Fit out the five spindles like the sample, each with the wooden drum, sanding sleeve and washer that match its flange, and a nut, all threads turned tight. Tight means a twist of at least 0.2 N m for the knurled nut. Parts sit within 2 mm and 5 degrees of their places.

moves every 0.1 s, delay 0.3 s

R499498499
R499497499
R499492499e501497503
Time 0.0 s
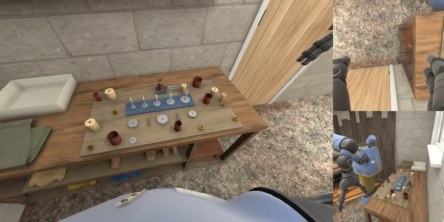C551 R672574380500600500400500499152t500408677i515590678m485590678e659469271 E500551

R499486498e502490503
R498480498e502484503
R498477499e501481504
R499473499e499479504
R499472499e499479503
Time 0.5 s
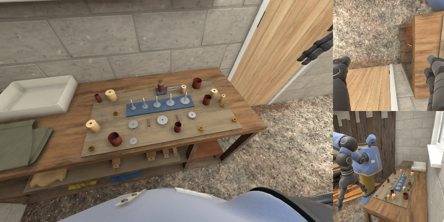C551 R672573380500600499400500500152t500408677i515590678m485590678e659470270 E500551

R499475499e500481503
R499477499e501482504
R499478499e501483504
R499479499e501483504
R499479499e501483503
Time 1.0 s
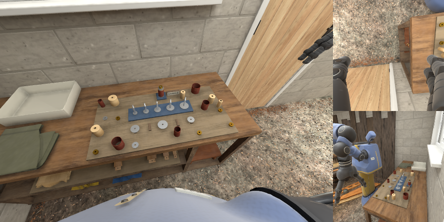C551 R672572380500600499400500500152t500408677i515590678m485590678e658469270 E500551

R499479499e502483503
R499478499e501482503
R498478499e501482504
R498477498e501482503
R499478498e501482503
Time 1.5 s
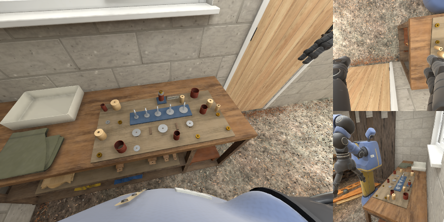C551 R672572380500600500400499500152t500408677i515590678m485590678e658469270 E500551

R499478499e501483504
R499479499e502484504
R499481499e502484504
R498484499e503485504
R498489499e503491504
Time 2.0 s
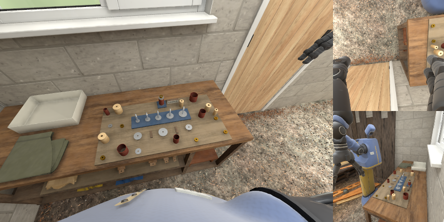C551 R672572380500600499400500500152t500408677i515590678m485590678e658469270 E500551

hold
R499498498
hold
hold
hold
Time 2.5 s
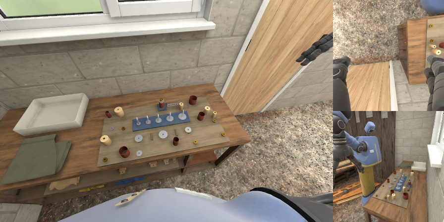C551 R672574380500600499400500500152t500408677i515590678m485590678e659469271 E500551

B499499501
B496495510
B491487524
B485479539
B480472552
B478467561
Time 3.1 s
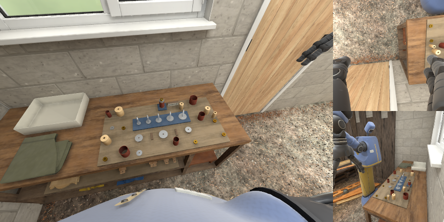C551 R672573380500600499400500500152t500408677i515590678m485590678e659469270 E500551

B476463567
B475462568
B476464566
B478468559
B482474548
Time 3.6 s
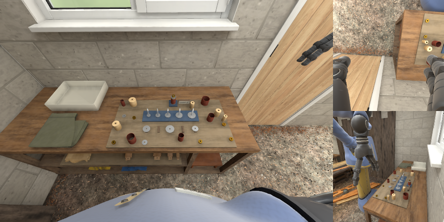C551 R672574380499600499400499500152t500408677i515590678m485590678e659469271 E500551

B487481535
B493490519
hold
hold
hold
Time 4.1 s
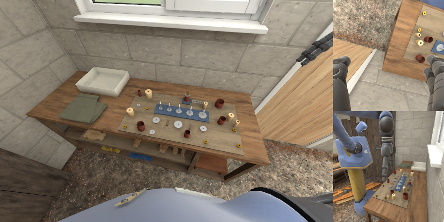C551 R671574380500600499400500500152t500408677i515590678m485590678e658469271 E500551

hold
hold
E493500
E475500
E456500
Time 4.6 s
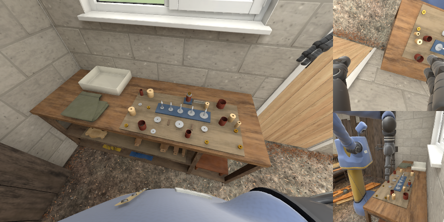C551 R672573380500600499400500499152t500408677i515590678m485590678e659469270 E500551

E451500
E465500
hold
hold
hold
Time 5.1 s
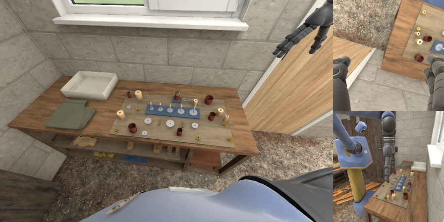C551 R649573403500600499401500485152t500408677i515590678m485590678e652469293 E491551

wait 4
R499498498
R500499497
R502499496500501501500
R504500494500501502500
R505500493501501502500
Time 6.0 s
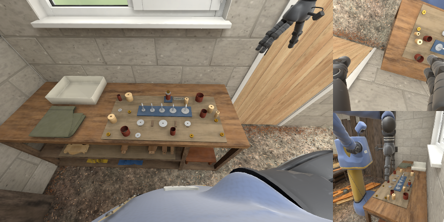C551 R637574413500600499402500479152t500408677i515590678m485590678e647469303 E488551

R505501492501502503500
R506502491501502503500
R507503490501502504500
R507505489500502505500
R508506488500502505500
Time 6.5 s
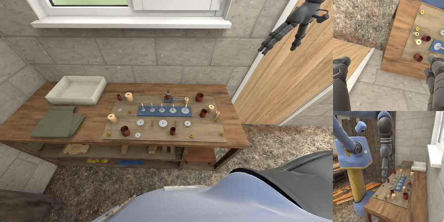C551 R640575410495600500402495482152t500408677i515590678m485590678e652472299 E488551

R507507488501502505500
R506508487501502506500
R505510486501502506500
R504512487501502507500
R502513488500502508500
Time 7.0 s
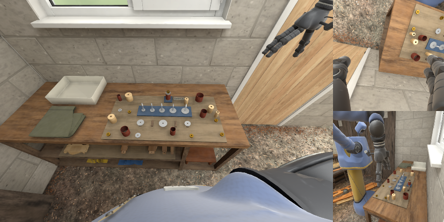C551 R644579404486599502402486485152t500408677i515590678m485590678e661479292 E488551

R500514488500502508500
R497516488500501508500
R494516489501501508500
R492517491501501509500
R490518492500500509500
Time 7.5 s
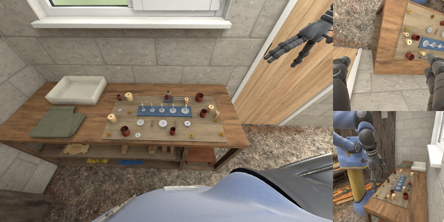C551 R646587398472596504405472489152t500408677i515590678m485590678e671493284 E488551

R486518493500499509500e514537498
R483517495501499509500e514541498
R481517496501499510500e512542500
R478516497500498510500e509538503
R475515498500498510500e507539506
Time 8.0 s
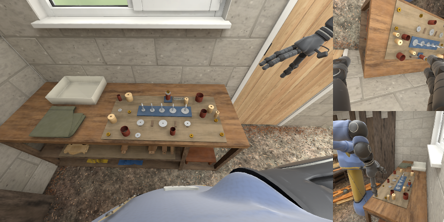C551 R640597395456590505411457488152t500408677i515590678m485590678e681511279 E488551

R472513500501498509500e506540506
R470513501501497509500e504540509
R469511501501496509500e502538511
R467509502501496509500e501539512
R466507503501496508500e499537514
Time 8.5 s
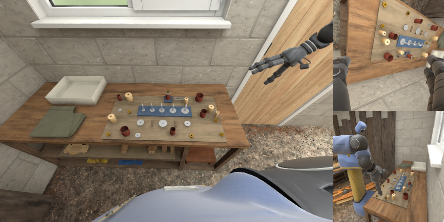C551 R626606394441580504420442485152t500408677i515590678m485590678e686533279 E488551

R466506503501496508500
R466504503501496507500
R466502503501495507500e495533518
R466501503501495507500
R464499503501495507500
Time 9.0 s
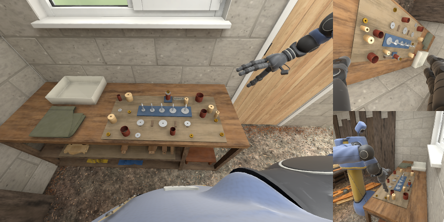C551 R608611396429570500432430478152t500408677i515590678m485590678e686551285 E488551

R466499502501495506500
R471497502501496505500e493519516
R473496501501496504500e493515515
R475496501501496504500e493513515
R477496501501497504500e493515513
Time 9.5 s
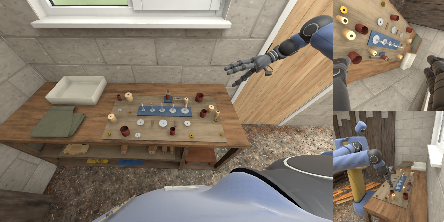C551 R590612398421561494442423471152t500408677i515590678m485590678e683566294 E488551

R480496500501497503500e494511511
R483497499500497502500
R485496500500498502500
R488496500501499502500
R492497499501499501500
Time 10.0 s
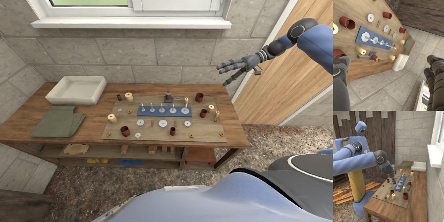C551 R578611399418557489449420467152t500408677i515590678m485590678e679573301 E488551

R495498498
hold
hold
R499498499
hold
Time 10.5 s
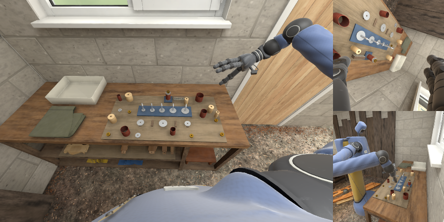C551 R574610400417555488452420465152t500408677i515590678m485590678e677576305 E488551

hold
hold
R499498498
R498497497
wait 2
R497498499t500501500i500499500m500499500
R487498501t500509500i500491500m500491500e498497506
R475500503500499499500t500512500i500488500m500488500e495495511
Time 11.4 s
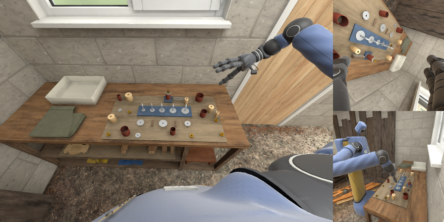C551 R573609399417555488452420465152t500408677i515590678m485590678e677576304 E488551

R466503505501498497500t500511500i500489500m500489500e489503521
R463507506501498496500t500509499i500490499m500490499e484513528
R460509507501497494500t500507500i500489500m500489500e478517534
R455512508501496492500t500506500i500489500m500489500
R449514509502495490500t500506500i500489500m500489500
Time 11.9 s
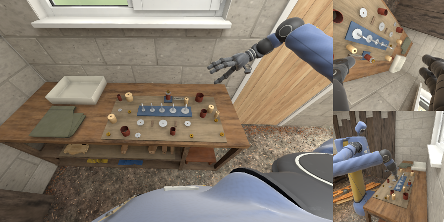C551 R564610401419557486451421464136t500420677i515578679m485578679e674576310 E488551

R447516510502495490500t500507500i500489500m500489500
R448515509502495490500t500507500i500489500m500489500e463502545
R448516508503495490500t500508500i500489500m500489500e465489543
R448515509503495490500t500508500i500488500m500488500e462488542
R448516509503495490500t500509500i500488500m500488500e459488541
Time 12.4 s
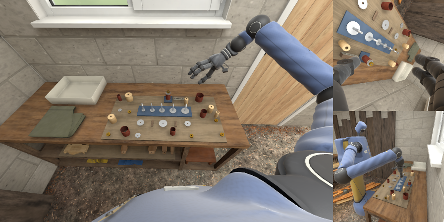C551 R539619406429568481443429458109t500430677i515562678m485562678e657586333 E488551

R448517509504495490500t500509500i500495500m500495500e458481540
R448517508504495490500t500509500i500495500m500495500e458471538
R448516508504495490500t500509500e456464536
R448516508505495490500t500505500i500499500m500499500e452463534
R448517508505495491500i500496499m500496499e448460533
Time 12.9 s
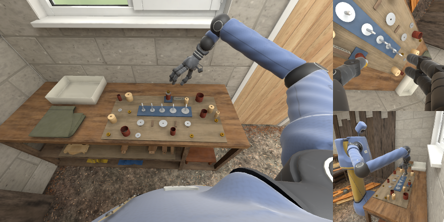C551 R511629411446581478436443449081t500442677i515546678m485546678e635578357 E488551

R448517508505495491500t500504500i500499500m500499500e443459530
R448517508506495491500t500505500e438458526
R448517508506495491500t500501499i500500501m500500501e434468524
R449518508506495491500t500502500i500501500m500501500e429486520
R447517509506495492500i500500499m500500499e429495517
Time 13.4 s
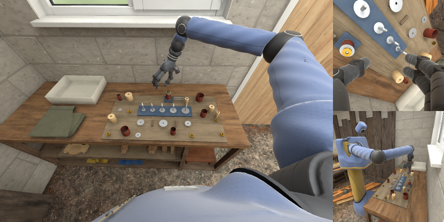C551 R484640416464591480433459438070t500451677i515543678m485543678e607557376 E488551

R447521507506495491500t500502500e425500513
R447518507507495492500
R447519507507495492500i500500501m500500501
R447517507507495492500i500500501m500500501
R446518507507495492500
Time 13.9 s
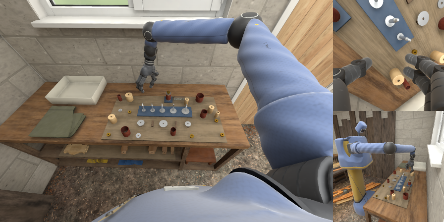C551 R457651422482597486434477428066t500454677i515543678m485543678e568547386 E488551

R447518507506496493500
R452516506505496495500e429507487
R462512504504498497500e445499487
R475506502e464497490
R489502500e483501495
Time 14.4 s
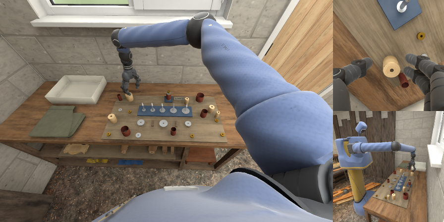C551 R429661427497600496439495421066t500455677i515543678m485543678e526548384 E488551

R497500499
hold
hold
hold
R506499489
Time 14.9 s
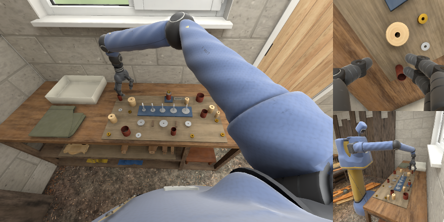C551 R418665430500600499441500420066t500455677i515543678m485543678e510547380 E488551

R514499480
R521498471e531496508
R523498466e530485506
R519499471e521484503
R513500480
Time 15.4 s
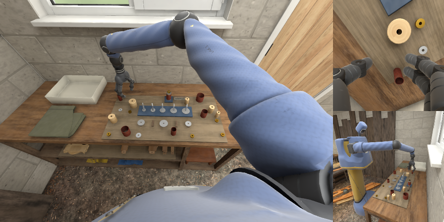C551 R421665425500600500441500419066t500455677i515543678m485543678e516546381 E488551

R506500489
hold
hold
R500499499
hold
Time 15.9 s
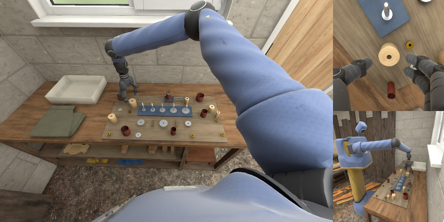C551 R429664413500600500441500419066t500455677i515543678m485543678e527540384 E488551

hold
R499513499t500502500i500498500m500498500
R499527500t500505499i500496499m500496499
R500531500t500502500i500498500m500498500
R500524499t500505499i500496499m500496499
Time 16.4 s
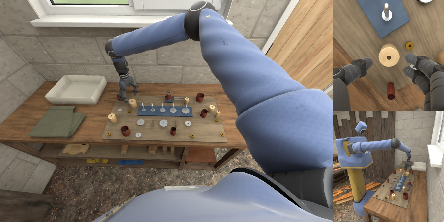C551 R430665413500600500441500419066t500455677i515543678m485543678e527540384 E488551

R500514498t500499500i500501500m500501500
Ri500501500m500501500
Ri500501500m500501500
hold
Rt500504500i500496500m500496500
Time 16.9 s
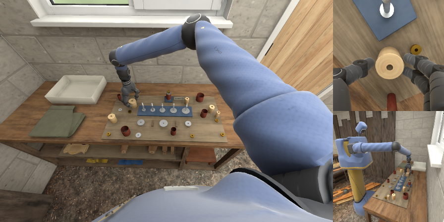C551 R430678413500600499441500419058t500459676i515540678m485540678e526549384 E488551

Ri500495500m500495500
Rt500504500
Rt500504500i500495500m500495500
Rt500504500i500495500m500495500
Rt500504500
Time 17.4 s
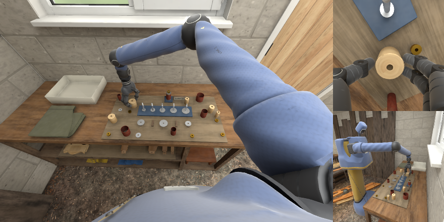C551 R430678413500600500441500419054t500461676i515538678m485538678e526549384 E488551

Rt500501500i500499500m500499500
Rt500504499i500497499m500498499
Rt500507499i500495499m500495499
Rt500509498i500493498m500494498
R499497499t500509498m500493499
R499487499i500492499
R500474499i500493499
R504461498500499500500e505474499
R509454497500498500500e511468499
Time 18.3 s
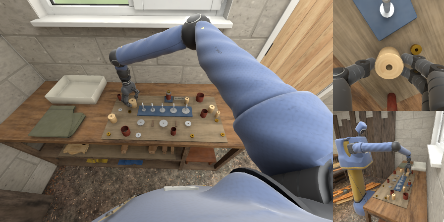C551 R430678413500600500441500419048t500464676i515534678m485534678e526548384 E488551

R522456496500496500500e526473501
R535465494500493500500e538478502
R544474493500491499500e543481501
R547479493500491499500e544482499
R548484492499491499500e546486498
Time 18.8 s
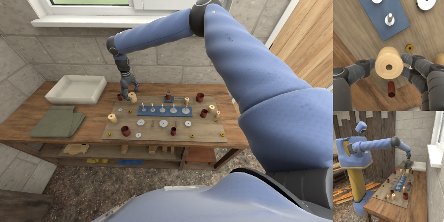C551 R435659413500600500444500417047t500464676i515534678m485534678e534535384 E488551

R549486491499491499500e546490497
R550489491499491499500e548490495
R550491492499491500500e547491493
R551494492500491500500e547492491
R551496492500492499500
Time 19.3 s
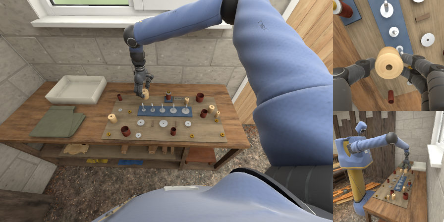C551 R460648409500600501458500409047t500464676i515534678m485534678e560525383 E488551

R551497491499492499500
R550498492499491499500
R550499492500491499500
R550501491500491499500e545500484
R549503491500491500500e542502483
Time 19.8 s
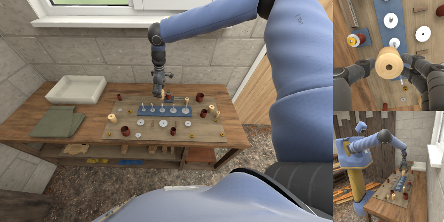C551 R488646405499600500474500404047t500464676i515534678m485534678e586521378 E488551

R550505492500491500500e543502481
R549507492500492499500
R545509492500493499500
R534508494
R522505496500498500500
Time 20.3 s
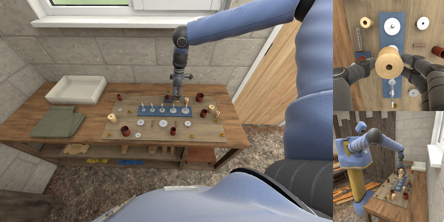C551 R516648401499600500491500400047t500464676i515534678m485534678e612520369 E488551

R510502497
R502500498500500499500
hold
hold
R499501497
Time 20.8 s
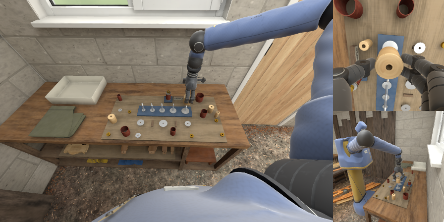C551 R533652399499600500499500400047t500464676i515534678m485534678e626524362 E488551

R498504495
R498506496
R499508498
R499514499e499509503
R499519499e498510504
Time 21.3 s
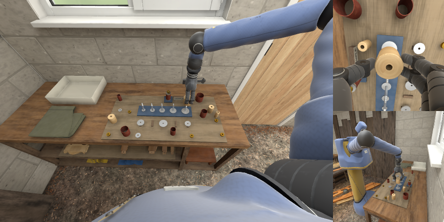C551 R533653398500600500498500400047t500464676i515534678m485534678e625525362 E488551

R500522499e496513505
R499524499e497516505
R499524499e497517505
R500523499e498516504
R500517499e498511503
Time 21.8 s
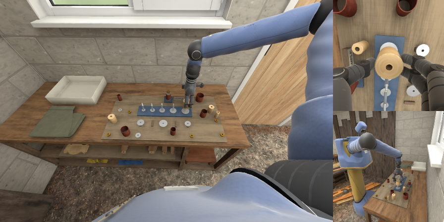C551 R532663398500600500499500400047t500464676i515534678m485534678e623529365 E488551

R499510499e499509502
R499503499
hold
hold
R499499499t500507499i500495499m500495499
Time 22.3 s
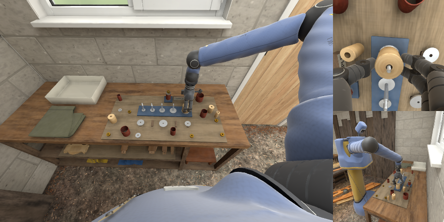C551 R532674398500600500498500400047t500464676i515534678m485534678e621535367 E488551

Rt500502500i500498500m500498500
Rt500499500i500501500m500501500
Rt500498500i500502500m500502500
Rt500497500i500504500m500504500
Rt500496500i500505500m500505500
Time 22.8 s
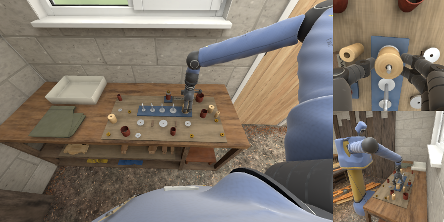C551 R532674398500600500498500400050t500462677i515535678m485534678e622535367 E488551

Rt500496500i500505500m500505500
Rm500504500
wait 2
R499496499
R499485499
R497474499
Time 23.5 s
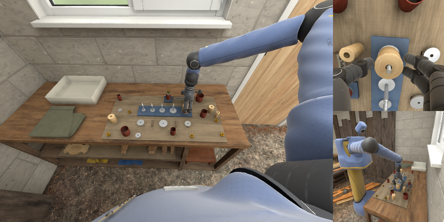C551 R532674398500600500498500400060t500458677i515541678m485540678e622536367 E488551

R482469496
R464472492e476485511
R451480492e462487518
R446488491e457494520
R445492490499500500500e457497519
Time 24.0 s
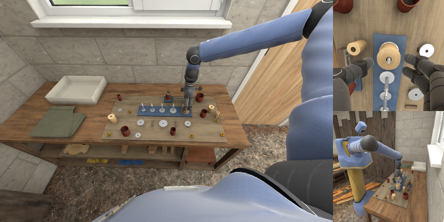C551 R529666398500600501498501400061t500458677i515541678m485541678e621531366 E488551

R446494490e455500518
R446495490e453502517
R445496490e453502515
R445497491e452503513
R444498491e452503511
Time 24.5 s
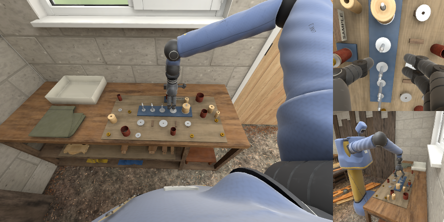C551 R501659393500600500498500400061t500458677i515541678m485541678e597526376 E488551

R445499490
R445499490
R445500490
R446500490e449505503
R446501491e449504501
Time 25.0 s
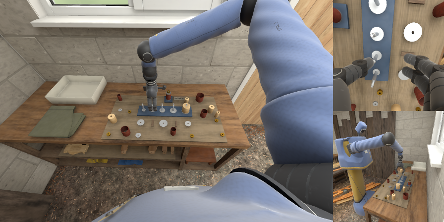C551 R472658388501600500498500400061t500458677i515541678m485541678e569527383 E488551

R445501491
R446503490
R446503491
R446503491e450509493
R446505490e450509491
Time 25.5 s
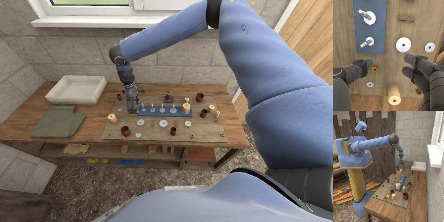C551 R442659384501600500498500400061t500458677i515541678m485541678e541530384 E488551

R446506490e450511489
R449507491e453513488
R460507493e462512489
R474507495
R487504497
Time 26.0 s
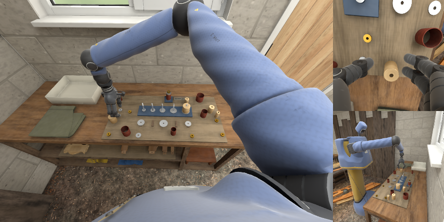C551 R412662379501600499498499400061t500457677i515541678m485541678e512535380 E488551

hold
hold
hold
hold
hold
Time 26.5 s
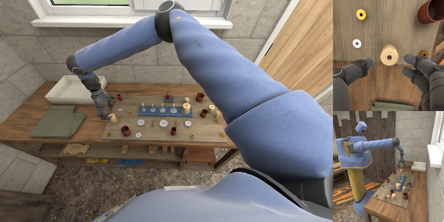C551 R400665377500600500498500400061t500457677i515541678m485541678e500538376 E488551

hold
R501499499
hold
R500499500
hold
hold
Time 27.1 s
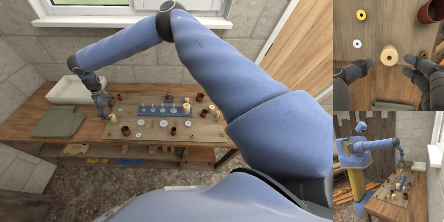C551 R400665377500600500498500400061t500457677i515541678m485541678e501538376 E488551

R499513498t500501500i500499500m500499500
R499526498t500504500i500497500m500497500
R499530499t500501500i500499500m500499500
R499524500t500504499i500497499m500497499
R500514499t500502500i500498500m500498500
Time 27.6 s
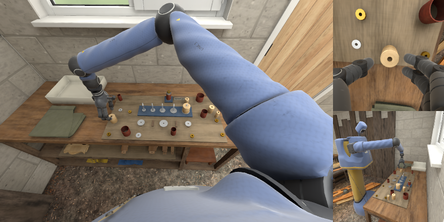C551 R400669377500600500498500400060t500458677i515541678m485540678e500540376 E488551

Rt500503500i500498500m500498500
Rt500506499i500496500m500496500
Rt500500501i500499500m500499500
Rt500503500i500497500m500497500
Rt500504500i500496500m500496500
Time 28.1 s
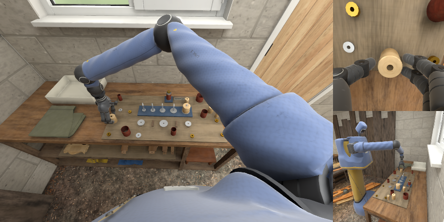C551 R400678377500600500498500400052t500462676i515537678m485537678e499547376 E488551

Rt500505500
Rt500505500i500496500m500496500
Rt500504500i500496500m500496500
Rt500499500i500500501m500501500
Rt500503499i500498500m500498500
Rt500507498i500496499m500496499
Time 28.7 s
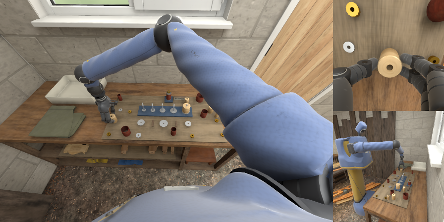C551 R400678377500600500498500400041t500468677i515532678m485532678e499547376 E488551

R500497499t500510497i500494498m500493498
R501486499i500494498
R504473500i500493498m500493498e506482501
R519466503t500508498e522475506
R536467505m500493499
R547472508
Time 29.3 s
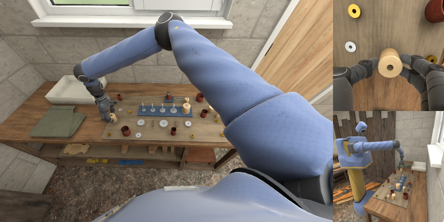C551 R401674377500600500498500400039t500470676i515532678m485532678e500546376 E488551

R552478510
R553483510e550485509
R552484510
R553486509
R553488509
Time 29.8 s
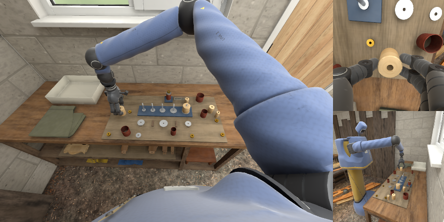C551 R422660381499600501498501400039t500470676i515531678m485531678e520533381 E488551

R554489510e550490501
R554490510e550491499
R553491510e550493497
R553493510e551494495
R553495509
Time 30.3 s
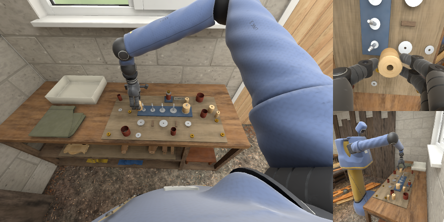C551 R452653387499600500498500400039t500470676i515531678m485531678e549526384 E488551

R554495510
R554496510
R554498510e548499488
R553501509e546500487
R550502509e544502486
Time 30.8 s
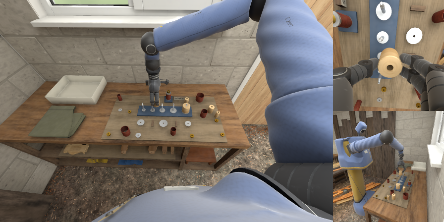C551 R481650394499600500498500400039t500470676i515531678m485531678e578523381 E488551

R539503507e533504489
R526503505e523503492
R513501502e509504497
Re504503499
hold
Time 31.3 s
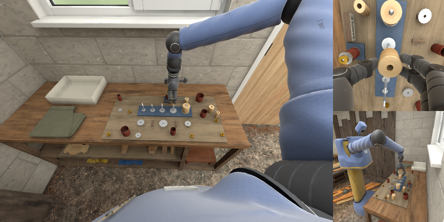C551 R507652399499600500498500400039t500470676i515531678m485531678e602523374 E488551

hold
hold
hold
R499503499
R499508499
R499512499
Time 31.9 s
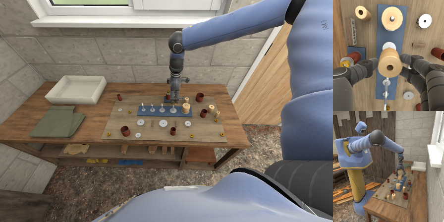C551 R509652399500600500498500400039t500470676i515531678m485531678e605523373 E488551

R499514499
R499520498
R499526498e496517505
R499529499e497518505
R500527500e496520505
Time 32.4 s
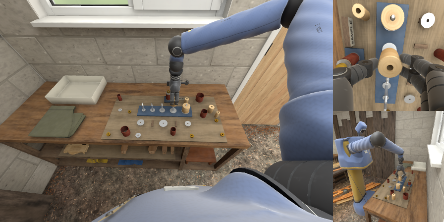C551 R509658399500600500498500400039t500470676i515531678m485531678e604527374 E488551

R500521499e499515503
R500513498
R500505499
R499500499
hold
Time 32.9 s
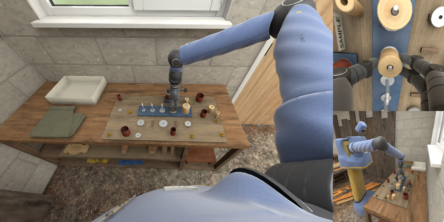C551 R509673399500600499498499400039t500470676i515531678m485531678e601535376 E488551

hold
Rt500504499i500497499m500497499
Rt500499500i500499500m500499500
Rt500498500i500501500m500502500
Rt500497500i500503500m500503500
Rt500497500i500504500m500504500
Rt500496500i500504500m500504500
Rt500496500i500502500
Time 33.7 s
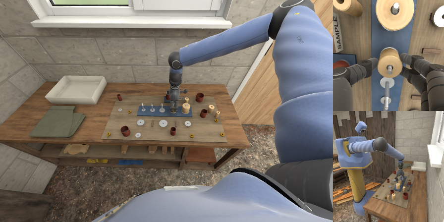C551 R509675399500600500498500400042t500468676i515532678m485532678e601536377 E488551

Ri500501500
R499492499t500498500i500501500
R499480499
R508470499500501500500
R523466499
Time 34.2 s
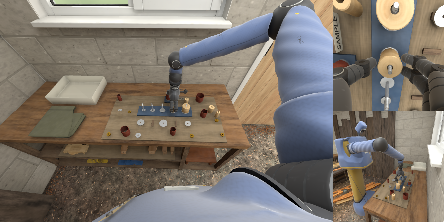C551 R509675399500600500498500400051t500463676i515536678m485537678e601536377 E488551

R537473499500502500500e535486481
R547484499500504500500e542491477
R552493500500504499500e544499476
R553497499500504499500e542503475
R552500500500504499500e541505474
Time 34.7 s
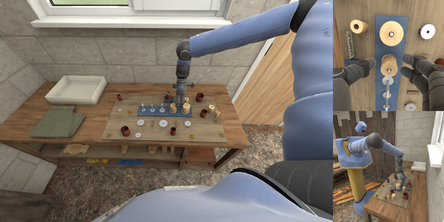C551 R521661399499600500496500400052t500462676i515537678m485537678e612529371 E488551

R552502499500504500500e541508472
R553503499500504500500e539509471
R553504499500504499500e535510472
R552505499500504499500e534511471
R551506499500504499500e532511471
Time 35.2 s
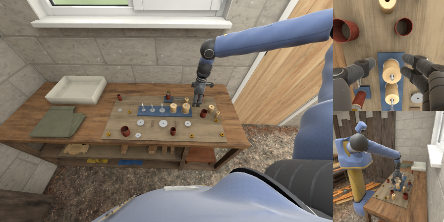C551 R550661400499600500488500401052t500462676i515537678m485537678e636530356 E488551

R544506499500504499500e526511475
R532505499e518508482
R518503499
R506500500
hold
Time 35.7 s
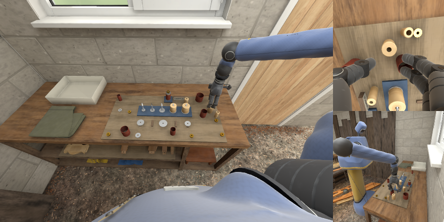C551 R577665400499600500481500402052t500462676i515537678m485537678e654534340 E488551

hold
hold
hold
hold
hold
R498498499
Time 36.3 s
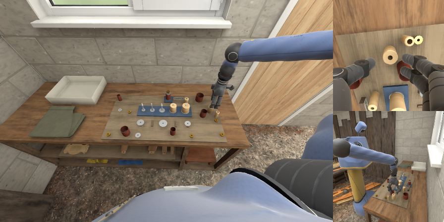C551 R580665400500600500481500402052t500462676i515537678m485537678e657536338 E488551

hold
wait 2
R500512498m500499500e503516500
R500525497t500503500i500498500m500497500e502524502
R501529497i500497500e499521504
R500523499t500502500i500499500m500499500e499518503
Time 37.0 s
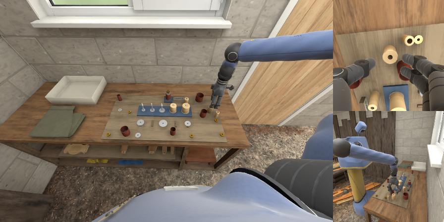C551 R580665400500600500481500402052t500462676i515537678m485537678e656535338 E488551

R499512499t500505499i500496499m500496499e502512500
Rt500501500i500499500m500499500
Rt500504500i500497500m500497500
Rt500500501i500500501m500500501
Rt500502501i500497501m500497501
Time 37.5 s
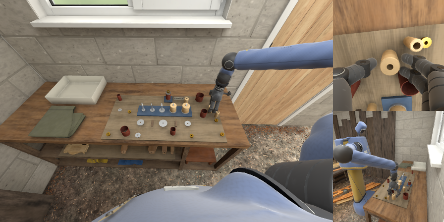C551 R580678399500600499481499402047t500465676i515535678m485534678e656545339 E488551

Rt500504500i500496500m500495500
Rt500505500i500495500m500494500
Rt500505500i500495500m500494500
Rt500505500i500495500m500495500
Rt500499500i500495500m500499500
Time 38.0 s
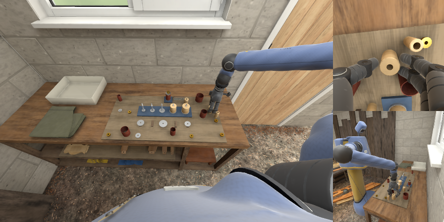C551 R580679399500600500481500402040t500469677i515531678m485531678e657546339 E488551

Rt500502499i500499499m500498499
Rt500506498i500497499m500495498
Rt500510497i500496498m500494498
Rt500507498i500496499m500495499
R499496499
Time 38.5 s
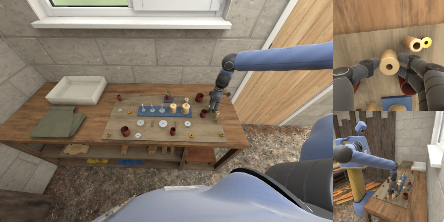C551 R580679399500600500481500402033t500471677i515527678m485527679e657546339 E488551

R499485499
R496473499t500506498i500495499m500494498
R485464498
R471460499500499500500t500507498e489484510
R459464500500497500500t500508498i500494498m500494498e480482519
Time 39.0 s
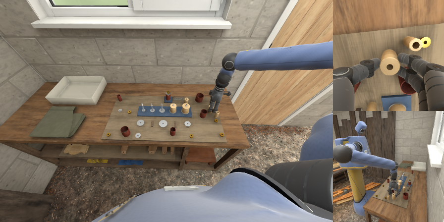C551 R580676399500600500481500402031t500473676i515527678m485526678e657545338 E488551

R453471500499497500500m500493498e473484525
R449477499499497500500e469487528
R448481499500497500500e467488528
R448484499500497500500t500509497
R447485499500497500500
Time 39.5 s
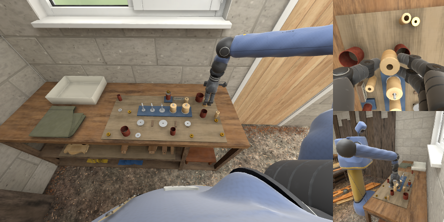C551 R563658400500600500484500401031t500473676i515527678m485526678e649536345 E488551

R446487499500497500500
R446490499500497500500e460492526
R446492500500497501500e459492524
R445493500500497501500e458495523
R445495499500497500500e455499523
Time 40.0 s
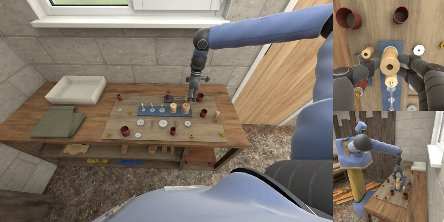C551 R535649400501600500489500401030t500473676i515527678m485526678e629529361 E488551

R445498499500497500500e453502522
R446503499500497501500e455504519
R450507499500497501500e456507517
R462509500e466509513
R475509499e479509508
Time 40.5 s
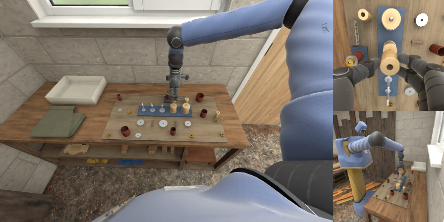C551 R505647400501600500495500400030t500473676i515527678m485526678e603526374 E488551

R489506498
hold
hold
R499498499
hold
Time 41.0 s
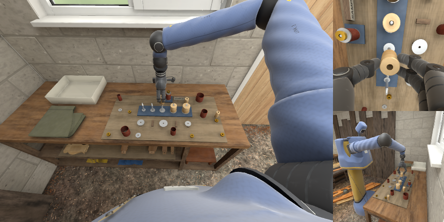C551 R488652400500600499498499400030t500473676i515527678m485526678e587529380 E488551

R499501499
R499505499
R499509499
R499512499
R500517499
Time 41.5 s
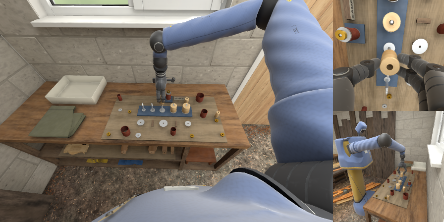C551 R488652400500600500498500400030t500473676i515527678m485526678e587529380 E488551

R500524499
R499528499
R499530498e494519504
R499525499e495516503
R499517499e497513502
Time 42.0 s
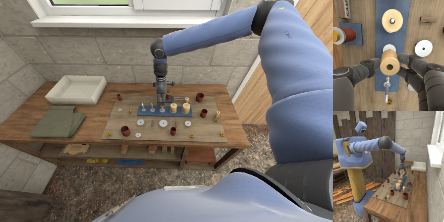C551 R488661400500600500498500400030t500473676i515527678m485526678e586535381 E488551

R500510499
hold
R499500499
hold
hold
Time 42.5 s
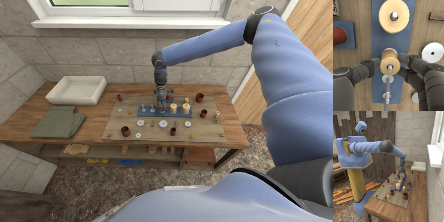C551 R488675400500600500498500400030t500473676i515527678m485526678e584543383 E488551

Rt500504499i500497499m500497499
Rt500500499i500499500m500499500
Rt500498500i500501500m500501500
Rt500497500i500503500m500503500
Rt500496500i500504500m500504500
Rt500495500i500505500m500506500
hold
Ri500502500
R500492499
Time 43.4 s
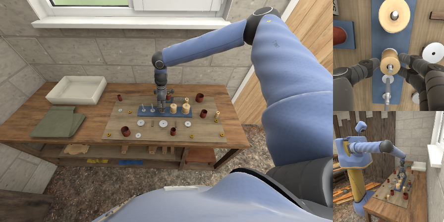C551 R488675400500600500498500400036t500470676i515530678m485528678e584543383 E488551

R500481499t500499501
R504471501500498500500
R513465504500494500500
R522468508500490500500e522478490
R530480511500486499500
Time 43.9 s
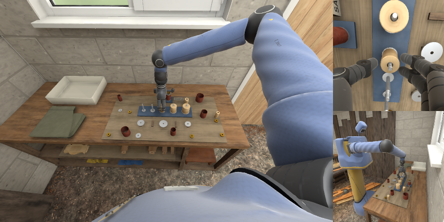C551 R488672400500600500498500400044t500466676i515533678m485533678e585541382 E488551

R534490514500483499500
R535496515500482499500
R535500514500482500500
R535501514500482500500e524497490
R536504514500482499500e521497491
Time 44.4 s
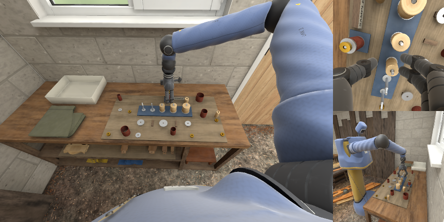C551 R501658405500600500519500402045t500466677i515533678m485533678e597530377 E488551

R535505514501483499500e520500491
R535508514501483499500e520503491
R534508513501482500500e519504491
R531509512500485500500e516506493
R524508509500491500500e511504495
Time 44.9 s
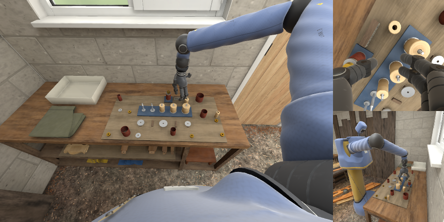C551 R521660414500600499551500414045t500466677i515533678m485533678e610529372 E488551

R514505505501495500500e507504497
hold
R501499499
hold
hold
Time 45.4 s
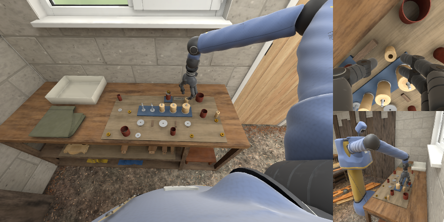C551 R535665420499600500569500428045t500466677i515533678m485533678e618530368 E488551

hold
R500512499t500504500i500496500m500496500
R500525499t500503499i500499500m500498500
R500529499t500506498i500496499m500496499
R499524499t500501500i500500501m500499500
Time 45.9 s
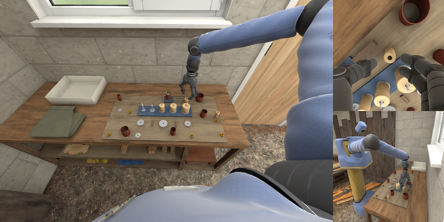C551 R536666420499600500569500428045t500466677i515533678m485533678e618531368 E488551

R499512498t500504500i500498500m500497500
R499502498t500499501m500499501
Rt500502500i500498500m500498500
Rt500498500i500499500m500501500
Rt500504500i500497500m500495500
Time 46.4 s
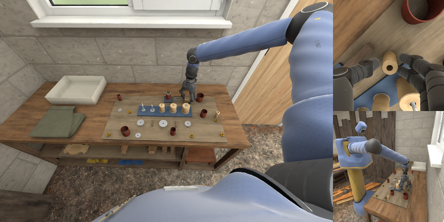C551 R536678420500600500569500428036t500471676i515530678m485529678e616538370 E488551

Rt500504500i500495500m500495500
Rm500495500
Rt500504500i500495500m500495500
Rt500504500i500495500m500495500
Rt500504500i500495500m500495500
Rt500499500i500495500m500500499
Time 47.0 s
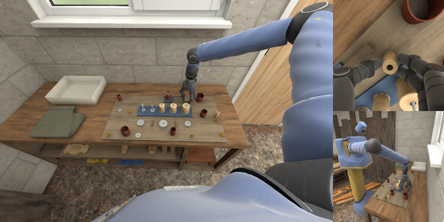C551 R536678420500600500569500428028t500474676i515525678m485524678e617538370 E488551

Rt500503499i500499500m500497499
Rt500507498i500497499m500495498
Rt500509497i500497498m500493498
R499497499t500507498m500495499
R499486499m500494499
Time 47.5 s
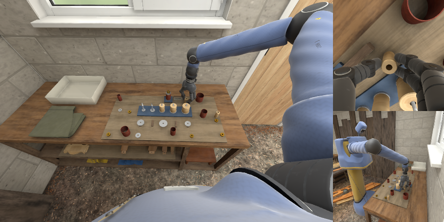C551 R536678420500600500569500428024t500475677i515521678m485522678e617538370 E488551

R495474498500501499500i500495499e498487499
R482467493500505499500t500507498m500493498e491483502
R467465489500510500500e483485506
R458467487500514500500t500508497i500495498
R454472486499517500500t500509497i500494498m500492497
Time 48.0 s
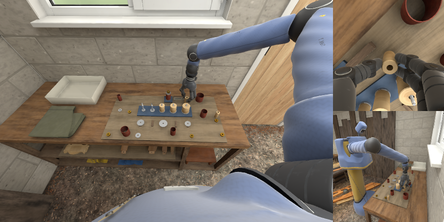C551 R535672420500600500569500428022t500477676i515522678m485522679e617535369 E488551

R453476486499518500500
R452478486499518500500e469494512
R451480485500517500500e466494512
R449482484500517500500e464497512
R450488484499518500500e463501512
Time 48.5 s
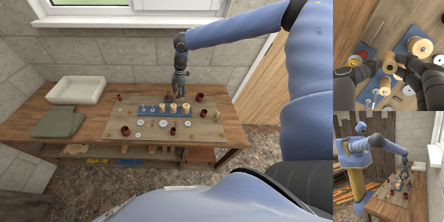C551 R513657413500600500547500412022t500477676i515521678m485522678e605528374 E488551

R449491485499518500500e461504512
R450497485500517500500e461506511
R452503484500516500500e458501509
R462506488500511501500e463493505
R475506492500505501500e476496503
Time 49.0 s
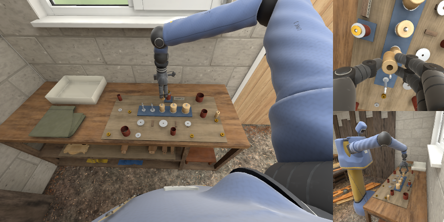C551 R486649406500600500515500401022t500477676i515521678m485522678e584526380 E488551

R489504495
hold
hold
hold
R498503498
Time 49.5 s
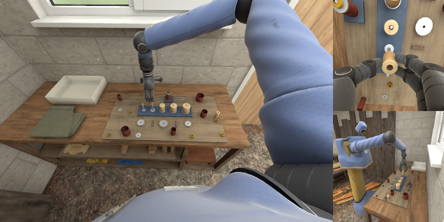C551 R470652400500600500498500400022t500477676i515521678m485522678e568525383 E488551

R498508498
R499512499
R500514500
R500520499
R500526499
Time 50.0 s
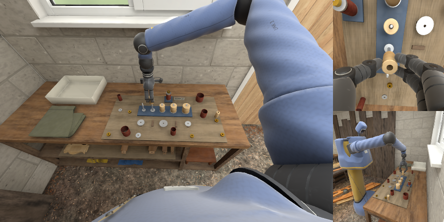C551 R469654400500600499498499400022t500477676i515521678m485522678e568526383 E488551

R500530499
R499528500e494518503
R499521499
R499512499
R500505499
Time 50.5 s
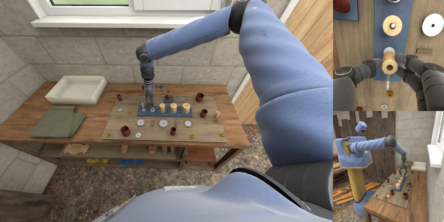C551 R469667400500600499498499400022t500477676i515521678m485522678e566535385 E488551

hold
R499499499
R499499499
hold
hold
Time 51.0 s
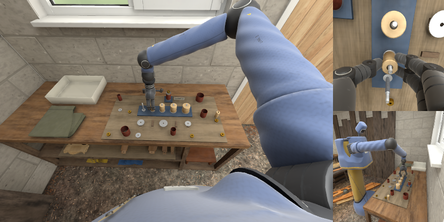C551 R469674400500600499498499400022t500477676i515521678m485522678e565538385 E488551

Rt500504499i500497499m500496499
Rt500499500i500499500m500499500
Rt500498500i500502500m500501500
Rt500497500i500503500m500503500
Rt500497500i500504500m500504500
Rt500495500i500506500m500506500
hold
Rt500497500
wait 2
R499492499
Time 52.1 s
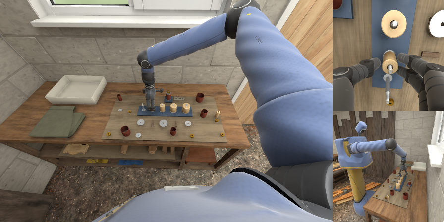C551 R469674400500600499498499400034t500471677i515528678m485528678e565538385 E488551

R499479499
R509470498
R525469496
R539474494e539483491
R548483493e545487489
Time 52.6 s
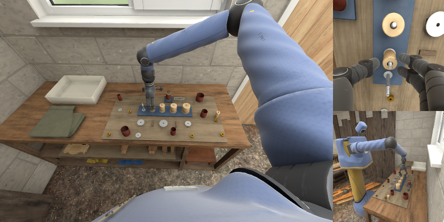C551 R470668400500600500498500400037t500470677i515529678m485529679e566536385 E488551

R551490493
R553494493
R553495493500500499500
R553496493e548498481
R553497492e547498479
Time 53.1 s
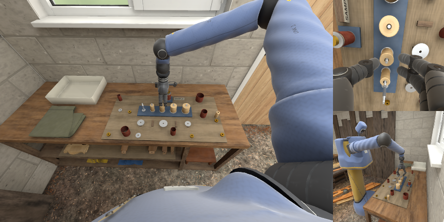C551 R494659398499600500498500400037t500470677i515529678m485529678e588528380 E488551

R552498493e546501478
R553499493e549504475
R553500493e547505473
R553501493e544506472
R553501493e543506470
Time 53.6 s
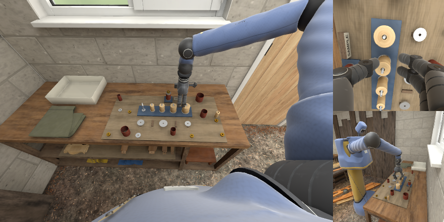C551 R523658394499600500498500400037t500470677i515529678m485529678e616527369 E488551

R554502493e544508467
R553502493e542510466
R553504493e540512465
R552504494e539512463
R552506493e537514462
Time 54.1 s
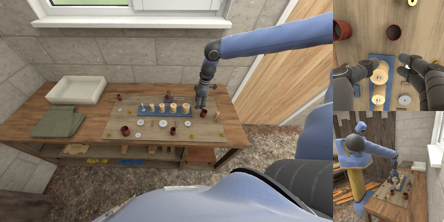C551 R553659391499600500498500400037t500470677i515529678m485529678e641530352 E488551

R551507493e533514463
R544507494
R531507495
R517505497
R507501499
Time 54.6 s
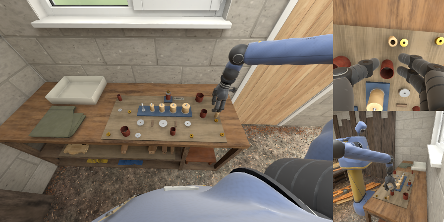C551 R582663388499600499498499400037t500470677i515529678m485529678e662536331 E488551

hold
hold
hold
R499512498t500501500i500499500m500498500
R499526498501501499500t500504499i500497499m500496499
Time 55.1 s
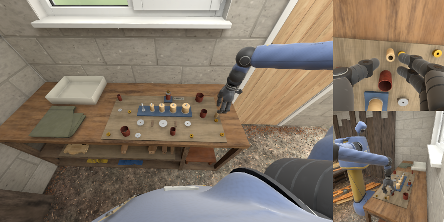C551 R589665387500600499498499400037t500470677i515529678m485529678e667540325 E488551

R499529498t500501500i500499500m500498500
R499524498t500504499i500497499m500496499e500515503
R499513498t500501500i500498500m500498500e501515500
Rt500502500e503507497
hold
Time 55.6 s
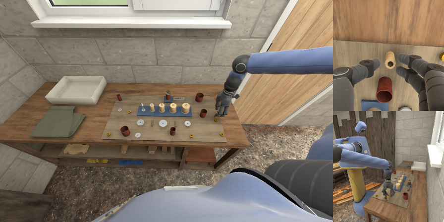C551 R589676387501600500498500400033t500472676i515528678m485527678e665543327 E488551

Rt500502500i500499500m500498500
Rt500503500i500497500m500496500
Rt500504500i500496500m500495500
Rt500504500m500495500
Rt500504500i500496500m500495500
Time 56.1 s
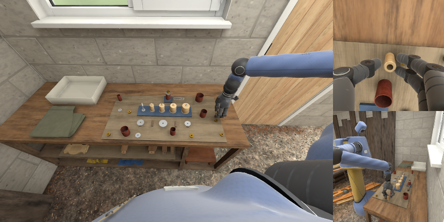C551 R589678387500600500498500400028t500475676i515525678m485524678e666546328 E488551

Rt500504500i500496500m500495500
Rt500504500i500496500m500495500
Rt500504500i500496500m500495500
Rt500499500i500501500m500499500
Rt500503499i500499500m500497499
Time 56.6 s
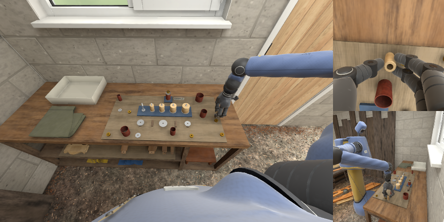C551 R589678387500600500498500400016t500480676i515520678m485517678e666546327 E488551

Rt500506497i500496498m500495497
R499497499t500509497i500494498m500493497
R499486499
R496473500
R484464501
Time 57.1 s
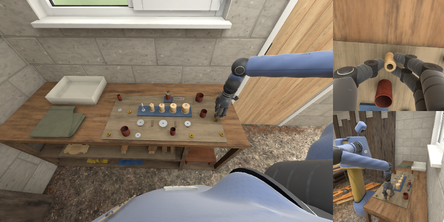C551 R589678387500600500498500400013t500481676i515519678m485516678e666546327 E488551

R471461501e488484514
R460465503e480480524
R454471504e474482530
R451476504499499500500e471484532
R450479504e469486532
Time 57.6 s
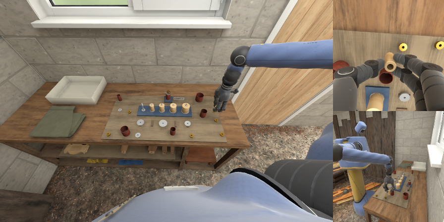C551 R580662388500600501497501400012t500482676i515518677m485515678e664541329 E488551

R449482504e467488532
R447484504e466487531
R447486504e462489531
R447487505e460490530
R447489504e461493528
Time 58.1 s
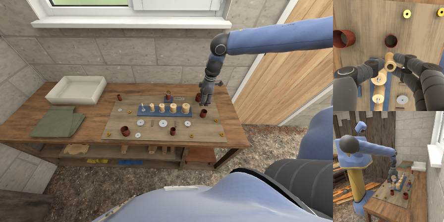C551 R553651391501600500498500400012t500482676i515518677m485515678e647531347 E488551

R448491504500500501500e459494526
R447492504e457494525
R446492504e455495524
R446494505e456498522
R447496505e456500520
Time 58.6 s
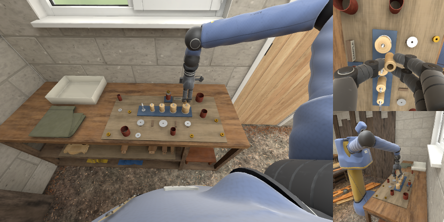C551 R525646393501600500498500400012t500482676i515518677m485515678e624525363 E488551

R447498504e454502519
R447499504e454502517
R447501504e454502515
R447502505
R446504504
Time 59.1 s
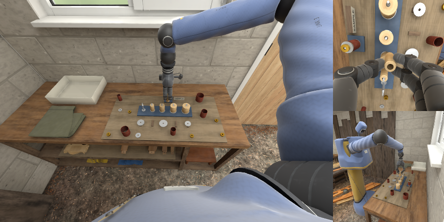C551 R495644396501600500498500400012t500482676i515518677m485515678e597522375 E488551

R448507504
R449510504e452512509
R452512504e455510506
R462511503
R476508501
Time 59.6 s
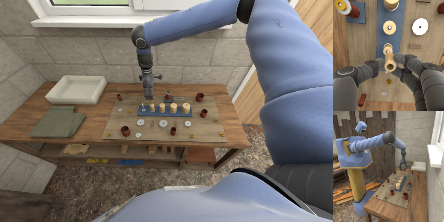C551 R467647399501600500498500400012t500482676i515518677m485515678e569525383 E488551

R488503500
hold
hold
hold
R499499499
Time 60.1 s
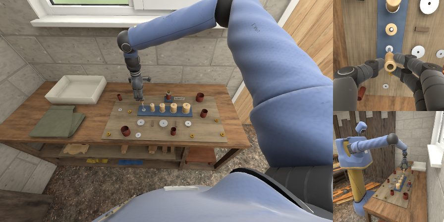C551 R452652401501600500498500400012t500482676i515518677m485515678e552528384 E488551

hold
hold
R500500499
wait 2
R499498498
hold
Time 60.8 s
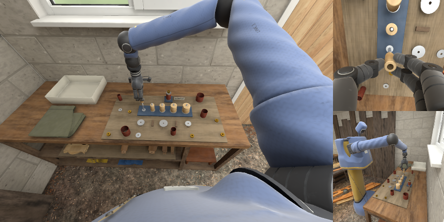C551 R452652401500600500498500400012t500482676i515518677m485515678e553528384 E488551

R499501499
R498505499
R498510498
R498514499
R499519499
R500524499
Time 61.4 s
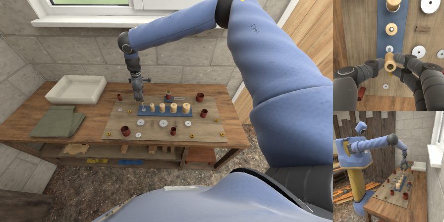C551 R452653401500600500498500400012t500482676i515518677m485515678e552529385 E488551

R500527499
R499528499e495517502
R499524499
R499516499
R499508499
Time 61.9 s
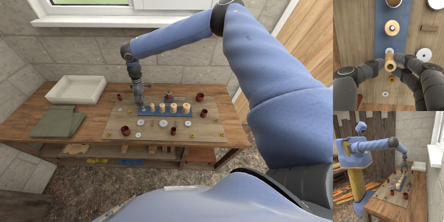C551 R452665401500600500498500400012t500482676i515518677m485515678e550537386 E488551

hold
hold
R499499499
hold
Rt500504498i500497499m500497499
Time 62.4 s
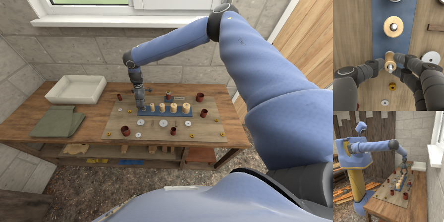C551 R452673401500600500498500400012t500482676i515518677m485515678e549542386 E488551

Rt500499500i500499500m500499500
Rt500498500i500502500m500502500
Rt500497500i500503500m500503500
Rt500497500i500504500m500504500
Rt500492500i500509500m500510500
Rt500485500i500516500m500517500
Rt500478500i500523500m500524500
Rt500481500i500518500m500520500
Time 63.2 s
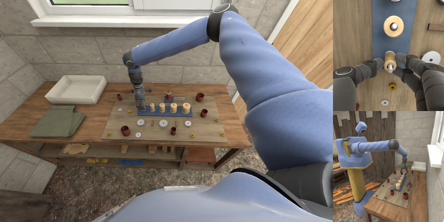C551 R452674401500600500498500400020t500478676i515522678m485519678e549542386 E488551

hold
hold
hold
R500492499
R500480499
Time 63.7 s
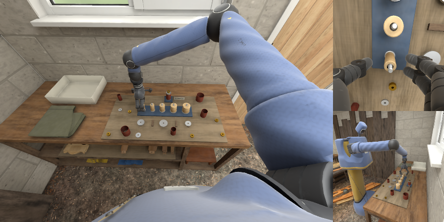C551 R452674401500600500498500400068t500454676i515545678m485544678e549542386 E488551

R507471501
R522469505
R537474509
R546483511e542489496
R550490512e543492495
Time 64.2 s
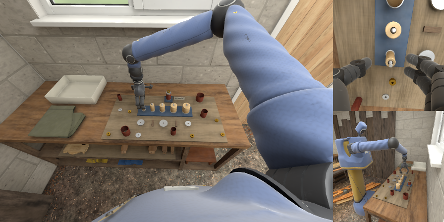C551 R454665401500600501498501400069t500454676i515546678m485545678e552537386 E488551

R550494513e545494493
R550496513e543497492
R550496513e542500491
R550498512e541500490
R551500512e541499488
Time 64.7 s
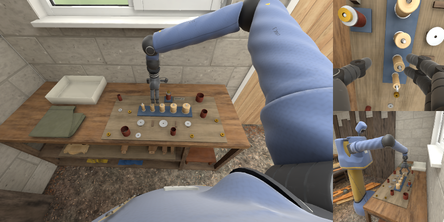C551 R480659409500600500498500400069t500454676i515546678m485545678e575531383 E488551

R550499512
R550500512
R550500513
R550501513e533502486
R551502513e532501485
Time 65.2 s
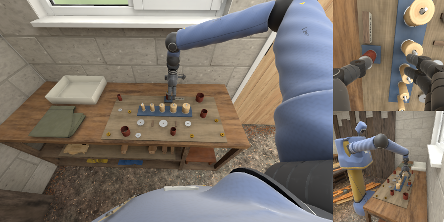C551 R508658416500600500498500400069t500454676i515546678m485545678e598530377 E488551

R550503512e531504485
R550504512e530507485
R551505512e528507485
R549506512e524505486
R548507512e522506487
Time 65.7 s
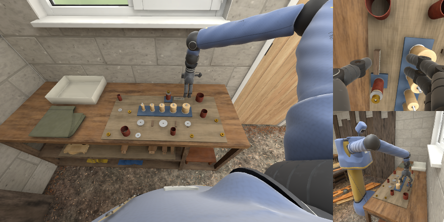C551 R536661424500600500498500400069t500454676i515546678m485545678e617531368 E488551

R541507511e517507490
R530507507
R517505503
R506501501
hold
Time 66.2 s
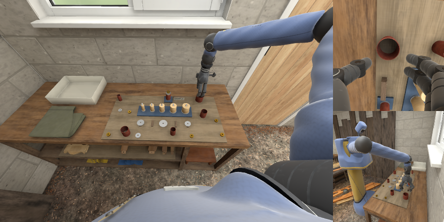C551 R561665431499600500498500400069t500453676i515546678m485545678e631533360 E488551

hold
hold
hold
hold
hold
R499497499
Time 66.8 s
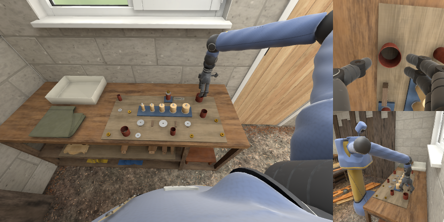C551 R564666431500600500498500400069t500453676i515546678m485545678e633534359 E488551

hold
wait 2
R499512498t500501500i500499500m500499500
R499525497t500503500i500498500m500498500
R500529498t500501500i500499500m500499500
R499523499t500503500i500498500m500497500
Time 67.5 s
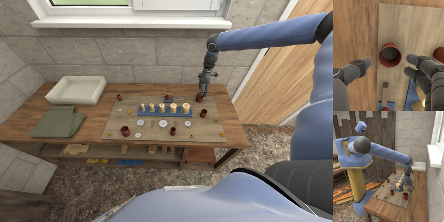C551 R564667432500600500498500400069t500454676i515546678m485545678e633534359 E488551

R499512498t500501500i500499500m500499500
Rt500503500i500498500m500498500
R499498499t500499500i500499500m500500501
Rm500501500
Rm500501500
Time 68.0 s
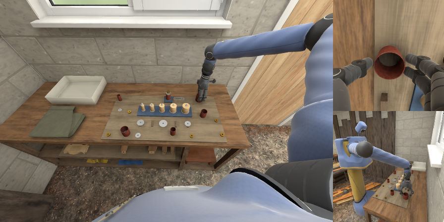C551 R564679431500600500498500400065t500456676i515544678m485543678e631541361 E488551

hold
Rt500505500i500495500m500495499
Rm500495500
Rm500495500
Rt500505500i500495500m500495500
Rm500495500
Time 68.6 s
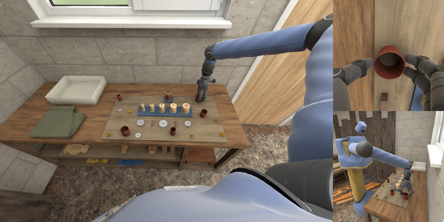C551 R564679431500600500498500400061t500457676i515541678m485541678e631541361 E488551

Rt500499500i500501500m500495500
Rt500502500i500499500m500499500
Rt500503500i500498500
R499491498t500505500
R499479498m500498500e501491498
R494469493e501484497
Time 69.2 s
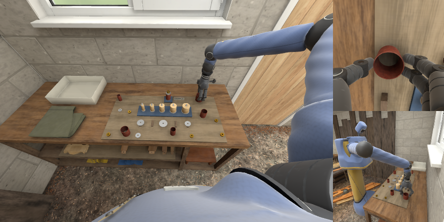C551 R564679431500600500498500400054t500460677i515538678m485537678e631541361 E488551

R484462483t500503499i500497499m500497499
R475463474
R469470469
R465477465
R463482463e492492504
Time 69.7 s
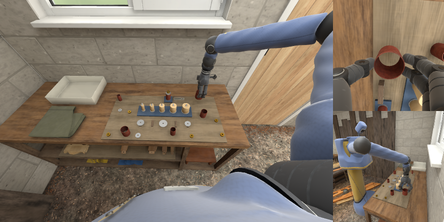C551 R560665426500600501498501400053t500462677i515538678m485537678e633535359 E488551

R463485463e489492506
R463488463e486494508
R468493467e487497508
R476498475
R486500485
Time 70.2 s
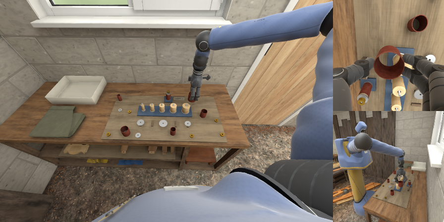C551 R541654407500600501498501400053t500462677i515538678m485537678e630528360 E488551

R494500493
hold
R499499499
hold
hold
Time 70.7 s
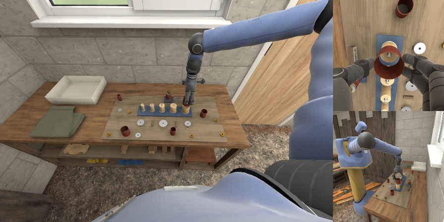C551 R532654398500600500498500400053t500462677i515538678m485537678e626527363 E488551

R499507499
R499515499
R499516498
R499512499
R499514499
R499520499e497512504
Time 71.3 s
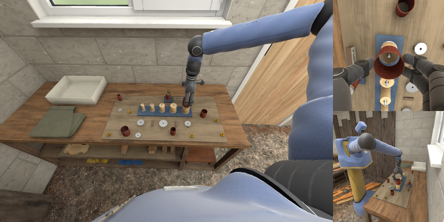C551 R532658398500600500498500400053t500462677i515538678m485537678e625530364 E488551

R499524499e498514504
R499525499e498515504
R499520499e499514503
R499512499e499509502
R499505498
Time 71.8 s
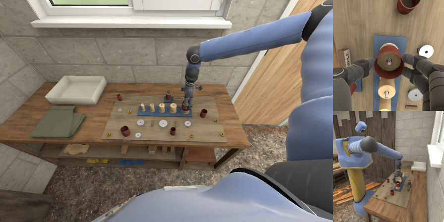C551 R532668398500600500498500400053t500462677i515538678m485537678e623535366 E488551

hold
hold
hold
Rt500502500i500499500m500499500
R499499499t500500501i500500501m500500501
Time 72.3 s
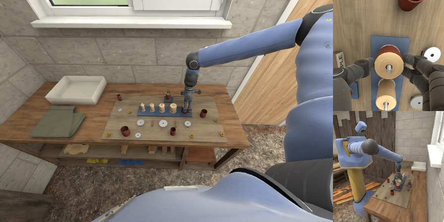C551 R532675398500600500498500400053t500461676i515538677m485537678e622539367 E488551

Rt500498500i500502500m500502500
Rt500497500i500503500m500503500
Rt500496499i500504499m500504499
Ri500504500m500504500
Rt500497500i500502500m500503500
hold
R500492499m500502500
R500480499
R493469497
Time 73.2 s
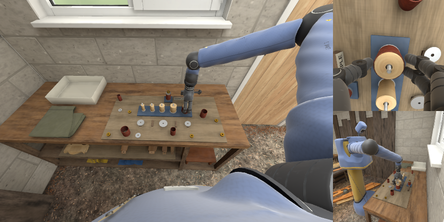C551 R532675398500600500498500400063t500457676i515542678m485541678e622539367 E488551

R483463492e495481500
R470466486e482482507
R459476481e473488513
R453487479e466493517
R451493478e462497518
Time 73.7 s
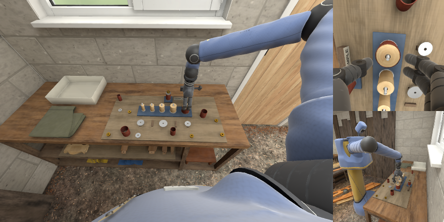C551 R529664397500600500498500400064t500456677i515542678m485543678e622532366 E488551

R451496477e460500518
R451498477e459502517
R451500478e458503516
R451501478e457505515
R451502477e455504513
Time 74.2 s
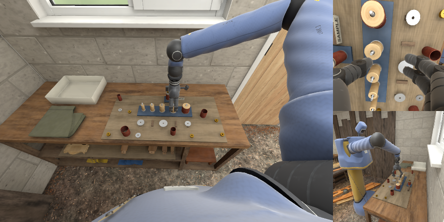C551 R505656386501600500498501400064t500456677i515542678m485543678e602528375 E488551

R452503477e454505511
R451503478e455508510
R451503479e453508508
R452505478e454509507
R452506478e454510505
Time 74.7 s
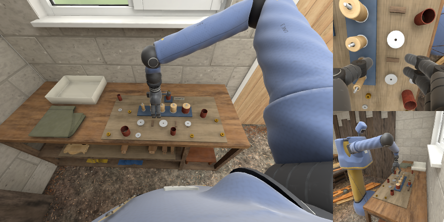C551 R478658374501600500498500400064t500456677i515542678m485543678e576528382 E488551

R452506478500500501500e452510502
R452507477e452511500
R452507478e451511498
R454507479
R460506482
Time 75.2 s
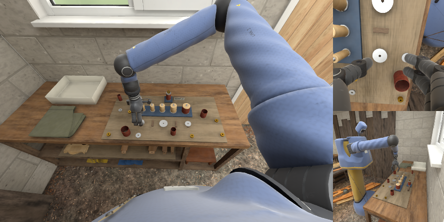C551 R452661363501600500498500400064t500456677i515542678m485543678e548533385 E488551

R471505486
R483503491
hold
hold
hold
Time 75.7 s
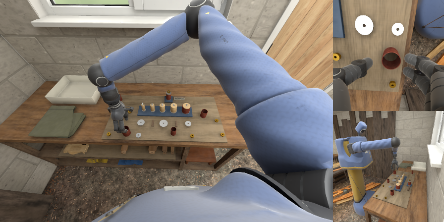C551 R430665353501600500498500400064t500456677i515542678m485543678e525538383 E488551

hold
hold
hold
R500500499
hold
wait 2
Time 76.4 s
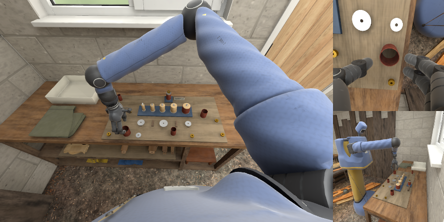C551 R429666352500600500498500400064t500456677i515542678m485543678e523538383 E488551

R499512499t500501500m500499500
R498525499t500503499i500498500m500498500
R498529498t500501500i500500501m500500501e495520501
R499524499t500503500i500498500m500498500e495515500
R500513499500500500500i500497500m500497500
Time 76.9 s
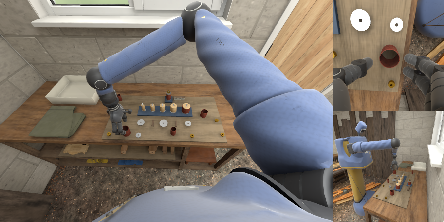C551 R429670352500600500498500400064t500456677i515542678m485543678e523540383 E488551

R500503499i500498500m500498500
Ri500498500m500498500
Rt500503500i500498500m500498500
R499499499t500504500i500496500m500496500
Rt500505500i500495500m500495500
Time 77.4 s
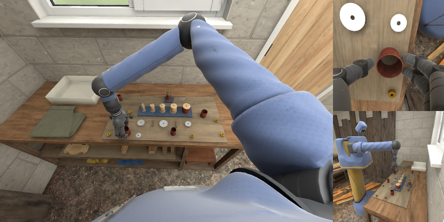C551 R428679352500600500498500400058t500459676i515540678m485540678e521547383 E488551

Rt500505500i500495500m500495500
Rt500505500i500495500m500495500
Rt500505500i500495500m500495500
Rt500499500i500501500m500495500
Rt500502500i500499500m500499500
Rt500503499i500498499m500499499
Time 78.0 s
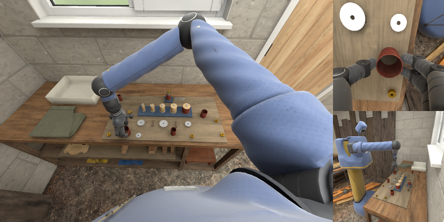C551 R428679352500600500498500400046t500465677i515534678m485534678e521547383 E488551

R500497499t500505499
R501488500m500498499
R505478502
R519476510i500497500
R534479518
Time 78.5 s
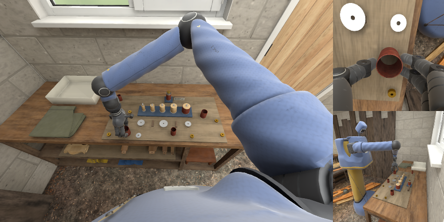C551 R429678352500600500498500400045t500466677i515534678m485533678e521547383 E488551

R542482523e548485505
R543484524e549484503
R542485524
R542485524
R543487524
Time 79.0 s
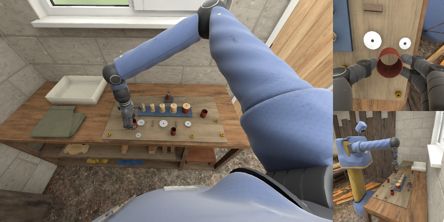C551 R444667361500600500498500400045t500466677i515534678m485533678e537538385 E488551

R543487524e547490496
R542488524e545489494
R542488525e544490492
R543489525e545493491
R543490524e544495490
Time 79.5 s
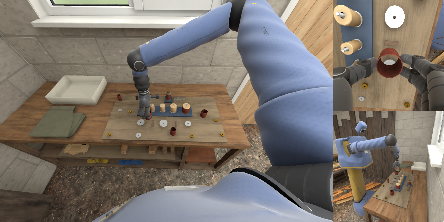C551 R467660374499600500498500400044t500466677i515534678m485533678e564531384 E488551

R544491525e541497489
R543493524e540497488
R543495524e538498487
R541496523
R531498518
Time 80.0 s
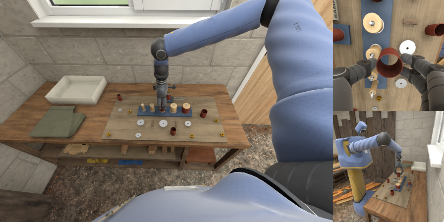C551 R491655389500600499498499400044t500466677i515534678m485533678e588527379 E488551

R520500511
R509500505
hold
R499498499501500499500
hold
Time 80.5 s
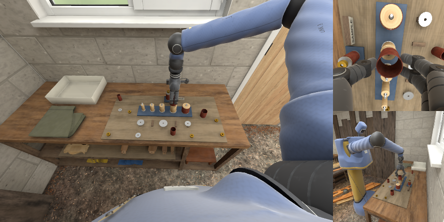C551 R509654399499600499498499400044t500466677i515534678m485533678e605526373 E488551

R499500498
R500508498
R500514499
R500514499
R499511499e499507502
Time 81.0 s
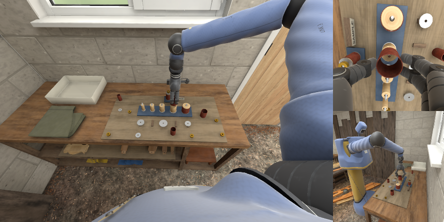C551 R509655399500600500498500400044t500466677i515534678m485533678e605526373 E488551

R499515498e497509503
R499521498e497514504
R499525499e498517504
R499525500e497518504
R499520499e498515503
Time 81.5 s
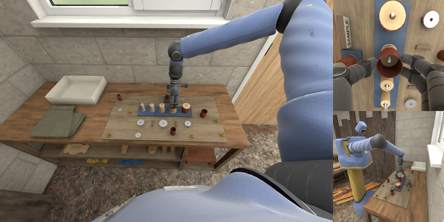C551 R509664399501600500498500400044t500466677i515534678m485533678e604531375 E488551

R499512499
R499504499
hold
hold
Rt500502499i500498499
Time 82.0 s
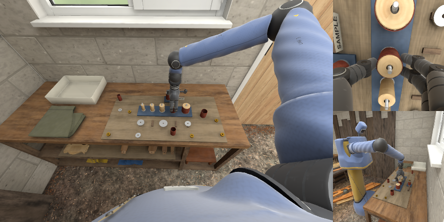C551 R509675399500600500498500400044t500467676i515534678m485533678e601538377 E488551

Rt500501500i500499500m500499500
Rt500499500i500501500m500501500
Rt500498500i500502500m500503500
Rt500496500i500504500m500504500
Rt500495500i500505500m500505500
Rm500503500
Rt500497500i500502500
R499497498
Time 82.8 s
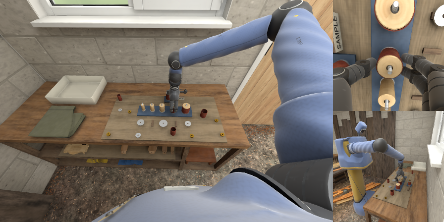C551 R509675399500600500498500400050t500463676i515536678m485536678e601538377 E488551

R499487498
R502476499m500501500
R514471497
R529474494
R541483492e539492480
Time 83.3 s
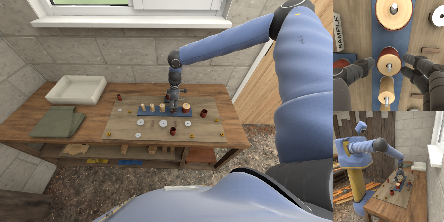C551 R509671399500600500498500400056t500460676i515539678m485538678e602537376 E488551

R547493491e543496477
R549499490e544502475
R549502490e545505473
R550502491e544506471
R549503490e542506470
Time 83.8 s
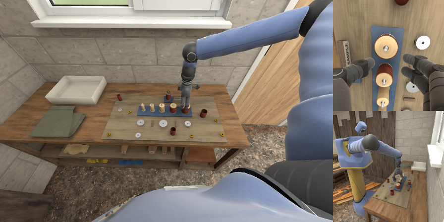C551 R529663396500600500498500400056t500460676i515539678m485539678e620531367 E488551

R549503490e540509469
R546503492e536509470
R535503493e527507476
R524502495e518506483
R511500497e507503493
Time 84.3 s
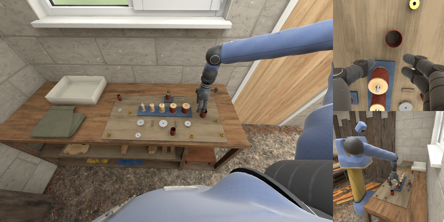C551 R556665391500600500498500400056t500460676i515539678m485539678e643534351 E488551

hold
hold
hold
R500512498t500504500i500496500m500496500
R499525497t500502500i500498500m500499500e502526502
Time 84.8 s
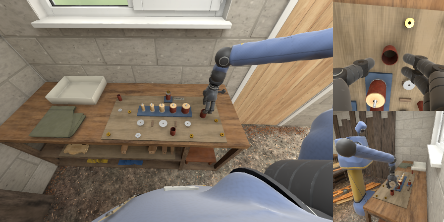C551 R565666390500600500498500400056t500460676i515539678m485539678e651536343 E488551

R499528498t500503500i500498500m500498500e501528503
R500523499t500501500
R499511499t500503500i500498500m500498500
R499502498t500501500
R499498499t500503500i500498500
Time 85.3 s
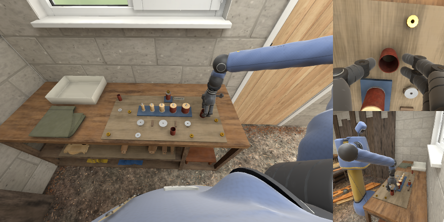C551 R565677389500600499498499400052t500462676i515537678m485537678e651543345 E488551

Rt500499500
Rt500499500
Rt500499500
hold
R499498500
hold
R499498499
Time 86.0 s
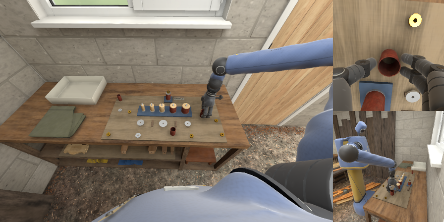C551 R565679389500600500498500400049t500464676i515535678m485535678e651545345 E488551

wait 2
Rt500505500i500495500m500496500
hold
Rt500505500i500495500m500496500
Rt500505500i500495500m500496500
Rt500505500i500495500m500496500
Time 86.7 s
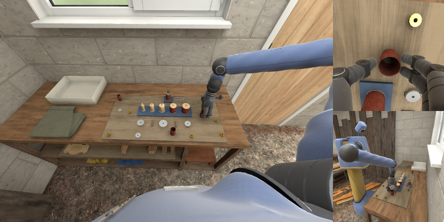C551 R565679390500600500498500400045t500466676i515532678m485534678e651545345 E488551

Rt500499500i500499500m500496500
Rt500501500i500499500m500501501
Rt500504499i500497499m500499500
R499491499
R499479499m500498499
R492467500
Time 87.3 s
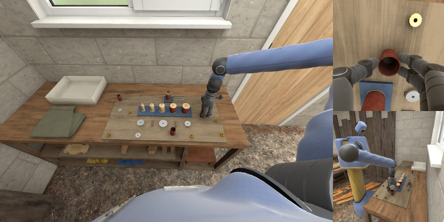C551 R565679390500600500498500400038t500469677i515529678m485530678e651545345 E488551

R480459501e493482505
R467458503e480478516
R458463505e474480522
R453470506e468483526
R451475506e464485527
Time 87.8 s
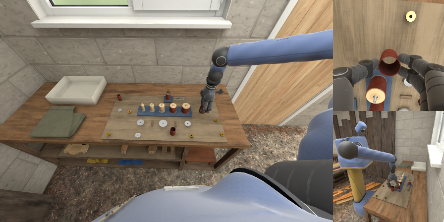C551 R559664390500600500498500400036t500470677i515529678m485529678e650539345 E488551

R449478506e462487527
R448481506e461489526
R447485506e459490525
R446488506e455493525
R446492506e456496523
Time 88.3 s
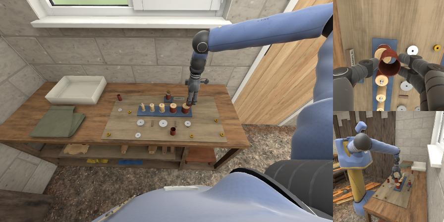C551 R533649394500600500498500400036t500470677i515529678m485529678e631529359 E488551

R446497506e454500522
R446503506e454504521
R449510506e455507519
R459516504
R472518502
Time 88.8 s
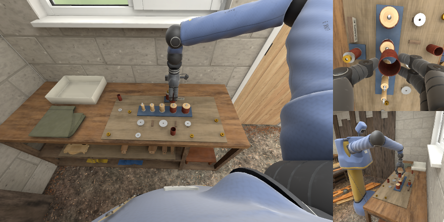C551 R504646398501600500498500400036t500470677i515529678m485529678e605524373 E488551

R486513501
hold
R500499499
hold
hold
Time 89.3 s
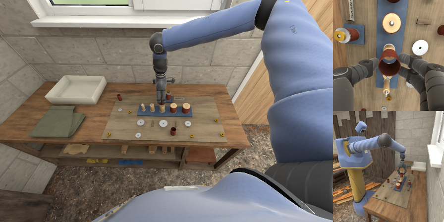C551 R488654400501600500498500400036t500470677i515529678m485529678e587529380 E488551

R498508499
R498516499
R499516498
R500512499
R500514499
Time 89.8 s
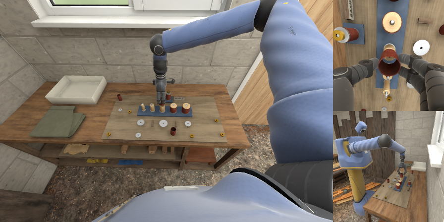C551 R488656400500600500498500400036t500470677i515529678m485529678e586530381 E488551

R499520498
R499525498e497516503
R499525499e496516503
R499519499e498514502
R500512499e500510501
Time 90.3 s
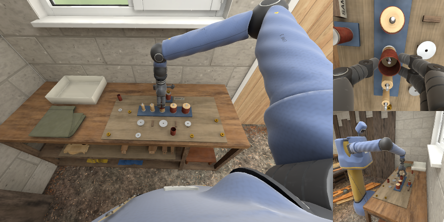C551 R488667400500600500498500400036t500470677i515529678m485529678e585537382 E488551

R499505499e502505500
R499500499
hold
hold
hold
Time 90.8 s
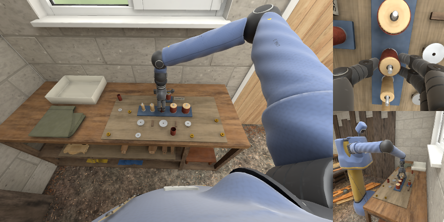C551 R488674400500600500498500400036t500470677i515529678m485529678e584541383 E488551

hold
Rt500502499i500498499m500499500
Rt500501500i500499500m500499500
Rt500498500i500502500m500502500
Rt500497500i500503500m500503500
Rt500496500i500504500m500505500
Rt500495500i500505500m500505500
Rm500503500
Ri500502500
R499492499
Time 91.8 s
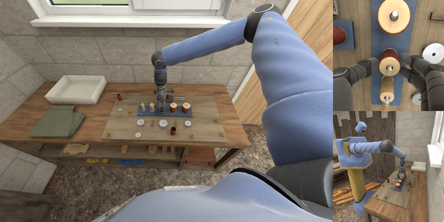C551 R488674400500600500498500400043t500467677i515532678m485533678e584541383 E488551

R499480499
R501467496
R504456489
R508458477e518475492
R514469464e522480491
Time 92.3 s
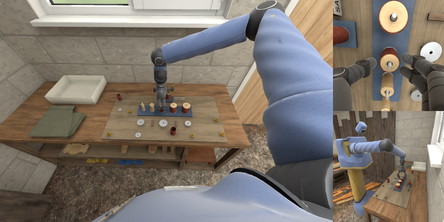C551 R488668399500600500498500400049t500464677i515535678m485535678e584539382 E488551

R518484455e523492492
R520497451e524500493
R519505451499500500500e521506494
R519511451e518510495
R519516452
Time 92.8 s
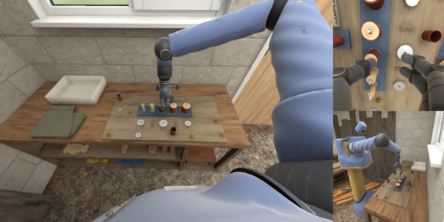C551 R495654383500600501498501400049t500463677i515535678m485535678e594529378 E488551

R517520454
R514519461
R510515473
R506510484e505508499
R502504492
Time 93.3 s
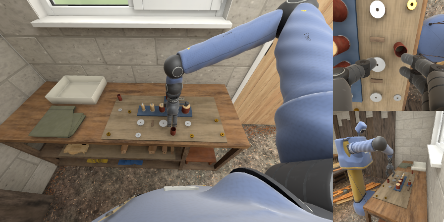C551 R505662358500600501498501400049t500463677i515535678m485535678e602535376 E488551

hold
hold
hold
R499512500t500502500i500499500
R498525499t500504499i500497499m500498500
R498528498t500501500i500499500m500499500
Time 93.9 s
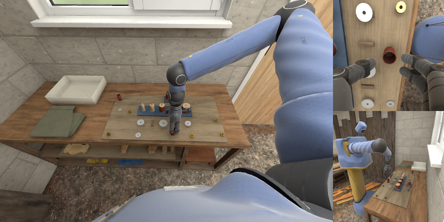C551 R508666352500600500498500400049t500463677i515535678m485535678e603538376 E488551

R499523499t500503500i500497500m500497500
R500513499m500497500
Rm500498500
Rm500499500
hold
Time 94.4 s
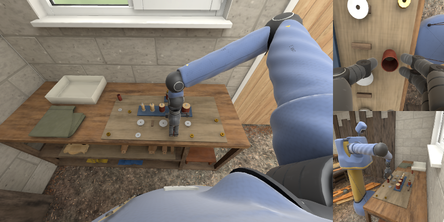C551 R507677352500600500498500400045t500466676i515533678m485534678e601547378 E488551

Rt500504500i500496500m500496500
Rt500505500i500495500
Rt500505500i500495500m500496500
Rt500505500i500495500m500496500
Rt500505500i500495500m500496500
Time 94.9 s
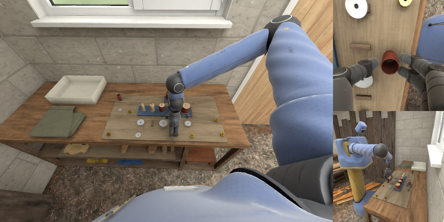C551 R507678352500600500498500400038t500470677i515530678m485530678e602548378 E488551

Rt500501500i500499500m500496500
Rt500499500m500496500
Rt500503499i500497499m500499500
R499497499t500505499e503498499
R498487500e503488499
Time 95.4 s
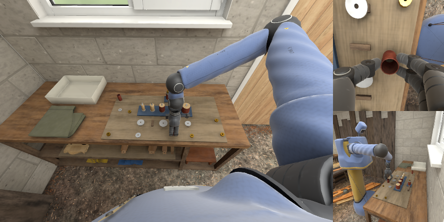C551 R507678352500600500498500400029t500474677i515526678m485525678e602548378 E488551

R496475503
R486470515m500498499
R476472529
R469475538
R468479539e479485505
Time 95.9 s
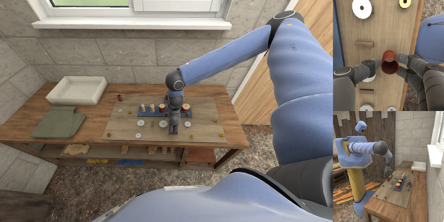C551 R506673354500600500498500400028t500475677i515525678m485526678e601545378 E488551

R468481540e477487505
R468482540e476489505
R467483540e474490505
R466485540
R467487540
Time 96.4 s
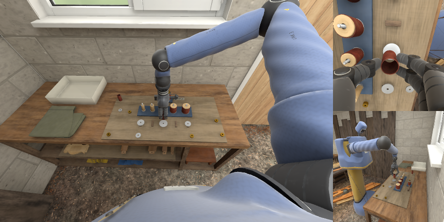C551 R490660375500600499498499400028t500475677i515525678m485526678e591535380 E488551

R469490538
R475495530
R483498520e482500503
R492499509
hold
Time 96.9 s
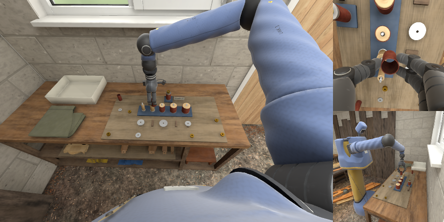C551 R472653397500600499498499400028t500475677i515525678m485526678e575530383 E488551

hold
hold
hold
R499499499
R499503499
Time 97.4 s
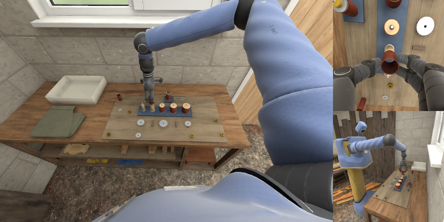C551 R469653400500600500498500400028t500475677i515525678m485526678e570530384 E488551

R499512498
R500516498
R500513499
R499512499
R499517499
R499523499
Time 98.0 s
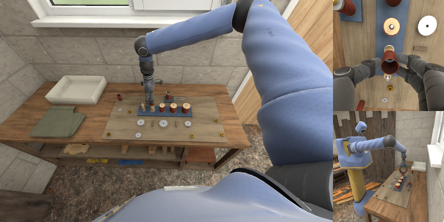C551 R469658400500600500498500400028t500475677i515525678m485526678e569533384 E488551

R499526499
R499523499e496515502
R499516499e497509501
R500508499
hold
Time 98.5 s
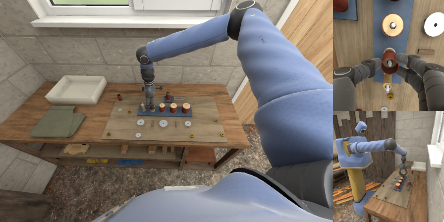C551 R469669400500600500498500400028t500475677i515525678m485526678e568541385 E488551

hold
hold
R499499499t500502499i500498500m500499500
Rt500501500i500499500
Rt500499500i500501500m500501500
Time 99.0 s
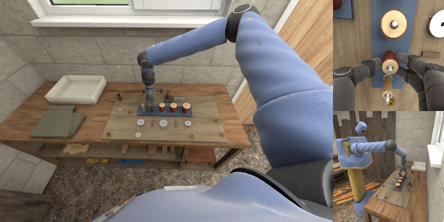C551 R469674400500600500498500400028t500475677i515526678m485526678e567542386 E488551

Rt500498500i500502500m500502500
Rt500496500i500504500m500504500
Rt500495500i500505500m500505500
Rt500495500
Ri500502500m500502500
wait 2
R499497499
R499486499
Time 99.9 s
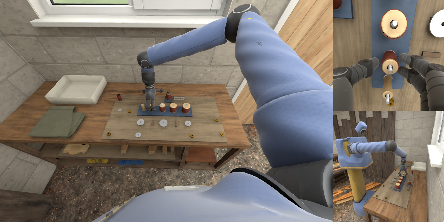C551 R469674400500600500498500400041t500468677i515531678m485531678e567542386 E488551

R498473499
R493463502
R484459506
R469468512e471485501
R457481517e456491502
R451492520
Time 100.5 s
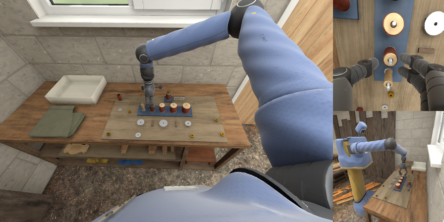C551 R468664401499600500498500400041t500468677i515531678m485531678e567537385 E488551

R451497520
R452499520
R452501520
R451504520
R451507520e441512491
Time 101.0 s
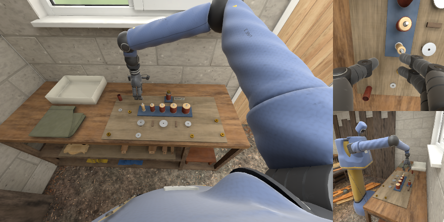C551 R446655410500600499498499400041t500468677i515531678m485531678e545533385 E488551

R451509520
R452511520
R454514519
R457515518
R466513514
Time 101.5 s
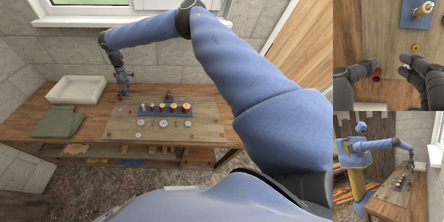C551 R420658422500600499498499400041t500468677i515531678m485531678e515538381 E488551

R478510509
R490505505
R498501501501500500500
hold
hold
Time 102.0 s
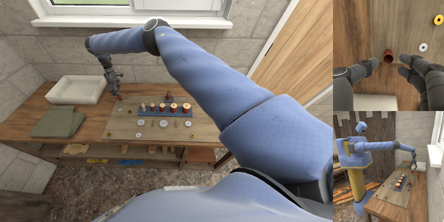C551 R400666430500600499498499400041t500468677i515531678m485531678e487549370 E488551

hold
hold
R501499498
R502499498
hold
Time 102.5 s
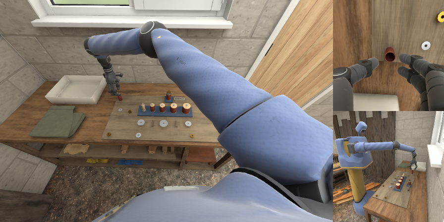C551 R399666431500600500498500400041t500468677i515531678m485531678e486550369 E488551

hold
hold
R500512498t500502500i500498500m500499500
R501524498t500504499i500497499m500498500
R500528498t500502500i500499500m500499500
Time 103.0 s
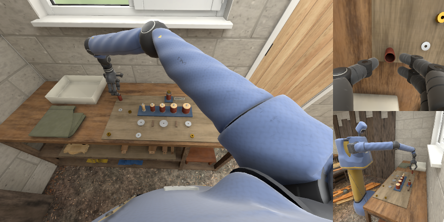C551 R399666431500600500498500400041t500468677i515531678m485531678e486550370 E488551

R500522499t500504499i500497499m500497499
R500512498t500501500i500498500m500497500
R501502499t500502500m500498500
Rt500500501
hold
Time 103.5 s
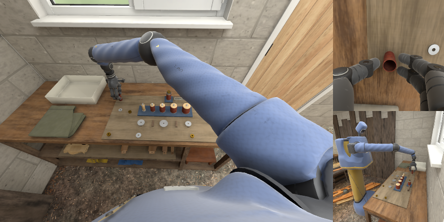C551 R399678430500600499498499400035t500471676i515529678m485529678e484558369 E488551

Rt500504500i500496500m500496500
Rt500506499
Rt500506499i500495500m500496500
Rt500505500i500495500m500496500
Rt500504500i500495500m500496500
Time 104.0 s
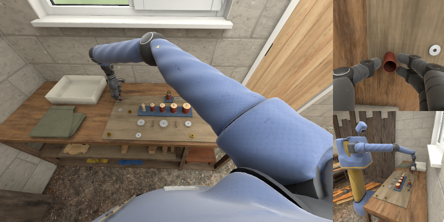C551 R399678431500600500498500400030t500474677i515526678m485526678e484558369 E488551

Rt500501500i500495500m500496500
Rt500499500i500501500m500496500
Rt500501500i500499500m500501500
Rt500505499i500497499m500499500
hold
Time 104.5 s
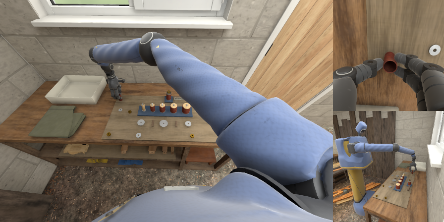C551 R399678431500600500498500400020t500478677i515521678m485521678e484558369 E488551

R501497498m500498499
R502487497
R506477496
R519474488
R532477480e547474521
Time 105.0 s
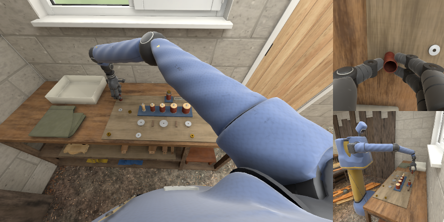C551 R400678430500600500498500400019t500479677i515521678m485521678e485558369 E488551

R541478477
R543479475
R544481473
R544482473
R544482473
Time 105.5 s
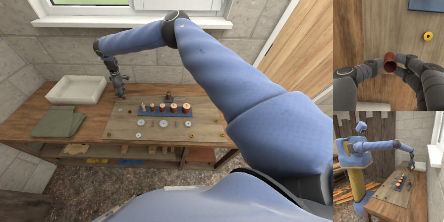C551 R414665422500600501498501400019t500479677i515521678m485521678e505545378 E488551

R544484473e547482505
R544485473e540471500
R543487474e539476499
R535492478e534490500
R525497484
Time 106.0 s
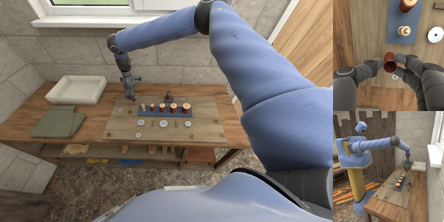C551 R438657408499600501498501400019t500479677i515521678m485521678e536535384 E488551

R514501491
hold
hold
hold
R500507499
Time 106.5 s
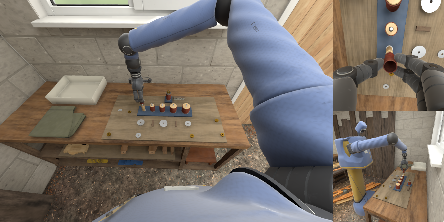C551 R452654401500600500498500400019t500479677i515521678m485521678e551527384 E488551

R500515500
R500515500
R500511499
R499514498
R499521498
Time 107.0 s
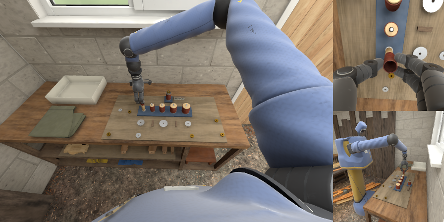C551 R452659401500600500498500400019t500479677i515521678m485521678e551530385 E488551

R499525499
R498525500e494517502
R498520499e494512501
R499512499
R499504499
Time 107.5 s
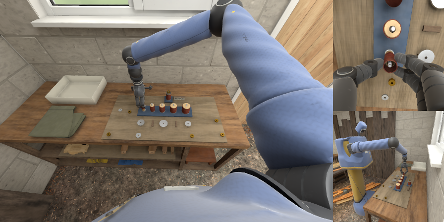C551 R452670401500600499498499400019t500479677i515521678m485521678e550537386 E488551

R500500499
hold
hold
Rt500502499i500497499m500499500
Rt500501500i500499500
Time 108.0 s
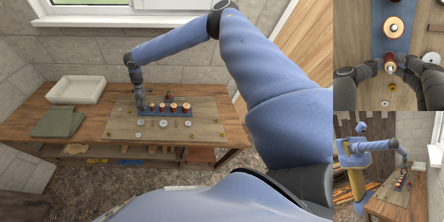C551 R452674401500600500498500400019t500479677i515521678m485521678e548539386 E488551

Rt500499500i500501500m500501500
Rt500498500i500503500m500502500
Rt500496500i500504500m500504500
Rt500495500i500505500m500505500
Rt500488500i500511500m500512500
Rt500481500i500518500m500519500
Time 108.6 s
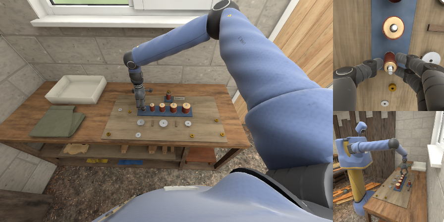C551 R452674401500600500498500400022t500478677i515523678m485522678e548539386 E488551

Rt500480499i500518499m500519500
hold
Ri500506500m500506500
Rt500498500
R499496499i500501500
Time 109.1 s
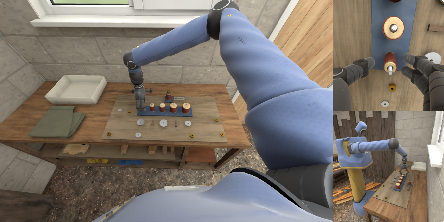C551 R452674401500600500498500400063t500457677i515542678m485542678e548539386 E488551

R499485499
R500472498
R507461493501498500500
R516457486500496500500
R528467477500494500500e530475495
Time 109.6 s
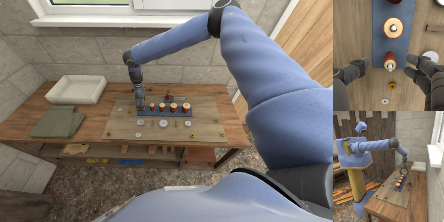C551 R452670401500600500498500400070t500453676i515546678m485545678e549538386 E488551

R537484469500491499500
R541499465499490499500
R541508465499490500500
R540517466499490500500
R538523469499491499500
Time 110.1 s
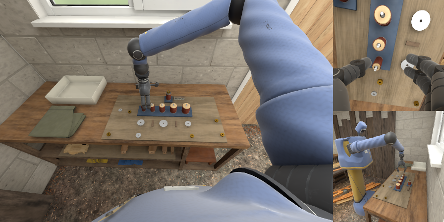C551 R466656390500600501509501400070t500453676i515546678m485545678e562526384 E488551

R534530472499491499500e523516498
R528533476500491499500
R518530483500494500500
R511523490500497500500
R504512495
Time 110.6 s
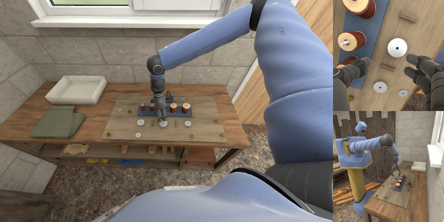C551 R486668374500600500527500404070t500453676i515546678m485545678e580530382 E488551

hold
hold
hold
hold
hold
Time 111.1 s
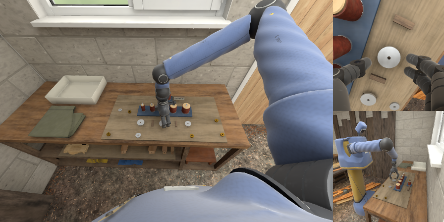C551 R491677370500600501532501405070t500453676i515546678m485545678e584537382 E488551

hold
R499499500
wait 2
R499498499
hold
R499505499499500499500t500502500i500499500m500499500
R499518499498500499500t500505500i500497500m500496500
R499523500498500499500t500501500i500499500m500499500
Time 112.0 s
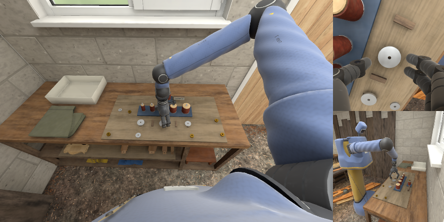C551 R491677370500600500532500405070t500453676i515546678m485545678e584537382 E488551

R499520499t500504500i500496500m500496500e496515502
R499511499t500499500i500499500m500499500e499508501
R500503498t500500501e501505500
Rt500499500m500501500e501503500
hold
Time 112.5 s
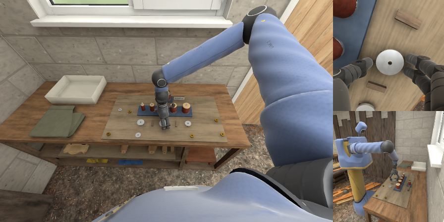C551 R490685370501600498532498405064t500456676i515543678m485543678e581542383 E488551

hold
Rt500505500i500495500m500495500
hold
hold
Rt500505500i500495500m500495500
Rt500505500i500495500m500495500
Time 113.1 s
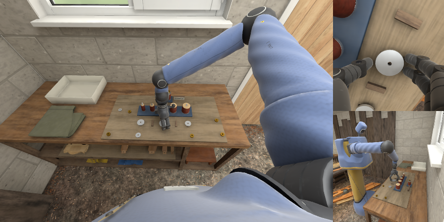C551 R490686370501600499532498405064t500456676i515542678m485542678e581543384 E488551

Ri500495500m500495500
Rt500500501i500495500m500495500
Rt500502500i500499500m500499500
Rt500506499i500498499m500497499
Rm500498499
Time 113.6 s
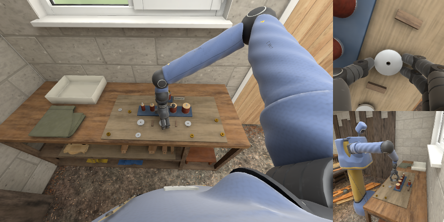C551 R490686371501600499532498405053t500460677i515535678m485536678e581543384 E488551

Rt500507499i500497499m500497499
R500499498
R500496498
R499493499m500496499
R499492499
hold
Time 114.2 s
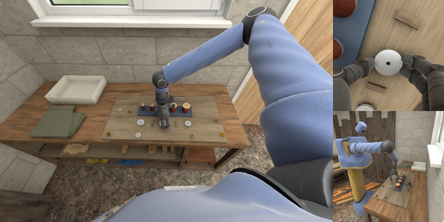C551 R491685370501600498532498405052t500461677i515535678m485535678e581543383 E488551

hold
hold
R501488501t500508498i500494499m500494499
R504476502500501500500t500511498i500491499m500492499
R511466507500504500500m500491498e520477493
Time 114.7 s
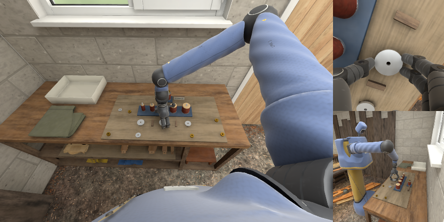C551 R491683370501600498532498405052t500461677i515535678m485535678e581542383 E488551

R520462512500506500500e528475489
R528464517500508500500t500511498i500491498e538478485
R533471520500509500500e541484483
R535476524500509500500e540488483
R537481525501508499500e539490483
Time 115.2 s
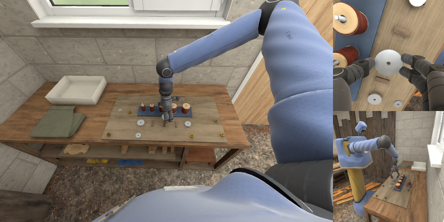C551 R497669375501600498525498403050t500461677i515534678m485534678e590533380 E488551

R539486525501509499500e539494482
R540491524500509499500e535500483
R539498525501508500500e534504483
R536505524501508500500
R526510516501506499500
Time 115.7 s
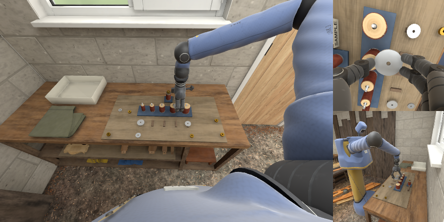C551 R518659388500600499508499400050t500461677i515534678m485534678e611526371 E488551

R514511509
R505507503
hold
hold
R499498499
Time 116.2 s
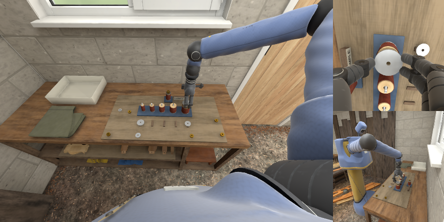C551 R532663398500600499498499400050t500461677i515534678m485534678e623529365 E488551

R499499499
R499501499
R499503499
R499504499
R500504498
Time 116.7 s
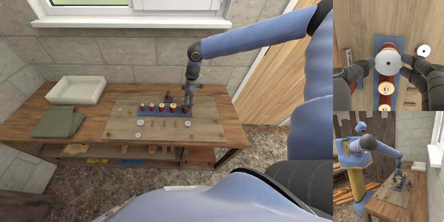C551 R532663398500600500498500400050t500461677i515534678m485534678e623530365 E488551

R500504498
R499504499
R499504500
R499504499
R499504499
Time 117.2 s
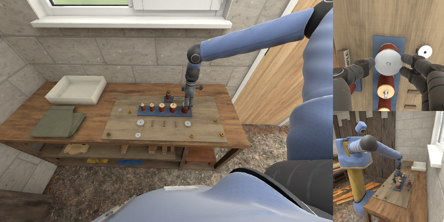C551 R532667398500600500498500400050t500461677i515534678m485534678e623532365 E488551

R499503499
hold
hold
R499500499t500509498i500494499m500494499
Rt500503500i500498500m500498500
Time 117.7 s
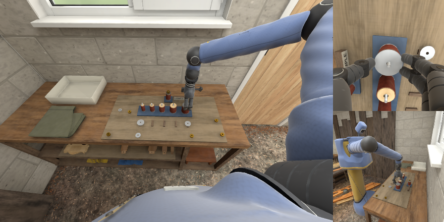C551 R532669398500600500498500400050t500461677i515534678m485534678e622533366 E488551

Rt500499500i500501500m500501500
Rt500498500i500502500m500502500
Rt500497500i500503500m500503500
Rt500496500i500504500m500504500
Rt500495500i500507500m500507500
Rt500497500i500505500m500505500
Rt500499500
hold
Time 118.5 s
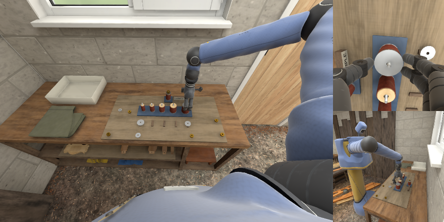C551 R532669398500600500498500400059t500457677i515539678m485538678e622534366 E488551

R500497499m500501500
R500491499e502495498
R499485498e503491497
R499484498
R499486499
R500492500
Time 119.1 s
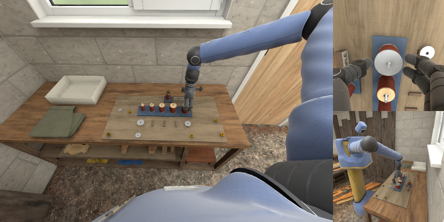C551 R532668398500600500498500400065t500455677i515542678m485543678e623532365 E488551

hold
R499498499
hold
hold
hold
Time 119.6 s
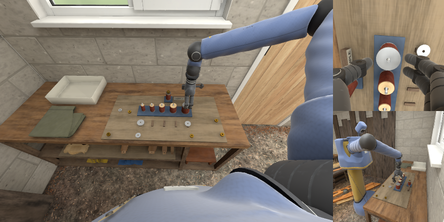C551 R533663398500600500498500400065t500455677i515542678m485543678e624530365 E488551

Rt500498501i500503501m500503501
Rt500486504i500514503m500514503
Rt500473504i500528503m500531503
Rt500461500i500540500m500535501
Rt500469497i500530498m500533497
Ri500521497
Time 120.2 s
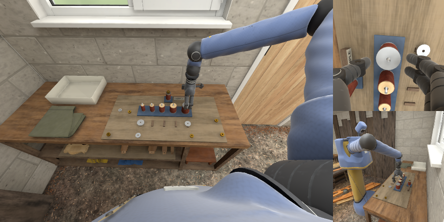C551 R532663398500600500498500400081t500447679i515550680m485551680e623530365 E488551

Rt500490497i500510497m500511497
Rt500493498
Rt500496499
Rt500499500m500501500
R494496497500501500500t500510500i500492500m500491500
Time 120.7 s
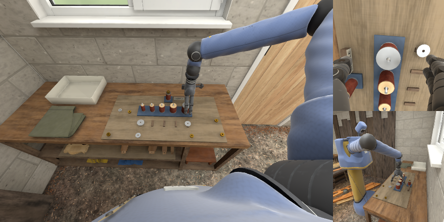C551 R532663398500600500498500400152t500410677i515589679m485589678e623530365 E488551

R485491494500502500500t500513500i500488500m500487500
R473489491500505500500i500488500
R462492487500512500500t500509500i500489500m500489500e475498514
R456497485500516500500t500507500i500489500m500488500e469500517
R456501485500517500500t500507500i500489500m500488500e465505518
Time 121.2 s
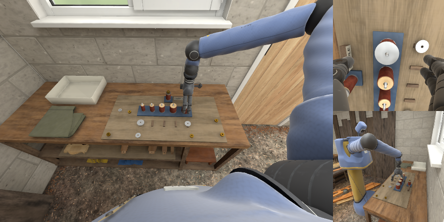C551 R528661397500600500496500400140t500418677i515581678m485580678e621529365 E488551

R457503486500518500500t500506500i500489500m500489500e466508517
R456503486500518501500t500507500i500489500m500488500e465510516
R457505485499518501500t500507500i500489500m500488500e464512515
R457506485500518501500t500508500i500488500m500488500e463513514
R457508485500518500500t500509500i500488500m500488499e463512513
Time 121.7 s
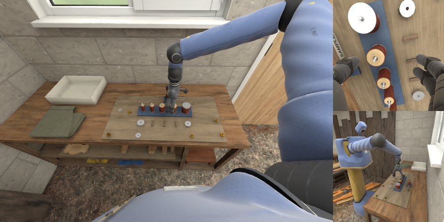C551 R505661389500600500465500406113t500428677i515565678m485564678e604529375 E488551

R457509485500518500500t500509500i500488497m500488494e462513512
R458510486500518501500t500509499i500488491m500488488e463515510
R459511486500518501500t500509499i500488486m500494492
R459513486500518501500t500509500i500495493m500496493
R459514486500517500500t500512493i500497494m500498495
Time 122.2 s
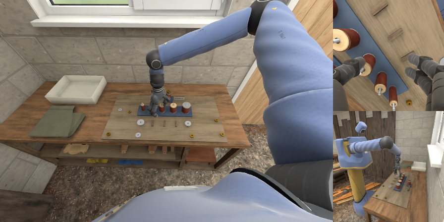C551 R482665382500600500435500424082t500441677i515546677m485544675e582534382 E488551

R460517487500517500500t500512488
R460519487500517501500t500510490i500499498m500499498e463521504
R467518488500514501500t500503502i500498498m500498499
R475514491501508500500t500497504i500500499m500500501
R485509494501503500500t500501497m500501500
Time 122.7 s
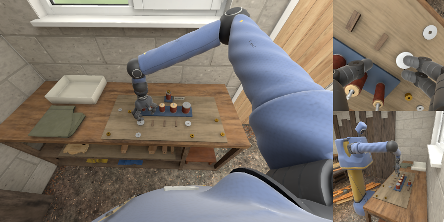C551 R460674375500600499413500450056t500458668i515537664m485537664e560544386 E488551

R494503497t500502496i500501500m500499500
R499500499500500501500t500504497i500498500m500497499
Rt500501496i500501500m500500499
Rm500501500
R499504499t500502493i500499497m500499497
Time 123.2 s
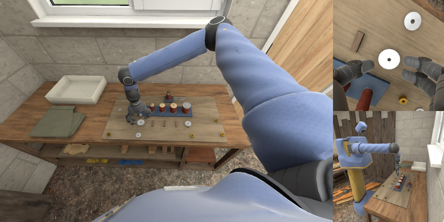C551 R451680372500600500408500460053t500461666i515536663m485537664e548551387 E488551

R499515500t500501500i500499499m500499499
R499521500t500500499i500498497m500499497
R499518499t500500501i500499500m500501500
R499510499t500502499i500498499m500498499
R500503499t500501499i500501500m500500499
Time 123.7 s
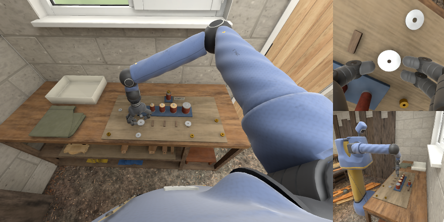C551 R451685372500600500408500460049t500463661i515535662m485535662e548554387 E488551

Rt500501498i500500499
Rt500500498
hold
Rt500504499i500496500m500495500
Ri500495500
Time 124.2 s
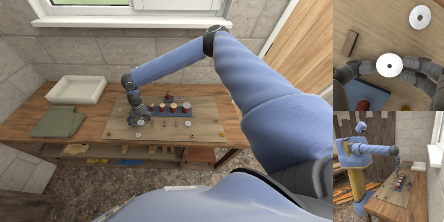C551 R451689372500600500408500460047t500464659i515534660m485535660e547558387 E488551

Ri500495500m500495500
Rt500497500i500500499m500499500
Rt500503499i500499499
Rt500506498i500498498m500499499
R499498499i500498499
R499496499t500504499i500497499m500498499
R500489499
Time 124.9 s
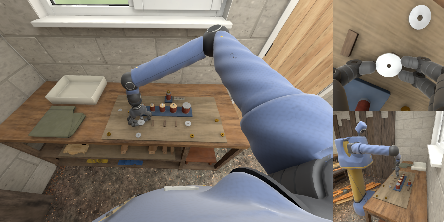C551 R451689372500600500408500460043t500466659i515532660m485531660e547558387 E488551

R502479500m500497499e505485501
R507471502500496500500t500504499i500496499
R514467506500489500500m500496499
R521470509500484500500t500505499
R525473512500482500500t500505498
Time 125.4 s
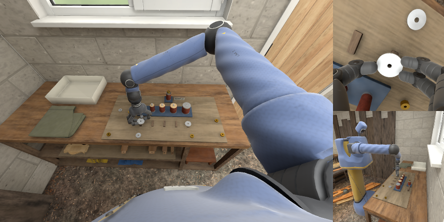C551 R451684372500600500409499459040t500468658i515531660m485531660e549555387 E488551

R528478512500482499500i500496499m500496499e529479497
R530481512500482499500e527479495
R530483513500482499500e530482495
R531485514500482499500e530485494
R533488515501482499500e532488494
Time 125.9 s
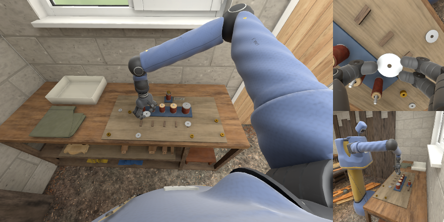C551 R464669378499600500426499433040t500468659i515531660m485531660e562542386 E488551

R533491513500483500500e532492493
R532491514500483500500e531490492
R533494514500482499500e529493492
R533495515501482499500e529493491
R533497515501482499500e529495491
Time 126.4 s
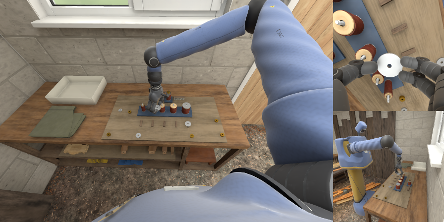C551 R482663387499600500453499412040t500468659i515531660m485531660e579533383 E488551

R533500514500482499500e528498491
R533504515500482499500e527498491
R529509512500486499500
R520510509501491500500
R512509505501496500500
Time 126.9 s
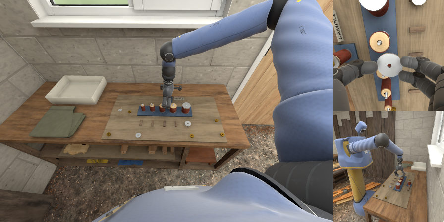C551 R501662395500600500486500401040t500468659i515531660m485531660e595528378 E488551

R505504501i500497500
Rt500504498i500498500m500497499
hold
hold
R499496499505500499500
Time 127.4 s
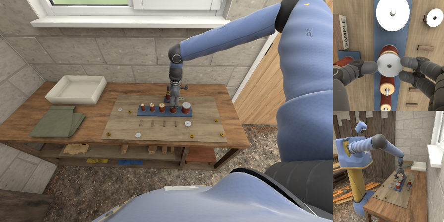C551 R509666399500600500498500400040t500468659i515531660m485531660e602530375 E488551

R499495498509500498500
R499495497507500499500
hold
hold
R499499500
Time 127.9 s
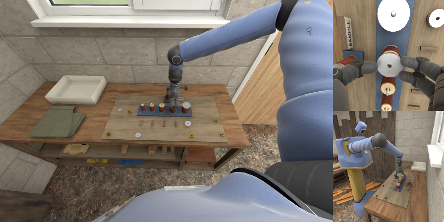C551 R509665399501600508497508400040t500468659i515531660m485531660e602529375 E488551

hold
hold
R499500498
R500502498
R500504499
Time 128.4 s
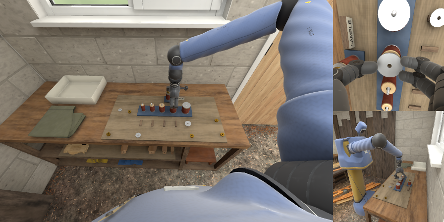C551 R509665399501600509497509400040t500468659i515531660m485531660e602529375 E488551

R499505499
R499505499
R500504499
R500504499
R499504499e499502501
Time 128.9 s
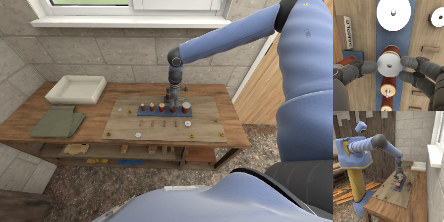C551 R509668399501600509497509400040t500468659i515531660m485531660e601530376 E488551

R499504499
R499503499
R499503498
hold
R499499499
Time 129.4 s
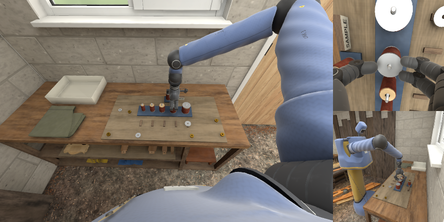C551 R509671399501600509497509400040t500468659i515531660m485531660e601531376 E488551

hold
Rt500505498
Rt500502499i500499500m500498500
Rt500499500i500499500m500499500
Rt500498500i500502500m500502500
Rt500497500i500503500m500503500
Rt500497500i500504501m500504501
Rm500503500
Rt500498500i500501500
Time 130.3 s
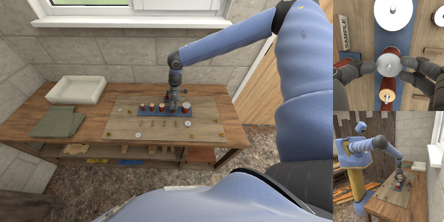C551 R509671399501600509497509400041t500467659i515531660m485531660e600532376 E488551

Rt500499500
R500492498
R501481497
R507474490500509500500
R517475478498524500500e520490490
R526486469497535501500e526498488
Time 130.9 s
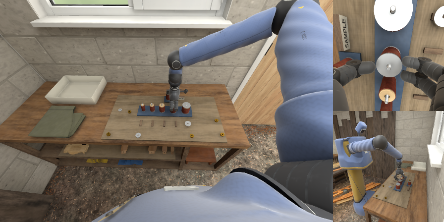C551 R509670399501600509497509400048t500464659i515534660m485535660e601532376 E488551

R529499466497539501500e530509488
R529512466497540501500e532517488
R528520467497541502500e531522487
R525525470497541502500e531526487
R523529472498540503500e530528486
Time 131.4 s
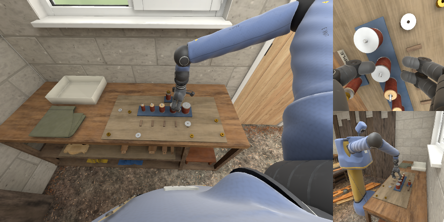C551 R519662387503600505453506412048t500464659i515534660m485535660e613529371 E488551

R518528477499533502500
R512522484499522501500
R507514490499511501500
hold
R500500498
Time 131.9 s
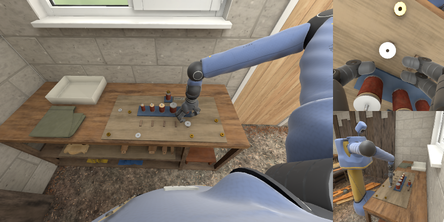C551 R533677372501600501406501466048t500464659i515534660m485535660e627542364 E488551

hold
hold
R499510500
R500520500
R500519500
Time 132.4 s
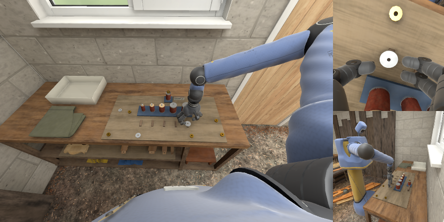C551 R535681370500600500403500476048t500464659i515534660m485535660e630545363 E488551

R500513499
R499506498
hold
hold
hold
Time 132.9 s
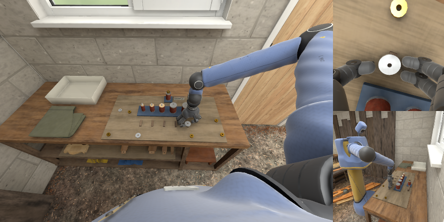C551 R535689370500600499403500476048t500464659i515534660m485535660e629550364 E488551

Rt500504500i500496500m500496500
Ri500495500m500495500
Rt500504500i500495500
Rt500506500i500495500m500495500
Ri500495500m500495500
Rt500504500i500495500m500495500
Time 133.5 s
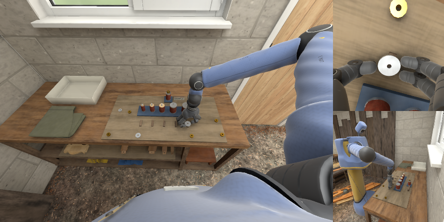C551 R535690370500600500403500476041t500467659i515530660m485531660e629551364 E488551

Rt500498500i500500499m500495501
Rt500499499i500499499m500500501
Rt500501499i500498499m500500499
Rt500504498i500497499m500500498
Rt500503499m500499499
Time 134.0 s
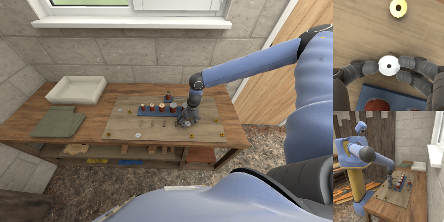C551 R535689370500600500403500476034t500470659i515527660m485525660e629551364 E488551

R499497499t500503499i500497499m500498499
R499493500
R499484500e502489498
R497474500500498500500t500503499i500496499
R493469503501492500500t500504499m500497500
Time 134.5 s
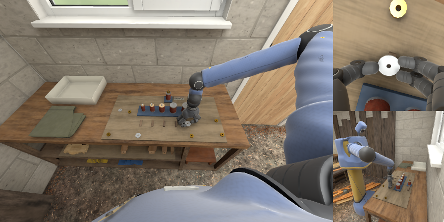C551 R535689370500600500403500476032t500471658i515526660m485525659e629551364 E488551

R489470506500486499500
R485473508500483499500
R483476510500482499500t500505498i500496499m500497499e486483507
R481479511500482500500e485484507
R479482512500482500500t500506498i500495499
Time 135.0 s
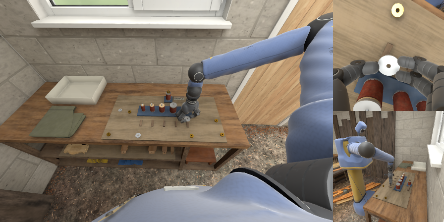C551 R531675372500600500408500462031t500471659i515525660m485525660e628543364 E488551

R478484512500482500500m500496499
R477486513500482500500
R476488514501481500500
R476489514501482500500e478491509
R476491514500482500500e477491509
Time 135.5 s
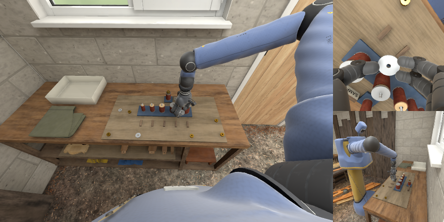C551 R521665379500600500426500432031t500471659i515525660m485524660e619534368 E488551

R475493515500482500500
R474496515501482500500
R475498515501482500500
R475499514501482500500
R475501515501482500500
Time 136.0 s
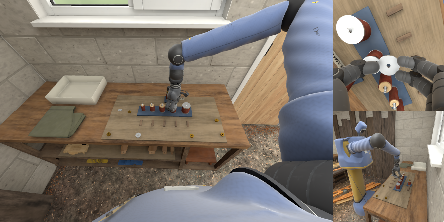C551 R507661388500600500454500411031t500471659i515525660m485524660e605529374 E488551

R475505515501482500500e473500509
R476507514500483500500
R479508511500487500500
R483509509501492501500
R491505505
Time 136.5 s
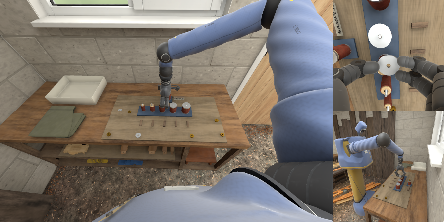C551 R494663396500600500488500401031t500471659i515525660m485524660e590528379 E488551

R497500501
hold
hold
hold
R498500498502500499500
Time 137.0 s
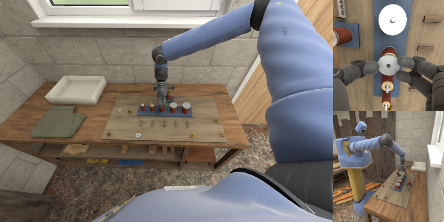C551 R488666400499600500498500400031t500471659i515525660m485524660e583530381 E488551

R498502497504500499500
R498503497504500499500
R499504498504500499500
R500504498
R500505498
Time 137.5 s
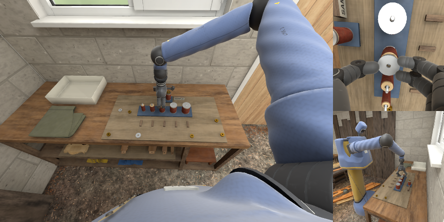C551 R488667399500600504498504400031t500471659i515525660m485524660e582530381 E488551

R500505499
R499504499
R499504499
R499503499
R499501499
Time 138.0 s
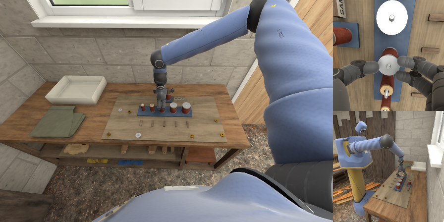C551 R488671399501600506498506400031t500471659i515525660m485524660e581532382 E488551

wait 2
Rt500503498i500498499m500498499
Rt500500501i500499500m500499500
Rt500498500i500502500m500502500
Rt500497500i500503500m500503500
Rt500496500i500505500m500505500
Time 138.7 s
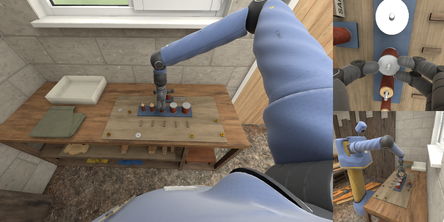C551 R488672399501600507498507400031t500471659i515525660m485524660e581533382 E488551

Rt500493500i500508500m500509500
Rt500495500
Rt500497499
R499493498
R498483497e502490498
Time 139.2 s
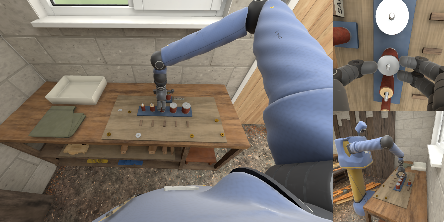C551 R488672399501600506498506400040t500467659i515530660m485529660e581533382 E488551

R491478488500498500500e497486498
R481481474499496500500e488488500
R473488465499494500500e479496503
R470496461499493500500e474502505
R470504460498493500500e472507506
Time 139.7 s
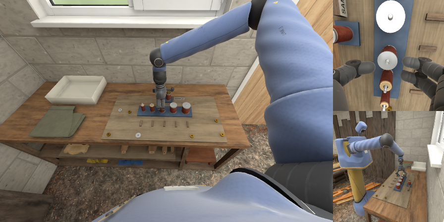C551 R486666397500600506499507400048t500464658i515534660m485534660e580529381 E488551

R470507461498492500500e468509505
R470509460498492500500e467510505
R471511461498492500500e468513505
R471514461498492500500e465515504
R471517461498492500500e464517503
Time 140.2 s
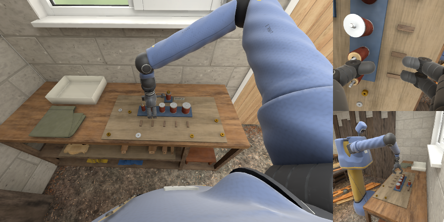C551 R471666377500600504512504401048t500464658i515534660m485534660e565528384 E488551

R472519464499493500500e464519502
R474521466499493500500e465521501
R479520472499494500500e471520500
R486517481e484517501
R492511490499499501500e492512500
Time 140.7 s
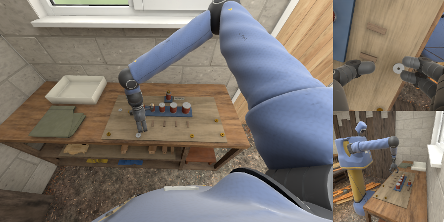C551 R456674356500600501527501404048t500464658i515534660m485534660e544536386 E488551

Re499506500
R500500498
hold
hold
R498509499t500501501i500499500m500499500
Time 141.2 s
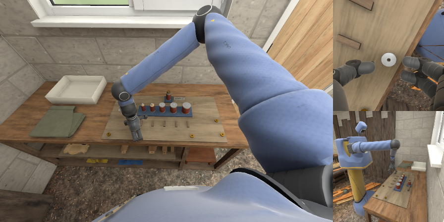C551 R449682347500600500532500405048t500464658i515534660m485534660e535543385 E488551

R498520499t500503500i500498499m500498499
R499520499t500501501i500499500m500499500
R500514500501500500500t500502499i500498499m500498499
R500506500t500505498i500495499m500495499
Rt500502499i500498500m500498500
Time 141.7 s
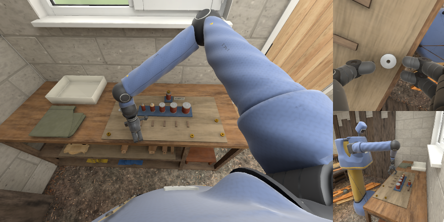C551 R449687347500600499532500405046t500465659i515534660m485534660e534546386 E488551

Rt500500501
Ri500501501m500501501
Rt500504501i500497501m500497501
Rt500505500i500495500m500495500
Rt500505500i500495500m500495500
Rt500504500i500495500m500495500
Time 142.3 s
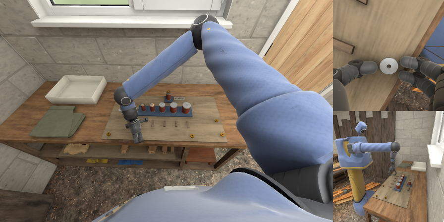C551 R449691347500600500532500405041t500467659i515531660m485531660e533549386 E488551

Ri500495500m500495500
Rt500502500i500495500m500495500
Rt500503500i500495500m500495500
Rt500503500i500495500m500495500
Rt500500499i500499500m500499500
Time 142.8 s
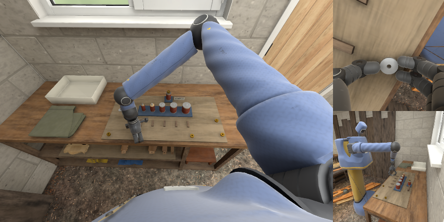C551 R449691347500600500532500405028t500474659i515524660m485524660e533549386 E488551

R499500499t500502497i500498498m500498498
Rt500502498
Rt500504499i500497499m500497499
hold
R500500499
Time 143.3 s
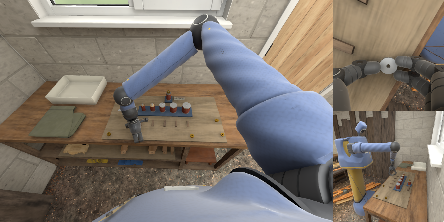C551 R449691347500600500532500405025t500474658i515522660m485521660e533549386 E488551

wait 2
R499498499
R500495499
R502488503
R504480509
R508475521500503500500
R513474533500507499500
R515475539500509499500e529481500
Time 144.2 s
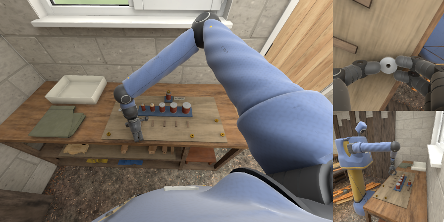C551 R450687349500600500532500405024t500474659i515522661m485521661e535548386 E488551

R515476540500509500500e529482499
R516478541500509500500e530486499
R516480542500509500500e526488498
R517482542500509500500
R517483542500509499500
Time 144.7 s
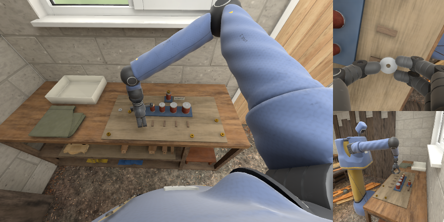C551 R457674368500600500519500402024t500474659i515522661m485521661e548537386 E488551

R517487542500508499500
R516491541501508500500
R512495532501506500500e511499499
R508498520e504498499
R503499509e501500500
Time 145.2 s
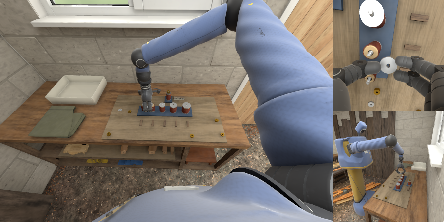C551 R466666392500600499502499400024t500474659i515522661m485521661e562532385 E488551

hold
R499498499
hold
hold
R499501498502501500500i500496498m500497498
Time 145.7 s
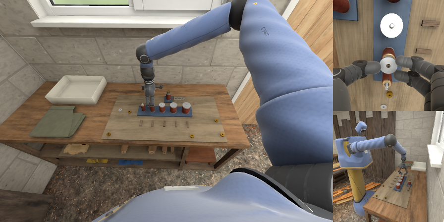C551 R470666400500600499499499400024t500474659i515522661m485521661e565531384 E488551

R499503498
R499504498502500500500
R499504498503500500500
R499504498
R500504498
R500504499
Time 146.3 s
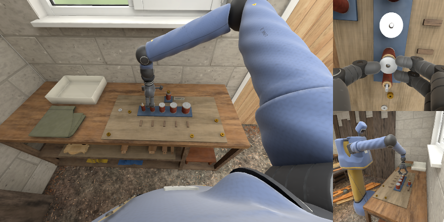C551 R469667400500600502498502400024t500474659i515521660m485521660e565531384 E488551

R500505499
R499505499
R499504499
hold
hold
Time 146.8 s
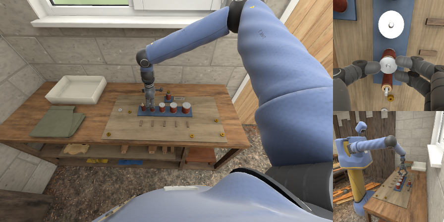C551 R469670399500600504498504400024t500474659i515521660m485521660e565533385 E488551

hold
Rt500503499i500497499m500498500
Rt500501500i500499500m500499500
Rt500499500i500501500m500501500
Rt500497500i500502500m500502500
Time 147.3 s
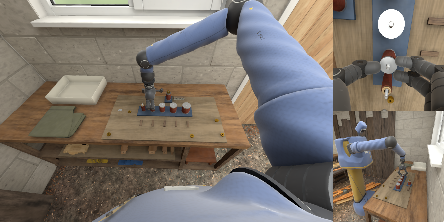C551 R469671400500600504498504400024t500474659i515521660m485521660e564534385 E488551

Rt500496500i500504500m500504500
Rt500492500i500509500m500510500
Rt500495500
Ri500506500
R499498499
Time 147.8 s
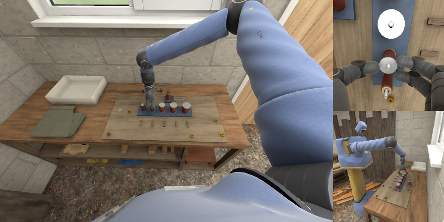C551 R469671399500600504498504400030t500471659i515524660m485523660e564534385 E488551

R494490499t500500499
R486482499
R470488500
R454499501499500499500e456506503
R446508502e447511502
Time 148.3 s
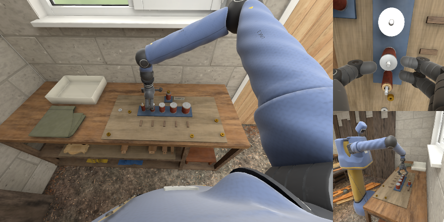C551 R468669399500600504498504400042t500467659i515531660m485531660e564534385 E488551

R445511502499500500500e448514500
R447512501e449515498
R449512501
R449514501500500500500
R449514501
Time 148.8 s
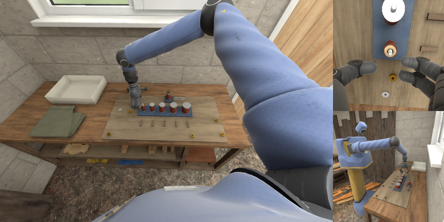C551 R443671401501600501498501400042t500467658i515531661m485531660e541536385 E488551

R449515501500500501500
R451514502500500501500
R462511501
R474507500
R488503499
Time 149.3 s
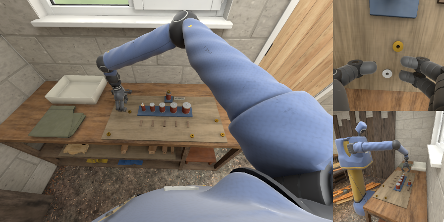C551 R415679402501600500498500400042t500467658i515531661m485531660e514546381 E488551

hold
hold
hold
R499499499
R499505499t500502500i500499500m500499500e495503498
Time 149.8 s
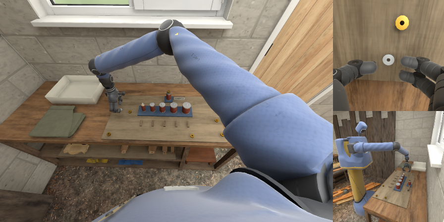C551 R405682402500600500498500400042t500467658i515531661m485531660e501551377 E488551

R499515499t500504499i500497499m500497499
R500519499t500501500i500499500m500499500
R500516500t500502499i500498499m500498499
R500509500t500499500m500499500
R500503498t500502500i500498500m500498500
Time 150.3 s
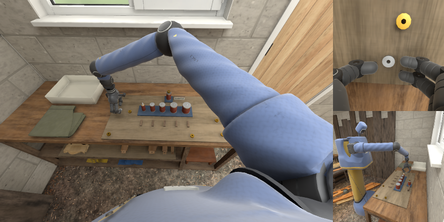C551 R405687402500600500498500400038t500469658i515530660m485530660e500552377 E488551

Rt500503499i500497499m500497499
R500499499t500505499i500496499m500497499
Rm500497499
Rt500499501i500501501m500501501
Rt500501501i500498501m500498501
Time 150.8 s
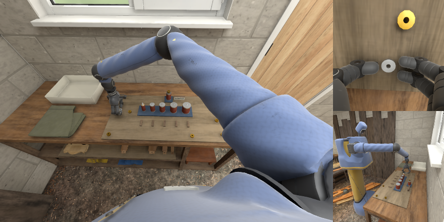C551 R405690402500600500498500400033t500471657i515527659m485527659e500555376 E488551

Rt500502501i500496501m500496501
Rt500504501
Rt500504500i500495500m500495500
Rt500503500i500495500m500495500
Rt500503500i500495500m500495500
Rt500503500i500495500m500495500
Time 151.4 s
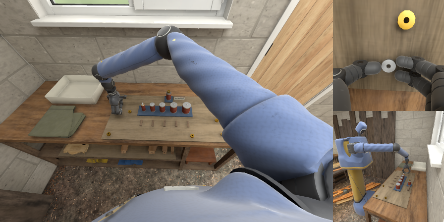C551 R405690402500600500498500400024t500476658i515522660m485523660e500555377 E488551

R500500499t500499500i500495500m500495500
Rt500500499i500499500m500500499
Rt500502499i500499499m500499499
Rt500503499
Rt500504499i500498499m500498499
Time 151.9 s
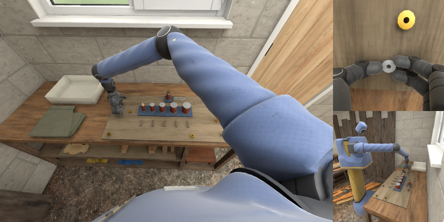C551 R405690402500600500498500400017t500477659i515517660m485517660e500555377 E488551

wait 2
R500497499
R501494499
R505487499
R511479498
R524472498
R536470497
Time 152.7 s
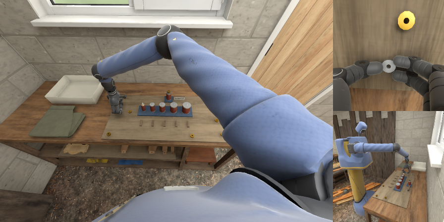C551 R406690402500600500498500400017t500478658i515517660m485518660e500555377 E488551

R543471497
R544473497e543478509
R546476497e544478507
R547478497
R547482497
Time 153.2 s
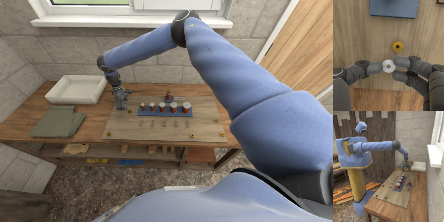C551 R420676401500600501498501400017t500478658i515517660m485518660e518544382 E488551

R545487497
R536493498
R525497498
R512499498
hold
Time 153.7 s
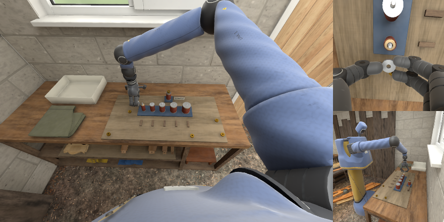C551 R445666400500600501498501400017t500478658i515517660m485518660e543534385 E488551

hold
R499500499
R500502499501499500500
R500503499
R500504499501500500500
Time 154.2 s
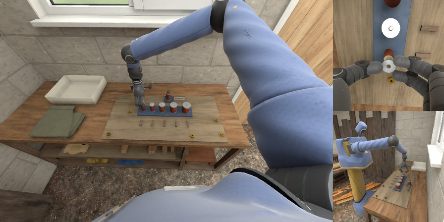C551 R452665400500600500498500400017t500478658i515517660m485518660e550533385 E488551

R499504499502500500500
R499504499e498501500
R499504499
R499504499
R500504499
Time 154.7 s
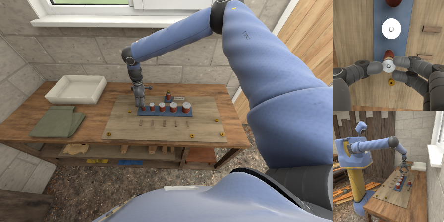C551 R452668400500600502499502400017t500478659i515517660m485518660e549534385 E488551

R500504499
R500504499
R499502498
R499500498
hold
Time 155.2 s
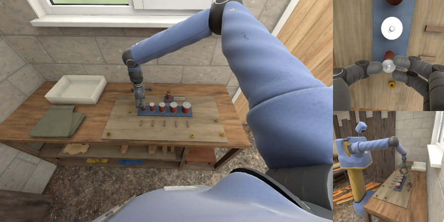C551 R452670400500600502499502400017t500478659i515517660m485518660e549535385 E488551

hold
Rt500501500i500499500m500499500
Rt500500501i500499500m500499500
Rt500498500i500502500m500502500
Rt500497500i500503500m500503500
Rt500495500i500505500m500505500
Rt500493500i500509500m500508500
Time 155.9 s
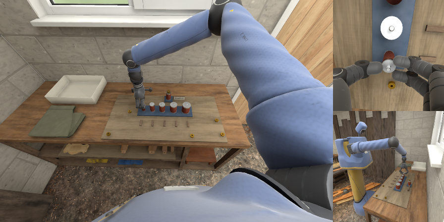C551 R452671400500600502499502400017t500478659i515517660m485518660e548536386 E488551

Rt500495500
hold
hold
Rm500501500
hold
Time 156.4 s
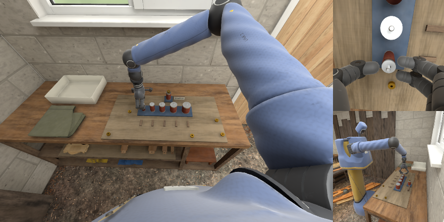C551 R452671400500600502499502400032t500471658i515526660m485526660e548536385 E488551

hold
R500495499
R500488499
R499484499
R499484499
R499489499
R499494499
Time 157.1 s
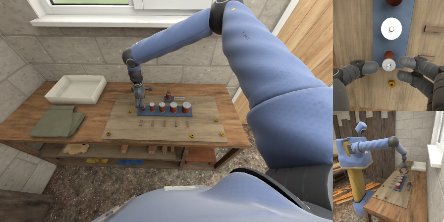C551 R453668400500600503499503400034t500470659i515527660m485527660e549534385 E488551

R499498499
hold
hold
Rt500498503i500503503m500503503
Rt500487512i500516513m500516513
Rt500464520i500539519m500539519
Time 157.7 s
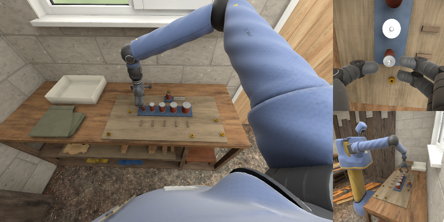C551 R452665400500600502499502400034t500470659i515527660m485527660e550532385 E488551

Rt500451516i500548515m500548515
Rt500456507i500542506m500542506
Rt500475500
Rt500486497i500515498m500515498
hold
Ri500504499m500504499
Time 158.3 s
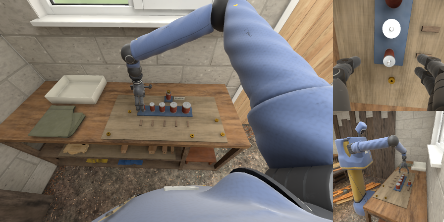C551 R452665400500600502499502400131t500422679i515576680m485576680e550532385 E488551

R499492498t500507500i500491500m500491500
R498481497t500512500i500488500m500488500
R489480488500496500500t500512500i500489500m500489500
R474491474500488500500t500509499i500490499m500490499e476492498
R463503465500479500500t500506500i500489500m500489500
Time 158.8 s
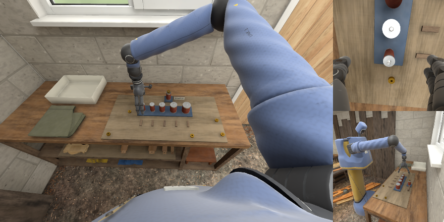C551 R452664400500600502499502400152t500410677i515588678m485588678e550531385 E488551

R460510463500474499500t500506500i500489500m500489500
R461513462499472500500t500506500i500488500m500489500
R462514462499471500500t500507500i500489500m500489500
R464514463500471500500t500507500i500489500m500489500e458503493
R463513463500471500500t500508500i500488500m500489500
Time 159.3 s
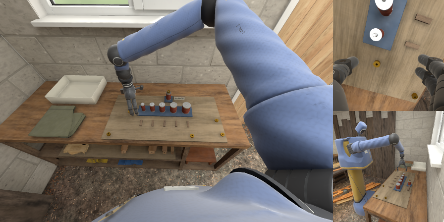C551 R438662387500600502526502404121t500426677i515569678m485569678e536528384 E488551

R462513463500471500500t500508500i500488500m500488500
R462514463500471500500t500509500i500488500m500488500
R462513464500471500500t500509500i500488500m500488500
R463511463500472500500t500509500i500488500m500488500e453502482
R468509468500477500500t500509500i500488500m500488500
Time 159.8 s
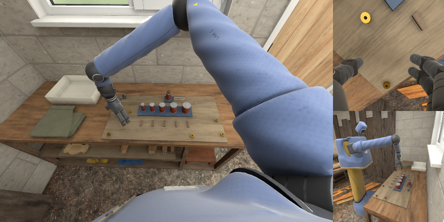C551 R418670367499600501574501433093t500437677i515552678m485553678e512530379 E488551

R476505476500486500500t500511500i500488500m500488500
R486502486500495500500t500511500i500495500m500494500
R494500494t500512500i500494500m500494500
Rt500512500m500496500
Ri500499500m500499500
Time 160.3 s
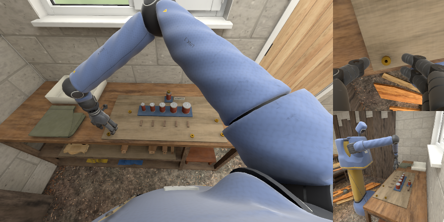C551 R401676350500600500596500472061t500451677i515535678m485535678e490531370 E488551

Rt500504499i500496499m500496499
Rt500504500i500499500m500499500
Rt500504499i500497499m500497499
R501499500t500508498i500496499m500495499
Rt500502500i500501500m500501500
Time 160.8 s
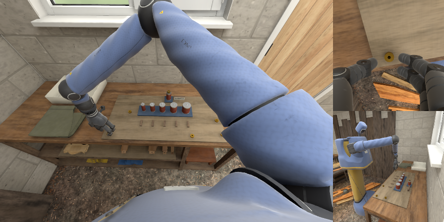C551 R399676348500600500596500472040t500466677i515529678m485529678e488532369 E488551

R501499499m500502501
Rm500503501
hold
R500501499t500502500i500498500m500498500
R499512500499500499500t500503499m500497499
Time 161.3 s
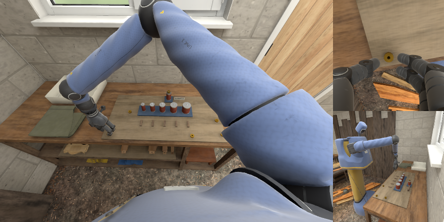C551 R399676348500600500596500472035t500470677i515528678m485528678e489532369 E488551

R498522500499500498500t500502500m500498500
R498522499499500498500t500503499i500498499m500497499
R499515500t500499500i500501500m500501500
R500508499t500500501i500500501m500500501
Rt500499501i500500501m500501501
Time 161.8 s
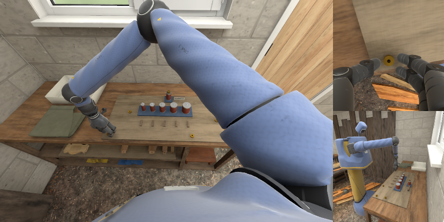C551 R399683348502600499596498472031t500472676i515526678m485526678e487536369 E488551

R501501499
hold
Rt500503501i500496500m500495500
Rt500504501i500495500m500494500
Ri500495500m500494500
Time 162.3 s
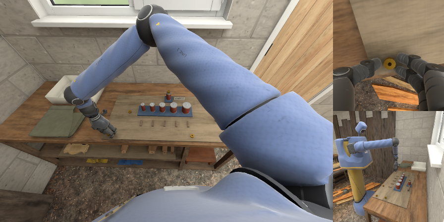C551 R399686349502600499596498472030t500474676i515526678m485526678e486539369 E488551

Rt500505500i500495500m500494500
Rt500506500i500495500m500494500
Rt500506500i500495500m500494500
Rt500506500i500494500m500494500
Rt500502499i500494499m500499499
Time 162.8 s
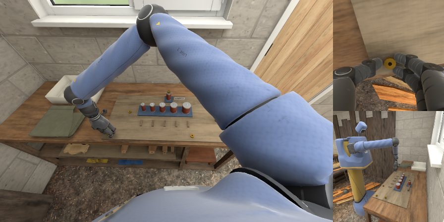C551 R398686349501600499596498472021t500476677i515520678m485519679e486539369 E488551

Rt500505498i500498499m500497498
Rt500509496i500497498m500494497
Rt500513495i500494497m500491497
Rt500513496i500493497m500491497
hold
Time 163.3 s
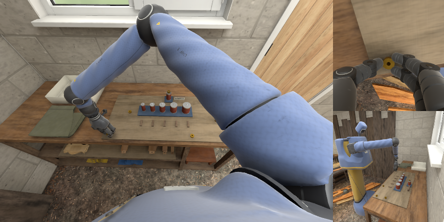C551 R398686349501600499596498472015t500478677i515516678m485516678e486539369 E488551

R502499498
R502496499
R505489504m500491497
R511482510500498500500
R522479519500494500500
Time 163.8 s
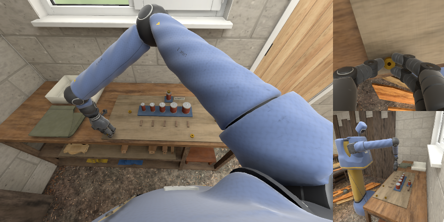C551 R399685348502600499596498472013t500480677i515516678m485515678e486539369 E488551

R531478528500489500500e529474509
R535479533500486500500
R536480534500485500500
R536482534500485500500
R536483535501484500500
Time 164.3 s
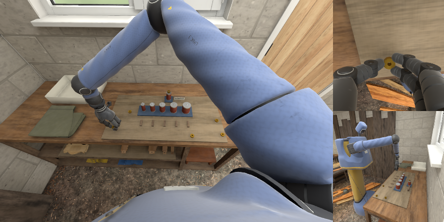C551 R410676359502600499599498484013t500480677i515516678m485515678e495530372 E488551

R536483534500484501500
R536483533500485500500e532479503
R536484534500485500500e532483503
R535485534500485500500e541497508
R535487534500485500500e541501508
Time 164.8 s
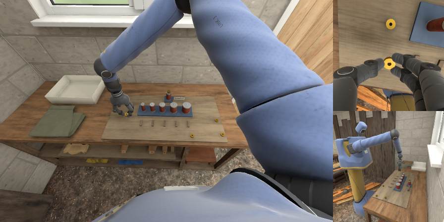C551 R430667378501600500599499513013t500480677i515516678m485516678e515516376 E488551

R534490532500486500500e536502506
R526493525500491500500e531510507
R518498517501496500500
R508499508
R501498501
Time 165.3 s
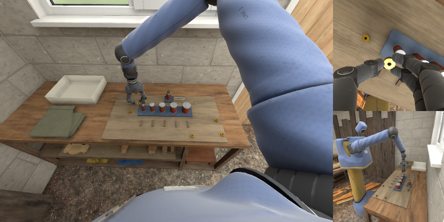C551 R448660397500600499592501540013t500480677i515516678m485516678e536512379 E488551

R498498498500500499500
hold
hold
R500499499
R500501499
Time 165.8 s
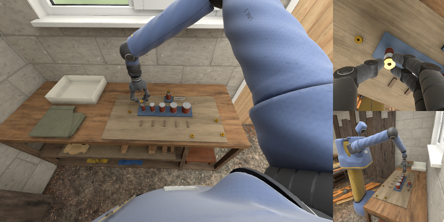C551 R452660400500600500591500542013t500480677i515516678m485516678e541513380 E488551

R500503499
R500504499
R499504499
R499503499
R499503499
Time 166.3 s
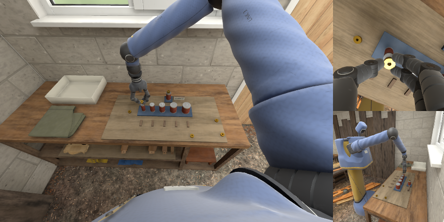C551 R452662400500600500591500541013t500480677i515516678m485516678e541514380 E488551

R500504499
R500504499
hold
R499499499
R499499499
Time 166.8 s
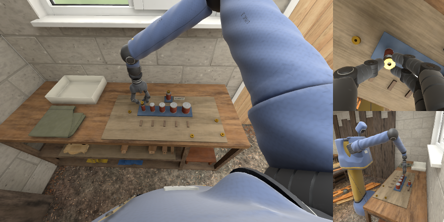C551 R452664400500600500591500542013t500480677i515516678m485515678e541516381 E488551

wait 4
Rt500510496i500494498
R499500499500503500500t500508497i500495499m500492497
R499500500500520500500
R499499500500539500500t500509497i500495498
R499500501501548500500t500510496i500493497m500490496
R499500501501549500500t500511496m500489496e509520505
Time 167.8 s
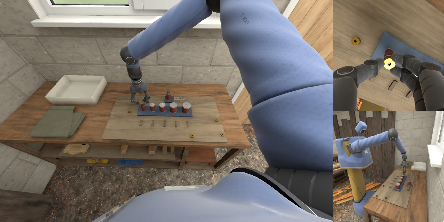C551 R452664400500600500593500536013t500480677i515516678m485515678e540517381 E488551

R500499501500549500500t500512496i500493498
R500499501500549500500
R500499501500550500500
R500500501500549500500e508520504
R501499501500549500500
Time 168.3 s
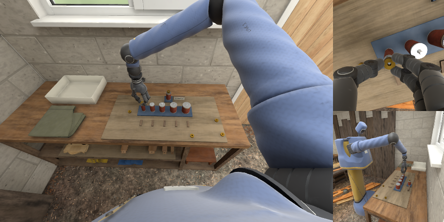C551 R452664401500600500587500450012t500480677i515516677m485515678e546526384 E488551

R501499501501549499500
R501499501501550499500e503517502
R501500500500550500500t500510496i500491497
R501499500500549500500
R501499500500549500500e506518502
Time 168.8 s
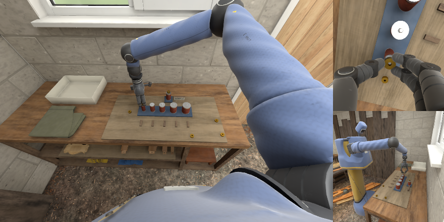C551 R452665401501600500512500401012t500481677i515516678m485516678e550537386 E488551

R501499500500549499500
R501500500500550499500
R501499499500550500500e504516499
R501499499501549500500
R501499499500549499500
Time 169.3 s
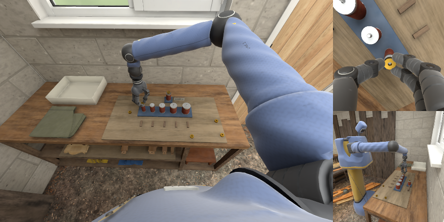C551 R453666401501600499428500431012t500481677i515516678m485516678e554547387 E488551

R500499499500549499500e501515501
R500499499500549500500
R500499499500550500500e503513500
R500499499500550500500
R500500499500549499500
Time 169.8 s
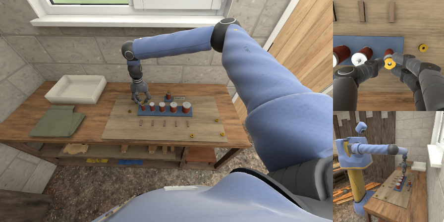C551 R453664400500600499401501516012t500481677i515516678m485516678e556553387 E488551

R500499499500549499500
R499499499500546500500e500510500
R500499500500529500500
hold
hold
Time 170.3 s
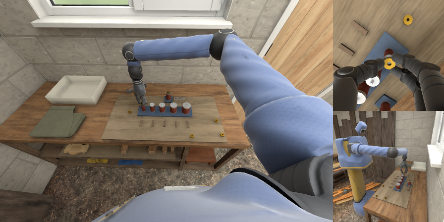C551 R453665399500600499453501588012t500480677i515515678m485515678e557561387 E488551

hold
R499499499
hold
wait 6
Rt500508497i500495498m500493497
R500499499t500502499i500499499m500498499e500497500
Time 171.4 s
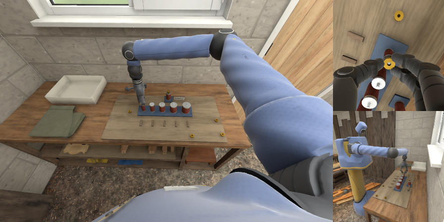C551 R452665399500600499469501595012t500480677i515515678m485515678e557561387 E488551

Rt500499500i500501500m500501500e500492500
R500499499t500498500i500502500m500502500
Rt500497500i500504500m500504500
Rt500496500i500506500m500506500
R500499499t500495500i500509500m500508500
Rt500498500i500507500
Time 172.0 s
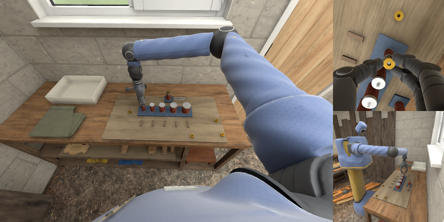C551 R452665400500600499469501595016t500478677i515517678m485517678e557559387 E488551

Ri500503500
Rm500501500
hold
Re498496501
R499499499500499500500
R499498499501492500500
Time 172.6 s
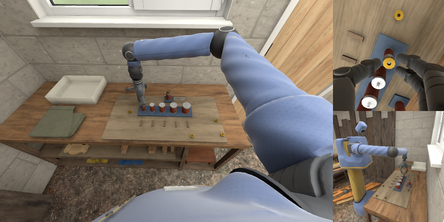C551 R453665400500600499469501595028t500474677i515525678m485525678e557559387 E488551

R500498499501482500500
R500499499500468500500
R500499500500458500500
R500499500500454500500
R499498499501453500500
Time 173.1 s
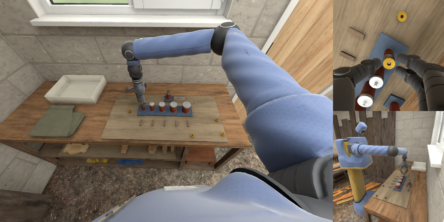C551 R453664400500600500456500590028t500474677i515525678m485525678e557555387 E488551

R499498499501453500500
R499499500500452499500e494488500
R499499500500453499500
R499498500501453500500e497486500
R500499499501452500500
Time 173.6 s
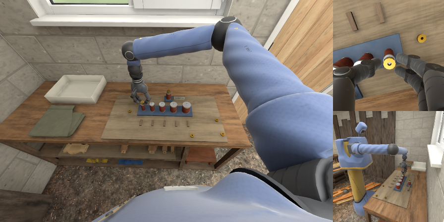C551 R453664400500600500403500525028t500474677i515525678m485525678e556551387 E488551

R499499499500451500500
R499501499500451500500e493486498
R499498500501451500500
R499497499501451500500
R498497498500450500500
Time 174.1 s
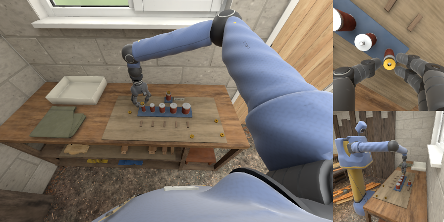C551 R453667400501600500421500439028t500474677i515525678m485525678e553546387 E488551

R499500498500451499500e490484498
R499500499501451500500
R498498499501451500500
R499499498500450500500
R499498498500450500500e492484497
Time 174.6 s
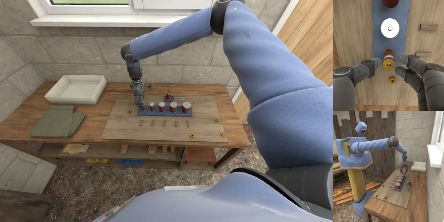C551 R452665400501600500504500400028t500474677i515525678m485525678e549533385 E488551

R499499498500451500500
R499498498501451500500e488481495
R499499498501451500500
R500498498500450500500
R501499498500450500500
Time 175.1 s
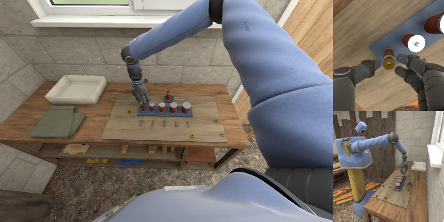C551 R452665400500600500583500445028t500474677i515525678m485525678e545525383 E488551

R500499498500451500500e487483494
R500499498500451500500
R500498499501450500500
R500499498501450500500
R500498499500449500500e482482491
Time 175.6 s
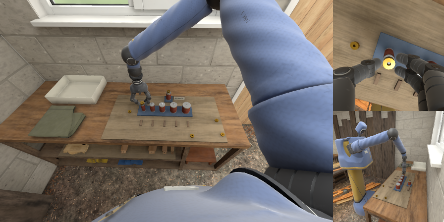C551 R452665400500600500594500535028t500474677i515525678m485525678e539514380 E488551

R500499499500459500500
R500498499500479500500
R500499498500494500500
hold
hold
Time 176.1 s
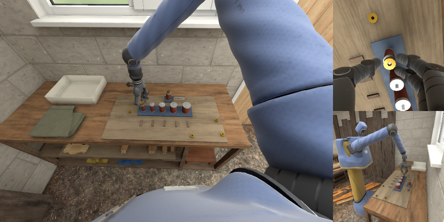C551 R452665400500600500530500595028t500474677i515525678m485525678e531503375 E488551

R499499500t500506499i500493500m500492500e503507503
R499498501i500489500m500489500e506510505
Rt500506500m500495500
R500499499500504500500t500505500i500495500m500495500e505509504
R499500499500521500500t500503499i500500499m500499499e513520509
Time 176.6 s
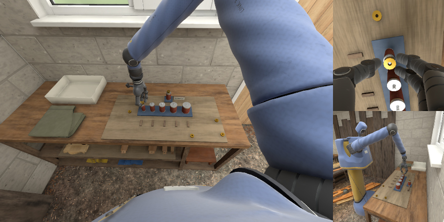C551 R453665400500600500525500597026t500475677i515524678m485523678e531503375 E488551

R499499500500539500500t500507497i500496498m500495498
R499499500500548500500t500510496i500493497m500492497
R499499500500549500500t500511495
R499499500500549500500t500512495i500492497
R499498500500549500500m500493498e509520506
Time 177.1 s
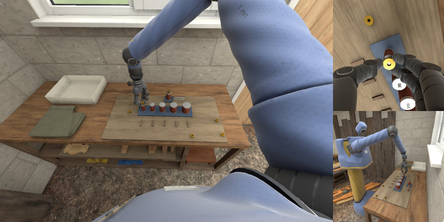C551 R452665400499600500553501585014t500479677i515517678m485516678e537510379 E488551

R499498500500549500500
R499498501500549500500i500493498
R500498501499549500500
R500498501499549500500e507518504
R500498501500549500500
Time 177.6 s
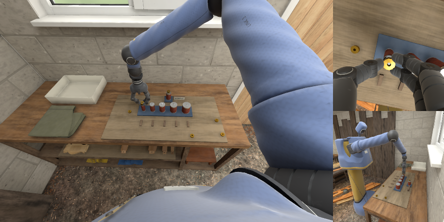C551 R452665400499600500600501507012t500480676i515515677m485515678e544521382 E488551

R500498501500549499500
R500498501500546499500e504516503
R500498501500544500500e503510502
R500498500500545500500
R501498500500547500500e505515502
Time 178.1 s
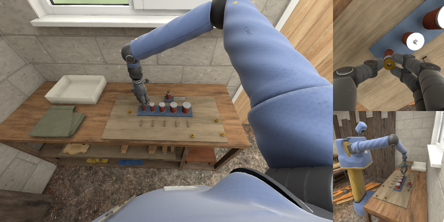C551 R452665400500600500565500424012t500480676i515516678m485515678e549531385 E488551

R501498500500549500500
R501498500500550500500
R501498500500549500500e505517502
R500498500500549499500t500510496i500491496m500491496
R500498500500549499500
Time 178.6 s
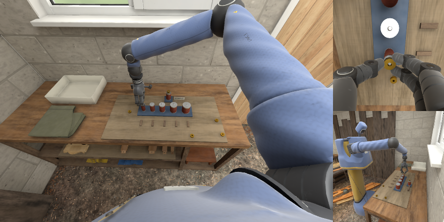C551 R452665401500600499482499402012t500481676i515516678m485515678e552538386 E488551

R500498499500549500500e506516501
R500497499500549500500
R500497500500550500500
R499497500500549500500
R499497500500548500500e502511500
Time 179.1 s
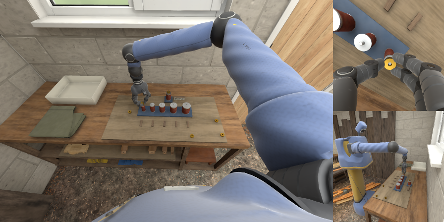C551 R453666400500600499410500456012t500481676i515517678m485516678e555548387 E488551

R499497500500547500500
R499497500500547500500
R499497500500546500500
R499497500500546500500e500511500
R499497500500538500500
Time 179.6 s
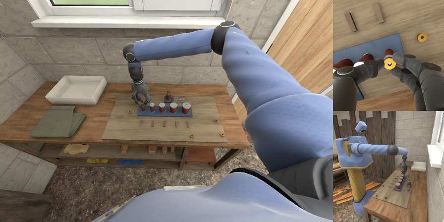C551 R453666400500600499411500545012t500481676i515517678m485515677e557556387 E488551

R499497500500519500500
R500497501501505500500i500492497m500494498
hold
hold
R499496500t500506498i500496499m500497499e497493501
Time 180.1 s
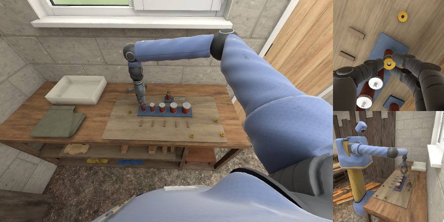C551 R453666400499600499460501592012t500480676i515516677m485514677e558561387 E488551

Rt500501500i500499500m500499500e497487502
R499496500t500499500i500501500m500501500e497486501
R499496500500498500500t500497500i500503500m500503500e498490501
R499497499500492500500t500497499i500504499m500504499e498501501
R499498499500483500500t500496499i500506500m500508500
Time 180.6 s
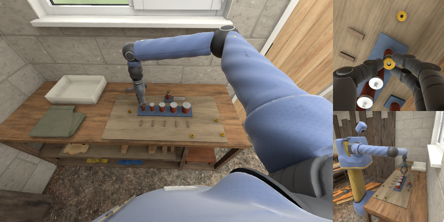C551 R453665400500600500461500592013t500479676i515516678m485514678e557558387 E488551

R499498499501469500500t500497500i500506500
R500500498501457499500t500499501m500506501
R499498499501452499500
R499498500500451500500e497485500
R499498500500451500500
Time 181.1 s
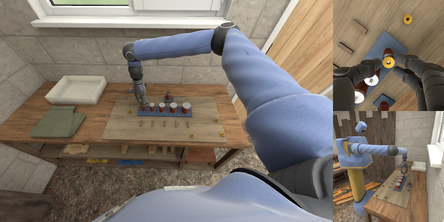C551 R453665400500600500438500578025t500474676i515522678m485521677e557555387 E488551

R500499499501451500500
R500499499501451500500
R499498500500451499500e493485499
R499499500500451499500
R499498499500452500500
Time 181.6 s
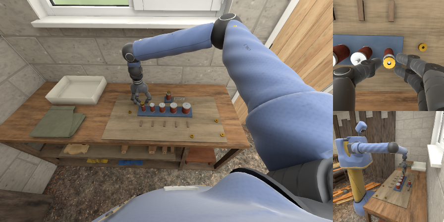C551 R453666400500600500400500497027t500474677i515524678m485524678e555548387 E488551

R499498499501451500500e496486499
R499499499501451500500
R498499499500451500500e492485498
R498499499500451500500
R499498498501451500500e491483497
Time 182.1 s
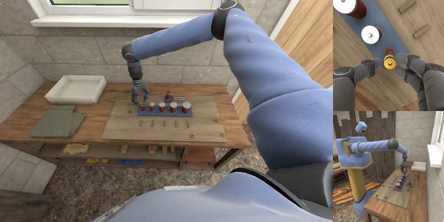C551 R453665401500600500443500418027t500474677i515524678m485524678e552539386 E488551

R499498498501451500500
R499498498500451500500
R499499499500451500500e489483496
R499499499501451500500
R499498498501450500500
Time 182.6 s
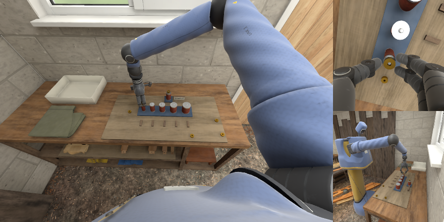C551 R452665400500600500532500405027t500474677i515524678m485524678e548529384 E488551

R500498498500449500500
R499499498500448500500e486481494
R499499498501449500500
R499498498501449500500
R500498498500449500500
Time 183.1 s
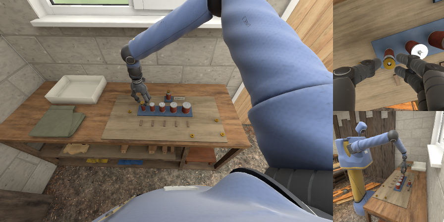C551 R452665400500600500596500471027t500474677i515524678m485524678e542519382 E488551

R500499498500449500500
R500499499500449500500e483482491
R500499498500449500500
R500498498501454500500
R500498499500472500500
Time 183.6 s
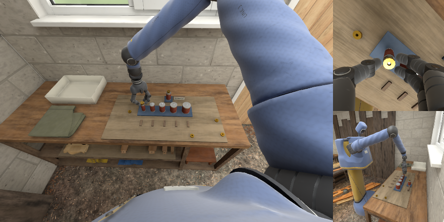C551 R452665400500600500578500563027t500474677i515524678m485524678e535508378 E488551

R500499499500491500500
hold
R500499499
Rt500506499i500496500m500495500
R499499499i500490500m500490500e502506503
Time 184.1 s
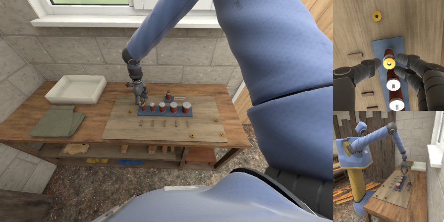C551 R452664400500600500524500597027t500474677i515524678m485524678e528501374 E488551

R499499500t500506499m500495500e505509505
Rt500500501i500496500m500495500
R500499500500505500500t500501500m500499500
R499499500500524500500t500506498i500498499m500496499
R499499500500543500500t500511496i500495498m500493498
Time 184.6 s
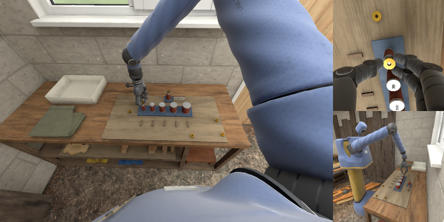C551 R452665400500600500525500597016t500479676i515518678m485518678e530502375 E488551

R499499500500551500500t500512495i500492497m500492497
R499498501500551500500
R499498501500550500500t500512496m500492497e512521508
R499498501500550500500
R500498501500550500500
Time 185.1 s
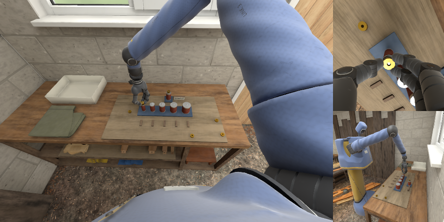C551 R452665400500600500571500570013t500479676i515516677m485515678e536509378 E488551

R500498501500550500500
R500498501500550500500e510521506
R500498502500550500500
R500498501500550500500
R501498501500551500500e507519504
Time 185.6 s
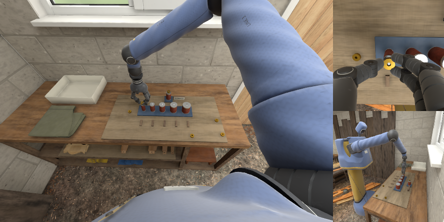C551 R452665400500600500598500482012t500480677i515515677m485515678e544520382 E488551

R501498501500550499500
R501498501500550499500
R501498501500550500500
R501498500500550500500i500493498m500490496e509519503
R501498500500550500500
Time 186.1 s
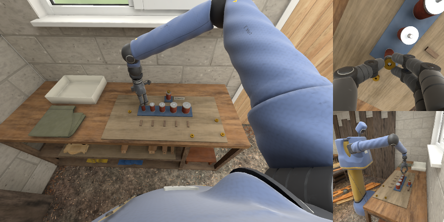C551 R452665401500600500543500410012t500481676i515515677m485516678e548530385 E488551

R501498500500549500500e506517502
R501497499500548500500
R500498499500547500500t500509496i500491496m500488495e502514501
R500498499500547500500
R500497499500548500500
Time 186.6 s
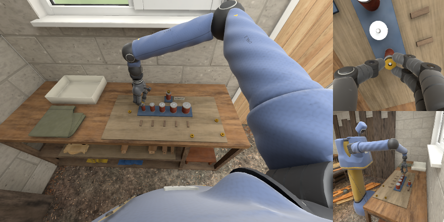C551 R453665401500600500451500413012t500482676i515517678m485517678e553540386 E488551

R500497500500548500500
R499497500500547500500e500513500
R499497500500548500500
R499497500500548500500
R499497500500548500500e502512500
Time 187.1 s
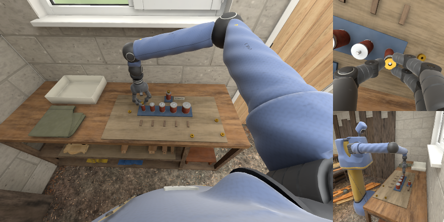C551 R453665400500600500401500485012t500482676i515517677m485516678e556549387 E488551

R499497500500548500500
R499496500500547500500i500492498m500491497
R499497501500542500500
R499497501500524500500
hold
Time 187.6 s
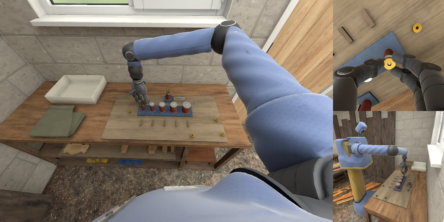C551 R453664400500600500427500569012t500481676i515516677m485515677e557555387 E488551

R500497500
hold
Rt500508497i500496498m500495498e499496500
Rt500502500i500499500m500499500e497490501
R500497499t500499500i500501500m500501500e498488501
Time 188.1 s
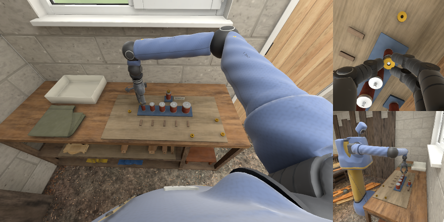C551 R453664400500600499460500591012t500480677i515515678m485514677e557559387 E488551

Rt500498500i500502500m500503500e499489501
R500498499501497500500t500496500i500503500m500503500
R499498499502490500500t500495500i500507500m500507500
R500499498502481501500t500495499i500508499m500507500
R500498499502468501500t500499500i500507500m500506500
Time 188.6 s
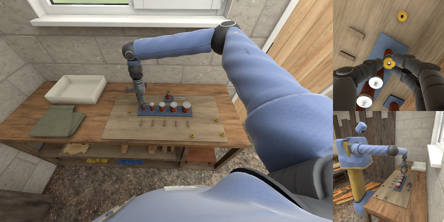C551 R453664400500600500460500591016t500478677i515517678m485516678e557554387 E488551

R500498499501457500500i500503500
R499498499500453500500t500501500
R500499499500453500500
R500499500501454500500
R500498500501454500500e495487499
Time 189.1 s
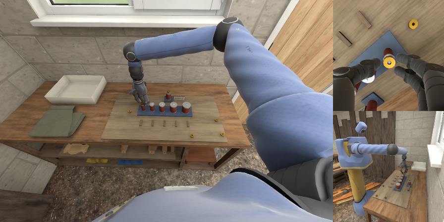C551 R453664400498600502422497563028t500473677i515525678m485523678e558551387 E488551

R499499499500453499500
R499498500500453500500
R499498500500454500500e494487500
R500499500501452500500
R498499499501451500500e491485499
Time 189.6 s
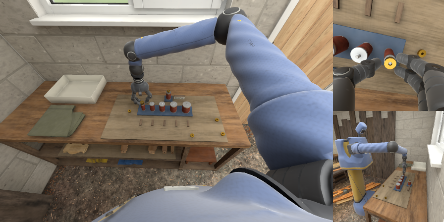C551 R453663400498600499402498479028t500474677i515525678m485524678e556543386 E488551

R499500499500451499500
R499498500500452500500e487481497
R499498499501451500500
R499498499501452500500
R498498499500452500500
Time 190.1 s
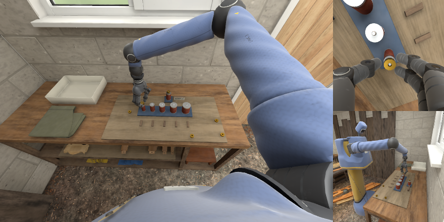C551 R453665401499600497457497410028t500474677i515525678m485524678e552537386 E488551

R498499499500451500500
R499499499501450500500e486482496
R499498498501449500500
R498498497500449500500e483480494
R499499498500449500500
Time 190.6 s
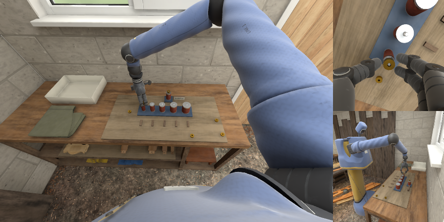C551 R452665401501600497547497412028t500474677i515525678m485524678e546526384 E488551

R499498498501449500500
R499498498501449500500
R499499498500449500500e483481492
R499499498500449500500
R499498498500449500500
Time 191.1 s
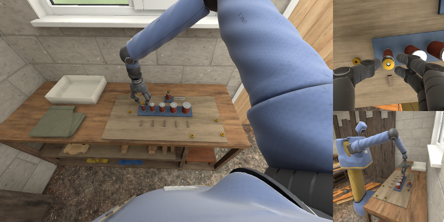C551 R452665401503600500599497489028t500474677i515525678m485524678e538515380 E488551

R500499497500449500500
R501499498501449500500e485483490
R501499498501452500500
R500498499500470500500
hold
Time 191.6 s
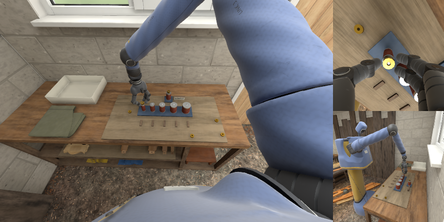C551 R452665400502600502565498576028t500474677i515525678m485524678e529504375 E488551

hold
hold
hold
R499498498
R499498498
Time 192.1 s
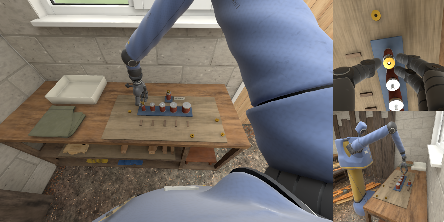C551 R453665400501600502524498597028t500474677i515525678m485524678e525498372 E488551

R498498498
hold
hold
hold
R500499500t500505500i500496500m500496500
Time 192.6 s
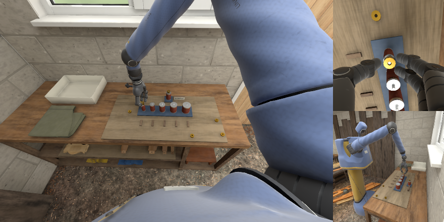C551 R452664400501600502524498597028t500474677i515525678m485524678e525498372 E488551

R501499501e506508505
Rt500505500i500496500m500496500e507509506
R500500500500503500500t500505500i500496500m500496500e507510506
R499500499500520500500t500501500i500496500m500496500e522529515
R499499500500538500500t500500499i500496500m500496500e527537518
R500499501500547500500i500496500m500495500
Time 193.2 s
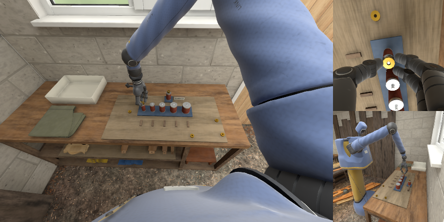C551 R453665400501600502525498597021t500477677i515521678m485520678e527500373 E488551

R499499501500548500500i500501500
R499499500500548499500t500512496i500494498m500494498
R499499500500548499500t500523491i500487494m500488494
R499498501500548500500t500531486i500480491m500482491
R501498502500548500500t500528487i500484493e510521506
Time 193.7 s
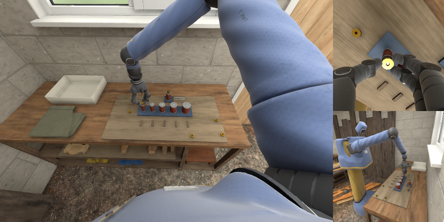C551 R452665401502600501584498554018t500476677i515517678m485515678e537513380 E488551

R501498502500548500500m500481491
R502498502500548500500
R502498501500548500500m500480491e509518504
R502498501500548499500
R502498501500546499500
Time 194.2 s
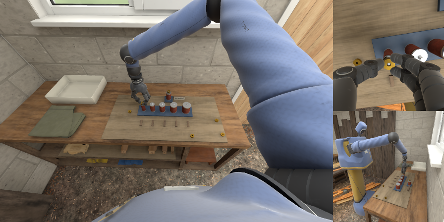C551 R452665401502600499594498467011t500480676i515513676m485514677e544524383 E488551

R503497501500543500500e508511502
R503498501500544500500
R503497500500546499500e508513502
R503497500500548499500
R503498500500548500500
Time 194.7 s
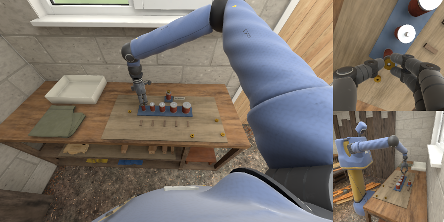C551 R453665401500600497536497407011t500481676i515513676m485515678e549532385 E488551

R503497499500548500500e512518502
R503497499500547500500
R502498499500541499500t500524488m500477489e502502500
R502497499500532499500e497491499
R501497498500527499500
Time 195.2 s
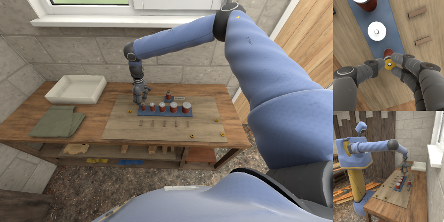C551 R453665400498600497449497414011t500482676i515514676m485516678e555541386 E488551

R501497499500526500500
R501497499500526500500e505508501
R501497499500525500500e499499500
R500497499500525499500
R500497499500526499500e499503500
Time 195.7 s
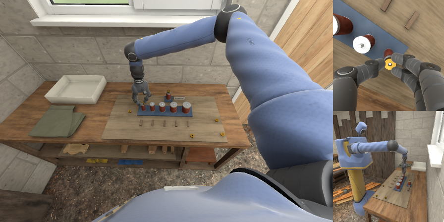C551 R453665400497600498410497457011t500482675i515515677m485517678e557542386 E488551

R500497499500526500500
R500497499501525500500e499494500
R500497499501520500500e494486499
R500497500500514500500
R500497500500510500500
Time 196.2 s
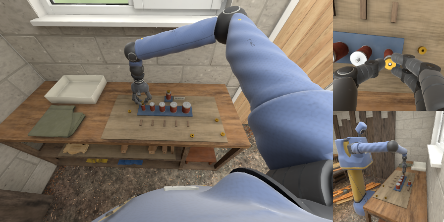C551 R453665400497600499400497504011t500482675i515515677m485517678e557544386 E488551

R500499499500500500500
hold
hold
hold
Rt500523489i500483492m500475488
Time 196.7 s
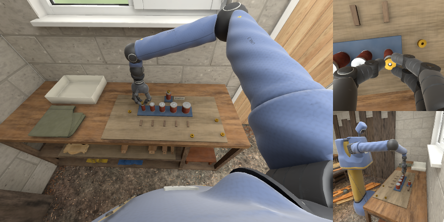C551 R453665400497600500402497518011t500482675i515514677m485517678e556541386 E488551

Rt500522490i500483493m500476489
Rt500511496i500492497m500488496
Rt500499500i500500501m500500501
Rt500499500i500502500m500502500
Rt500498500i500503500m500503500
Rt500497499i500504499m500503499
Rt500491500i500511500m500509499
Rt500491500i500513501m500510499
Ri500513501m500507500
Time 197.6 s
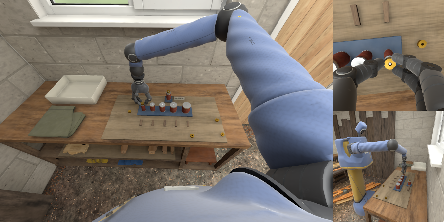C551 R453665400497600500402497519016t500480676i515516677m485520679e556541386 E488551

Ri500505501
Rt500499501i500500501
R498491499
R497480499500499500500m500499500
R493478498500489500500
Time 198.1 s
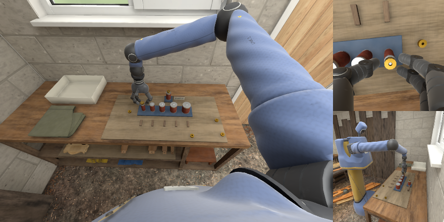C551 R453665400497600500402497519037t500470676i515530678m485529678e556541386 E488551

R488485497500473499500e484483498
R484493497501462499500e478484498
R483499498501459499500e476488498
R483502498501459500500e477491498
R485504497500458500500e478494498
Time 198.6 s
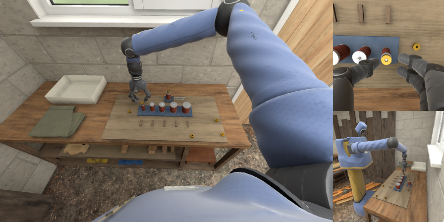C551 R450658400497600499400497499036t500470677i515529678m485528678e553535385 E488551

R486505497501458500500e477492497
R486506497501458500500
R486507497501458500500
R486508497501459500500
R486507498501459500500e475492495
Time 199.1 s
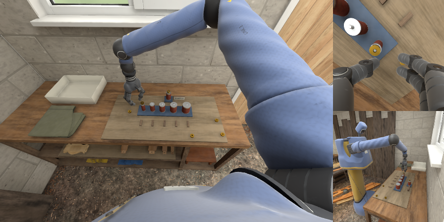C551 R442660399499600498430498428036t500470677i515529678m485528678e541528384 E488551

R487508498501459500500e474490494
R487508497501458500500e474490493
R488509497501458500500
R488509498501459501500
R488509497501459501500
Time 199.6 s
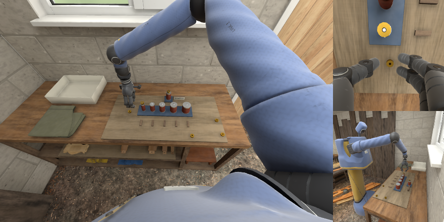C551 R435665398500600498502498400036t500470677i515529678m485528678e528523381 E488551

R489510497501458501500e476494492
R489510497501458500500
R490511498501463500500e482504496
R491512499501471501500e495519504
R493509498500481501500e501521506
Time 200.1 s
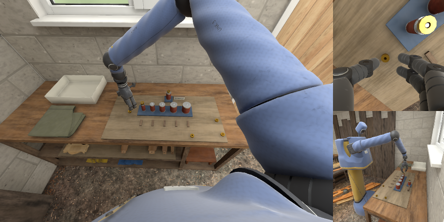C551 R428670397500600499573499432036t500470677i515528678m485528678e515518377 E488551

R497503499
hold
hold
R499501498t500502500i500499500
R499511499500500499500t500503499i500498499m500499500e499524505
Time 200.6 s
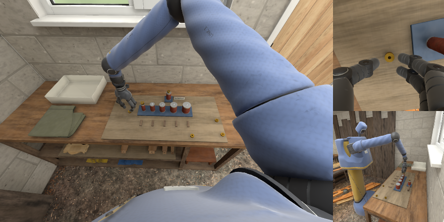C551 R425676397500600499596500472036t500470677i515528678m485528678e511523377 E488551

R499521500500500497500t500506498i500495499m500496499e497535506
R500523500t500502500i500498500m500499500e499535506
R499516499t500505499i500496499m500497499e501529505
R500507499t500498501i500501501m500500501e501518503
R500501498i500501500
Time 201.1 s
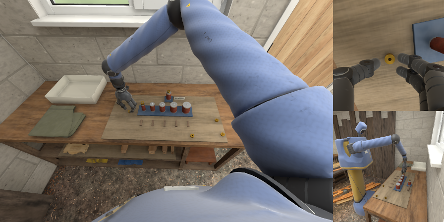C551 R425680397502600499596498472032t500473676i515527678m485527678e511530379 E488551

hold
Rt500497501
Rt500503501i500496500m500495500
Rm500494500
Rt500504500i500496500
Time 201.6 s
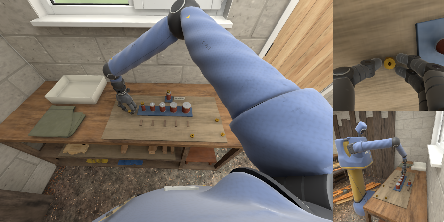C551 R425685397502600499596498472029t500474676i515526678m485526678e512537380 E488551

Rt500505500i500495500m500494500
Rt500506500m500494500
Ri500496500m500494500
Rt500501499i500495500m500499499
Rt500505498i500498499m500497498
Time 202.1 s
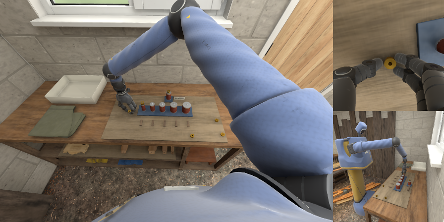C551 R425685397502600499596498472021t500477677i515521678m485520678e512537380 E488551

Rt500509496i500495498m500494497
Rt500513495i500494497m500491497
Rt500511496i500493497
R500498499m500493498
R500494499
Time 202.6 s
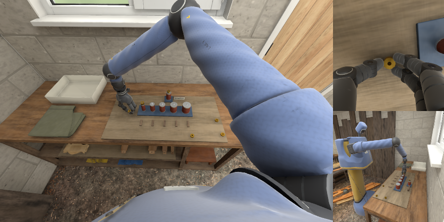C551 R425685397502600499596498472016t500479676i515519678m485517678e512537380 E488551

R500484499
R501472500500499500500
R506461500500494500500
R513456499500489500500
R522458500500485500500
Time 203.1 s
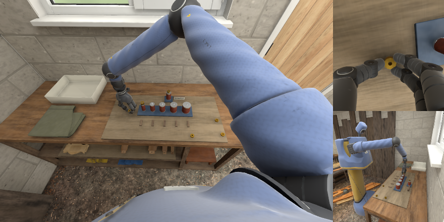C551 R425682396502600499596498472014t500481676i515519678m485516678e513535380 E488551

R530464501500483500500
R537471501499482500500
R541477501499482500500e535472497
R544485501500482501500e538481499
R545492501500482500500e547498504
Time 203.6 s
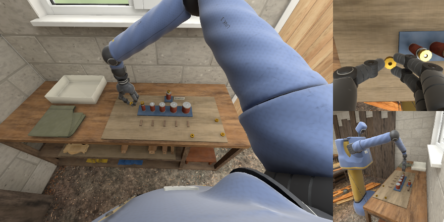C551 R434662397501600500600499493014t500481676i515519678m485516678e525517379 E488551

R546500502499482500500e546506505
R542508502499483500500e542512505
R532510501500488500500e535520506
R521511500500493500500e524518505
R510506499e509508502
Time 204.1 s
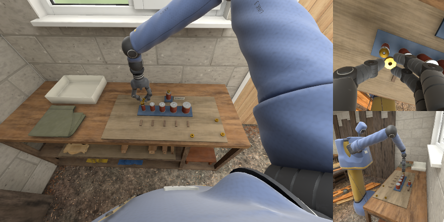C551 R459655399500600500596500527014t500481676i515519678m485516678e548509379 E488551

Rt500509497i500492497e501504501
hold
hold
hold
hold
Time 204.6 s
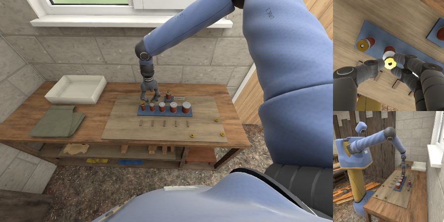C551 R469660399499600499592501539014t500481676i515519678m485516678e559514381 E488551

R499499500
R499500500
hold
hold
hold
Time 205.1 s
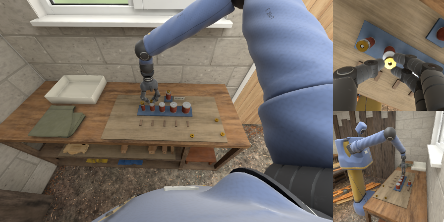C551 R469660400499600499592501539014t500481676i515519677m485516678e559514381 E488551

R500499499
R500501498
R499503498
R499503498
R499503499
R499503499
R499503499
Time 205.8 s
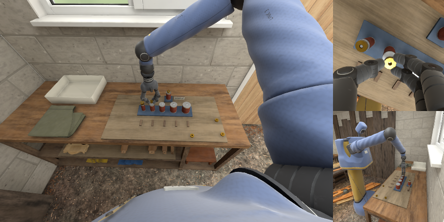C551 R469661399499600499592501539014t500481676i515519677m485516678e559515381 E488551

R500503499
R500502499
hold
R499499499
hold
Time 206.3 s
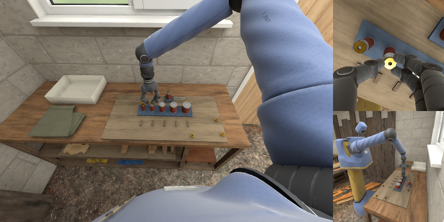C551 R469664399500600499592501539014t500481676i515519677m485516678e559517381 E488551

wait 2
R499499499500503500500
R498499500500521500500
R498499500500539500500
R499499501500547500500e508518504
R499499501500549500500
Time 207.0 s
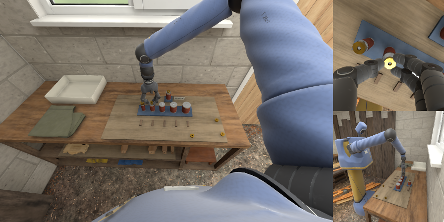C551 R469664399500600500594500533014t500481676i515518677m485516678e559517382 E488551

R499499501500549500500
R499499502500549500500t500510496i500491497m500492497e507518503
R499499502500549500500
R500499502500550500500
R500499501500550500500e507519503
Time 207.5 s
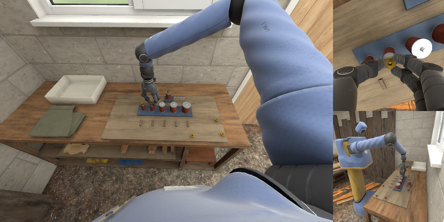C551 R469664400500600500585500448013t500481676i515518677m485516678e563526384 E488551

R501499501500549500500
R501499501500549500500e506515501
R501499501500549500500
R501499501500549500500
R501499500500549500500
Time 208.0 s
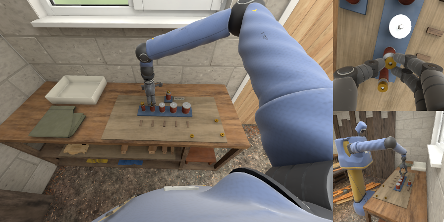C551 R469665401500600500508500400013t500482676i515518677m485516678e567536385 E488551

R501499500500549500500e505515501
R501499500500549500500
R501499499500548500500e505512500
R501499499500548500500
R501499499500547500500
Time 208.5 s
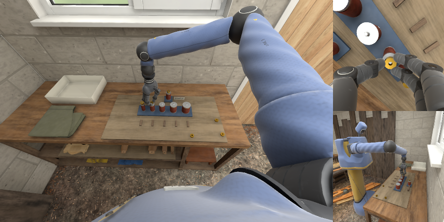C551 R470665401500600499425499434013t500482676i515519677m485516678e571544385 E488551

R501499499500546500500
R500499499500547500500e503511500
R500499498500547500500
R500499498499547500500
R500499498499547500500
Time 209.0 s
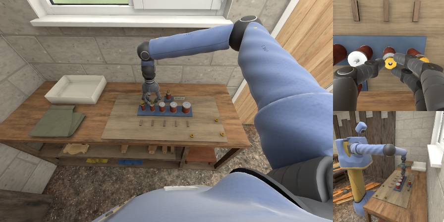C551 R471664400499600500401499517013t500482676i515519677m485515677e574550385 E488551

R499499498500547499500
R499499498500547499500e499509500
R499499499500536500500
R500498499500517500500
hold
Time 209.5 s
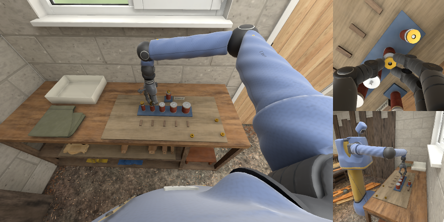C551 R470664399500600499452500588013t500481676i515518677m485515677e574557385 E488551

R500499499m500494498
hold
R500499500t500505498i500496498m500497499
R499499501t500499500i500499500m500499500e498495501
R498499501t500499500i500502500m500502500e497489501
Rt500498500i500503500m500503500e498488501
R499498500500495500500t500498500i500505500m500505500
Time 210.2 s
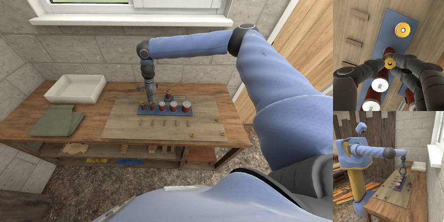C551 R470662399500600500474500597013t500481676i515518677m485515677e575556385 E488551

R499499500500488500500t500497499m500505500
R500500499501476500500i500502500e500504499
R500498499501463500500
R500498499500455499500
R499497500501452500500t500500501i500501501m500503501e495488500
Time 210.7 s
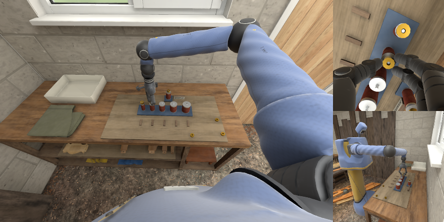C551 R470663400500600499466501594022t500476676i515522677m485519677e573552385 E488551

R499500499501452500500
R500499500500452500500t500499501i500502501m500503501
R500500500500452499500m500502500e496490500
R499498500501452500500
R499498499501452500500
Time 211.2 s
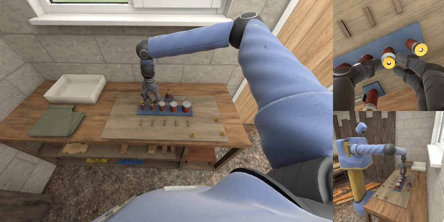C551 R470662400500600500408500539025t500475676i515523678m485522678e573547385 E488551

R499499499500453500500e495489500
R499498500500452499500
R498498500501452500500
R498500499501452500500e495490499
R499499499501452500500
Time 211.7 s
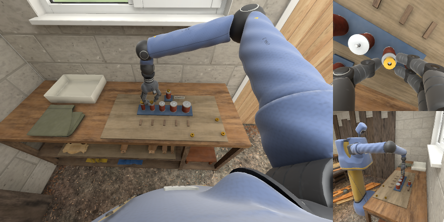C551 R470663400500600500413500451027t500474677i515524678m485524678e570541385 E488551

R499498499500452500500e493485498
R499498499500452500500
R499498498501452500500
R498499498501453500500e492487499
R499499499500452499500
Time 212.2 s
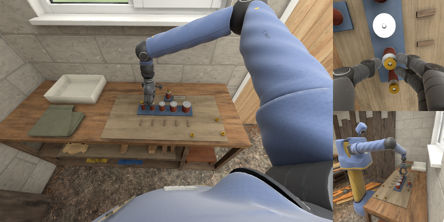C551 R469662401500600500485500401028t500474677i515524678m485524678e567533384 E488551

R499499499500452500500
R499499498501452500500e493486497
R500498498501450500500
R499498498500450500500
R499499498500450500500e490485497
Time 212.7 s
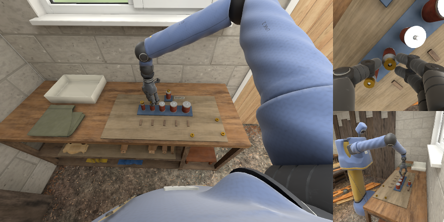C551 R469663401500600500569500428028t500474677i515524678m485524678e564525383 E488551

R500499498501450500500
R500498497501450500500
R500499498500450500500e488485496
R500499499500449500500
R500498499500450500500
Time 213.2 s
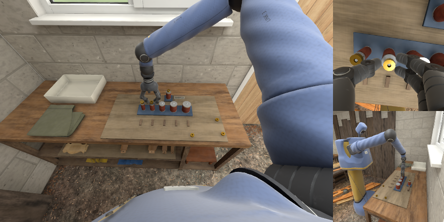C551 R469663400500600500599500514028t500474677i515524678m485524678e558515381 E488551

R500499498500450500500
R500499499501457500500e485485494
R500498499501476500500
hold
hold
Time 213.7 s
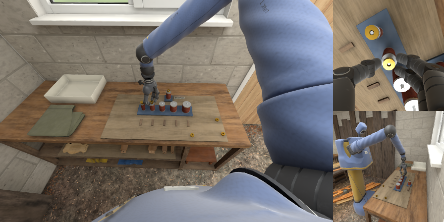C551 R470663400500600500544501590028t500474677i515524678m485524678e552506378 E488551

R500500499500500500500
hold
hold
R499498499
hold
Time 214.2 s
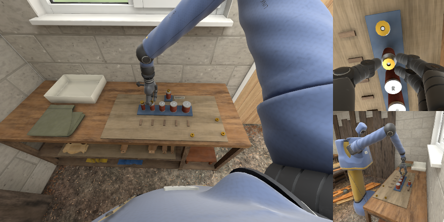C551 R470663400500600500524500597028t500474677i515524678m485524678e549503377 E488551

R499498499
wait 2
Rt500502500i500498500m500498500
Rt500510500i500490500m500490500e503507503
R500498498t500502499i500498499m500498499e507510504
Rt500506498i500496499m500496499e506509503
Rt500508496i500495497m500496497
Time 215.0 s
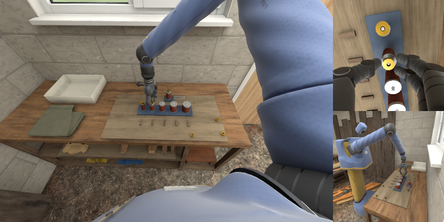C551 R470663400500600500524500597026t500475677i515523678m485523678e549503377 E488551

Rt500510496i500493498m500494498
Rt500511496i500493498m500494498
hold
R499498500500501500500m500496499
R499498500500515500500e510515506
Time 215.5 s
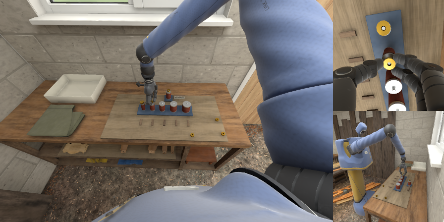C551 R470662400500600500524500597016t500479676i515518677m485517676e551505378 E488551

R499498500500535500500
R499498500500547500500
R498498500500550500500
R498498501500551500500
R499498501500551500500e511520505
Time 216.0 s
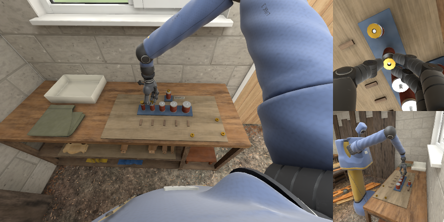C551 R470663400500600500556500583015t500479676i515518677m485516676e555510379 E488551

R499498501500550500500m500495499
R499498501500550500500
R500498501500551500500e509519504
R500498501500551500500
R500498501500551500500e508518503
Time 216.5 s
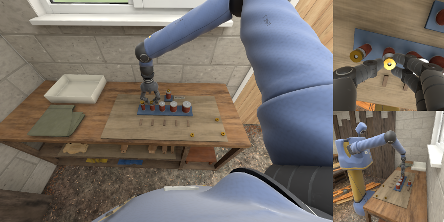C551 R469663400500600500600500504015t500480676i515518677m485517677e561520382 E488551

R500498501500551500500
R500498501500548500500e507515502
R500498500500544500500e503507501
R501498500500543500500i500492498m500494498e502506501
R501498500500546500500
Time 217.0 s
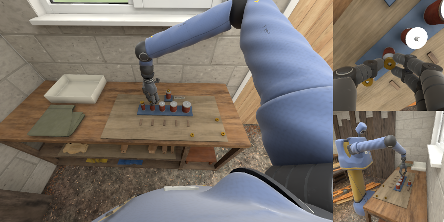C551 R469663400500600500561500421015t500480676i515518677m485517677e566529384 E488551

R501498500500547500500e506513501
R501498500500548500500
R500497499500548500500
R500498499500548500500
R500498499500547500500e504513501
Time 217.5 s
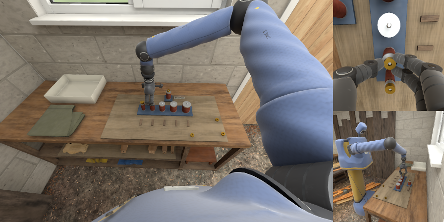C551 R470663400500600500480500402015t500480676i515518678m485517677e568534384 E488551

R500497499500547500500
R500498499500547500500
R500498499500548500500e504514501
R500497498500548500500
R499498498500547500500
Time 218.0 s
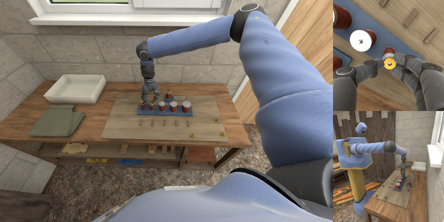C551 R470663400500600500410500456015t500480676i515519678m485517677e571542385 E488551

R499498499500547500500e502512500
R499497499499547500500
R499497498499548500500
R498498499500548500500e502511501
R498497499500547500500
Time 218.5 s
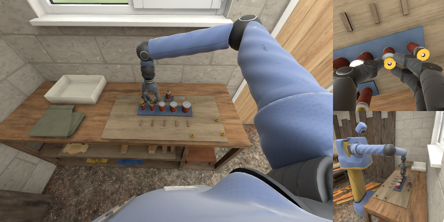C551 R470663400500600500410500543014t500480676i515518678m485516677e573549385 E488551

R498497499500537500500
R499497499500517500500
R499497499500504500500
hold
hold
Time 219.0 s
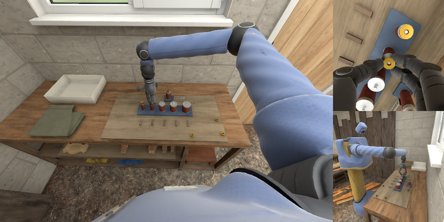C551 R470663399500600500466500594015t500479676i515518678m485515677e574555385 E488551

Rt500505498i500496498m500498499
Rt500499500i500499500m500499500
Rt500498500i500502500m500502500e496488500
R498498499t500498500i500503500m500503500
Rt500497500i500504500m500504500
hold
Ri500503500m500503500e499494500
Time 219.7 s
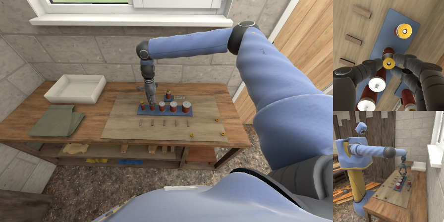C551 R470663399500600500467500594018t500477676i515519678m485517677e574554385 E488551

Ri500503500m500504501
Rm500504501
Re499495500
R500499499500496500500m500502500
R500498499500489500500e502503500
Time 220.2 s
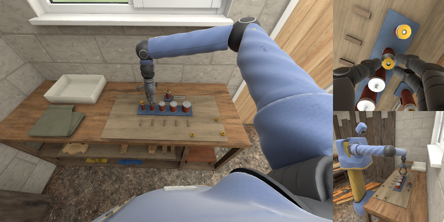C551 R470662400500600500467500594025t500474676i515523678m485522677e573551385 E488551

R500499499500477500500m500501500
R500499499501463500500
R500498499501455499500
R500498500501454499500e496489500
R499498500500453500500
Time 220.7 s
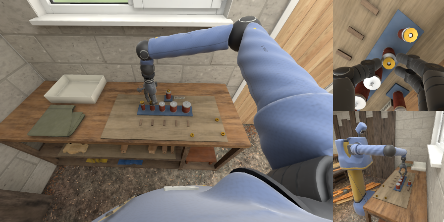C551 R470663400500600499443500582027t500474676i515524678m485524678e573551385 E488551

R500499500500453500500
R500498500500453500500e497488500
R500499499501452499500
R498499499501452500500
R499500499500453500500e496490499
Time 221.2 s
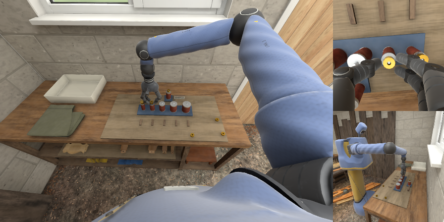C551 R470663400500600500400500508027t500474676i515524678m485524678e572545385 E488551

R499498500500453500500
R499498499501453500500
R498498500501453500500e494487499
R499499499501453499500
R499498499500452500500e492484498
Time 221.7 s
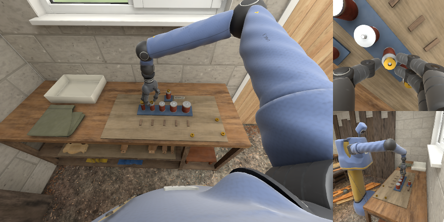C551 R470663400500600500433500426027t500474676i515524678m485524678e569537385 E488551

R499498499500451500500
R498498500501451500500
R498499498501451500500
R499499498500450500500e491486498
R499498498500450500500
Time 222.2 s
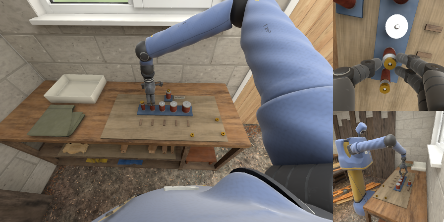C551 R469662401500600500518500402027t500474676i515524678m485524678e566528384 E488551

R499498499501451500500
R500499498501451500500e490486497
R500499498500451500500
R499498498500450500500e488484496
R499499498501450500500
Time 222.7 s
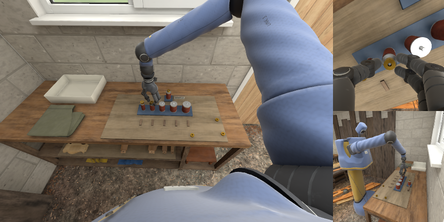C551 R469663400500600500590500457027t500474676i515524678m485524678e561520382 E488551

R500498498501451500500
R500499498500451500500e487484495
R500498499500451500500
R500498499501450500500
R500498499501451500500
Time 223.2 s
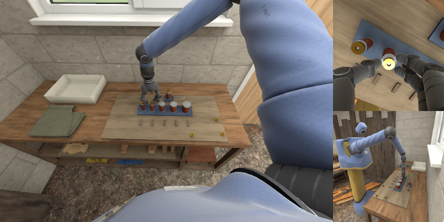C551 R469663400500600500588500548027t500474676i515524678m485524678e555511380 E488551

R500499498500462500500
R500499499500482500500
hold
R499499499500500500500
R499498498
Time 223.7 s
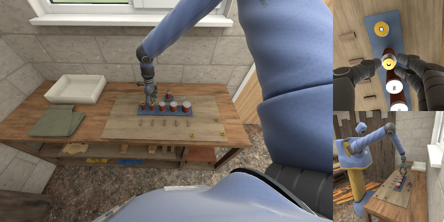C551 R470663400500600500525500597027t500474676i515524678m485524678e548502377 E488551

Rt500508500i500491500m500492500
Rt500501500i500498500m500499500e502506502
Rt500505499i500496499m500496499
Rt500499500i500495500m500495500
Ri500495500m500496500
Rm500496500
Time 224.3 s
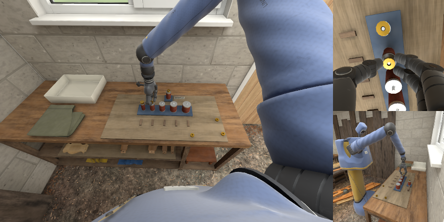C551 R470663400500600500525500597019t500478676i515520678m485520678e548502376 E488551

Rt500501500i500499500m500501500
Rt500504499i500497499m500498500
Rt500505498i500497498m500498499
Rt500505498i500496498m500497499
Rt500505498i500495498m500496498
Rt500506498i500494498
R499498499500511500500t500507498m500495498e511516506
R499498499500531500500i500494498
R499498500500545500500t500507498i500494498
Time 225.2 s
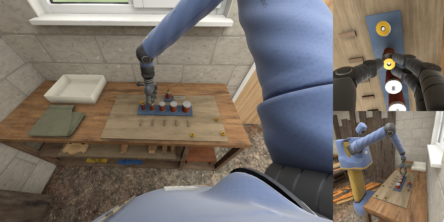C551 R470663400500600500525500597015t500479676i515516678m485516677e548502376 E488551

R499499500500550500500t500509497i500493498m500494498
R499498500500550500500t500510497i500492498m500493498
R499498500500550500500t500511496i500492497
R499498500500550500500m500493498e509518505
R499498500499549500500
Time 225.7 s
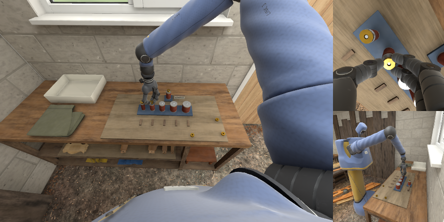C551 R469662400500600500575500566014t500479676i515515677m485516677e556511380 E488551

R499499500500549500500
R499498500500550500500e509519504
R500498500500550500500
R500498500500550500500
R500498500500549500500e507518503
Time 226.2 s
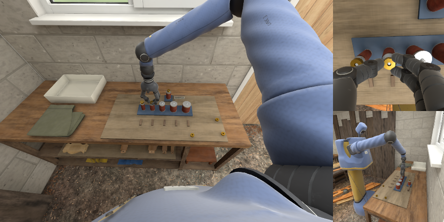C551 R469663400500600500598500478013t500480676i515515678m485516678e562521382 E488551

R500498500500549500500
R500498500500548500500e504509501
R500498500500545500500e501503500
R500498500500543500500
R500498500500544500500m500491496
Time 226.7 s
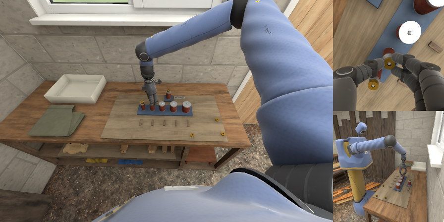C551 R469663400500600500539500408013t500480676i515515678m485516678e566530384 E488551

R500498500500546500500e506515502
R500498499500547500500
R500498499500547500500e505513501
R500498499500547500500
R500497499500547500500
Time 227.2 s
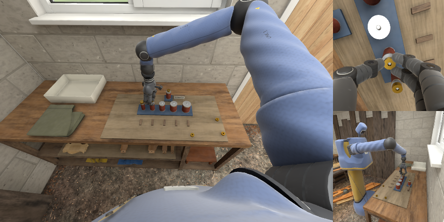C551 R470663400500600500456500410013t500481676i515516678m485516678e569535385 E488551

R500497499500547500500e504513501
R499498499500548500500
R499497499500548500500
R499497499500548501500e504512500
R499497499500547501500
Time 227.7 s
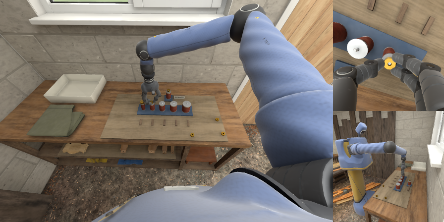C551 R470663400500600500402500479013t500481676i515516678m485516677e571542385 E488551

R499497499500547500500
R499497499500548500500e501513500
R498497499500548500500
R499497499500538500500e501508500
R499497499500519500500
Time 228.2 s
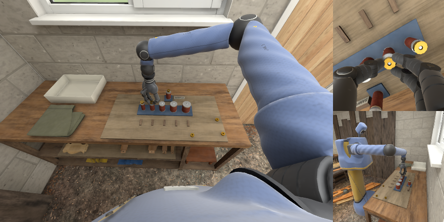C551 R470663399500600500423500564013t500481676i515516678m485516677e573550385 E488551

R499497499500505500500
Rm500493497
hold
Rt500506498i500496499m500496499
Rt500501500i500499500m500499500e498493500
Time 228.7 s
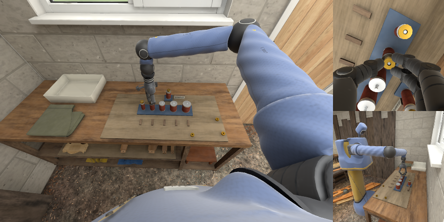C551 R470662399500600500467500594013t500480676i515515678m485515677e573552385 E488551

Rt500499500i500501500m500501500
Rt500498500i500503500m500503500
Rt500497499i500504499m500504499e500498500
Rt500495500i500507500m500506500
Ri500507500m500506501
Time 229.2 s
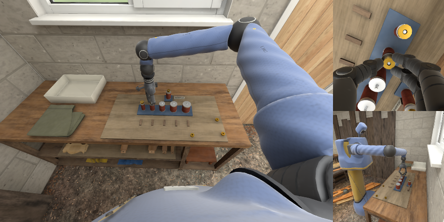C551 R470663399500600500467500594016t500478677i515517678m485516677e573551385 E488551

Rt500499500
Ri500502500
hold
R500499499501496500500m500501500
R500499499502489501500
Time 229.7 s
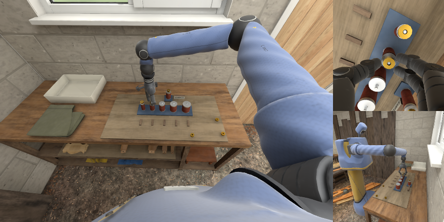C551 R470662399500600500466500594027t500474676i515525678m485523678e573550385 E488551

R500498499502479501500
R500498499502465500500e502492499
R499499500501456500500
R499499499500453500500e500491500
R500497500500452500500
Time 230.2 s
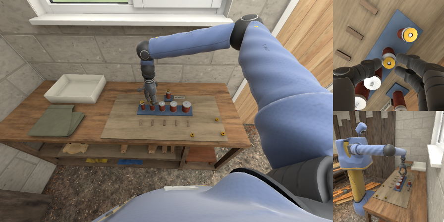C551 R470662399499600502444498583027t500474676i515525678m485524678e574549385 E488551

R499499500500453500500
R500501499500453500500e498490499
R499498500501453500500
R499497500501453500500
R499498500500453499500e493487500
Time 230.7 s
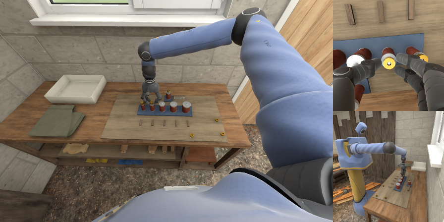C551 R470663400497600500400497509027t500474676i515525678m485524678e574544385 E488551

R499499500501453499500
R499499500501453500500
R499499499500452500500e491486499
R499498500500452500500
R498498499501452500500
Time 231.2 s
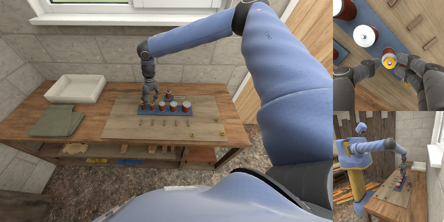C551 R470662400498600498431498427027t500474676i515525678m485524678e570535384 E488551

R498498499501451500500e488486499
R498499498500451500500
R499499498500450500500e486482497
R499499498501451500500
R498498498501451500500
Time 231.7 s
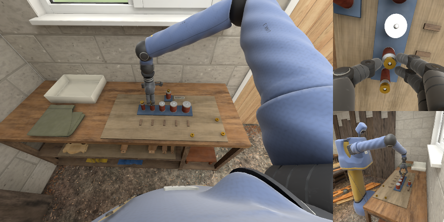C551 R469663400500600497517497402027t500474676i515525678m485524678e565528384 E488551

R499498498501451500500
R499498498501450500500e486483496
R499498498500450500500
R499498498500451499500
R500499498501451500500e486484495
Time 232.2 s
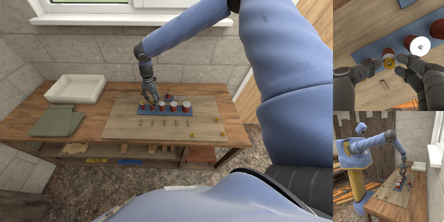C551 R469662400502600499590498456027t500474676i515525678m485524678e558517382 E488551

R500499498501450500500
R500499498500451500500
R500499498500451500500
R500498498500451500500e488484493
R500498499500450500500
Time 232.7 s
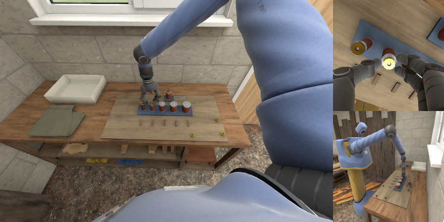C551 R469663400502600501588497548027t500474676i515525678m485524678e550507378 E488551

R500498499500460500500
R500499499500480500500
R500499499
hold
hold
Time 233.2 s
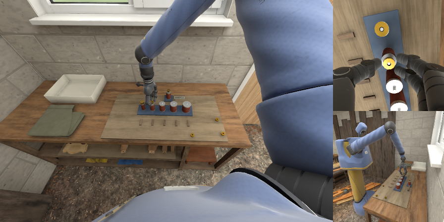C551 R470662400501600502525498597027t500474676i515525678m485524678e544498375 E488551

Rt500504500i500496500m500495500
Re504506503
R500499499t500504500i500496500m500495500
Rt500504500i500496500m500495500
Rt500499500i500496500m500495500
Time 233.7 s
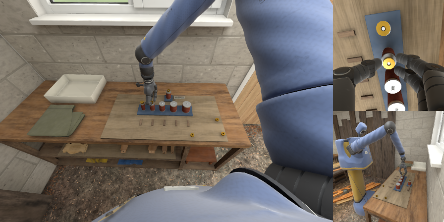C551 R470662400501600502523498597024t500476676i515523678m485522678e544498375 E488551

Ri500496500m500495500
Ri500496500m500495500
Ri500495500
Ri500500499m500499500
Rt500510497i500494498m500493497
Rt500520492i500487494m500486493
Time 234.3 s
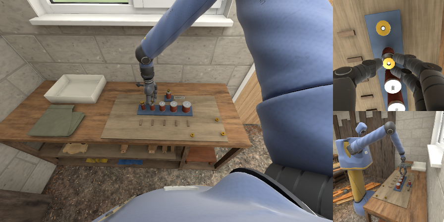C551 R470663400501600502524498597016t500477676i515517678m485515678e545499375 E488551

Rt500527487i500480491m500479490
Rt500525488
Ri500480492
R499498499501509500500e515518508
R498498499501529500500e529536515
R499497500500545501500m500480491
R499498500499551500500
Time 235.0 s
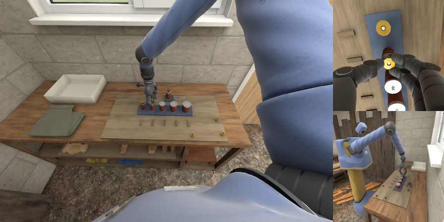C551 R470663400501600502525498597011t500480675i515515677m485512677e545499375 E488551

R498498500499551500500
R498497501500551500500
R498497501500551500500
R499497501500551500500e508519505
R499498501500551500500
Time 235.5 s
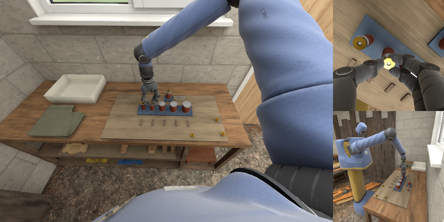C551 R470663400502600501589498545011t500480675i515514677m485512677e555513381 E488551

R499497502500551500500
R500497502500551500500e511518503
R500497502500551500500
R500497502500549500500
R500497502500546500500e508512502
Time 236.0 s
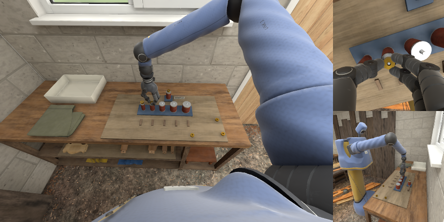C551 R469663400502600498588497453011t500480675i515514677m485512678e561524383 E488551

R501497501500544500500e506507501
R501497501501545500500
R501497501501547500500e511515501
R501497501500548500500
R501497500500548500500e510516501
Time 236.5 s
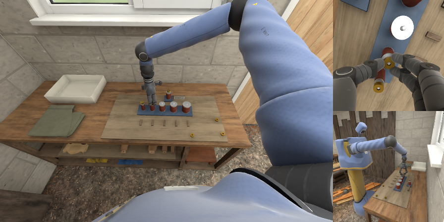C551 R469664400501600497519497402011t500480675i515515678m485513678e565531384 E488551

R501497500500541500500
R501497500500532500500
R501497500500528500500e505508500
R501497500501527500500
R501497499501527500500e501495499
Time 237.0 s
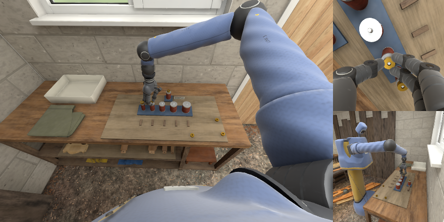C551 R470664400498600497441497420010t500481675i515515678m485513678e571539385 E488551

R501497499500527500500e497490499
R501497499500527500500
R501497499500527500500
R501497500500521500500e502504500
R500497500500514500500t500523489i500481491m500477489
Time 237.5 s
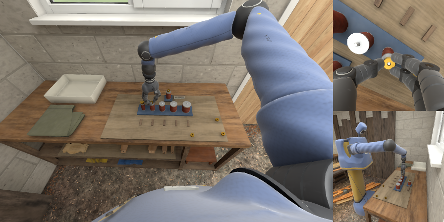C551 R470663400497600499409497459010t500481675i515514677m485513678e572539385 E488551

R499499499500499500500
hold
hold
hold
hold
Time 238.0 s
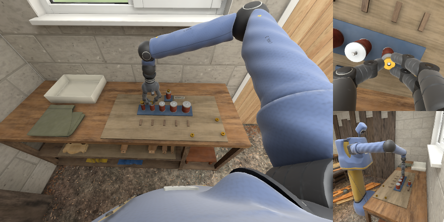C551 R470663400497600499403497478010t500481675i515514677m485514678e573540385 E488551

Rt500520492i500484493m500481492
Rt500509497i500493497m500492497
Rt500499500i500501500m500501500
Rt500498500i500502500m500502500
Rt500497500i500503500m500503500
Rt500497500i500504500m500503500
Rt500490500i500513500m500514500
Rt500492501i500514500m500515500
Rt500496500i500510500
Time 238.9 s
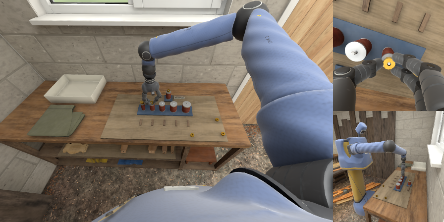C551 R470663400497600499403497478017t500477676i515517678m485517678e573540385 E488551

Rt500500501i500503501m500503500
R500497498
R502489497i500499500
R505478494500498500500
R516478485500487500500m500499500
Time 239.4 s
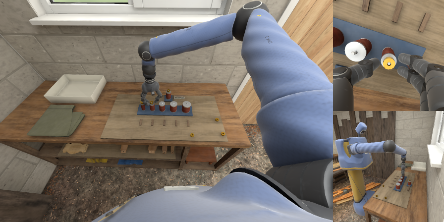C551 R470663400497600499403497478037t500470676i515530678m485530678e573540385 E488551

R529487475501472499500t500499500
R537496470501463499500
R536502470500459499500e531490491
R534506470500457499500
R534507471500457499500
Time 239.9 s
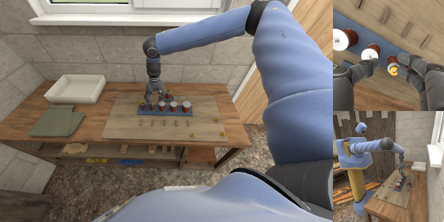C551 R480656392497600499413497451036t500470677i515528678m485529678e581534382 E488551

R535508471500458499500e528497490
R535509470500458499500
R534510470501457499500
R534510471501457499500
R534511472500458499500e528503489
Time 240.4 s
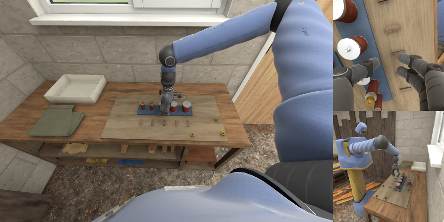C551 R499660377499600499475498403036t500470677i515528678m485528678e597530377 E488551

R534511471500458500500e531503486
R534511471501457500500e532507485
R535512471501457500500e535510483
R534512471500458500500e533511482
R533512471500459500500
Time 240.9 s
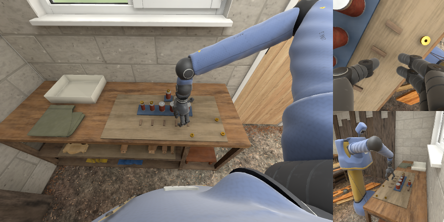C551 R519666361500600500554500416036t500470677i515528678m485528678e613531371 E488551

R528509476500470500500e534518480
R521506482500484499500e530522483
R511503490500493499500e521519488
R503501496e511508494
hold
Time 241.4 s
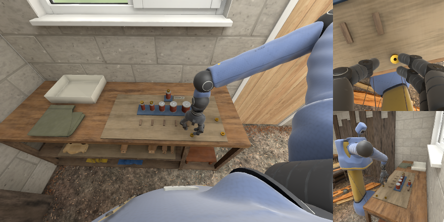C551 R536673348499600500595501469036t500470677i515528678m485528678e630538362 E488551

hold
hold
R500511498500500498500t500503500i500498500m500498500e496505505
R500523498499500497500t500503499e489512510
R499523499t500506498i500496499m500495499
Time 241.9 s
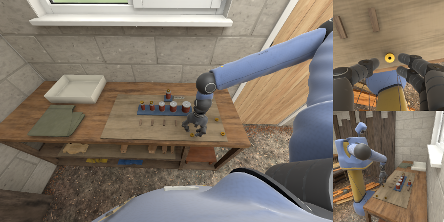C551 R538674346500600500596500472036t500470677i515528678m485528678e635542359 E488551

R499516499t500502500i500499500m500498500
R500506499t500505499i500497499m500496499
Rt500498501i500500501m500501500
hold
R499499499t500496501
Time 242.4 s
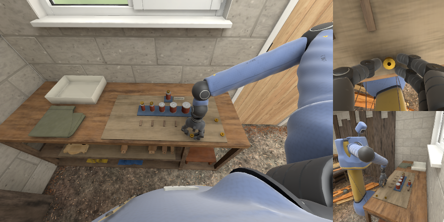C551 R538686346502600498596497472028t500475676i515526678m485525678e630549363 E488551

Rt500502501i500496500m500497500
Rt500503501i500495500
Rt500504501i500495500m500496501
Rt500505500i500495500m500496500
Rt500506500i500495500m500496500
Rt500506500i500495500m500495500
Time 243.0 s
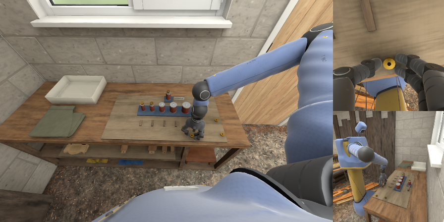C551 R538685346502600499596498472025t500475677i515523678m485523678e630550363 E488551

Rt500506500i500495500m500495500
Rt500501499i500499499m500495500
Rt500504498i500498499m500499499
Rt500508497i500495498m500496498
Rt500512496i500492497m500494497
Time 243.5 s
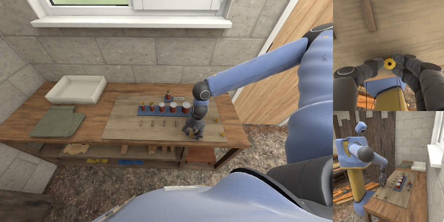C551 R538685346502600499596498472015t500480678i515517679m485518678e631550363 E488551

Rt500513496i500491497m500492497
Ri500491497
R499498499t500511496
R499495500
R495487504i500490497
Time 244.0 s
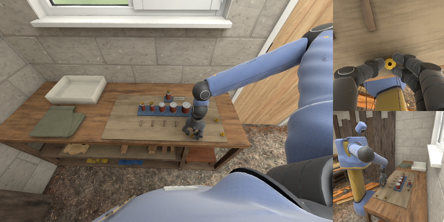C551 R538685346502600499596498472012t500482676i515517678m485517678e631550363 E488551

R490480509500499500500
R480477520500495500500e484482508
R471477529500490500500
R466477533501487500500
R465478535501486500500
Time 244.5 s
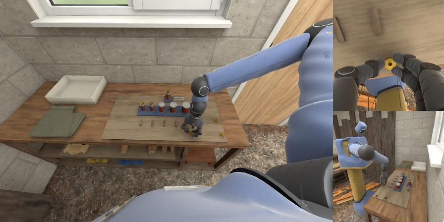C551 R535680349502600499596498474012t500482677i515517678m485517678e629546363 E488551

R466481535500485500500e473485513
R466482536501485501500e474485511
R465482536501486501500e472487511
R464483536501486501500e470491511
R464486536501486501500e472491510
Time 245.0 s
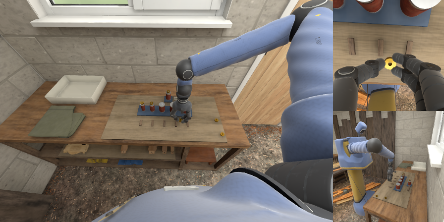C551 R517669368502600499600498499012t500482677i515517678m485517678e614536371 E488551

R465488536501485501500
R465489536501486501500
R466492534500487500500
R473497527501491500500
R481499518501496501500
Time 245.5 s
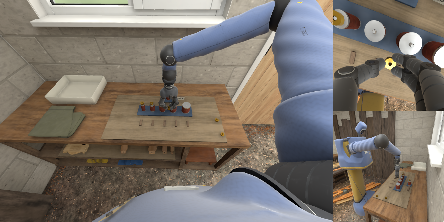C551 R498661388500600500596500526012t500482677i515517678m485517678e597530377 E488551

R492499508501499501500
R498499501
hold
hold
hold
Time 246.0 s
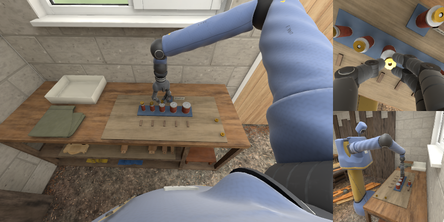C551 R488660399500600500593500537012t500482677i515517678m485517678e585529381 E488551

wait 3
R499500499
R499502498
R499503498
R499503499
R499504499
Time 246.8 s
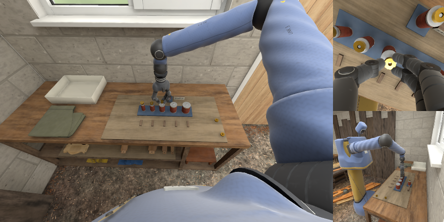C551 R487661399500600500593500537012t500482677i515517678m485517678e584529381 E488551

R499504499
R499504499
R499503499e497502501
R499502499
R499499499
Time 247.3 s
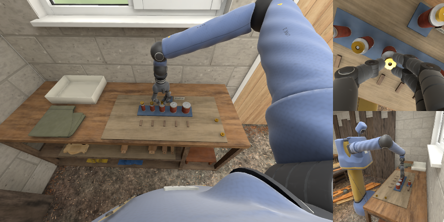C551 R487663399500600500593500537012t500482677i515517678m485517678e584531381 E488551

hold
R499499499
hold
hold
hold
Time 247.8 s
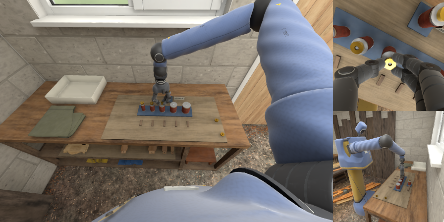C551 R487664399500600500593500537012t500482677i515516678m485517677e583531381 E488551

R499500499
R500500499500503500500i500490496m500492497
R499500499500520500500
R499500500500538500500
R499500500499546500500
R499500500499547501500
R499500501500548501500
R500500501500548500500e505513500
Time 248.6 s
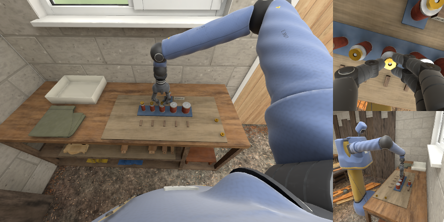C551 R487664399500600500600500508012t500482677i515516678m485517677e584534382 E488551

R500500501500548500500
R500500501500548500500
R500500501500548500500
R500500501500548500500e505511500
R501500500500548500500
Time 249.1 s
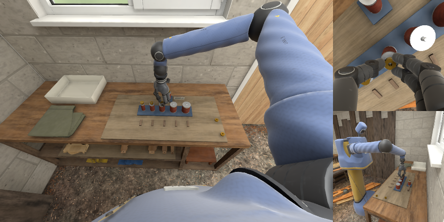C551 R488664400500600500568500427012t500482677i515516678m485517677e587540382 E488551

R501500500500548500500
R501500500500548501500e505512499
R501500500500548501500
R501500500500548500500
R501500499500549500500
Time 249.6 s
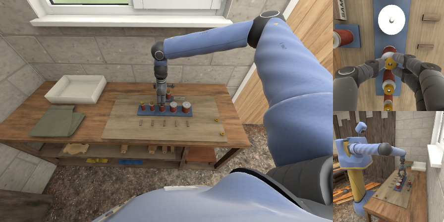C551 R488664400500600500485500401012t500482676i515517678m485517677e589547382 E488551

R501500499500549500500
R501500499500548500500e503509500
R501500499500547500500
R500500499500546500500
R500500499500545500500
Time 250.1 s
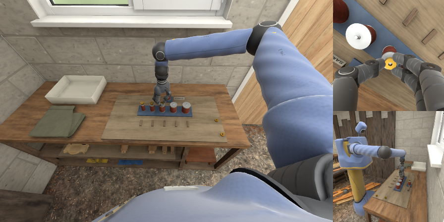C551 R489665400500600500413500451012t500483676i515517678m485517677e592554381 E488551

R500500498500545500500e500489501
R500500498500547500500
R500500498500548500500e501502500
R500500498499548501500
R500500498500548501500
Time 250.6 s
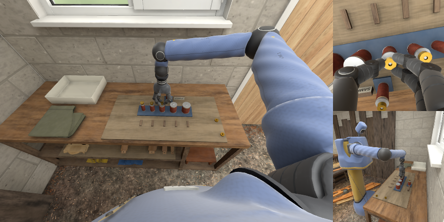C551 R489664399500600500406500534012t500482676i515517678m485517677e592554381 E488551

R499500498500548500500e500509500
R499500498499537500500
R500500499500518500500
hold
hold
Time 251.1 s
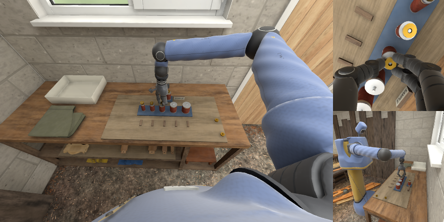C551 R488664398499600500469499595012t500482676i515517678m485517677e592557381 E488551

R500500500t500508497i500492497m500494498e497496502
R499500502t500503499i500497499m500498499e497490502
Rt500499500i500501500m500501500e498489501
R500500501500499500500t500499499i500503500m500503500
R500500500500492500500t500498499i500505500m500504500
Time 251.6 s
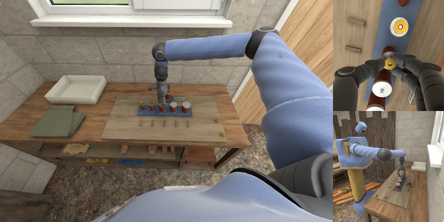C551 R488665398500600500484500599012t500482676i515517678m485517677e592557381 E488551

R500500500500483499500t500497499i500505500m500505500
R500498500500470499500t500495500i500506500m500505500
R500498499501460500500t500495501m500504501
R500498499501455500500
R500498499500454499500t500499500
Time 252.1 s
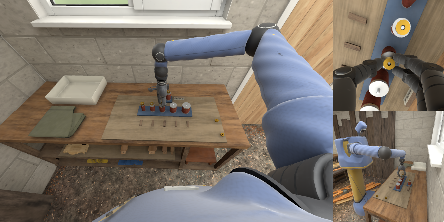C551 R488666399500600500472500596020t500477676i515520678m485520677e591554381 E488551

R499499500500453499500t500501500
R499499500500454500500e499492500
R499498500501453500500
R500498500501453500500
R499499499500452500500e498490500
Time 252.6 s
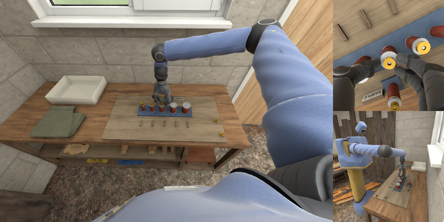C551 R489666399500600500410500544028t500473677i515524678m485524678e590551382 E488551

R499499499500452499500
R499498500501451500500
R499499500501452500500e497491500
R499498499500452500500
R498498499500451500500
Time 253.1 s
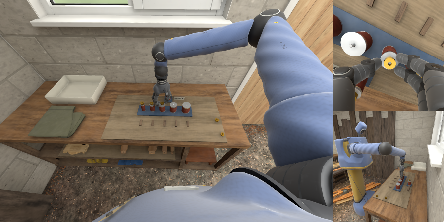C551 R488665400500600500410500456027t500474677i515524678m485524678e588544382 E488551

R499499499501452500500e494490500
R499499499501452499500
R498498499501452500500
R499499498500452500500e497488499
R499498499500452500500
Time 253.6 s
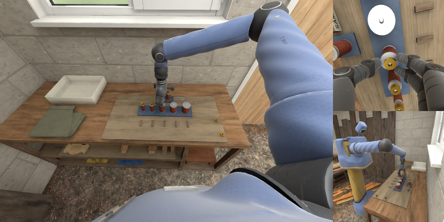C551 R488665400500600500481500402027t500474677i515524678m485524678e587539381 E488551

R499498498501452500500
R499498498501452500500e495487499
R499499498500451500500
R499499499500451499500
R499499498501451500500
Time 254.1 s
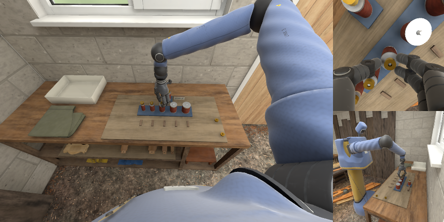C551 R488665400500600500567500426027t500474677i515524678m485524678e584531381 E488551

R499499498501452500500e492488499
R500498498501452500500
R500498498500451500500
R500499498500451500500e491486498
R500498499500452500500
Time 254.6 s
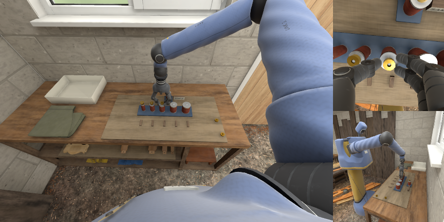C551 R488665399500600500600500509027t500474677i515524678m485524678e579523381 E488551

R500498499501452500500
R500498499501454500500
R500499498500470500500
hold
R500499499
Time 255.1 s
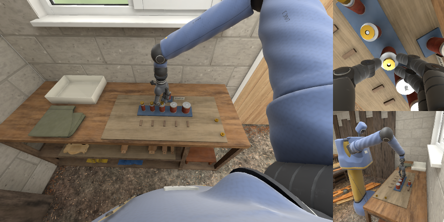C551 R488665399500600500553500585027t500474677i515524678m485524678e575515379 E488551

R500499499500500500500
hold
Rt500504500i500498500m500497500
Rt500506500i500490500m500490500
Rm500495500
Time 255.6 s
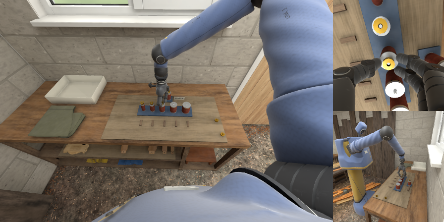C551 R488665399500600500528500596027t500474677i515524678m485524678e574513379 E488551

Rt500500499i500496501m500499500
Rt500502499m500497499
Rt500507498i500498499m500494498
Rt500511497i500495498m500491497
Rt500514495i500492497m500488496
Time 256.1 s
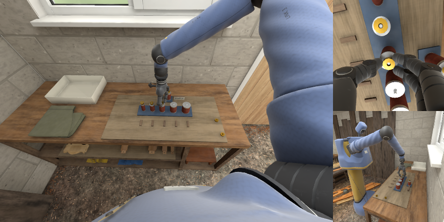C551 R488665399500600500528500596020t500477677i515517678m485521679e574513379 E488551

hold
hold
R500498499500502500500
R499498499500518500500e502505501
R499499499500537500500
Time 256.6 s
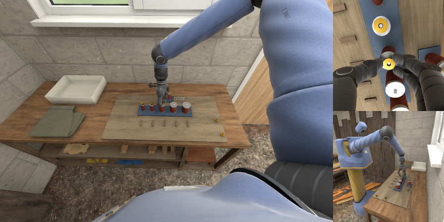C551 R488665399500600500528500596017t500479677i515517678m485521679e574513379 E488551

R499498500500546500500
R499498500499548500500
R499498500499549501500e509518503
R499498500500548501500
R499498501500548500500
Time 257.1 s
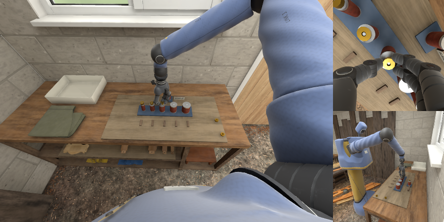C551 R488665399500600500575500566017t500479677i515516678m485520679e576517380 E488551

R499498501500548500500e508516502
R499498501500549500500
R499498501500548500500
R500498501500548501500e508516501
R500498501500548501500
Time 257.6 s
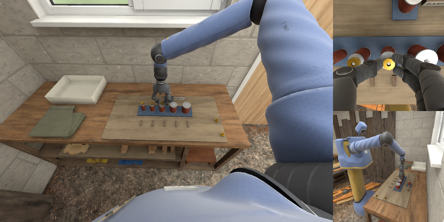C551 R488665399500600499598500481016t500479676i515515677m485521679e580525381 E488551

R500498500500548500500t500511496m500486495
R500498500501549500500e507513500
R500498500501549500500
R500498500500548500500
R501498500500548500500e507512500
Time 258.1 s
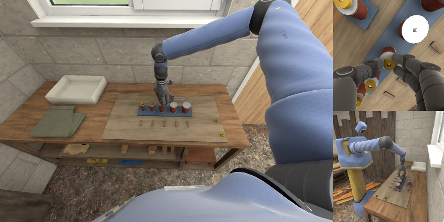C551 R488665400500600499545499411016t500480676i515515677m485522679e585534381 E488551

R501498500500549500500
R500498499500548500500
R500498499500548500500e504512500
R500498499500548499500
R500498499500548499500
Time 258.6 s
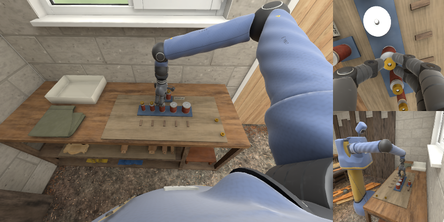C551 R488665400499600499456499410016t500481676i515516678m485522679e588539381 E488551

R500498499500548500500e502511500
R500498499500548500500
R500498499500548500500
R500497499500548499500e502511500
R499497499500548499500
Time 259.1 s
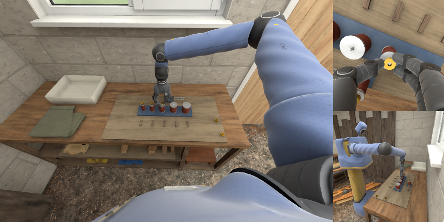C551 R489666399499600500402499481016t500481676i515516678m485522679e590547381 E488551

R499497499500548500500e502509500
R499498499499548500500
R499498499499549500500
R499498499500548500500
R499498499500539500500
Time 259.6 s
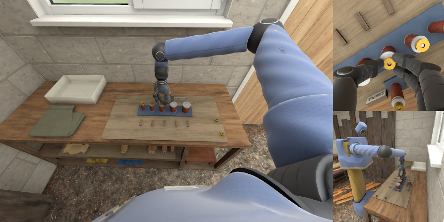C551 R489665399500600500425499566016t500480676i515516678m485521679e591552381 E488551

R499498499500520500500e499500501
hold
hold
hold
R500497499t500506498i500497498m500493497
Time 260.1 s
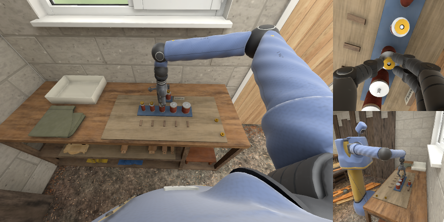C551 R488665399500600501479499598016t500480676i515515677m485520679e591556381 E488551

Rt500501500i500499500m500499500e499494501
Rt500499500i500501500m500501500e498492501
Rt500497500i500503500m500503500e498493501
Rt500496500i500504500m500505500e499497501
Rt500496500i500507500m500505500
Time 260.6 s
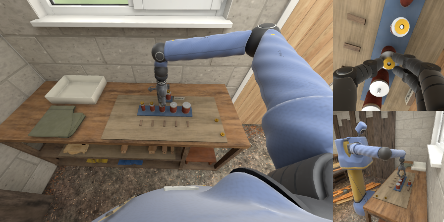C551 R488665399500600501478499598017t500479677i515516678m485521679e591555381 E488551

Rt500498500i500507500m500503500
Ri500504500m500500499
hold
hold
R499498499
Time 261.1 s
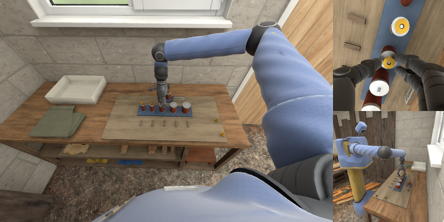C551 R489665399500600500478500598028t500474677i515524678m485526679e591553381 E488551

hold
R499499499500497500500
R499499499500489500500e500497500
R500499499500478499500
R500498499500465499500
R500499499500456500500e500491500
R500498500500452500500
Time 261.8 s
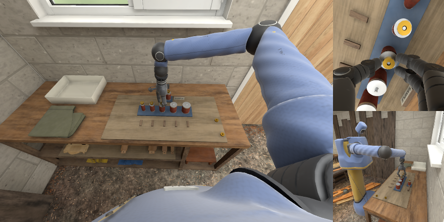C551 R488665399500600500466500594027t500474677i515524678m485524678e591552381 E488551

R500498500501451500500
R499500499501452500500
R499498500500453500500e496490500
R500498500500452499500
R499498500501452500500
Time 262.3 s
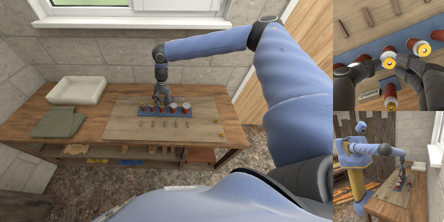C551 R489666399500600500407500537027t500474677i515524678m485524678e590549382 E488551

R499498499501452500500e497491500
R499498499501452500500
R499499500500452500500e494490500
R499500499500453499500
R498498499501452500500
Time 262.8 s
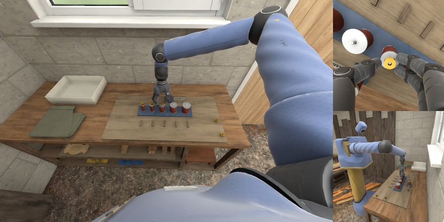C551 R488665400500600500414500449027t500474677i515524678m485524678e588543381 E488551

R499498499501451500500e496488499
R499499499500452499500
R498498499500453499500
R498498499501453500500e494489500
R499498498501452500500
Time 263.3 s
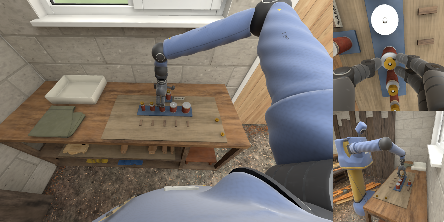C551 R488664400500600500489500401027t500474677i515524678m485524678e586535381 E488551

R499498498500452500500e494487499
R499499498500452500500
R499498499500452500500
R500499498500452500500e493487499
R500499499501453500500
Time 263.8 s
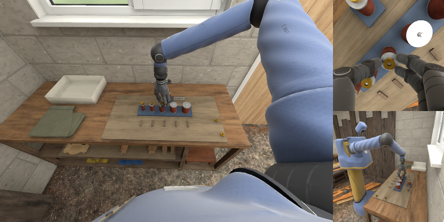C551 R488664400500600500571500430027t500474677i515524678m485524678e582527381 E488551

R499498498501453500500
R499498498500452500500e492487498
R500498498500451500500
R500499498501452500500
R500499499501453500500e490487498
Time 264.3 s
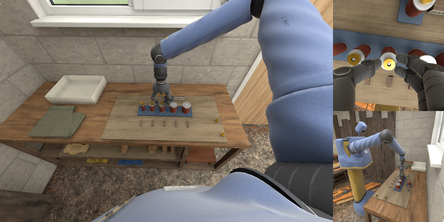C551 R488665400500600500599500514027t500474677i515524678m485524678e578520380 E488551

R500499499500453500500
R500498499500453500500
R500498498500464500500
R500498498500484500500
hold
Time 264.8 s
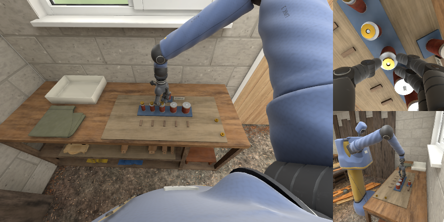C551 R488665400500600500549500587027t500474677i515524678m485524678e572512379 E488551

hold
Rt500502500m500499500
Rt500506500i500491500m500491500
Ri500490500m500490500
R500499499t500506500i500495500m500495500
Rt500500499m500496500
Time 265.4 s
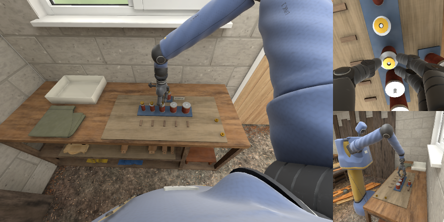C551 R488665399500600500528500596027t500475677i515524678m485524678e571509378 E488551

Rt500506498i500497499m500498499
Rt500511496i500493498m500494498
Rt500512495i500492497m500494497
Rt500510496i500494498m500496498
Rt500511496i500493497m500495498
Rt500512496i500492497m500495498
R499498500500513500500i500491497m500494498e500504501
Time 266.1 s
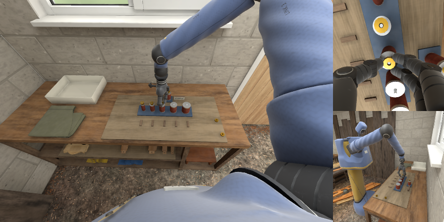C551 R489665399500600500528500596015t500479676i515517678m485515677e571509378 E488551

R499498500500532500500
R499498500500545500500
R499498501500548500500
R499499501500549499500e508517504
R499498501500549499500
R499498501500548500500
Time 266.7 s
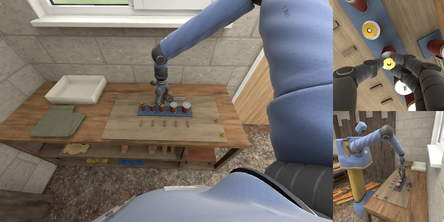C551 R488665399500600500564500577014t500479677i515516678m485514677e574513379 E488551

R499498501500548500500e511515502
R500498501500549500500
R500498501500549500500
R500498501500549500500e507516502
R500498501500549500500
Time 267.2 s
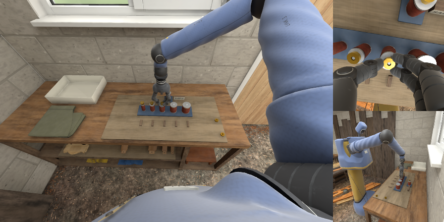C551 R488665399500600499600500497013t500479677i515516678m485515677e578521380 E488551

R500498501500549500500
R501498500500549500500e507515501
R501498500500549500500
R501498500500548500500
R501498499499549500500e504515501
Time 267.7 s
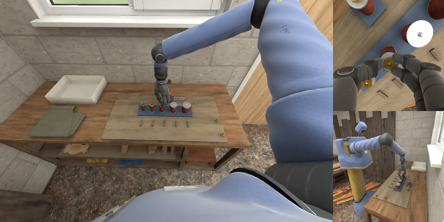C551 R488665400499600499558500419013t500481677i515516678m485516678e583529381 E488551

R501498499499549500500
R500498499500549500500
R500498499500548499500e503512501
R500498499500548500500
R500498499500548500500m500492497
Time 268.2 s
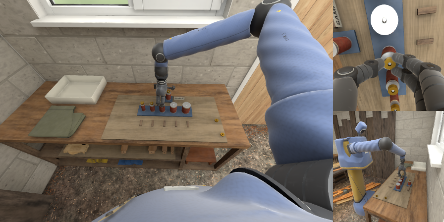C551 R489665400499600499471499404013t500481676i515516678m485516678e587537381 E488551

R500498499500548500500e503513500
R500498499500548500500
R499497499500549500500e502510500
R499497499500548500500
R499498499500548500500
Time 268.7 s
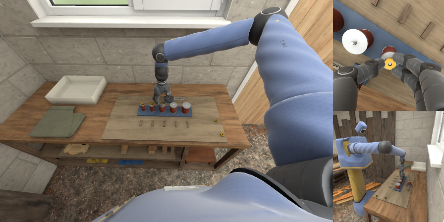C551 R489666400500600500406500465013t500482676i515517678m485517678e589543381 E488551

R499497499500548501500e504511499
R499497499500548501500
R499497500500548500500e501509500
R499498500499548500500
R499497500500544500500
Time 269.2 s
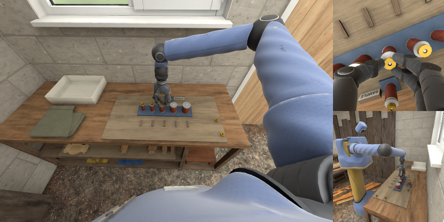C551 R489665399500600500415500553012t500481676i515517678m485516678e591548381 E488551

R499497500500526500500
R500497500500509500500
R500497500
hold
Rt500507497i500494497m500496498e500495500
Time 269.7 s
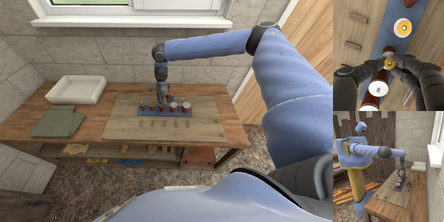C551 R489665399500600500476500597012t500481676i515516678m485515677e591554381 E488551

R500497501t500502499i500498499m500499499
R499496501t500499500i500501500m500501500e498491501
Rt500498500i500503500m500503500
R499497500501498500500t500498499i500504500m500504500
R500500499502491500500t500497499i500506500m500506500
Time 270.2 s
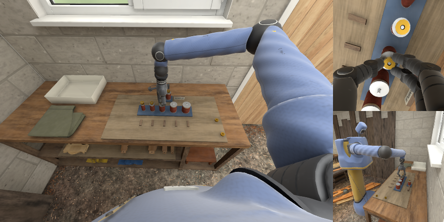C551 R488664399500600500478500597013t500480677i515516678m485515677e591552381 E488551

R500498499503481501500t500496500i500506501m500506501
R500498499502468501500t500496500i500504500m500505501e504494498
R500498499501458500500t500499500
R499498499501453500500i500501500
R499498500500453500500m500501500e502490499
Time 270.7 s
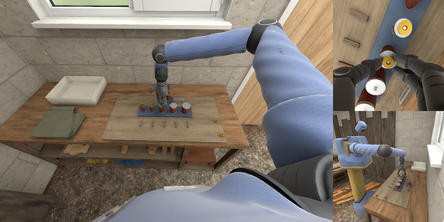C551 R489667399499600502464498593024t500475676i515522678m485521677e591552381 E488551

R500499500500453499500
R500498500501453499500
R499498500501453500500e498492500
R499499500500452500500
R499499500500452500500e496490500
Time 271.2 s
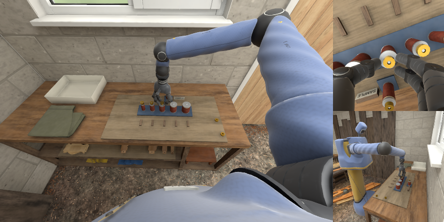C551 R489664400497600501406497533028t500473676i515524678m485524678e591544381 E488551

R499499499500453500500
R499498499501453499500
R499498499501453500500e491488501
R499499500500453500500
R498498500501453500500
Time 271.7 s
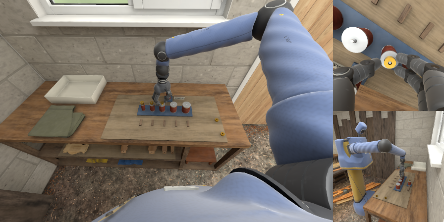C551 R489664400497600498416497447028t500473676i515524678m485524678e589538381 E488551

R498499498501452500500e488489501
R499498499501453499500
R499498499500452499500
R499499498500451500500e488485499
R498498499501451500500
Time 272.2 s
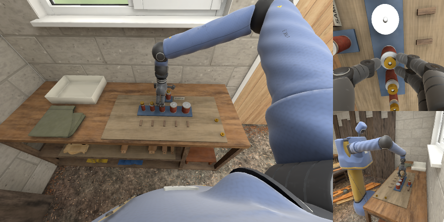C551 R488665400499600497490497401028t500474676i515524678m485524678e584531381 E488551

R498498498501450500500
R499498498500450500500
R500499498500450500500e489486499
R499499498501451500500
R499499498501451500500
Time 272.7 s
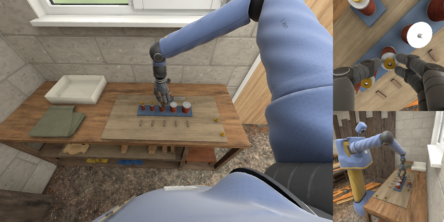C551 R488664400502600498574497433028t500474676i515524678m485524678e577522381 E488551

R500499498500451500500e489485497
R500498498500451500500
R500498498501451500500
R500498498501450500500
R500499498500452499500e489487497
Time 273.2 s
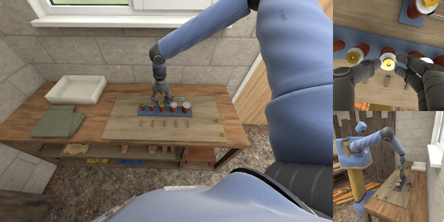C551 R488665400503600500598497521028t500474676i515524678m485524678e571514379 E488551

R500498499500468500500
R499498499500488500500
hold
hold
R500499499t500502500i500498500m500498500
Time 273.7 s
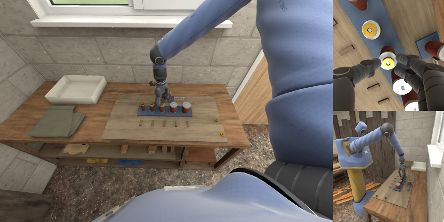C551 R488664400502600502550497586028t500474676i515524678m485524678e567506377 E488551

R500500498t500505500i500495500m500495500e507510503
Re507511503
R499499499500503500500t500504500i500495500m500495500e506511503
R498499499500520500500t500499500i500495500m500495500e519530507
R499499500500538500500t500499500i500495500m500495500e523538508
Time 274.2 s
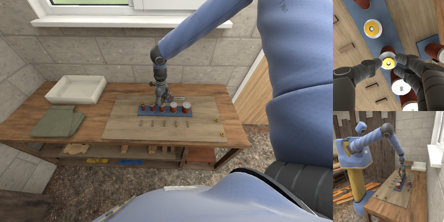C551 R488665399502600502549497587023t500476676i515522678m485522678e568507378 E488551

R501500500500547500500i500495500m500495500
R499498500500550500500t500503499i500498499m500499499
R498498500500550500500t500515495i500492497m500492497
R498499500500550500500t500525490i500485493m500484493e505517503
R499499500500550500500t500528487i500481491m500479490
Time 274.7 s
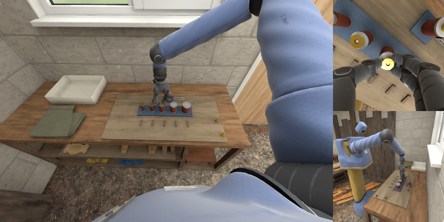C551 R488665399502600501588498547017t500476677i515515678m485515678e576519380 E488551

R500498500500550500500
R500498500500550500500i500482492m500478490e509515501
R500498500499549500500
R500497500499548500500e507513501
R500497500500547500500e506506500
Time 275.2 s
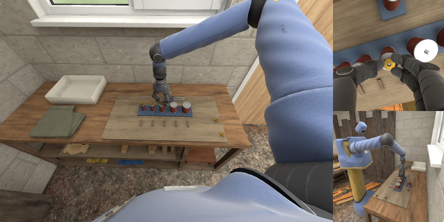C551 R488665400502600499589497455011t500480676i515513677m485515677e580528381 E488551

R500497500500545500500
R500497500500545500500
R500497500500547500500e510512499
R500497500500547500500
R500497500500547500500
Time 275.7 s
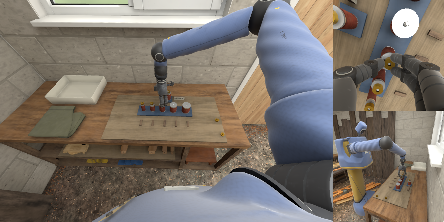C551 R488665400500600497521497402011t500481675i515513677m485516678e584534382 E488551

R500497500500542500500e509510499
R500497500500533500500
R500497500501527500500
R500497500501525500500
R500497500500525500500
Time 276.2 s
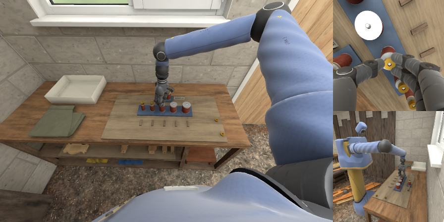C551 R489665400498600497441496419011t500481675i515514677m485516678e589540381 E488551

R500497500500525500500e500501500
R499497500500525500500e497488500
R499497500500525500500t500524489m500477489
R500497500500525500500e502498499
R500497500500525500500
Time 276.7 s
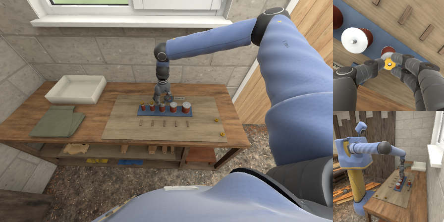C551 R489665399497600498410497456011t500481675i515514677m485516678e591544381 E488551

R500497500501525500500
R500497500501525500500
R500497500500526500500
R500497500500526499500
R500497500500521499500e498502501
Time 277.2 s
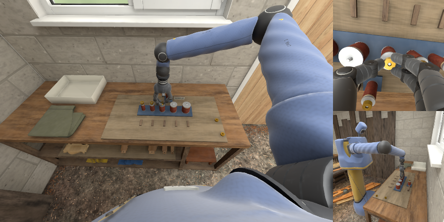C551 R489665399497600500400497502011t500481675i515514677m485516678e592542381 E488551

R500497500500514500500
R500497501501510500500
R500497501501509500500
R500497501500509500500
R499499499500500500500
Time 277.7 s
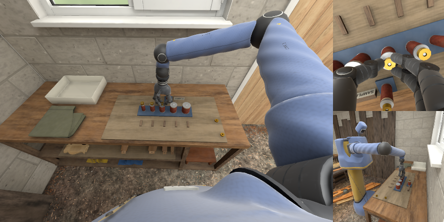C551 R489666399497600501408497538011t500481675i515513677m485516678e592546381 E488551

hold
hold
hold
hold
Rt500522490i500484493m500477490
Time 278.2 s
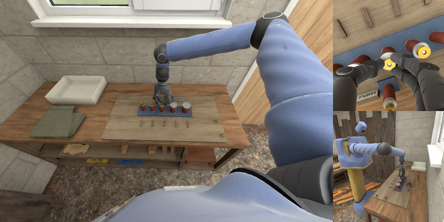C551 R489666399497600501410497543012t500480676i515513677m485517678e592546381 E488551

Rt500510496i500493497m500490496
Rt500499500i500501500m500501500
Rt500498500i500502500m500502500
Rt500497500i500503500m500503500
Rt500497500i500504500m500503500
Rt500491500i500514500m500510500
Rt500493501i500516501
Ri500515501m500507500
Ri500505501m500502500
Ri500499500
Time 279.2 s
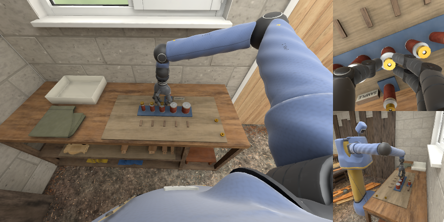C551 R489666399497600501410497543023t500475676i515519677m485522678e592546381 E488551

R501489498500499500500e499486499
R503476498500498500500e500470497
R515471495500488500500e513469492
R531476491500474499500e530478487
R541484490500464499500e538486484
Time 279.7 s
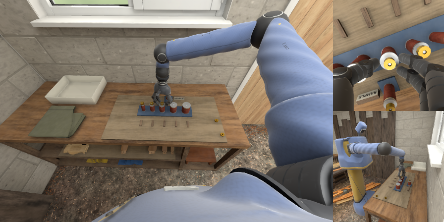C551 R489665399497600501410497543037t500470677i515529678m485529678e592544380 E488551

R543494490500459499500e540492483
R542500490500457499500e537495483
R541503489500457499500e534497483
R540505489500457499500e534497482
R540507489501458499500
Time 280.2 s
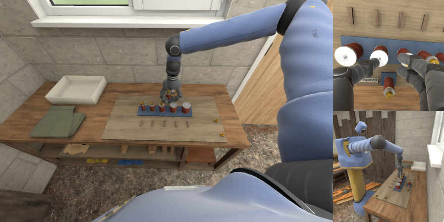C551 R505654395497600500400497493036t500470677i515529678m485529678e607532374 E488551

R539507490501459499500
R538507491500461499500
R537508490500460499500
R537509490501460499500
R538510490501459499500
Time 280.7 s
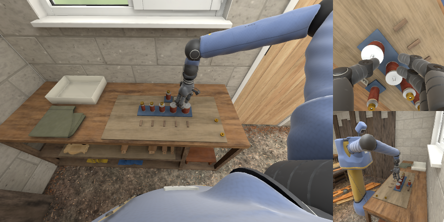C551 R528658390498600499436498423036t500470677i515529678m485529678e625530364 E488551

R537509491501460499500
R537510490501460499500
R536510491501461499500e528506476
R537510491501461499500e528506474
R537510491501461500500e526508473
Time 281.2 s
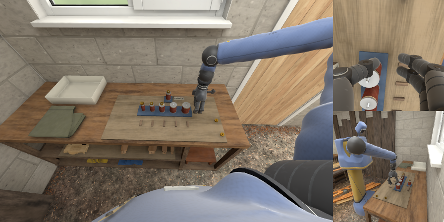C551 R549664385499600498507499400036t500470677i515529678m485529678e642534352 E488551

R537511490501460500500e527509471
R536511490501461499500
R537512490501462499500
R534511491500469500500
R527508493500481500500e519517475
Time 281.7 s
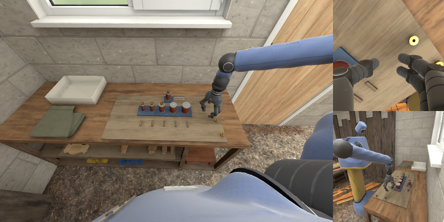C551 R570670381499600499573500432036t500470677i515529678m485529678e657537338 E488551

R517505495500492499500e515514482
R507501497e506510492
Re502503498
hold
R499498500501500500500
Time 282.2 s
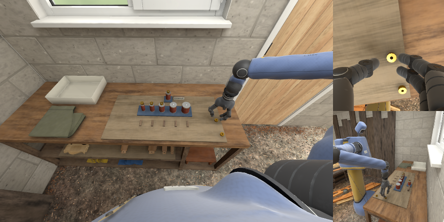C551 R586676377499600499596501472036t500470677i515529678m485529678e668545324 E488551

hold
hold
R500510498499500498500t500502500m500499500
R500522498499500497500t500505498i500497499m500496499e493512512
R499522499499500498500t500502500i500499500m500499500e496515508
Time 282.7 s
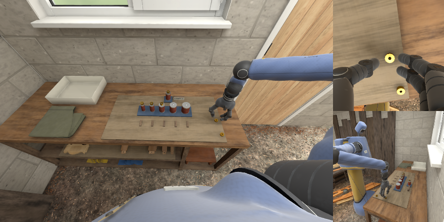C551 R586677377500600500596500472036t500470677i515529678m485529678e669546323 E488551

R500516499t500505498i500496499m500496499e500516501
R500507499t500500501i500500501m500499500
Rt500504499i500497499m500496499
Rt500507499i500495499m500494499
Rt500498501i500500501m500501501
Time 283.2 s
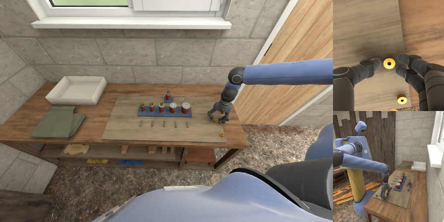C551 R587686377503600498596497472031t500473676i515527677m485526678e666551327 E488551

R499499499t500500501i500499501m500499501
Rt500501502i500497501m500497501
Rt500502501
Rt500503501i500495500m500495500
Rt500505500i500495500m500495500
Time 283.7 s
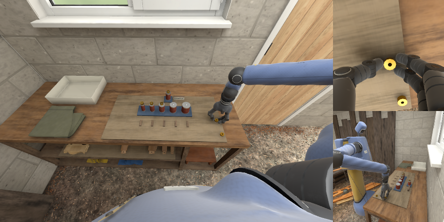C551 R587686377502600498596497472024t500477675i515525678m485524678e666551327 E488551

Rt500499500i500495500m500500499
Rt500499500i500495500
Rt500504499i500498499m500496499
Rt500509497i500497498m500493498
Rt500513496i500494497m500490498
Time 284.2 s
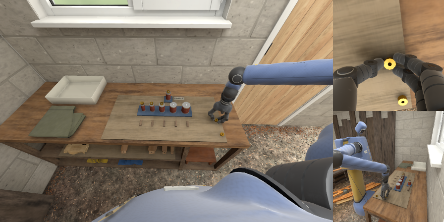C551 R586685377502600499596498472017t500479677i515519678m485520679e667551327 E488551

Ri500493497
R500498498m500491497
R499494499
R496485500
R489476502500499500500
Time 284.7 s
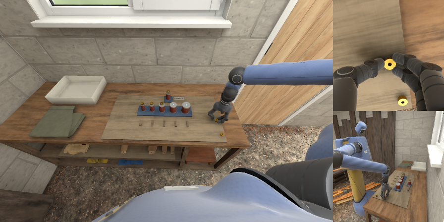C551 R586686377502600499596498472015t500481676i515518678m485519678e666551327 E488551

R476472506500495500500
R463470509500491500500
R456472511500488500500e474483532
R455476512500487500500
R454478513500487500500
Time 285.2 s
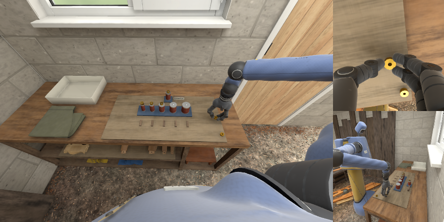C551 R581677378502600499597498475014t500481676i515517678m485519678e664549329 E488551

R453480512500487501500
R453481512500488501500
R452483512500488501500e464488530
R450485513500487501500e461487530
R451488513500487501500e460491528
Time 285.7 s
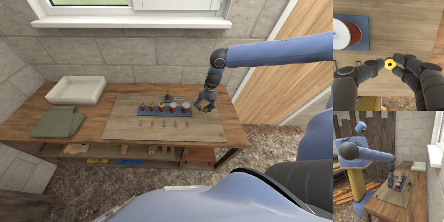C551 R557665385502600499600498499014t500481676i515517678m485519678e648541347 E488551

R450491513501487501500
R450494513501487501500
R451499513500487501500m500490496
R454504512500488501500e458501522
R464506509501493501500
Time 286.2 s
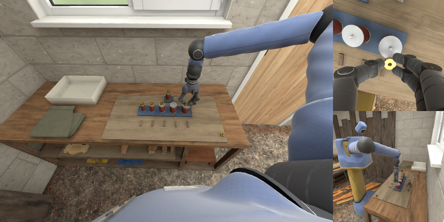C551 R530658393501600500597499523014t500481676i515517678m485519678e626534364 E488551

R477505505501497500500
R489503501
hold
hold
hold
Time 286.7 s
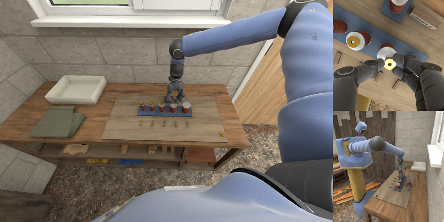C551 R510660399501600500592500540014t500481676i515517677m485518678e606534374 E488551

hold
R499500499
R499502499
R499504499
R499504499
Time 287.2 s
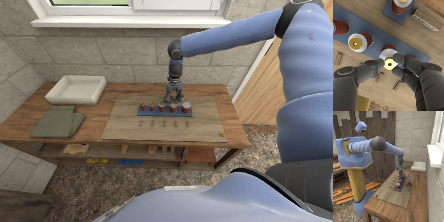C551 R508661399500600500592500540014t500481676i515517677m485518678e605535375 E488551

R500503499
R499498499
R499497499
hold
hold
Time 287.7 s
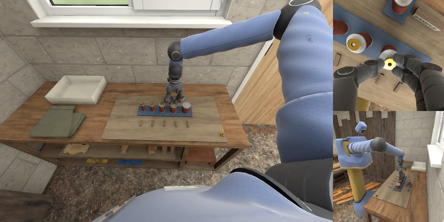C551 R508663399500600500592500540014t500481676i515517677m485518678e605536375 E488551

hold
hold
R500495499
R500493499
R499494498t500510496i500494498m500490496
hold
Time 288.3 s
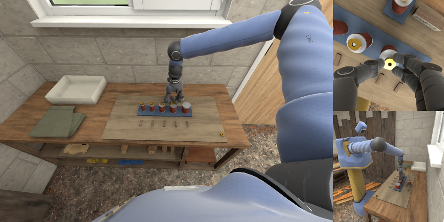C551 R508663399500600500592500539014t500481676i515517677m485518678e605536375 E488551

R499498499
hold
hold
R499501499
R499503499
R500503499
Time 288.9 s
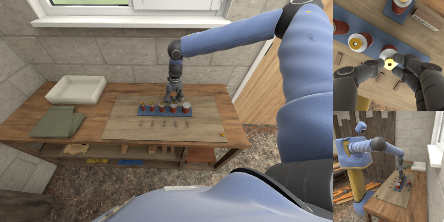C551 R508661399500600500592500539014t500481676i515517677m485518678e605535375 E488551

R500503499
R499503498
R499504498
R499504499
R500503499
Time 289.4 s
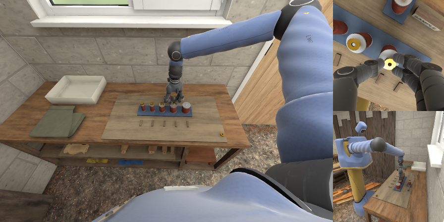C551 R509663399500600500592500539014t500481676i515517677m485518677e605536375 E488551

R499498499
hold
hold
hold
hold
hold
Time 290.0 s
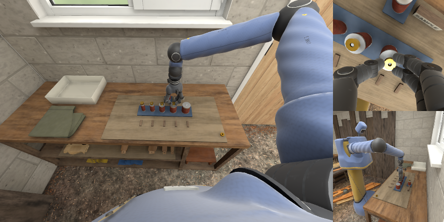C551 R508665399500600500592500539014t500481676i515517677m485518677e605537375 E488551

R499499499
R499500499
R499500499500503500500t500511496m500489496
R499500500500520500500
R499501500500539501500
R499500501500548501500e505511499
R500500501500549500500
R499500501500549500500
R499500501500549500500
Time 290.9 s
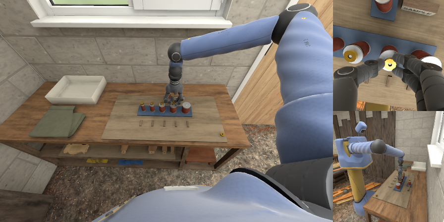C551 R508665399500600500600500502014t500481676i515517677m485518677e606540375 E488551

R500500501500549500500e505511499
R500500501500549500500
R500500501500550500500e505510499
R501500500501550500500
R501500500501549500500
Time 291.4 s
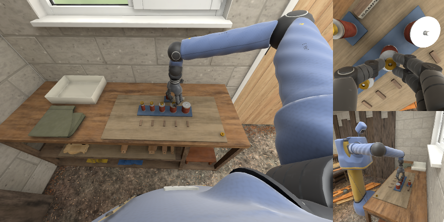C551 R509664400500600500562500421014t500482676i515517677m485519677e607544375 E488551

R501500500500549501500e505511498
R501500499500549501500
R501500499500548500500
R501500499500547500500
R501500499500547500500
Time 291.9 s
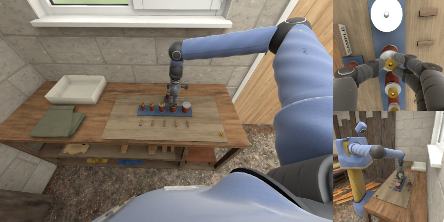C551 R509665400500600500474500403013t500483676i515518678m485519677e609549375 E488551

R501500498500547500500e503504499
R500500498500546500500
R500500498500545500500
R500500498500545500500
R500500498500545500500
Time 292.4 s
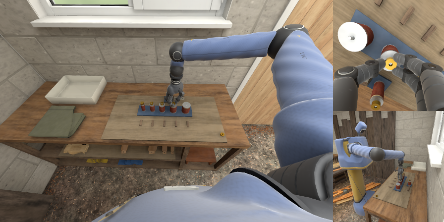C551 R510665399500600500409500459013t500483676i515518678m485518677e611554374 E488551

R500500498500545500500
R499500498500546500500
R499500498500547500500
R499500498500547500500
R499500498500547500500e497483503
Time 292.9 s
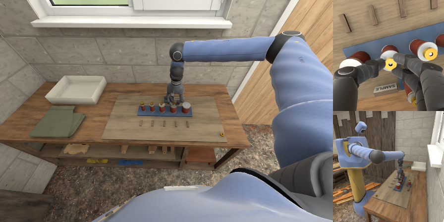C551 R510665398500600499409500541013t500482676i515518677m485518677e612559374 E488551

R499500498500547500500
R498500499500546500500
R499500499500531500500
R500500499500513500500
hold
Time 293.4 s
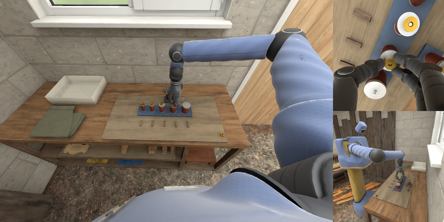C551 R510665398500600500474500597013t500482676i515518677m485517677e611556374 E488551

hold
R500500501t500506498i500496499m500494498e499494501
R500500502t500501500i500499500m500499500e498489502
Rt500499500i500502500m500502500
R500500501500499499500t500499499i500504500m500504500
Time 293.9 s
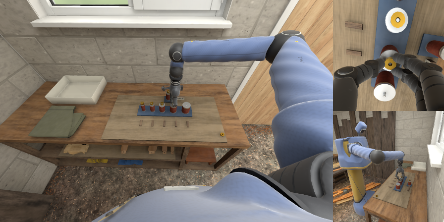C551 R509665398500600500494500600013t500482676i515517677m485517677e611558374 E488551

R500500501500492500500t500498499i500505500m500505500
R500499500500483500500t500498499
R501499499501470500500
R500498499501459500500e502494500
R500498499500454500500
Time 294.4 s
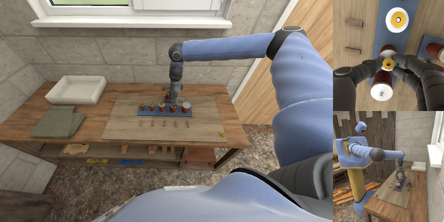C551 R509665399500600499485501599022t500476676i515521677m485520677e610555374 E488551

R499498499500453500500t500499500i500501500m500501500e500492500
R500500499501454499500t500498501m500502501
R499498500501454499500i500502501
R499498500500454500500m500502501e500493500
R500499500500454500500
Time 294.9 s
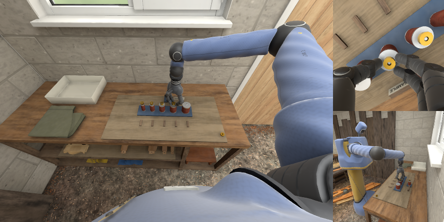C551 R510664399500600500419500559024t500476676i515522677m485522677e610550374 E488551

R500498500501454499500i500501500
R499499499501453499500e498493501
R498499499500453500500
R499499500500453500500
R499499499500454500500e499493500
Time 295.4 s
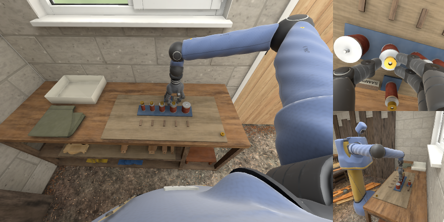C551 R510665399500600500403500475027t500474677i515524678m485524678e609547374 E488551

R499498499501454499500
R499499499501453499500
R498499499501451500500e497492500
R498499499500451500500
R499499499500452500500m500501500
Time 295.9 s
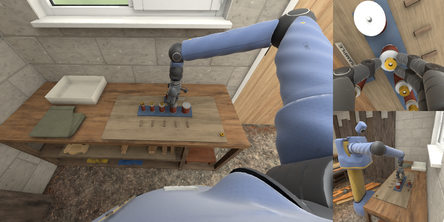C551 R510666400500600500459500409027t500474677i515525678m485524678e607543375 E488551

R499499499501452500500e497491500
R499499499501451500500
R499499498501451500500
R499499498501452500500e496492500
R500499499501452500500
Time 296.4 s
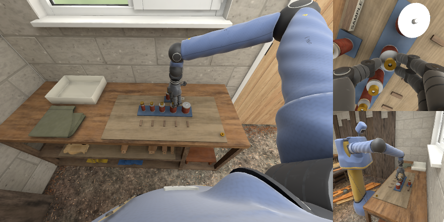C551 R509665400500600500548500413028t500474677i515525678m485524678e606537375 E488551

R499499499500451500500
R499499498500451499500e494491501
R499499498501452500500
R500499498501452500500
R501499498500451500500e497489499
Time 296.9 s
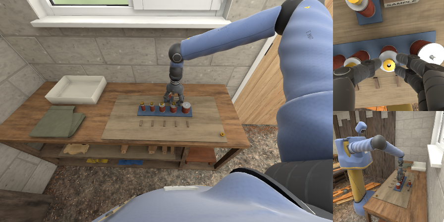C551 R509665399500600500599500487027t500474677i515524678m485524678e604532375 E488551

R500499499500452500500
R499499499500451500500
R499499498500452500500e494490500
R500499499501464500500
R500499499500484500500
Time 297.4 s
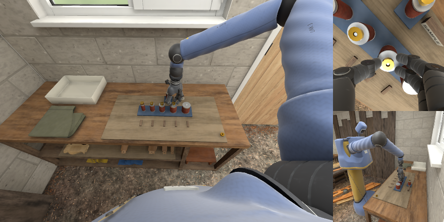C551 R509665399500600500570500571027t500474677i515525678m485524678e600525375 E488551

R500499499500497500500
R499499499500500500500
Rt500501500
Rt500505500i500491500m500492500
R500498498i500490500m500490500
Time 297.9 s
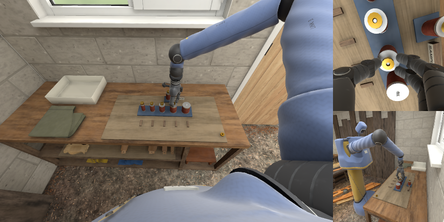C551 R510665399500600500535500594028t500474677i515525678m485524678e599522375 E488551

Rt500502500i500495500m500494500
Rt500499499i500495500m500504500
R499499499t500506498i500497499m500499499
Rt500511496i500494497m500495498
Rt500514495i500493496m500490497
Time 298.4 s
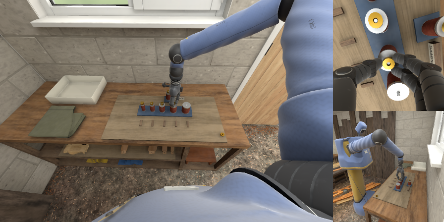C551 R510665399500600500535501593018t500477677i515518678m485517678e599522375 E488551

Rt500512496i500492497m500493498
hold
hold
R500498500500513500500
R499498500500533500500
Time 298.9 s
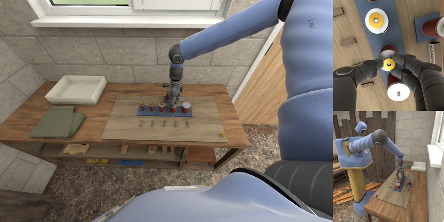C551 R509665399500600499535501594014t500479676i515517677m485515677e599522375 E488551

R499498500500545500500e505514501
R499498500500548500500
R499498500500550500500e508513500
R499498500500550500500
R499498501500549500500
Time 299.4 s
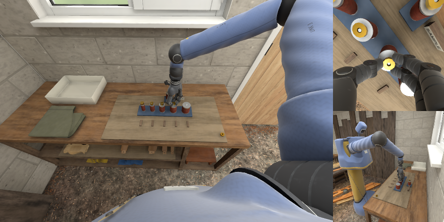C551 R509665399500600499576501565014t500479676i515516677m485515677e600525375 E488551

R500498501500549500500e506512500
R500498501500550500500
R500498501500549500500
R500498501500549500500e504511500
R500498501500549500500
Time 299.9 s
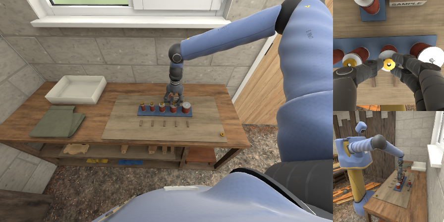C551 R509666399500600500598500478013t500479676i515516677m485515677e603531375 E488551

R500498501500549500500
R501498500500549500500m500493497e506510499
R501498500500549500500
R501498500500549500500
R501498500500549500500e505509499
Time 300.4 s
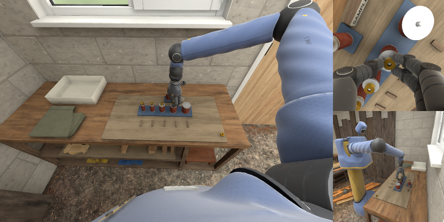C551 R509666399500600500542500409013t500480676i515516677m485516677e606538375 E488551

R501498499500549500500
R501498499500549500500
R501498499500549500500
R500498499500549500500e501509500
R500498499500549500500
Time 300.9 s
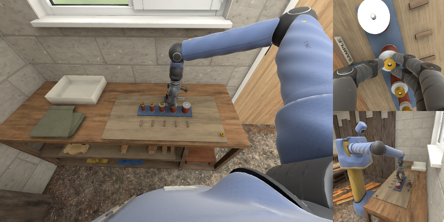C551 R510665399500600500452500412013t500481676i515516678m485517677e608542375 E488551

R500498499500549500500
R500498499500549500500e505510499
R500498499500548500500
R500498499500547501500e504507498
R500498499500547501500
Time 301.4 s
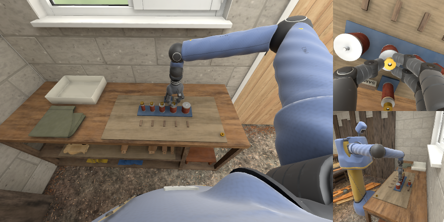C551 R510666399501600500401501485013t500481676i515517678m485517677e609548375 E488551

R499498499500547500500t500508497m500492497
R499498499500547500500
R499498500500547500500
R499498500500547501500
R499498499500546501500e504503499
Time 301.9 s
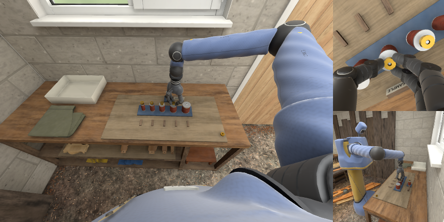C551 R510665398501600500426501567013t500481676i515516678m485516677e610551374 E488551

R500498499500532500500
R500498500500513500500
R500498500501503500500
hold
R500499499500500500500
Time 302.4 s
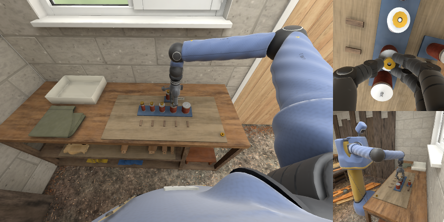C551 R509665398500600499490501599013t500480676i515516678m485516677e610555374 E488551

hold
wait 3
R500498499t500505499i500496499m500496499
R500498500t500499500i500499500m500499500e500493500
R500498500501500500500t500498500i500502500m500502500e501492500
Rt500497500i500503500m500503500
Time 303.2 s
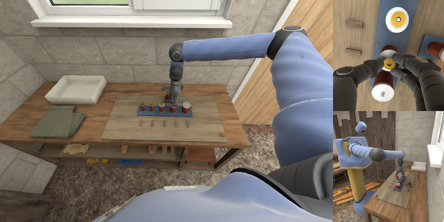C551 R509665398500600499491501600013t500480676i515516678m485515677e611555374 E488551

Rt500497500i500505500m500505500
Ri500504500
R499498499i500504500m500503500
Ri500504500m500503500
Rm500503501
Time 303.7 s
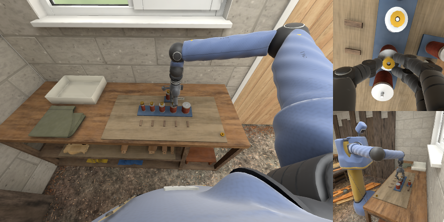C551 R510665399500600499491501600020t500476677i515519678m485518677e610553374 E488551

Rm500503501
Rt500499500
hold
R499499499500496500500m500501500
R500499499500488500500
R500498499501476500500
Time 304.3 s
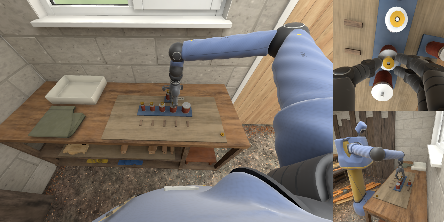C551 R509665399500600499491501600026t500475677i515524678m485523678e610552374 E488551

R500498499501463500500e499494499
R499498499500455499500
R500498499500452499500
R500498500500452500500e499492501
R500500500500452500500
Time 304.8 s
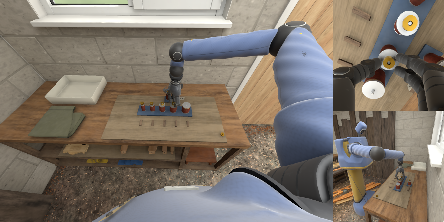C551 R510664399500600500456500590028t500474677i515524678m485524678e610549374 E488551

R499499500501452500500
R500500499501452499500e499494500
R500498500501452499500
R499498500500452500500e499492500
R498498499500452500500
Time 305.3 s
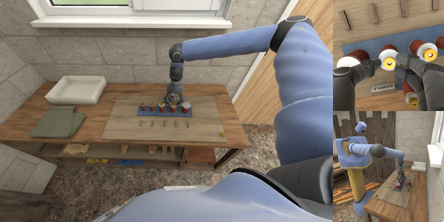C551 R510666399500600500402500520027t500474677i515524678m485524678e609547375 E488551

R498498499501452499500
R498499499501451499500e497492501
R499498500500451500500
R499498499500452500500e497492500
R499499499501452500500
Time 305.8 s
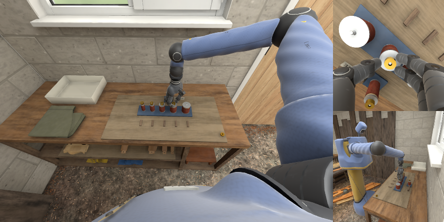C551 R510665399500600500425500434028t500474677i515524678m485524678e607542375 E488551

R498498499501451500500e497491500
R499499499500452499500
R499499499500452500500e496491500
R499498499501452500500
R499498498501452500500
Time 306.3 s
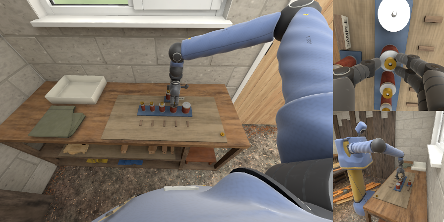C551 R509665400500600500507500400028t500474677i515524678m485524678e605536375 E488551

R499499498500452500500e497491500
R499499498500451500500
R499499499501452500500
R499499498501452500500e494490500
R500498498501452500500
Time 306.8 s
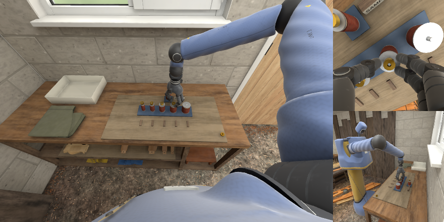C551 R509665399500600500584500445028t500474677i515524678m485524678e603530375 E488551

R500498498500451500500
R500499498500451500500e493491500
R499499499501452500500
R500499498501452500500
R500498498500453499500e493489500
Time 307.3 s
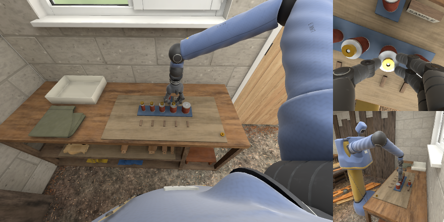C551 R509665399500600500594501534028t500474677i515524678m485524678e600524375 E488551

R500498499500466500500
R499499499500486500500
hold
hold
Rt500502500i500499500m500499500
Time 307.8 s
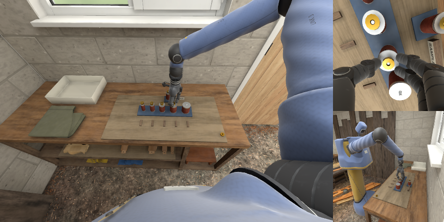C551 R509665399500600499538501593028t500474677i515524678m485524678e596518375 E488551

Rt500510500i500490500m500490500
Rt500503499i500499500m500498500
R500499498t500506498i500496499m500496499
R500499499
Rt500508498i500495499m500495499
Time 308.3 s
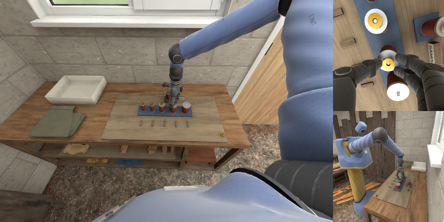C551 R509665399500600499536501593020t500477677i515520678m485520678e596518375 E488551

Rt500508498i500495499m500495499
R500498500500515500500t500509497
R500498500500535500500t500510497i500495499m500496499e505511501
R499498500500545500500t500511496i500495498m500496498
R499498501500549500500t500512496i500494498m500496499
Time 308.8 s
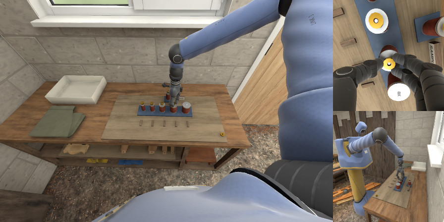C551 R509665399500600499539501592015t500479676i515517677m485516677e596518375 E488551

R500498501500549500500t500512496m500495499e505514501
R500498501500549500500
R500498501500549500500
R500498501500550500500e505512500
R500498501500549499500t500512495m500495498
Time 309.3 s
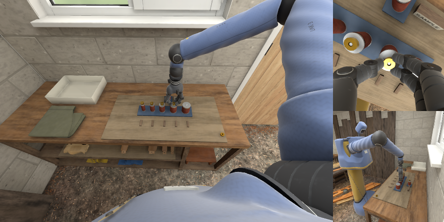C551 R509665399500600499595501531013t500480677i515516677m485515677e600524375 E488551

R500498501500549499500
R501498501500549500500e507513500
R501498501500550500500
R502498501500550500500
R502498500500549500500e506511499
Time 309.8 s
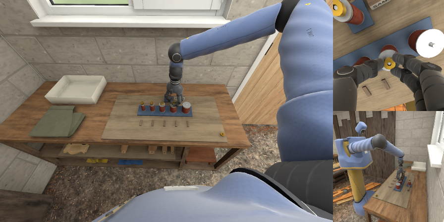C551 R509665399500600499583500444013t500481676i515516677m485515677e603530375 E488551

R501498500500549500500
R501498500500549499500
R502498499500549500500e505511499
R502498499500549500500
R501498499500549500500
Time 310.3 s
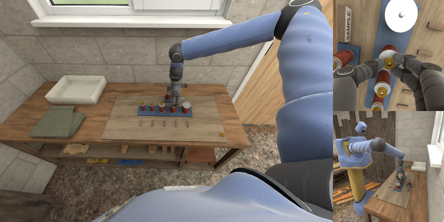C551 R509665399500600500504500400013t500481676i515517677m485516677e606536375 E488551

R501498499499549500500e502511500
R501498498499549500500t500510496i500492497m500493497
R500498498500549500500e504510499
R500498498500549500500
R500498498500549500500e503509499
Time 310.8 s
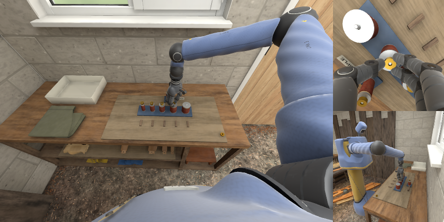C551 R510666399500600499423499437012t500482676i515518678m485516678e608542375 E488551

R499498498500548500500
R499498499499548500500
R499498499499548500500e501510500
R499498499500548500500
R499498499500548500500e504508499
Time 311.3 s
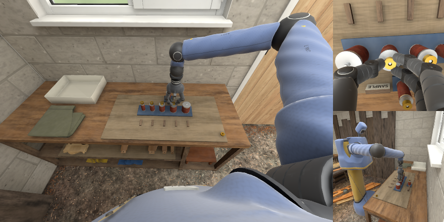C551 R510664399500600500403500524012t500482676i515517677m485516677e609546374 E488551

R499498499500548500500
R499498500500549500500
R499497500500543500500
R499497500500524500500e502501500
hold
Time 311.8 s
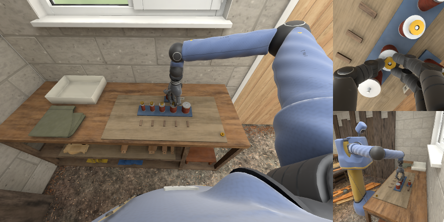C551 R510665398500600499460501591012t500481676i515517677m485516677e610551374 E488551

R500498500501501500500
hold
hold
R499499499500500500500
hold
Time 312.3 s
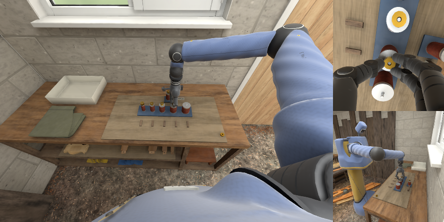C551 R510666398500600499490501600012t500481676i515517677m485515677e610553374 E488551

hold
hold
R499499499500500500500
hold
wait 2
Rt500509497i500494498m500496499
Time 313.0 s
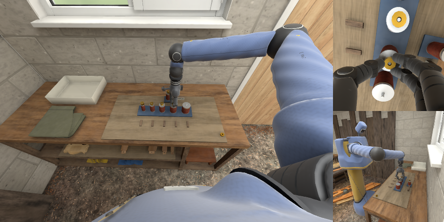C551 R509666398500600499490501600012t500481676i515517677m485515677e610553374 E488551

R499498500t500504499i500497499m500498499
R500497501501499500500t500499500i500501500m500501500
Rt500498500i500502500m500502500e502492500
Rt500498499i500504500m500504500
Rt500497499i500504500m500505500
Ri500504500
Rt500498500
Ri500502500m500503500
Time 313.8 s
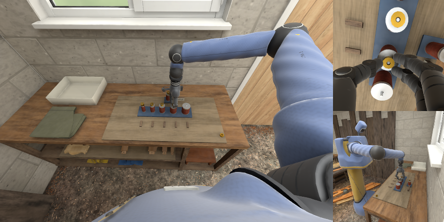C551 R510668399500600499489501599019t500477676i515519677m485518677e610552375 E488551

Rm500503501
Rt500499501i500502501m500503501
R499499499502494500500
R499499498503485500500
R500498498502473500500m500501500
R500498499501461500500e505493498
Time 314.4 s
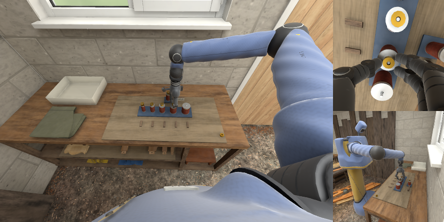C551 R510667399500600500488500599026t500475676i515523678m485523678e610553374 E488551

R500499500501455500500
R500498500501454500500
R500497500500454500500e501492499
R499498500500454500500
R499499500500454499500
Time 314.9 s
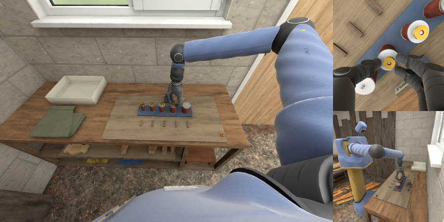C551 R510666399498600502430497572027t500474677i515524678m485524678e611549374 E488551

R499499499500454499500e498494501
R499498500501454500500
R500498500501454500500e498492500
R500499499500454500500
R499499500500453500500e493492502
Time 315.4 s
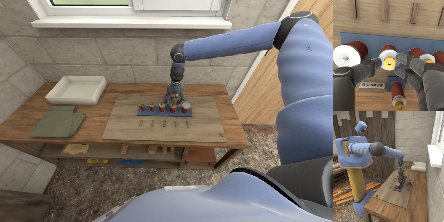C551 R510666399498600500400498492027t500474677i515524678m485524678e610544374 E488551

R498498500501453500500
R498498499501452499500
R499499499501452499500e492490502
R498499499500452500500
R498498499500452500500e491491502
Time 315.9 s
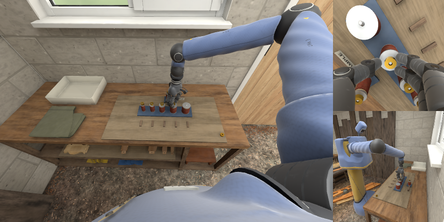C551 R510666400498600498444497418027t500474677i515524678m485524678e608539374 E488551

R499498499501452499500
R499498499501452500500e492488501
R499499498500452500500
R499498498500452500500
R498499498501452500500e492490501
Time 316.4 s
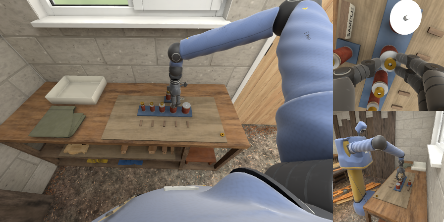C551 R509666400501600498531498405027t500474677i515524678m485524678e603533376 E488551

R498499498501452500500
R499498498501452499500
R500499498500452500500e492490500
R499498499500451500500
R500498499501452500500
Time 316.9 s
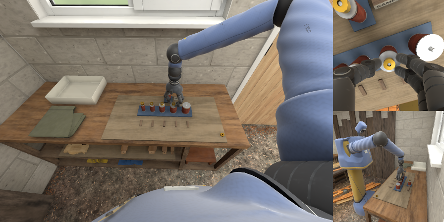C551 R509666399502600499595498467027t500474677i515524678m485524678e598526376 E488551

R500499498501452500500e494490499
R500499498500453500500
R500498498500467500500
R499498498500486500500
hold
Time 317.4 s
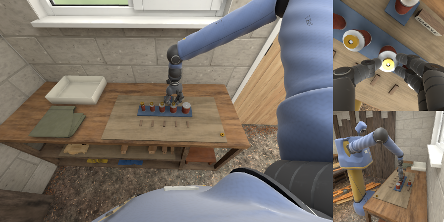C551 R509666399502600502583497556027t500474677i515524678m485524678e595519375 E488551

hold
Rt500502500i500498500m500499501
R500499499t500506500i500494500m500496501
Rm500495500e504509501
Rt500502500i500494500m500494500
Rt500500499i500494499m500494499
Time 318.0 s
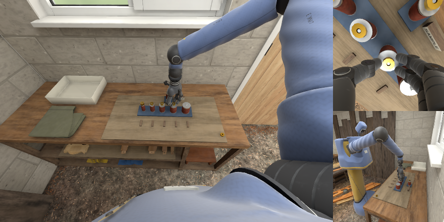C551 R509666399502600501570498572026t500475677i515523678m485524678e594517375 E488551

Ri500494500m500494500
Rm500494500
Rt500509497i500496498m500496498
Rt500518493i500490495m500491495
Rt500526489i500484492m500485492
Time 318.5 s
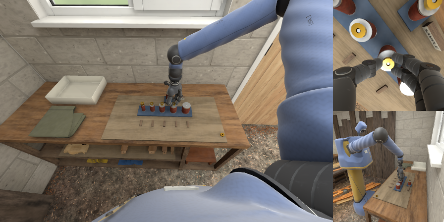C551 R509666399502600501570498572016t500476677i515515678m485516678e595518375 E488551

Rt500528488i500482492m500484493
Rt500528487i500481491m500483492
hold
R500498500501513499500e508513501
R499498500501532499500m500483493
R500498500501543499500
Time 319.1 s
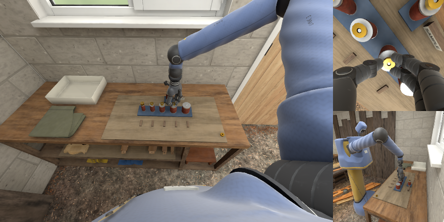C551 R509666399501600501570499572013t500479676i515514677m485514677e595519375 E488551

R499498501501548499500
R499498501501550499500e504513502
R500498501500550499500
R500498501500550499500e504512501
R500498501500550499500
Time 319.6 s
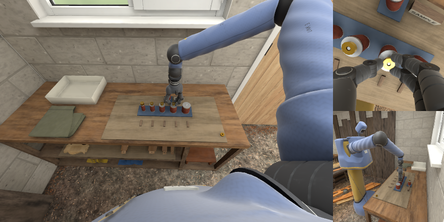C551 R509666399502600500598498521013t500479676i515514677m485514677e599526376 E488551

R500498501500550499500
R501497501500550499500e504511500
R501498501500548499500e501504500
R501498500500546499500e500502500
R501497500500545499500
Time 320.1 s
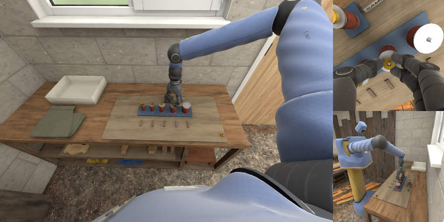C551 R509666399501600498575498434012t500479676i515514677m485514677e603533376 E488551

R501497500499546500500
R501497500499548500500e508511498
R501497500499549499500
R501497500499547499500
R501497499499538500500e507508498
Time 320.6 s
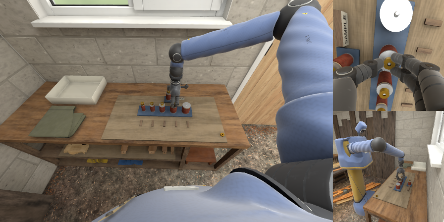C551 R510666399499600498496498400012t500480676i515514677m485515677e606537375 E488551

R500498499499529500500m500479490
R499498499499519500500
R499497500500512500500
R499497500500510500500
R499497500500510500500
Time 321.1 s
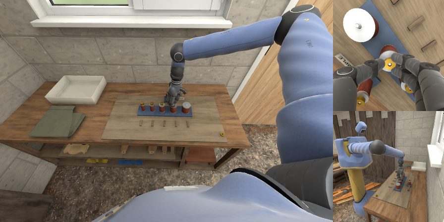C551 R510666399498600498429498430011t500482675i515514677m485517678e608541374 E488551

R499497500500509500500t500523489m500478490
R499497500500509500500
R499499499500498500500
hold
hold
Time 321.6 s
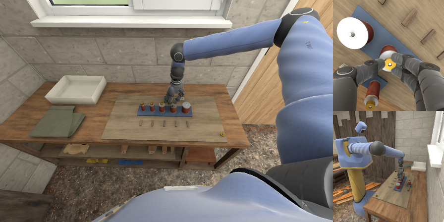C551 R510666399498600498417497444011t500482675i515514677m485517678e609542374 E488551

hold
hold
R499498499500506500500
R499498499500512500500
R499498499500514500500
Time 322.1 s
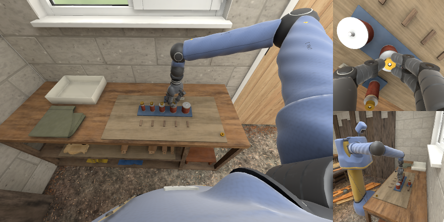C551 R510666399498600498418497443011t500482675i515514677m485516678e609543374 E488551

R499498499500514500500
R499499499500499500500
hold
hold
hold
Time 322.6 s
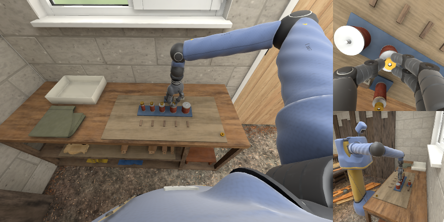C551 R510666399498600499409498458011t500482675i515513677m485517678e609544374 E488551

hold
Rt500521491i500483493m500479491
Rt500510496i500492497m500490496
R499498499500501500500t500499500i500501500m500501500
Rt500498500i500502500m500502500
Rt500498500i500503500m500503500
Rt500497500i500504500m500503500
Rt500491500i500513500m500510500
Rt500490501i500514500
Rt500494501i500512500m500506500
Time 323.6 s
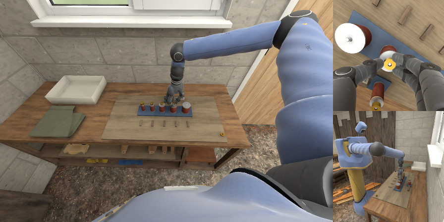C551 R510665399498600498412498453017t500479676i515516678m485520678e609544374 E488551

Ri500504500
hold
R501491498i500498500e503489498
R504480496e502474496
R516478488501491500500e516474489
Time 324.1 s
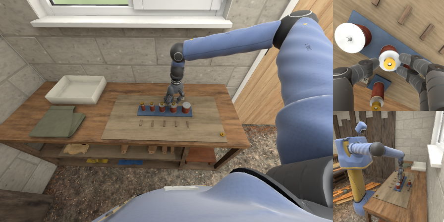C551 R510665399498600498411498454037t500470677i515530678m485528678e609544374 E488551

R531484478500479500500e531485482
R541494473500469499500e537494479
R543501472500463499500e540498477
R542505472500461499500e539502476
R542507471500460499500e539504474
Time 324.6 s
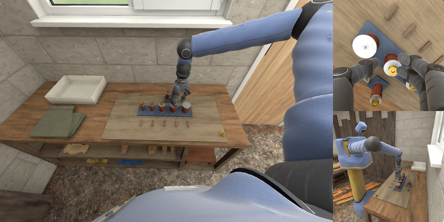C551 R520658393498600499423498436036t500470677i515529678m485528678e617534369 E488551

R541508471500460499500e538506473
R541509472501460499500e540514470
R542510472501460499500
R542511472500461499500
R541510472500460499500
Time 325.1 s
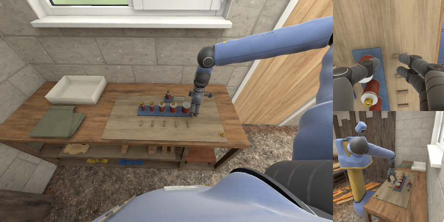C551 R543662378500600499488499401036t500470677i515528678m485528678e638534356 E488551

R539510473500461500500
R539511473500462500500e537513456
R540512473501462499500e535513454
R539511474501462499500e533516452
R539511474500463499500e532517449
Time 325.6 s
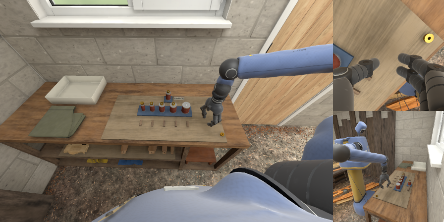C551 R566669363500600499559500419036t500470677i515528678m485528678e659543336 E488551

R534510476500471500500e528518450
R525507483500484500500e520516461
R514504490500494499500
R505501496
R500499499
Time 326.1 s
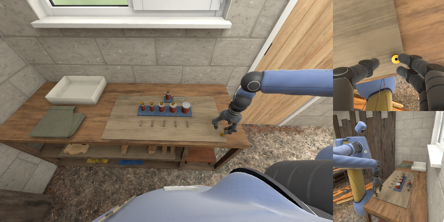C551 R586675350499600500595501469036t500470677i515528678m485528678e677551310 E488551

hold
hold
R499511498500500499500t500502499m500499499
R499522498499500497500t500505498i500497499m500496499
R499522499t500502500i500499500m500499500
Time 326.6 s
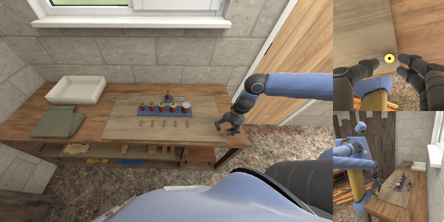C551 R589676349500600500596500471036t500470677i515528678m485528678e679553305 E488551

R499515499t500504499i500497499m500497499
R499506498t500507498i500494499m500494499e503508495
Rt500500501i500500501m500500501
R499499499t500502500i500498500m500498500
Rt500495502i500502501m500503501
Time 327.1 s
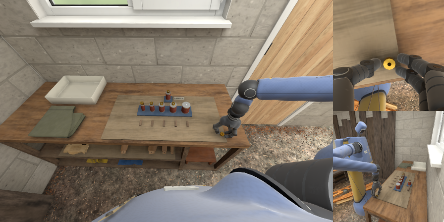C551 R589686348503600498596497471029t500474676i515526677m485526677e676554311 E488551

R499499500t500501501i500497500m500497500
Rt500502501i500497501m500496501
Rt500503501i500496500
Rt500504500i500496500m500496500
Rt500505500i500495500m500494500
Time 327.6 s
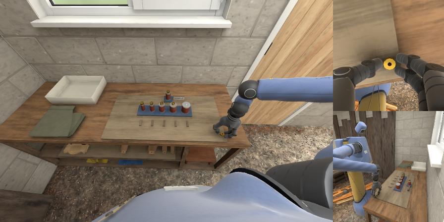C551 R589685348502600499596497471025t500476676i515524678m485523678e677555310 E488551

Rt500505500
Rt500501500i500496500m500498500
Rt500499500i500495500m500500499
Rt500501500i500499500m500498499
Rt500506498i500498499m500494498
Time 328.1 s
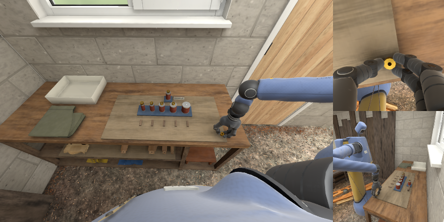C551 R589685349502600499596498471016t500480677i515518678m485518679e677555310 E488551

Rt500510497i500496498m500492498
Rt500513495i500493497m500491497
hold
R500498499t500511496i500493497m500491497
R499494499
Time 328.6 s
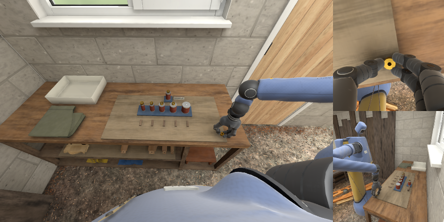C551 R589685349502600499596498471013t500481676i515517678m485517678e677555310 E488551

R495485502
R489478508500499500500
R478475517500494500500
R467476527500489500500
R461479532500487500500
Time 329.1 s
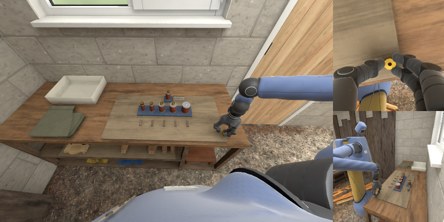C551 R588681350502600499596498471012t500482676i515517678m485517678e676555310 E488551

R461481533500486500500e471486543
R461482533500485501500e470483540
R460483533501485501500
R460484533501486501500
R461486533500486501500
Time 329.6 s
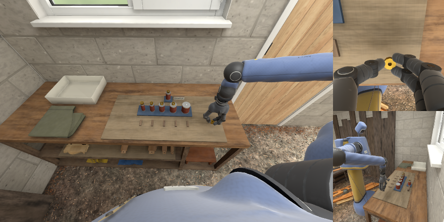C551 R570670365502600499600498493012t500482676i515517678m485517678e664548330 E488551

R460487534500486501500
R460488533501486500500e465489531
R460488533501486501500e465489528
R462490532501487501500
R470495525501491500500
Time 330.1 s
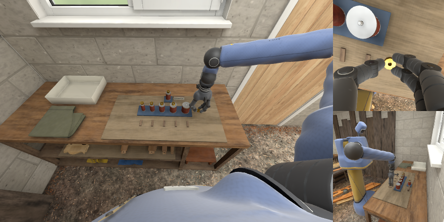C551 R548664384501600499598499520012t500482676i515517678m485517678e645542351 E488551

R480499516500495500500
R490499507
R497498501501500501500
R500498499
hold
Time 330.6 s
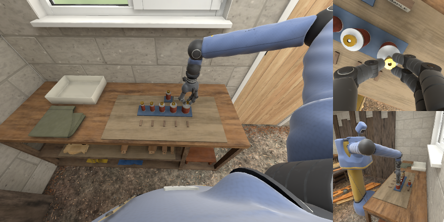C551 R532661398500600499593500537012t500482676i515517678m485517678e628538363 E488551

hold
R498501499
R498502499
R499503499
R500503499
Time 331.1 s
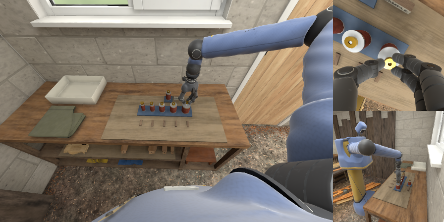C551 R532661398500600500593500537012t500482676i515517678m485517678e627538364 E488551

R500504498
R500498499
R500497499
hold
R499499498
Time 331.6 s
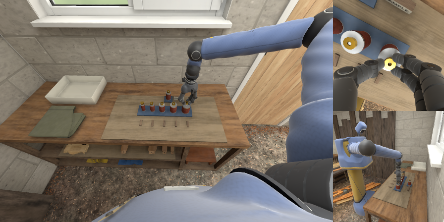C551 R532663398500600500593500537012t500482676i515516677m485516678e627539364 E488551

hold
hold
R500496499
R500494499
R499494499
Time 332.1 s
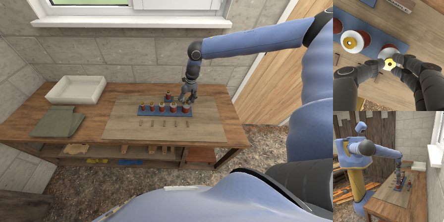C551 R532662398500600500593500537012t500482676i515517677m485516678e627539364 E488551

hold
R499498499
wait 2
R500500498
R500502498
R499503498
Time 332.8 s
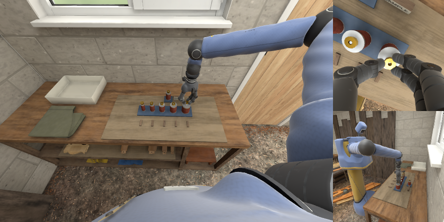C551 R532661398500600500593500537012t500482676i515517677m485516678e627538364 E488551

R499503498
R499504499
R500504499
R500503498
R499503498
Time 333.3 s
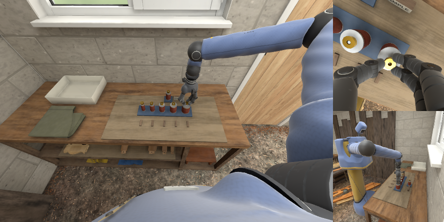C551 R532663398500600500593500537012t500482676i515517677m485516678e627539364 E488551

hold
R500498499
hold
hold
hold
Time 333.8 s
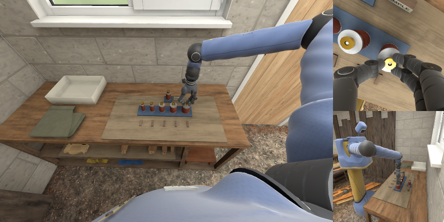C551 R532665398500600500593500537012t500482676i515517677m485516678e627540364 E488551

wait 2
R499499498
R499500498500503500500
R499500499500520500500
R499500500500538500500
R499500500500546500500e501507500
R499500500499548500500
R499500500499548500500
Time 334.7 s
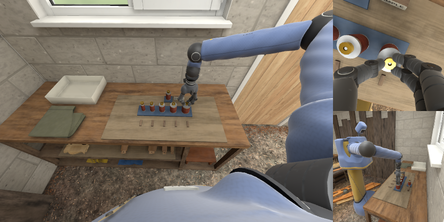C551 R532665398500600500598500517012t500482676i515517677m485516678e627541364 E488551

R499500500500548500500
R500500500500548500500e503508499
R500500500500548501500
R500500500500549501500
R500500500500548500500e502507499
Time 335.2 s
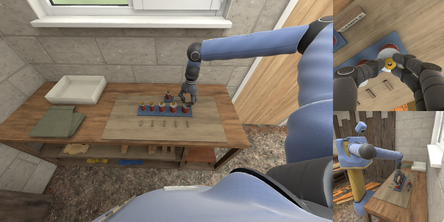C551 R532665399500600500575500434012t500482676i515517677m485516678e628545364 E488551

R500500500499548500500
R500500500500548500500
R501500499500548500500
R501500499500547501500e504506496
R501500499500547501500
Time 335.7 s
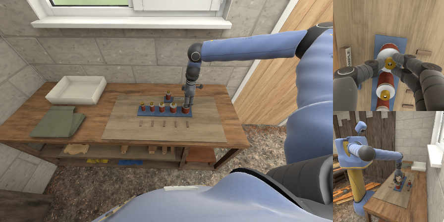C551 R533666399500600499494499400012t500482676i515517677m485516678e629549364 E488551

R501499499500548500500
R501500499499548500500i500492497m500490496e502505499
R500500498499548500500
R500500498500548500500
R500500498500548500500
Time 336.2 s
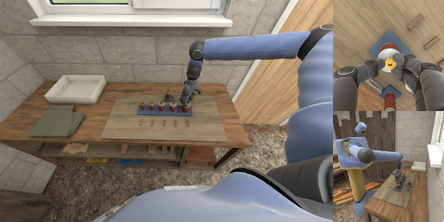C551 R533663399499600500418499442012t500482676i515517677m485517678e631550362 E488551

R500500497500548500500e503506499
R500500498500547500500
R500499498499548500500
R499500497499548501500e502505499
R499500497500547500500e500490501
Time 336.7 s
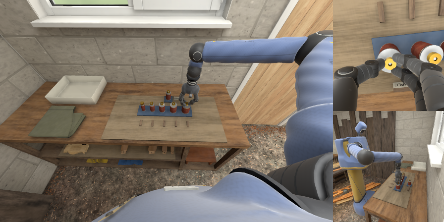C551 R534665398499600500404499528012t500482676i515517677m485516678e632554362 E488551

R499500497500546500500
R499500498500546500500e501500500
R499500498499547500500
R499500498499540500500
R499500498500522500500
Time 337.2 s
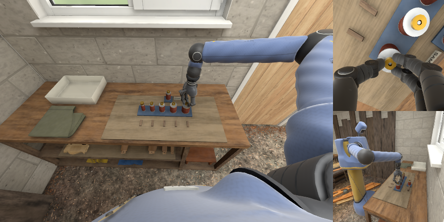C551 R533665397500600500462499592012t500482676i515517677m485517678e632554362 E488551

hold
hold
R500500500t500508497i500493498m500491497
R500500501t500503499i500497499m500496499e500491501
Rt500499500i500501500m500501500e500490501
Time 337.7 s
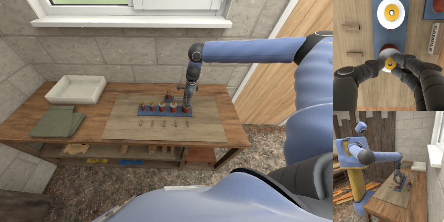C551 R533665397500600500507500600012t500482676i515517677m485516678e631555362 E488551

R500500500500498500500t500499500i500502500m500503500
R500500500500492500500t500498499i500504500m500504500
R500499500500483500500t500497499i500505500m500505500
R500499500501470500500t500496500i500506500m500506500
R499498499501459500500t500496500e501495499
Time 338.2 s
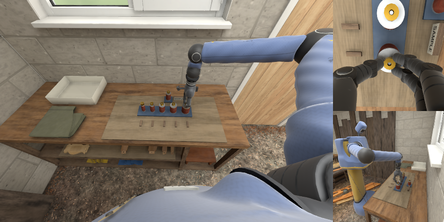C551 R533666398500600500504500600016t500479676i515518677m485518678e631553363 E488551

R499498499501454499500t500496501i500502501
R500498499500453499500t500496501i500501501
R500498499500453499500t500499501e501494500
R500499500501453500500
R499499500501453500500t500501500
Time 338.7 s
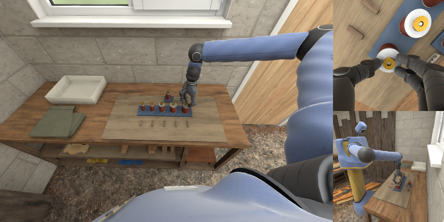C551 R533665398500600500441500580028t500474676i515524678m485524678e630550363 E488551

R499499500500453499500e499496501
R499498500500453499500
R499498499500454499500t500501500e498494501
R499498499501454500500
R499499499501453500500e499494500
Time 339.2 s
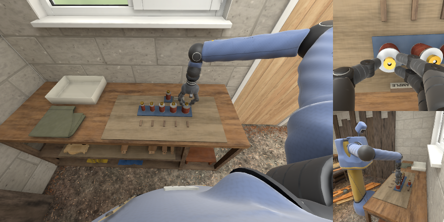C551 R533665398500600500400500504028t500473677i515524678m485524678e630547363 E488551

R500499500500453500500
R499498500500454499500
R499499499501454499500e498495501
R498499499501453500500
R498499499500453500500e498494501
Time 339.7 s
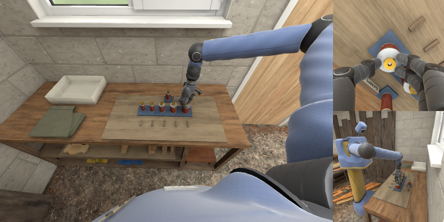C551 R533665399499600499434499425028t500474677i515524678m485524678e629544363 E488551

R499499499500453499500
R499499499501453499500
R499499499501454500500e498493500
R499498499500454500500
R499498498500453500500
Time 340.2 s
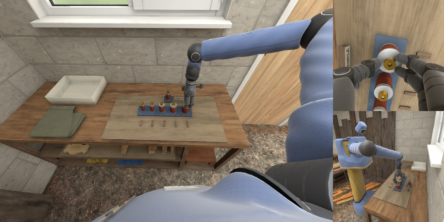C551 R533666399500600499517499402027t500474677i515524678m485524678e626540364 E488551

R499499498501453500500
R499499498501453500500e498493500
R499499498500453500500
R499498499500453500500
R500499499501454500500e498494500
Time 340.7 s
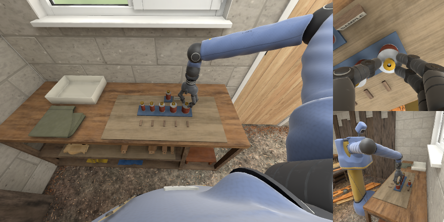C551 R533665399500600500587500451027t500474677i515524678m485524678e625536365 E488551

R499499498501454500500
R499498498500453500500
R500499499500453499500e496493501
R500499499501454500500
R500498498501455500500
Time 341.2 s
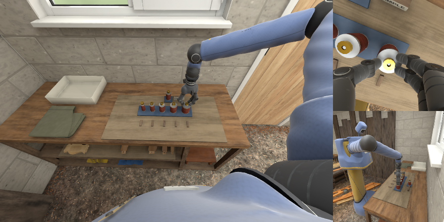C551 R532666398500600500593500538027t500474677i515524678m485524678e624532365 E488551

R500498499500469500500
hold
R499499499500498500500
hold
hold
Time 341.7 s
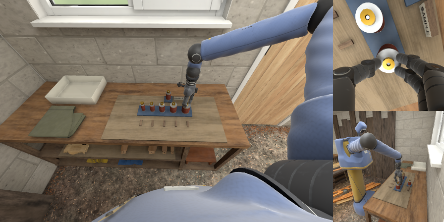C551 R533665398500600500545500589028t500474677i515524678m485524678e622528365 E488551

R500499498t500503499i500498500m500499500
Rt500506500i500490500m500490501
Ri500490500
R499499498500503500500t500499500i500495500m500495500e499498500
R499499499500520500500t500502499
R499499499500538500500t500506498i500496498m500498498
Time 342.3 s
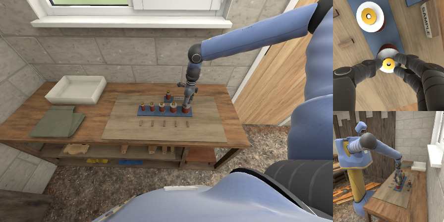C551 R533665398500600500545500589020t500477677i515520678m485520678e623528365 E488551

R499499499500546500500t500511496i500494497m500494497
R499499499500548500500t500512496i500492497m500491497e504510500
R499499500500548500500m500493498
R499498500500549500500
R500498500500549500500e505509499
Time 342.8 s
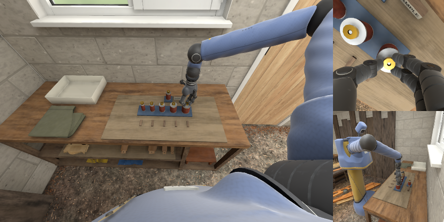C551 R533665398500600500586500551013t500480676i515516677m485515677e623530365 E488551

R500498500500549500500
R500498500500549500500t500511496
R500498500500549500500e504509499
R500498500500549500500
R501498500500549500500e503507499
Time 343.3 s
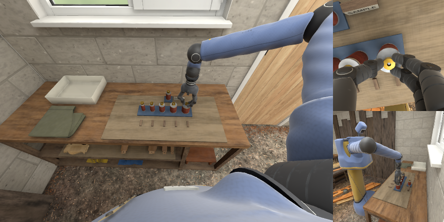C551 R533665398500600500592500462013t500480676i515515677m485514677e625535365 E488551

R501498500500549500500
R501498499500547500500
R501498499500546501500e506508497
R501498499500546501500
R501498499499547500500
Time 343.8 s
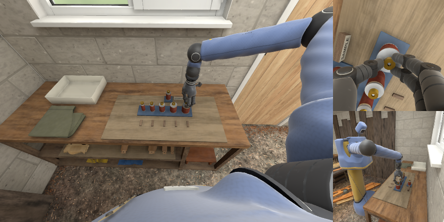C551 R533665399500600500525500403012t500480676i515516677m485515677e626539364 E488551

R501498498499547500500e502507499
R501498498500546500500
R501498498500546500500
R501498498500547500500t500509497m500492497e502508499
R500498497500547500500
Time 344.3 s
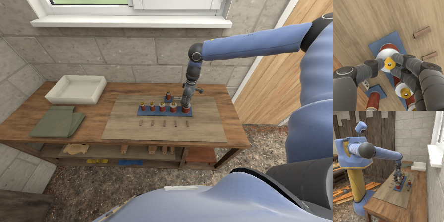C551 R533665398499600500441499419012t500481676i515516678m485515678e628543363 E488551

R500498497500546500500
R500498497499546500500e502506499
R500498497499547501500
R499498497500546501500
R499498497500546500500e502507499
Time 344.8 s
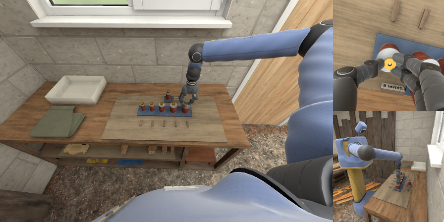C551 R533665398500600500400500495012t500481676i515517678m485516678e630547363 E488551

R499498498500546500500
R498498498500547500500e501505500
R498498498500547501500
R499498498500546501500
R499498498500546500500
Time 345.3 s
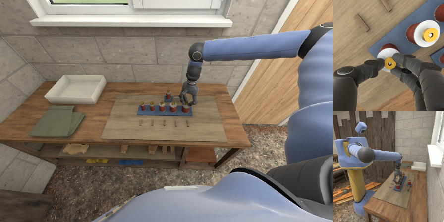C551 R533664398500600500433500574012t500481676i515517678m485515678e631549363 E488551

R499498499500537500500e501501500
R499498499500517500500
hold
hold
hold
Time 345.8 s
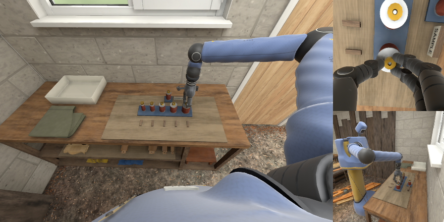C551 R533665397500600500503500600012t500481676i515517678m485515678e630552363 E488551

hold
R499498500t500504498i500495498m500496498
Rt500499500i500499500m500499500e501494499
Rt500499500i500502500m500502500e501494499
R499498499500499500500t500498500i500503500m500503500
R500498499500493500500t500497500i500505500m500505500
R500498499501484500500t500495500i500507500m500508500e501496499
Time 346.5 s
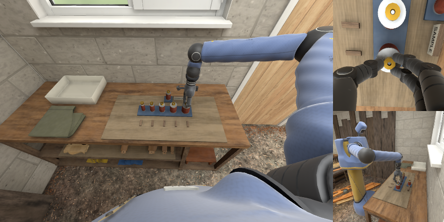C551 R533665398500600500503500600014t500480676i515517678m485515677e630551363 E488551

R500498499501470500500i500505500
R499498499500459500500t500498500
R500499499500455500500e500498499
R500498500501454500500
R500498500501453500500e500496499
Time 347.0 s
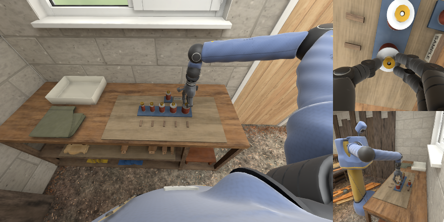C551 R533666398500600501477499597026t500474677i515524678m485522678e630550363 E488551

R500498500500453499500
R499498500500453499500e499494501
R499499499500454499500
R499499499501454500500e499495500
R499499500501454500500
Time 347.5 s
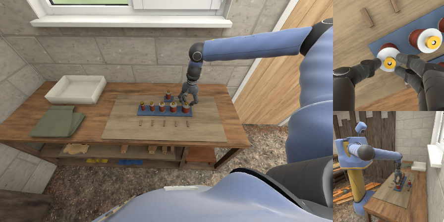C551 R533664398500600500411500545028t500474677i515524678m485524678e630546363 E488551

R500498500500453499500
R499498499500453499500e499494501
R499498499500454500500
R499499499501454500500e498492500
R499499500501453500500
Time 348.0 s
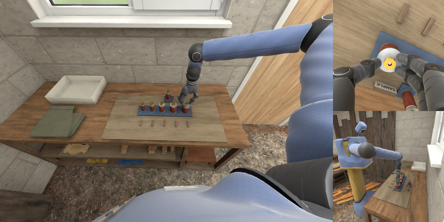C551 R533665399500600500409500459028t500474677i515524678m485524678e628543364 E488551

R499498500500454499500
R498498499500453499500
R498498499501452500500e499493500
R499499499501451500500
R499499498500451500500e497493501
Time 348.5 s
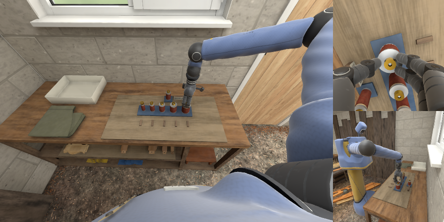C551 R533665399500600499474499403028t500474677i515524678m485524678e627538364 E488551

R499499498500452500500
R499498499501452500500
R499498498501451499500e496493501
R499498498501451499500
R498498499500451500500e498492500
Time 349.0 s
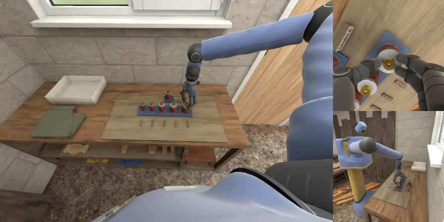C551 R533665399500600499561500421028t500474677i515524678m485524678e625535365 E488551

R499499499500452500500
R500499498500452500500e497492500
R500499498500452500500
R499498499501452500500
R500499498501451500500e497492500
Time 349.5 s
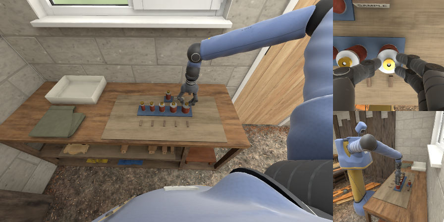C551 R533665399500600500600500502028t500474677i515524678m485524678e623530365 E488551

R500498498500451500500
R500498499500462499500
R499499499501483500500
R499499499500496500500
hold
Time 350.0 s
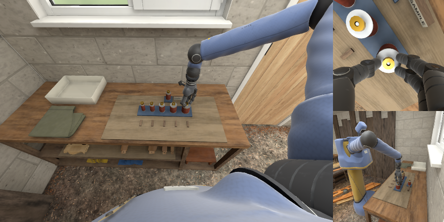C551 R533665398500600500558500581028t500474677i515524678m485524678e621524365 E488551

hold
Rt500508500i500492500m500493500
R500498498t500501500i500499500m500500501
Rt500505499i500496499m500497500
Rt500505498i500498499m500498499
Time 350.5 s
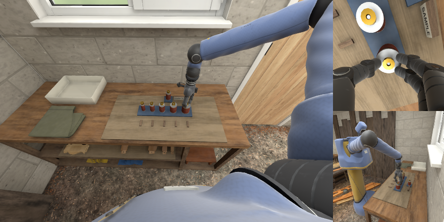C551 R533665398500600500545500589028t500474677i515524678m485524678e620524365 E488551

Rt500508497i500495498m500495498
Ri500495499m500495499
Rt500508498i500495499m500496499
Rt500508498m500497499
Rt500509497i500494498m500496499
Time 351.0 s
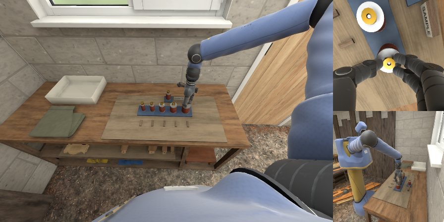C551 R533665398500600500545500589018t500478676i515519677m485520677e620524365 E488551

Rt500510497i500493498m500495499
R499498500501511500500t500511496
R499498500500531500500i500493498
R499499500500544500500t500512496e504509500
R499498501500548500500
R499498501500550500500
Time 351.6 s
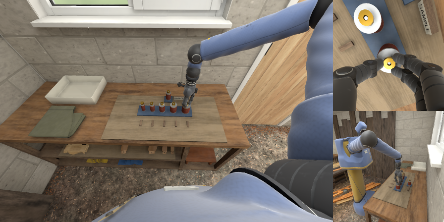C551 R533665398500600500556500583015t500479676i515517677m485516677e621524365 E488551

R500498501500550500500e506510499
R500498501500549500500
R500498501500549500500
R501498501500550500500e505510499
R501498500500550500500
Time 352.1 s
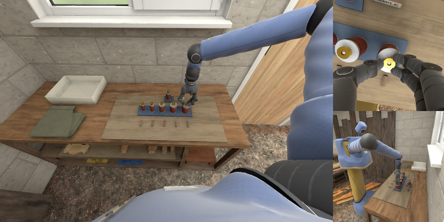C551 R533665398500600500600500506014t500479676i515517677m485516677e623529365 E488551

R501498500500550500500e504509499
R501498500500549500500
R502498500500549500500
R502498499500549500500e505509498
R501498498500550500500t500511496i500493498m500492498
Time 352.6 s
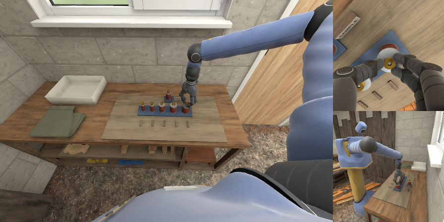C551 R533665398500600500564500424014t500480676i515517677m485516677e625534365 E488551

R501498498499550500500e503508499
R501498498499550500500
R500498498500548500500
R500498498500547500500e505507498
R500498498500547500500
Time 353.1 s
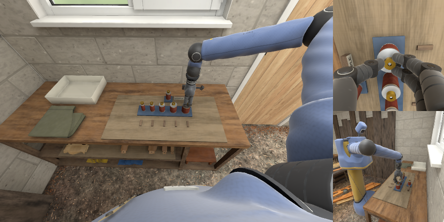C551 R533665399500600499477499403013t500481676i515516677m485517678e627538364 E488551

R500498498500547500500
R500498498500546500500e505508498
R500498498499546500500
R499498498499546500500e504507499
R499498498500546500500
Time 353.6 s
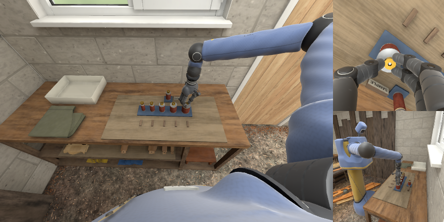C551 R533665398500600500410500457013t500481676i515517678m485517678e629542363 E488551

R499498498500547500500e502508499
R499498498500546500500
R499498498500546500500e502507499
R499498499500547500500
R499498499500547500500e503506499
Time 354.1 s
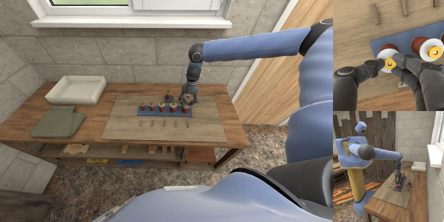C551 R533665398500600500409500542013t500481676i515517678m485517678e630546363 E488551

R499498499500546501500
R499498499500546501500e503505498
R499498500500539500500
R499498500500521500500
R500498500500506500500
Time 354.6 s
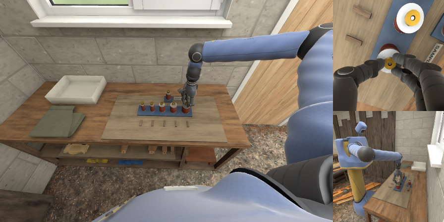C551 R533665397499600500475500597013t500481676i515517678m485516678e631549363 E488551

hold
hold
R500498500t500506498i500495499m500495498e500495500
Rt500501500i500499500m500499500e497490501
Rt500499500i500501500m500501500
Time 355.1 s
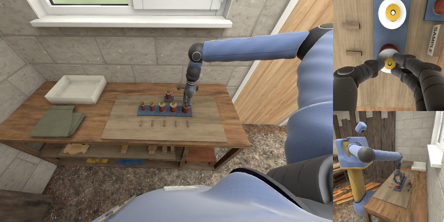C551 R533665397500600500504500600013t500481676i515517678m485516678e630550363 E488551

R500498500501498500500t500498500i500503500m500503500e498495500
R500498500502492500500t500497500i500504500m500504500e501493499
R500499499503483500500t500495500i500506500m500507500
R500499499502470500500t500496499
R500499499501459500500t500496499e504497497
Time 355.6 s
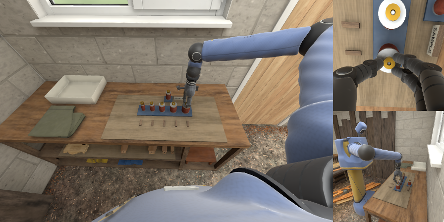C551 R533665398500600501501499600018t500478677i515518678m485518678e629546363 E488551

R500499499500454500500i500502500
R500498499500453499500
R499498500501453499500t500501501e499495500
R499499500501453500500
R500499499500453500500e501495499
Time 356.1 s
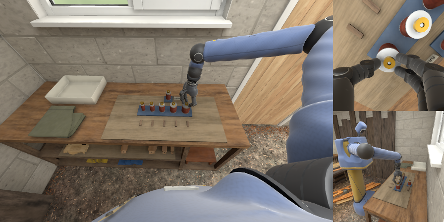C551 R533665398498600502438497579029t500473676i515524678m485524678e631544362 E488551

R500499500500453500500
R499499501501453500500e497493501
R500499500501454499500
R499498499500453499500
R499498499500454500500e496495502
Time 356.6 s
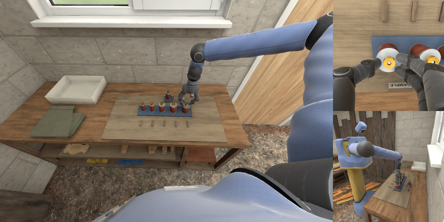C551 R533665399497600500400497501028t500474677i515524678m485524678e630540362 E488551

R499498500501455500500
R498498500501454500500e497500502
R498499499500454499500
R499499499500453499500
R498498499501452500500e493492503
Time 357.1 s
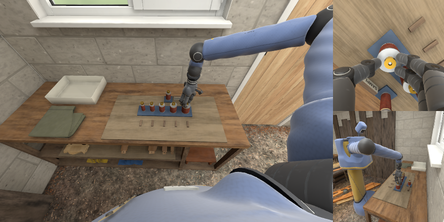C551 R533665399498600498436497423028t500474677i515524678m485524678e627537363 E488551

R498498499501452500500
R499498499501451499500
R499499498500450499500e493492503
R498498499500451500500
R499498499500451500500e493491502
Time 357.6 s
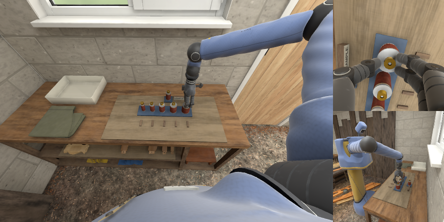C551 R533665399500600497521497402028t500474677i515524678m485524678e624533365 E488551

R499499498501450500500
R499499498501451500500e494491501
R499498498501451500500
R499498498500452499500
R500498498500452499500e497492500
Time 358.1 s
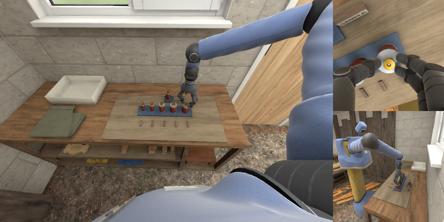C551 R533665399502600499591497460028t500474677i515524678m485524678e620528366 E488551

R500498498500453500500
R499498498500470500500
R499499499500489500500
R499499499
hold
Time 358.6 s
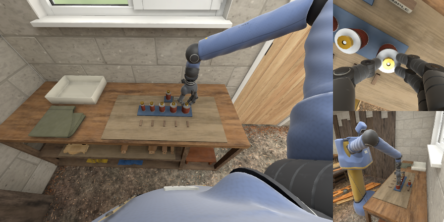C551 R533665398503600501589497545028t500474677i515524678m485524678e618523366 E488551

hold
Rt500504500i500497500m500497500
R499498498t500506500i500495500m500495500e503507500
Rt500501499i500495500e506508499
R500499499501503500500t500500499i500495500m500495500
R500499499500517500500i500495500m500495500e506514500
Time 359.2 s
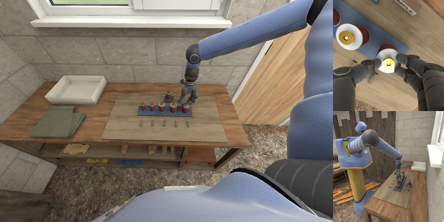C551 R533665398503600501587497549026t500475677i515523678m485523678e618522366 E488551

R500498499500532500500i500495500m500495500
R500499500500541500500i500499500m500495500
R499499500500545500500t500505499i500497499m500497499
R498499500500546500500t500515495i500490496m500490496e502511501
R499499499500546500500t500524490i500482492m500483492
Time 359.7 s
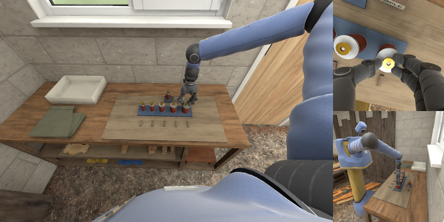C551 R533665398503600501598497518019t500475677i515516678m485516678e620528366 E488551

R499498500500546500500t500525488i500481491m500481490e505509499
R500498500500546500500t500525488i500480491m500479490
R500498499500546500500t500524489i500481492e506509498
R500498499500546500500m500480491
R500497500500546500500e504502498
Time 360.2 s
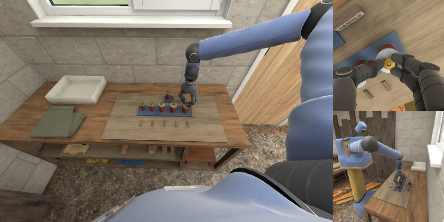C551 R533665398502600498576497436011t500480675i515513677m485514677e622533366 E488551

R500497499500544501500
R500497499500544501500e508506496
R501497499500546500500
R500498499500546500500
R500497499500546500500e509510496
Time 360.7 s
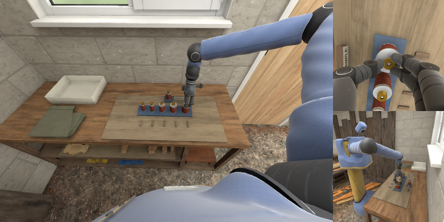C551 R533665398500600497501497400011t500480675i515513677m485514677e625536365 E488551

R500497499500541500500
R500498499500532500500e506504497
R500497499500527501500
R500497499500526500500
R500497499500526500500
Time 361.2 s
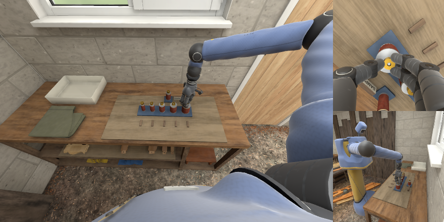C551 R533666398498600498427497431011t500481675i515513677m485514677e628540363 E488551

R500497499500525500500e504504498
R500497499500525500500
R500497499500526500500
R500497499500526500500e504504498
R500497499500525500500
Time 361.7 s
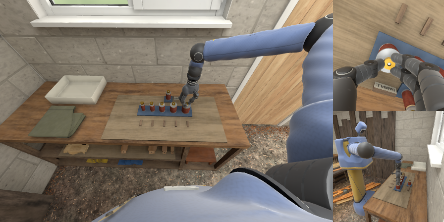C551 R533666398497600499404497474011t500481675i515514677m485515677e630542362 E488551

R500497499500525500500i500480491m500479491
R500497499500526500500
R500497499500526500500e501502499
R500497499500526500500
R500497499500526500500
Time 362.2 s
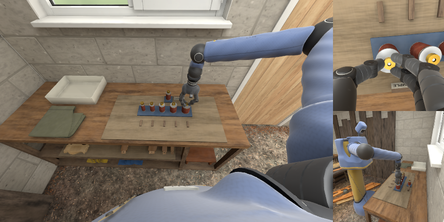C551 R533666398497600500402497522011t500481675i515514677m485515678e631545362 E488551

R500497499500526500500
R500497499500526500500e500501500
R500497499500526499500
R500497499500522499500
R500497499500515500500
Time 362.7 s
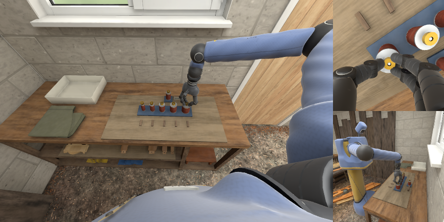C551 R533665398497600501424497565011t500481675i515513677m485515678e632546361 E488551

R500497499500510500500
R500497499500509500500
R499498499500499500500
hold
hold
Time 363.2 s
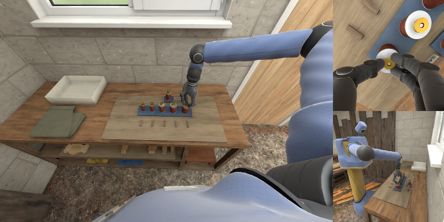C551 R533666398498600502448497585011t500481675i515513677m485515678e631547362 E488551

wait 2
Rt500520492i500483492m500482492
Rt500508497i500493497m500492497
Rt500499500i500501500m500501500
Rt500498500i500502500m500502500
Rt500497500i500503500m500503500
Rt500497500i500504500m500503500
R500499499t500488500i500515500m500514500
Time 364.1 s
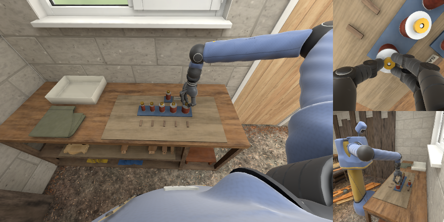C551 R533666398498600502446497584014t500479675i515515678m485516678e631548362 E488551

Rt500483501i500523500m500519500
Rt500483501i500517500m500515500
Rt500492501i500508500
R499498499t500500501
R499489498t500503500e500485499
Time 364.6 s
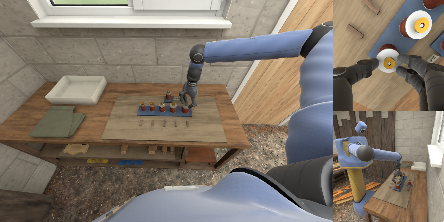C551 R533666398498600502446497584043t500465676i515532678m485531678e631548362 E488551

R499476498e499472498
R499463493e503474495
R499455485e509478491
R499454478e509480490
R499458472e508482490
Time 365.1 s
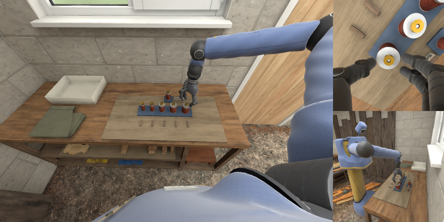C551 R533659397498600502446497584050t500463677i515536678m485536678e631541361 E488551

R499466477e506479491
R499475485e501476493
R498486492e500483496
R499494496
hold
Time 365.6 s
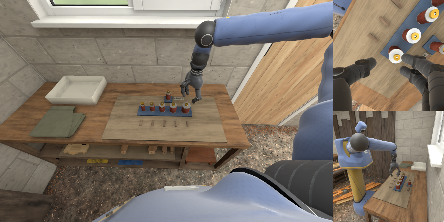C551 R533638387498600503446496584050t500463676i515536678m485536678e635529357 E488551

hold
hold
hold
hold
R499499499
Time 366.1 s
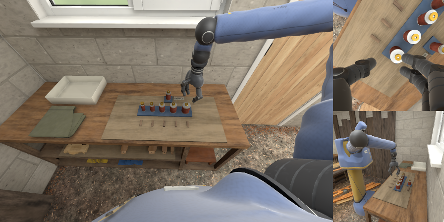C551 R533636385498600502446497584050t500463676i515536678m485536678e635524356 E488551

hold
hold
hold
hold
hold
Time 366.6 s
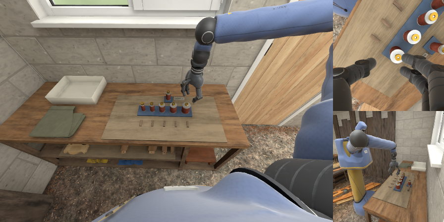C551 R533636385498600502446497584050t500463676i515536678m485536678e635524356 E488551

hold
hold
hold
hold
hold
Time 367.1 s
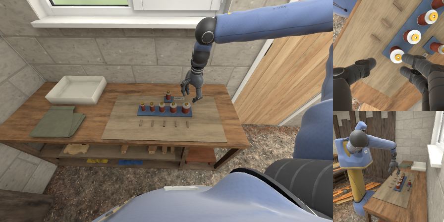C551 R533636385498600502446497584050t500463676i515536678m485536678e635524356 E488551

done
